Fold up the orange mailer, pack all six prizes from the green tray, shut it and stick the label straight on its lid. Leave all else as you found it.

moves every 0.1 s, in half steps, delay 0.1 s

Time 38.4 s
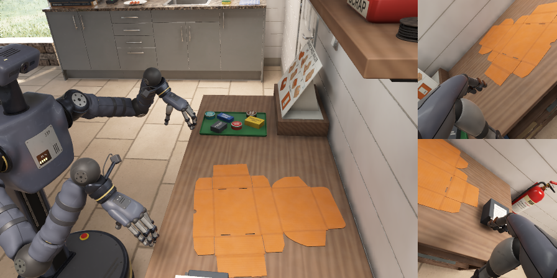C532 R441672411500600500594500466096t515488623i521606624m504606625r487607622l472604602e370685399 L461667548500600500406500534096t515512623i521394624m504394625r487393622l472396602e408674606

hold
R500496500 L500496500
R500484500e500484500 L500484500e500484500
R500470500e498470500 L500470500e498470500
R498456500e500458500 L498456500e500458500
R498448500e504452500 L498448500e506452497
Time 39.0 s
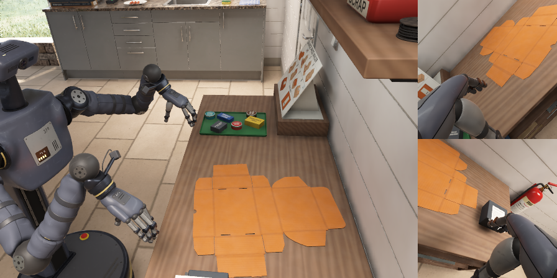C532 R441668411500600500594500466096t515488623i521606624m504606625r487607622l472604602e371681399 L461662548500600500406500534096t515512623i521394624m504394625r487393622l472396602e408671606

R500448500e504452500 L500448500e506452497
R500454500e502454500 L500454500e502454500
R500458500e500458500 L500458498e500458500
R500460500e498460500 L500460500e500460500
R500460500e500460500 L500460500e500460500
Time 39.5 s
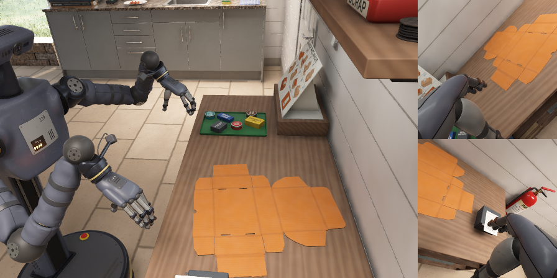C532 R441655411500600500594500466096t515488623i521606624m504606625r487607622l472604602e371669399 L461649548500600500406500534096t515512623i521394624m504394625r487393622l472396602e409658606

R500460500e500460500 L500460500e500460500
R500460500e500460500 L500460500e500460500
R500460500e500460500 L500460500e500460500
R498466500e496466500 L500466500e496464502
R498480500e492476501 L500480500e492474503
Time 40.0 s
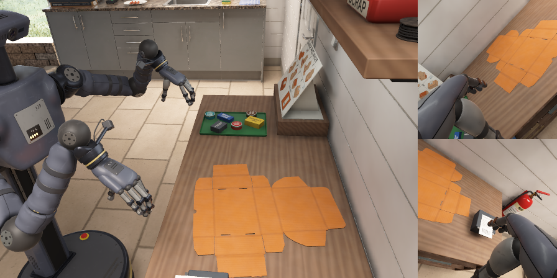C532 R441644411500600500594500466096t515488623i521606624m504606625r487607622l472604602e371658399 L461638548500600500406500534096t515512623i521394624m504394625r487393622l472396602e409647606

R500494498
hold
hold
hold
L498498500
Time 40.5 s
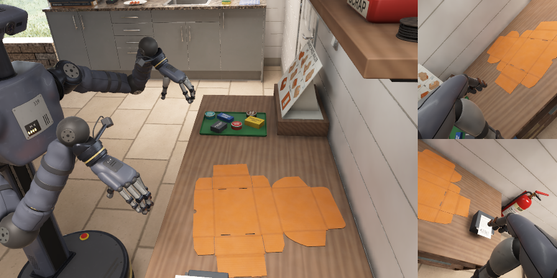C532 R441643411500600500594500466096t515488623i521606624m504606625r487607622l472604602e370655399 L461637548500600500406500534096t515512623i521394624m504394625r487393622l472396602e408644606

B500500503
B500500512
B500500525
R500498504 L500500504 B500500540
R501498506 B500500552
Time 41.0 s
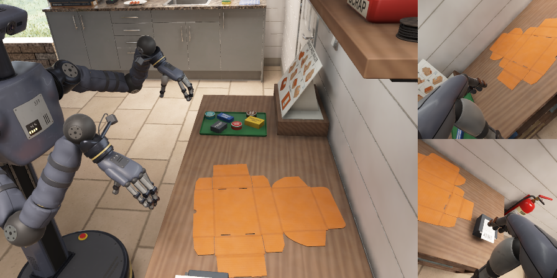C532 R445643417500600500596500471096t515488623i521606624m504606625r487607622l472604602e374655401 L458637555500600500404500529096t515512623i521394624m504394625r487393622l472396602e404644609

L498500504 B500500562
R500500502 B500500569
R500500502 L498498500 B500500574
B500500575
B500500573
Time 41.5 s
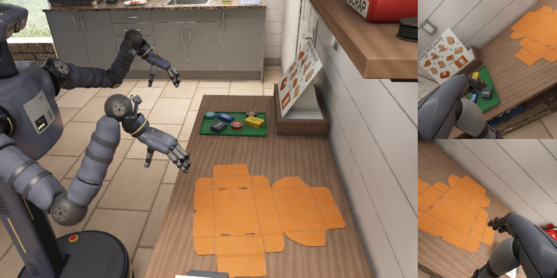C532 R463643452500600500600500495096t515488623i521606624m504606625r487607622l472604602e397655416 L441637588500600500400500505096t515512623i521394624m504394625r487393622l472396602e377644626

B500500569
B500500562
B500500553
R500500496 B500500541
L502500498 B500500528
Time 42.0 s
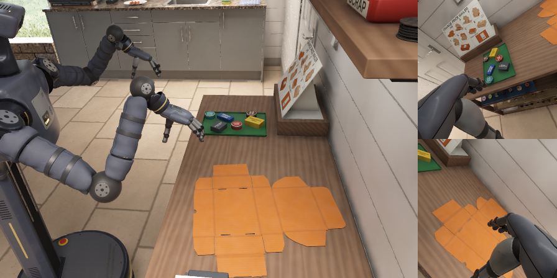C532 R471642486500600500598500518096t515488623i521606624m504606625r487607622l472604602e416655438 L418637614500600500402500482096t515512623i521394624m504394625r487393622l472396602e346644636

B500500513
R501500494 L504500496 B504500503
B515500499
B528500499
B541500500
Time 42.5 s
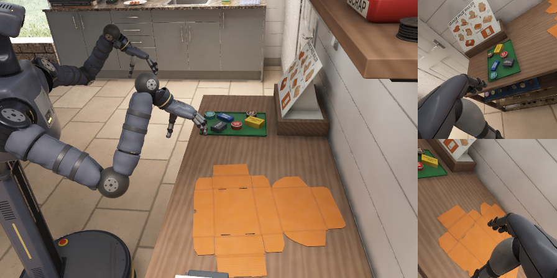C532 R475642492501600500598499522096t515488623i521606624m504606625r487607622l472604602e422655443 L418636618501600500402501478096t515512623i521394624m504394625r487393622l472396602e342644638

B551500500
B558500500
B562500500
B563500500
B560500500
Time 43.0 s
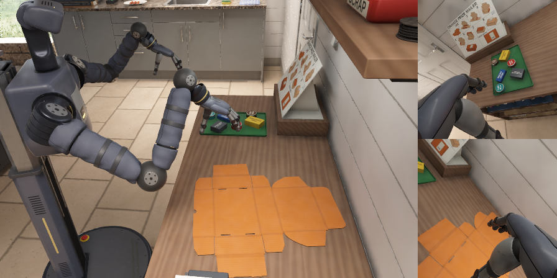C532 R505642498500600500598500522096t515488623i521606624m504606625r487607622l472604602e448655449 L447637625500600500402500478096t515512623i521394624m504394625r487393622l472396602e368644644

B555500500
B547500500
B537500500
R494496499 L494496499 B524500500
B511500499
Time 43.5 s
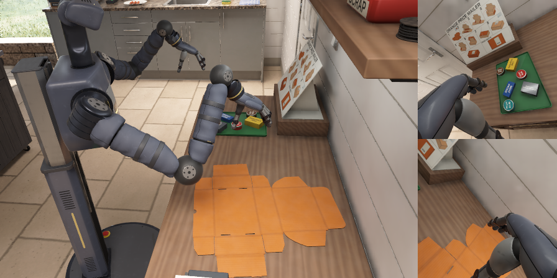C532 R530643504500600500598500522096t515488623i521606624m504606625r487607622l472604602e475655455 L473637630500600500402500478096t515512623i521394624m504394625r487393622l472396602e395644650

B502500490
B499500474
R498498496 L500498496 B499500456
R503502494 B500500446
B500500445
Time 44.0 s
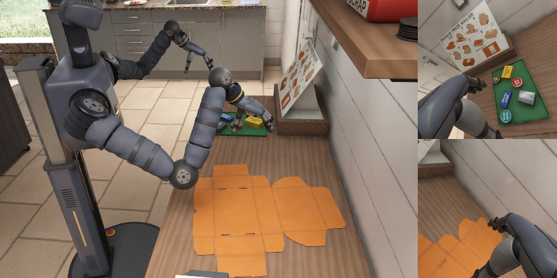C532 R528642491500600500599500513096t515488623i521606624m504606625r487607622l472604602e473654449 L483637622500600500401500487096t515512623i521394624m504394625r487393622l472396602e407644649

B500500455
R496498502 B500500473
hold
R501500506 L498500504
hold
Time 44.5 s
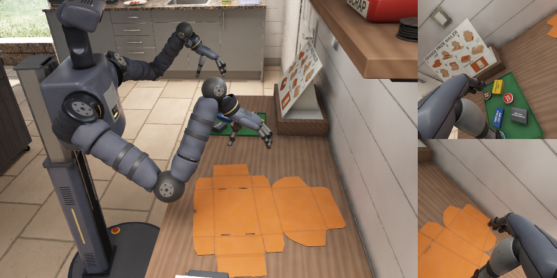C532 R525642473500600500600500502096t515488623i521606624m504606625r487607622l472604602e463655437 L495637609500600500400500498096t515512623i521394624m504394625r487393622l472396602e425644644

hold
hold
hold
Li499500500m500505500r500501500
Li497500500m500529496r500518501l500505503
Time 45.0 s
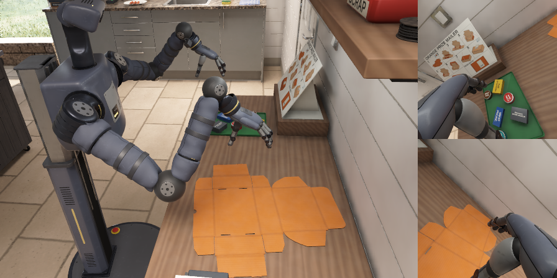C532 R525642474500600500600500502096t515488623i521606624m504606625r487607622l472604602e464655437 L494637609500600500400500498096t515512623i521394624m504394625r487393622l472396602e424644644

Li496500500m501553477r501547490l503533506
Li495500500m502552460r502562461l507560489
Lm502531456r502544450l507557460
Lm501510472r501517458l502529455
Lm500501489l500504471
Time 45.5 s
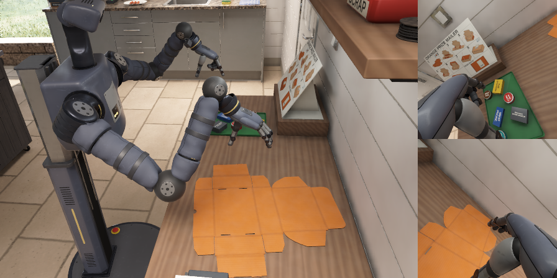C532 R525642474500600500600500502096t515488623i521606624m504606625r487607622l472604602e464655437 L494637609500600500400500498072t515512623i515395624m506456581r489459579l478462580e424644644

Lm500501496r501500493l500499489
hold
Ll501500498
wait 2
Rm500497500
Ri498500500m500480498r500487501l500497502
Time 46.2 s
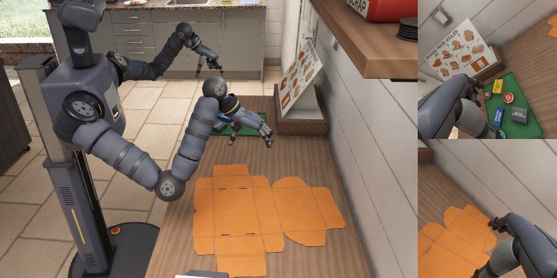C532 R525642474500600500600500502096t515488623i521606624m504606625r487607622l472604602e464655437 L494637609500600500400500498072t515512623i515395624m506457574r491460567l479461560e424644644

Ri496500500m500453483r500460494l502476507
Ri495500500m502445459r502439468l506444494
Rm503461454r503450451l507440465
Ri498500500m502485468r502477453l504463454
Rr501496475l501492467
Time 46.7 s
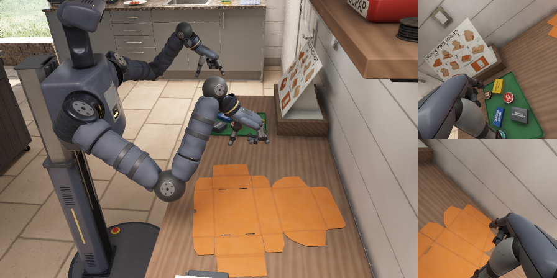C532 R525642474500600500600500502071t515488623i516604624m506545582r490541582l478540584e463655437 L494637609500600500400500498072t515512623i515395624m506457574r491460567l479461560e424644644

Rm500500496r500500491l500501486
hold
Rr500500499l501500498
Rl501500498
hold
Rl500500499
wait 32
R508520481500494498500t500502500i500499500 L518522466500506498500t500498500i500504501e502494502
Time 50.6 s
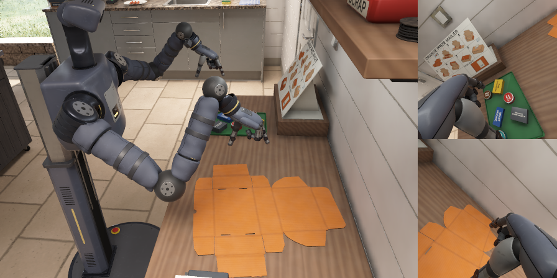C532 R525642474500600500600500502072t515488623i515606624m506544574r490540566l479539559e464655437 L494637609500600500400500498072t515512623i515395624m506457574r491460567l479461560e424644644

R516540462502488498500t500510501i500491501 L536544433500512498500t500490501i500516501e519506490
R518550452502484498500t500513501i500488501 L545552418500516496500t500487501i500517497
R520550451502484496500t500513499i500484495 L547552416498516496500t500487499i500513493
R521548453502486496500t500512493i500486489 L543554420498516496500t500488493i501513483
R517546456502486496500t500513485i500486484 L541554423500514496500t500487484i501511486
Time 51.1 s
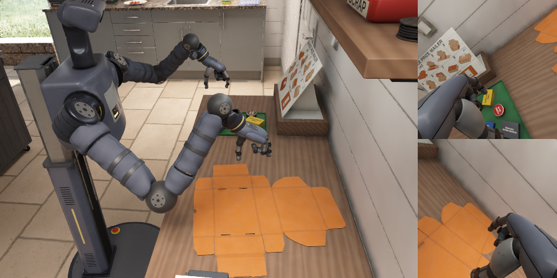C532 R529652465502600501599498513052t515501624i515591624m506544574r490540566l479539559e457660430 L503647593502600499400502509049t515499624i515413621m506457574r491460567l479461560e431648639

R517546456502484496500t501511485i501490488 L541552423499514494500t500489485i500503493
R518548452502484496500t500505491i500497494 L543552420499516494500t500495491i500502498
R518550452502486496500i500502500 L545552418498516496500t500496496
R519548454502486496500t501508497i501495498m500500499r500500499 L545552420498516496500t500499500i500502499r500500499l500500499
R519548455502484496500t499500502i500498499m500499500r500500499 L543552422500514496500t501490497i502509497m500500498r500500497l500500498
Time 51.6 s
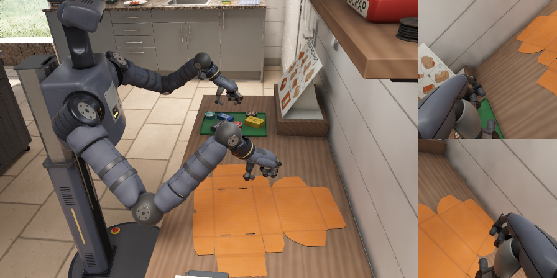C532 R534665453505600503596494526030t516515608i516578608m506544574r490540566l479539559e448664422 L515661572505600498403505523029t516484608i516424608m506457574r491460567l479461560e440657626

R519546455502484496500t500508500i501490496m500500498r500500498l500500498 L541552423499514494500t500499500i500502500m500499500r499500500l500500499
R519548455502486496500t500499499i500501501m500500501r500500501l501500500 L543552420497516494500t501493498i501506498m500500499r499500499l500500499
R519548454500486496500r500500501l500500501 L543552420498516496500t500503500i499495501m500500501r500500501l500500501
R519548454500486496500m500500501 L543552422498514496500m500500501
R519548455502486496500 L545552422499514494500
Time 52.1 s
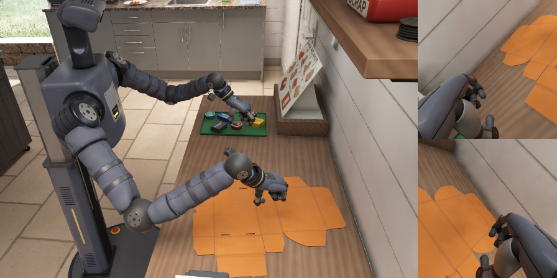C532 R540678441508600504591491540024t516520607i517573608m506544574r490540566l479539559e444665418 L527676551507600496407508537020t516478606i517429606m506457573r490460565l478461559e448663611

R519546455502484496500 L543554422499516494500
R519546454502484496500 L543554422498516496500
R519546454502486496500 L543552422498514496500
R519548455502486496500 L544552424498514496500
R516548464500488498500 L537552435498512496500
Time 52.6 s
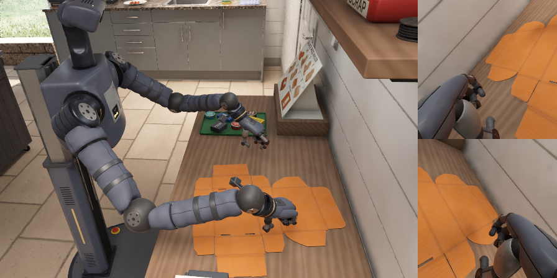C532 R545691428510599507584487552026t516518607i517575608m506544574r490540566l478539560e445663417 L539690529510599494414511549026t516481606i516424607m506456574r490460566l478461560e455665594

R511548475500490498500 L528550448498508496500
R505550489 L517552470500504496500
R502546500 L507548487500502498500
R500530504 L500532496
hold
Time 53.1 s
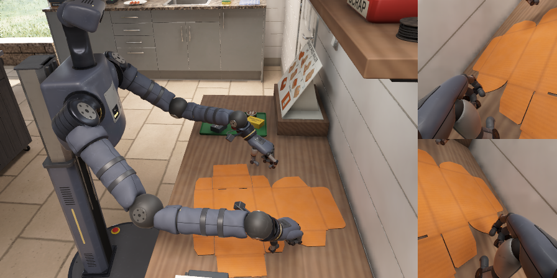C532 R548704423511599509580486558026t516518607i517575608m506544574r490540566l478539560e448662420 L546704517511599493418513555026t516481606i516424607m506456574r490460566l478461560e457665582

hold
hold
L500500502
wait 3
R500502500 L500502500
R500506498 L502506498
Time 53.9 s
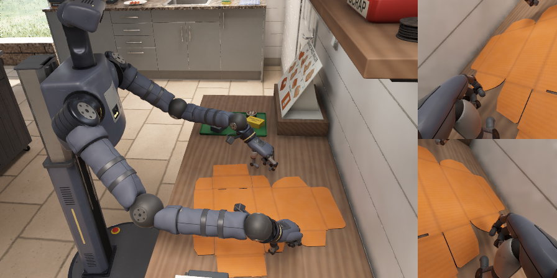C532 R548705423511599508580486558026t516518607i517575608m506544574r490540566l478539560e448662420 L546705517511599492418514555026t516481606i516424607m506456574r490460566l478461560e457666582

R502508498 L502510496
R502510500 L502510496
R502510500 L502510496
R500512500 L502510498
R500510500 L502510500
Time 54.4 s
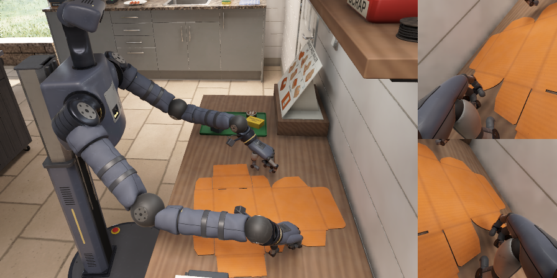C532 R548708423511599508580486558026t516518607i517575608m506544574r490540566l478539560e449662421 L546708516511599492418514555026t516481606i516424607m506456574r490460566l478461560e457666581

R500510500 L500510500
R500510500 L500510500
R500508500 L500510500
R500508500 L500508500
R500508500 L500508500
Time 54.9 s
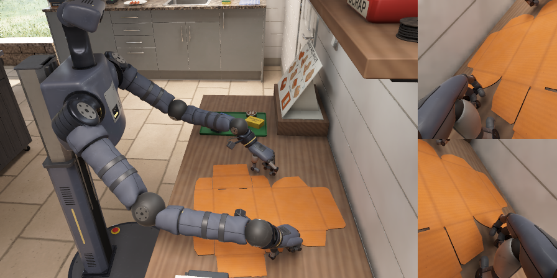C532 R548710423511599508580486558026t516518607i517575608m506544574r490540566l478539560e449662421 L547710516511599493418514555026t516481606i516424607m506456574r490460566l478461560e457666580

R500508500 L500508500
R500508500 L498508500
R500508500 L498508500
R500508500 L500508500
R500500500 L500498500
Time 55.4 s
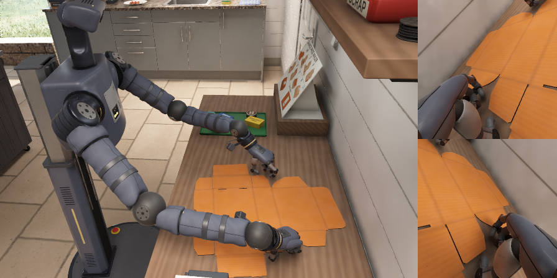C532 R548712422511599508580486558026t516518606i517575608m506544574r490540566l478539560e450662422 L546713516512599492418514555026t516481606i516424607m506456574r490460566l478461560e456667580

hold
hold
hold
R498500500
hold
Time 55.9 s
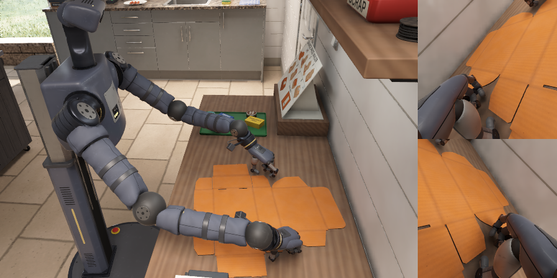C532 R548712422511599508580486558026t516518606i517575608m506544574r490540566l478539560e450662422 L546712516511599492418514555026t516481606i516424607m506456574r490460566l478461560e456667580

L502500498
R499500506 L503502494
R499502510 L503502490
R499502512 L501502488
R499498512 L501498490
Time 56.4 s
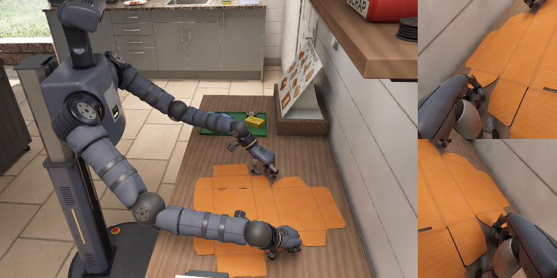C532 R548712424511599508580486558026t516518606i517575608m506544574r490540566l478539560e449663422 L547713515511599492418514555026t516482606i516424607m506456574r490460566l478461560e457666578

R501490510 L501492494
R501484508 L499484494
R501480506t503501500 L499478494t503499500
R499478508 L499476492
R501476510t505502499 L499476490t504499499
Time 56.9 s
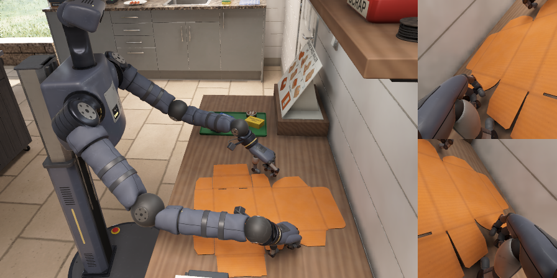C532 R548709425511599508580486558027t514518607i517575608m506544574r490540566l478539560e449663422 L547710514511599493418513555027t514482607i516424607m506456574r490460566l478461560e457666578

R501474512500500500500 L498472486
R500468520 L500466480498500500500t505498499
R501464528t505501499 L501462472
R500466536 L500464464
R501470542 L499468456t505499500
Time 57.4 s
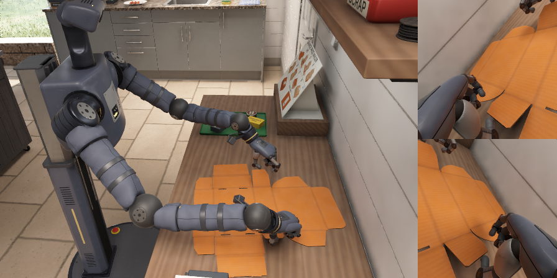C532 R548701429512599508580486558025t516519606i517575608m506544574r490540566l478539560e448663421 L547701510511599492418514555026t516481606i516424607m506456574r490460566l478461560e459664577

R501478546 L500476452500500500500
R500486548t504500501 L500484450
R500492552t503499501 L498492448e515478472
R500500552t502499501 L498500448e517472476
R498508551t500498501 L500508452t501501501e515474474
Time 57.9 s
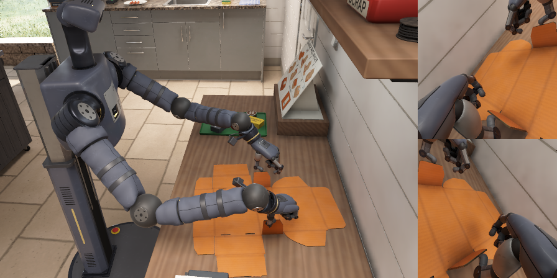C532 R548695441511599508580486558024t520520606i517575608m506544574r490540566l478539560e448665423 L547695497511599492418514556024t519480606i516424607m506456574r490460566l478461560e463659569

R498516549t499498501 L500518452t500502501e511478471
R499526544t498497501 L501526456t499503501e508480469
R500536538t497497501 L500536464t498503501e505482471
R500542530 L500538470t498502500e503486473
R499544522t498499500 L500544480t498501500e501490476
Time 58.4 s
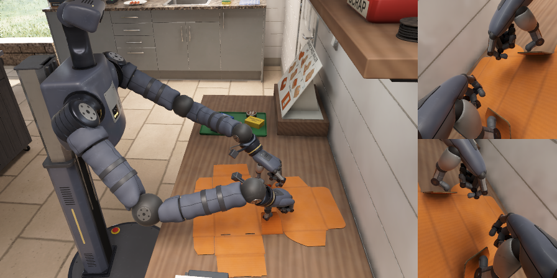C532 R548701452511599508580486558027t517518607i517575608m506544574r490540566l478539560e447669428 L547701486511599492418514556026t518482607i516424607m506456574r490460566l478461560e466652561

R499548512t499500500 L501546490t498501500e500494480
R500542502t499500500 L502540498e498496486
R500524500 L500522500
L500506500t501500500
Rt500501500 Lt501499500
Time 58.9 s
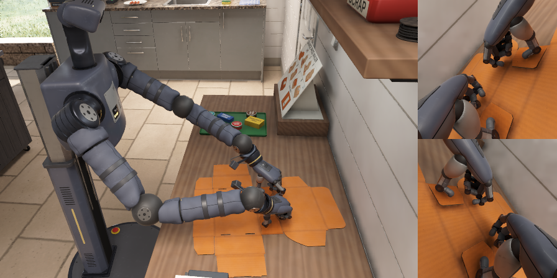C532 R548710454511599508580486558027t516517607i517575608m506544574r490540566l478539560e446671431 L547710484511599492418514556027t516483606i516424607m506456574r490460566l478461560e466651557

hold
hold
Lt499499500
Rt501500500
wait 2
R500474498 L500474504e512486519
R501450494 L501446508e523468538
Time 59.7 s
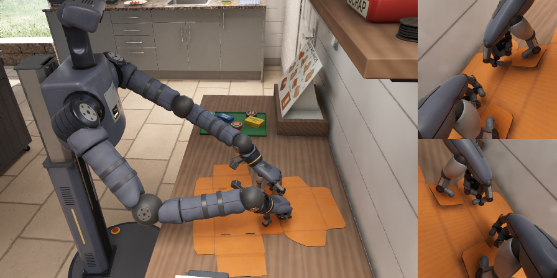C532 R548710454511599508580486558026t516518607i517575608m506544574r490540566l478539560e446671431 L547710484511599492418514556026t516481606i516424607m506456574r490460566l478461560e466651557

R502440482 L500436520e528458553
R499446472 L498442532e523464558
R500446470 L498444534e516472554
R499446476500498500500 L493444523
R491458491498490500500 L462464504
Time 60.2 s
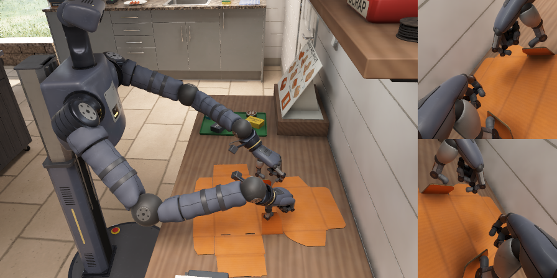C532 R548696449511599508580486558026t516518607i517575608m506544574r490540566l478539560e447667426 L547695490512599492418514555026t516481606i516424607m506456574r490460566l478461560e472642570

R483474510496480502500 L432484484
R475490525496472504500 L410502472500498500500
R472498534496466504500 L402506467
R470502538494464503500 L397510466500498502500e489524505
R470502538494466503500 L399508465500496502500e490522497
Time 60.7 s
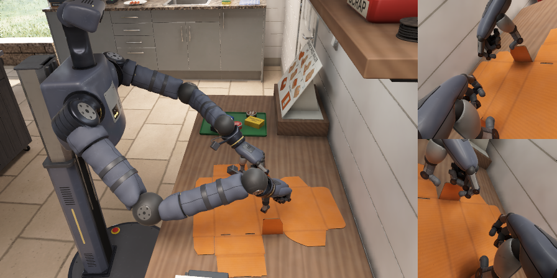C532 R543690452508599507567490573026t516518607i517575608m506544574r490540566l478539560e449664424 L529691486512599492418515555026t516481606i516424607m506456574r490460566l478461560e470646577

R468502538495466505500 L399508465e489524489
R468502538495464505500 L399508465
R470502538496464504500 L402510467500498500500
R470504538496466504500 L402516469
R470508540495466505500 L408530474e481530476
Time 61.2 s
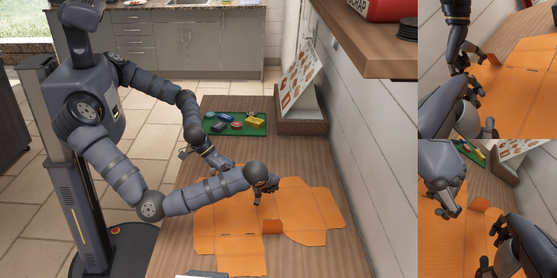C532 R534690462503600504540495592026t516518607i517575608m506544574r490540566l478539560e451663426 L502693477512599492416515552026t516481606i516424607m506456574r490460566l478461560e467653574

R472516539494466503500 L416546484502498502500
R479534531496476502500 L423564493
R488552520498486502500 L431570498
R497574512 L460546499
R503584508 L486516498
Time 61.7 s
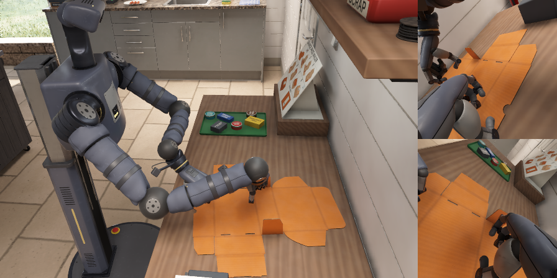C532 R528698471500600500516500599026t516518607i517575608m506544574r490540566l478539560e453665430 L480706473512599493415514551026t516481606i516424607m506456574r490460566l478461560e459664570

R503558506500500500500
R502522502
hold
hold
hold
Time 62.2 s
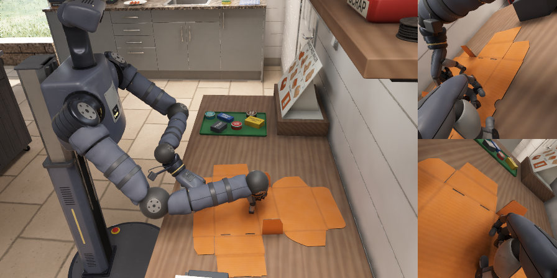C532 R529710472500600500515500599026t516518607i517575608m506544574r490540566l478539560e452667433 L478709472512599493415514551026t516481606i516424607m506456574r490460566l478461560e458665570

hold
R500512502 L502508502
R498522502 L502514504
R496526502 L502518504
R496522502 L504518502
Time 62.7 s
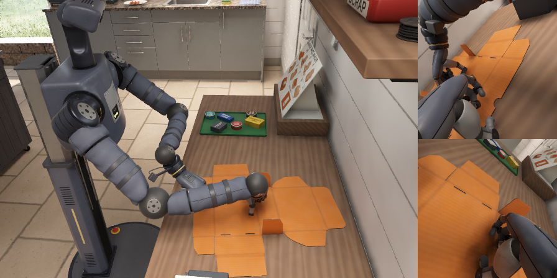C532 R528713472500600500516500599026t516518607i517575608m506544574r490540566l478539560e452667433 L479710473512599493415514551026t516481606i516424607m506456574r490460566l478461560e458666570

R494524501 L506512501e502496502
R492530499i499501501 L510506501500502500500
R492538499i499502501 L514504500
R490544499 L516504500
R490544501 L518502500
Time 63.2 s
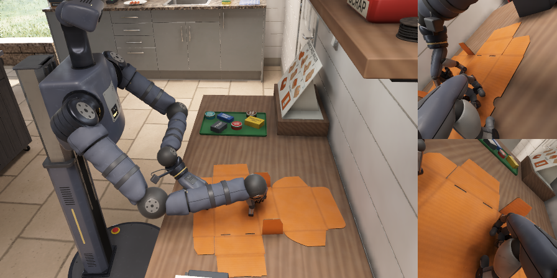C532 R528713472502600500516499599025t516519606i516575606m506544574r490540566l478539560e451668433 L480712473512599493416514552026t516481606i516424607m506456574r490460566l478461560e458665571

R490544501 L518502500
Rt501498501i499501503 L516502500
hold
Rt502498501
Rt502498502
Ri499501504
Lt498497499
Rt503497502i499502504
L516504498
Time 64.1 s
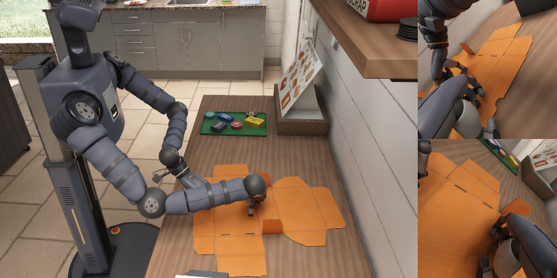C532 R528713472503600500516499599025t515519606i516574607m506544574r490540566l478539560e451668433 L481712473512599493416514552028t518483607i516424607m506456574r490460566l478461560e458665571

L520502498t497497498
Ri499503504 L522500499t497496498
L522498499
Rt504498502i499504504 L522492497t496494497
L522486497
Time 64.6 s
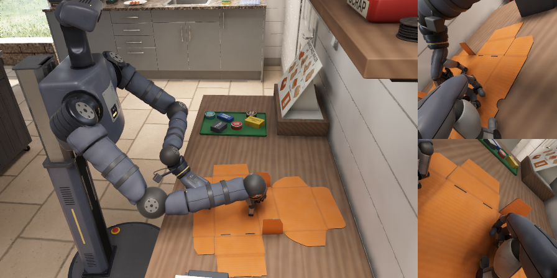C532 R528713472503600500516499599025t515518606i516574607m506544574r490540566l478539560e451668433 L482712473511599493416513552029t519484608i516424607m506456574r490460566l478461560e458664571

L522484499t496493496
L524486499t495493496
Ri499505505 L524486499t495492495
Rt505498502 L526484499
L526486499t495491494
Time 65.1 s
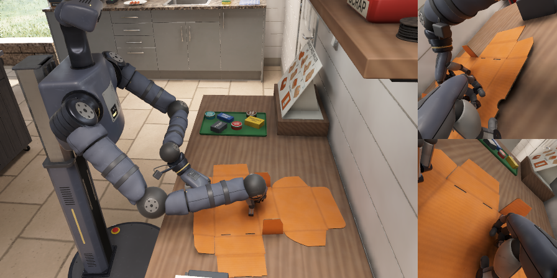C532 R528713472503600501516499599025t515519606i516574607m506544574r490540566l478539560e451668433 L482708473511599493416514552029t519484608i516424607m506456574r490460566l478461560e459663571

Ri499506505 L526486499t494491494
L522490499
Rt506498502 L516496500t494492494
Ri499507505 L504504500e502498500
L496510498t495495495e500502500
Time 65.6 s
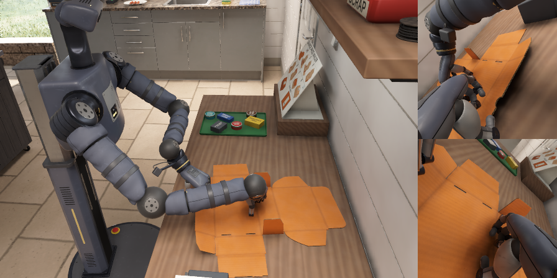C532 R528713472503600501516499599025t515519606i516574607m506544574r490540566l478539560e451668433 L482705473512599492416514552023t517479605i516424607m506456574r490460566l478461560e460662571

L494518499t497499498e496508500
Ri498508505 L488526499t502506503e490512501
Rt506498502 L492528499t503507504e490512501
L496528498t503506503e490510499
L498520498e494508501
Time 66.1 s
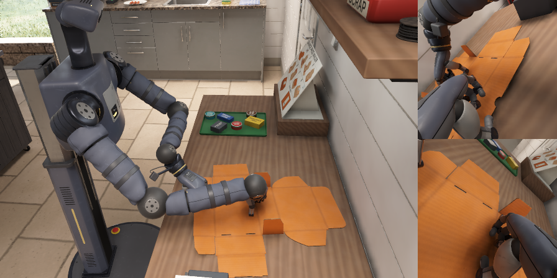C532 R528713472502600501515499599025t516519606i516574607m506544574r490540566l478539560e451668433 L479710473512599493416514552024t515480605i516424607m506456574r490460566l478461560e459664571

Ri498509505 L502508500
Rt507497502
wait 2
Ri498510504
L508504499
L510504499
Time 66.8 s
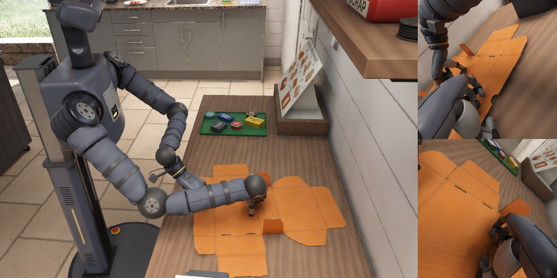C532 R528713472502600501515499599025t516519606i516574607m506544574r490540566l478539560e451668433 L479712473512599493416514552026t516481606i516424607m506456574r490460566l478461560e458665571

Ri498510505 L508504499
Rt508497502
Ri498511505
hold
Rt508496502 L506504499
L510504499
L514504500
Ri498512505 L520502500
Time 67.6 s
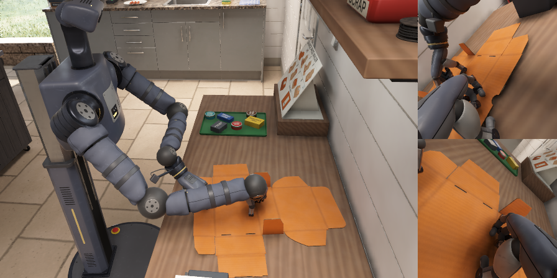C532 R528713472502600501515499599025t516519606i516575607m506544574r490540566l478539560e451668433 L480712473512599493416514552026t516481606i516424607m506456574r490460566l478461560e458665571

L522500499
L520492500
L520482500500498500500t499499500
L520476500
L522470497t497497499
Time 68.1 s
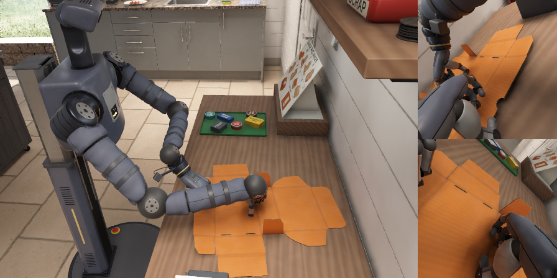C532 R528713472503600501515499599025t517519606i516575607m506544574r490540566l478539560e451668433 L483710473512599492416514552028t519484607i516424607m506456574r490460566l478461560e459664571

Rt507496503i498513506 L528464499e518476498
L534462500t496496498e520472500
L542464499500498498500t496495497
Ri498513505 L548470500498496496500
Rt506495503 L553476502493492491500t496494497
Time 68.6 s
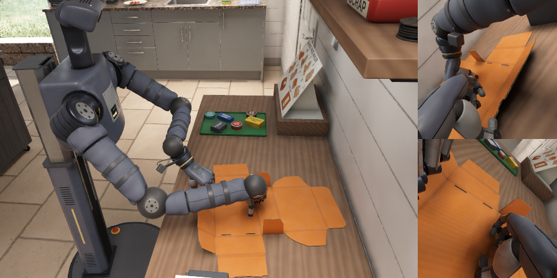C532 R528713472503600501516499599025t518519606i516575607m506544574r490540566l478539560e451668433 L487700473513599492415515551029t518484608i516424607m506456574r490460566l478461560e463659571

Rt505495503 L553484504490488483500
L549494504489484477500
Rt504495503 L547498505489482473500
L543502505487482471500e490514499
L541506505487482471500t499500500
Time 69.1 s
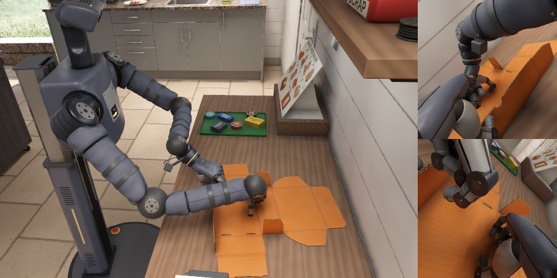C532 R528713472502600501516499599025t518519606i516575607m506544574r490540566l478539560e451668433 L499695473530595487414533540024t516479605i516424607m506456574r490460566l478461560e462660571

Rt503495503 L541512505489482473500
L541520505491482475500t498501501
L541530503493486479500
Rt502495503 L539538504496488482500t499502501
L535546504496490484500e476526481
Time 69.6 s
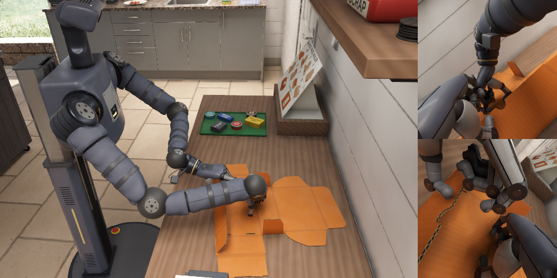C532 R528713472502600501516499599025t518519607i516575607m506544574r490540566l478539560e451668433 L509697474554583484420556522023t515479605i516424607m506456574r490460566l478461560e458665568

Rt502494503 L529546503496492484500t500503501e468532482
L523542503499494492500e477524489
Rt503495502i498512505 Lt502504502
L523532503500498500500t503507503
Ri498511505 Lt504508503
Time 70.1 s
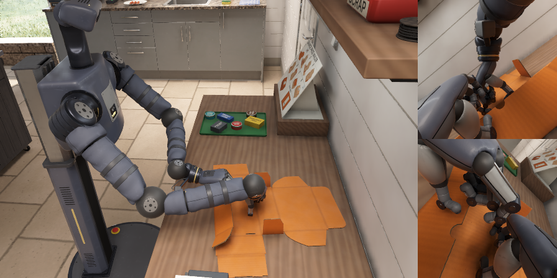C532 R528713472503600501516499599027t516518607i516577608m506544574r490540566l478539560e451668433 L512701474563577486425564516021t513477605i516424607m506456574r490460566l478461560e454669565

Lt504509503
Lt505509503
Lt505510503
Ri498510504 Lt506510503
Lt506511503
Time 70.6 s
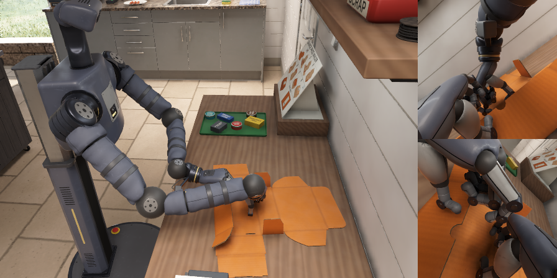C532 R528713472503600501516498599027t515518607i516576608m506544574r490540566l478539560e451668433 L512700475563577486425564516023t514478606i516424607m506456574r490460566l478461560e454669565

Rt504496501
Lt506512502
Rt505496501i499509504
hold
Rt505497501 Lt505512501
hold
Ri498508504 Lt505512501
Lt505513501
L518540502
Lt505513500
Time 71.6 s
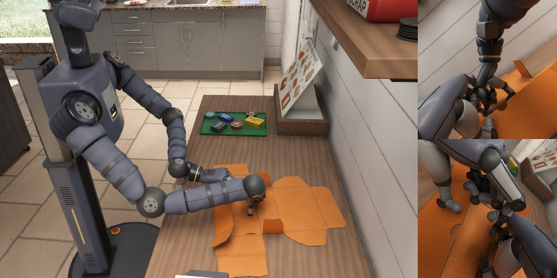C532 R528713472503600501516498599027t516518607i516576608m506544574r490540566l478539560e451668433 L512699475562577486425564516025t515480607i516424607m506456574r490460566l478461560e454669565

Ri499508504
Rt506498501
Ri499507504
Lt505513499
hold
hold
Rt506499501 Lt504513498
Ri499506504
hold
Lt504512498
Rt504499501 Lt505511498
hold
Ri499505504 Lt505510498
hold
Lt505510498
hold
Rt503499501i499504504
hold
hold
hold
Lt505510499
Ri499503504
hold
Rt502500501
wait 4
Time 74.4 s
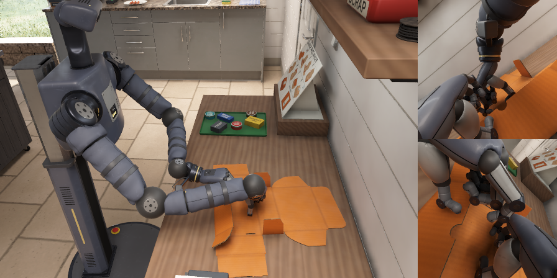C532 R528713473503600501516498599027t517518607i516576608m506544574r490540566l478539560e451668433 L512700475562577486425564516024t515480606i516424607m506456574r490460566l478461560e454669565

Ri500502504
hold
Lt505511500
hold
Rt501501502
hold
hold
Rt501501501
Ri500501503
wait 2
L504516500503504510500t503517503i499495504
Rt501502501 L490494499506512519500t502525511i499493510
L477478497507516523500
L465474496507518525500t498510506i500495506e520480520
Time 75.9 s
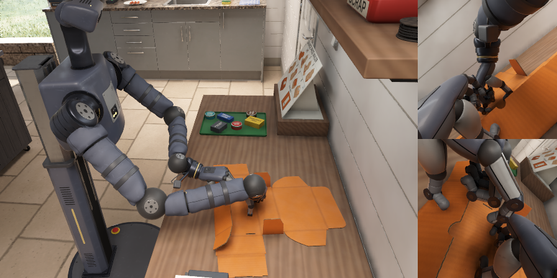C532 R528713472502600501516498599027t517518606i516576607m506544574r490540566l478539560e451668433 L510698475554583485420556522045t518498613i515418615m506456574r490460566l478461560e455668568

Rt500502501 L461482494509518529500t498502501
Ri500500504 L461486494511518529500t498493501
L463488492511518529500t499490501
L469486494513518529500t500490501
Rt499502501 L477474497511516527500t500494500
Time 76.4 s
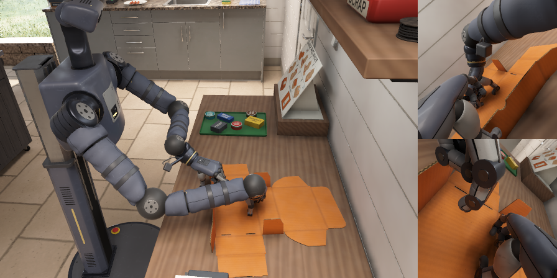C532 R528713472502600501516498599027t517518606i516576607m506544574r490540566l478539560e451668433 L497693474529595487414532540045t515496617i515415618m506456574r490460566l478461560e460663571

L482462502507512523500e523468503
Ri500499503 L482472522494502521500
L481490543482490516500
L480504553474482515500
L480506555472482515500
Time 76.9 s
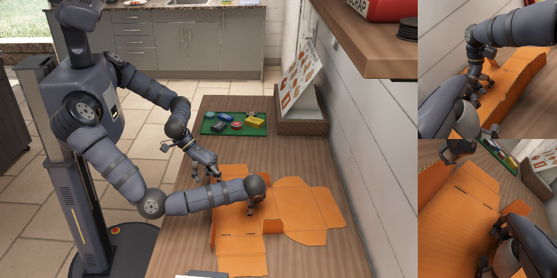C532 R528713472502600501516498599027t517518606i516576607m506544574r490540566l478539560e450668433 L489686479511598481410518541041t515492617i515415618m506456574r490460566l478461560e462661576

Ri500499504 L480506553474482517500
L478506553474482517500
L478506553474482515500e454526568
Rt499502501 L480506553474482515500e452522568
L480504553474482515500e445520565
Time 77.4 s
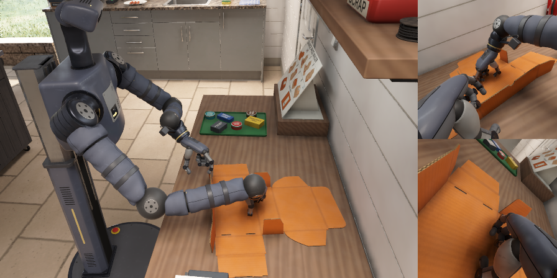C532 R528713473502600501516498599026t517518606i516576607m506544574r490540566l478539560e450668433 L481686493504590457403513520041t515492617i515415618m506456574r490460566l478461560e450670594

L478506553474482515500e439520566
L476506555472482515500e431514568
Rt499503501 L478510553472482515500e427510567
L485528540479486512500e434508552
L491542525487490510500e446508535
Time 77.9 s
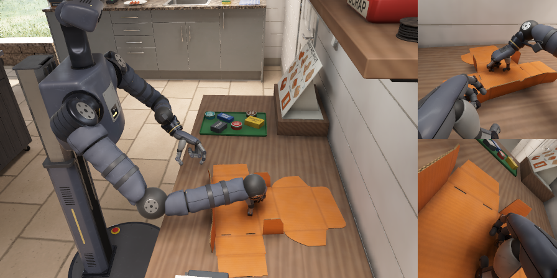C532 R528713473502600501516498599026t516518606i516575607m506544574r490540566l478539560e450668433 L474686507501577436400503502041t515492617i515415618m506456574r490460566l478461560e433674612

Rt499503501 L499532512
L504514504498498502500
Ri500500503
hold
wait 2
L508504497
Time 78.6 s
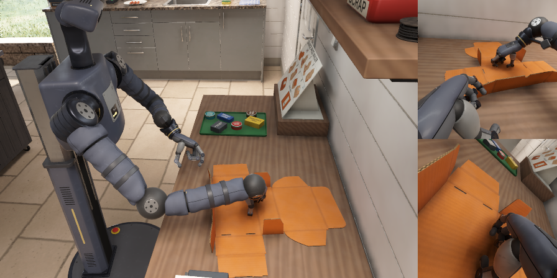C532 R528713473502600501516498599026t516519606i516575607m506544574r490540566l478539560e450668433 L472691510501574433400500498041t515492617i515415618m506456574r490460566l478461560e425675617

Rt499502502
L508504497
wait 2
L510528499
Ri500500504 L512550501
L514560500
L516558502
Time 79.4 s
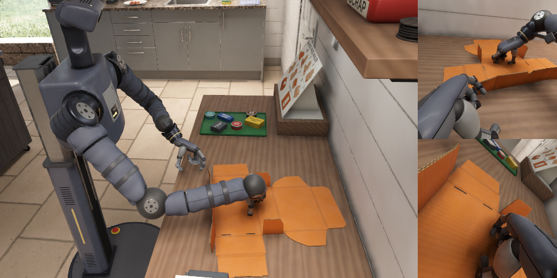C532 R528713473502600501516499599026t516519606i516575607m506544574r490540566l478539560e450668433 L473697510501574433400500498041t515492617i515415618m506456574r490460566l478461560e423676617

Rt499502502 L518552502e492502503
L527542503
L539524506
L551508508
L557502503
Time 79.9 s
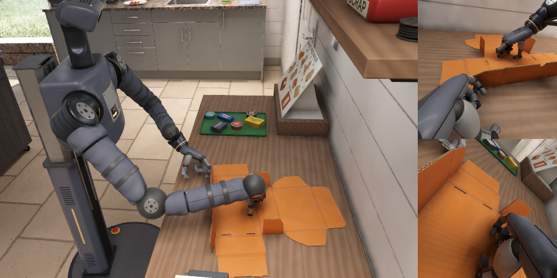C532 R528713473502600501516498599026t516519606i516575607m506544574r490540566l478539560e450668433 L479707511501574433400500498041t515492617i515415618m506456574r490460566l478461560e422676617

L556500495
L555498488
Ri500501504 L552496482e540492479
L547494472502500500500
L540492463508500501500i500498500
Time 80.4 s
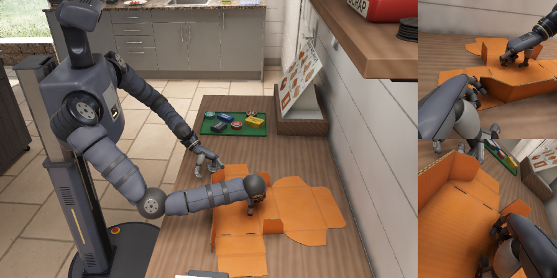C532 R528713473502600501516499599026t516519606i516575607m506544574r490540566l478539560e450668433 L492706509502574433400500498041t515492617i515416618m506456574r490460566l478461560e431674614

L531490456514500502500
Rt500502502 L523486453522500501500
L511484452528500501500i500498500
L501484454532500500500
L491486459536500500500e548484430
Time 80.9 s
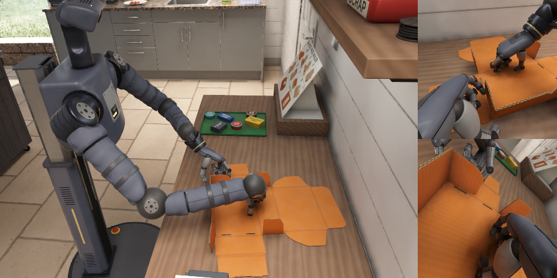C532 R528713473502600501516499599026t516519606i516575607m506544574r490540566l478539560e450668433 L497702498501585447400500498042t515492617i515414618m506456574r490460566l478461560e443673600

L490488465536500500500e545480434
Rt500501502 L495494478522500501500i500501500
hold
Li500502500
Ri500502504
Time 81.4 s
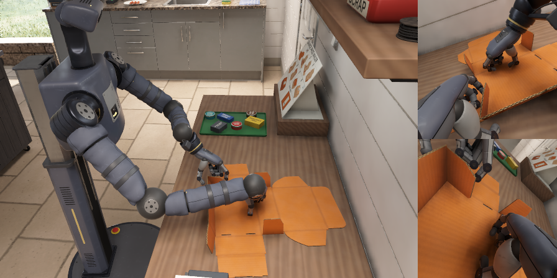C532 R528713473502600501516499599026t516519606i516575607m506544574r490540566l478539560e451668433 L494699493501594465400500498042t515492617i515413618m506456574r490460566l478461560e452670587

hold
Li501502500
hold
L506506497
Ri499502504
hold
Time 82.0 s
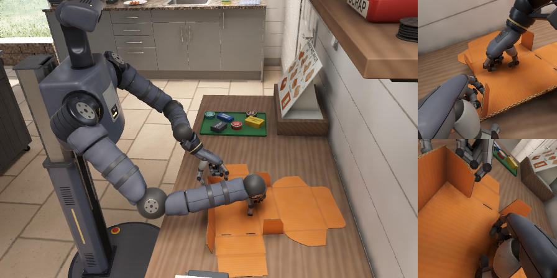C532 R528713473502600501516499599026t516519606i516575607m506544574r490540566l478539560e451668433 L495700493501594465400501498041t515492617i515414618m506456574r490460566l478461560e452670587

hold
L505506495506500501500t500495492i500505492
L505506491510500501500
L507504487512500501500t500496493i500505493
L507504487512500501500t501496495i501505495
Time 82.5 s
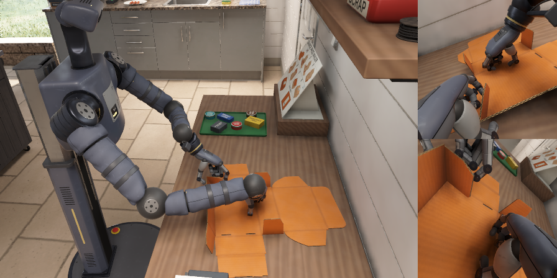C532 R528713473502600501516499599026t516519606i516575607m506544574r490540566l478539560e451668433 L494700493501595469400501498035t515487611i515419612m506456574r490460566l478461560e453670585

L509506489512500501500t501496497i501505497
L509506489510500501500t501495498i500499500
L507506489510500501500t500498500i500501500
L507506487512500503500t500494499i501506498m500500499r500500499l501500499
L509506487512500503500t501487497i502515494m500500497r500500497l501500497
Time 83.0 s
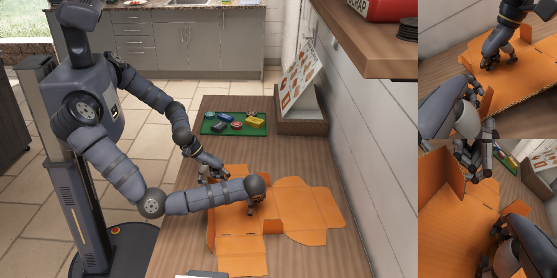C532 R528713473502600501516499599026t516519606i516575607m506544574r490540566l478539560e451668433 L495700490501598478400501498028t516482607i516422608m506456574r490460566l478461560e455668579

L507504489510500501500t502479494i503520492
L507504493508500499500t503481494i503516493m500500497r500500497l501500497
Ri499503505 Lt503484494i502513496m500500497r500500497l501500498
Lt503484493i501509499m500500497r500500497l500500498
Lt504483492i501507500m500500497r500500497l500500498
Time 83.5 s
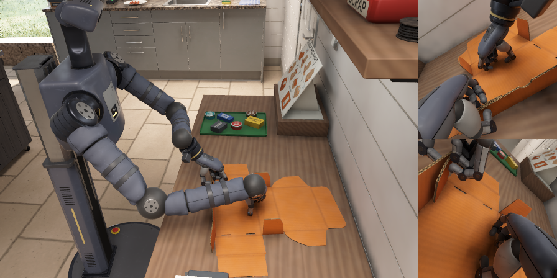C532 R528713473502600501516499599026t516519606i516575607m506544574r490540566l478539560e451668433 L495701489501599486400501499002t516467604i520445599m506455571r490460562l479461556e457667574

Lt504481490i502509498m500500497r500500497l500500498
L506508497500500502500t504480488i502512496m500500497l500499498
Lt504480487i503514494m500500497r499499498l500499498
Lt504480487i503516493m500500497
Lm500500497l500499499
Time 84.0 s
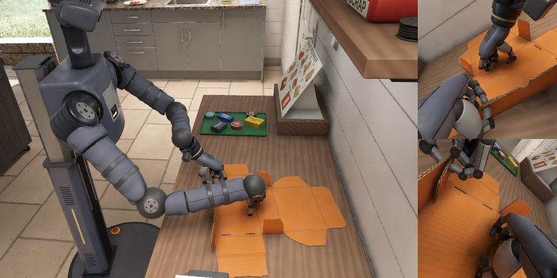C532 R528713473502600501516498599026t516519606i516575607m506544574r490540566l478539560e451668433 L495700489501599486400501498000t516464606i519445603m506455566r490460558l479460552e457667574

Lt504479486r500499499l500499499
hold
Ri499504504
Li503515491r500498499
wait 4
R506506497500500502500 L508504497500500502500
Rt500500503
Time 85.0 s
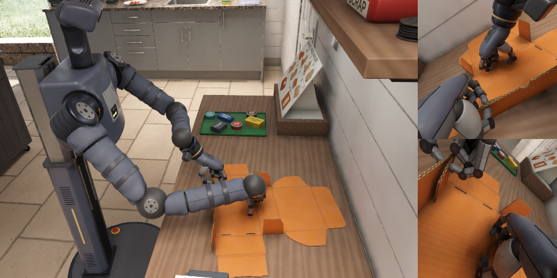C532 R528713473502600501516498599026t516519606i516575607m506544574r490540566l478539560e451668433 L495700489501599486400501498000t516465607i519445603m506455563r490457556l478459551e457667574

Rt500499501
Rt500499499 Li503516490
Ri500502501
hold
Rt500500499i500501500
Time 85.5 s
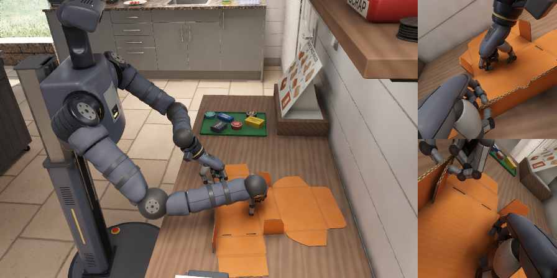C532 R529712473502600502516498599027t516518607i516577610m506544574r490540566l478539560e451668433 L496700489501599485400500497000t517465607i520445604m506455563r490457556l478459551e457667574

R502502500500500500500 L502502500500500500500
hold
Ri500500499
Ri500499499
Lt503480486i503516488l500499500
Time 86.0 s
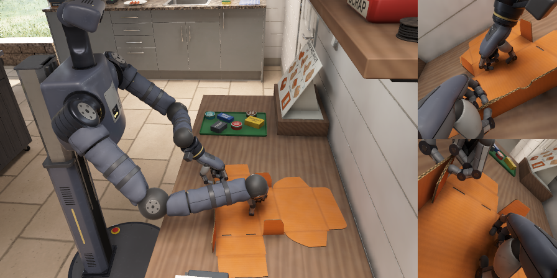C532 R529712472502600502516497599027t517519607i516577609m506544574r490540566l478539560e451668433 L496700489501599485400500497000t516465607i520446604m506455563r490457556l478459551e457667574

Rt498492508i499509510 L500504500t502489494i502509495
R500500500t498490511 L498510498502502500500t501500500i500501500l500501500
Rt498491509i499510509 L498512498t500502500i500499500l500501500
Rt499493505i499510504 L500512498500502502500t500503500i500497501
R500518496t499492503i500507502 Lt500504500i500496500
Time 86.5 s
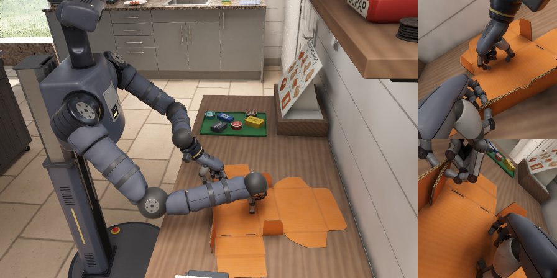C532 R529710473503600503516497599035t515514616i515583618m506544574r490540566l478539560e451668433 L495700489501599486400500498001t516466607i519445604m506455563r490457556l478459551e457667574

Rt499492502 Lt500508501i499491501m500501503r500501502l501500501
Rt498490502 Lt499516499i497480502m500501506r500504504l501502503
Ri500503500 Lt500512500i497478502m500502507r500501505l501502505
Rt499489501 Li498486501m500501507r500501503l500501503
Rt499488500i500501499 Lt500501500i499498501m500500507r500499504l500500502
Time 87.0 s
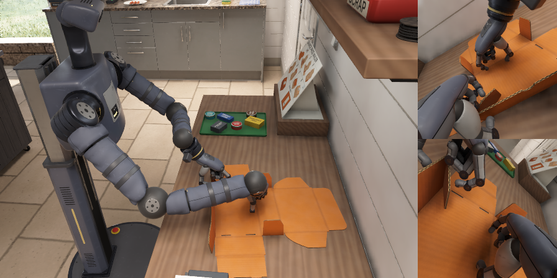C532 R529710473503600502516498599038t514513617i515588619m506544574r490540566l478539560e451668433 L495700489500599486400500498027t516482607i516422607m506457568r490459560l478461555e457667574

Li500504501m500499507l500499503
Rt500488500i500500499 L506508499m500498507r500499503
Ri500499500 L508508499m500499506r500500502l501500502
L510508499m500499506l500500501
Rt501489500i500498500 L510508499m499500506r500501501l500500501
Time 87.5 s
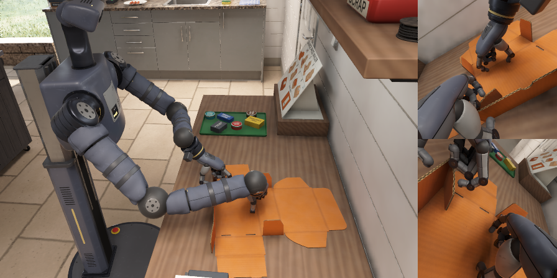C532 R529710474503600502516498599040t514510616i515588618m506544574r490540566l478539560e451668433 L496700489501599486400500498026t516482607i516425608m507456573r490459564l479460558e457666574

Rt501490500 L510506499r500501501l500500501
Rt501491500i500497500 L508498499
Rt501494500 L508484497l501501501
R495508489496500504500i500496500 L510470497500502500500r500500501
R484486486495498507500 L510460497m501500497
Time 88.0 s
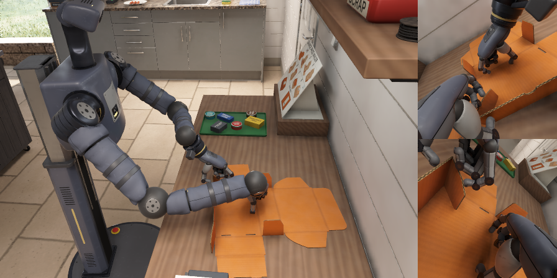C532 R529710473503600502516498599044t514507615i515588618m506544574r490540566l478539560e451668433 L498697489500599486400500498026t516482607i516425608m506456578r490460566l479461560e458665574

R480456482498500504500t501499500i500495500 L511464495502510500500
R482420482502506504500t500504501i500499500 L513470490502522498500m500500497
R471416473509518507500t500505502i500501500 L519478488502534496500
R450432455518536514500 L524486485504548498500m500500499e522468520
R434450439523550522500t500502501 L528492483506556497500e524464519
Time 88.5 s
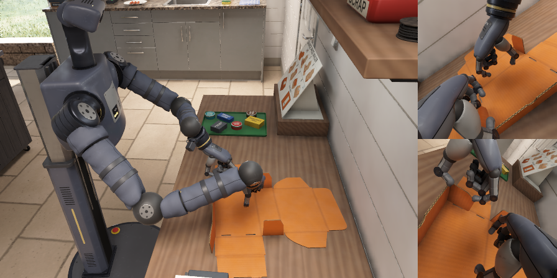C532 R522695467497600504525496597042t515507617i515585618m506544574r490540566l478539560e448666427 L502689487499599488402501518026t516482607i516425608m506456575r490460566l479461560e462661574

R425456430525556523500 L528492479504556496500e522466516
R421458429527558525500 L528494479504560496500
R421460431529558525500 L532496478504566496500
R421470431527558525500 L532502478504566496500
R419486429527558525500e381518478 L530512480504560496500
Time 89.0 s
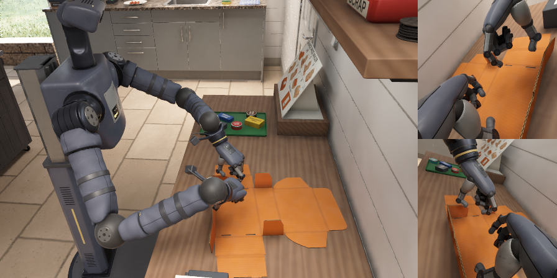C532 R502682450487593533572486568041t515508617i515585618m506544574r490540566l478539560e424672412 L511688481497600494427502568026t516482607i516425608m506456574r490460566l479461560e468651577

R417508429527558523500e375524499 L528530481504554496500
R415532429527558523500e369526519 L528550483504550496500
R415546429527558525500e371524533 L526568485502546496500
R413552430527558525500e379520546 L526576485502546498500e497494440
R431542446520546520500 L523570487504538498500e497486438
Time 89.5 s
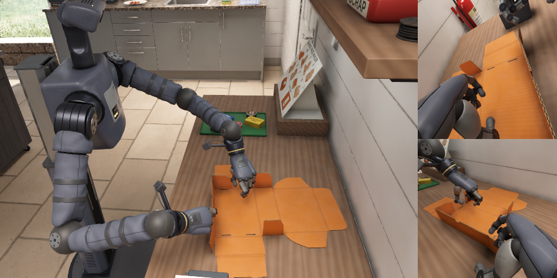C532 R480687432494579561598494518041t515508617i515585618m506544574r490540566l478539560e391678412 L518700476498600498467501594026t516482607i516425608m506456574r490460566l479461560e469648568

R464522472511524511500 L515552492502520496500e497490458
L506544497500508498500e493498479
L504536502e494502485
L500532502
L498532500
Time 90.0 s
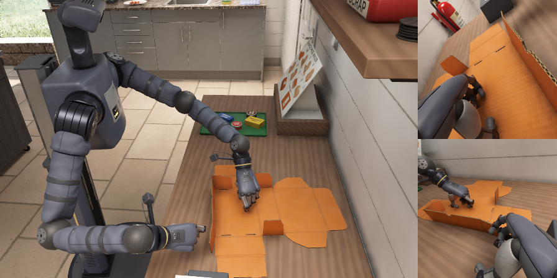C532 R474691427499574567600500502041t515508617i515585618m506544574r490540566l478539560e379680418 L521713475499600500481500598026t516482607i516425607m506456574r490460566l479461560e468646557

L498530502
L498532502
hold
Lt501501501
Li500500502
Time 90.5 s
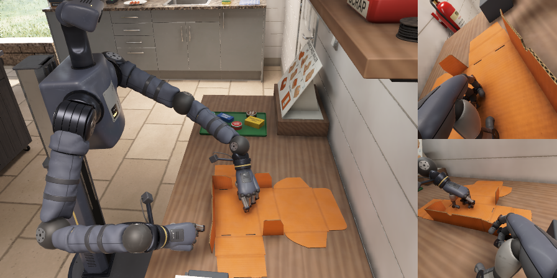C532 R473691427499574567600500502041t515508617i515585618m506544574r490540566l478539560e379680418 L521713475500600500481500598026t516481606i516425606m506456574r490460566l479461560e468646555

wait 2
R510504497
R511506495
Li500499503
R506504497 Li499499503
hold
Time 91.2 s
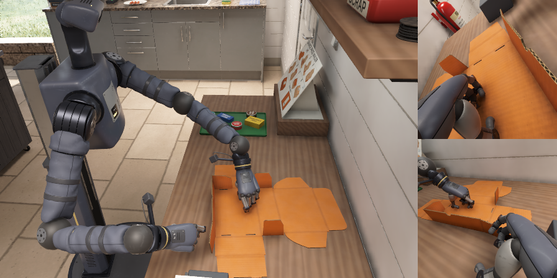C532 R474691427499574567600500502041t515508617i515585618m506544574r490540566l478539560e380680418 L521713475500600499481501598026t516482606i516425607m506456574r490460566l479461560e468646555

hold
R508526497494500501500
R512548497486500500500
R514558498484502500500 Li499498503
R514556498486502502500
R518550496486502502500
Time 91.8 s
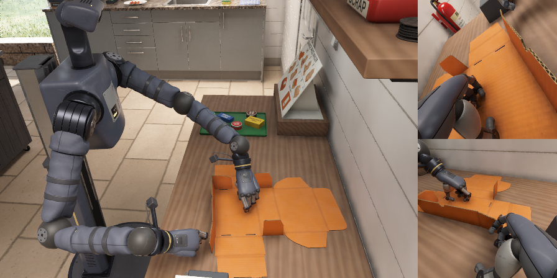C532 R475701427499580560600500502041t515508617i515585618m506544574r490540566l478539560e379681419 L521713475500600499481501598026t516482606i516425607m506456574r490460566l479461560e468646555

R525540493488502499500 Lt501500501
R537524490 Li499497503
R549510490
R556502493
R554498500i500501500
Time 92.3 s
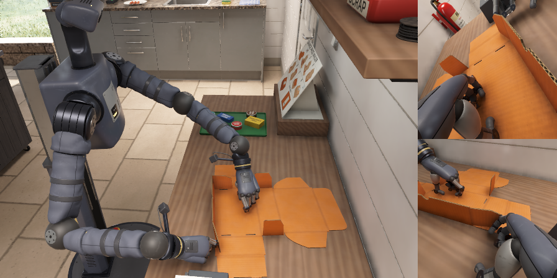C532 R484707425500584555600499501041t515508617i515585618m506544574r490540566l478539560e384682419 L521713475501600499481501598026t516482606i516425607m506456574r490460566l479461560e468646555

R553498508502500502500
R550496516506500501500
R545496525510500501500 Lt501501502i499497504
R538494530510500499500 Li499496504
R528490537502502500500
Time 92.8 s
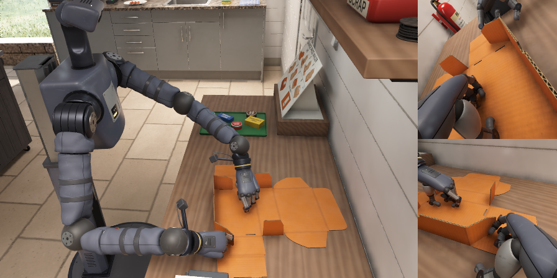C532 R495705430499581559600500501041t515508617i515585618m506544574r490540566l478539560e396682418 L521713475501600499481501598026t516482606i516425607m506456574r490460566l479461560e468646555

R521488542494502501500
R509486543482500500500i500502501
R499486542472498501500
R490486537466500502500e494502503 Li499495503
R490488531466500500500i501500500 Lt502500501
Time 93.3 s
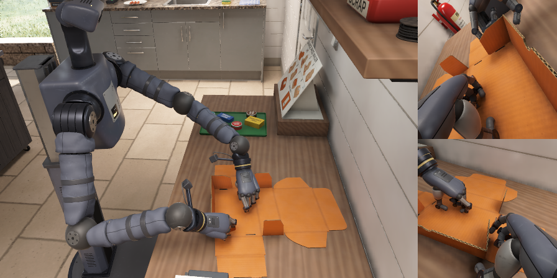C532 R497701441500589546600500501042t515508617i514587619m506544574r490540566l478539560e398683420 L521713475500600499481501598026t516482606i516426607m506456574r490460566l479461560e468646555

R494494517480500500500
Li499494504
Ri501499500
R506506497500500500500i501498499
R506504499 Lt501500502
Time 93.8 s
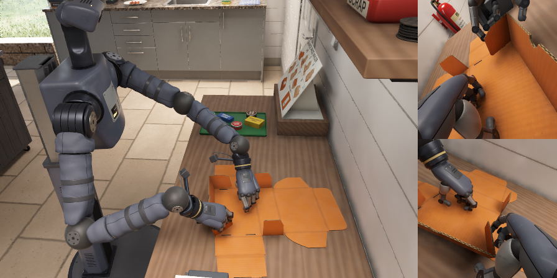C532 R495700443500594534600500500042t515508617i515587619m506544574r490540566l478539560e397684420 L521713475500600499481501598026t516481606i517425607m506456574r490460566l479461560e468646556

R504504500
Ri500499500 Li498494504
Rt500502496i500495493
R504504502496498500500t500505492
R507504505490500501500i500495493
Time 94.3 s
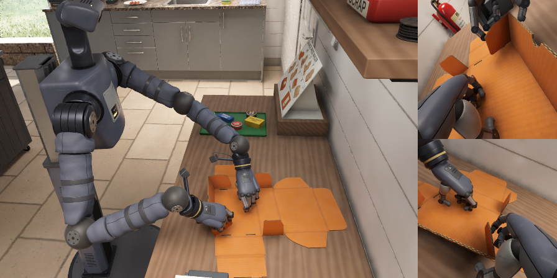C532 R495700444501594534600499500038t515510615i516582614m506544574r490540566l478539560e397684420 L521713475500600499481501598026t516481606i516425607m506456574r490460566l479461560e468646556

R507504507488500501500t501505493i501495495
R507506507490500501500t501504496i501495497 Lt502500502i498493504
R505506507490500501500t501504498i500501500
R505506507490500501500t500501500i500501500
R505506507488500499500t501509499i501492498m500500498r500500499l501500498
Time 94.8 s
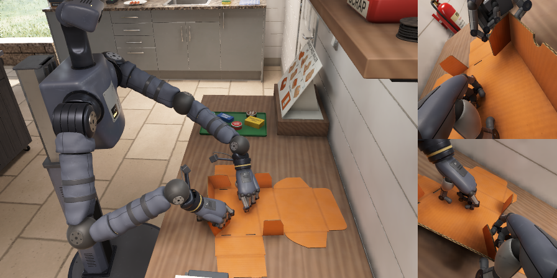C532 R496700446500597524600500500029t516517607i516578609m506544574r490540566l478539560e399684421 L521713475501600499481501598026t516482606i516425607m506456574r490460566l479461560e468646556

R507506509488500499500t502518496i503482493m500500497r500500497l501500497
R507506509490500501500t503523493i504478491m500500497
R507504507490500501500t502518494i502486494m500500497r500500497l501500497
Rt503516493i502489497m500500497r500500497 Li498492504
Rt503516493i501492500m500500497r500500497l501500498
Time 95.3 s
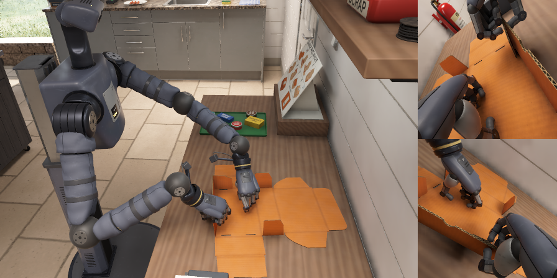C532 R496700447501599514600499500002t516533604i520556600m506545570r490540562l479539556e401684421 L521713475501600499481501598026t516482606i516425607m506456574r490460566l479461560e468646556

Rt504517492i501492500m500500497r500500497l500500498
Rt503519490i501489497m500500497r500500497l500500498
Rt503520488i502486494m500500497l500500498
R504510502t503520487i502484492m500500497r500501498l500501498
Ri502483490m500500497
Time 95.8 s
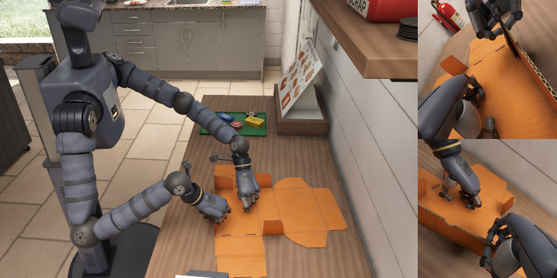C532 R496700447501599514600499500000t517537606i520557604m506545566r490540558l479539553e401684421 L521713475501600499481501598026t516481606i516425607m506456574r490460566l479461560e468646555

hold
Rm500500498r499501499l500501499 Li498491504
hold
hold
Rr500502499l500501499
hold
hold
Lt502501503
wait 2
L498488500t501499501i500498502
L500444498t501491498i501508498m500500498r500500498l500499498
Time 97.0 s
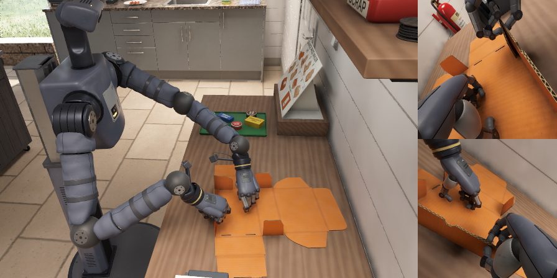C532 R496700447501599514600499500000t516536606i519556604m506545563r490543556l478542551e401684421 L521713475501600499481501598026t516481606i516425607m506456574r490460566l479461560e468646556

L502416496500496500500t501481493i504521491m500500497r500500497l500500497
L492416501498488500500t502477491i505524488m500500497l501500497e523456546
Rt503520487i503483489 L479436509498468502500t500504501i499497502m500500502r500500502l500500501e519470558
L469452514496450504500m500500502r500500502l500500502e506498566
L464462516495440507500t499514505m500500502e499510559
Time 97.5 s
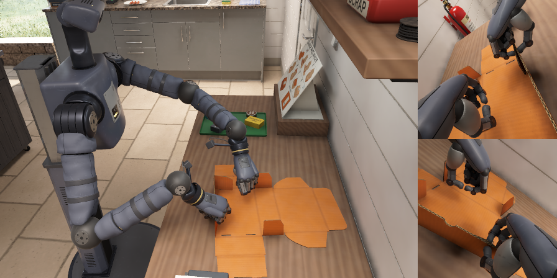C532 R497700447501599514600499500000t517536606i519556604m506545563r490543556l478542551e401684421 L519695475500600499470501595000t518463601i520443601m506456572r490460564l479461557e473638567

L462464519495436507500m500500501e497506547
L460468517495434507500
L460474517495432505500
L460488517495432505500
L460504517495432507500
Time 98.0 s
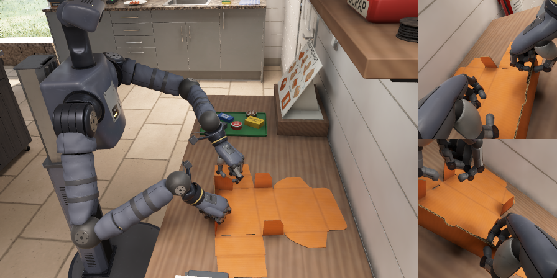C532 R497700447501599514600499500000t517536606i520556604m506545563r490543556l478542551e401684421 L508685480498600493422503563018t517477606i517430607m506456574r490460566l479461559e472641578

L458520517495434507500
L460530517495434507500e483538474
Rt503520488i503483488 L467536512496446504500e485532474
L477540507500464504500
L487542506500480504500
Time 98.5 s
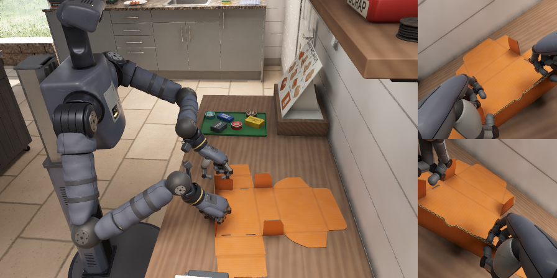C532 R497700447501599514600499500000t517536606i520556604m506545563r490543556l478542551e401684421 L497690484500599485400502509018t517477606i517430607m506456574r490460566l479461559e468651574

L496542502
L500544500
L502542500
L500528500
L498520500m500500503
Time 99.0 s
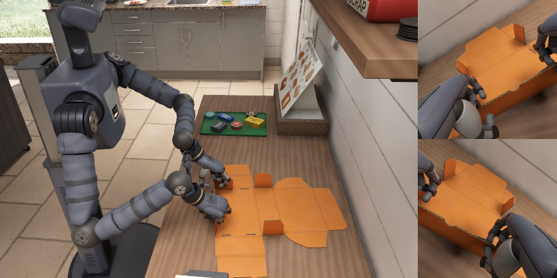C532 R497700447501599514600499500000t517536606i520555604m506545563r490543556l478542551e401684421 L496699484501599485400501500018t517477606i517430607m506456571r490460566l479461559e465656573

Lm500500505
hold
Lt500498500i500502500m499500506
Lt500495500i500505500
Rt503520489i504483487 Lm500500505
Li500505500m500500505
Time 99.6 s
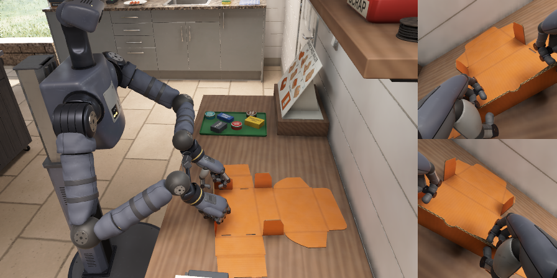C532 R496700447501599514600499500000t517536606i520555604m506545563r490543556l478542551e401684421 L496700484501599486400501500014t517474606i517433607m506457569r490460566l479461559e465656572

Lt500498500i500505500
Lt500498500
Lt500498500i500505500
Lt500497500i500505500
Lt500496500
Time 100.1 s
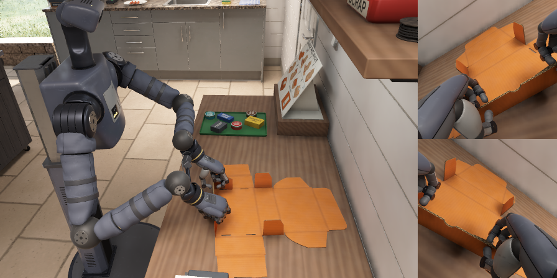C532 R496700447501599514600499500000t516535606i519555604m506545563r490543556l478542551e401684421 L496700484501599486400501500006t517470606i518440608m506457569r490460566l479461559e465656572

Lt500496500i500505500
Lt500496500i500505500
Lt500497500i500505500
Lt500497500i500504500
Lt500500499i500501499
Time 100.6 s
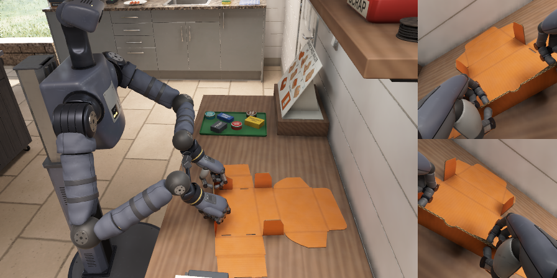C532 R496700447501599514600499500000t516535606i519555604m506545563r490543556l478542551e401684421 L496700484501599486400501500000t517465607i519447608m506457569r490460566l479461559e465656572

Lt501494495i501506495m500500503r500500498l500500499
Lt502486491i503513490m500500501r500500497l500500497
Lt503480486i504517486m500499498l501500497
Lt503480487i504516487m500500498r500500497
Lt503479487i504518487m500500497r500500497l501499498
L500514500m500500497l500500498
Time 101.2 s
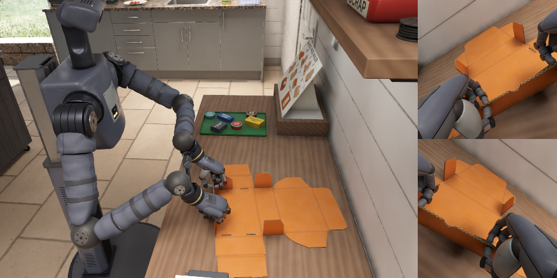C532 R496700447501599514600499500000t516535606i519555604m506545563r490543556l478542551e401684421 L496700484500599485400501500000t518463605i520449606m506456566r490460562l479461556e465656572

Rt502520490i504483486 Lr500500497l500500498
Lm500499498l500500498
Lr500499497l500499498
L500516500
L500518500
Lr499499499l500499499
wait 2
R500510520 L498518520r500499499l500499499
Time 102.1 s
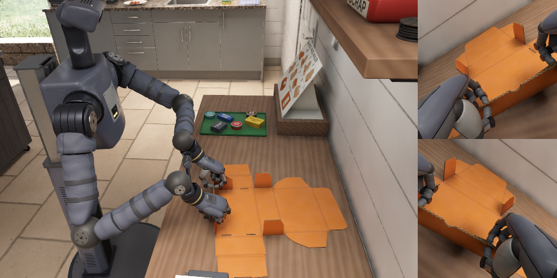C532 R496700447501599514600499500000t516535607i519555604m506545563r490543556l478542551e401684421 L496700484501599485400501500000t518463605i520449606m506455563r490458557l478459552e464657573

R501510540 L498518538502500502500e498502536
R500510552 L500518550e497500545
R500510554500496502500 L500518552e495502547
R498510553 L498518551e493504547
R498510551 L498518549e491504547
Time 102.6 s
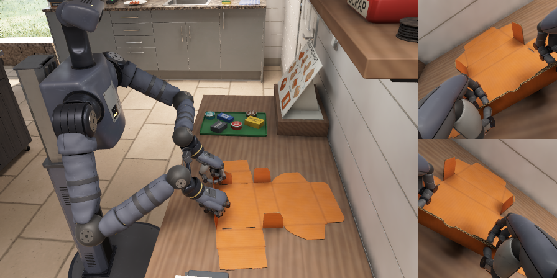C532 R496700456501599514600499500000t516535607i519555603m506545563r490543556l478542551e403686426 L495700493501599485400501500000t518463605i520449606m506455563r490458556l478458551e464656581

R498510551 L498518551e489502546
R498510553 L498516553502498504500e489500546
R498510555 L498516553e489500546
R498510553 L498516551e487500546
R498510551 L500516550500500502500e485500546
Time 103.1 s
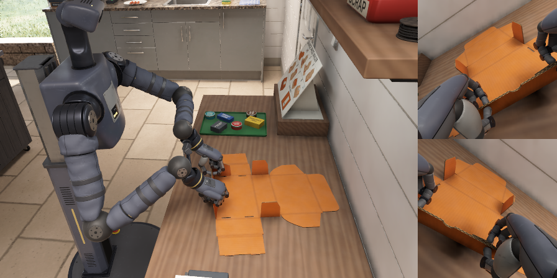C532 R496700468501599514600499500000t516535607i520554603m506545563r490543556l478542551e406689433 L495700505501599486400501499000t518463605i520449606m506455563r490458556l478458551e462656593

R498510549500496502500 L499516546e485498544
R500510534 L498516532
R500510516
hold
hold
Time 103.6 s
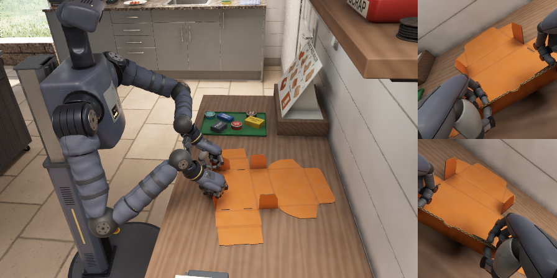C532 R496700477500599514600499501000t516535607i520554603m506545563r490543556l478542551e408690438 L494700514502599485400501499000t518463605i520449606m506455563r490458556l478458551e460655602

R502502500500500500500 L502502500500500500500
hold
R502502500
hold
R500500500500500500500 L500500500500500500500
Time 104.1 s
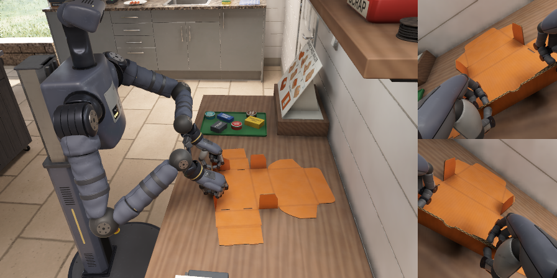C532 R496700477501599514600499501000t516535607i519555603m506545563r490543556l478542551e408690438 L495700514502599485400502499000t518463606i520449606m506455563r490458556l478458551e460655602

hold
hold
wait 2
R498504500t501510495i502490493 L500506500500500502500t501488493i502510494
R496508502498498500500t500499500i500499500 L498514502502500504500t500500499i500501500
R496512502498496502500t500498500i500501500 L498518502t500502500i500499500
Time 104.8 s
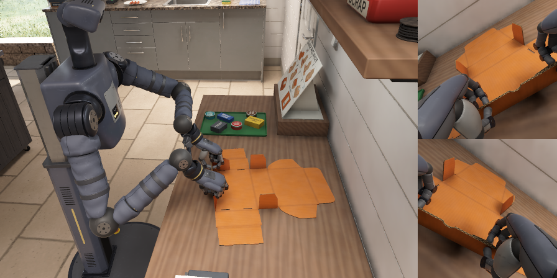C532 R496700477501599514600499500000t516536607i520555604m506545563r490543556l478542551e408690438 L495700514502599485400502499000t518463606i520450607m506455563r490458556l478458551e460655602

Rt500497500i500503500 L498518502t500503500i500497500
Rt500497500i499504500 L500510502500500502500t500504500i500496500
Rt500492500i498509501m500499503r500499502l500499501 Lt500507500i499489500m500500502r500501502l500501501
Rt500488499i497519503m500499506r500497503l501498505 Lt499515500i498482501m500502508r500503503l501503504
Ri497521503m500500505r500498506l500499504 L500506500t497514501i497481501m500502512r500502506l500501506
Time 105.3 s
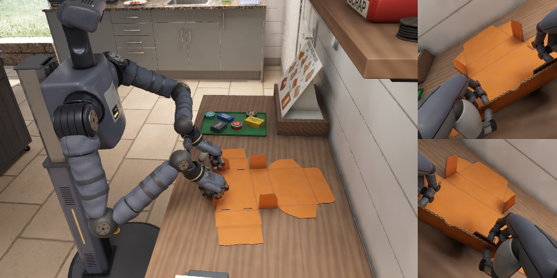C532 R495701477500599514600500502007t516530607i519560604m506545563r490543556l478542551e407690438 L494702514501599486400500499005t518469606i519444607m507454561r490458556l478458551e460655601

Rt500492500i498511502m500497507r500499504l500500504 Lt499508501m500503512l501501506
Ri500501501m500498508l501499504 Lm499500510r500500503l500499507
Rt500498500m500499508r500500502 Lm499499504r500500503l501500506
Rm500501507r500500502l501499503 Lm500499500r500500504l500500506
R502508502m500501508r500500502 L502508500r500500505l501501505
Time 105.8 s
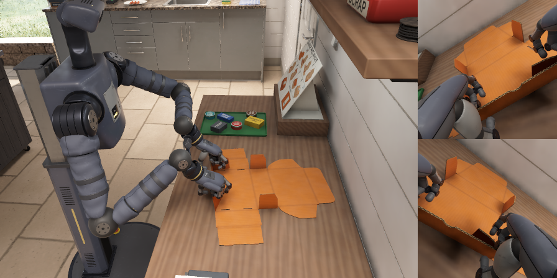C532 R495700477500599514600499502025t516518607i516576607m507542570r490540562l479539558e408690437 L494701514501599486400501499026t516482607i516425608m506456576r490460561l479460560e460655601

R504508502m499502508r500500502 L504508500r500500505l500500502
R506508503m499502508r500500502l500500501 L506508499r500500506l501501500
R506510503m499503508r500500502 L506508501r500500507l501501498
R508510501m500503507 L506506501r499500507l501501497
R508508501m500503506 L508506501r499499508l500500498
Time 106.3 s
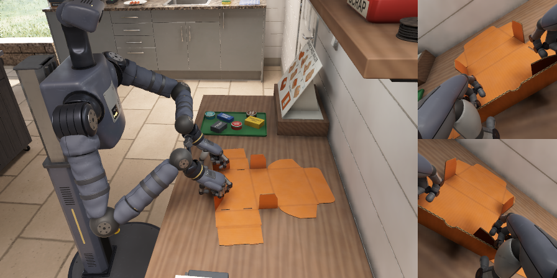C532 R496699477501599513600499502026t516518606i516575607m506543575r490540566l479539560e409690438 L495701514501599486400501499026t517482607i516425608m506456575r490460563l479462563e460655601

R508502501 L508498501r499499508l500500498
R506492503 L506482501m500501499
R508478503 L508468501l500499499
R508462501m500500499 L510456503r500500498
R509460493500498498500m500498495 L516462518500508498500r501500495e507470523
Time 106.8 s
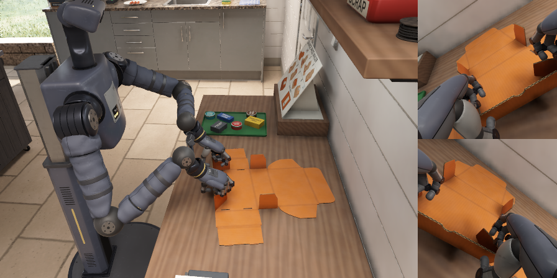C532 R498697477500599514600500502027t516518606i516576608m506545580r490540566l479539560e412690438 L497697514500599486400500499026t517482607i516425608m506456574r489459572l479462560e461653601

R514468482500494498500m500498494 L525478543503518494500
R524482467498484496500 L536496566505526491500r500500498
R534496448495474493500 L542504582505532491500r500500499
R540506431495470491500 L545506589505534491500
R543508422497468490500 L545506589505536489500e459458581
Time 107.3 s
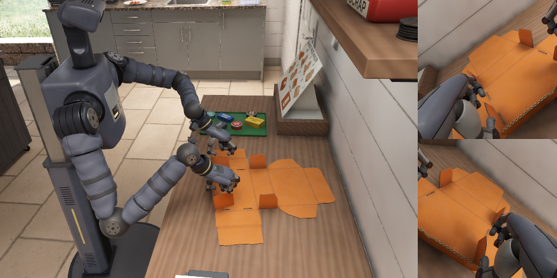C532 R504691470501599512599497514026t516518606i516576608m506543574r490540566l479539560e418686432 L505692527503599489402505517026t517482607i516425608m506457574r490459567l479461560e458645616

R545508422497466490500 L547506589505536487500e460456571
R545508424495466489500 L547508591505536489500e461458561
R544510424495466489500 L542518588505532491500e465464548
R542510425497466490500 L534532583503526492500
R538520427497472490500 L521554572501518494500
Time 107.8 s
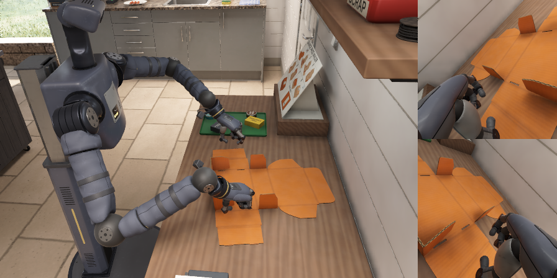C532 R516693450507599509589490544026t516518606i516576608m506543574r490540566l479539560e421678417 L517695552509599492413512548026t517482607i516425608m506457574r490459567l479461560e448634633

R530536432497480492500 L509576563
R517556440497486494500 L501570546
R508574445 L499536522
R501566458
R500532480
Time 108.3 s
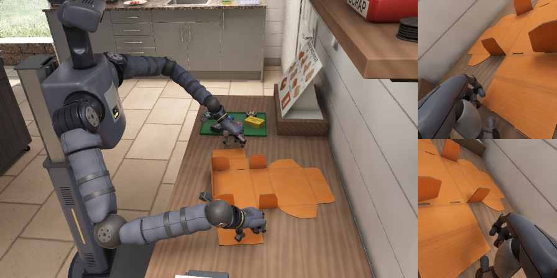C532 R523705432511599508579486559026t516518606i516576608m506543574r490540566l479539560e423674413 L520709566511599492418514555026t517482607i516425608m506457574r490459567l479461560e443636637

R500506496
hold
hold
hold
hold
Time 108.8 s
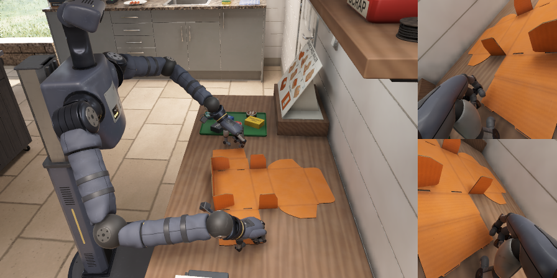C532 R523709430512599508579486559026t516518606i516576608m506543574r490540566l479539560e422674413 L520709566512599492417514555026t517482607i516425608m506457574r490459567l479461560e443636637

R496500502 L496498500
R495498505 L494494501
hold
hold
hold
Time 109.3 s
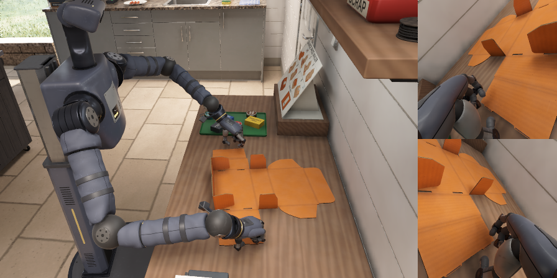C532 R522709430512599508579486559026t516518606i516576608m506543574r490540566l479539560e421674413 L519708566512599492417514555026t517482607i516425608m506457574r490459567l479461560e442636637

R500510500 L500510498
R500518504 L498518498
R499522506 L498522496
R499518506 L499518494
R499510510 L499510490
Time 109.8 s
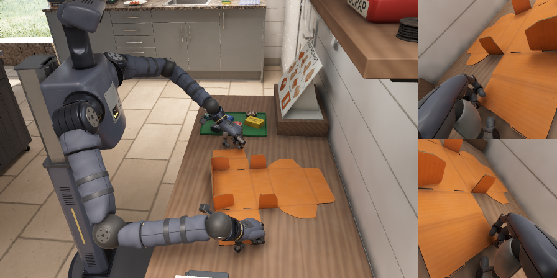C532 R523712431512599508580486559026t516518606i516576608m506543574r490540566l479539560e421675414 L519711565511599492418514555026t517482607i516425608m506457574r490459567l479461560e442637637

R499504512t501500500 L499504488
R500504514 L500502486
R500502514 L500500486
R500498514 L500496486t501500500
R502492514t504501500e503504508 L501492488t503499499
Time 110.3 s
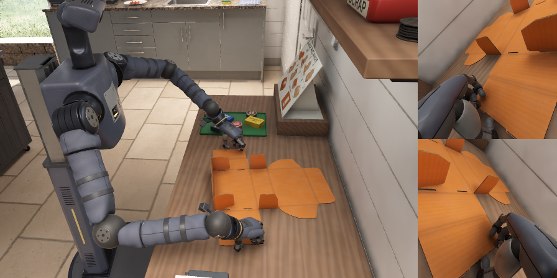C532 R522712433512599508580486559027t513518606i516576608m506543574r490540566l479539560e421676415 L519712563511599493417514555026t514482607i516425608m506457574r490459567l479461560e443639635

R501486512e503502506 L501484490
R499480510t507502499e504500502 L501480490t506498499
R499480510 L499478488t507498499
R499480512t509502499 L498478486t508498499
R500478516t509502499 L500474482t509498498
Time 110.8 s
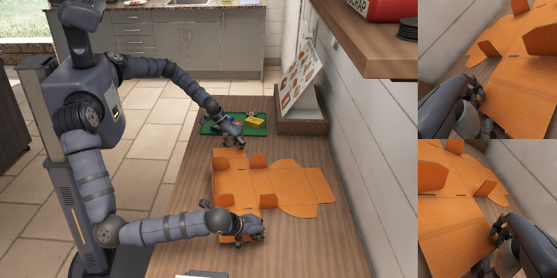C532 R522709434512599508579486559027t512517607i516576608m506543574r490540566l479539560e421676415 L519709563511599493417514555027t512483607i516425608m506457574r490459567l479461560e443637636

R498476520 L499472478t509498498
R499474526t509503499 L501468472t509498498
R500472530t510503499 L500468466t510498499
R498474536502500502500 L501472460e519494488
R499480540 L501478456
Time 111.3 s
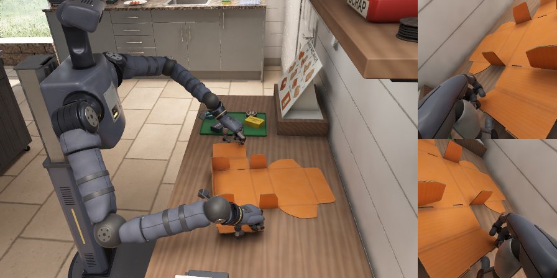C532 R522701437512599508579486559026t514518606i516576608m506543574r490540566l479539560e423675414 L519701560512599492418514555025t515481606i516425608m506457574r490459567l479461560e444635636

R499488544t508501500 L501484454
R499492544 L499492456
R497496545t505499501 L499496456t503502501
R497500545t503498501 L499498456t502503501
R497504545t501497501 L499502456t501503502
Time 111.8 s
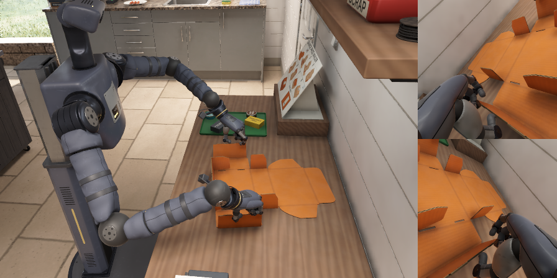C532 R522695447511599508579486559023t522522605i516576608m506543574r490540566l479539560e425675416 L520695549511599492418514555023t521479605i516425608m506457574r490459567l479461560e450635631

R497504541t500496501 L500504462t499503501
R499490522t499496502 L500490480
R500474500t498497501 L498474500t498502501
R498468482502492496500t497498501 L496468519498506496500t498501501
R495476472505484493500t496500500 L495476529495516495500t497500500
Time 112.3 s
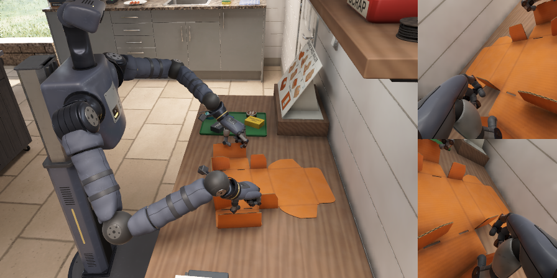C532 R522693454511599508579486559027t521518607i516576608m506543574r490540566l479539560e427676418 L520693542511599492417514555026t520482606i516425608m506457574r490459567l479461560e453636628

R491496461509470491500t496501500 L490496537493532491500t497499500e470468540
R491512457511460489500 L487512540490542487500e470464538
R492514463511462489500 L490514537488538487500e477466529
R495512470509470491500 L496512531491528489500e484480518
R495512474507474491500 L495512527493524491500e482502514
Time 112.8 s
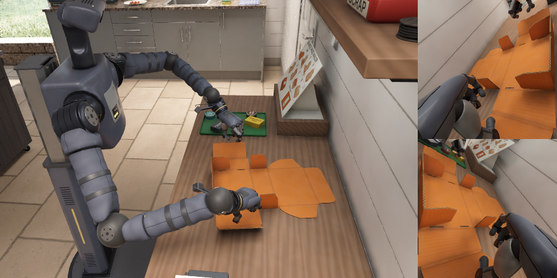C532 R520692445516597519559475577026t516518607i516576608m506543574r490540566l479539560e425673413 L517692551516597481437525574026t516482607i516425608m506457574r490459567l479461560e446628637

R495510474507474491500 L493512525493526493500e473534511
R493512471507472491500 L493512529493530491500e465558508
R494514468509468489500 L492514531491534489500e462566504
R494516464511464489500 L490516535488538487500
R493518459511458487500 L491518541488544485500
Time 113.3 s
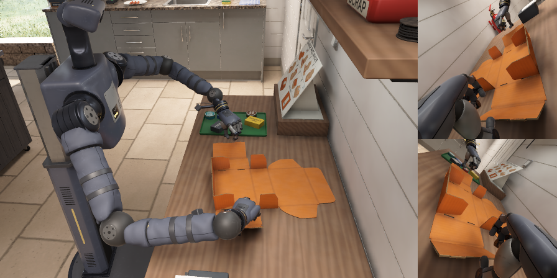C532 R519695438518593531534464587026t516518607i516576608m506543574r490540566l479539560e429670412 L516695558519594470460535585026t516482607i516425608m506457574r490459567l479461560e438637639

R491516461511460489500 L492516537488540485500
R495510478505476493500 L494510519493522491500
hold
hold
hold
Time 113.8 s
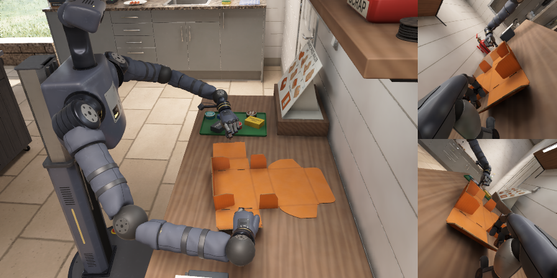C532 R517698431516589542508456590026t516518607i516576608m506543574r490540566l479539560e438665412 L514698565518589458486544589026t516482607i516425608m506457574r490459567l479461560e436645637

hold
hold
L500502502
hold
hold
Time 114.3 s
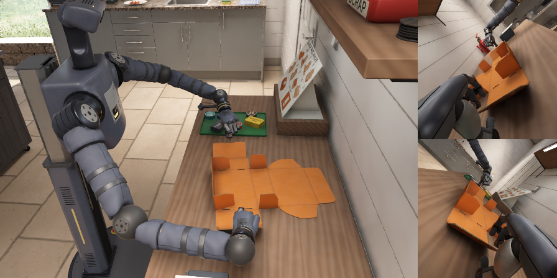C532 R517698431515590542508457590026t516518607i516576608m506543574r490540566l479539560e438665412 L514698565518589459486544589026t516482607i516425608m506457574r490459567l479461560e436645637

hold
R500514516t500505499i500495500 L500514484t501495500i501505500
R498528532 L500528470
R499534540t501504500 L500534464i500504500
R500532536i500498500 L500530468
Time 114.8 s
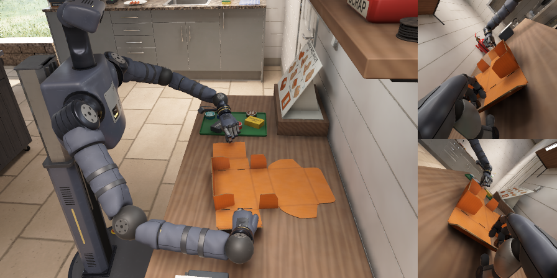C532 R517702436515590542508457590020t516522606i517571608m506543574r490540566l479539560e437667414 L514702561518589459486544589020t517478607i517429608m506457574r490459567l479461560e437647636

R501520522 L499518478t499502500i500501500
Rt500499499i501497499 Lt500496498i501507498m500500498r500500498l500500498
Rt500504498i501494498m500500498r500500498l500500498 L500500500t500500499i500502499m499500500r500500499l500500499
R500500500502500500500t500501500i500501500m501500500r499500500l501500500 Lt501499500i500498500m500500501
R500500500m500500501r500500501 Lt500501501i499496501
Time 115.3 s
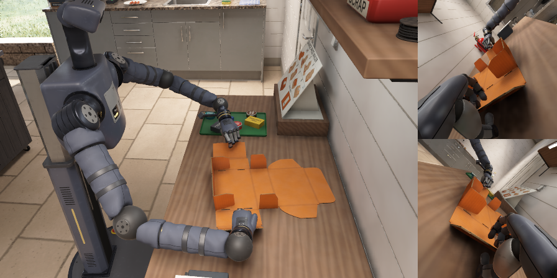C532 R517705439515590542508457590015t517525605i518566606m506543573r490540565l479539559e436669416 L514705557518589459486544589015t517476606i517434606m506457573r490459565l478461559e438650633

Rm500500501r500500501l500500501
Rt500503500i500496500 Lt500496500i500504501
Rt500505500i500495500 Lt501495500
Li501505500
Ri500496500 Li501505500
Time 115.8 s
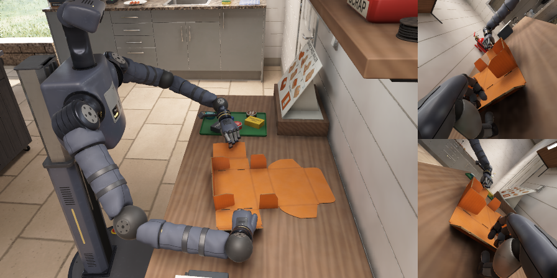C532 R517705440515589542508456589012t517528606i517566607m506543574r490540566l478539560e436669416 L514705557518589459486544589012t517472606i517434608m506457574r490459566l478461559e438650633

Ri500496500 Lt500498500i501505500
Rt500501500i500495500 Li501505500
Rt501503500i501495500 Lt500497500i501505500
Rt501504500i501495500 Lt500497500i500505500
Rt500504500i500495500 Lt500496500i500505500
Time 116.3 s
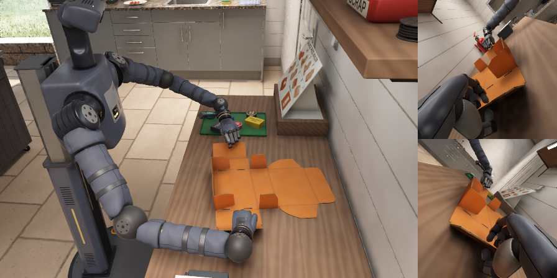C532 R517705440515589542508456590006t517531607i518560608m506543574r490540566l478539560e436669416 L514705557518589459486544589005t518469607i519442608m506457574r490459566l478461559e438650633

Rt500503500i500495500 Lt500496500i500505500
Rt500503500i501495500 Lt500496500i501505500
Rt500503500i501495500 Lt500497500
Rt500503500i500498500 Lt500497497i501504497m500500499
Rt500503497i500496497 Lt501488492i502512491m500500497r500500498l501500498
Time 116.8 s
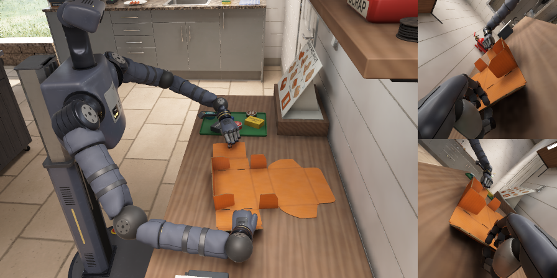C532 R517705440516589542508456590000t518535607i519554608m506543574r490540566l478539560e436669416 L514705557518589459486544589000t518465607i519446609m506457574r490459566l478461559e438650633

Rt501512492i502489492m500500497r500500497l501500497 Lt503481487i504518485r500500497
Rt503519486i505482485 Lt503479486i504520484m500500497l501499497
Rt503520486i505480485m500500497r500500497 Lt503479486i504521484m500500497r500500497
Rt503521486i505479485m500500497r500500497l501500497 Lm500500497r500500497l500500498
Rm500500497 Lm500500497l500500498
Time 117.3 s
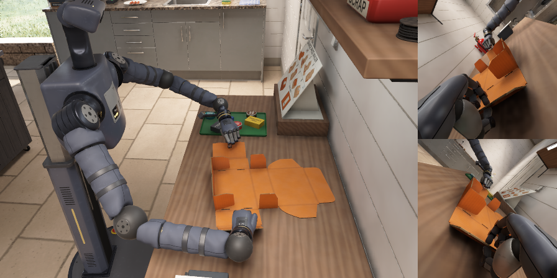C532 R517705440516589543508456589000t518537606i519554607m506543571r490540563l479539557e436669416 L514705556518589458487544589000t518463606i519447608m506456570r490459562l479460556e438650633

Rm500500497r500500497 Lm500500497r500500497l500500498
Rm500500497r500500497l500500498
R500500498496502500500 L500502502504500502500m500500497r500499497l500499498
R499492508482502504500m500500497r500501497l500500498 L501494490517498504500
R500486520468504506500 L499486478531496506500e535446504
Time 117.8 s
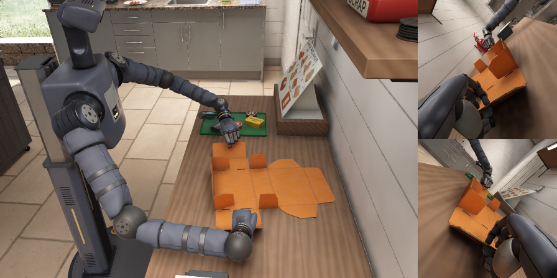C532 R517705440516590541508457590000t518537606i519553608m507544566r490540559l479539553e436669416 L514705556518590460487543589000t518463606i519447608m507456565r490459558l479459553e438650633

R499482528462504506500 L500482470537496508500m500499498r499499499l500499499e546434499
R500482530462504506500m500501498r499501499l500501499 L500482468537496508500e551436488
R500482530462506506500 L500482468537496508500e552440480
R500480532462506504500 L500482470537494508500t503481489r500499499l500500499e555442469
R498480534462504504500t503519488i505480484m500501499r500502499l500501499 L500480466537494508500
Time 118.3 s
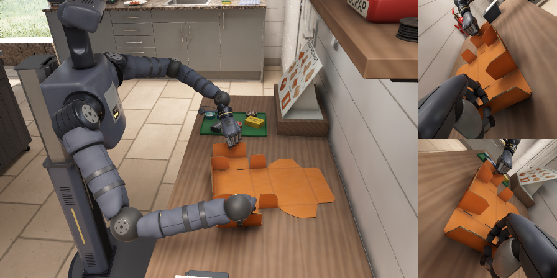C532 R517700447511599509513490599000t517538605i519553608m507544563r490541557l478540552e435669414 L514700549512599491482511598000t518462605i519448608m507455563r490458557l478458551e450635631

R498480536462504506500 L502478464537496508500
R498478538464506506500 L502476462537496508500
R501472540466506504500 L501470460535494506500
R499464540472504503500 L501464460529494505500
R499462540478502503500i505480482l500501500 L501460460521496504500
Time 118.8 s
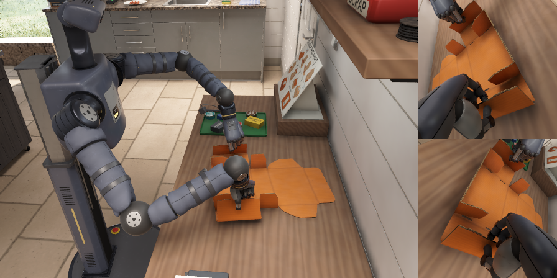C532 R516694455507597476516523596000t517538606i519552609m507545562r490543556l478541551e442665416 L514694541505597524478477595000t517462606i519448609m507455563r490457556l478458551e464623618

R499464542486502502500 L499464456514498502500t504481487i505520481
R499470546492502501500 L498468452508498503500e523474455
R498474549 L500474450e519482457
R497480547 L500478452e516488462
R500488530 L498488470
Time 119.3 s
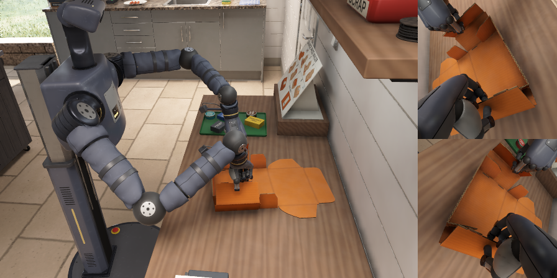C532 R516685467506594466516533593000t517538606i519552609m507545562r490543556l478542551e450662422 L514685530503594534478467592000t517462605i519448609m507455563r490457556l478458551e472616605

hold
hold
hold
R499500488504502500500t502510495i502489492 L499500510494500499500t502490495i503511492
R499502478510500499500t500500501i500499500 L499502522490500497500t500500501i500501500
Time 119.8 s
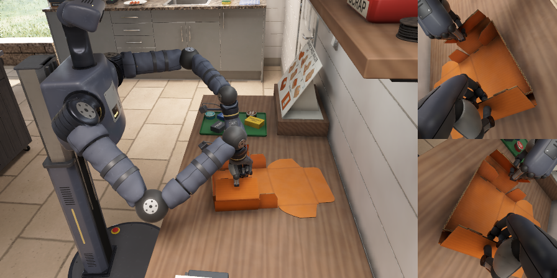C532 R516684469506594467516532593000t517538606i519552609m507545562r490543556l478542551e451662425 L514684528503594533478468592000t517462605i519448609m507455563r490457556l478458551e473615602

R501502472512500499500t500498500i500501500 L500502530490500497500t500502500i500499500
R501502472512500499500t500497500i499503500 L500502530490500497500t500503500i500497500
R501502472510500499500t500496500i499504499 L499504528490500497500t500504501i499496500
R501502472510500499500t500492501i499511500m500499503r500499502l500499501 L499504528488500497500t500508501i499489499m500500502r500501502l500501501
R501502472514498498500t499484500i498516500m500499506r500497504l501498505 L499502528486502498500t499516500i498483499m500500506r500503503l501502505
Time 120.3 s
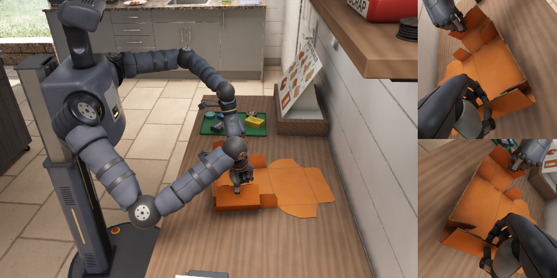C532 R516685462507597476516523596002t517534606i519555608m507545562r490543556l478542551e447663420 L514685535506597524478478595002t517467607i518445609m507455563r490457556l478458551e468618612

R500504470516498498500t500485500i499513499r500498506l501499503 L500502530484502498500t498520500i498482499m500502507r500502506l501501504
R500504470518498496500t500492500i499507499m500500506r500499503l501498505 L500502530483502496500t499513501m500501507r500501504l501502504
R501500472518498496500t500499500m500500506r500500502l501499504 L499500528481502496500t500505500m500500505l500501504
R500486480516498498500t500502500m500499505r500500502 L498486520484502498500r500500502l500501504
R501472490514498498500 L499470508486500498500t500498499m500500502r500500502
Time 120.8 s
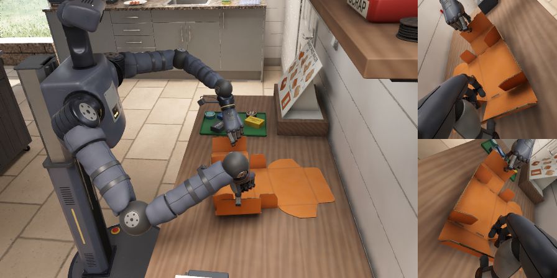C532 R516685455510599491515507599023t516519607i517570608m507544572r490541562l479539557e442664415 L514685542509599508479494598030t516485607i516425608m507457573r490460562l478461557e461622623

R506460499512498497500t500503500r500500502l500500502 L501460492488500499500t500496499r500500502
R517460506509498495500t501503500r500500502 L501460476492502501500r500500502e507482495
R546478519505496491500r500500502 L504472445495502505500r500500502
R574500528501494488500r500500502 L504492415497500510500r500500502
R591510534500494486500t500501500 L507508403499500512500
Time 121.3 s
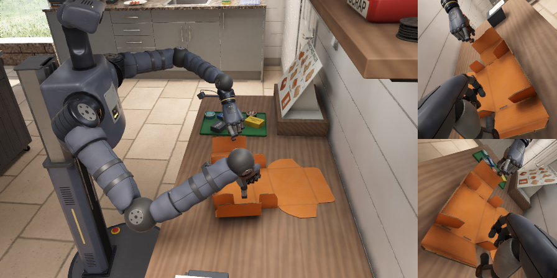C532 R523678457515599500512498599019t517523607i517570608m507543574r490541565l478539560e446662416 L514677534508600500480502598026t516481606i516425608m507457574r490460565l478461559e461620623

R595516535500494484500 L507520405501500510500
R593520535498494484500 L503540419501500506500
R583528537498494484500 L500562436500500504500e521528439
R555550538499496488500 L500582450e512536448
R526568533 L501594458e506552449
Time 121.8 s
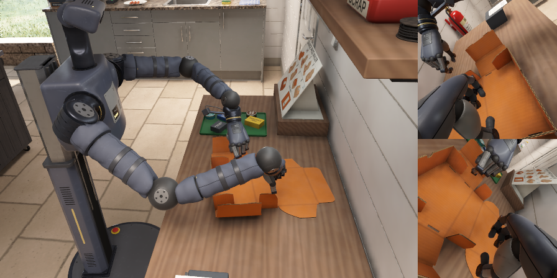C532 R547683467527596501506497600018t517524607i517570608m507543574r490541566l479539560e460656430 L515687512500600500480499598025t516481606i516425608m507457574r490460566l478461559e471625603

R508552517500500496500 L499602460e500558452
L500592462e498552452
L499556476e497532470
L499520492e499508490
R498500502 Le500500500
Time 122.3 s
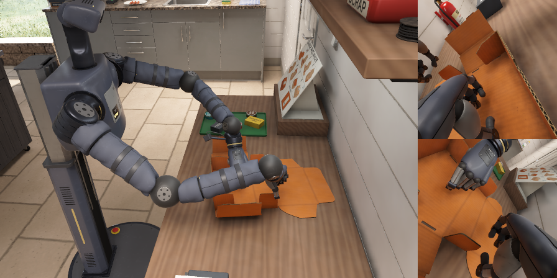C532 R549692470529596501505497600018t517524607i517570608m507543574r490541566l479539560e461657434 L515708503500600500480500598025t516481606i516425608m507457574r490460566l478461559e472638591

hold
hold
R500514498 L500508500
R498528498 L500516502
R498534498 L500522502
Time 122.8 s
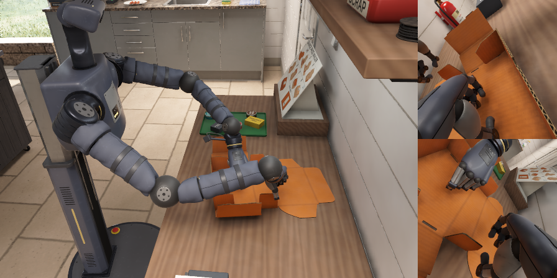C532 R549694470529596501506497600018t517524607i517570608m507543574r490541566l479539560e461658435 L515710503500600500480500598025t516481606i516425608m507457574r490460566l478461559e472638591

R500532498 L498520500
R500530498 L498522500
R498528498 L500522502
R500520498 L498528504
L498536504
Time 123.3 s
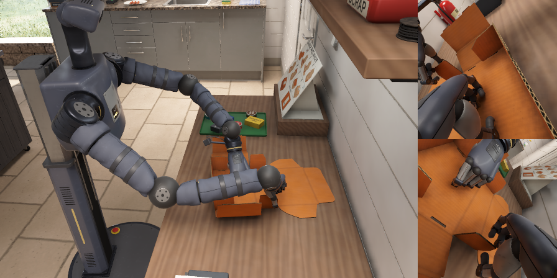C532 R548702470529596501506497600018t517524607i517570608m507543574r490541566l479539560e459660436 L515713503501600499480501598025t516481606i517425607m507457574r490460566l478461559e471641590

R504504500 L498536504500500502500t500501501
Li499499502
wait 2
Lt501502501
Li499498502
R508506497 Li499498503
R510508497
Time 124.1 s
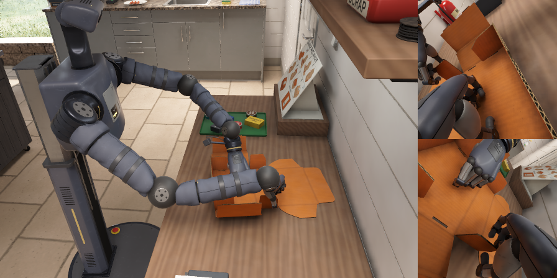C532 R548702470530595501505497600018t517524607i517570608m507543574r490541566l479539560e459660436 L515713503501600500480501598025t516481606i516426606m507457574r490460566l478461559e471641589

R510506499 Lt501502502
Li499497503
R506504499
hold
Rt500501500i500498500 Li499496503
R506506501t500504500i500495500
R504506504 Lt501502502
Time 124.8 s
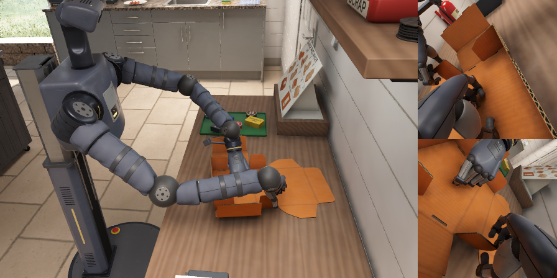C532 R549702469530595501506497600017t517524607i517570608m507543574r490541566l479539560e460660436 L515713503501600499480501598025t516481606i517426607m507457574r490460566l478461559e471641589

R505504505t500504500i500495500
R505504505i500495500 Li499495504
Rt500502500i500495500
Rt501502500i501495500 Li498495504
Rt501503500i501495500 L496538504i498494504
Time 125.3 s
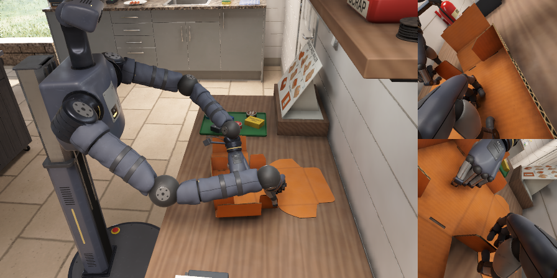C532 R549702471530595501506497600008t517529607i518562608m507543574r490541566l479539560e460660437 L516713503501600499480501598025t516481606i517426607m507457574r490460566l478461559e471641589

Rt500504500i501495500
Rt500504500i501495500
Ri500495500 Li498493504
Rt500498499i500495499
R506506499t500501498i500499498l500500499 Lt501503502
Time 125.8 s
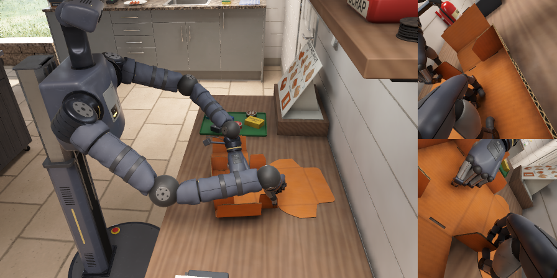C532 R549702471530595501505497600001t518533607i519554608m507543574r490541566l479539560e460660437 L515713503501600499480501598025t516481606i516426607m507457574r490460566l478461559e470642589

Rt501505497i501497497m500500498r500500497l500500498
Rt501510495i501494495m500500497l501500497 Li498492503
Rt501510495i501493496m500500497r500500497
Rt500511495i501493497m500500497r500500497l501501497 Li498492504
Rm500500497r500500497 Li498491504
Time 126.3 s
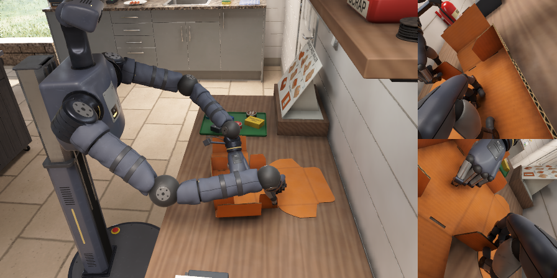C532 R549702471530595501505497600000t518535605i520550605m507544572r490540563l479539557e460660437 L515713503501600499480501598025t516481606i516426607m507457574r490460566l478461559e471641589

Rt501511495m500500497r500500497l500500498
Rm500500497r500500497l500500498
Rm500500497l500500498 Lt502503503
Rm500500497r500501497l500501498 Li498490504
hold
hold
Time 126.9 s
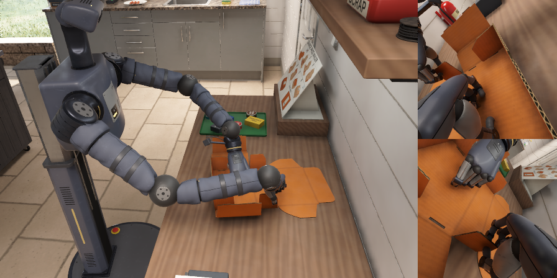C532 R549702471530595501505497600000t518535606i521549605m506546568r490541558l479540553e460660437 L515713503501600499480501598025t516481606i516426607m507457574r490460566l478461559e471641589

R496498498499498508500m500500497r499501499l500501499 Li498490504
R486490498500498514500 Li498489504
R480488498500500516500
R477490497500500516500t501512494i500491494m500500498r500501499
R475490497500500516500
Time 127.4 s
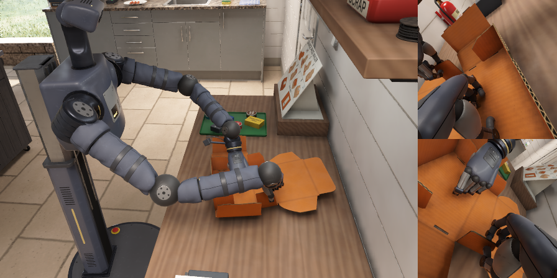C532 R545700471521598501505498600000t517537606i521550607m506546565r490542556l478542551e461659436 L516713503501600499480501598026t516481606i516425607m507457574r490460566l478461559e471641589

R475492497500500518500
R473496497498500518500t503511495i501489493m500499498 Li497490504
R471498495498500516500
R471502495500500516500
R471504495500500514500 Li498491504
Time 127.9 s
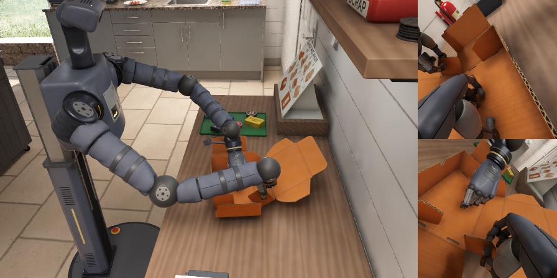C532 R537697471507600500505500600000t517537606i520551608m506545563r490543556l478542551e460658435 L516713503501600499480502598026t517481606i516424607m507457574r490460566l478461559e471641590

R471508497499500512500
R471510497499500510500
R471514495499502510500i502488491 Li498492504
R471516495 Lt501503503
R473520495501500506500
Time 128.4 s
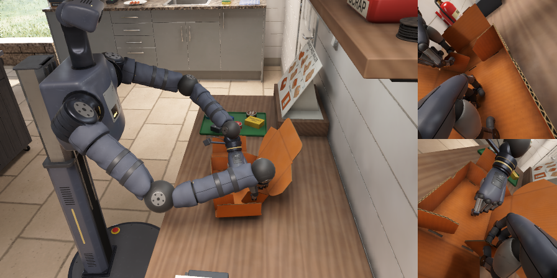C532 R528698470498600499506501600000t517537607i520551608m506545562r490543556l478542551e457661432 L516713503501600499480502598026t517481606i516424607m507457574r490460566l478461559e471642590

R475522497501500506500
R475524497501500506500 Li498492505
R477524497499500506500
R485518496499500506500
R494514497 Lt500503503i498492504
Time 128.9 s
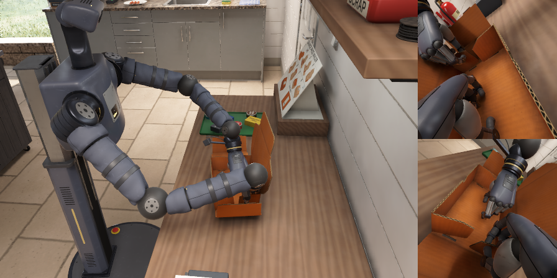C532 R522701470495600500505501600000t516537607i520551608m506545562r490543556l478542551e452665430 L516713503501600498480502598026t517482606i516424608m507457574r490460566l478461559e470642590

hold
Rt505510495r500501500
hold
R496516496499500506500
R492520497 Li498493504
R492520497
R494516497499502506500
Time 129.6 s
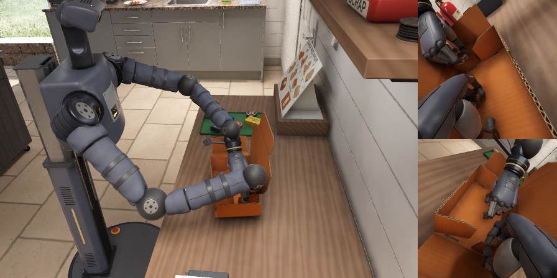C532 R521702470494600500505500600000t516537606i520551608m506545562r490543556l478542551e451666430 L516713503501600498480502598026t516482606i516424608m507457574r490460566l478461559e470642590

hold
hold
L497494510
Ri502488490 L497452512e509460525
L501412508t499500500i499498501
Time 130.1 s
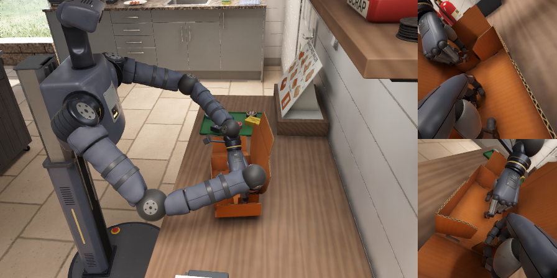C532 R521702470494600500505500600000t516537606i520550607m506546561r490543556l478542551e451666429 L515711504500600500480501598031t516484609i515419611m507457574r490460566l478461559e471641591

L499396512t500498498i501505497
L499402526i501507496
R498514496 L501412542t500498498i501505497
Rt505510496i502488491 L501418556e490450554
L499428561
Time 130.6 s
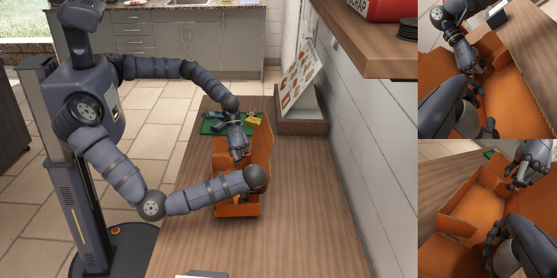C532 R521702470494600500505501600000t516537606i520550607m506546561r490543556l478542551e451666429 L515685511501600499480501598026t516482607i516424608m507457574r490460566l478461559e472627601

L501456540
L502486514
hold
hold
hold
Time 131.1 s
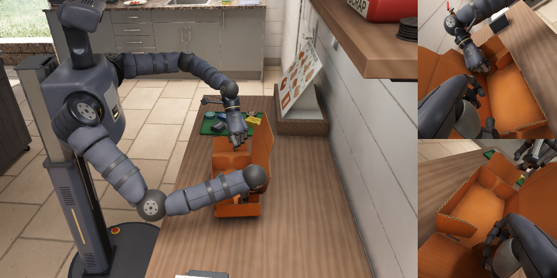C532 R521702470493600500505501600000t516536606i520550607m506546561r490543556l478542551e451666429 L515677519500600499480501598026t516481606i516424608m507457574r490460566l478461559e469621609

hold
L504504498
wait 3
Lt500501501i500499502m500500501
Lt501505508i500493510m499499512r500501505l501500502
Lt502514515i501482516m498488532r499499525l501502514
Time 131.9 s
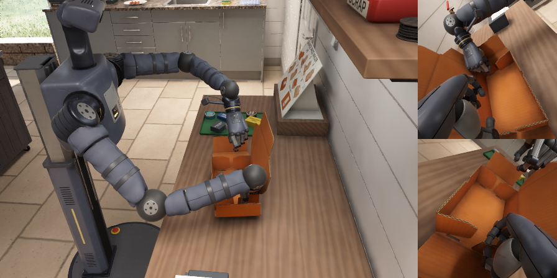C532 R521702470493600500505501600000t516536606i520550607m506546561r490543556l478542551e451666429 L515677518500600500480500598027t516482607i516423609m506457575r490460566l478461559e469621608

Lt500523515i503477513m498460546r497474550l499490538
Lt498524508i504483506m498441536r497442549l493458546
Lt500517502i504492501m500457518r499442528l492438528
Lt499508500i502496500m500476502r500459505l495450506
Li501496500m500490500r500482498
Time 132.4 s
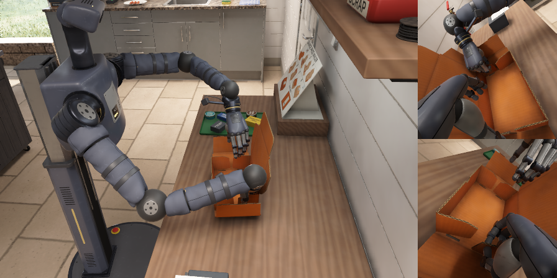C532 R521702470493600500505501600000t516536606i520550607m506546561r490543556l478542551e451666429 L515677518500600500480500598096t516511623i520397625m504402626r488406624l472413609e469621608

Ll501491496
Lm500496500l500494497
L502500518498502498500t499491501i500507501m500511500r500508500l500507503
L502494552493506495500t499484501i500512501r500511500
L505492578491510491500t500485501m500511500r500511500l500510505
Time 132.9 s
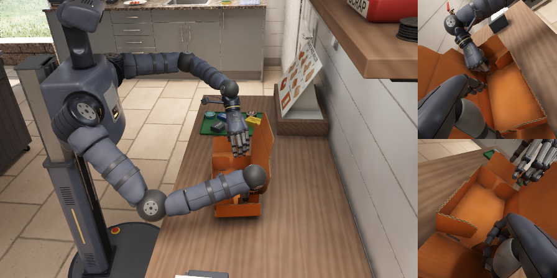C532 R521702470493600500505500600000t516536606i520550607m506546561r490543556l478542551e451666429 L515677521501600498481502598091t515507624i521400626m504400626r487399622l472403606e469621610

L506490584489510491500t500488500i501506499m500512500r500511500l500506502
L506490582489510493500t500495500i501507499m500512500r500511500l500505501e457510559
L506490582489512491500t500494500i500510500m500506500r500510500l500505500e456506555
L506492582491512491500t500499500i500503500r500505500l500502500
L504492582491510493500t500488499i500502500m500502499r500503500l500501500
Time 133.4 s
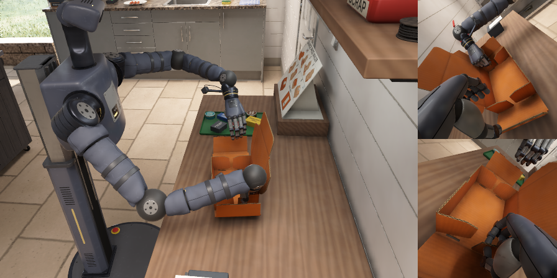C532 R520702470493600500505500600000t516536606i520550607m506546561r490543556l478542551e451666429 L516674543510599488492513599061t515491624i521415626m504416626r487416622l473415609e457624626

L505496580489510493500t500498500i500502500m500503500
L505506574485508494500t501489499i500507499m500504499
L504524566481506496500t500503500i500502499m500501500
L505542556477506497500
L503556542478506499500i500498500e480536504
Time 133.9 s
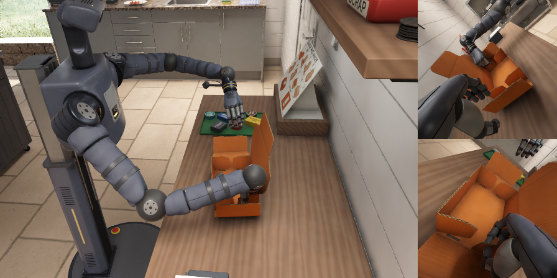C532 R520702470494600500506501600000t516536606i520550607m506546561r490543556l478542551e451666429 L516676563514595473501527596050t515484624i521419625m504419625r487418622l473415610e446630636

L503564526482504500500
L503568512486502500500
L502570500490500499500
L501570494494500501500
L501570492494502501500
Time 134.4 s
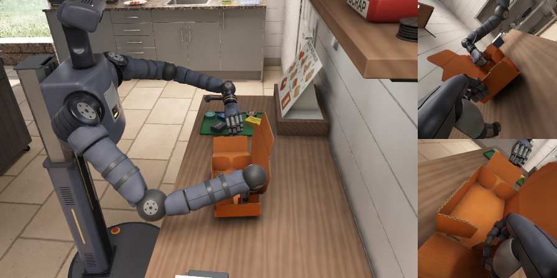C532 R520702470494600500506501600000t516536606i520550607m506546561r490543556l478542551e451666429 L517693567514590459503541591055t515488624i521418625m504418625r487418622l473415610e443641635

L502556496
L502528498498500500500
hold
hold
hold
hold
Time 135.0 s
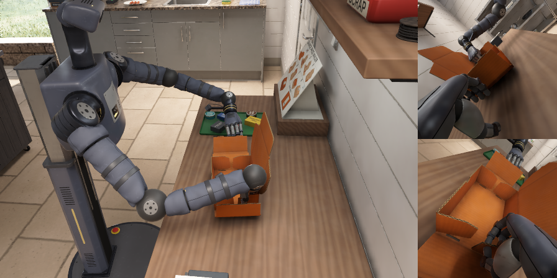C532 R520702470494600500506501600000t516536606i520550607m506546561r490543556l478542551e451666429 L517702566514589456504544590055t515488624i521418625m504418625r487418622l473415610e443647631

L502500500
hold
L502500500
L502500500
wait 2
L505498475e509494495
L509494453500502500500
L508486445
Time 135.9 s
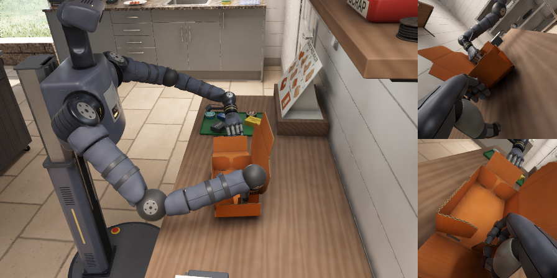C532 R520702470493600500506501600000t516536606i520550607m506546561r490543556l478542551e451666429 L517701563513589456504544590055t515488624i521418625m504418625r487418622l473415610e444647630

L506480447500502500500
L503472453
L503466453
L503468453
L502474449e517488490
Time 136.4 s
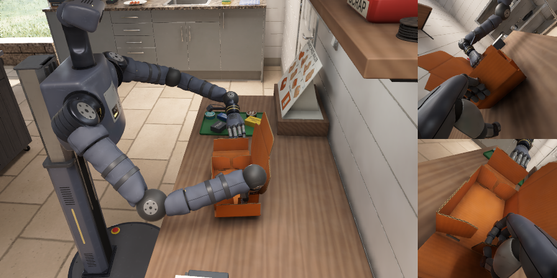C532 R520702470493600500506501600000t516536606i520550607m506546561r490543556l478542551e451666429 L518694550513589456505544590055t515488624i521418625m504419625r487418622l473415610e448646627

L502482447e518490486
L501488443e520496482
L502494445
L500498450i500498501
L500498452
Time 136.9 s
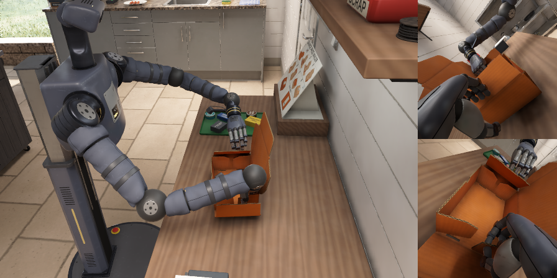C532 R520702470494600500506500600000t516536606i520550607m506546561r490543556l478542551e451666429 L518690536513589456505544590054t515488624i521420625m504418625r487418622l473415610e453644623

L501500454504500500500i500497501
L501504458510500499500
L502508462516498500500i500498500
L501512472524496501500e530460482
L502514482532494500500
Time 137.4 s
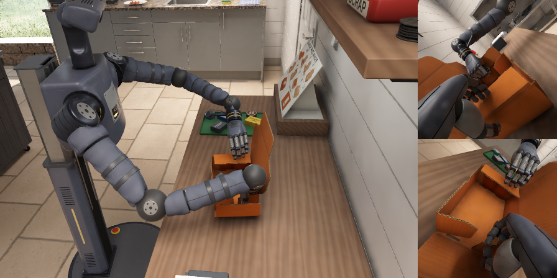C532 R520702470494600500506501600000t516536606i520550607m506546561r490543556l478542551e451666429 L518691525513592464504536593056t515488624i521417626m504418625r487418622l473415610e458643617

L501518490536494500500
L500524496536496500500i500501499
L500530504532496500500
L499532510528496501500i500502500
L501522510518498500500
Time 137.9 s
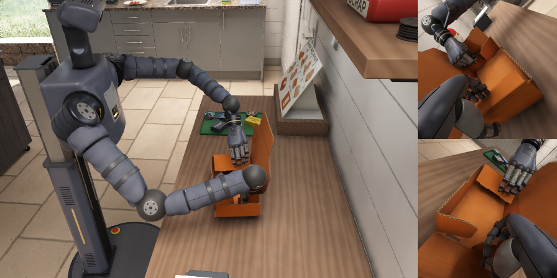C532 R520702470494600500505501600000t516536606i520550607m506546561r490543556l478542551e451666429 L518697525514599494500506600055t515488624i521417625m504418625r487418622l473415610e466630611

hold
hold
hold
L502510502500500504500t500495500i500501500m500505500r500505500l500504500
L504516504501500508500i500501500
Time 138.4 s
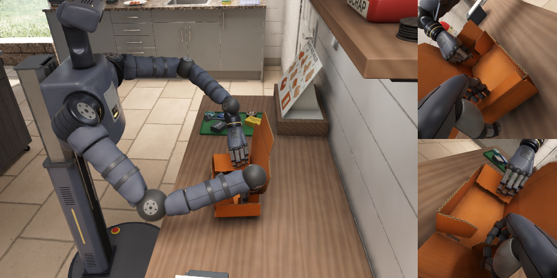C532 R520702470494600500505501600000t516536606i520550607m506546561r490543556l478542551e451666429 L518699526514599500499500600055t515488624i521417625m504418625r487418622l473415610e467629610

L506520503501500510500t500495500i501500500m500499500r500505500
L506520503499500510500t500496500i500499500r500506500l500503500
L504520504499500510500t500496500m500498500r500506500l500503500
L504520504501500510500r500500499l500503500e503506488
L506520503501500508500t500497500r500499500l500503500
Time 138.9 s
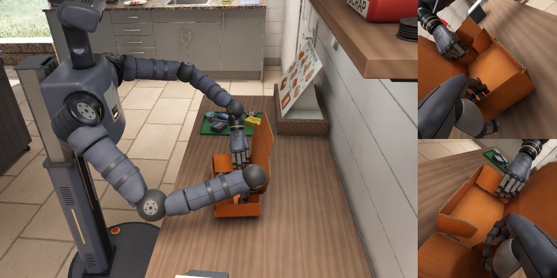C532 R520702470494600500505501600000t516536606i520550607m506546561r490543556l478542551e451666429 L518703527505600499500501600048t515481624i521417625m504418625r487425622l473422610e468632607

L506520503501498508500t500497500r500499500l500503500
L502514504501498506500t500497500r500501500l500504500
Lt500497500r500501500
Lt500497500r500501500l500504500
Lr500501500l500504500
Lt500497500l500499500
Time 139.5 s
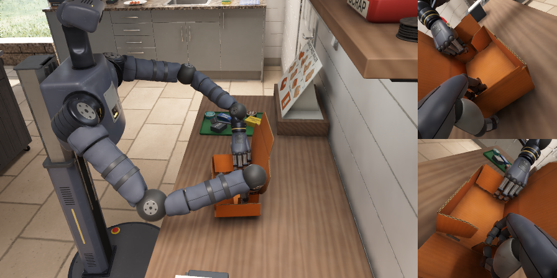C532 R520702470494600500505501600000t516536606i520550607m506546561r490543556l478542551e451666429 L519706527501600499499501600043t515476624i521417625m504418625r487421622l472427610e468634605

Lr500501500
Lt500498500
Lt500498500r501500500
Lt499498500l500499500
Lt499498500
L502504502t500498500
Lt500498500m500500501l500499500
Lt500498500r499500500
Lt500498500
Lt500498500l500499500
Lm500501499
Lt500499500l500499500
Lt500499499i500503500m500502499r501501500l500497500
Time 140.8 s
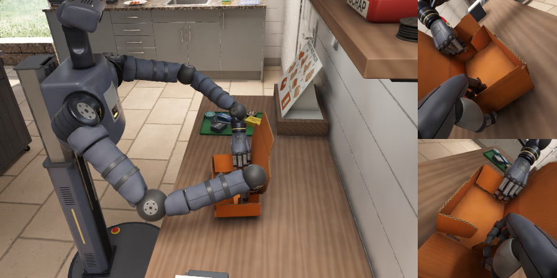C532 R520702470494600500505501600000t516536606i520550607m506546561r490543556l478542551e451666429 L519706528500600499499501600037t515468624i521416625m504417625r487419621l473423610e468634605

Lt501486495i500510499m500506499r501502500
Lt503473488i500518498m500510499r501504500l500499500
Lt504467483i499522496m500512498r500506499
Lt504471484r500506499
Lt504472486i499519496m500510498r500505499
Li500519496m500510498r500505500
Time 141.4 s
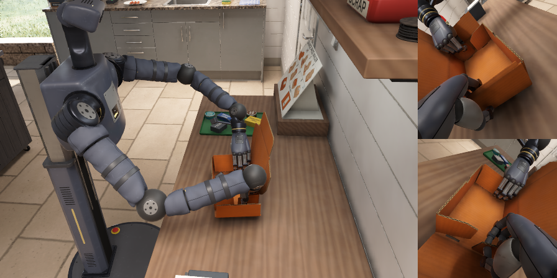C532 R521702470493600500506501600000t516536606i520550607m506546561r490543556l478542551e451666429 L519707529500600500499500600016t516456620i521425625m504424624r488424621l473421610e468634605

hold
Lt503475487i500519495m501510497r500504500
Lr500505499
Li499518495
hold
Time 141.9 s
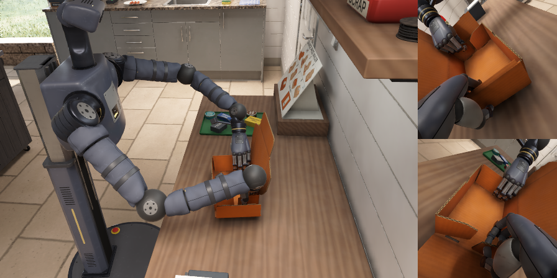C532 R521702470493600500506500600000t517536606i520550607m506545561r490543556l478542551e451666429 L519707529500600500499500600011t516454620i522428625m504428624r488428621l473421610e468634605

Lm500508498
hold
Lr500504499
hold
hold
L502500498500500500500
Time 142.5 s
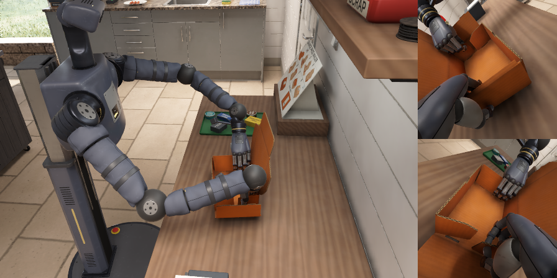C532 R521702470493600500506500600000t517536606i520550607m506545561r490543556l478542551e451666429 L519707529500600500499500600011t516454620i521429625m504429624r487429621l473421610e468634605

hold
Lt503475487i499518495m500509497
Lr501504499
Li500519494
R498514498 L502500498500500500500
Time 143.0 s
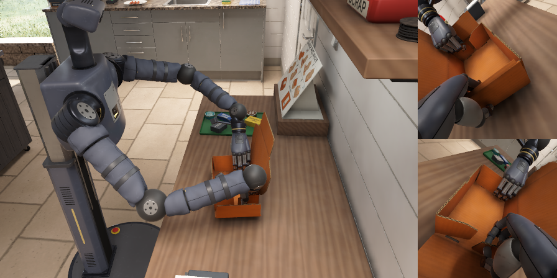C532 R521702470493600500506501600000t517536606i520550607m506545561r490543556l478542551e451666429 L519707529500600500499500600009t516453620i520429625m504429624r488429621l473421610e468634605

hold
L502500496i499519494m500510497r500504499
Lt502478488
hold
L501498492499500492500r500504499
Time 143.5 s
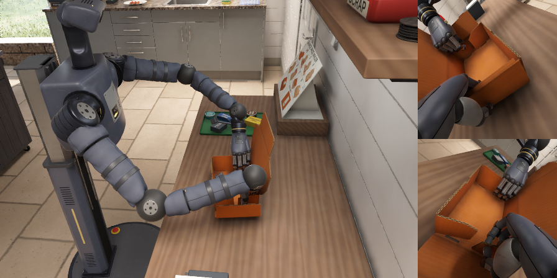C532 R521702470494600500506501600000t517536606i520550607m506545561r490543556l478542551e451666429 L519707530500600501499499600005t516451620i521431625m504430624r488430621l473421610e468634605

L503494488498500484500
L502492486497500478500
L501494488499500476500
L499494490499500474500
L499494490499500472500
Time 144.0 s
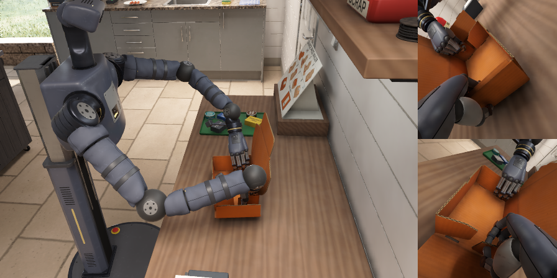C532 R521702470493600500506500600000t517536607i520550607m506545561r490543556l478542551e451666429 L519707529516599501499499600005t516452621i521432624m504432624r488431620l473421610e467633609

L499496492498500470500
L501496492498500468500t503474486r500503500e498478514
L501496492498500466500
L499496492498502466500
L497498492498502464500m501509497r500504499
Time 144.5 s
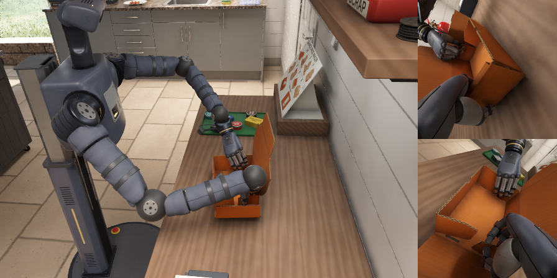C532 R521702469493600500506500600000t517536607i520550607m506545561r490543556l478542551e451666429 L520706529543590501499499600005t515452622i521433624m504432624r488432621l473421610e465629614

L499500490498500462500
L499500492498500464500t503476487i499514496m500507497r500504499
L501500492498502470500t503476487i499513496
L501504494499502474500t501478489i499511497m500505498
L500508496499502478500t499480490i499508498m500503499r500502500
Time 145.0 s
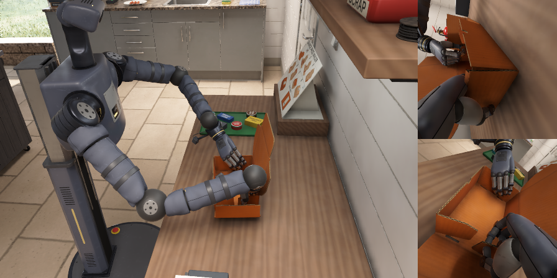C532 R521702469493600500506500600000t517536607i520550607m506545561r490543556l478542551e451666429 L520706528565576501498500600004t518455623i521436624m504435623r488434621l473421610e457642619

L498514498500502482500t497482491i499505499m500501500r500501500
L500520498t496484493i499503499m499500500
L500524498t499483492i500504499
L500526498t499485493i500503499r500501500l500499500
L500528498t499486493i500502499m501499500
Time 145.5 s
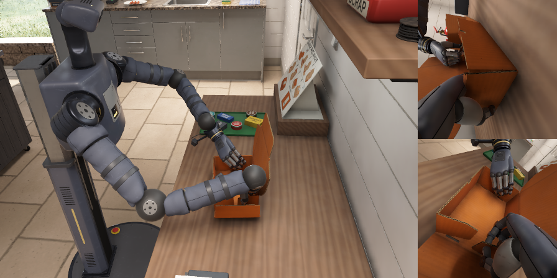C532 R520702469493600500506501600000t517536607i520550607m506545561r490543556l478542551e451666429 L520706528568573502497500600006t518456623i521436624m503435623r488434621l473421610e455645619

L500530498t499486494
L500530500t500483492i500503499m501500500
L500530500t501476488i500507498m500503499r500502500
Lt502472485i500509497m500504499r500503500
hold
Lt502473486r500503499
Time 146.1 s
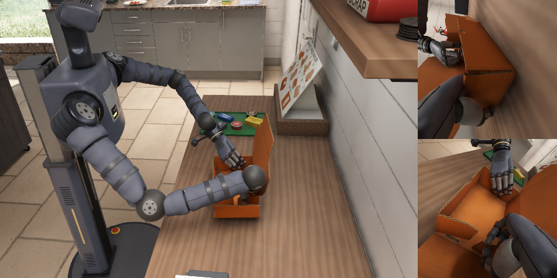C532 R520702469494600500506500600000t517536607i520550607m506545561r490543556l478542551e451666429 L520706528568573502497500600005t517456623i521437623m504435623r488435621l473420610e455646619

Lt502474487i499508498
R504504500500500500500 Lt502475487
hold
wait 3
R504504500500500500500
hold
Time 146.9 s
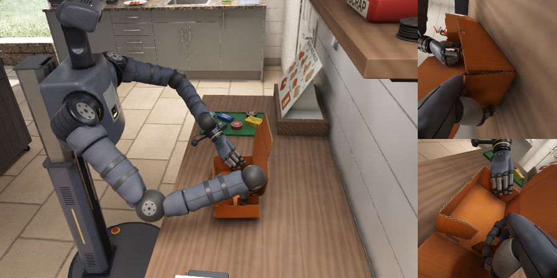C532 R520702469494600500506500600000t517536607i520550607m506545562r490543556l478542551e450666429 L520706528568573502497500600005t517456623i521437624m504435623r487435621l473420610e455646619

hold
hold
Rt503507497i501493495 L502522498499506490500t501484493i500505499m500501500r500502500
Rt500501499i500499499 L504516496499506494500t500497499i500501500r500501500
Rt500499500i500501500 L505508493499508494500t500501500i500499500m500499500r500499500l500499500
Rt500497500i500503501 L507502493500508496500t500502500i500497500m500497500r500497500l500497500
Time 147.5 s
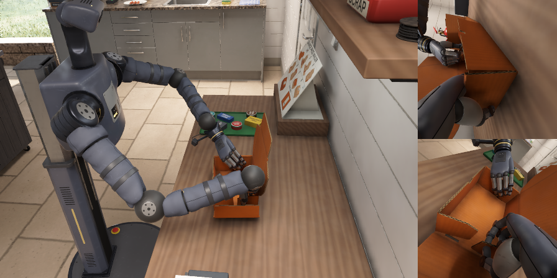C532 R520702469495600500506500600000t518536607i520550607m506545562r490543556l478542551e450666429 L520706528567574501498500600006t517457623i521437624m504435623r487435621l473420610e456644619

Rt500496501i499504501 L505492493500506498500t500502499i500496500m500495500r500495500l500496500
Rt500494500i499509500m500500502r500499501l500499501 L499484494498504500500t500501499i500496500m500497500r500497500
Rt499487500i497517500m500498505r500500503l500498504 L487474495498502504500t500501499i499500500m500501500r500501500l500501500
R500500500t499489500i498515500m500498510r500499504 L476466499501502506500i500503500m500504500r500502500l500504500
R500488498499504506500m500499512r500499503l501498504 L472462499501500508500t500499500i500505500m500505500l500505500
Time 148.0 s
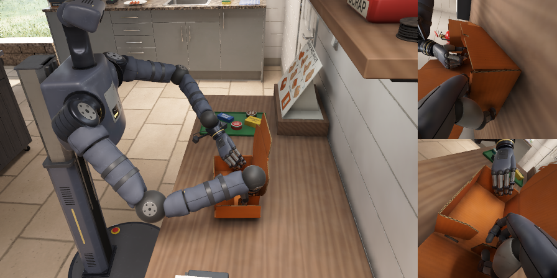C532 R521702469495600500506500600010t517527607i519560607m506545563r490543557l478541553e450666428 L520703527565576499502500600015t517462623i520433624m504432623r487432621l472417610e458640619

R498470496499506506500t500500499m500500508r500497504l501499504 L474460501499500512500t499504500i501503500m500502500l500505500
R491446493500506496500t501503499r500498504l501500504 L482456500500500520500t499510501i500499501m500499501r500499500l500505500
R485426490500502486500r500498503 L490454499501500528500i500498501l500506500
R478410484500498480500t500502500r500500502 L495456493502500532500t499506501l500506500e532420478
R476408485499496476500r500500502 L500464484500500534500t499503500i500499500l500505500e529432472
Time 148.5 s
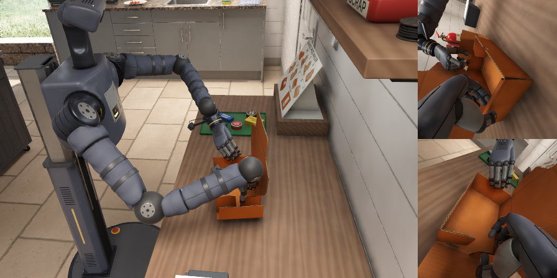C532 R519692468498600500509500600019t517523606i517570608m506543575r490540564l479539559e449665425 L513692527553585499502500600020t516469624i521435625m504434624r487433621l472425610e461627621

R485440490500496484500 L505476473500498536500t499502500i500499500m500499500e530458460
R496480496 L508486465500496538500t499502500i500499500m500499501
L509494459500496538500
L509496457500498536500i500499500
L507498455500498536500
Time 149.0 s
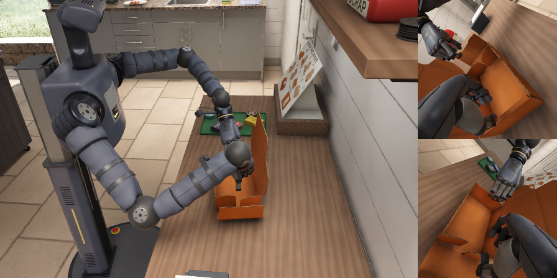C532 R516679466509600500507500600017t517524606i517570608m506543575r490540566l479539559e447664420 L514686519522597500500500600024t515473624i521434625m504433625r487432621l472430610e469618610

L505496457500498532500
L503498473500498520500
hold
hold
hold
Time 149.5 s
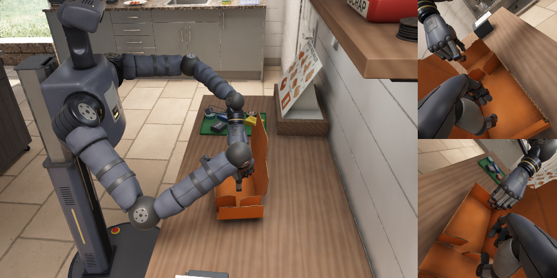C532 R517679465509600500507499600017t517524606i517570608m506543575r490540566l479539559e447664420 L514686511500600500499500600025t515473624i521433625m504433625r487432621l472430610e473622599

hold
R500500500
R496498500
R494496501 L498500500
hold
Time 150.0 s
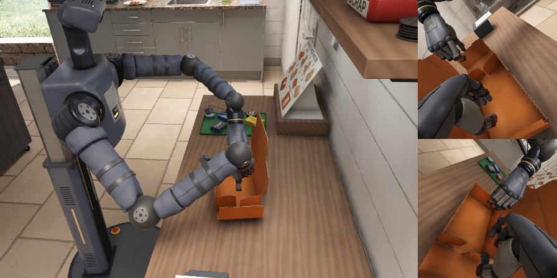C532 R516679466509600500507499600017t517524606i517570608m506543575r490540566l479539559e447664420 L514686511500600500499500600025t515473624i521433625m504433625r487432621l472430610e473622599

hold
hold
Ri500501501
Rt501496507i499506509m499500508r500500503l500500501
Rt502484515i500519516m498509528r500498518l501497510
Rt501473517i502529515m498535546r498518546l500504533
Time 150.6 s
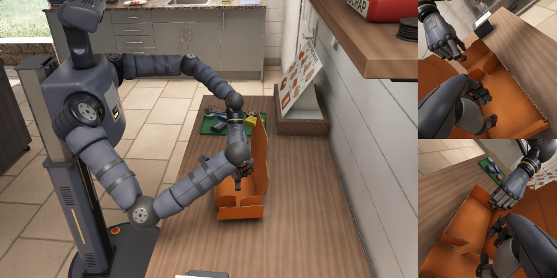C532 R516678466509600500507500600022t517522611i516574614m506543580r490539568l479539560e447664420 L514686511500600500499500600025t515473624i521433625m504433625r487432621l472430610e473622599

Rt498470509i504524507m498560539r496555552l496534547
Rt497479501m500553520r497560535l490561533
Ri503506499m501526503r500548509l493553511
Rm500510500r501521498l498530495
Rt499499500r501510498l501514494
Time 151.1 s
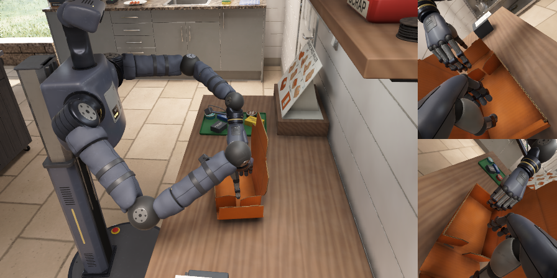C532 R516678466509600500507500600096t516488623i521604625m504603625r487601623l471594607e447664420 L514686511500600500499500600025t515473624i521433625m504433625r487432621l472430610e473622599

Ri500501500r500504499l500508496
hold
hold
R500498496t500501500i500499500m500499499r500499500l500499500 L500504498
R502492468506498497500t500509501i500492501m500491499r500490500l501493504 L503526494500498500500e503510488
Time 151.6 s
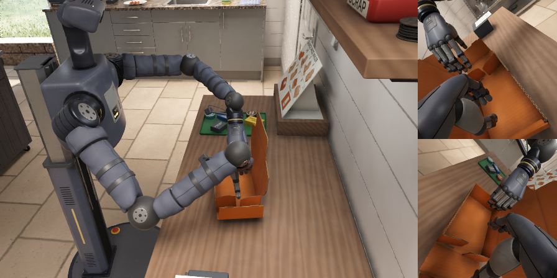C532 R516678466509600500507499600096t515488623i521605624m504606626r488607621l472604602e447664420 L514686511500600500499500600025t515473624i521433625m504433625r487432621l472430610e473622599

R504486435512496497500t500514501i500488501m500488500r500488500l501492504 L509550487500496500500e503522477
R503486419514496496500t500515501m500487501r500488500l500494503 L508560483500494500500e503532473
R503486419514496496500t500513500i500495498m500487500r500488500l500491504 L510560483500494500500e501534474
R503484421513494494500t500506500i500493499m500488500r500488500l500489502 L509554487e499532476
R505486423513494494500t500506500i500490500m500495500r500495500l500495501 L507546491500496500500e499528478
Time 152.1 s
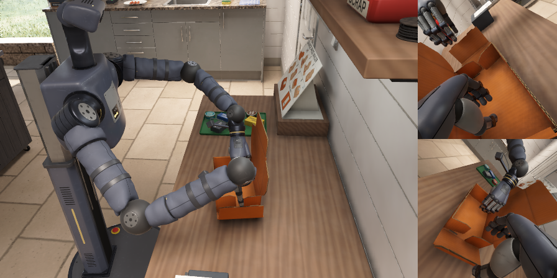C532 R517675448512599511503489599068t515506624i521591625m504588625r488589622l473591608e443661414 L516699507500600500495500600025t515473624i521433625m504433625r487432621l472430610e474628594

R504494427516496496500t500504500i500495500m500496500r500496500l500496500 L505536493e498520484
R502508433518496498500i500496500 L506528497
R501528441522496497500t500505500i500499500m500497500l500498500 L504524500
R500544452522496499500t500501500i500498500m500499500 L504522500
R500556466520496500500t500507500i500496500m500498500 L504520500
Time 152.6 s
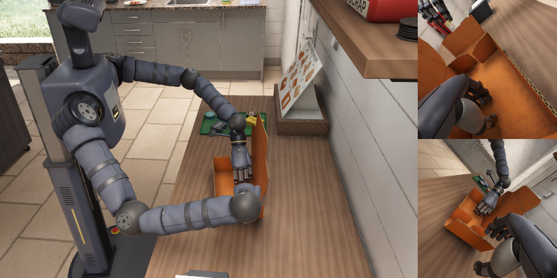C532 R518677431514595529498471596055t515513624i521583626m504582625r488583622l473585609e442658409 L518708506500600500493500600025t515473624i521433625m504433625r487432621l472430610e473634589

R502562480516498500500t500499500i500499500m501500500 L504524502t499500500m500499500
R503568492512498501500m500501500 L502526502
R506570501508498499500m500501500
R507570505506498499500 Lt499496500m499500500
R505566505504500502500 Lt499490498i500503499m500502499
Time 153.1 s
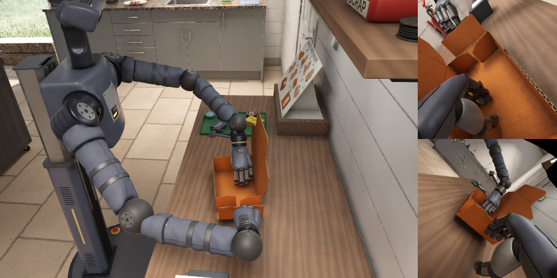C532 R517694428514590542496459591054t515512624i521581626m504582625r488583622l473584609e443659412 L518708506500600500493500600026t517475624i521434625m504433625r487432621l472430610e473635588

R504540502502500502500 Lt500483496i500507499m500504499
Lt500482495i500508498
hold
Lt499493498i500502500
R502502500 Lt498514504i500491503m500492503
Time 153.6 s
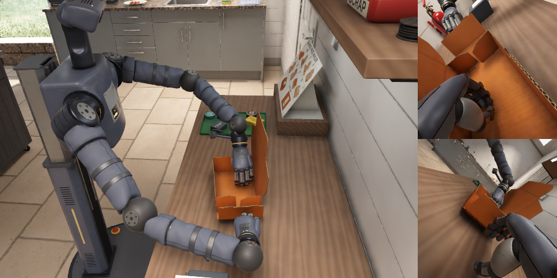C532 R518701429513589543496457590055t515512624i521581626m504582625r488583622l473584609e445660414 L518709505500600499493501600002t517458620i521442622m504440622r487432621l472430610e473635588

Lt498516505i500488504m500490504
R504502504 L499520508t499515504i500486504m500489504
Lt499516504i500486504m499490504
Lt499516504i500486504
Lt498517503i500485503m499491503
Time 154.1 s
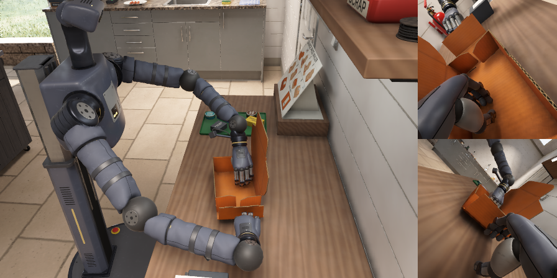C532 R518701429514589543496457590055t515512624i521581626m504582625r488583622l473584609e445660415 L518708506500600499493501600015t516466623i521438624m504435624r487432621l472430610e473635588

R504502500 Lt498516503i501486503
Lt498516502i501486502
R509502511500498500500 Lt498515502i501487502
R518502532502494500500
R524498548502494500500 Lt498514501
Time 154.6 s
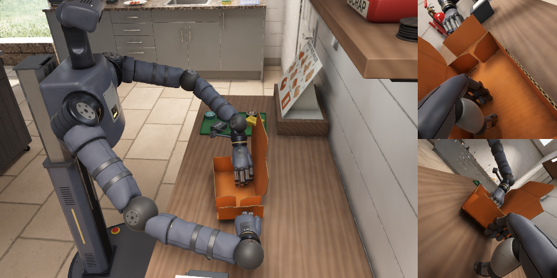C532 R519700431513589543495457590055t515512624i521581626m504582625r488583622l473584609e446660415 L519708506500600499493501600027t516473624i521432626m504430626r487432621l472430610e473635588

R522492550500494502500 Lt498513501m500497501
R516482547 Li500491501m500498501
R507472543500498500500 Lt498510501m500499501
R503468544 Lt498509501i500492501
R502472548 Lm500500501
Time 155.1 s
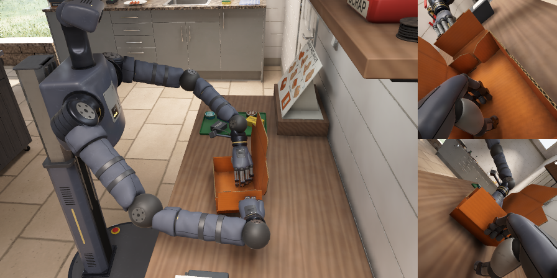C532 R522695443511589544491457590054t515512624i521581626m504582625r488583622l473584609e448662420 L519708505500600499493501600032t515477624i521430626m504430626r487432621l472430610e473635588

R502478552 Lt498507502i500493501
R503486556i500501500 Lm501501500
R503492556 Lt498506501i500495500
R502498552i500503500 Lt498505500i500499500
R504500550 Li501500500m500502499
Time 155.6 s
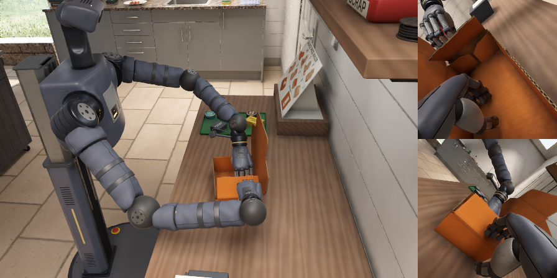C532 R521690457512589544491457590054t515512624i521580625m504582625r488583622l473584609e446667423 L519708505500600500493500600033t515477625i521427626m504431626r487432621l472430610e473635588

R503500546i500503500 Lt498504500i500501500
R501504544496500500500i500503500 Lt498503500i500502500
R501508540488502501500 Lt498502500i500503500
R504512534480502500500 Lt499501501i500504500
R503516524470504500500 Lt499500500i500505499
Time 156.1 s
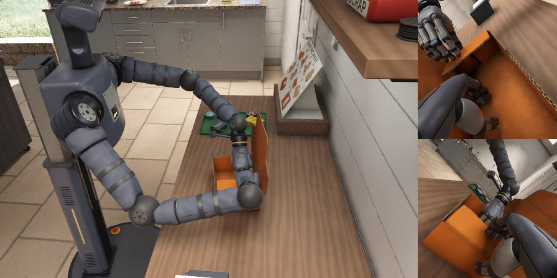C532 R521690469511591539492462592055t515512624i521583625m504582625r488583622l473584609e445670427 L519708505500600499493501600033t515478625i521427626m504433625r487432621l472430610e473635588

R502518514466506498500 Lt499499500i500506499
R501522506464506498500i501500500 Li500507499
R502528500466504500500 Lt499499500i500507499
R503534492470504500500i501499500 Lt499498500i500508499
R503530488478504501500i500499500 Lt499497500i500508499
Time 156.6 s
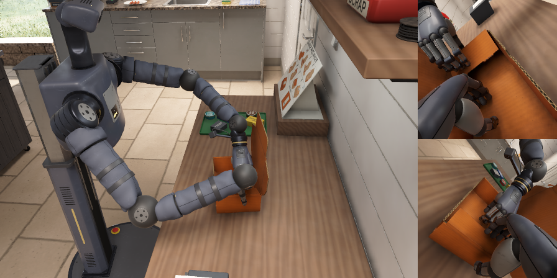C532 R520696470514599509496492600056t515512624i522583625m504582625r488583622l473584609e445670427 L519708505500600500493500600031t515477625i521430626m504433625r487432621l472430610e473635588

R503518492488502501500m500499500 Lt499497500i500505499
hold
Ri500499500
Ri500498500 Li500498500
R506508499500500502500t500505500i500499500m499500500r500495500l500495500 Lt499498501i500496501m499500500
R508514497501500506500m499500500
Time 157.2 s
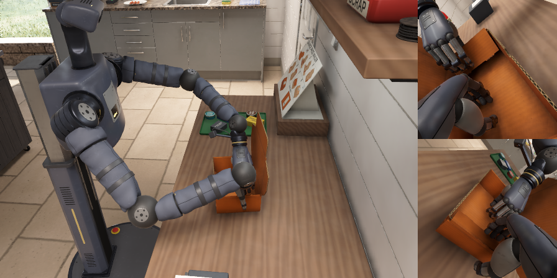C532 R520699469514599501497500600055t515512624i521583625m504582625r488583622l473584609e445669426 L519708506500600501493499600025t515475624i521437624m504432625r487432621l472430610e473635588

R508520497499500508500t500505500m500501500r500495500l500495500
R508522497499500510500t500504500i499500500m501500500r500495500l500495500 Lt499498500i500498500
R507522495499500510500t500504500r500495500l500495500
R507522495499500510500r499500500l500495500 Li500498500
R507522495499500510500t500503500r500502500l500495500 Li500498501
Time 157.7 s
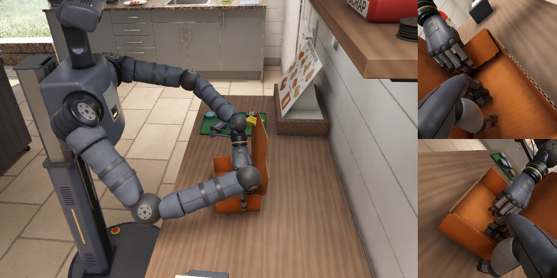C532 R521702468507600501497500600049t515519624i521583625m504583625r488576622l473576609e447668428 L518708506500600501493499600026t515473625i521433625m503432625r487432621l472430610e473634588

R507522495499500510500t500503500r500502500l500495500 Lm501500500
R507516495t500504500l500495500 Lt500499500
R505512495500500504500t500504500r500499500l500501500
Rt500504500r499500500l500501500 Li500497501
Rt500503500r499500500
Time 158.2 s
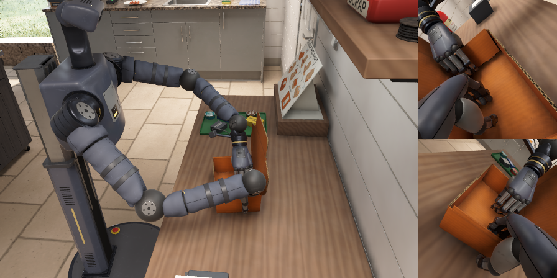C532 R521706468501600501497499600044t515524624i521583625m504582625r488579621l473571609e450667430 L518708506500600500493500600026t515474625i521434625m504432625r487432621l472430610e473635588

Rt500503500r500499500
Rt500503500r501500500
Rt500503500
Rt499503500 Li500496500
Rt499503500
Rt500503500
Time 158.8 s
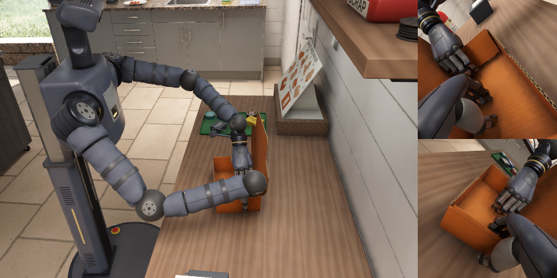C532 R521706467501600501497499600038t515529624i521583625m504583625r488580621l473573609e450667430 L519708506500600500493500600026t515474625i521434625m504432625r487432621l472430610e473635588

Lt500499500i500497501
Rt500502500
Rt500503500
hold
Rt500503500
Rt500499500i500499500l500506500
Rt501513495i500491500m500495500r500498500
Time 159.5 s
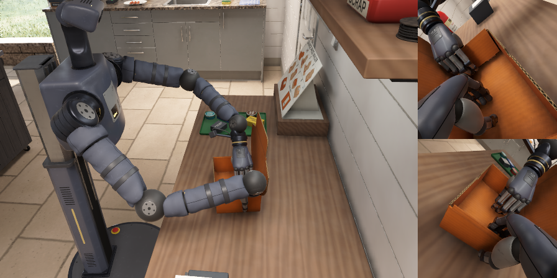C532 R521706467501600501497499600034t515534625i521583625m504583625r488580621l473573609e450667430 L519708506500600500493500600026t515474624i521433625m504432625r487432621l472430610e473635588

Rt503528487i500483498m500491498r500496500
Rt505537480i500477496m500488497r500494499l499500500
Rt505533482r500493499
R503500506t505531483i500480496m500491498r500493499l500497500
Rm500492499r500494499 Lt499497499i500495501
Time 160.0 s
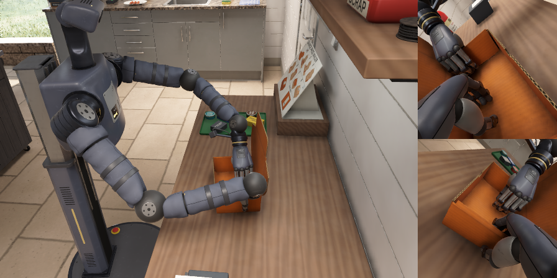C532 R521707466500600500497500600016t515544621i521574625m504575624r488575621l472578609e450667429 L519708506500600501493499600027t515475625i521434625m504432625r487432621l472430610e473635588

Ri499482496r500494499l500497500
Rt505529484i499484496
hold
Rr500496500 Lt499496500i500494502
Rl500501500
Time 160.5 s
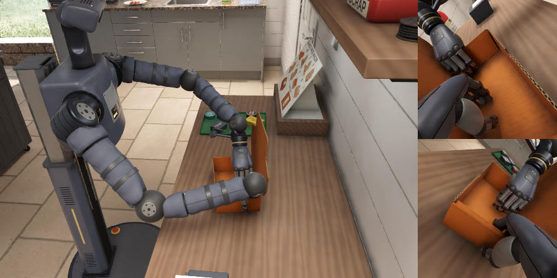C532 R521707466500600500497500600014t515543622i521572625m504573624r488572621l472575609e450667429 L519708506500600500493500600027t515475624i521434625m504433625r487432621l472430610e473635588

Rr500497500 Lt499495500
Rr500499500
Rl500499500 Li500493501
hold
Li500493501
Rl500501500 Lt499495499
Li500493501
R504502502500500500500t505528485
Rl500499500 Lt499495500
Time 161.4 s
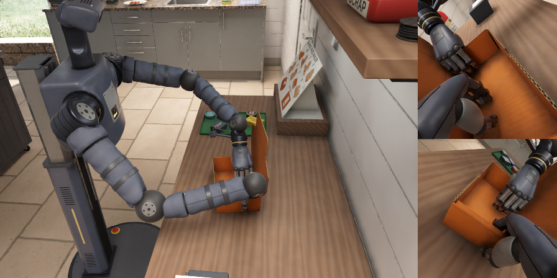C532 R521707466500600500497500600013t515544621i521572625m504573624r487572621l473575609e450667429 L519708506500600500493500600026t515474624i521433625m504432625r487432621l472430610e473635588

Rt505528485i500482495m500493498r501493498l500498500
Rt505527486m500492498r501492498
R504504500500500500500l500498500
Rl500498500
Rl500498500
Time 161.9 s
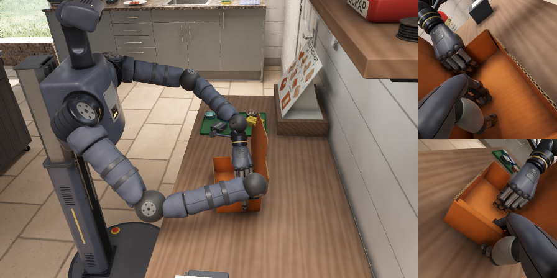C532 R521707465500600499497501600008t515548621i521571625m504572624r488571621l473573609e450667429 L519708506500600501493500600026t515473625i521432625m504432625r487432621l472430610e473635588

Rt504524487i499482495l500498500 Lt499497499
Ri499482494r500493498l500499500 Li500495501
R504504500t504523487l500501500 Lt499498499
Li501495502
Rt504524487i499481494m500491497l500498500 Lt499497500
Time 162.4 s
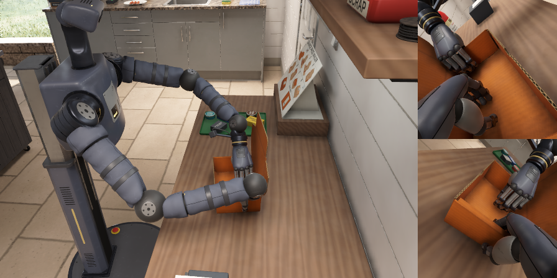C532 R521707464500600499497501600007t515549621i521570625m504571624r488571621l473572609e450667429 L519708506500600500493500600026t515473624i521432625m504432625r487432621l472430610e473635588

Li501495502
R502502504500500498500
R501498512503500490500
R500494520504500481500 Li500494501
R500494518503500475500t505525486m500494498r500494499l500501500
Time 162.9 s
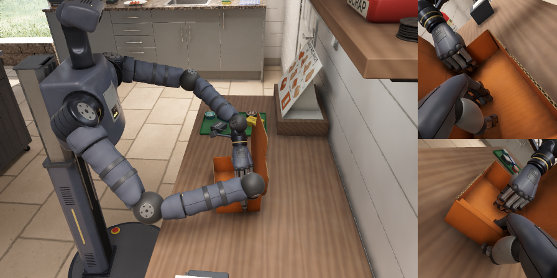C532 R521707465505600499497501600006t515547622i521568624m504569624r488569620l473570609e448668428 L519708506500600500493500600026t515474625i521434626m504432625r487432621l472430610e473635588

R502498514503500473500t505528484i500486495m500496499
R504498514503498473500i500488496m500498500 L496526504t498496499i500493501
R504498514503498471500t504526486r500498499
R503498512502500470500t503525487i499489496m500499499
R501498510502500470500t503522489i499490497 Li500492501
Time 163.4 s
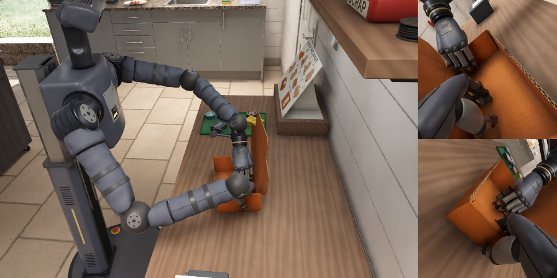C532 R522706466529596500497501600007t516545623i521566624m504568624r488567620l473571609e439673425 L519708506500600500493500600026t515474624i521434625m504432625r487432621l472430610e473635588

R501500510504500467500t502521490i499491498r501497499 L496526500
R503500510504500463500t502522489i499492498m501500500
R503500508502500462500 L496526498t500497500
R503502506502500462500t501522489r500498500 Li501492502
R503502506502500468500t501521490i500493498m500499500
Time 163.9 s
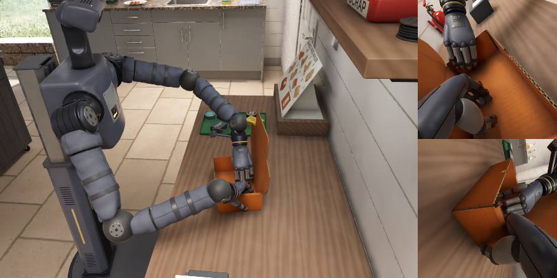C532 R522706466557582501497501600008t516544623i520566624m505568623r488566620l473571609e426678422 L519708506500600500493500600026t514474624i520433625m504432625r487432621l472430610e473635588

R503504506503500473500r500499500 L496526500
R503508506502500480500
R503514506500498484500t498521490i500494498 Lt501496500
R503520506t496520490
R501524506t496520490i500494498r499501501
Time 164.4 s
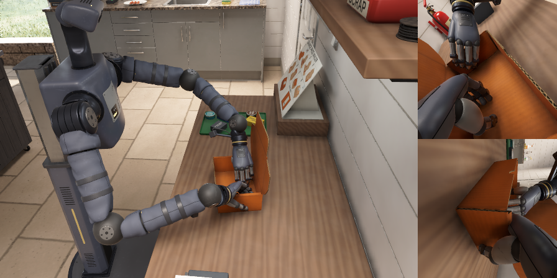C532 R523705466569572501498500600007t519544624i521565624m505567623r488566620l473571609e419681422 L519708507501600500493500600026t514473624i521432626m504432625r487432621l472430610e473635588

R500526504t499523488i500495499
R500530504r500502501
R501532506t500524488r500502500 Li501493501
R501534506t500526486i499495499r500502500
R501534506503494490500r500500499 Lt502498499
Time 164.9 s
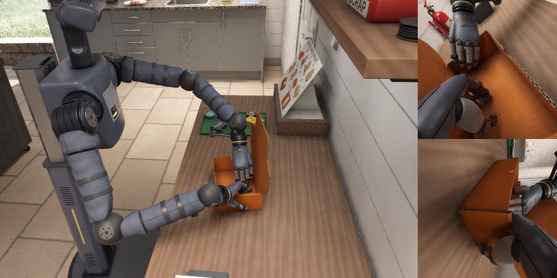C532 R523706466569573500500501600006t518544623i521564623m505567623r488568621l473571609e419681422 L519708507501600500493500600026t514473625i521432626m504432625r487432621l472430610e473635588

Rr500498500 Li501494501
Ri500495498r500497500
Rt501525487 L498526498500502502500t503498500
Rr500502500
Rt502526486i500494498r500503500
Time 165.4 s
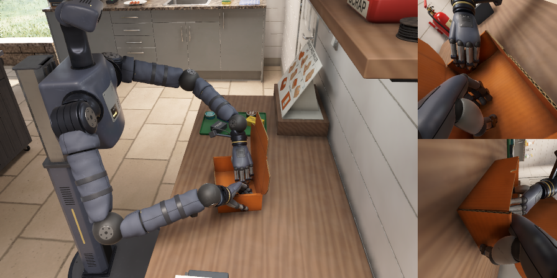C532 R523706466569573499500501600006t518545623i521564623m505567623r488566621l473571609e418681422 L519708507501600499493501600026t514474624i521432625m504432625r487432621l472430610e473635588

R501528506t501517492i500496499r500502500 Li501495501
R501522506501492494500t500504499i500499500r500499500
R498514504502492498500t500499500i500501500m500501500l500501500
R498506504502494498500t500498500i500503500m500503500r500501500l500503500 L496526498
R498496504502496500500t501498499i500504500m500504500r500503500l500504500e496502502 Lt502497501
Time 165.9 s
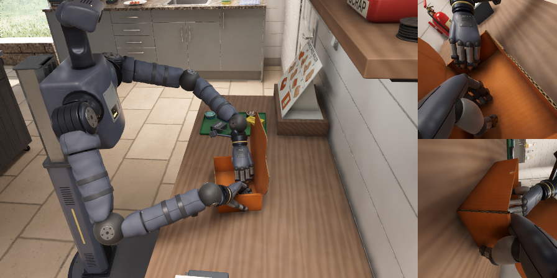C532 R522706467567574500499501600009t517541624i521564623m505567623r488567621l473571609e419681422 L519708506501600500493501600027t515474624i522432625m504432625r487432621l472430610e473635588

R492482501502496502500t500495500i500506501m500506501r500505500l500506500e496500498 Li500495502
R484470500502498504500t499476500i500516502m500514502r500513500l500513500
R476466499501500506500t498464499i500523502m500521502r500515501l500515500 Lt502498500i499496501
R473460497499500510500t499473500i500517501m500515501r500514500l500509500
R473446495500500516500t499489500i500507500m499506500r500506500l500502500
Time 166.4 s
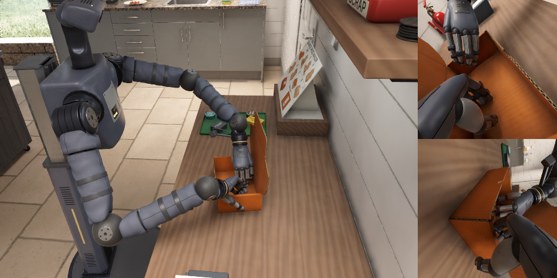C532 R517699467564577502497500600059t516512624i521586626m505587626r488583622l473588609e418680420 L519708506501600500494500600026t515474625i521432626m504432625r487432621l472430610e473635588

R479434490503502522500i500498499m499498499
R490438481509508529500i500496500m500496500
R502450470518516536500
R515468456529528541500m500498500
R526484447537538544500 Lt503497499i500496500
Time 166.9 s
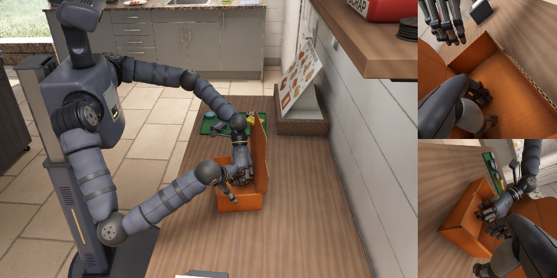C532 R512684462543590506507491599063t515508625i521585626m504586625r488587622l473588609e425674414 L519708506501600500494500600026t515474625i521432626m504432625r487432621l472430610e473635588

R528494446539540544500
R528494446537540542500
R526496451535538540500
R527496455535538538500e517496508
R532498460535538538500
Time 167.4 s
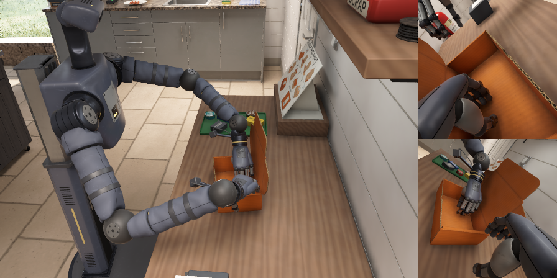C532 R517681449511595529549469582062t515508625i521585626m504585625r488587622l473588609e430671414 L519708506501600500494500600027t515474624i521432625m504432625r487432621l472430610e473635588

R534498466537540540500
R537500473537540542500 Li499497501
R540500479539542544500
R544500483539542544500
R545500487539544544500 Li500497501
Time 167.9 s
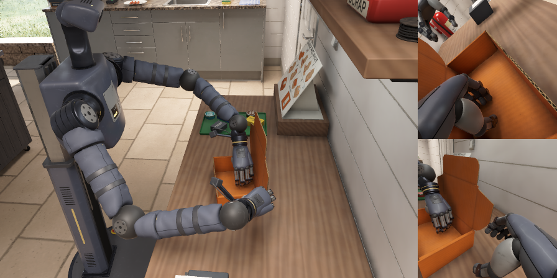C532 R526679443493579561586474544062t515508625i521585626m504585625r488587622l473588609e436670417 L519708506501600500494500600027t514474624i521432625m504432625r487432621l472430610e473635588

R547500488539544544500 Lt504496500
R549502490539542542500
R552506498532534534500
R561510509521522524500 Li500497501
R579516521509512511500 Lt504495500
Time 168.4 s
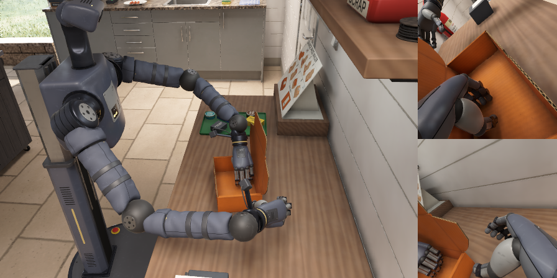C532 R538678442495552585600500506062t515508625i521585626m504585625r488587622l473588609e442669421 L519708506501600500494500600027t515474624i521432625m504432625r487432621l472430610e473635588

R584518526
R552514518
R519506506 Lt504495500
Li499498501
hold
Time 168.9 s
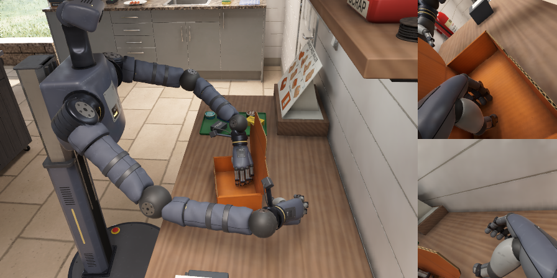C532 R551680447496549587600502503062t515508625i521585626m504585625r488587622l473588609e454661427 L519708506501600500494500600026t515474625i521432626m504432625r487432621l472430610e473635588

hold
hold
R506506497
R505508495
Li500498500
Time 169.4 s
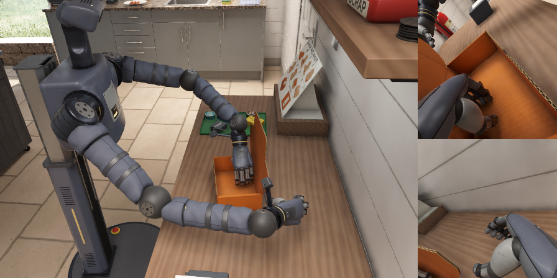C532 R551681447496550587600502503062t515508625i521585626m504585625r488587622l473588609e454661427 L519708506501600500494500600026t515474625i521433626m504432625r487432621l472430610e473635588

hold
hold
R506504519500498502500 Lt504495499
R509504541500496504500
R510502551
R507502545498498502500
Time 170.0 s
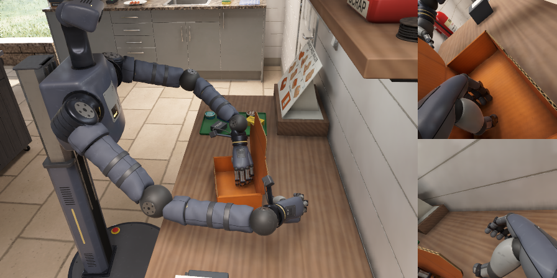C532 R552681451495549587600504504062t515508625i521585626m504585625r488587622l473588609e455661429 L519708506501600500494500600027t515474625i521432625m504432625r487432621l472430610e473635588

R492504533498498502500
R476502519
R465502510
R461502509
R461502513 Lt504494499i499499500
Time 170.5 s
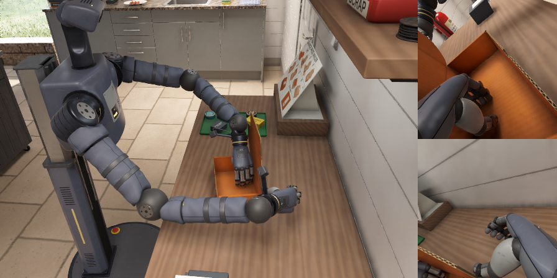C532 R547680459493550586600504505061t515509625i521585626m504585625r488587622l473588609e450668431 L519708506501600500494500600027t515474624i521432625m504432625r487432621l472430610e473635588

R464502520
R469502530t502495500
R476502539
R485502544t504493500
R493502547t504493500
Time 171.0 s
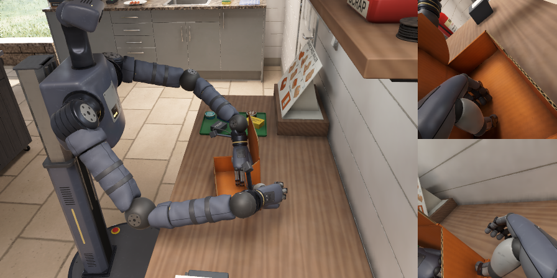C532 R538680465493551586600504505058t512512624i521585626m504585625r488587622l473588609e440675431 L519708506500600500494500600027t515474624i521432625m504432625r487432621l472430610e473635588

R502502548t504494500 Li500500501
R509504545t504496500
R511504529
R507504511t503500500 Lt504493499
Rt502502500 Li501499500
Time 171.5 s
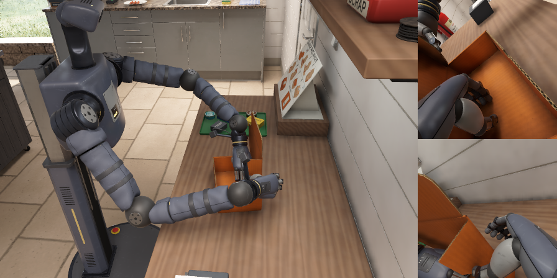C532 R537680475493550586600504506067t515504624i521585626m504585625r488587622l473588609e440677435 L519708506501600500494500600026t516474624i521433625m504432625r487432621l472430610e473635588

Rt502503500
Rt501501500i500497500m500496500r500496500l500497500
R504502504t499501500m500495500r500495500l500496500 Lt502495500i500499501
R502502504i500496499m500495500r500495500l499496500
R503502506i500496499m500495500r500495500l499497500
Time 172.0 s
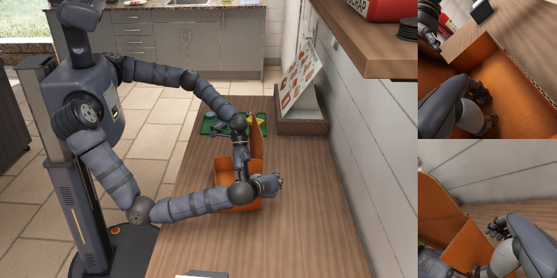C532 R537680475493550586600505506063t515505624i521583626m504582625r488583622l473585610e440677435 L519708506501600500494500600025t517473624i521433625m504432625r487432621l472430610e473635588

Ri500495500m500495500r500495500l500496500 Lt501496499i500499500
R505502505i500495500m500495500r500495500
Ri500496500m500495500r500495500l500497500
R503500506i500495500m500495500r500495500l500497500
Ri500496500m500495500r500495500l500497500 Lt500496500
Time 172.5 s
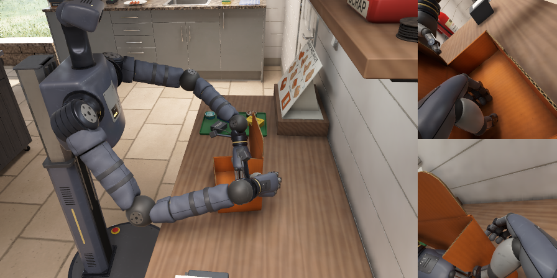C532 R537680477493550586600505506056t514505624i521576625m504575625r488576622l473580610e440677435 L519708506501600500494500600025t516473624i521433625m504432625r487432621l472430610e473635588

R503502506i500496500m500495500r500495500l500497500
R503502506i500496500m500495500r500495500l500497500 Lt500497500
Ri500496500m500495500r500495500l500496500
R504502504i500496500m500495500r500495500
R505500505i500496500m500495500r500495500l500496500 Lt499498500
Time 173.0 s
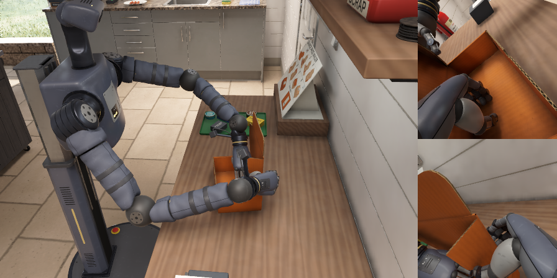C532 R537679478493550586600504506048t514505624i521569625m504567625r488568622l473575609e440678436 L519708506501600500493500600025t516473624i521433625m504432625r487432621l472430610e473635588

Ri500496500m500495500r500495500l500496500
R502502504i500496500m500495500r500495500l500496500
R502502504i500496500m500495500r500495500l500495500
R503502506i500496500m500495500r500495500l500495500
R505502505i500496500m500495500r500495500l500495500 Lt499499500
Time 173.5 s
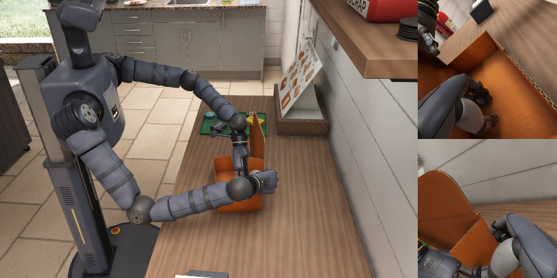C532 R537679479493550586600504506041t513505624i521563625m504559625r488560622l473569610e440678436 L519708506501600500493500600025t516473624i521433625m504432625r487432621l472430610e473635588

Ri500496500m500495500r500495500l500494500
Ri500496500m500495500r500495500l500494500 Lt498499500i501499501
Ri500496500m500496500r500495500l500494500
Ri500495500m500499499l500494500 Lt498499500
Ri500495500m500500499r500499499l500494500
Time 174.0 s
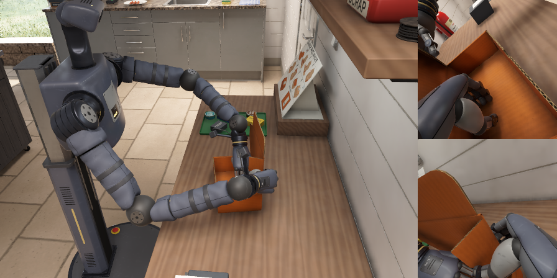C532 R537679479493550586600504506035t514505624i521557625m504553626r487553622l473560610e440678436 L519708506501600500493500600025t516473624i521434626m504432625r487432621l472430610e473635588

Ri500495500r500500499l500495500 Li501498500
Rt502516500i500497499m500497499r500498499l500494500 Lt497499500i501497500
Rt503532496i500490495m501493497r501497499
Rt504545489i499483490m501489494r501495498
Rt503538488i499483490m501488493r501493497l501496498
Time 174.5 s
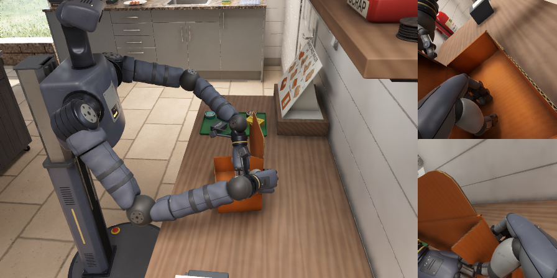C532 R537679480493550586600504506019t515516624i521550624m504551625r487552622l472551610e440678436 L519708506500600500493500600025t515473624i521433625m504432625r487432621l472430610e473635588

Rt503530488i498482491m501484493r500497499l501497499
Rt503529488i498478490m501483493 Lt497500500
Rt503531487i498477489r501497499 L494518503
Rt503534486r501497498 L492498503500498500500t497501500i500498501
Rm501486491 L490472503
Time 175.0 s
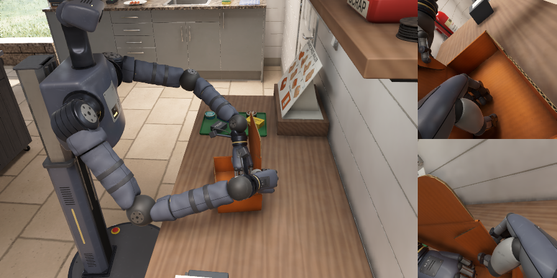C532 R537679479493550586600504506003t515527623i520544623m504546625r488548621l473548609e440678437 L519708506500600500493500600025t515473624i521432625m504432625r487432621l472430610e473635588

L488446501498498500500t500501500
Rr500499500 L486428502498498500500t502500500i499502499e505448528
L482416500500498500500t502500500e507440523
L481416506500494500500e502442530
L482434518500486502500e494450539
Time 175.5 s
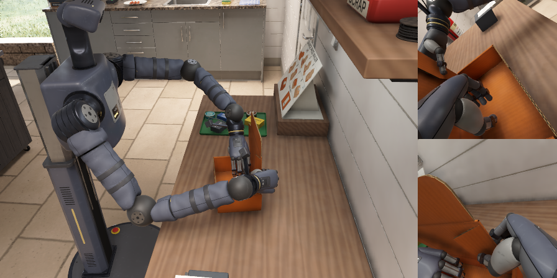C532 R537679479493550586600504506002t515527623i520544623m504545625r488547620l473548609e440678436 L515694507501600500491500600026t514473624i521432625m504432625r487432621l472430610e474624595

L486458534500478502500e489454546
L487476546500470500500
L488488554500464500500
L488494556500462502500
Rt502535485i497481489m501486490 L490494554500462502500
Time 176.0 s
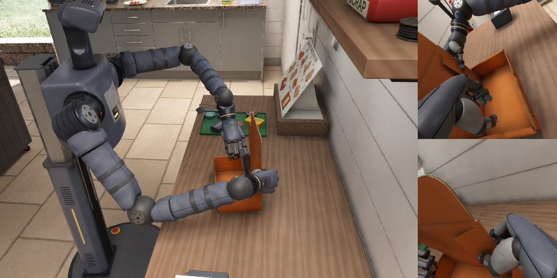C532 R537679479493550586600504506002t515527623i520544623m504545625r488547620l473548609e440678436 L511682516501600500469500595026t515473624i521433625m504432625r487432621l472430610e470611607

L492494551500462500500
L490494552500462500500
L490494554500462502500
L493494545500468502500
L497498525500482500500
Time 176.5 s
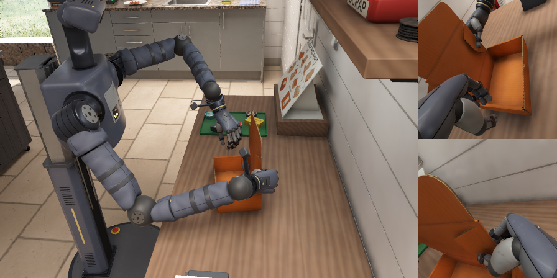C532 R537679479493550586600504506002t515527623i521544623m505545625r488547620l473548609e440678436 L508681531500600500438500578026t515473624i521433625m504432625r487432621l472430610e464605619

L499500506
hold
hold
Rt501535485i497482490 Lt500501500i500499500
Lt500507501i501491502m500496501r500503499
Lt500520503i502478503m500484503r501516489l502510497
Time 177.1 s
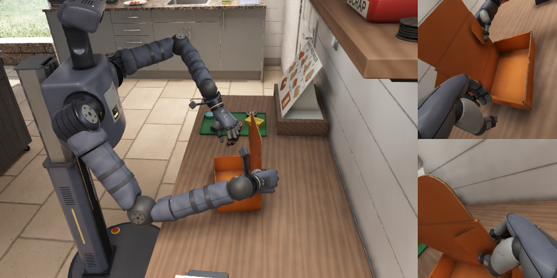C532 R537679479493550586600504505002t515527623i521544623m505545625r488547620l473548609e440678436 L508680534500600500432501573026t514474624i521432625m504432625r487432621l472430610e462606622

Lt500531501i502472501m501471502r502527470l506526483
Lt501530497i502475498m502469499r502522456l507530464
Lt501520496i501483496m502477497r502511462l505519458
Rm501485489 Lr501501476l501505469
Ll500500488
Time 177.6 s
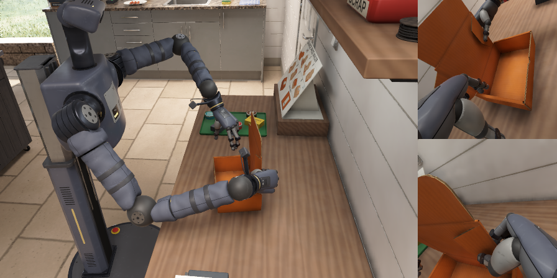C532 R537679479493550586600504505002t515527623i521544623m505545625r488547620l473548609e440678436 L508680534500600500432500573096t515509624i523398626m506398626r490461577l479462575e462606622

Lm500499500r500499496l500499496
Rt500522493i498489495m501491494 L506502519500496500500t500494501i500510501m500507500l500499498e493494509
R500504496t500504499i500498499m500498499r500499500 L524508566500484500500t500488501i500516501m500513500r500500499e475494531
Rt500499500i500501500m500501500r500501500l500501500 L541512606500474500500t500487501m500512500
R500506496t500498500i500503501m500502500r500503500l500503500 L547512623500472500500i500505500m500505500
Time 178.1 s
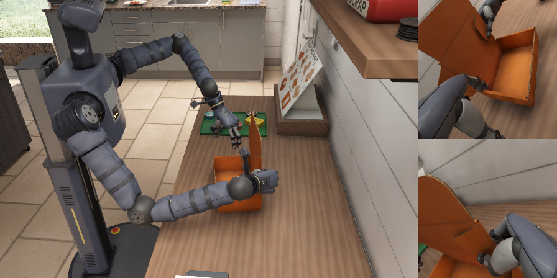C532 R537679479493550586600504506004t515526623i521544623m504545625r488547620l474548609e440678436 L510681540500600500428500570089t515506624i523405625m506401625r490460566l479461560e459605625

R501506494t499498500i500505502m500504500r500505500l499504500 L547512623500472500500t500494500i500502500m500505500
R501506492t499497499i501510501m501509500r500509500l499508500 L546514621500470500500t500493500i500504500m500504500l500500499e460506539
R501502492t500490500i501529501m501524502r500518501l498520501 L546514621500470500500t500498500i500501500m500502500e464500532
R501502494t500482500i501536497m500525501r499526502l499524501 L546512621500472500500m500502500
R502502496t500475500i499536498m500523501r499528501l500528500 L544512622502472500500m500501500
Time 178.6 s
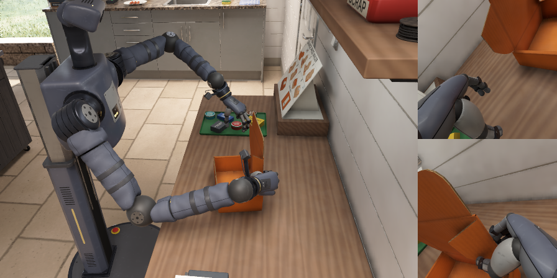C532 R537680478493550586600505505023t515519623i522555625m505557625r488558620l472558609e440678436 L522684573500600499412501548068t515494624i523412625m506410625r490460566l479461559e448607637

R502500496t500478498i499517500m499516499l500517500 L547512623502470500500
R501502494t500489499i499504502m500512499l501509499 L546512621500470500500l500500501
R499502492t501502501l501504499 L546510621500472500500e495510505
R499502492t501507502i500498501m500503500l500503499 L544512622502472500500e500508500
R499502492t500507501 L544512622502470500500e509512495
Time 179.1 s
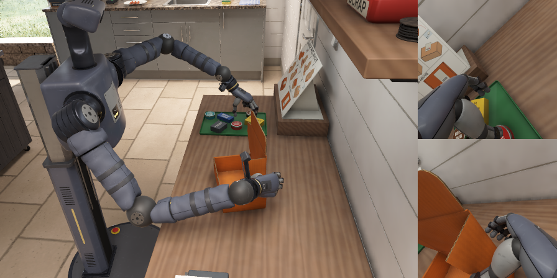C532 R538680476493550586600505505077t515493623i521586625m504585625r487585621l473586609e440678435 L535688606500600499403500523070t515496624i523411625m506410625r490460566l479461560e443610641

R498502484l500501500 L546512621500470500500e515518488
R494500468 L546512621500472500500e524524481
R494500450 L540510602502476500500
R504500429t500502500 L520506554502486498500
R504494417498500500500t500504500 L506502513
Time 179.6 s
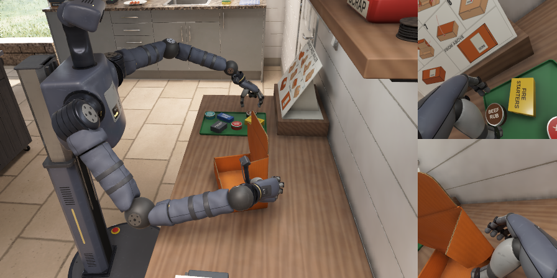C532 R537680469493550586600505505070t515500624i521586625m504586625r487586621l473588609e439677432 L546691638499600499400499497070t515496624i523411625m506410625r490460566l478461560e447615638

R484476417490498497500t500506500
R461458424483498496500t500506500
R443450430477500495500
R436446431475500495500
R434444431475498495500
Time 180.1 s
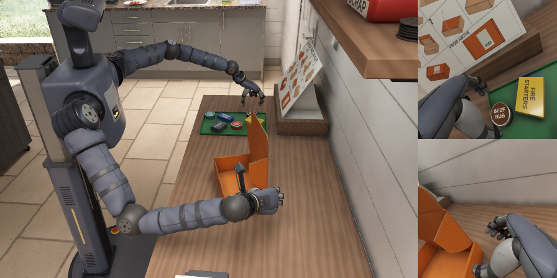C532 R531673448494560580600503505064t515507624i521586625m504586625r487586621l473588609e435672419 L547691640500600499400500495070t515496624i523411625m506410625r490460566l478461560e448616637

R445452442479498496500
R470474469
hold
hold
hold
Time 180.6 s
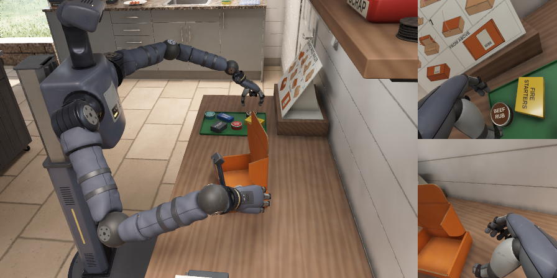C532 R520665436496571571600500505063t515508624i521586625m504586625r487586621l473588609e428668409 L547691640500600500400500495070t515496624i523411625m506410625r490460566l478461560e448616637

R498500500
hold
L500498500
L500498500
hold
hold
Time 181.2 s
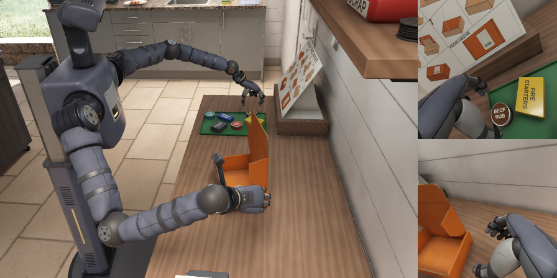C532 R520665436496570571600501506063t515508624i521586625m504586625r487586621l473588609e428668409 L547691640500600500400500495070t515496624i523411625m506410625r490460566l478461560e447616637

L500528504
L501556506
L501564506502498502500
L500550504
L500536500500500500500
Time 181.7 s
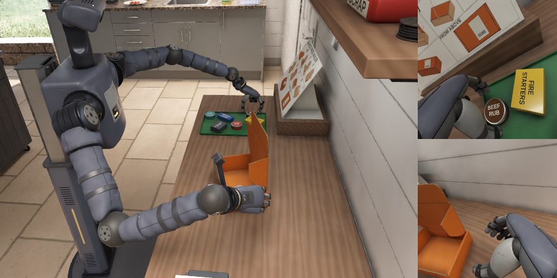C532 R520665436496570571600501506063t515508624i521586625m504586625r487586621l473588609e428668409 L547701641500600500400500494070t515496624i523411625m506410625r490460566l478461560e449621635

L498528502
L500518500
hold
hold
hold
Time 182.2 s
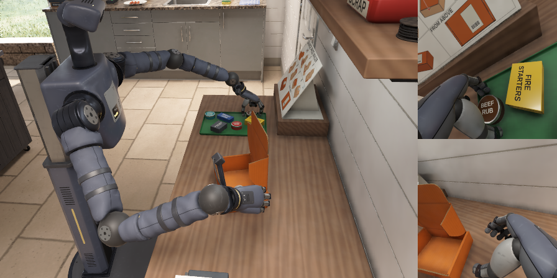C532 R520665436496570571600501506063t515508624i521586625m504586625r487586621l473588609e428668409 L547706641500600500400500494070t515496624i523411625m506410625r490460566l478461560e451626633

Lt500495500i500505500m500504500
Lm500505500
Lt500495500i500505500m500505500
Lt500495500i500505500m500505500
Lt500495500i500505500m500505500
Li500505500m500505500
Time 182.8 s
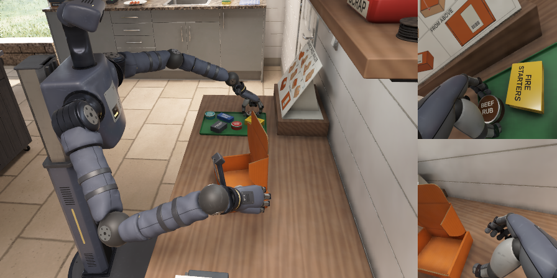C532 R520665436496570571600501506063t515508624i521586625m504586625r487586621l473588609e428668409 L547706641500600500400500494056t516489624i523418625m506417625r490460566l478461560e451626633

Lt499496500i500505500m500505500
Lt499496500i500505500m500505500
Lt500501500i501500500m500505500
Lt501494500i500502500m500502500l500500499
Lt502482498i499507499m500506498r500500498l501500497
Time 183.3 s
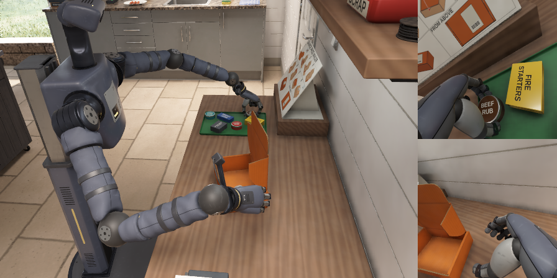C532 R520665436496570571600501506063t515508624i521586625m504586625r487586621l473588609e428668409 L547706641500600500400500494050t515488624i524422625m506423626r490460566l478461560e451626633

Lt502471494i499513498m500511497r500500497
Lt502471493i499514497m500513496
Lt502470493i499516497m499515496r500500497l501500497
Lt502471493m499516496r500500497
Li498516497
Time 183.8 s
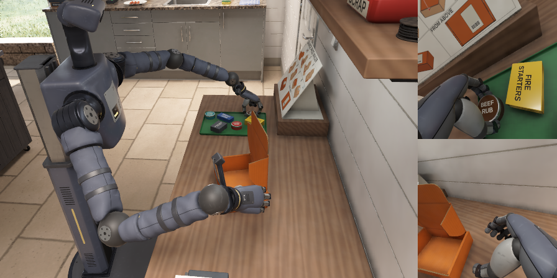C532 R520665436496570571600501506063t515508624i521586625m504586625r487586621l473588609e428668409 L547706641500600500400500494046t515484624i524423625m506423625r491460562l479461556e451626633

Lr500500497l500500498
L498494500
L498460496r500500497l500500498
L494426487e485444524
L485430459e481434524
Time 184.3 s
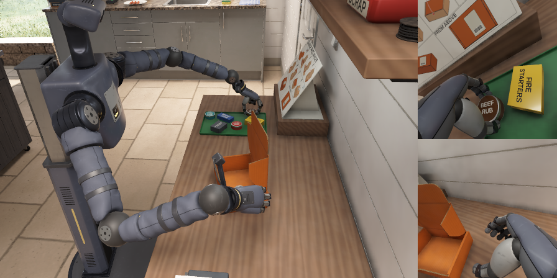C532 R520665436495570571600501506063t515508624i521586625m504586625r487586621l473588609e428668409 L547701640500600500400500494046t516484625i524424625m506423625r491460558l479461553e450623634

L474456431500498500500r499499499l500499499
L467476411
L465486403500498500500
L462490400500496502500t501470493r500498499l500499499
L462490400
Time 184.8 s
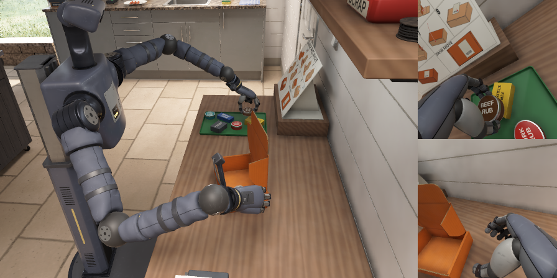C532 R520665436495570571600501506063t515508624i521586625m504586625r487586621l473588609e428668409 L539692619500600501400500493046t516484625i524424625m506423625r490460557l479460552e445610639

L462490400498498500500e505490495
L462490400498498500500e511490491
L464490399e516492486
L464490399500498502500e522496481
L464490399500496500500e529496474
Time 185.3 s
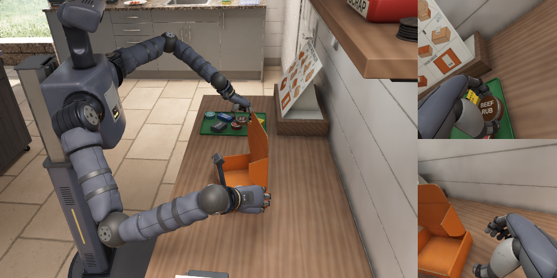C532 R520665436495570571600501506063t515508624i521586625m504586625r487586621l473588609e428669409 L529689592500600500400500491046t515484625i524424625m506423625r490458556l478459551e447607638

L462490400e534496468
L462490400500498502500e538500463
L462490400500498502500e540500459
L462490400e543498451
L462492400500498500500e544498445
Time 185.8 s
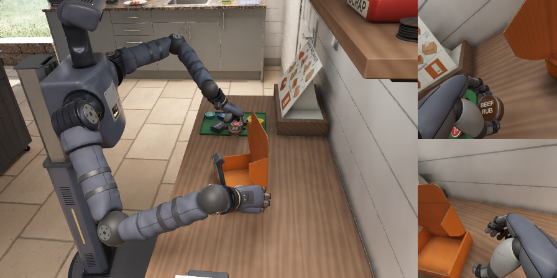C532 R520665436496570571600501506063t515508624i521586625m504586625r487586621l473588609e428668410 L519686565500600500401500488046t515484625i524424625m506423625r490458556l478459551e456607629

L462490400e545500436
L464490399500498500500e544498432
L466490399e543500422
L472492399500498502500e541500419
L486494399e536506413
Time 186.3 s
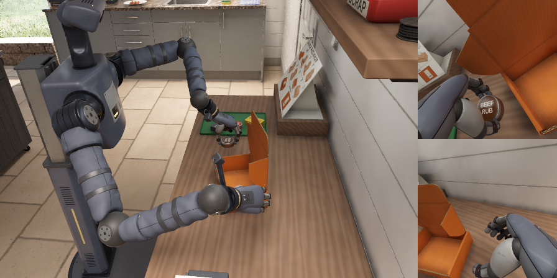C532 R520665436496570571600501506063t515508624i521586625m504586625r487586621l473588609e428668409 L510684538500600501401500486046t515484625i524424625m506423625r490458556l478459551e469607611

L502496399e532508410
L514500398e527514402
L522500397e520514399
L524502396e513514402
L526500396e506516401
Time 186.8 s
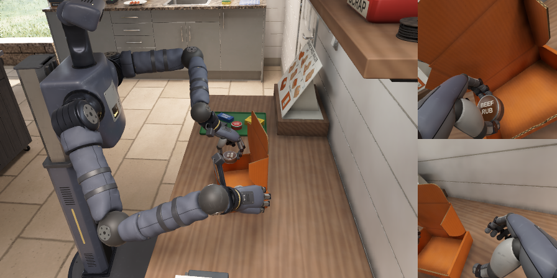C532 R520665436496570571600501506063t515508624i521586625m504586625r487586621l473588609e428668410 L512684510499600501401499486046t515484625i524424625m506423625r490458556l478459551e477609585

L526498396498498498500e499530403
L525502400e493554406
L522516417e487568421
L519532439e481574444
L515554470e480578468
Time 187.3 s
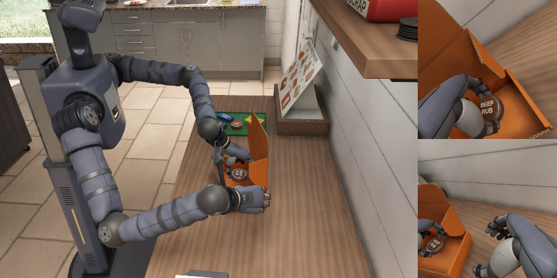C532 R520665436496570571600501506063t515508624i521586625m504586625r487586621l473588609e428669409 L519686484499600500401499485046t515484625i524424625m506423625r490458556l478459551e476620560

L509572493e479582488
L506572503e477578497
L504564504e477568497
L502552502e481546496
L500540502
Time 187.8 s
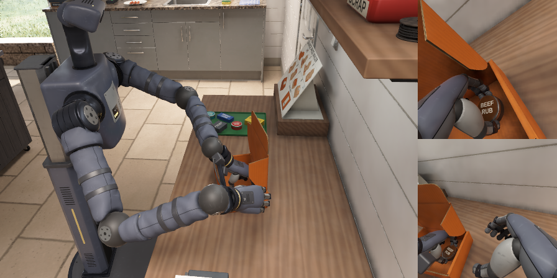C532 R520665436495570571600501506063t515508624i521586625m504586625r487586621l473588609e428668409 L521703482499600500401499485046t515484625i524424625m506423625r490458556l478459551e470640554

L500520502
R500500500
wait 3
Lt502477495i498512498m501511497r500499500
Lt500492499i499504499m500504499
Lt500501500i500499500m500499500r500501500
Lt500502500i500498500m499498500r500501500
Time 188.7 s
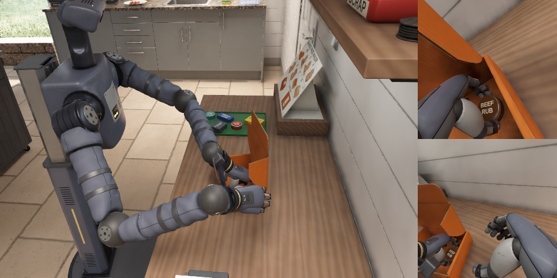C532 R520665436496570571600501506063t515508624i521586625m504586625r487586621l473588609e428668409 L521707482500600500401500485048t515486624i524423625m506423625r490457556l478459551e469643554

Lt500503500i500497500m500497500
Lt500503500i500496500m500496500
Lt500510500i500489500m500489500r500500503l500500503
Lt500508500m500491500r500501504l500501503
Li500494500r500501507l500502506
Lt500501500m501499500l500501504
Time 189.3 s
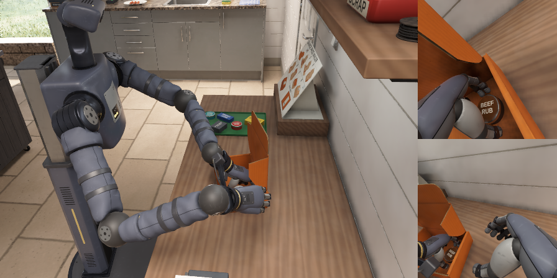C532 R520665436496570571600501506063t515508624i521586625m504586625r487586621l473588609e428668409 L521707482500600500401500485069t515496625i524411625m506411626r490459560l478460554e469643554

Lr500500504l500500503
Ll501500502
L500496500r500500502
L498474500
L498448500l500500501
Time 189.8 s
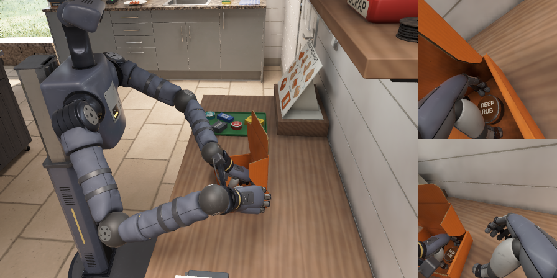C532 R520665436496570571600501506063t515508624i521586625m504586625r487586621l473588609e428668409 L521706482500600500401500485070t515496625i524411625m507411626r490460565l479461558e469643554

L494424499
L490414503e518460516
L485426524e520462536
L482448550
L479472577
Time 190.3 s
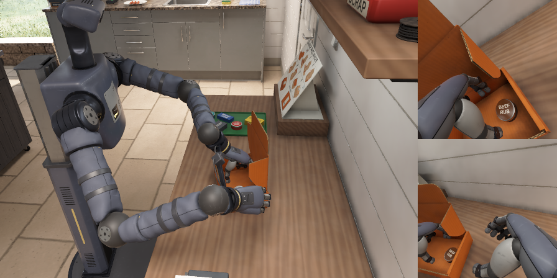C532 R520665436496570571600501506063t515508624i521586625m504586625r487586621l473588609e428668409 L518687486500600500401500485070t515496625i524411625m507411626r490460566l479461559e473635559

R500498502498500500500 L477490595
L476500604
L476500604e492500604
L476498604e486496602
L476498604e480494601
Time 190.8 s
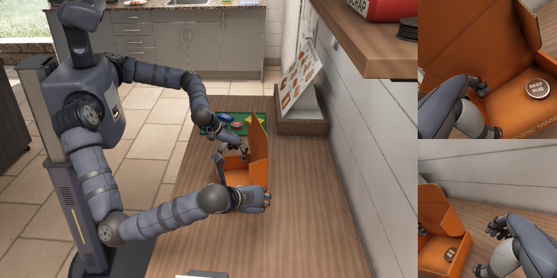C532 R520665436495571570600501506063t515508624i521586625m504586625r487586621l473588609e428668409 L512684511500600500401500485070t515496625i524411625m507411626r490460566l479461559e473635585

L478500607502502502500e470494606
L483502609502506502500e462490607
L497504611500512502500e451486611
L511508613500520500500e439480614
L522508618500526500500
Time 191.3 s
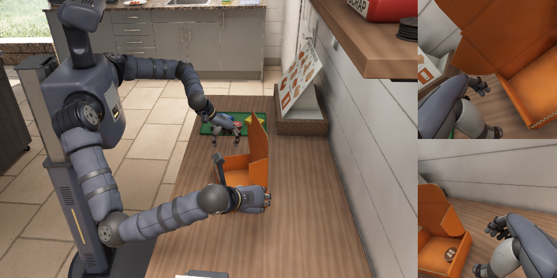C532 R520664436495571571600501506063t515508624i521586625m504586625r487586621l473588609e428668409 L509684540500600500400500491070t515496625i524411625m507411626r490460566l479461559e464633614

L526510622500530500500
L529510624500532500500
L529512624500532500500
L529510624500532500500e430470559
L529510624500532500500e441470545
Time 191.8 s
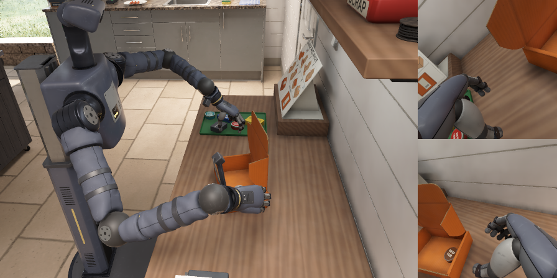C532 R520665436495571570600501506063t515508624i521586625m504586625r487586621l473588609e428668409 L516688573500600500402500520070t515496625i524411625m507411626r490460566l479461559e443627639

L531508623500530500500e450478534
L530510621500530500500e464484522
L531510623500532500500
L527510614500530500500
L516506569498520498500
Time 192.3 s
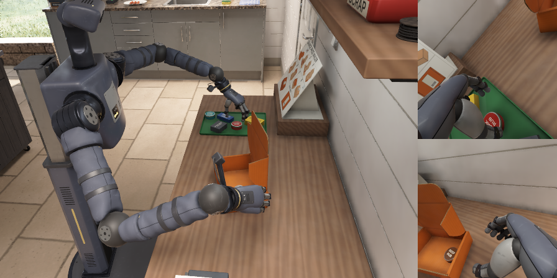C532 R520665436495571570600501506063t515508624i521586625m504586625r487586621l473588609e428668409 L523690607499600501412499547070t515496625i524411625m507411626r490460566l479461559e432621647

L505502522
L498500500502502500500
hold
hold
hold
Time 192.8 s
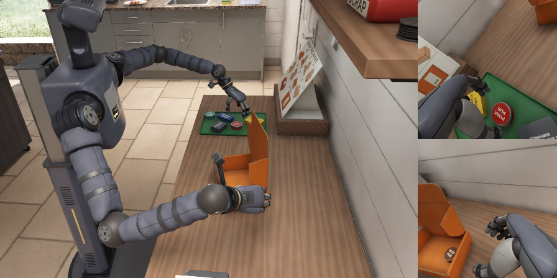C532 R520665436495571570600501506063t515508624i521586625m504586625r487586621l473588609e428668409 L525691612500600500415500552070t515496625i524411625m507411626r490460566l479461559e431622647

L500500500
L500500500
L502502500
hold
L500500500
hold
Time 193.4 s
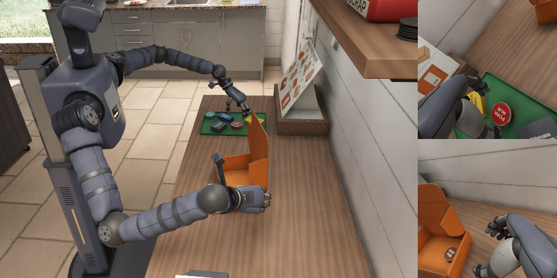C532 R520665436495571570600501506063t515508624i521586625m504586625r487586621l473588609e428668409 L525691612500600500415500552070t515496625i524411625m507411626r490460566l479461559e432623647

hold
L500528502
L502556504
L502562504
L502548504
L500538502
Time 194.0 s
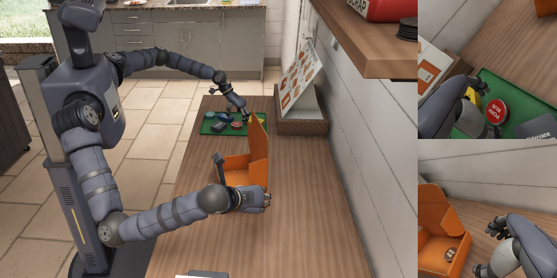C532 R520665436495571570600501506063t515508624i521586625m504586625r487586621l473588609e428668409 L525700613500600500415500552070t515496625i524411625m507411626r490460566l479461559e433626646

L500530500
L500516498
L500506500
hold
hold
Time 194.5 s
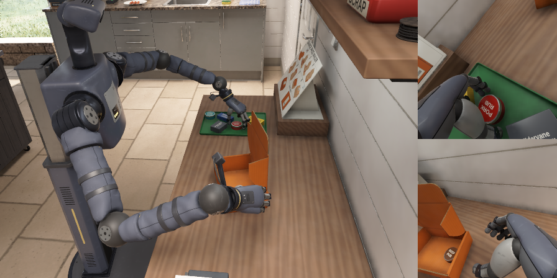C532 R520665436495571570600501506063t515508624i521586625m504586625r487586621l473588609e428668409 L525707613500600500415500552070t515496625i524411625m507411626r490460566l479461559e434629644

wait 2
Lt500496500i500505500m500505500
hold
Lt500496500i500505500m500505500
Lt500497500i500505500m500505500
Lt500496500i500505500m500505500
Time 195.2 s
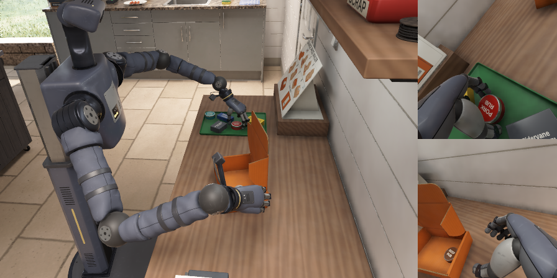C532 R520665436495571570600501506063t515508624i521586625m504586625r487586621l473588609e428668409 L525706613500600500415500552061t515492625i524416625m507416626r490460566l479461559e434629644

Li500505500m500505500
Lt500496500i500505500m500505500
Lt500496500i500505500m500506500
Lt500496500i500505500m500506500
Lt500499500i500501500m500501500
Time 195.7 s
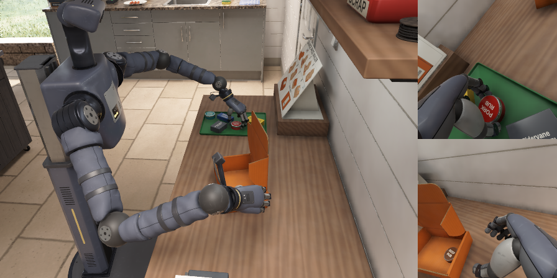C532 R520665436495571570600501506063t515508624i521586625m504586625r487586621l473588609e428668409 L525706613500600500415500552050t515488625i524424625m506424626r490460566l479461559e434629644

Lt501488498i499504499m500505498r500500499l500500499
Lt502476496i499509498m499509496r500500497l500500497
Lt502470493i499514497m499513495l501500497
Lt502472494m500514496r500500497
Lt502471494i498516497m500515496r499500497l501499498
Ll500500498
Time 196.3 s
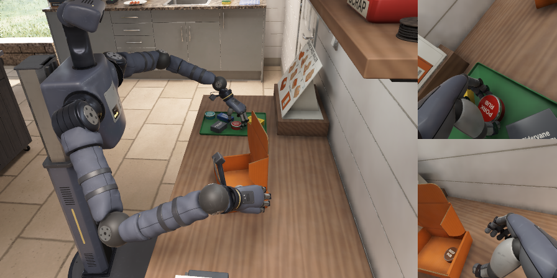C532 R520665436495571570600501506063t515508624i521586625m504586625r487586621l473588609e428668409 L525707613500600500415500552046t515485624i524424625m506424625r491460563l479461556e434629644

Lr500500497l500500498
Lt502470493l500500498
Lr500499497l500499498
L500478498
L497440494500498500500
L493424475500494500500r500499498l500499499e491462513
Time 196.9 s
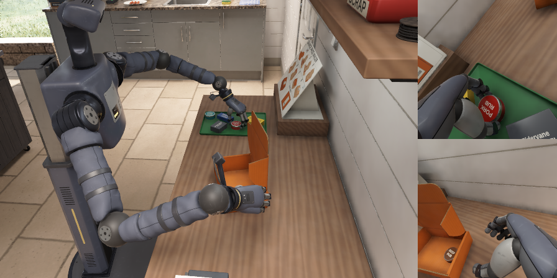C532 R520665436495571570600501506063t515508624i521586625m504586625r487586621l473588609e428668409 L525705613500600500415500552046t515486624i524425625m506425625r490459558l478460553e434629645

L485442443500486500500e497466508
L480466416500482500500
L479480404500478500500r500499499l500499499
L478484398500476502500
L476486396498474502500
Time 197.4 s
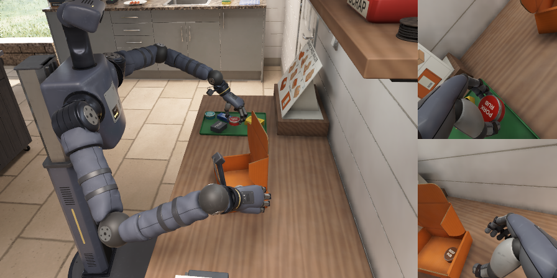C532 R520665436495571570600501506063t515508624i521586625m504586625r487586621l473588609e428668409 L522692597500600501409500541046t515486624i524425625m506425625r490458556l478458551e433622646

L476486396498474500500
L476486396500476500500
L478486396500476500500e555514457
L478486396500476500500e562514446
L476486396500476500500e565514438
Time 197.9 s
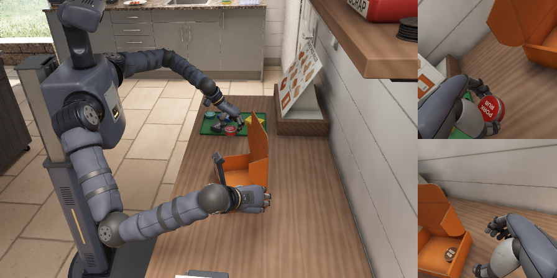C532 R520664436495571570600501506063t515508624i521586625m504586625r487586621l473588609e428668409 L515688569500600500402500519046t515486624i524425625m506425625r490457556l478458551e445626638

L476486396500476500500
L478486398500476500500
L478488398500476500500
L484490397500480500500e559514400
L496492396500484500500e554508395
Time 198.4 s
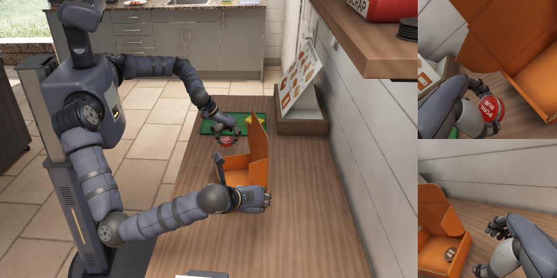C532 R520665436495571570600501506063t515508624i521586625m504586625r487586621l473588609e428668409 L509685541500600500400500496046t515486624i524425625m506425625r490457556l478458551e462631618

L510494398500488500500e546504392
L520500399
L528500398500496500500
L528502398
L528508410500498500500
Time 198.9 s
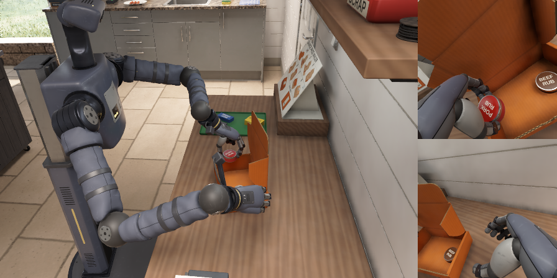C532 R520665436495571570600501506063t515508624i521586625m504586625r487586621l473588609e428668409 L513684513500600500401500486046t515486624i524425625m506425625r490457556l478458551e473633590

L522524431e503504425
L517544456
L512564482
L508574499
L505568505
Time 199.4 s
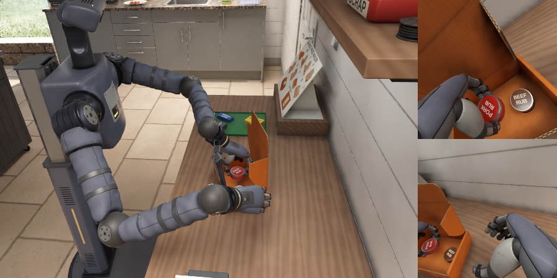C532 R520665436495571570600501506063t515508624i521586625m504586625r487586621l473588609e428668409 L518693497499600501401499485046t515486624i524425625m506425625r490457556l478458551e474637571

L502556504
L500544502t501470493e494518497
L500528500e498508496
L500512500
hold
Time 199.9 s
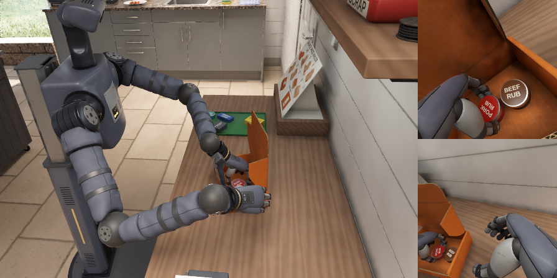C532 R520665436495571570600501506063t515508624i521586625m504586625r487586621l473588609e428668409 L519707497499600500401499485046t514486624i524425625m506425625r490457556l478458551e471643570

hold
Lt501485498i499508499m500508498
Lt500501500i500501500m500501500
Lt500501500i500499500m500499500
Lt500502500i500497500m500497500
Lt500502500i500496500m500496500
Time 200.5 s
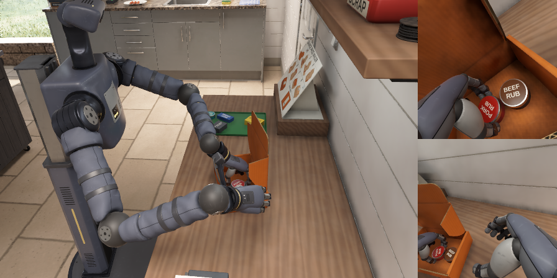C532 R520665436495571570600501506063t515508624i521586625m504586625r487586621l473588609e428668409 L519707497500600500401500485049t514488624i524424625m506424625r490457556l478458551e471643570

Lt500506500i500492500m500492500r500501502l500501501
Lt501509500i500489500m500489500r500503503l501503503
Lt501506500r500502506l501503504
Lt501502500r500501504l501501505
Lr500500503l500500504
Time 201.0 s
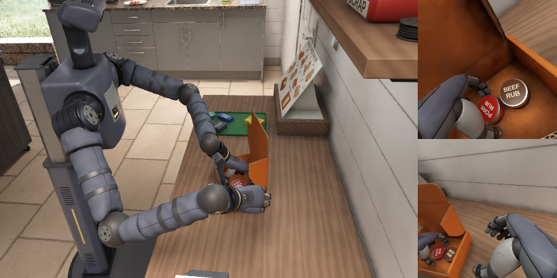C532 R520665436495571570600501506063t515508624i521586625m504586625r487586621l473588609e428668409 L519707497500600500401500486069t514496624i524412625m506412625r490460559l478460553e471643570

Lr500500502l500500502
Lr500500502l500500502
L500484500r500500502
L500458500r500500502l500500502
L496432500r500500502
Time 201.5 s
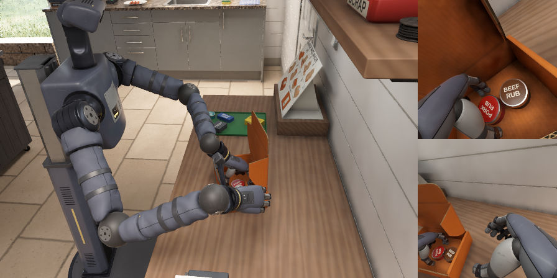C532 R520665436495571570600501506063t515508624i521586625m504586625r487586621l473588609e428668409 L519706497500600500401500486070t515496624i524411625m506411625r490460564l478461558e471643570

L490412501500498500500e515458510
L486416518r500500501e513460527
L479440547e508470553
L475466577
L473484598
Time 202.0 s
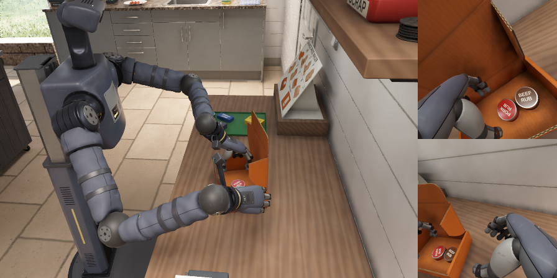C532 R520665436495571571600501506063t515508624i521586625m504586625r487586621l473588609e428668409 L516687501500600500401500485070t515496624i524411625m506411625r490460566l478461559e474634578

L470496606
L469500610e472494608
L471500612e464488609
L475500616500496502500e456488606
L478504621500492502500e446492603
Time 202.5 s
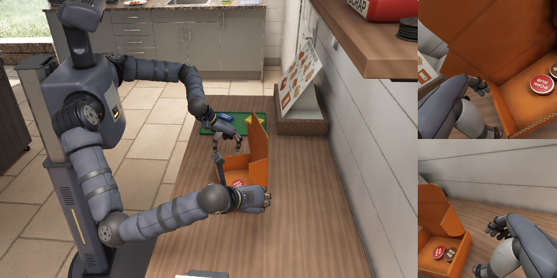C532 R520665436495571571600501506063t515508624i521586625m504586625r487586621l473588609e428668409 L508684529500600500401500485070t515496624i524411625m506411625r490460566l478461559e468633606

L481508627500490500500e434490604
L481508631502488500500e425486601
L481508631500488502500e416482594
L481510631500488502500e410478587
L481510633500488500500e403474580
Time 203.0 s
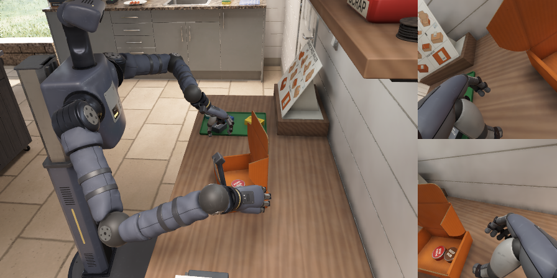C532 R520665436495571571600501506063t515508624i521586625m504586625r487586621l473588609e428668409 L502686564500600500403500476070t515496624i524411625m506411625r490460566l478461559e449629633

L481508633500488500500
L483506633500488500500
L483506631500488500500
L481508631502486500500
L483508633502486500500
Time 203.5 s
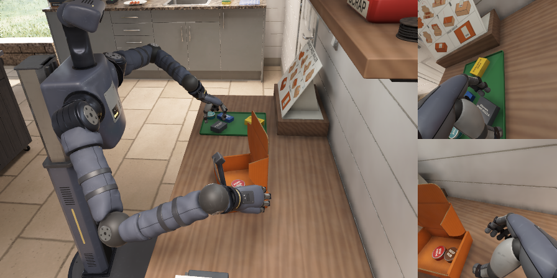C532 R520665436495571570600501506063t515508624i521586625m504586625r487586621l473588609e428668409 L497688599500600500406500465070t515496624i524411625m506411625r490460566l478461559e422622651

L483508633500488500500
L483508633500488500500
L481508631500488500500
L486506602500490500500
L494502549
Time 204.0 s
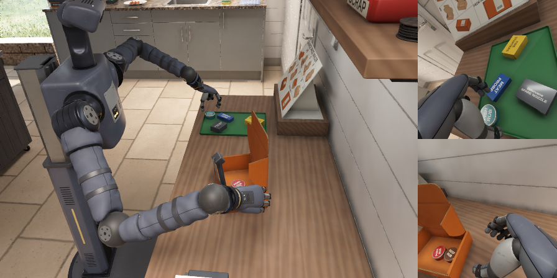C532 R520665436495571570600501506063t515508624i521586625m504586625r487586621l473588609e428668409 L492690635500600500411500454070t515496624i524411625m506411625r490460566l478461559e401615656

L499500510l501500500
hold
hold
hold
L500530504
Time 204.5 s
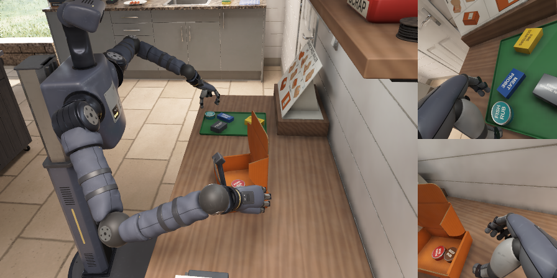C532 R520665436495571570600501506063t515508624i521586625m504586625r487586621l473588609e428668409 L492691642500600500412500452070t515496624i524411625m506411625r490460566l479461559e398614656

L503558508
L503560508
L500548504
L498536502
L498530500
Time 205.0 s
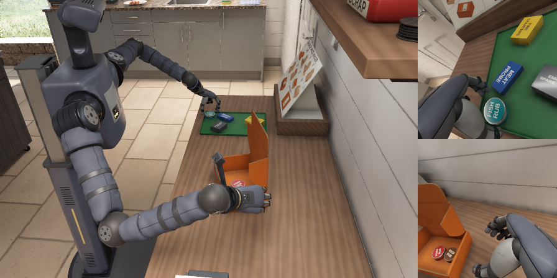C532 R520665436495571570600501506063t515508624i521586625m504586625r487586621l473588609e428668409 L492702643500600500412500452070t515496624i524411625m506411625r490460566l479461559e402617656

L500518500
hold
hold
Lt501495500i500504500m500504500
Li500505500m500505500
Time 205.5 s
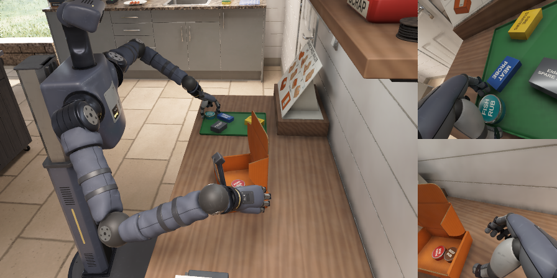C532 R520665436495571570600501506063t515508624i521586625m504586625r487586621l473588609e428668409 L492706643500600500412500452070t515496624i524411625m506411625r490460566l479461559e404618656

Lt500494500i500505500m500505500
Lt500494500i500505500m500505500
Li500505500m500505500
Lt501494500i500505500m500505500
Lt501494500i500505500m500505500
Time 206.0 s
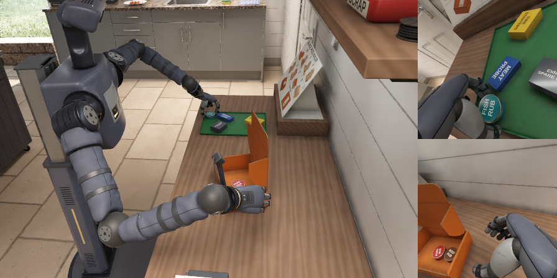C532 R520665436495571570600501506063t515508624i521586625m504586625r487586621l473588609e428668409 L492706643499600500412499452058t514493624i524420625m506419625r490460566l479461559e404618656

Lt501494500i500505500m500505500
Lt500499500i500505500m500505500
Li500505500m500505500
Li500505500m500505500
Li499500500m500505500
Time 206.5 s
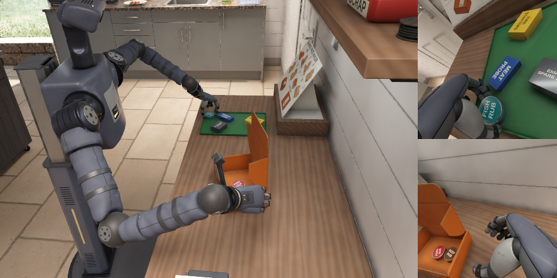C532 R520665436495571570600501506063t515508624i521586625m504586625r487586621l473588609e428668409 L492706643499600500412500452051t514492624i524426625m506426626r490460566l479461559e404618656

Lt501492500i499502499m500502499
Lt502481499i499508498m500507497r500499498l500500498
Lt502470496i499513497m500512495r500500497
Lt503468495i499514497m500513496l500500497
Lt504467494i499514497m500513496r500500497
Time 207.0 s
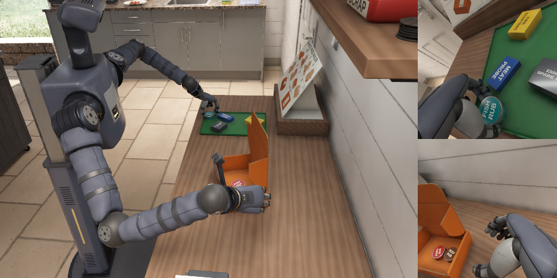C532 R520665436495571570600501506063t515508624i521586625m504586625r487586621l473588609e428668409 L492706643499600500412499452047t513491624i524428625m506429625r491460563l479461558e404618656

Li498514497r500500497l501499498
Lm499513496l501499498
Lr500500497l500499498
hold
L500496502t505468494r499499497l500500498
L500462498
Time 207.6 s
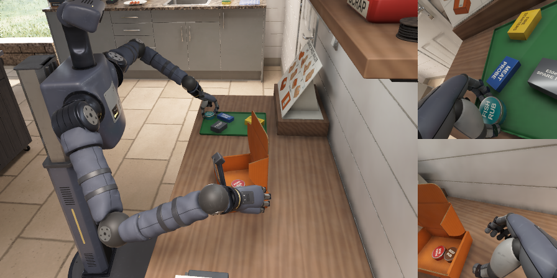C532 R520665436495571570600501506063t515508624i521586625m504586625r487586621l473588609e428668409 L492706643499600500412499453046t513490624i524429625m506429625r491460559l479459554e404618656

L503428488l500499498
L507428457500502500500
L509452422500506500500t506468494r500499499
L513476402500510500500e538508498
L516488395500510500500
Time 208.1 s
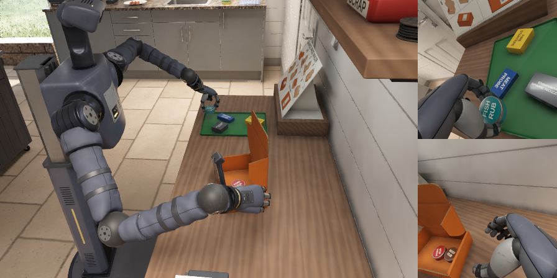C532 R520664436495571570600501506063t515508624i521586625m504586625r487586621l473588609e428668409 L493693634500600500411500454046t515489624i524428625m506429625r490459557l478458552e403616656

L516490395500510500500t502469494i498515496r500498499l500500499
L512492394500510502500
L512490392500510500500
L513490392498510500500
L514492394498510500500
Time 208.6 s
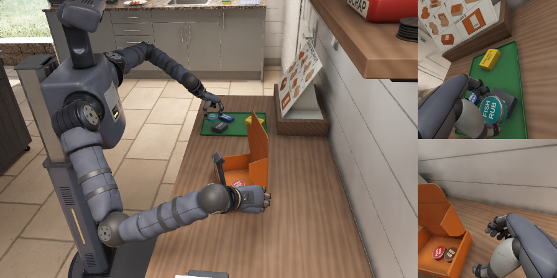C532 R520665436495571570600501506063t515508624i521586625m504586625r487586621l473588609e428668409 L497690606500600501407500463046t515489624i523428625m506429625r490457556l478458551e418621652

L514490394500510500500e582520460
L514490394500510500500e585516452
L514488394500508500500e582520446
L514490394500508500500e581520438
L514490394500510500500e579516432
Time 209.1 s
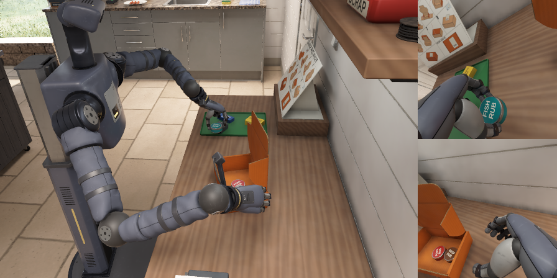C532 R520665436495571570600501506063t515508624i521586625m504586625r487586621l473588609e428668409 L501688577500600500404500471046t515489624i523428625m506429625r490457556l478458551e440627641

L514490394500510500500t501469494e574512429
L514490394500510500500
L514490394500510500500
L514488394500510500500
L518490395500508500500e554504409
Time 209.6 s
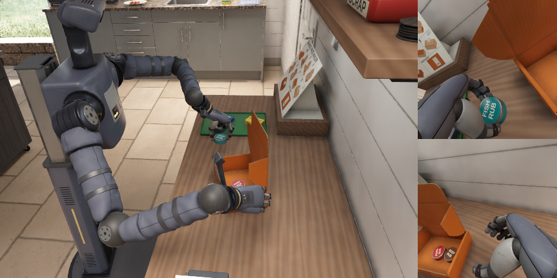C532 R520665436495571570600501506063t515508624i521586625m504586625r487586621l473588609e428668409 L505685548500600501402500480046t514489624i523428625m506429625r490457556l478458551e460631621

L524494396498506500500e548500408
L532498398498504498500e539502407
L537502403
L537514419
L529530440500502500500
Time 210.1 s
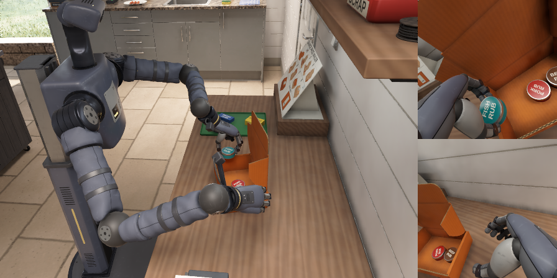C532 R520665436495571570600501506063t515508624i521586625m504586625r487586621l473588609e428668409 L512684520500600500401500485046t514489624i523428625m506429625r490457556l478458551e472633596

L519554470
L511570493e494530485
L506574503e491530493
L504564504e489530495
L500552502e491524495
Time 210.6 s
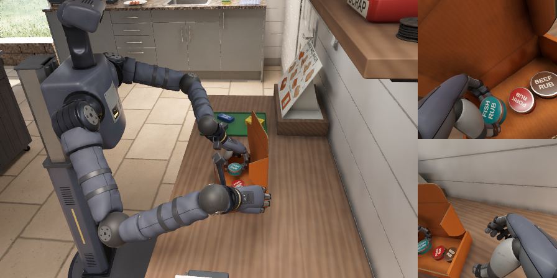C532 R520665436495571570600501506063t515508624i521586625m504586625r487586621l473588609e428668409 L518698512499600501401500486046t514489624i523428625m505429625r490457556l478458551e472639586

L500538502
L500520502
hold
hold
hold
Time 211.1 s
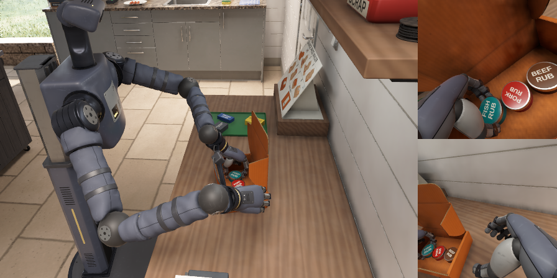C532 R520665436495571570600501506063t515508624i521586625m504586625r487586621l473588609e428668409 L518706512500600500401500486046t514489624i523428625m505429625r490457556l478458551e471643585

L500500500
hold
hold
hold
L500500500
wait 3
Lt501478497i499511498m500509498
Lt500494500i500503500m500503500
Lt500501500i500499500m500499500
Lt500502500i500498500m500498500
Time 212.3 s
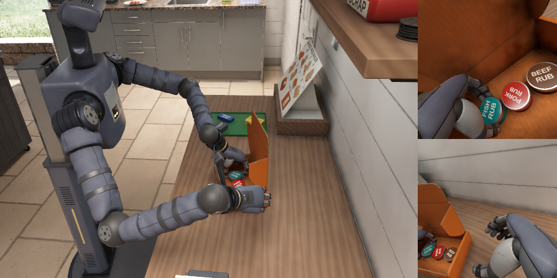C532 R520665436495571570600501506063t515508624i521586625m504586625r487586621l473588609e428668409 L518706512500600500401500485048t513491624i524427626m505428626r490457556l478458551e471643585

Lt500503500i500497500m500497500
Lt500503500i500495500m500495500
Lt501509500i500486500m500484500r500501502l500501501
Lt501512500i500481500m500480500r500502506l501502505
Lt501507500m501484499r500502504l500501504
Lt501502500r500502506l501501506
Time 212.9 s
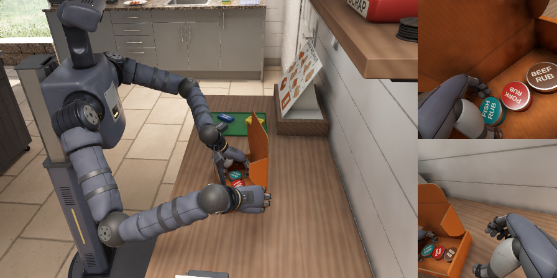C532 R520665436495571570600501506063t515508624i521586625m504586625r487586621l473588609e428668409 L518706512500600500401500485073t514500624i524412626m506412626r490458558l478460552e471643585

Lr500501505
Ll501501504
L500494500l500500502
L498474502r500500501l500500501
L496450502r500500501
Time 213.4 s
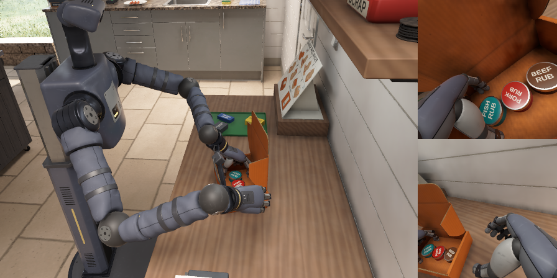C532 R520665436495571570600501506063t515508624i521586625m504586625r487586621l473588609e428668409 L518706512500600500401500485082t515502624i524405626m506404625r490460565l479461559e471643585

L494424501
L487414506e512458515
L479426527e506460534
L472450554e495474557
L467474580500498502500e483488577
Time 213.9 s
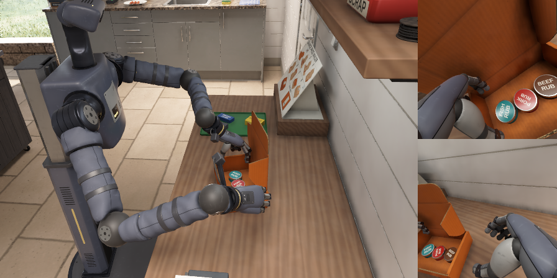C532 R520665436495571571600501506063t515508624i521586625m504586625r487586621l473588609e428668409 L515688514500600500401500486083t515502624i524405626m506404625r490460566l479461559e473634590

L463492597500496502500e471494592
L468500606500490500500e463496593
L475504612500482500500e456496590
L486508618500472502500e452496586
L492510624500466502500e449494578
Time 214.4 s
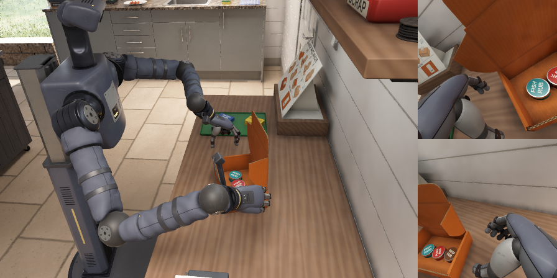C532 R520665436495571570600501506063t515508624i521586625m504586625r487586621l473588609e428668409 L507685540500600500402500478083t515502624i524405626m506404625r490460566l479461559e464632614

L493510628502464500500e444494575
L493510628502462500500e442492569
L493510628500462502500e439490564
L495510627500464502500e437488560
L495512627502464500500e438486554
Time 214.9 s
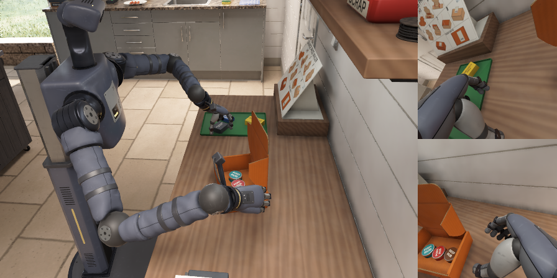C532 R520664436495571570600501506063t515508624i521586625m504586625r487586621l473588609e428668409 L504687574500600500415500447083t515502624i524405626m506404625r490460566l479461559e448630634

L495512627502462500500e439484547
L493510628500462500500e440482541
L493508616500466500500
L496506569500480500500
hold
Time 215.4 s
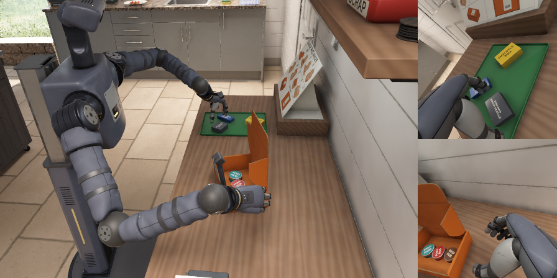C532 R520665436495571570600501506063t515508624i521586625m504586625r487586621l473588609e428668409 L502690608500600500438499422083t515502624i524405626m506404625r490460566l479461559e432626646

L500500500502500500500
hold
L502506498
L506532497500498500500
L510554497500496500500
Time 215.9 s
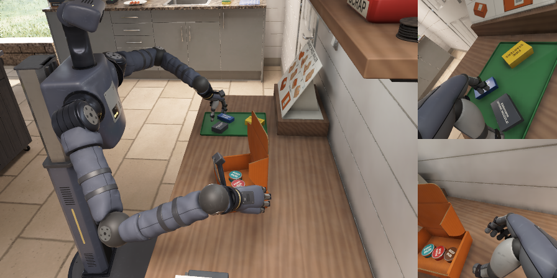C532 R520665436495571570600501506063t515508624i521586625m504586625r487586621l473588609e428668409 L502691611500600500440500420083t515502624i524405626m506404625r490460566l479461559e431626647

L510556497502496500500
L506546497
L500536498
L500528500
L500516500
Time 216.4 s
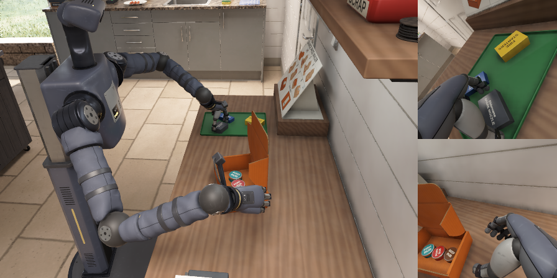C532 R520665436495571570600501506063t515508624i521586625m504586625r487586621l473588609e428668409 L504704610500600501442501419083t515502624i524405626m506404625r490460566l479461559e434632644

hold
L500500500
hold
Lt500495500i500504500m500505500
hold
Lt500495500i500504500m500505500
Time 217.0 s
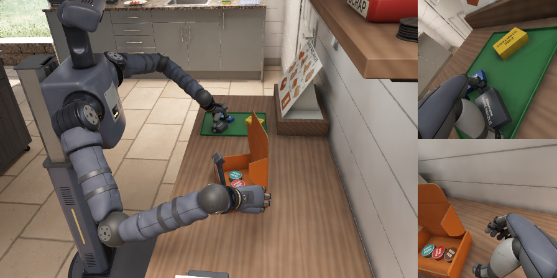C532 R520665436495571570600501506063t515508624i521586625m504586625r487586621l473588609e428668409 L504706610500600501442501419081t515501624i524406626m506405625r490460566l479461559e434633643

Lt500495500i500504500m500505500
Lt500495500i500504500m500505500
Li500504500m500505500
Lt500501500i500504500m500500501
Lt500494500i500502500m500503500
Lt501481499i500506500m500508499r500500497l500500498
Lt501470497i499511500m500513498l501500497
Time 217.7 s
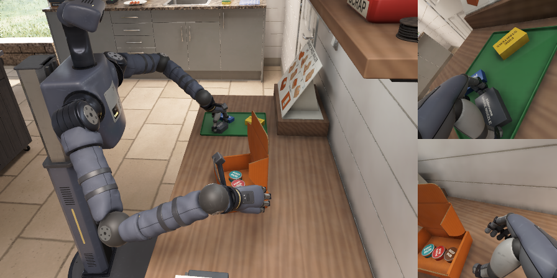C532 R520665436495571570600501506063t515508624i521586625m504586625r487586621l473588609e428668409 L504706610500600501442501419068t515496624i524413626m506413626r490460566l479461559e434633643

Lt501470496i499513499m499514497r500500497
Lt501469496i499516499m499517497r500500497l501499497
Lt502470496r500500497
Lm500516497r500500497l500500498
Li499515499r500500497l500500498
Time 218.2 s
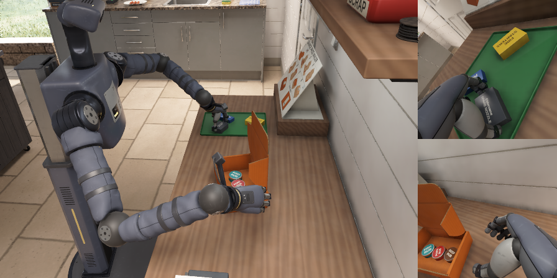C532 R520665436495571570600501506063t515508624i521586625m504586625r487586621l473588609e428668409 L504706610500600501442501419064t515493625i524414625m506414625r490460561l479460555e434633643

L500490498
L499456494t502469495r500499498l500499498
L500426484500504500500e501470508
L501432454500512500500e514478498
L501456423500518500500r499499498l500499499e532494482
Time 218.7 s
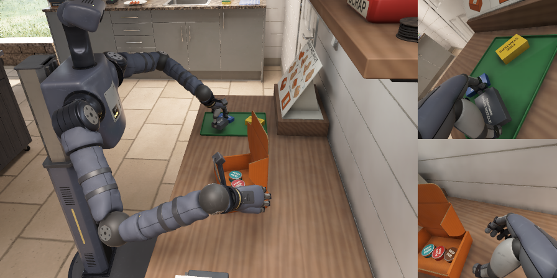C532 R520665436495571570600501506063t515508624i521586625m504586625r487586621l473588609e428668409 L504698609500600501441501419064t515493624i524414625m506414625r490459558l479459552e434630644

L503476403500524500500e543506471
L504482395500526500500e548512464
L504486393500528502500r500498499e553514456
L504486393500528502500e555506453
L504486393498528500500
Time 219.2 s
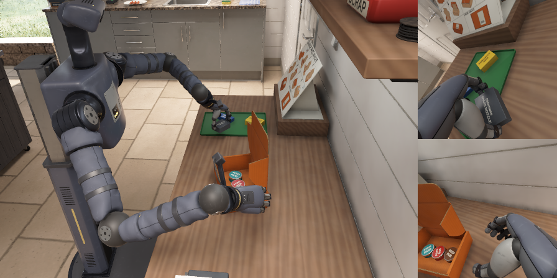C532 R520665436495571570600501506063t515508624i521586625m504586625r487586621l473588609e428668409 L505690584500600501425501434064t515493624i524414625m506414625r490458556l478458551e446631636

L502486393498526500500
L502486393500526500500
L504484395500526500500e549502438
L504484395498528500500e547496434
L504486393500528500500e544498430
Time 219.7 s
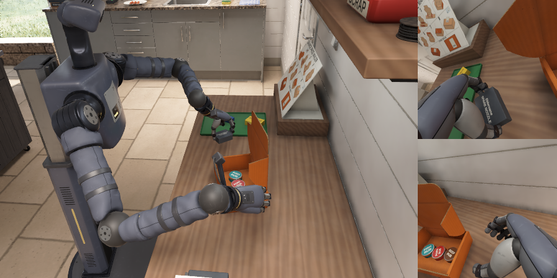C532 R520665436495571570600501506063t515508624i521586625m504586625r487586621l473588609e428668409 L506686555500600501411500455064t515493624i524414625m506414625r490457556l478458551e460633620

L504488393500524500500e541502423
L508490394498522500500e537500419
L514492396498516500500e532500416
L520496397500512498500e528504410
L522500395500510498500e523502405
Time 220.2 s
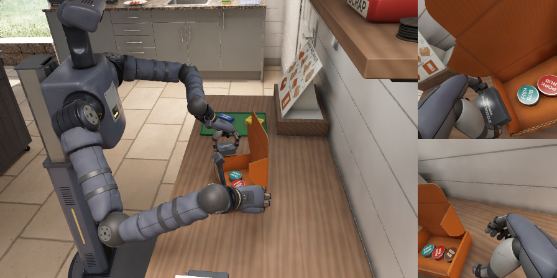C532 R520665436495571570600501506063t515508624i521586625m504586625r487586621l473588609e428668409 L508683526499600501403499474064t515493624i524414625m506414625r490457556l478458551e471633599

L524502395498508500500e517502403
L526500396498506500500e511498404
L526500398500506498500e504498401
L524500398500506498500e498494400
L523506405498506498500e493496406
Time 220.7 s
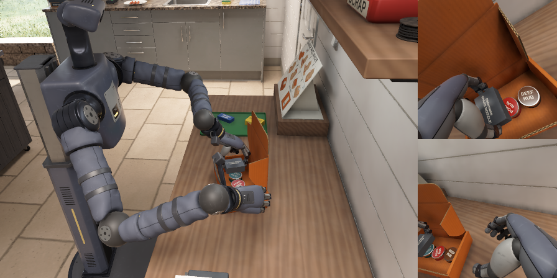C532 R520665436495571570600501506063t515508624i521586625m504586625r487586621l473588609e428668409 L515684498499600501402500482064t515493624i524414625m506414625r490457556l478458551e475633573

L520526433
L516548464500502498500
L513560488
L508560499
L504550504
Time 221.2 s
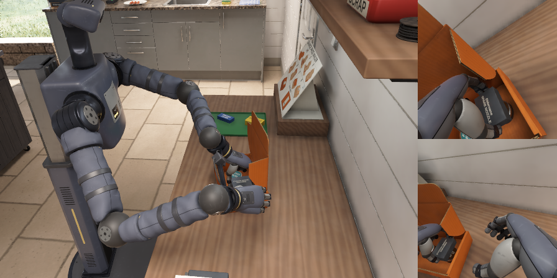C532 R520665436495571570600501506063t515508624i521586625m504586625r487586621l473588609e428668409 L520693482500600501401500485064t515493624i524414625m506414625r490457556l478458551e472636555

L500536502
L498518502
L500504500
hold
hold
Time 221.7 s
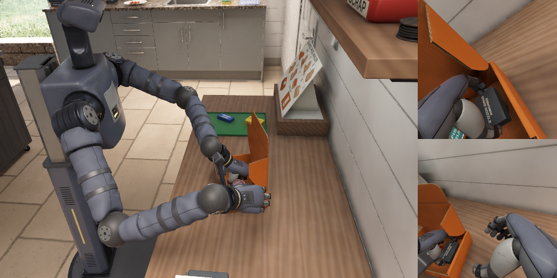C532 R520664436495571570600501506063t515508624i521586625m504586625r487586621l473588609e428668409 L521700482500600501401500485064t515493624i524414625m506414625r490457556l478458551e470640555

L500500500
hold
hold
hold
L500500500
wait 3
Lt502472496i499513499m500514498
Lt501487500i500506500m500506500
Lt500501500i500499500m500499500
Lt500502500i500498500m500498500
Lt500502500i500497500m500497500
Lt500503500i500496500m500497500
Lt500509500i500491500m500492500r500501502l500501502
Lt500515499i500489500m500484500r500502506l500501503
Lt500513499i500491500r500501504
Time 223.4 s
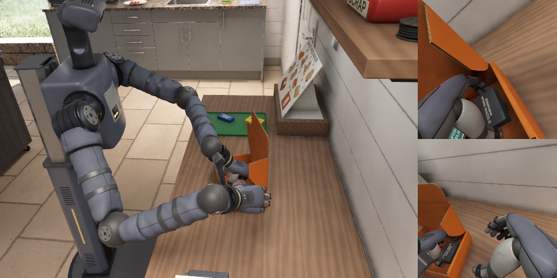C532 R520665436495571570600501506063t515508624i521586625m504586625r487586621l473588609e428668409 L521700482500600501401500485076t515499624i524407626m507408625r490457556l478459552e470640555

Li500494500r500503504l501501505
Li500496499r500502504l501501504
Ll501501504
hold
Lr500500502
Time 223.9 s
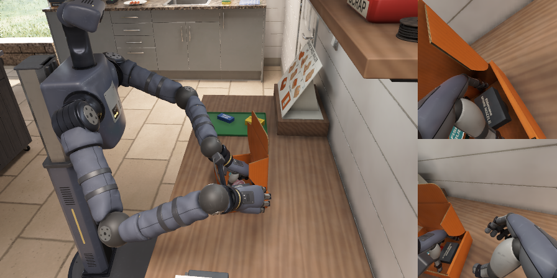C532 R520665436495571570600501506063t515508624i521586625m504586625r487586621l473588609e428668409 L521700482500600501401500485096t515512623i524397625m507394625r490461564l479461558e470640555

Ll500500501
Lr500499501
Lr500499501
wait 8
L498482500
L498460500
L493442507
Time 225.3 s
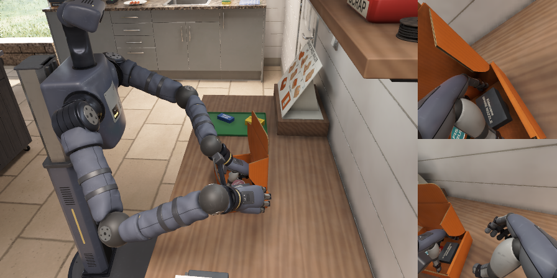C532 R520665436495571570600501506063t515508624i521586625m504586625r487586621l473588609e428668409 L521698482500600501401500485096t515512623i524397625m507394625r490460566l479461560e471639555

L484434514
L481446541
L478472573e516486581
L477490597
L476496605
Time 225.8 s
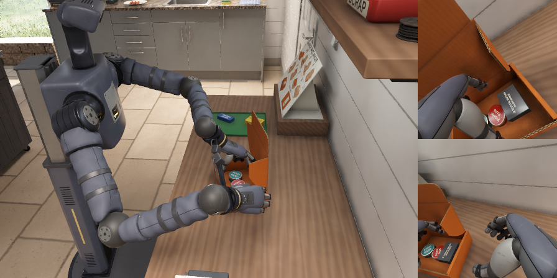C532 R520665436495571571600501506063t515508624i521586625m504586625r487586621l473588609e428668409 L516685493501600501401501485096t515512623i524397625m507394625r490460566l479461560e474634566

L476498604
L476498604e488496602
L476500604e482492603
L476500605e474492602
L480502607500506502500
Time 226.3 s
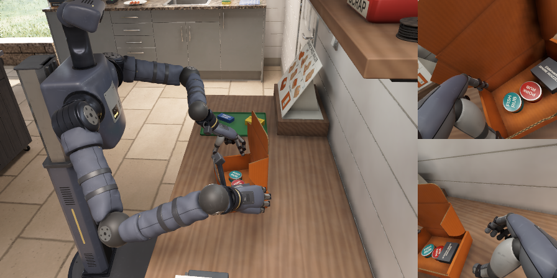C532 R520665436495571571600501506063t515508624i521586625m504586625r487586621l473588609e428668409 L509684521501600500401501485096t515512623i524397625m507394625r490460566l479461560e472634595

L487502610500512502500
L496504617500518502500
L502506621500524500500e425474618
L506508624500528500500e415466613
L507508626500530500500
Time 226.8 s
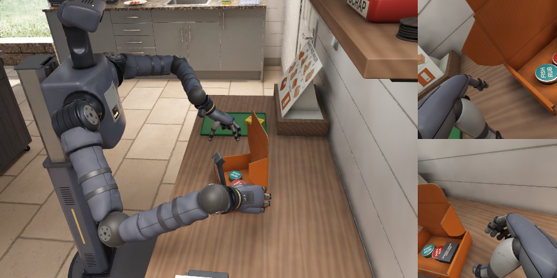C532 R520665436495571571600501506063t515508624i521586625m504586625r487586621l473588609e428668409 L507686552500600500400500501096t515512623i524397625m507394625r490460566l479461560e457630625

L507508626500532502500
L507508626500532502500
L509508626500530500500
L507508626500530500500
L506508624500530500500
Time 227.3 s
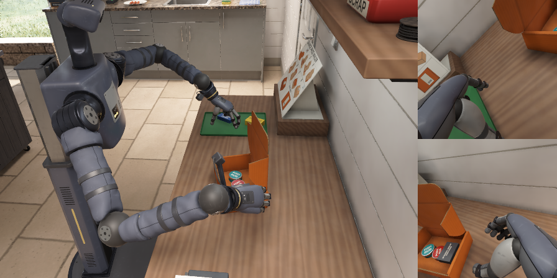C532 R520665436495571570600501506063t515508624i521586625m504586625r487586621l473588609e428668409 L509688586500600501404499529096t515512623i524397625m507394625r490460566l479461560e432623647

L508508620500530500500
L508508620500530500500
L508506620500530500500
L506508620500530500500e490498503
L506508622500532500500e504504498
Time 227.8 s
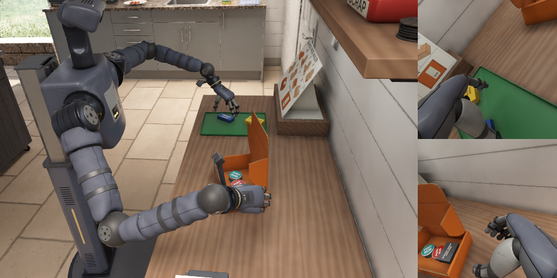C532 R520665436495571570600501506063t515508624i521586625m504586625r487586621l473588609e428668409 L511690619499600500416499554096t515512623i524397625m507394625r490460566l479461560e419619652

L505506594500526498500e512504497
L501504544e506506497
L501498508e502502500
hold
hold
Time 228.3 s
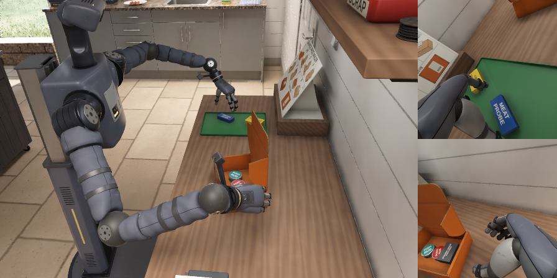C532 R520665436495571570600501506063t515508624i521586625m504586625r487586621l473588609e428668409 L512691635500600500424500565096t515512623i524397625m507394625r490460566l479461560e420620652

hold
L504532502
L506560501500498502500
L506562499500496502500
L504548500
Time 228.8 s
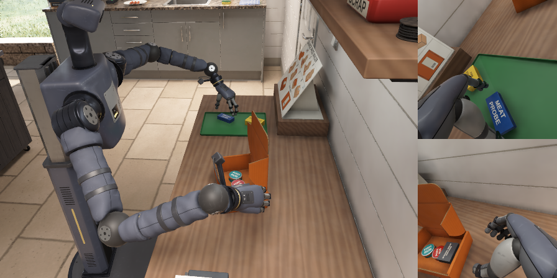C532 R520665436495571570600501506063t515508624i521586625m504586625r487586621l473588609e428668409 L512699635499600500424499564096t515512623i524397625m507394625r490460566l479461560e422622651

L500538500
R498500500 L500530500
L500516500
hold
L500500500
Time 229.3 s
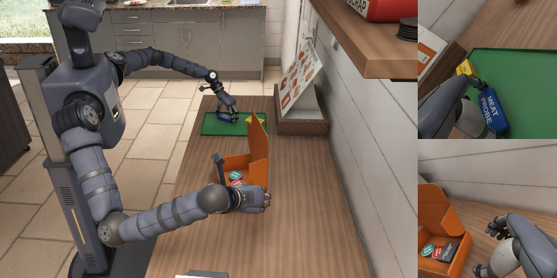C532 R520665436495571570600501506063t515508624i521586625m504586625r487586621l473588609e428668409 L513707635499600500423499564096t515512623i524397625m507394625r490460566l479461560e425626649

hold
Lt500492501i500503500m500504500
Lt500491501i500504500
Lt500492501i500502500m500505500
Li500497499m500505500
Lt500499500i500493498m500505500
Lm500505500
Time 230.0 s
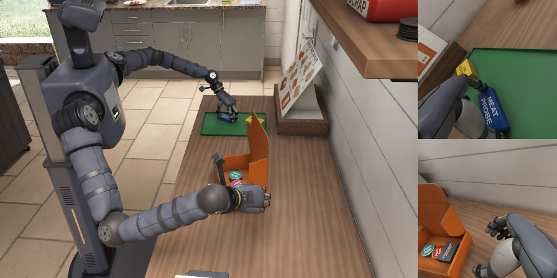C532 R520665436495571570600501506063t515508624i521586625m504586625r487586621l473588609e428668409 L513707635499600500423499564088t515505624i523403627m506400625r490460566l479461560e425626649

Lm500505500
Lm500505500
Lm500501500
Lt500486502i500504501m500504500r500500499l500500499
Lt501474501i500509502m500509499r500500497l500500497
Lt501467499i500513503m500515499l501500497
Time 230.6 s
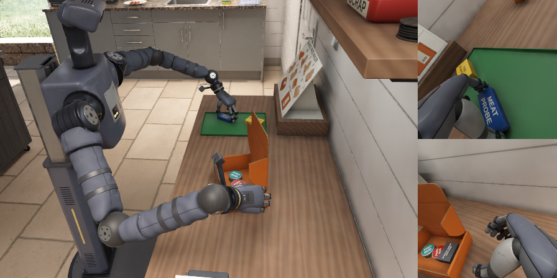C532 R520665436495571570600501506063t515508624i521586625m504586625r487586621l473588609e428668409 L513707635499600500423499564086t515503624i523399626m506405625r490460566l479461559e425626649

Lm500516499r500500497
Lm500517499r500500497l501499498
Ll500500498
Lr500500497l500500498
Lr500500497l500500498
L500494498
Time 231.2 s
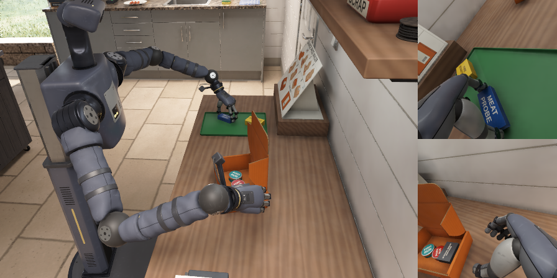C532 R520665436495571570600501506063t515508624i521586625m504586625r487586621l473588609e428668409 L513707635499600500423499564081t515499625i524403627m507405625r490460560l479460555e425626649

L499460494r500499497l500499498
L498428486500498500500
L497430458500490500500
L495456426500482500500r499499499l500499499
L493476406500478500500e495478505
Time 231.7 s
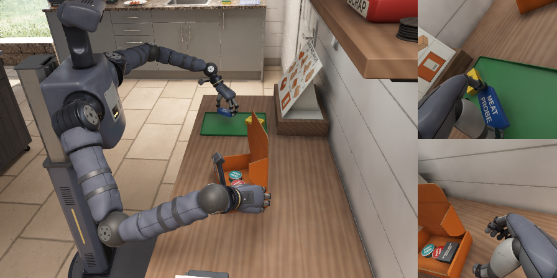C532 R520665436495571570600501506063t515508624i521586625m504586625r487586621l473588609e428668409 L512695628500600501420499560081t515499625i524403627m507405625r490459557l479459552e421622651

L494486398500476500500
L493488392500476500500r500498499
L493490392498476500500
L494488394498474500500
L494488394500474500500
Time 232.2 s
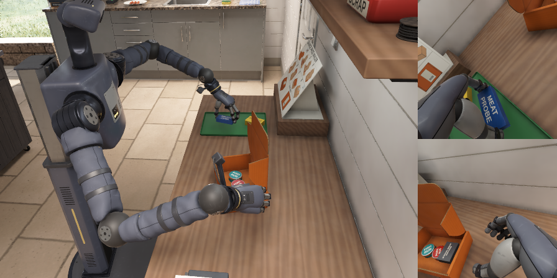C532 R520665436495571570600501506063t515508624i521586625m504586625r487586621l473588609e428668409 L511691601499600500409499541081t515499625i524403627m507405625r490457556l478458551e423619651

L494488394500474500500
L494490394500474500500
L494490394500474500500e570518458
L494488394500474500500e577514449
L493488392500476500500e579518438
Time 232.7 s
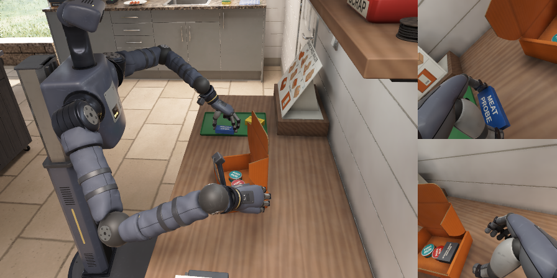C532 R520665436495571570600501506063t515508624i521586625m504586625r487586621l473588609e428668409 L509688572499600501402499518081t515499625i524403627m507405625r490457556l478458551e438623643

L493490392500476500500e580520428
L494490394500474500500
L494490394500476500500
L496490394500478500500
L500490393500480500500e564512390
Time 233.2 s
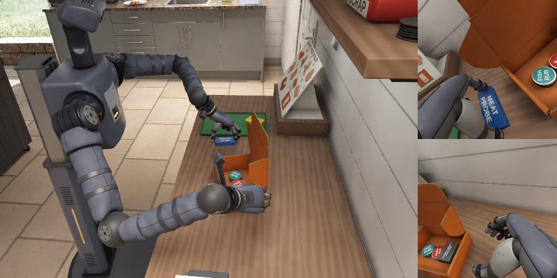C532 R520665436495571570600501506063t515508624i521586625m504586625r487586621l473588609e428668409 L508685543499600500400499496081t515499625i524403627m507405625r490457556l478458551e459629623

L508494394500486500500e554506391
L516496395500492500500e542506394
L520500397500496500500e532508396
L524502398e524508395
L527502400500498498500e516504399
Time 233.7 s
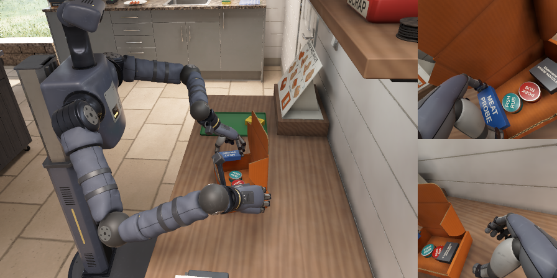C532 R520665436495571570600501506063t515508624i521586625m504586625r487586621l473588609e428668409 L511684515499600501401499486081t515499625i524403627m507405625r490457556l478458551e473631594

L527506406e509502404
L522526431e501510425
L516548462
L511558487
L508558499
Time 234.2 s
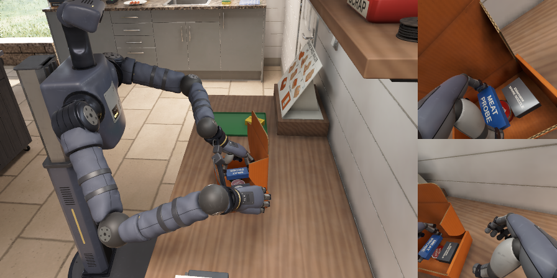C532 R520665436495571570600501506063t515508624i521586625m504586625r487586621l473588609e428668409 L517692496499600501401499485081t515499625i524403627m507405625r490457556l478458551e475634572

L504550502
L500538500
L500520500
hold
L498504502
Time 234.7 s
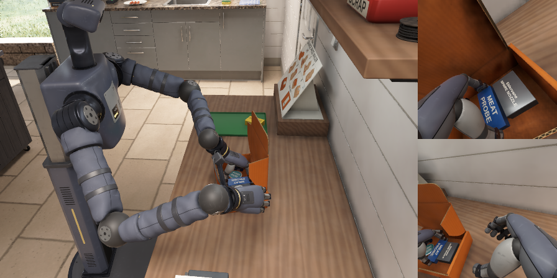C532 R520665436495571570600501506063t515508624i521586625m504586625r487586621l473588609e428668409 L518701496500600500401500485081t515499625i524403627m507405625r490457556l478458551e473640570

hold
L500500500
hold
hold
Lt502471499i499508502m499517499
L500500500
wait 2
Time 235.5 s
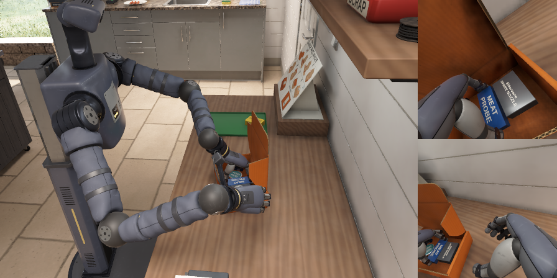C532 R520665436495571570600501506063t515508624i521586625m504586625r487586621l473588609e428668409 L518701496500600500401500485081t516500625i523402627m506405625r490457556l478458551e473640570

hold
Lt501472499m500516499
Lt501487501i500504501m500508500
Lt500501500i500499500m500500501
Lt500502500i500498499m500498500
Lt500502500m500497500
Lt500502501m500496500
Lt500508499i500496499m500491500r500502502l500501502
Lt500508498i501492498r500501504l501503503
Li501491497r500502507l501502505
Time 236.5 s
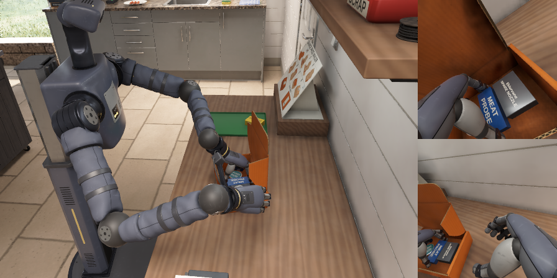C532 R520665436495571570600501506063t515508624i521586625m504586625r487586621l473588609e428668409 L518701496500600500401500485091t515507625i523402627m506399626r490457556l478459552e473640570

Lt500502499i501495498
Lr500500504
Lr500500502l500500502
Li500497499r500500502
Ll500500502
Lr500500502
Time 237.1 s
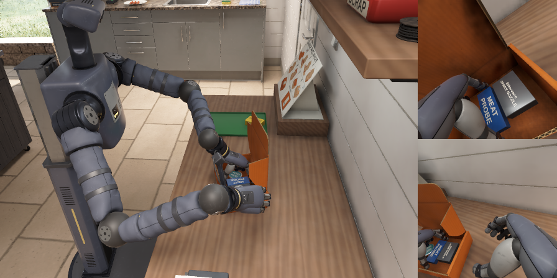C532 R520665436495571570600501506063t515508624i521586625m504586625r487586621l473588609e428668409 L518701496500600500401500485096t516512623i523398626m506395626r490459564l478461558e473640570

Lr500501501
hold
hold
hold
Ll500500501
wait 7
L498484500
L498462502
L493440507
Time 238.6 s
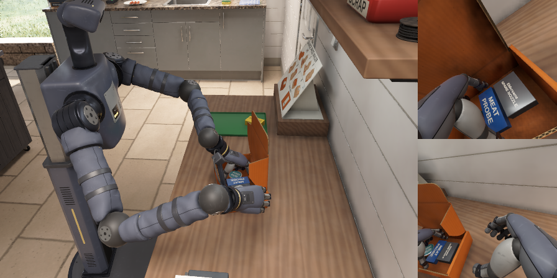C532 R520665436495571570600501506063t515508624i521586625m504586625r487586621l473588609e428668409 L518699496500600500401500485096t516512623i523397625m506395626r490460566l478461560e473640570

L486428514
L480440539e509470543
L476468571e503480574
L475488596e493492595
L474494604e484496603
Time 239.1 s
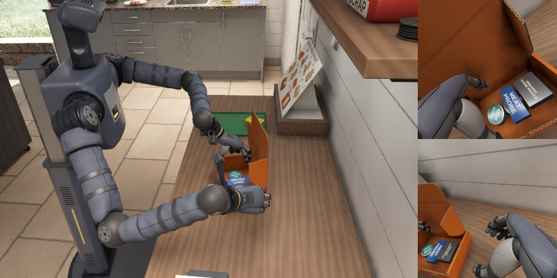C532 R520665436495571571600501506063t515508624i521586625m504586625r487586621l473588609e428668409 L513685507500600500401500485096t516512623i523397625m506395626r490460566l478461560e475633581

L476496605e476494605
L478498607500502502500e468492606
L492500608502508502500e460488607
L515502609500514502500e452484604
L535506611500522502500e444480603
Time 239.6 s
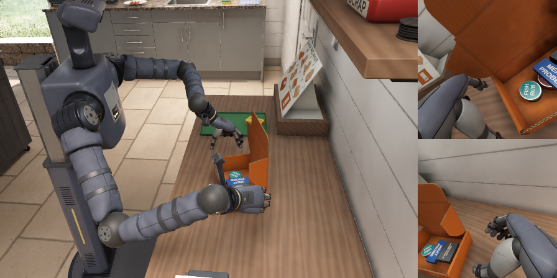C532 R520665436495571571600501506063t515508624i521586625m504586625r487586621l473588609e428668409 L509685536500600501401500489096t516512623i523397625m506395626r490460566l478461560e467631609

L550508615500528500500e438478594
L556508616500530500500e437476584
L556506616500530500500e442476569
L556506616500530500500e448482554
L558508616500532500500e460482539
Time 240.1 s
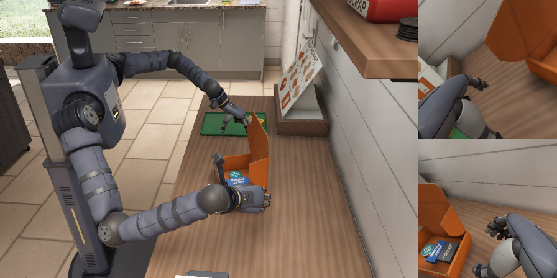C532 R520665436495571570600501506063t515508624i521586625m504586625r487586621l473588609e428668409 L522687567499600501401499515096t516512623i523397625m506395626r490460566l478461560e451625633

L558508616500532500500
L558506616500530498500
L558508616500530498500
L556508614500532500500
L553508607500530500500
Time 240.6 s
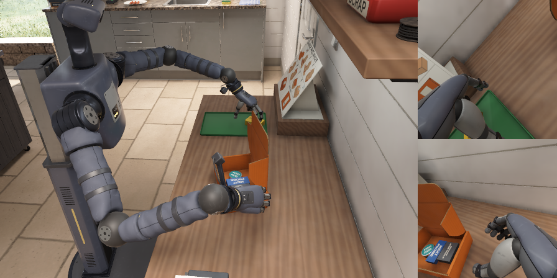C532 R520665436496571570600501506063t515508624i521586625m504586625r487586621l473588609e428668409 L538689598499600501409499543096t516512623i523397625m506395626r490460566l478461560e445623639

L547506595500526498500
L542506584500524498500
L526504551502516500500
L508502519502506500500
hold
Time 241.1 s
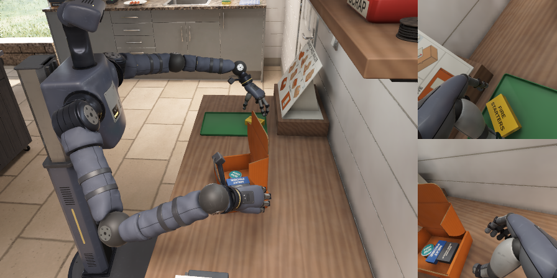C532 R520665436495571570600501506063t515508624i521586625m504586625r487586621l473588609e428668409 L548690618499600500420499560096t516512623i523397625m506395626r490460566l478461560e453629630

hold
L502528502500498500500
L504556504500496500500
L504562502
L502548502
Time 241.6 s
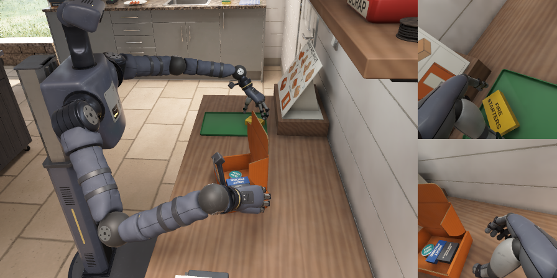C532 R520665436495571570600501506063t515508624i521586625m504586625r487586621l473588609e428668409 L548698619499600500419499558096t516512623i523397625m506395626r490460566l478461560e454632628

L500538500
L500530500
L500516500
L500506500
hold
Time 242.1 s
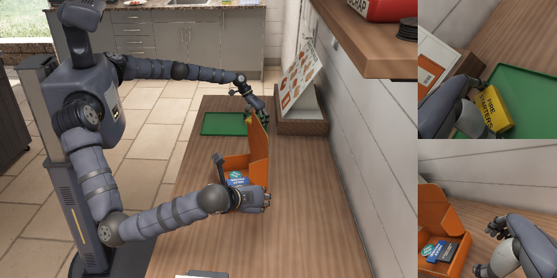C532 R520665436495571570600501506063t515508624i521586625m504586625r487586621l473588609e428668409 L549705619500600500419500558096t516512623i523397625m506395626r490460566l478461560e456636624

hold
Lt499490502i500503501m500504500
Lt499489502i500504501
Li500503500m500505500
Lt500495500i500502499m500505500
Lt500502500i500502499m500505500
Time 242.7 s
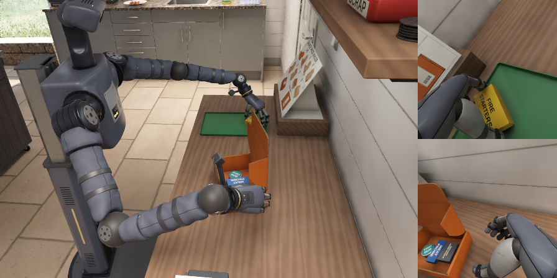C532 R520665436495571570600501506063t515508624i521586625m504586625r487586621l473588609e428668409 L549705619500600500419500558089t515502625i523401626m506396625r490460566l478461560e456637624

Li500504500m500505500
Li500506500m500505500
Li500506500m500505500
Lt500501500i501500500m500505500
Lm500505500
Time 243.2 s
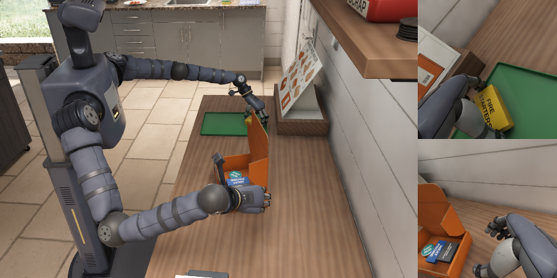C532 R520665436495571570600501506063t515508624i521586625m504586625r487586621l473588609e428668409 L549706619499600500419499558085t515505624i523406625m506405625r490460566l478461560e456637623

Lm500505500
Lt500489502i499507501r500500499l501500499
Lt501476502i499513501m500509500r500500497l501500497
Lt501467501i499517500m500513499
Lm500515498r500500497l501500497
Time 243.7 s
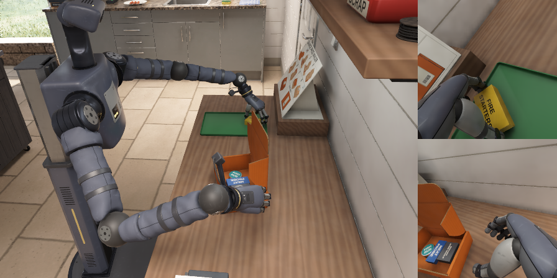C532 R520665436495571570600501506063t515508624i521586625m504586625r487586621l473588609e428668409 L549706619499600500419499558080t515502625i524407626m506407625r490460564l479461558e456637623

Lt501472500r500500497l501500498
Ll501500498
Lr500500497l500500498
hold
L498492500r500499497l500500498
L498458496500498500500e487472528
L494426487500496500500e479456543
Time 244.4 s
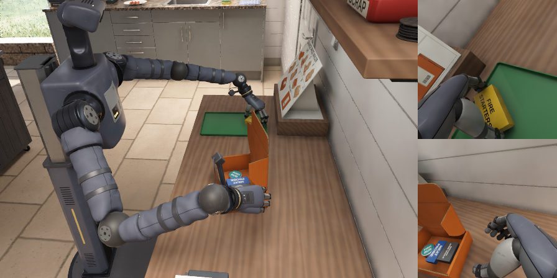C532 R520665436495571570600501506063t515508624i521586625m504586625r487586621l473588609e428668409 L549705619499600500419499558079t515502625i524408626m506408625r490460559l479461554e456636624

L481430460500490500500r499499499l500499499e466454552
L466454432500482500500
L456476413500478500500
L454484403500476500500r500499499l500499499
L452488399498476500500
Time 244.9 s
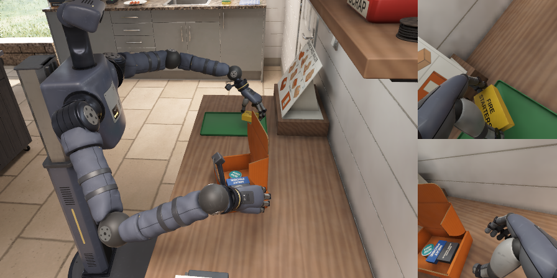C532 R520665436495571570600501506063t515508624i521586625m504586625r487586621l473588609e428668409 L542691606500600501412499548079t515502625i524408626m506408625r490459557l478460552e447625636

L452486399498476500500
L452488403498474500500r500498499l500499499
L452488403498474500500
L452488401498476502500e522500481
L454486401500476502500e535500470
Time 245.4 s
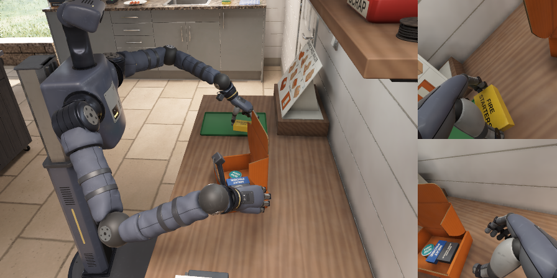C532 R520665436495571570600501506063t515508624i521586625m504586625r487586621l473588609e428668409 L530688580500600500404500527079t515502625i524408626m506408625r490457556l478458551e446623637

L454486401500474500500
L452490403500474500500
L452488403500476500500
L454488403500476500500e554510429
L456488402500476500500e555510419
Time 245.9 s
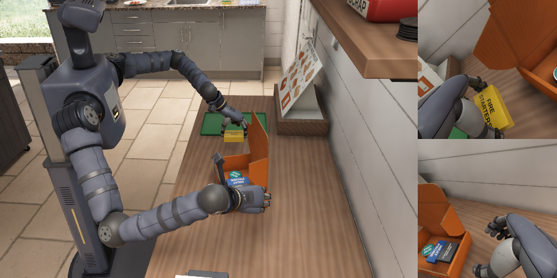C532 R520665436495571570600501506063t515508624i521586625m504586625r487586621l473588609e428668409 L517685553500600500400500504079t515502625i524408626m506408625r490456556l478458551e457625627

L460490402500478502500e552512413
L478494400500482502500e551512399
L498496400500488500500e544510396
L519498401500494500500e536506395
L529506406e527508400
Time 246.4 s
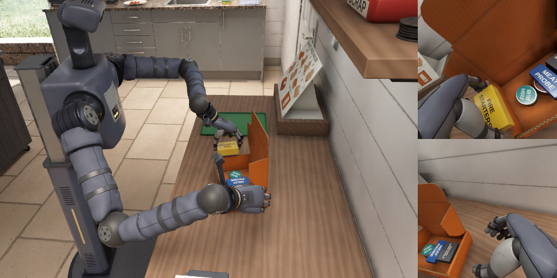C532 R520665436495571570600501506063t515508624i521586625m504586625r487586621l473588609e428668409 L510683526500600500401500486079t515502625i524408626m506408625r490456556l478458551e471628602

L528524430e513516426
L521546459e503526453
L514560484e497528476
L508560499
L502552504
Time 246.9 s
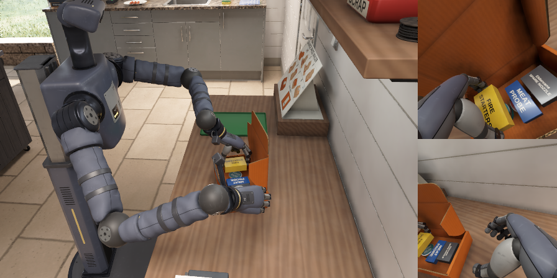C532 R520665436495571570600501506063t515508624i521586625m504586625r487586621l473588609e428668409 L516691510499600501401499485079t515502625i524408626m506408625r490456556l478458551e474633585

L500538502
L500520500
L500506500
hold
hold
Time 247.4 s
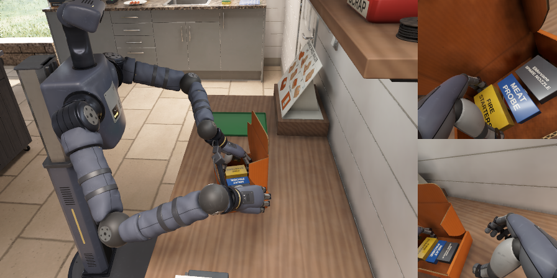C532 R520665436495571570600501506063t515508624i521586625m504586625r487586621l473588609e428668409 L517700510500600500401500485079t515502625i524408626m506408625r490456556l478458551e473637584

Lt500486502i500508501m500508500
Lt499500500i500501500m500501500
Lt500501500i500498500m500499500
Lt500502500i500497500m500497500
Lt500502500i500496500m500496500
Lt500504499i500494500m500491500r500501502l500501501
Lt501505499i500494500m500493500r500504504l501503503
Lm500496500r500501505l500501504
Lt501500500i499499500r500501503l501501503
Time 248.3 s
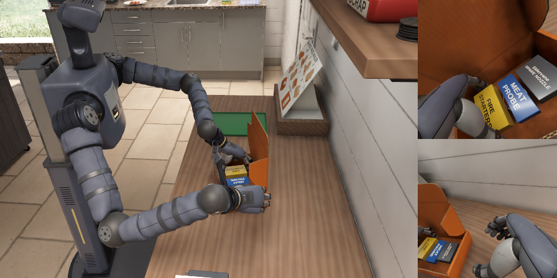C532 R520665436495571570600501506063t515508624i521586625m504586625r487586621l473588609e428668409 L517700510500600500401500485095t515509624i524399625m506398625r490458558l478459552e473637584

Lt500498501r500499504l501501506
hold
Lr500499503
L500488500r500500502
L500466500
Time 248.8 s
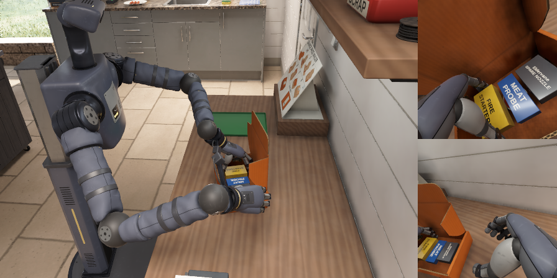C532 R520665436495571570600501506063t515508624i521586625m504586625r487586621l473588609e428668409 L517700510499600500401500485096t515509624i523398626m506398625r490458563l479461559e473637584

L496448502r500501501
L489436505r500501501e508464513
L482440522
L478456551r500501501
L475474575
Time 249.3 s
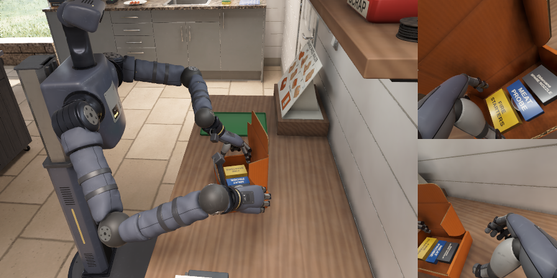C532 R520665436495571570600501506063t515508624i521586625m504586625r487586621l473588609e428668409 L515687512500600500401500485095t515508624i523398625m506398625r490459565l479461559e474631588

L474482588e478486585
L480490569e480488567
L490496533e490492531
hold
hold
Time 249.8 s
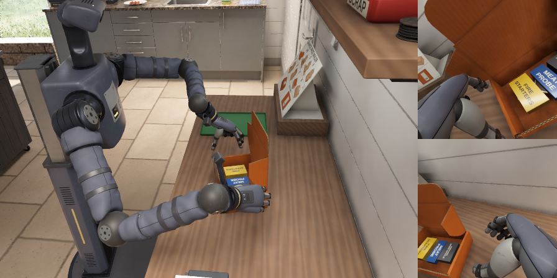C532 R520665436495571570600501506063t515508624i521586625m504586625r487586621l473588609e428668409 L509683529500600500401500485095t515508624i523398625m506398625r490460566l479461559e470628605

hold
hold
R509460543486498498500t500505500i500496500m500496500r500495500l500495500 L507496541475500495500t500495500i500504500m500504500
R520424584471496495500t500513500i500488500m500488500r500488500l500487500 L514492581449500492500t500487500i500512500m500512500
R525406608465496494500i500488500m500488500r500488500 L516492601439500491500m500512500
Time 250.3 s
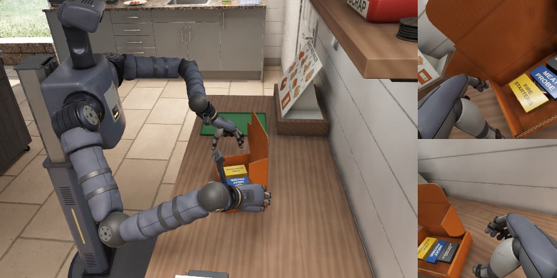C532 R521662439495573568600501506061t515508624i521585625m504585625r487585621l473586609e430667409 L510682531501600494401500486093t515507624i523400626m506399625r490460566l479461559e467628611

R523406612465498494500t500511500i500489500m500489500r500490500l500495500 L519492596438500489500t500489500i500510500m500512500e386508626
R524410602465498494500t500508499i500495499m500498499l500496500 L529492575438500489500t500496500i500501500m500503500
R525414596467496496500t499500500i500497500m500497500 L541492554438500489500t500485500i500507500m500507500r500499498l500499498
R528424603465496496500t500503500i500497500m500498500 L555494540436500489500t500497500i500500499m500502500r499500500l500499500
R529436613463496494500t501516496i500490498m500494499 L564498533436500489500t500488499i500506500m500507499r500500499l500500499
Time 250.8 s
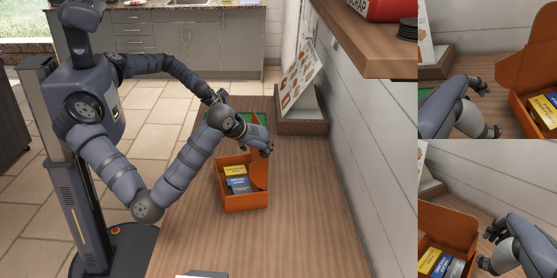C532 R527638466498591541599498510033t515524624i521571625m504572625r487571621l473574609e454652416 L517679551510581442401501485063t515491625i523413626m506413625r490460566l479461559e440632640

R531452625459496493500t500504500i500497500m500499500 L573502522446500490500t500506500i500499500m500499500r500500501l500500501
R531472625459496493500t500496501i500503501 L577506507463500492500
R526504602465496494500t499491502i500506501 L588506494479500496500r500500501
R521528572475498495500 L589508488494498499500
R512526537488498497500 L562502493
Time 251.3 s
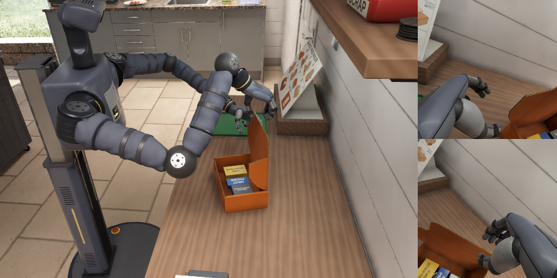C532 R535629496502600505599497514029t515525624i521569626m504570625r487570621l473573609e474633439 L537679554513550414401502486061t515491625i523414626m506415625r490460566l478461559e447628636

hold
L500500502
hold
hold
hold
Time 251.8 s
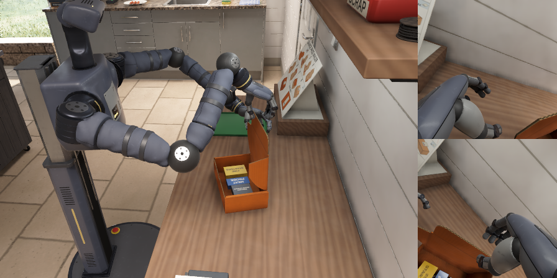C532 R536632500503600500599497515031t515524624i521570625m504570625r487570621l473573609e475633443 L544679553514550415401503485062t515492625i523414625m506415625r490460566l478461559e454623630

R500500498 L502500498
R496498498 L500500498
hold
hold
hold
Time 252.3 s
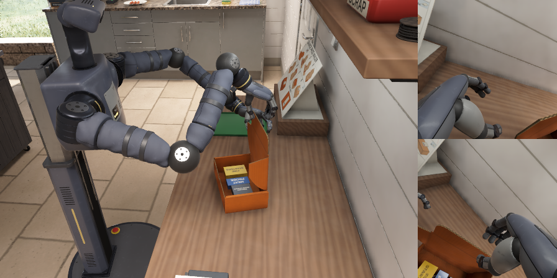C532 R536632500503600500599497515031t515524624i521570625m504570625r487570621l473573609e475633443 L545680552514550415401502485062t515492625i523414625m506415625r490460566l478461559e454623630

R502518500
R504536500500502502500 L500500500
R504546500
R504542500
R502526500
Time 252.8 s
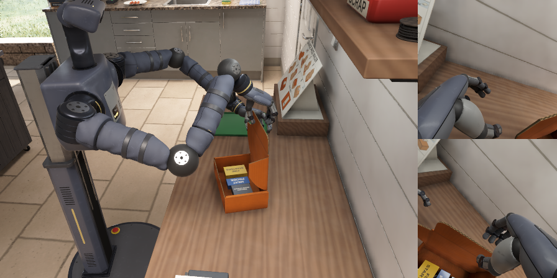C532 R537638500502600500599498515031t515524624i521570625m504570625r487570621l473573609e474637442 L545680553514550415401502485062t515492625i523414625m506415625r490460566l478461559e454623630

R500510500
hold
hold
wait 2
R498498500
R498496502
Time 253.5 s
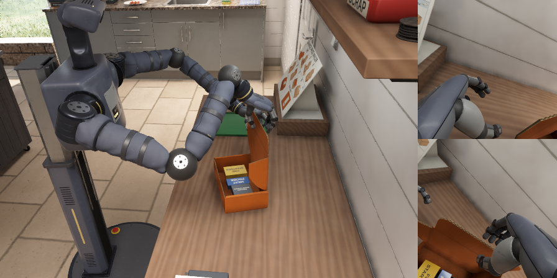C532 R537642500502600500599498514031t515524624i521570625m504570625r487570621l473573609e473639442 L545680552514550415401502485062t515492625i523414625m506415625r490460566l478461559e454623630

hold
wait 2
Rt500505500i500496500m500495500r500496500l500495500
hold
Rt500505500i500496500m500495500r500496500l500495500
Rt500504500i500495500m500495500r500496500l500495500
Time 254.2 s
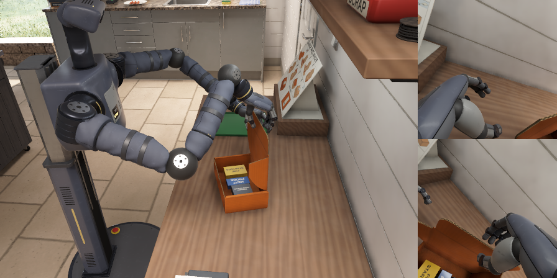C532 R537642500502600500599498514024t515527624i521567625m504566625r487567621l473569609e473639442 L545680552514550415401502485062t515492625i523414625m506415625r490460566l478461559e454623630

Rt500504500m500495500r500496500l500495500
Rt500504500i500495500m500495500r500496500l500495500
Rt500504500i500495500m500495500r500496500l500495500
Rt500504500i500495500m500495500r500496500l500495500
Rt500504500i500495500m500495500r500495500l500495500
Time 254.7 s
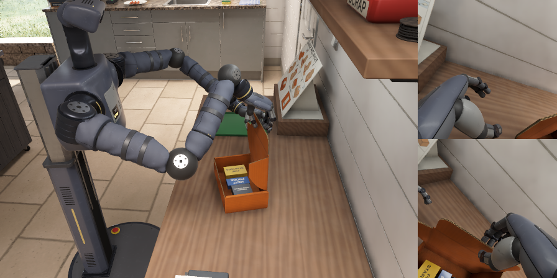C532 R537642500502600500599498514011t515533624i521560625m504559625r487562621l473562609e473639442 L545680552514550415401502485062t515492625i523414625m506415625r490460566l478461559e454623630

Rt500504500i500495500m500495500r500495500l500495500
Rt500504500i500495500m500495500r500495500l500495500
Rt500504500i500495500r500495500l500496500
Rt500507498i500496499m500498499r500493500l500495500
Rt502522490i499489494m500494496
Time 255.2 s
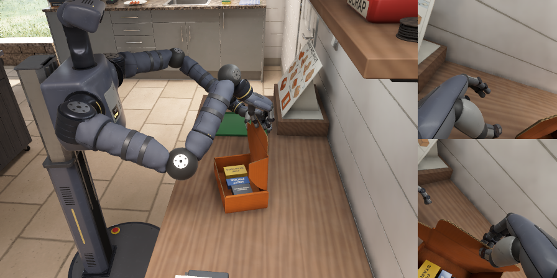C532 R537642500502600500599498514001t515537625i521553626m504553626r487554621l473554609e473639442 L545680552514550415401502485062t515492625i523414625m506415625r490460566l478461559e454623630

Rt505535481i498483491m501490494r501495498
Rt506539477i498481490m501490494r502493497l501498499
Rm501489494l501497499
Rt505538478
Ri497481490l500498499
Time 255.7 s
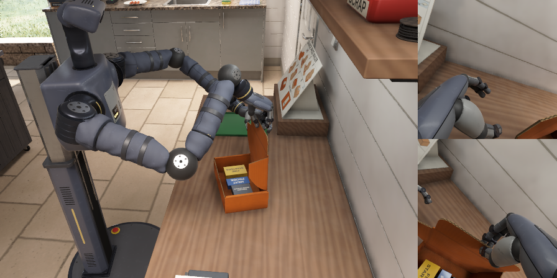C532 R537642500502600500599498515000t516540624i522551625m506552625r487552622l473551609e473639442 L545680552514550415401502485062t515492625i523414625m506415625r490460566l478461559e454623630

hold
hold
R498502500
R498504500
hold
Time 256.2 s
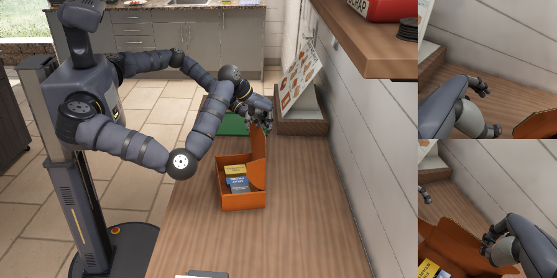C532 R537642500502600500599498515000t516540624i522552625m507551625r488550622l473549608e473639442 L545680552514550415401502485062t515492625i523414625m506415625r490460566l478461559e454623630

hold
hold
L503500477
Ri497480490r501494497l501500500 L503500455
L498502448
L491502459500500500500e491556489
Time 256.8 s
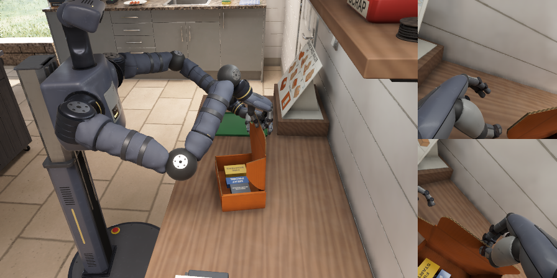C532 R537642500502600500599498515000t516540624i522552625m507551625r488550622l473550608e473639442 L545680547514550415401502485062t515492625i523414625m506415625r490460566l478461559e454629629

L474502469e480552498
L459498477e467554508
L455500477e463554508
L459500473e470548502
L466502464t501504500e479546492
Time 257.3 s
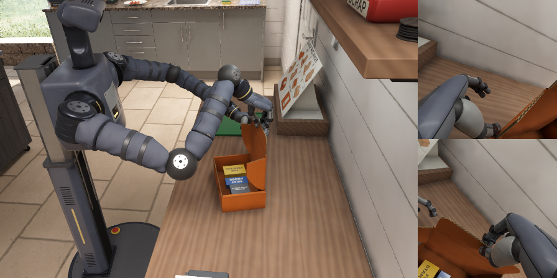C532 R537642501502600500599498515000t516540624i522551625m507551625r488551622l473551609e473639442 L538680540514550415401502485059t514489625i523414625m506415625r490460566l479461559e448643629

Ri498482491r501492496l502498499 L473502455t502505500
L482502448t502506500
L493502444t502507500
R502504498 L506500445t503507500
Rr502491496l501499499 L512500450
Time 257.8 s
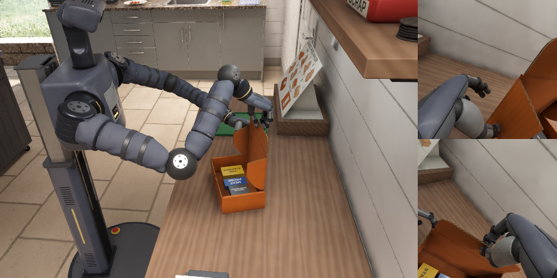C532 R536642501502600500599498516000t515540624i520551625m507551625r487551622l474552609e473639442 L532680529514550415401502485062t513492624i523414625m506415625r490460566l479461559e446653624

L510500469
Lt503500500
Lt503498500
R500504500500502502500 L502500498
Lt503497500
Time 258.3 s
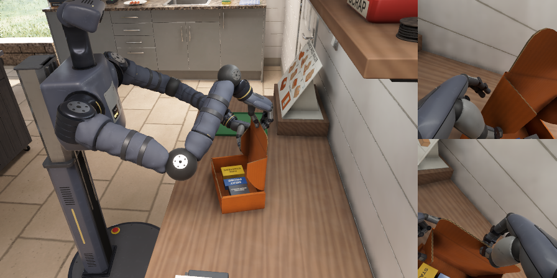C532 R537642500502600500599498515000t515540624i520551625m507551625r487551622l473552608e473639442 L534680523514550415401502485067t515496624i523414625m506415625r490460566l479461559e449655619

Rt506537478m498489494r502491495l501500500 Lt503496500
Lt502495500
R498504500500502498500 Lt501498500i500504500m500504500
R488504499502502486500m500490495r501492496l499500500 L500498498t500499501i500505500m500505500
R475506497505502471500 L500498496m500505500
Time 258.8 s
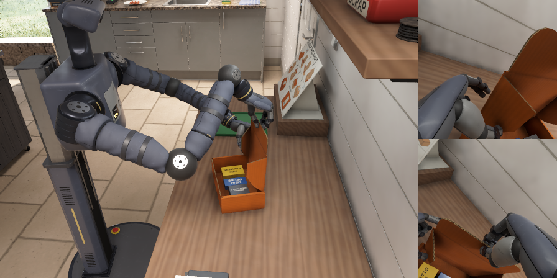C532 R537642500502600500599498515000t515540624i519551625m505552625r488551622l474552609e473639442 L534680522514550415401502485064t515494624i523415625m506415625r490460566l479461559e449655619

R467508496504502467500 L499498494i500505500m500505500
R467510496504502467500 L497498494t501500500i500505500m500505500
R473512495504502467500t507537479i500481490m499489494r502491495l500498500 L499500494i500505500m500505500
R475514497506502465500 L499500494t502500500i500505500m500505500
R477518497506502463500 L499500494i500505500m500505500
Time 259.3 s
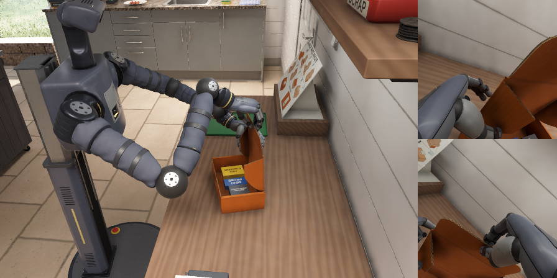C532 R530642499531595504594469514000t515540623i520552625m505552625r487552622l473553609e465649432 L534680521514550415401503485058t513496624i523423626m506424625r490460566l479461559e449656618

R477520497506502463500t507536479m500490495l501497499 L499498494i500505500m500505500
R482522498506502465500 L499498494i500505500m500505500
R484526498506502467500 L499500494i500505500m500505500
R486528498506502467500i499481491m501491496l500496499 L499500494i500505500m500505500
R488532497506502467500 L501500494i500505500m500505500
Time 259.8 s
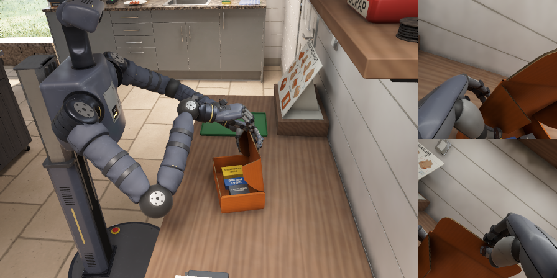C532 R525643499561579508578439512000t515541623i520552625m503552625r487552622l473554610e454659424 L533679520514550415401503485050t513497624i523431626m506432625r490460566l479461559e449656618

R490532497506500465500 L501502494i500506500m500505500
R492532497506502465500t506534481i499478489m502491495r502492496l500496499e444538484 L499502494i500506500m500501500
R494536497508502467500 L499500492i500506500
R496538496508502467500 L499500490t501497500i500501499m500503499
R498538496508502467500t505533481m501489494r501492496l501494498 L499500490500502502500t501487500i499507498m499509497r500500499l500500499
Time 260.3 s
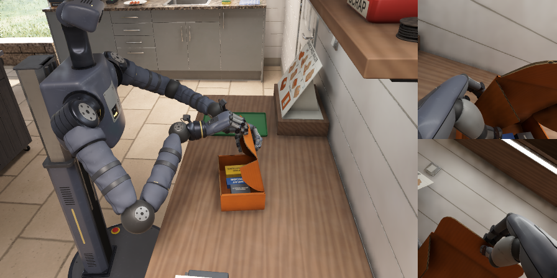C532 R522646498583554511554416509000t516542623i520554626m504553626r488552621l472553610e440669419 L533679519515550415401503485046t514496624i524437626m507433626r490460566l479461559e449657617

R500538496508502467500t505535479r500496498l501496499 L497502490t502476498i498513495m499515494r500500497l500500497
R500536496508500467500 L497502490t502471496i497518493m499518492l501500497
R498534498506500467500 Lt501479497r500500497
R498534500506500467500e482518514 Lt501482496i497519494m499516495r500500497l501499498
R500532502508500465500e496512515 Lt500487497i498516496l500499498
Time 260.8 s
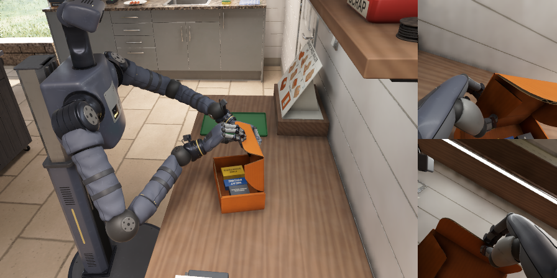C532 R520652497596525513524403505000t515542623i520553625m505553626r487554621l472554610e428677421 L533678518514551415401502485011t516472623i522446622m506445621r490460563l479461556e449657617

R502530504508500465500e506508519 Lt500488496i498517495m500513497r500500497l500500498
R502528504506500467500 Lt499486496i498516495m501512497r500500497l500500498
R502520504504500479500 Lt499486495l500499498
Rm500488493r502493497l503495498 Lr500499497l500499498
Li497515493l500499498
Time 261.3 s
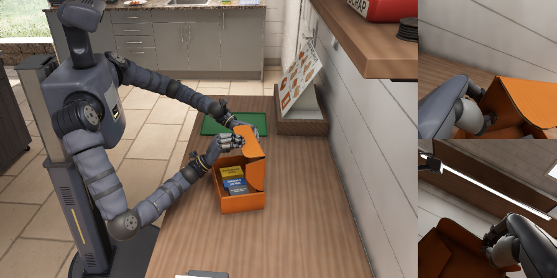C532 R520657497599496514496400500000t515542623i520553625m505553626r487554622l471553610e428678424 L533678519514550415401502485003t515470623i522453625m505453624r490460559l479459553e449657617

Lt499484495
R503504506502500500500 Lt498484495i497514493r499499499
R504512504505502487500 Lt498483494
R505520505505502477500
R505516505504500481500 Lm501508495r500498499
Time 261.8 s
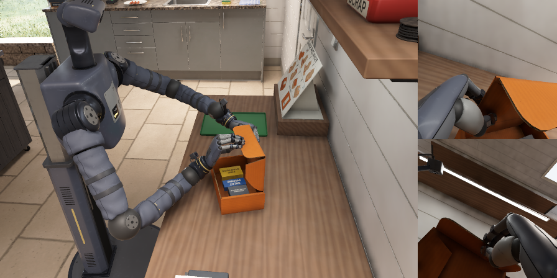C532 R520657497599491514491400500000t515542623i520553625m503553625r488553622l472553610e429679425 L533678519514550415401502485002t515471623i522454624m504454623r490458556l478458551e449657617

hold
hold
Lt497483494
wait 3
Lt496483495
hold
hold
Rt508536479i499480490m502488494r500494497
Lt495483494
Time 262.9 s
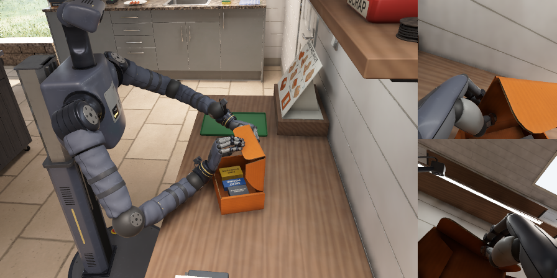C532 R520659497597483514483402499000t515541623i520553625m503553625r488553622l472553610e431679427 L533678519514550415401502485002t514472623i522454624m503454623r490457556l478458551e449657617

hold
hold
hold
hold
hold
Lt494483494
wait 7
L493506495t497491498i498507497m502505498
L494506497t501500500i500501500m500501500
L494508499t500502500i500499500m499499500
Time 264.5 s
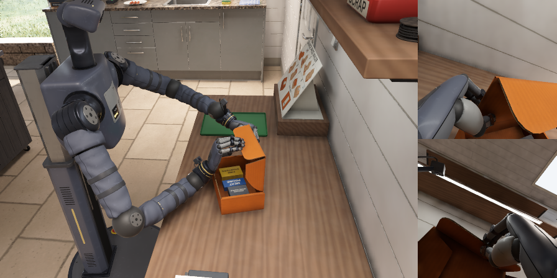C532 R520659497597483514483402499000t515541623i521553625m505553626r487553621l472553610e431679427 L533678519514550415401502485003t512471623i522454624m503454623r490457556l478458551e449657617

L496508498t500503499i501495501m499498499
Rt508537478r501493497 L496508500t499503500i501494501m499497499
L496508502t500506500i500489499m498487500r500501502l500501501
L499506506500500500500t502515501i501472498m499476501r500504503l501503503
L501504506t503525500i501459495m501468501r500501505l501502505
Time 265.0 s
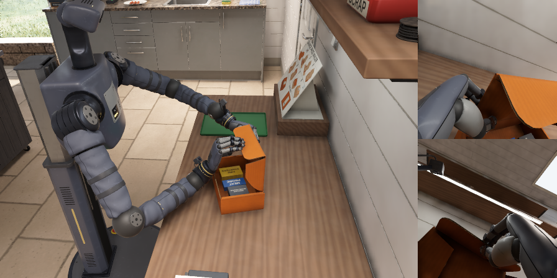C532 R520659497597483514483402499000t516541623i521553625m505553626r487553621l472553610e431679427 L532679519513550415401502486015t512477623i523448626m501447623r490457556l478459551e449657617

L503502506t503527499i500471498m504476501r500501503
L501502506t503520498i500488501m504487501r500499505
L501502506t502511498i500501502m504496500l500500502
L501504506t500497501i500503502m502499500r500499503
L501504508t499491502i500502501r500500502l500500502
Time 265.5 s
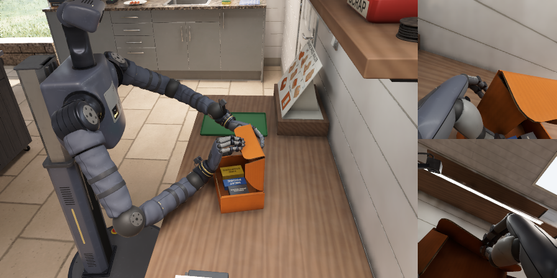C532 R520659498598483514483402499000t516541623i521553625m505553626r487553621l473552610e431679427 L532679521514550415401502486081t516509622i523412625m505415625r490459563l479461556e448657618

L499504510t501489502
L495502513t500490501l500500502
Ri499481491r502492496l501497499 L494500517t499492501r500501501
L490500535
L488500556t499500500e479472545
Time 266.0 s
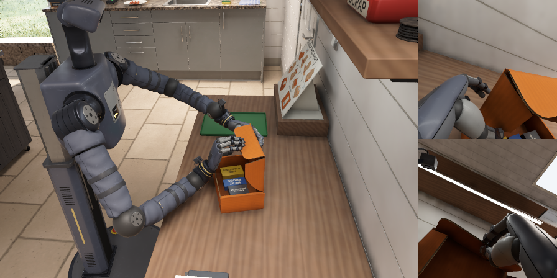C532 R520659498598483514483402499000t516541623i520553625m505553626r487553621l473553610e431679427 L531680524514550415401502485068t516498624i523414625m506415625r490459565l478461559e447656621

R500502500 L492500571t500501500e478458553
Rt508537477i501482491r501493497 L499498575t500499500
L502500550t500497500
L502500518t500496500
Lt500497500
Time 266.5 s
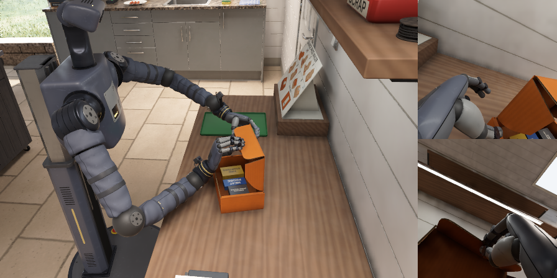C532 R520659498598483514483402499000t516541623i520553625m505553626r488553621l472553610e431679427 L530680540514550415401502485066t515495625i523414626m506415625r490460566l478461560e441647632

hold
Rt506529485i500486494m500491496r501495497l500498499 L500500500502502498500t500497500i500504500m500504501
Rt502511496i500495498m500497498r500498499l500499500 L500498502510518485500t500496500i500505500
Rt500499500i499501500m500501500r500501500l500501500 L503498506521534471500t500496500m501505500
Rt500498500i499502500m500502500r500502500l500502500 L507494511522536467500t500496500i500505500m501505500
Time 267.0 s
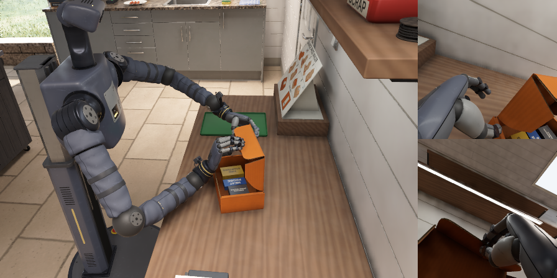C532 R520659498598483514483402499000t516541623i521553625m505553626r488553621l472553610e431679427 L529680540511552415401507491058t515491625i523418626m506418626r490460566l478461560e443644633

Rt500497500i499503500m500503500r500503500l499504500 L506494513520532467500t500496500i500505500m500505500
R494498499500500504500t500496500i500504500m500504500r500504500l500502500 L503496512522534467500t500496500i500505500m500505500
R477492497499500512500t500488501i500512500m500514500r500509500l501515499 L501496512526538467500t500496500i500505500m500506500
R465486494498500518500t500481501i501518499m500522499r500522500l501525498 L501494512528542463500t500496500i500505500m500506500
R463480494499500522500t499483500i501518499m499515499r500516500l502526497 L499496510529546458500t500496500i500505500m500506500
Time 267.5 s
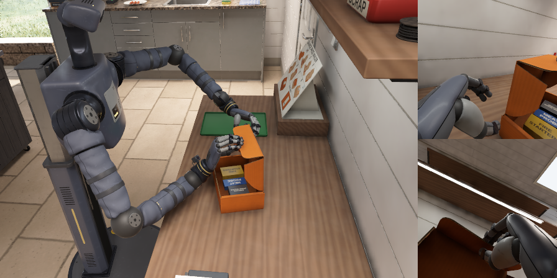C532 R518658498598487514487401499011t516534624i520560626m505561626r488560622l472560610e429679426 L530679543504567426411535528045t515485625i523425626m506426626r490460566l478461560e455618630

R471470495498500530500t499489500i501511500m499509499r500510499l500513499 L499496510531548458500t500495500i500505500m500506500
R484456498495500541500m499502500r500504500l499501500 L501496508531548458500t500495500i500505500m500506500
R492446499493500545500r500502500e478508499 L501496506529546458500t500495500i500506500m500506500e514486482
R496446498493500545500i500499500l499497501e505502505 L500498504526542463500t500495500i500506500m500506500
R500450500493500545500e539488504 L502500502522536467500t500495500i500506500m500506500
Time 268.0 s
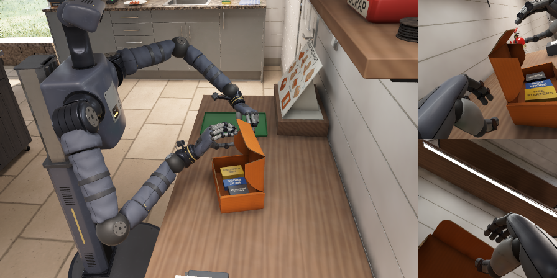C532 R512650496597519513519402502046t515517624i521578625m504578625r488578622l473581609e421680421 L531678546506584446451549572029t515478625i523433626m506435626r490460566l478461560e461609624

R510456503494500549500e573472506 L504502498519528474500t500494500i500506500m500506500
R519464504492500555500e594460515 L503504494514522480500t500494500i500506500m500506500
R525468505491500559500e608450526 L505504491510518485500t500494500i500506500m500506500
R529470507491498563500e616438541 L506508485509514489500t500494500i500506500m500506500
R533472506492498567500e615430553 L509514473505508493500t500494500i500506500m500505500
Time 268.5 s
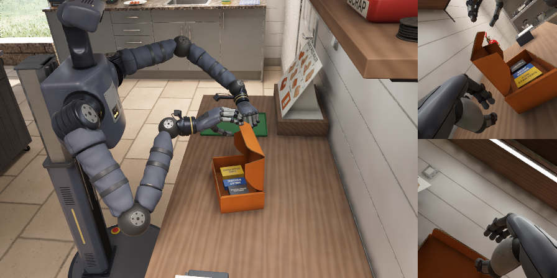C532 R515640497577562510562422508046t515517624i521577625m504578625r488578622l472580609e440672424 L532679546514590458483544588011t515470625i524442626m506445626r490460566l478461560e464607619

R535478506490500570500e604426560 L518526446502504496500t500494500i500506500
R537486506490500568500e588426562 L525536425t500494499
R537496506492500565500e571430560 L528540414t500494499
R539504506492500565500e559434558 L526540416t500495500
R539512507492500565500e551422542 L523534421t500496500
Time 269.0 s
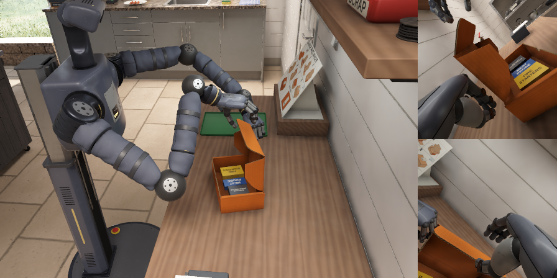C532 R523637498526596503596474513046t515517624i521577625m504578625r488578622l472580609e465653439 L537687531515590459488542590000t515461624i524449626m506449626r490460566l478461560e471614606

R539518507491500563500e545408523 L518530427t500496498i499503498m500503498
R539520506491500561500e539402520 L508524433t500493497i499504498m499504497r500500498l501500498
R537518504494500555500e529410527 L501520437t500497499i500502499m500502499r500500497e505528459
R522510499498502532500e516446518 L499516440t500497499r500500497l501500497e502530464
L498516448r500500497e502526464
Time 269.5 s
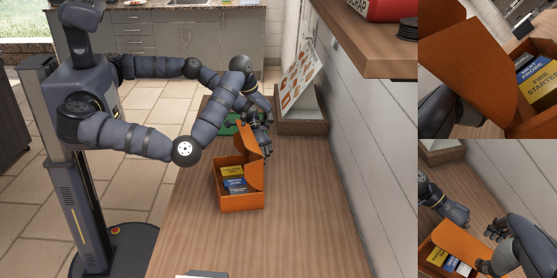C532 R531641500468595495594532514046t515517624i521577625m504578625r488578622l472580609e477629449 L541694512515590459488543590000t515459624i524450625m506450625r490460564l479461558e475623589

L496508468i499502499r500499498l500499498e501512478
R498500498500500498500 Lm499502499e500500496
L498500498r500499499
R500500502 L500500500
hold
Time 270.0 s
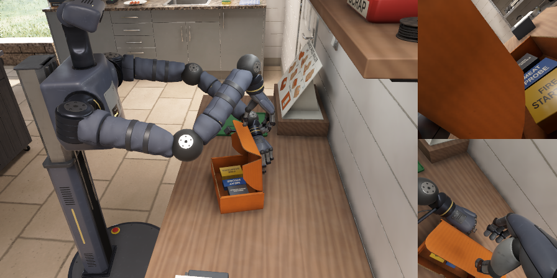C532 R531642500464593495592536513046t515517624i521577625m504578625r488578622l472580609e477627449 L541697504515590459488543590000t515459624i524450625m506450625r490459561l479460555e476626584

R498504498500500498500
R487520495501502494500e493516477 L496500498
R477538497503502488500e486524453 L492500499
R471544495502502486500e481526444 L490500497
R471540495502502484500e480524448 L490498497502502500500
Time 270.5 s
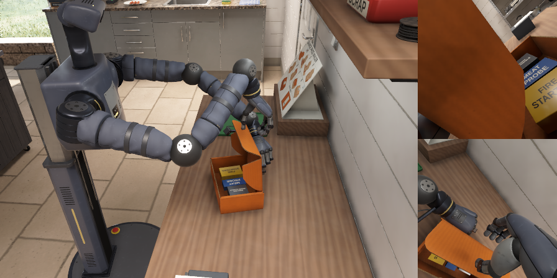C532 R530646499469595496594532512046t515517624i521577625m504578625r488578622l472580609e476630444 L540697504515590459488543590000t515459624i524450625m506450625r490459561l479460555e476626585

R471538495502500484500e477530454 L492498499
R467538496502500484500e475536461 L494500499
R461536496502500486500 L496500500
R457532495503500488500 L498500500
R457530495502500480500t501500500
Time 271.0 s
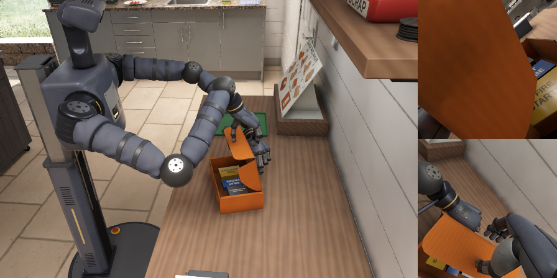C532 R521656498483599498598517512046t514516624i521577625m504578625r488578622l472580609e470639432 L538697504515590460489542590000t515459624i524450625m506450625r490459561l479460555e476625586

R457530495503500471500 L500500500
R457530495504500465500
R457532495506500463500t502500500
R461536494506500463500
R467540496504500461500e442550467
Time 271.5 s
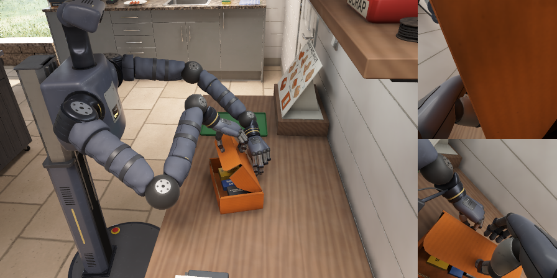C532 R511664497510599501599490513046t514516624i521577625m504578625r488578622l472580609e459648421 L538697504515590460488542590000t515459624i524450625m506450625r490459561l479460555e476625586

R471542497504500461500t502501500
R475542497504500463500
R481540496506500463500
R488538497504500465500
R494524501501500478500t502502501
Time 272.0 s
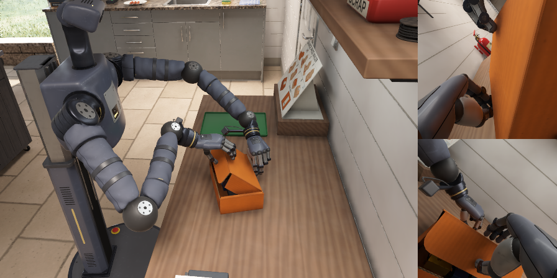C532 R504673496543590506589457512046t515516624i521577625m504578625r488578622l472580609e444659413 L538696504515590460488542590000t515459624i524450625m506450625r490459561l479460555e476625586

hold
hold
hold
hold
Rt502502500
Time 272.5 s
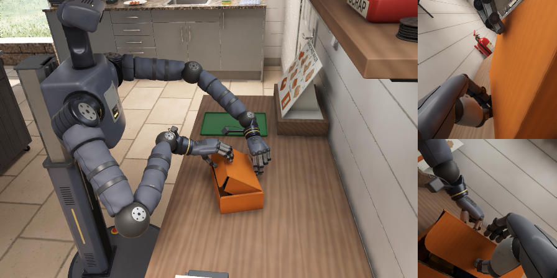C532 R503676496551586507585448512046t515516625i521577625m504578625r488578622l472580609e440662411 L538696504515590460488542590000t515459624i524450625m506450625r490459561l479460555e476625586

hold
L498500502
hold
Rt502502499
hold
L500500500
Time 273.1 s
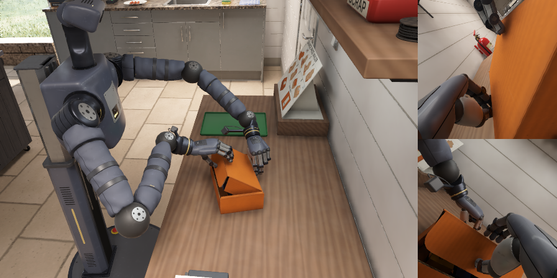C532 R503676496551586507585448512046t515517624i521577625m504578625r488578622l472580609e440662411 L538696504515590460488542590000t515459624i524450625m506450625r490459561l479460555e476625586

R504510500502500498500 L498500500
R504520498501500494500 L496500500498498500500
R504526498501500490500 L496500500
R500528498500500486500 L496500500
R496528496502500482500t501501501
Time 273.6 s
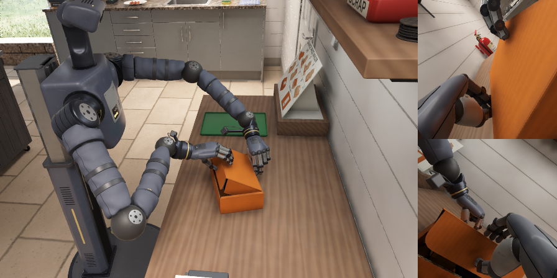C532 R503679496555583508582444512046t516517624i521577625m504578625r488578622l472580609e437663410 L538696504515590460487542590000t515459624i524450625m506450625r490459561l479460555e475625587

R494528497503500477500e471514493
R496522498502500482500
hold
R504504500
hold
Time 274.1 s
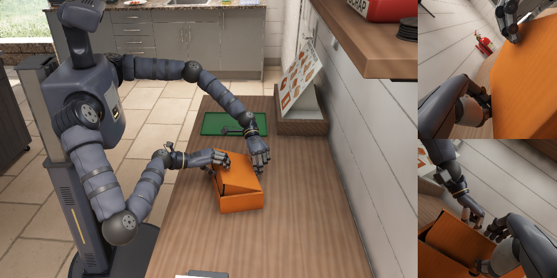C532 R501684495565575510575434511046t516516625i521577625m504578625r488578622l472580609e431666409 L538696504515590460487542590000t515459624i524450625m506450625r490459561l479460555e475625587

Ri500501500m500501500r500501500l500501500
R498500498498502504500t500499500i500503500m500503500r500503500l500503500
R485500496498502514500t500498500
R481508496496500517500
R482516498497500512500t500498500
R483526496497500510500
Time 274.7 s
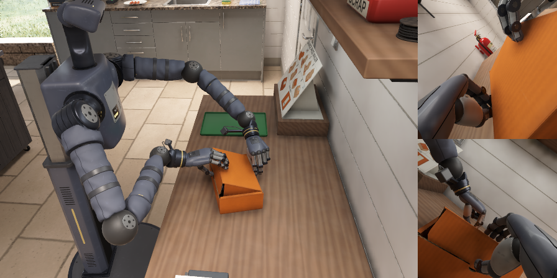C532 R499684495559580509579440512052t516515625i521581625m504582625r488581622l472583609e431665408 L537696504515590459487542590000t515459624i524450625m506450625r490459561l479460555e475625587

R486528498499500508500t499499500m500498500
R490526497499500506500m500497500
R492524499i500497500
R494524499m500496499
R494522499
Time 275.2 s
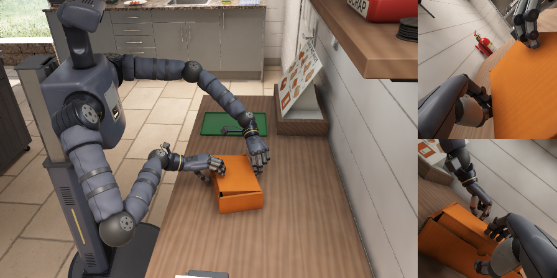C532 R495691494554584508583446512053t515513625i521581625m504582626r488581622l472583609e429667408 L537696504515590459488543590000t515459624i524450625m506450625r490459561l479460555e475625587

R496516500i500498500
hold
Ri501500500m501497500
R500500500
hold
Ri499501500m500498500
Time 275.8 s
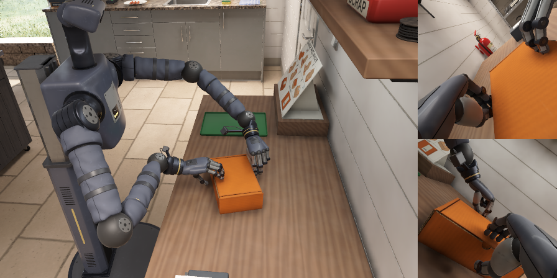C532 R494694494554584508583446512051t515513625i522580625m504580625r488581622l472583609e428668408 L537696504515590459488543590000t515459624i524450625m506450625r490459561l479460555e475625587

Ri499499500r500499500
R506490499499500510500t500509500i499495500m499500500r500491500l500492500e518488500 L507496505t500499499i500499500m500499499
R514474500497500525500t500503500i500496500r500494500l500494500e541478505 L516488514t500507500i501491501m501491500r500500502l500500502
R520462502496500533500t501508499i500496500m500497500r500495500l500494500e556474512 L518472532t500515501i501484501m501482501r500502503l500501503
R519458506494500537500t501508498i500495499m500494499r500496500l500496500e560474517 L510454549t500516501i500484501m500482501r500502504l500502503
R517454504494500537500t500504500i500495500m500495500e561470521 L495440563502498502500i499488500m500489500r500501503l500501502
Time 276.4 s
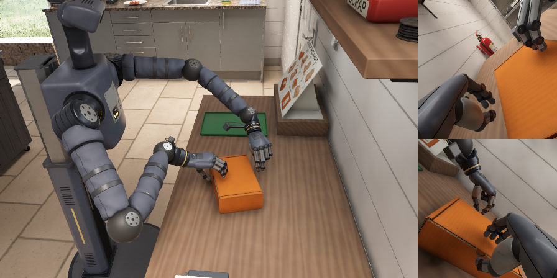C532 R497689494538592505592462513041t515520624i521575625m504578625r488574622l472576610e435664409 L540692509515590459488542590015t515468624i525439626m507437626r490460563l479461558e476623588

R517452504494500537500t500502500i500496500m500496500e561466523 L484432566506498503500t500505500
R509454495496500533500m500496501 L456440555519496506500
R502460482497502527500t500506499i500497500m500499500 L422456535536494514500
R483470462497502512500t501521495i500490498m500495499 L404472521544492517500
R467482441499504494500t500505499i500497499m500498499 L405478515546490517500
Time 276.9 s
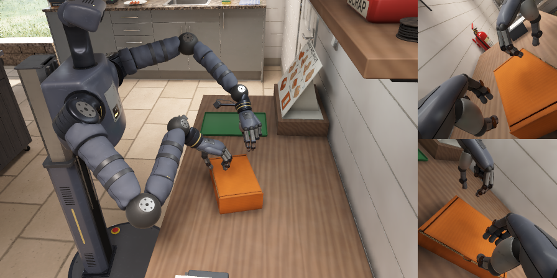C532 R498678492510599501599490513028t515527624i521569625m504572625r488571622l472573610e448656413 L528678523510597477481525595031t515476624i523430626m507430625r490460566l478461559e472599602

R455490429500504484500t499493501i500503500m500499500 L413484516542492517500e473384443
R448490417499506478500t499487503 L443490513529494511500e482434464
R460494436500504484500i500504501
R483498474499502492500 L498500502
hold
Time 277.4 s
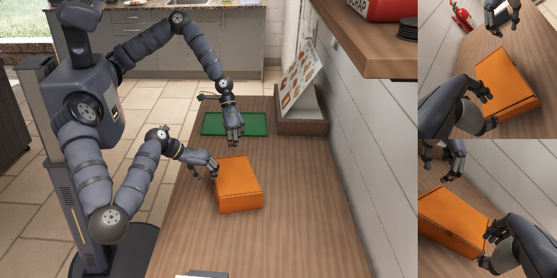C532 R488675474524597500597476510030t515524624i521570625m504570625r488571622l472573610e431648395 L512675527502600502475499597031t515476624i523430626m507430625r490460566l478461559e467575593

R502502502
L500500498
hold
hold
hold
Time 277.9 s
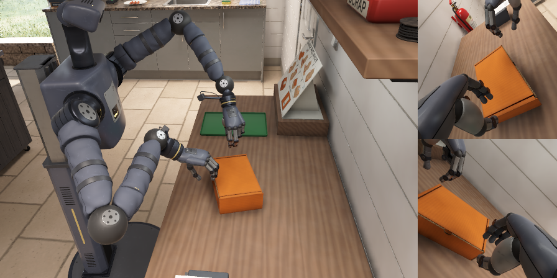C532 R488675474524597500597476510031t515524624i521570625m504570625r488571622l472573610e430648395 L512675527502600502475498597031t515476624i523430626m507430625r490460566l478461559e467575593

L500502500
Re496486498 L500502500e506498499
R500500500e492478499 Le510494499
Re488474499 Le512492499
Re488476499 Le512492499
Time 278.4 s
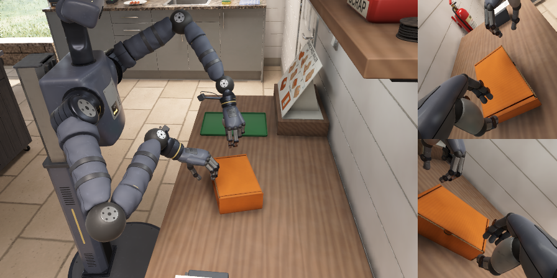C532 R488675474524597500597476510031t515524624i521570625m504570625r488571622l472573610e430646395 L512676527502600502475498597031t515476624i523430626m507430625r490460566l478461559e468574593

Re486474500 Le512492499
Re488474501 Le512492499
Re488474501 Le510492499
Re490478501 Le508494499
Re494484501 L500498500e506494499
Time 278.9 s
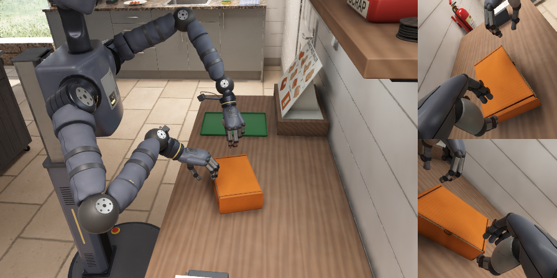C532 R488675474524597500597476510031t515524624i521570625m504570625r488571622l472573610e426639395 L513676527502600502475498597031t515476624i523430626m507430625r490460566l478461559e471572592

R500498500 Le504498500
hold
hold
hold
hold
R485496478499502494500
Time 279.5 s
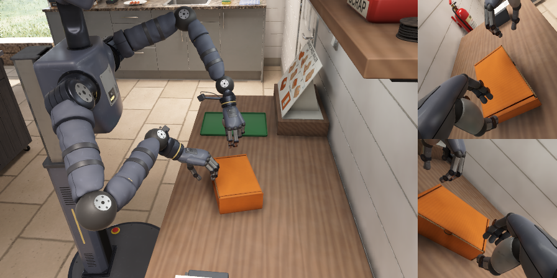C532 R488675474524597500597476510031t515524624i521570625m504570625r488571622l472573610e426636395 L513676527502600502475498597031t515476624i523430626m507430625r490460566l478461559e472571592

R471496455501502490500 L500498502500500502500
R464494448501502488500 L498498500
R466494448500502486500
R472496451500502486500
R482500470501502492500
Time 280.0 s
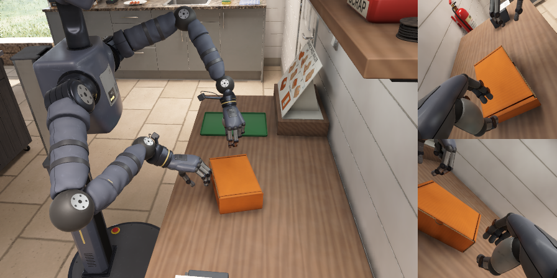C532 R482674464533595500594468508031t515524624i521570625m504570625r488571622l472573610e414627387 L512675527501600502475498597031t515476624i523430626m507430625r490460566l478461559e472571592

L500500502
R500500500
hold
hold
R500500500 L500500500
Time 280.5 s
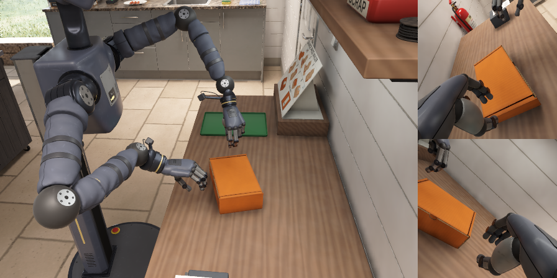C532 R480674460536593500593464507031t515524624i521570625m504570625r488571622l472573610e410622384 L512675527501600502475498597031t515476624i523430626m507430625r490460566l478461559e472571592

hold
Re500492502 L500502500e504500502
Re500486504 Le506498501
R500502500e499484506 Le508496499
Re499484506 Le508496499
Re497480506 Le508494499
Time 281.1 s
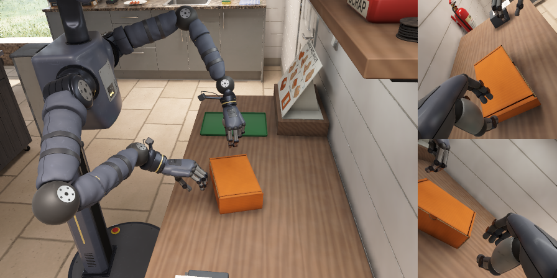C532 R480674460536593500593464507031t515524624i521570625m504570625r488571622l472573610e410620385 L513676527501600502475498597031t515476624i523430626m507430625r490460566l478461559e473571592

Re497480506 Le508494499
Re499482506 Le506494499
Re499484506 L498500500e504496500
R500498500e499486506 L500498500e504496500
Re498490504 Le502496500
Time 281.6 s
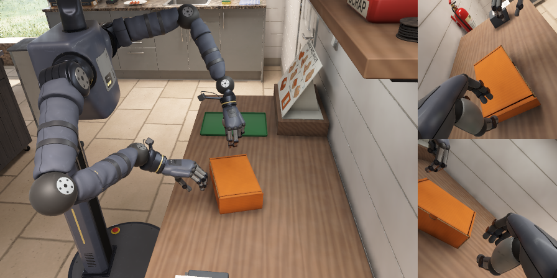C532 R480674460536593500593464507031t515524624i521570625m504570625r488571622l472573610e410615386 L512676527501600502475498597031t515476624i523430626m507430625r490460566l478461559e475569592

hold
hold
R481496472499502492500
R463492442500504484500
R454490431500504482500 L498498500500500498500
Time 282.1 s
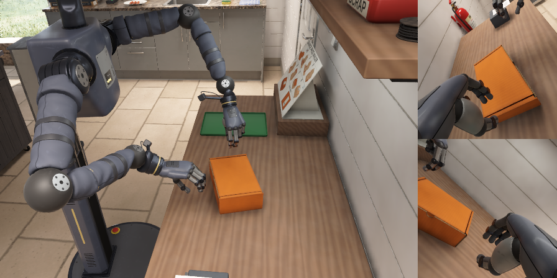C532 R478674456539592499592461506031t515524624i521570625m504570625r488571622l472573610e408612386 L513676527501600502475498597031t515476624i523430626m507430625r490460566l478461559e475569592

R453490429500504482500
R446492416499506478500 L500498500
R438492401499508474500
R435490393501508472500
R433488393500508470500
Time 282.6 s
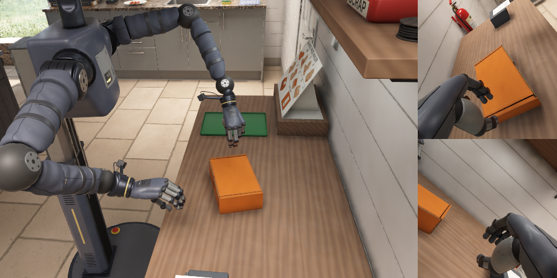C532 R464671433557582496582443501031t515524624i521570625m504570625r488571622l472573610e400591379 L513675527502600502475498597031t515476624i523430626m507430625r490460566l478461559e475569592

R433490391500508470500
R433490391498508470500
R435490391498508470500
R437492391499508472500
R446496398499508474500 L500500500
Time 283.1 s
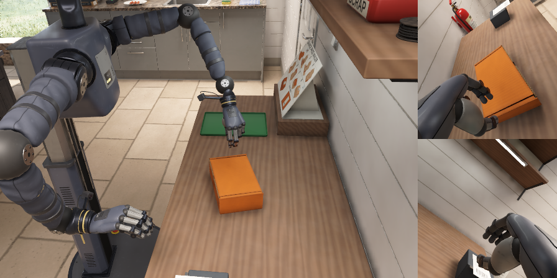C532 R447667404577563493563423497031t515524624i521570625m504570625r488571622l472573610e399583379 L513675527502600502475498597031t515476624i523430626m507430625r490460566l478461559e475569592

R461504410499508476500
R498520432500506482500
R539536453499506490500
R569548472
R577550485
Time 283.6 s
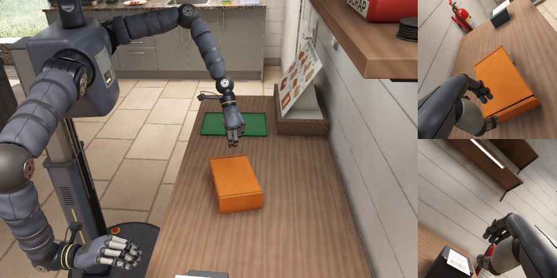C532 R446671385586550490550414494031t515524624i521570625m504570625r488571622l472573610e396591379 L513675527502600502475498597031t515476624i523430626m507430625r490460566l478461559e475569592

R551532492500502498500
hold
R500500500
hold
hold
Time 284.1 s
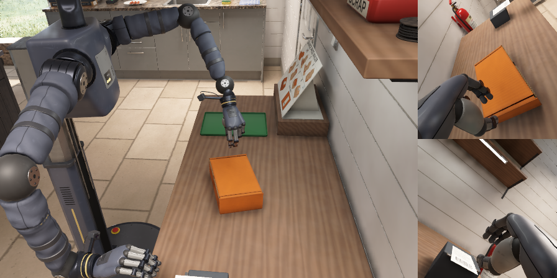C532 R455677383586550490549413494031t515524624i521570625m504570625r488571622l472573610e396598381 L513675527502600502475498597031t515476624i523430626m507430625r490460566l478461559e475569592

hold
Rt500498500i500501500m500499500
Rt500491501i499510502m500492496r500494498l500498499
Rt500479502i497523502m501477477r500481486l503485495
Rt500470500i495529499m502476462r502470466l506469480
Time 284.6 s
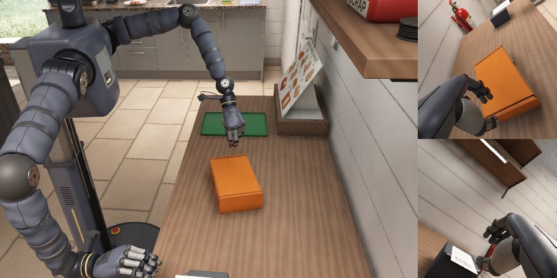C532 R455677383586550489549413494037t515519625i520577627m504565622r488567620l473571609e396598381 L513675527502600502475498597031t515476624i523430626m507430625r490460566l478461559e475569592

Rt501473497i496524496m501486462r502478456l506470462
Ri498514497m500495475r502490465l502482461
Rt500493498i498505498m501498490r501498482l502497472
Rm500499494r500499493l501501488
Rr500500495l500501495
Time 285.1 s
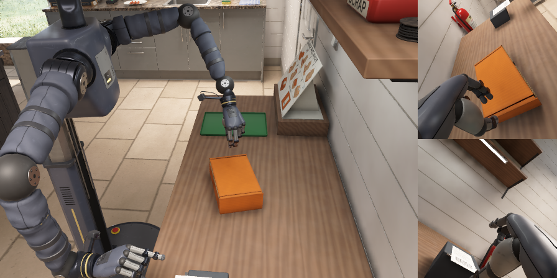C532 R455677383586550489549413494070t515488623i516604624m506543578r490539571l479538562e396598381 L513675527502600502475498597031t515476624i523430626m507430625r490460566l478461559e475569592

Ri500503499r500500498
Rr500500498
Rr500501499
hold
Rr500501499
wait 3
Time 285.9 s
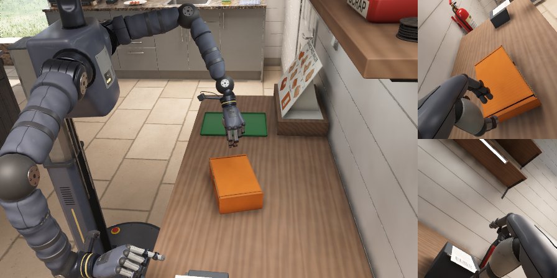C532 R455677383586550489549413494071t515488623i515604624m506543575r490540566l479539560e396598381 L513675527502600502475498597031t515476624i523430626m507430625r490460566l478461559e475569592

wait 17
R500504502t500502501i500499501
R506520501496506502500t500514501i500491501
R512536501492512503500t500516501i500489501
R516544500490516501500t500513500i500486500
R516544500490516501500t500511500i500487500e504548516
R516540500492514501500t500513500i500487500
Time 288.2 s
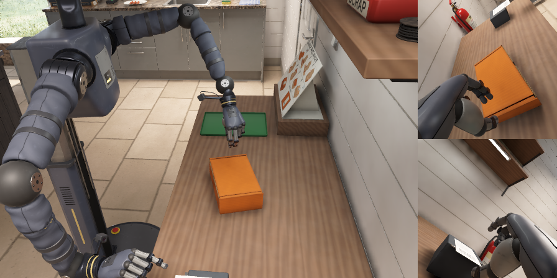C532 R457684383584550481550413494049t515503624i515592625m506543575r490540566l479539560e396605382 L513675527502600502475498597031t515476624i523430626m507430625r490460566l478461559e475569592

R516532500492512501500t500513500i500487500
R518524500494510503500t500511500i500488500
R522516497496508502500t500509500i500489500
R526510497t500507500i500496500
R526504497t500502500i500496500
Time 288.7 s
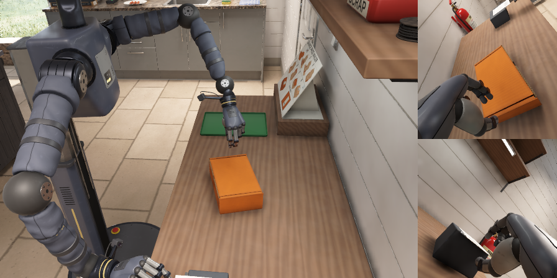C532 R462692382581549469550414494023t515520624i515572625m506543575r490540566l479539560e397613386 L513675527502600502475498597031t515476624i523430626m507430625r490460566l478461559e475569592

R526500497t501499500i500499500
R524500497t501507498i501490498m500500499r500500499l500500499
R514500498t500502500i499499500m500501500r500499500l501500500
Rt500509498i500492498m500500499r500500499l500500499
Rt499498501i499504501m500500501r500500501l500500501
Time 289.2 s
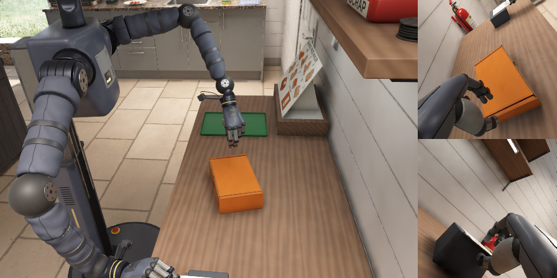C532 R468692382581550469550414494012t516527624i516565624m506543574r490540566l479539559e398615386 L513675527502600502475498597031t515476624i523430626m507430625r490460566l478461559e475569592

hold
R500500500t500500501i500500501
Rt500504500i500496500
Rt500506500i500495500r500500499
Rt500505500i500495500
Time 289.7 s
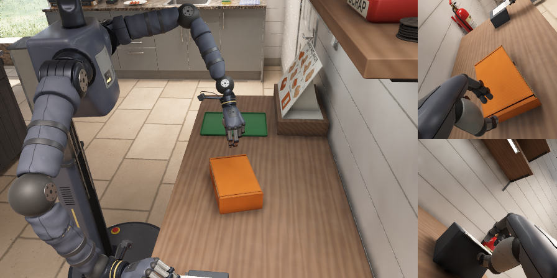C532 R468692382581550469550414494011t515528624i515566625m506543575r490540567l478539560e398615386 L513675527502600502475498597031t515476624i523430626m507430625r490460566l478461559e475569592

Rt500504500i500495500
Rt500504500i500495500
Rt500504500i501495500
Rt500504500i501495500
Rt500504500i501495500
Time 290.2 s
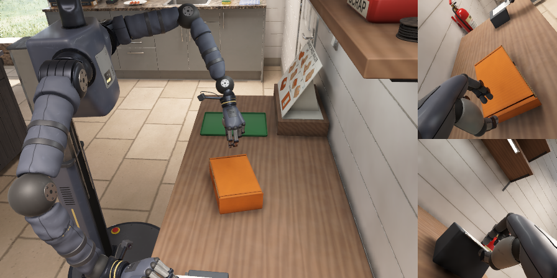C532 R468692382581550469550414494001t515535624i516558626m506543575r490540566l478539560e398615386 L513675527502600502475498597031t515476624i523430626m507430625r490460566l478461559e475569592

Rt500504500i500495500
Rt500504500i500495500
Rt500505500i500499500
Rt500504498i501495498m500500499
R502500500t501509497i502491497m500500497r500500498l501500498
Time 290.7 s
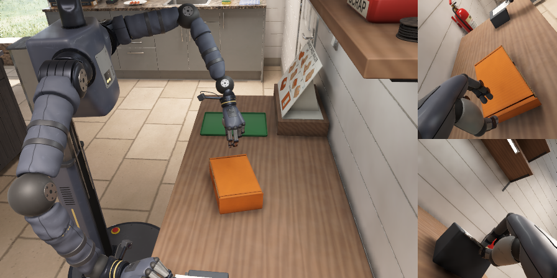C532 R468692382581550469550414494000t515538625i516554626m506543575r490540566l478539560e398615386 L513675527502600502475498597031t515476624i523430626m507430625r490460566l478461559e475569592

Rt501513495i502486495r500500497
R500502500500500500500t501515495m500500497r500500497l501500497
Rm500500497r500500497l501500497
Rm500500497r500500497
Rm500500497r500500497l501500498
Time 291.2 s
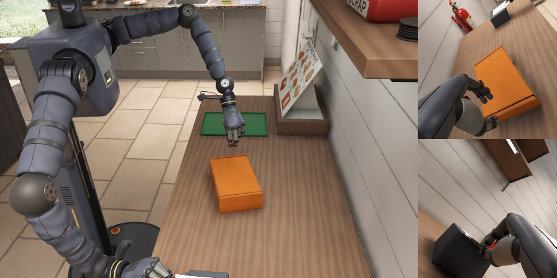C532 R468692382581549469550413494000t515539625i517551625m506543571r490540563l479539557e398615387 L513675527502600502475498597031t515476624i523430626m507430625r490460566l478461559e475569592

Rm500500497r500500497l500500498
Rm500500497l500500498
Rm500500497r500501497l500500498
hold
Rt502514495m500501498l500501499
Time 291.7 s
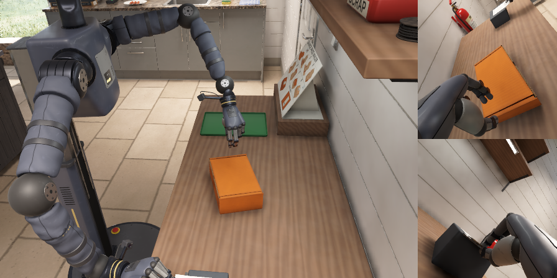C532 R468692382581549469550413494000t515539625i517551625m506543566r491540559l479539553e398615387 L513675527502600502475498597031t515476624i523430626m507430625r490460566l478461559e475569592

hold
Rm500501498r499501499l500501499
hold
hold
Rr500502499l500501499
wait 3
R502482502
R506462501
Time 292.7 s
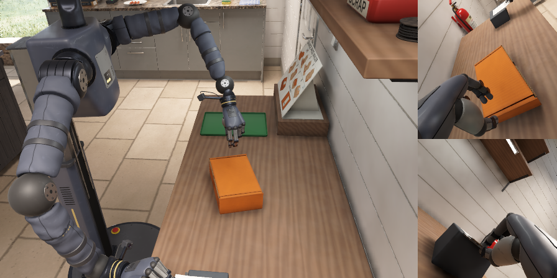C532 R469692382581549469550413494000t515539624i517551625m506545563r490543556l478541551e398615387 L513675527502600502475498597031t515476624i523430626m507430625r490460566l478461559e475569592

R508450501
R508442499
R502432500
R498424504
R498430520
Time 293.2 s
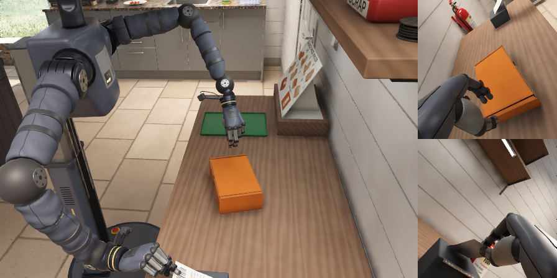C532 R470676382581550469550414494000t515540624i517550625m506545563r490543556l478541551e399602382 L513675527502600502475498597031t515476624i523430626m507430625r490460566l478461559e475569592

R505442540500496498500
R518466564500494498500
R532488585500494500500
R537500594500492500500
R537500594500492500500i501491496l500501500
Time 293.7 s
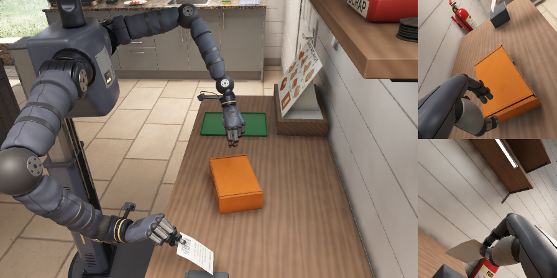C532 R474666398582550471551414496000t515540624i517550625m506545563r490543556l478541551e399594380 L513675527502600502475498597031t515476624i523430626m507430625r490460566l478461559e475569592

R537498596500492500500
R537498596500492500500
R535500597500492498500e518554518
R535500595500492500500
R537500596502492500500
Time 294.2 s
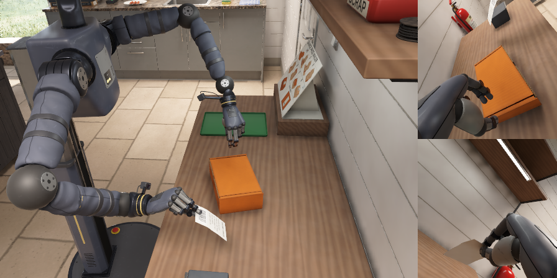C532 R484666424584549477550414500000t515540624i517550625m506545563r490543556l478542551e402607384 L513675527502600502475498597031t515476624i523430626m507430625r490460566l478461559e475569592

R537500594502492500500
R537498594500492500500
R535498595500492500500
R535500597500492500500
R537500596500492500500e536556548
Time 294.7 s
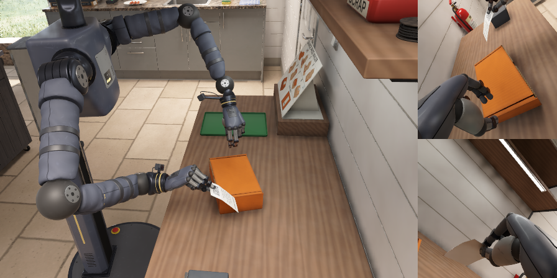C532 R494666450585549483550414502000t515540624i517550625m506545563r490543556l478542551e408624392 L513675527502600502475498597031t515476624i523430626m507430625r490460566l478461559e475569592

R537500594500492500500e540552552
R537500594500492500500
R535500597500492500500
R535498595502492500500
R535500591502492500500e540536564
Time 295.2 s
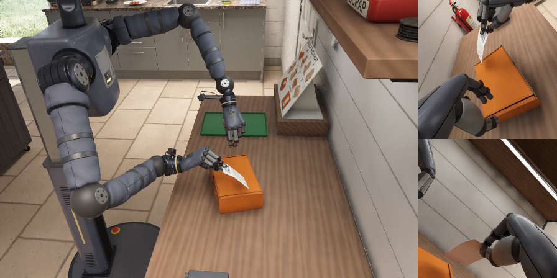C532 R504666476586549488550414506000t515540624i517550625m506545563r490543556l478542551e417639407 L513675527502600502475498597031t515476624i523430626m507430625r490460566l478461559e475569592

R532506583500494500500e539530560
R521522556
R509534527
R501526508500498500500
hold
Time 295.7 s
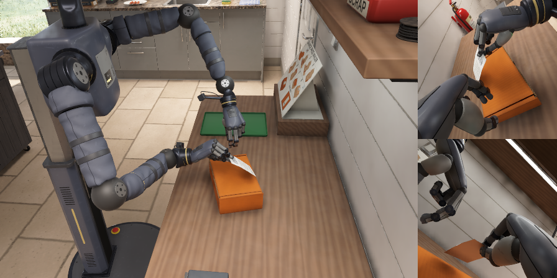C532 R510671491587549491550414508000t515540624i517550625m506545563r490543556l478542551e424647422 L513675527502600502475498597031t515476624i523430626m507430625r490460566l478461559e475569592

Rt503513495i501492497
R500500500
hold
hold
R498514498
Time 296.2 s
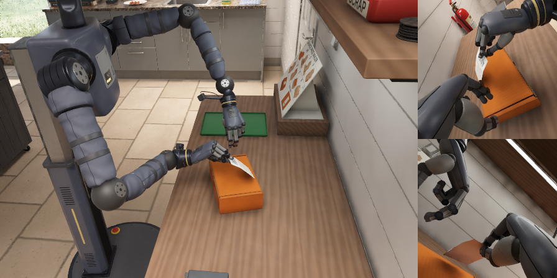C532 R510671492587549492550414508000t515540624i517550625m506545563r490543556l478542551e424647422 L513675527502600502475498597031t515476624i523430626m507430625r490460566l478461559e475569592

R496528498
R490532499
R486528498
R484528498
R482528498
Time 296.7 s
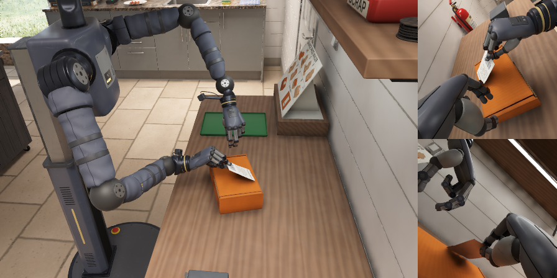C532 R508678491587549492550413508000t515540624i517550625m506545563r490543556l478542551e423648423 L513675527502600502475498597031t515476624i523430626m507430625r490460566l478461559e475569592

R482530498
R486530498
R488532499
R490530499
R494518499
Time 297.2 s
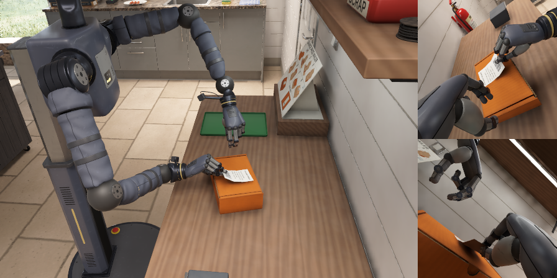C532 R504686491587549492549413508000t515540624i517550625m506545563r490543556l478542551e420650425 L513675527502600502475498597031t515476624i523430626m507430625r490460566l478461559e475569592

hold
hold
R500500502500502502500
R498500504500504502500
R499500506500506500500t504514495
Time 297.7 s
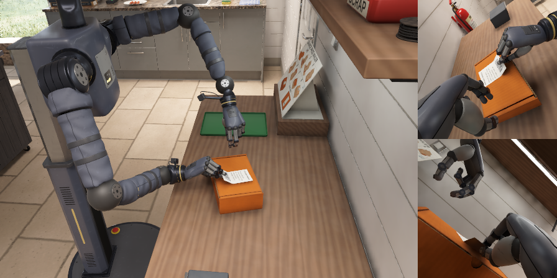C532 R503688491586550491550414507000t515540624i517550625m506545563r490543556l478542551e419651426 L513675527502600502475498597031t515476624i523430626m507430625r490460566l478461559e475569592

R501500506500506500500
R500500502500504500500
hold
hold
hold
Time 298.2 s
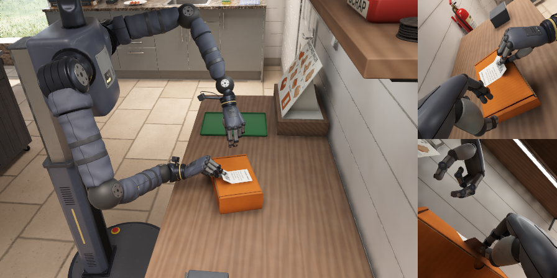C532 R503688491586550488550414506000t515540624i517550625m506545563r490543556l478542551e419652428 L513675527502600502475498597031t515476624i523430626m507430625r490460566l478461559e475569592

L513508458
L526514416e516534430
L532518396e513544420
L534518397e509550418
Re498500500 L533518400e501556421
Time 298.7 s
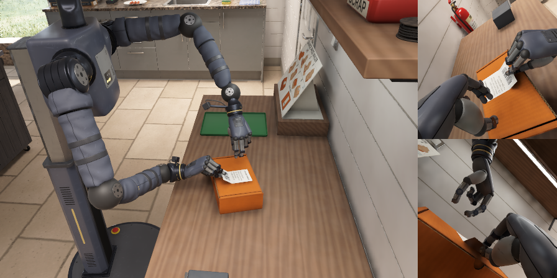C532 R503688491586550488550414505000t515540624i517550625m506545563r490543556l478542551e419652428 L518678510501600502475498597031t515476624i523430626m507430625r490460566l478461559e477575580

Re508498499 L528520410e496564430
L519530439e492566451
L510540469e491562473
L505538489e491550491
L500532498e492540501
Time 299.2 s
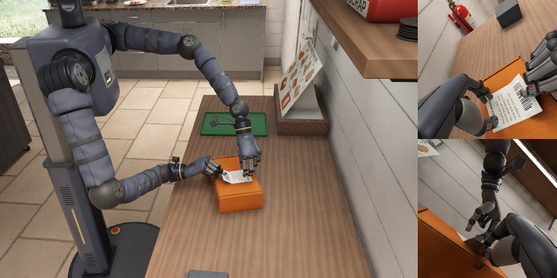C532 R503688491586550488550414505000t515540624i517550625m506545563r490543556l478542551e420651428 L524687493501600502475498597031t515476624i523430626m507430625r490460566l478461559e476591564

L500522502e494528503
L500516500e494520503
L500514502e496516502
L498514502e496514502
hold
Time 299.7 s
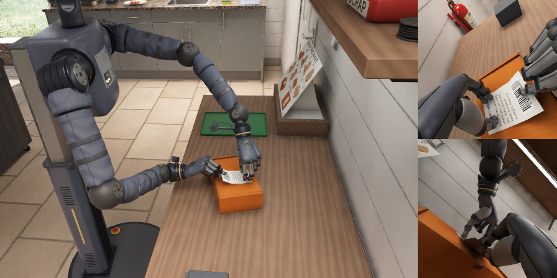C532 R503688491586549488550414506000t516540624i517550625m506545563r490543556l478542551e420652428 L524690493502600501475499597030t515476624i523432625m506431625r490460566l478461559e475599564

L500516504m500498501
Li501498500
Li501497500
Rt503511496i501494498
Rt501504499i500498500 Lm499497501
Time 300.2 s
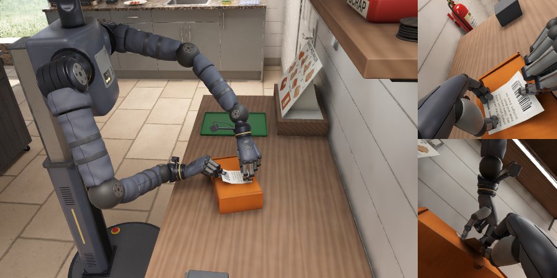C532 R503688491586549488550414506000t516540624i517550625m506545563r490543556l478542551e420651428 L524690493502600501475499597030t515476624i524431625m507431625r490460566l478461559e475599565

Rt500499500i500501500 Li500497501
Rt500497500i500502500
Rt500496500i499502501 L498514502
Rt500496500i499504501 Li500497501
Rt500489500i498511501m500499505r500498504l501498502 Lm500497501
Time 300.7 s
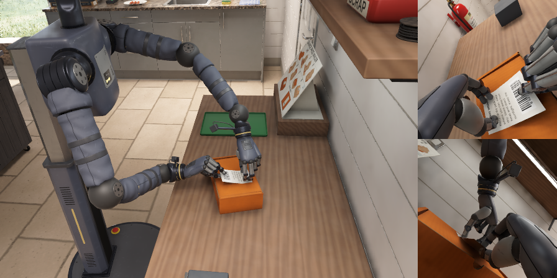C532 R503688491586549488550414506000t515537624i516553626m506545563r490543556l478542551e420651428 L524690493502600501475499597030t515476624i524431625m506431625r490460566l478461559e475599565

Rt500488500i499509500m500499504r500499504l500499503
Rt500489499m500499508r500498507l500499504 Li500496501m501497502
Ri500502499r500500504l500499503
Rt499493500m500501504r500500503l501498504 Lt500501500
Rm500500502r500500502
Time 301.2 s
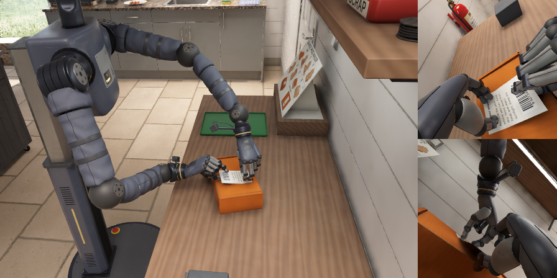C532 R504687491586549488550414505010t516528623i515562626m506543571r490541563l478540555e420651428 L524690493502600501475499597031t515476624i524431625m506431625r490460566l478461559e475599565

Rt499494501m500500502r500500502l501499503 Lt499501500i500496501
Rm500500502r500500502 Lm500496502
Rt499494501r500499501
Rt499494502m500500501r500499501
hold
Rl500501501
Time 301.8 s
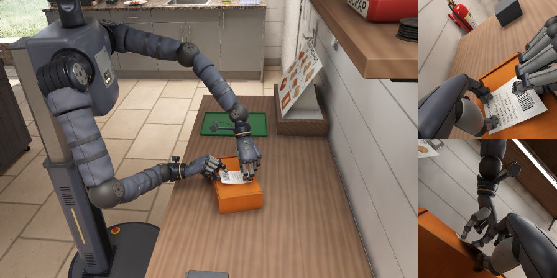C532 R503687492586549488550414506011t515527624i516562625m506543574r490540566l479539559e420651428 L524690493502600501475500597031t515476624i524430625m506431625r490460566l478461559e475599565

R502502500
L498516502502500502500
Rt500495501 Lm501495501
hold
R504502500t500496500
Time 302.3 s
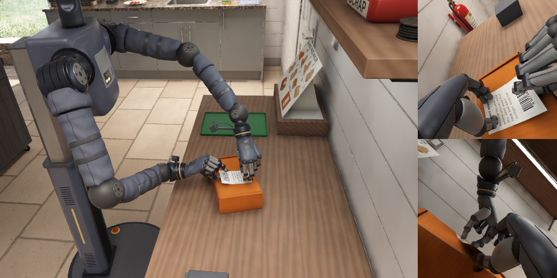C532 R503687492586549488550414506012t515526625i516562625m506543574r490540566l479539560e420651428 L524690493502600501475500597031t515476624i524430625m506430625r490460566l478461559e475599565

Rt500497500 Lm501496502
hold
Lm500497502
Rt500498500 Li501496501
Rt500499500
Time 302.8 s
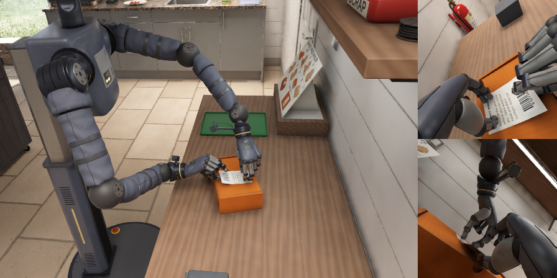C532 R503687492586549488550414506012t515525625i516562625m506543574r490540566l479539560e420651428 L524690493502600501475500597031t515476624i524430625m507429625r490460566l478461559e475599565

hold
Li501495501
Rt501499500
Rt501502500i500502500
Rt501503500
Rt501503500
Rt500503500 Lm499497502
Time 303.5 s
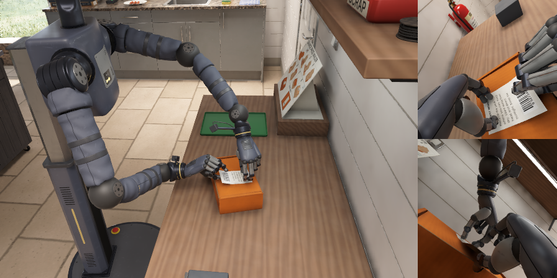C532 R503687492586550488550414506011t515527624i516563625m506543574r490540566l479539560e420651428 L524690493502600501475500597031t515477624i524431625m507430625r490460566l478461559e475599565

hold
hold
Lm500498502
hold
hold
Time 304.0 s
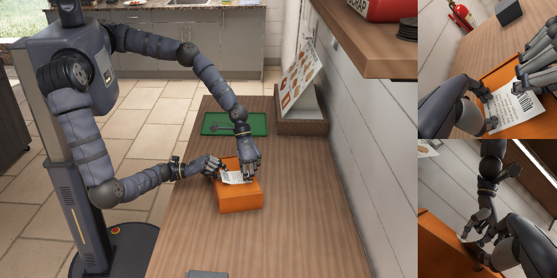C532 R503687492586549488550414506009t515530624i516564625m506543574r490540566l479539560e420651428 L524690493502600501475500597032t515477624i524430625m506430625r490460566l478461559e475599565

R506502499 Lt500500501
Rt501500500 Li500495501
R506504499t501500501 Lt500499500m500497501
hold
Rt501499501 Li500496500
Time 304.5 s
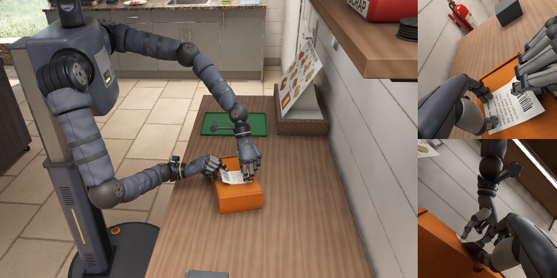C532 R504687492586549488550414506008t515531624i516564625m506543574r490540566l479539560e420651428 L524690493503600501475500597032t515476625i524429626m506430626r490460566l478461559e475599565

L498516502i500497500
R500502500t500499499 Lm500498501
R490504497 Lt501500500
R479506496
R477504497 Li500498500
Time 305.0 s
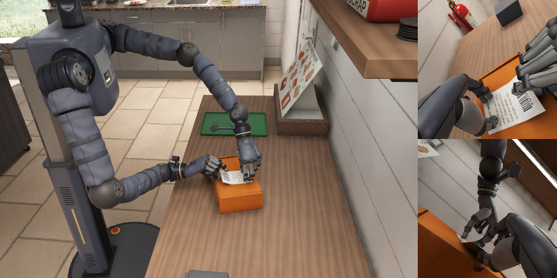C532 R503687492586549488550414506009t516530624i516564625m506543574r490540566l479539560e420652428 L524690493502600501475500597032t515476625i524429625m506429625r490460566l478461559e475599565

R477504497
R477504495 Li500499501
R473504495 Lt501500500
R471502497t499497501 Li500500501
R473504497 Lm501498501
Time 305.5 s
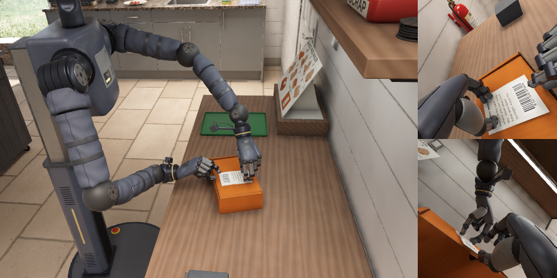C532 R496688491586549488550414506006t516532623i516564625m506543574r490540566l479539560e416652426 L524690493502600501475500597032t515476624i524429626m506430625r490460566l478461559e475599565

R488502497t499497501
Rt500499500
Rt500501500
Lt499500500m500498501
R502500496500498504500t500495500i499506500 L496512504t499502500i500498500m500496501
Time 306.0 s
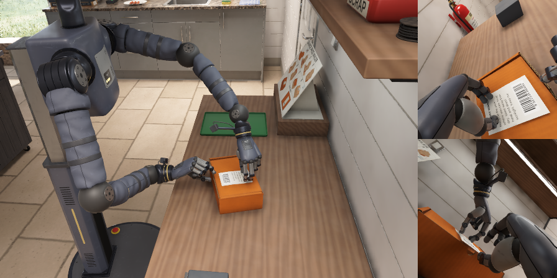C532 R492688490586549488550414506010t515529625i516564625m506543574r490540566l479539560e414652425 L524690493502600501475500597031t516476624i524429626m507430625r490460566l478461559e475599565

R500490480504492514500t500489500i499511500 L496502504t499503500i500497500m500495501
R500482464507488523500 L496492502
R497476458507486527500i500506500 L496482500t500501500e505484509
R497474456507484529500 L490476497i500501500m500500499e506482513
R499472454508484531500 L471484495m500502499e504476518
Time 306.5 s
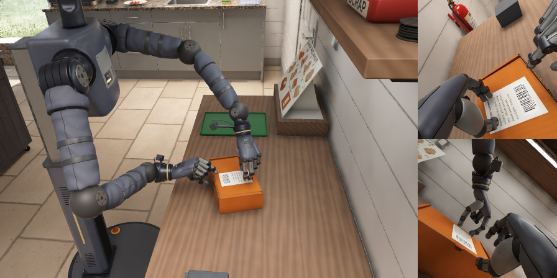C532 R491685483577564498564424507025t515519625i515575625m506543574r490540566l479539560e413645413 L524688493502600502475499597038t515479624i524426626m507425626r490460566l478461559e475597566

R504470451506486532500 L457494495e506476513
R512474450505488528500 L459506495e503486510
R522476447503492524500 L471512495m500501500e501502506
R533478442501496522500 L486520498
R543476437498498520500 L496522498
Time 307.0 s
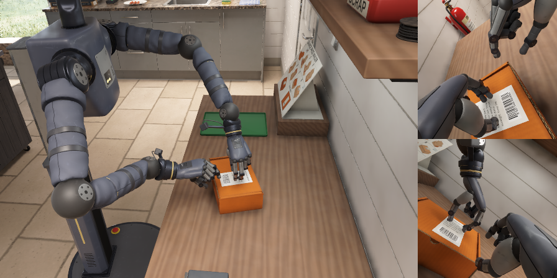C532 R494678470557582508581442512026t515518625i515575625m506543574r490540566l479539560e414626395 L515688492502600502475498597036t515479624i524428626m507428625r490460566l478461559e476593569

R550474432496500521500 L500518500
R554474427496500521500e517432470 L500512500
R556474425496500521500e517434476 L500512502
R557474423496500521500 L500514502
R558476425497500523500 Li500499500
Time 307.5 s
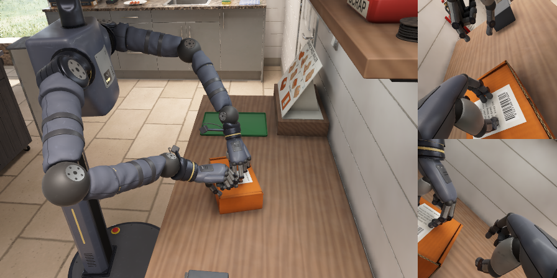C532 R507672451541591506590459514026t515518625i515575625m506543574r490540566l479539560e418609387 L515690491502600501475499597035t515479624i524429625m506429625r490460566l478461559e476596569

R551478434498500518500 L498512502e498510502
R530486462499500510500 L498502502m500498501e500502504
R509496489500502504500 L498490504i500498500e501490510
L496480502
L490474499
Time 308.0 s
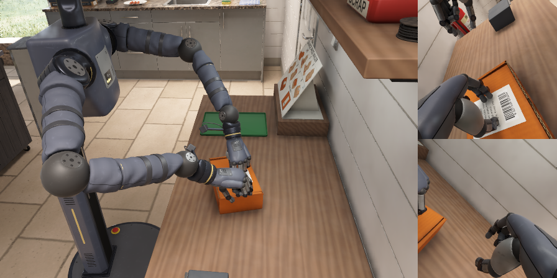C532 R516668440531595505594469514026t515518625i515575625m506543574r490540566l479539560e421600385 L515689491501600502475499597036t515479624i524428625m506427626r490460566l478461559e476596570

L471482495i500501500m500500499
L457494493i500501500m500501499
L459504495e503470488
L469512496e501492490
L484520498e498512498
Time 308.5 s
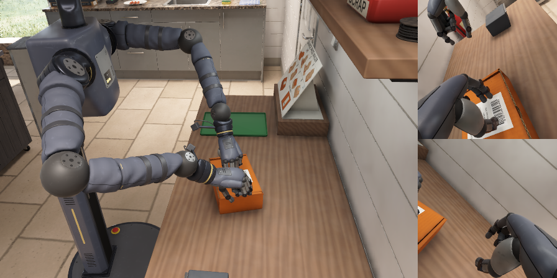C532 R515668440531595505594469514026t515518625i515575625m506543574r490540566l479539560e421600385 L507687490502600502475499597036t515479624i524428625m506428625r490460566l478461559e477587569

L496524500e496528504
L500518502e497526508
L500512502e498518504
L500510500e498512500
L500514500m500499501e498510496
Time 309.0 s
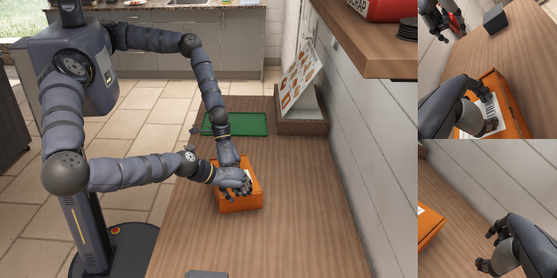C532 R515668440531595505594469514026t515518625i515575625m506543574r490540566l479539560e421600385 L505691490502600501475499597035t515479624i524429625m506429625r490460566l478461559e477591569

Li500499501e498510498
L500510502i500498501
L498500502t501498500m500498501
L498488502
L500478500t500499500i500498500m500498501
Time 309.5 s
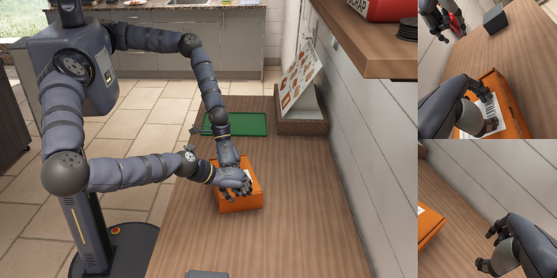C532 R515668440531595505594469514026t515518625i515575625m506543574r490540566l479539560e421600385 L505690490502600502475499597035t515478624i524428626m506428625r490460566l478461559e477591569

L500474500i500500499m500499500
L498484502i500501500m500500499
Lm500501499
Lm500501500
hold
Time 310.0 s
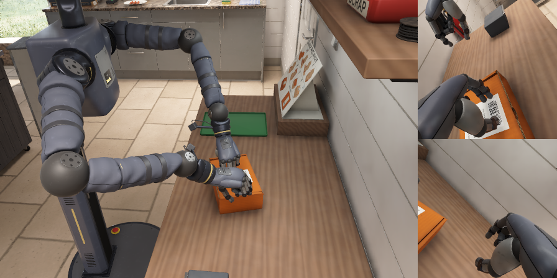C532 R515668440531595505594469514026t515518625i515575625m506543574r490540566l479539560e421600385 L505686490502600502475499597035t515478624i524428626m506428625r490460566l478461559e477587569

hold
hold
R496498500
hold
hold
hold
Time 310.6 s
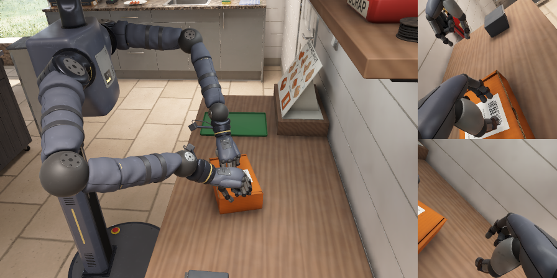C532 R515668440531595505594469514026t515518625i515575625m506543574r490540566l479539560e420600385 L505686490502600502475498597035t515478624i524428626m506428625r490460566l478461559e477587569

L501476508t500506500i500494500m500494500
L504454520
L506454550
L501468578
L501474595
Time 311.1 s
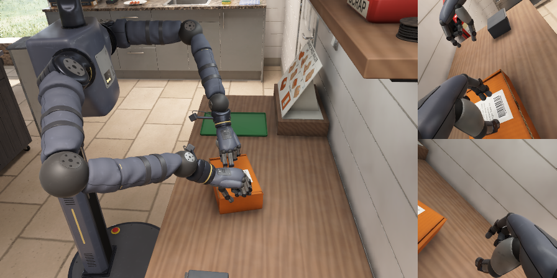C532 R515668440531595505594469514026t515518625i515575625m506543574r490540566l479539560e420600385 L506679497502600502475498597046t515483624i524423626m506422625r490460566l478461559e478580575

L501476597e487488596
L501476597e480494601
L501474595e473500600
L501474595
L501476597
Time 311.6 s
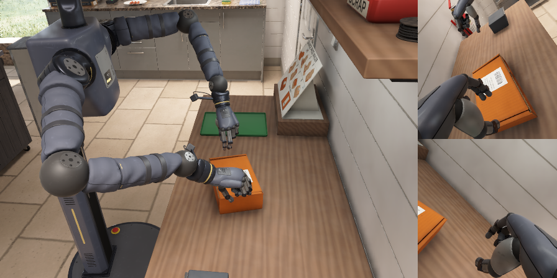C532 R515668440531595505594469514026t515518625i515575625m506543574r490540566l479539560e420600385 L506672523502600502475499597046t515484624i524422626m506422625r490460566l478461559e473576600

L503476596
L503478590
L500486554
L498496518
L500500498
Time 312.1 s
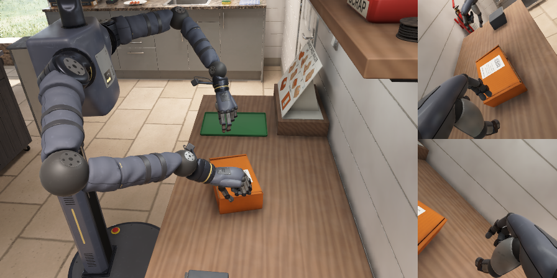C532 R515668440531595504594469514026t515518625i515575625m506543574r490540566l479539560e420600385 L506666544502600501475499597047t515484624i524422626m506422625r490460566l478461559e463577621

hold
hold
hold
R498498502 L498500504
hold
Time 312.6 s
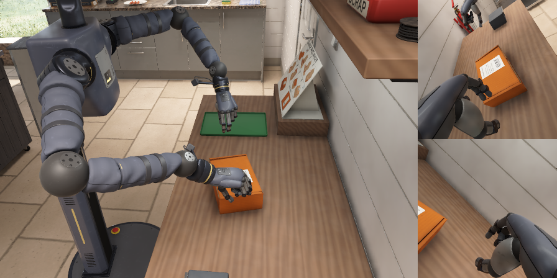C532 R515668440531595505594469514026t515518625i515575625m506543574r490540566l479539560e420600385 L507667543502600502475499597047t515484624i524422626m506422625r490460566l478461559e463577621

hold
hold
hold
hold
hold
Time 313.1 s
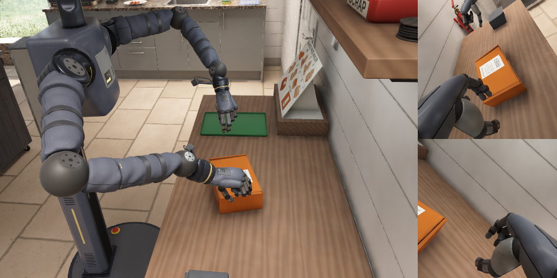C532 R515668440531595505594469514026t515518625i515575625m506543574r490540566l479539560e420600385 L506667544502600502475498597047t515484624i524422626m506422625r490460566l478461559e463577621

hold
hold
hold
hold
hold
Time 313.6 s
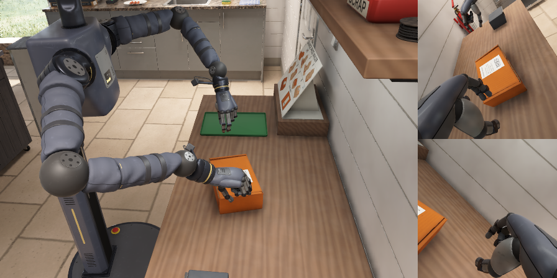C532 R515668440531595505594469514026t515518625i515575625m506543574r490540566l479539560e420600385 L506667544502600502475498597047t515484624i524422626m506422625r490460566l478461559e463577621

done
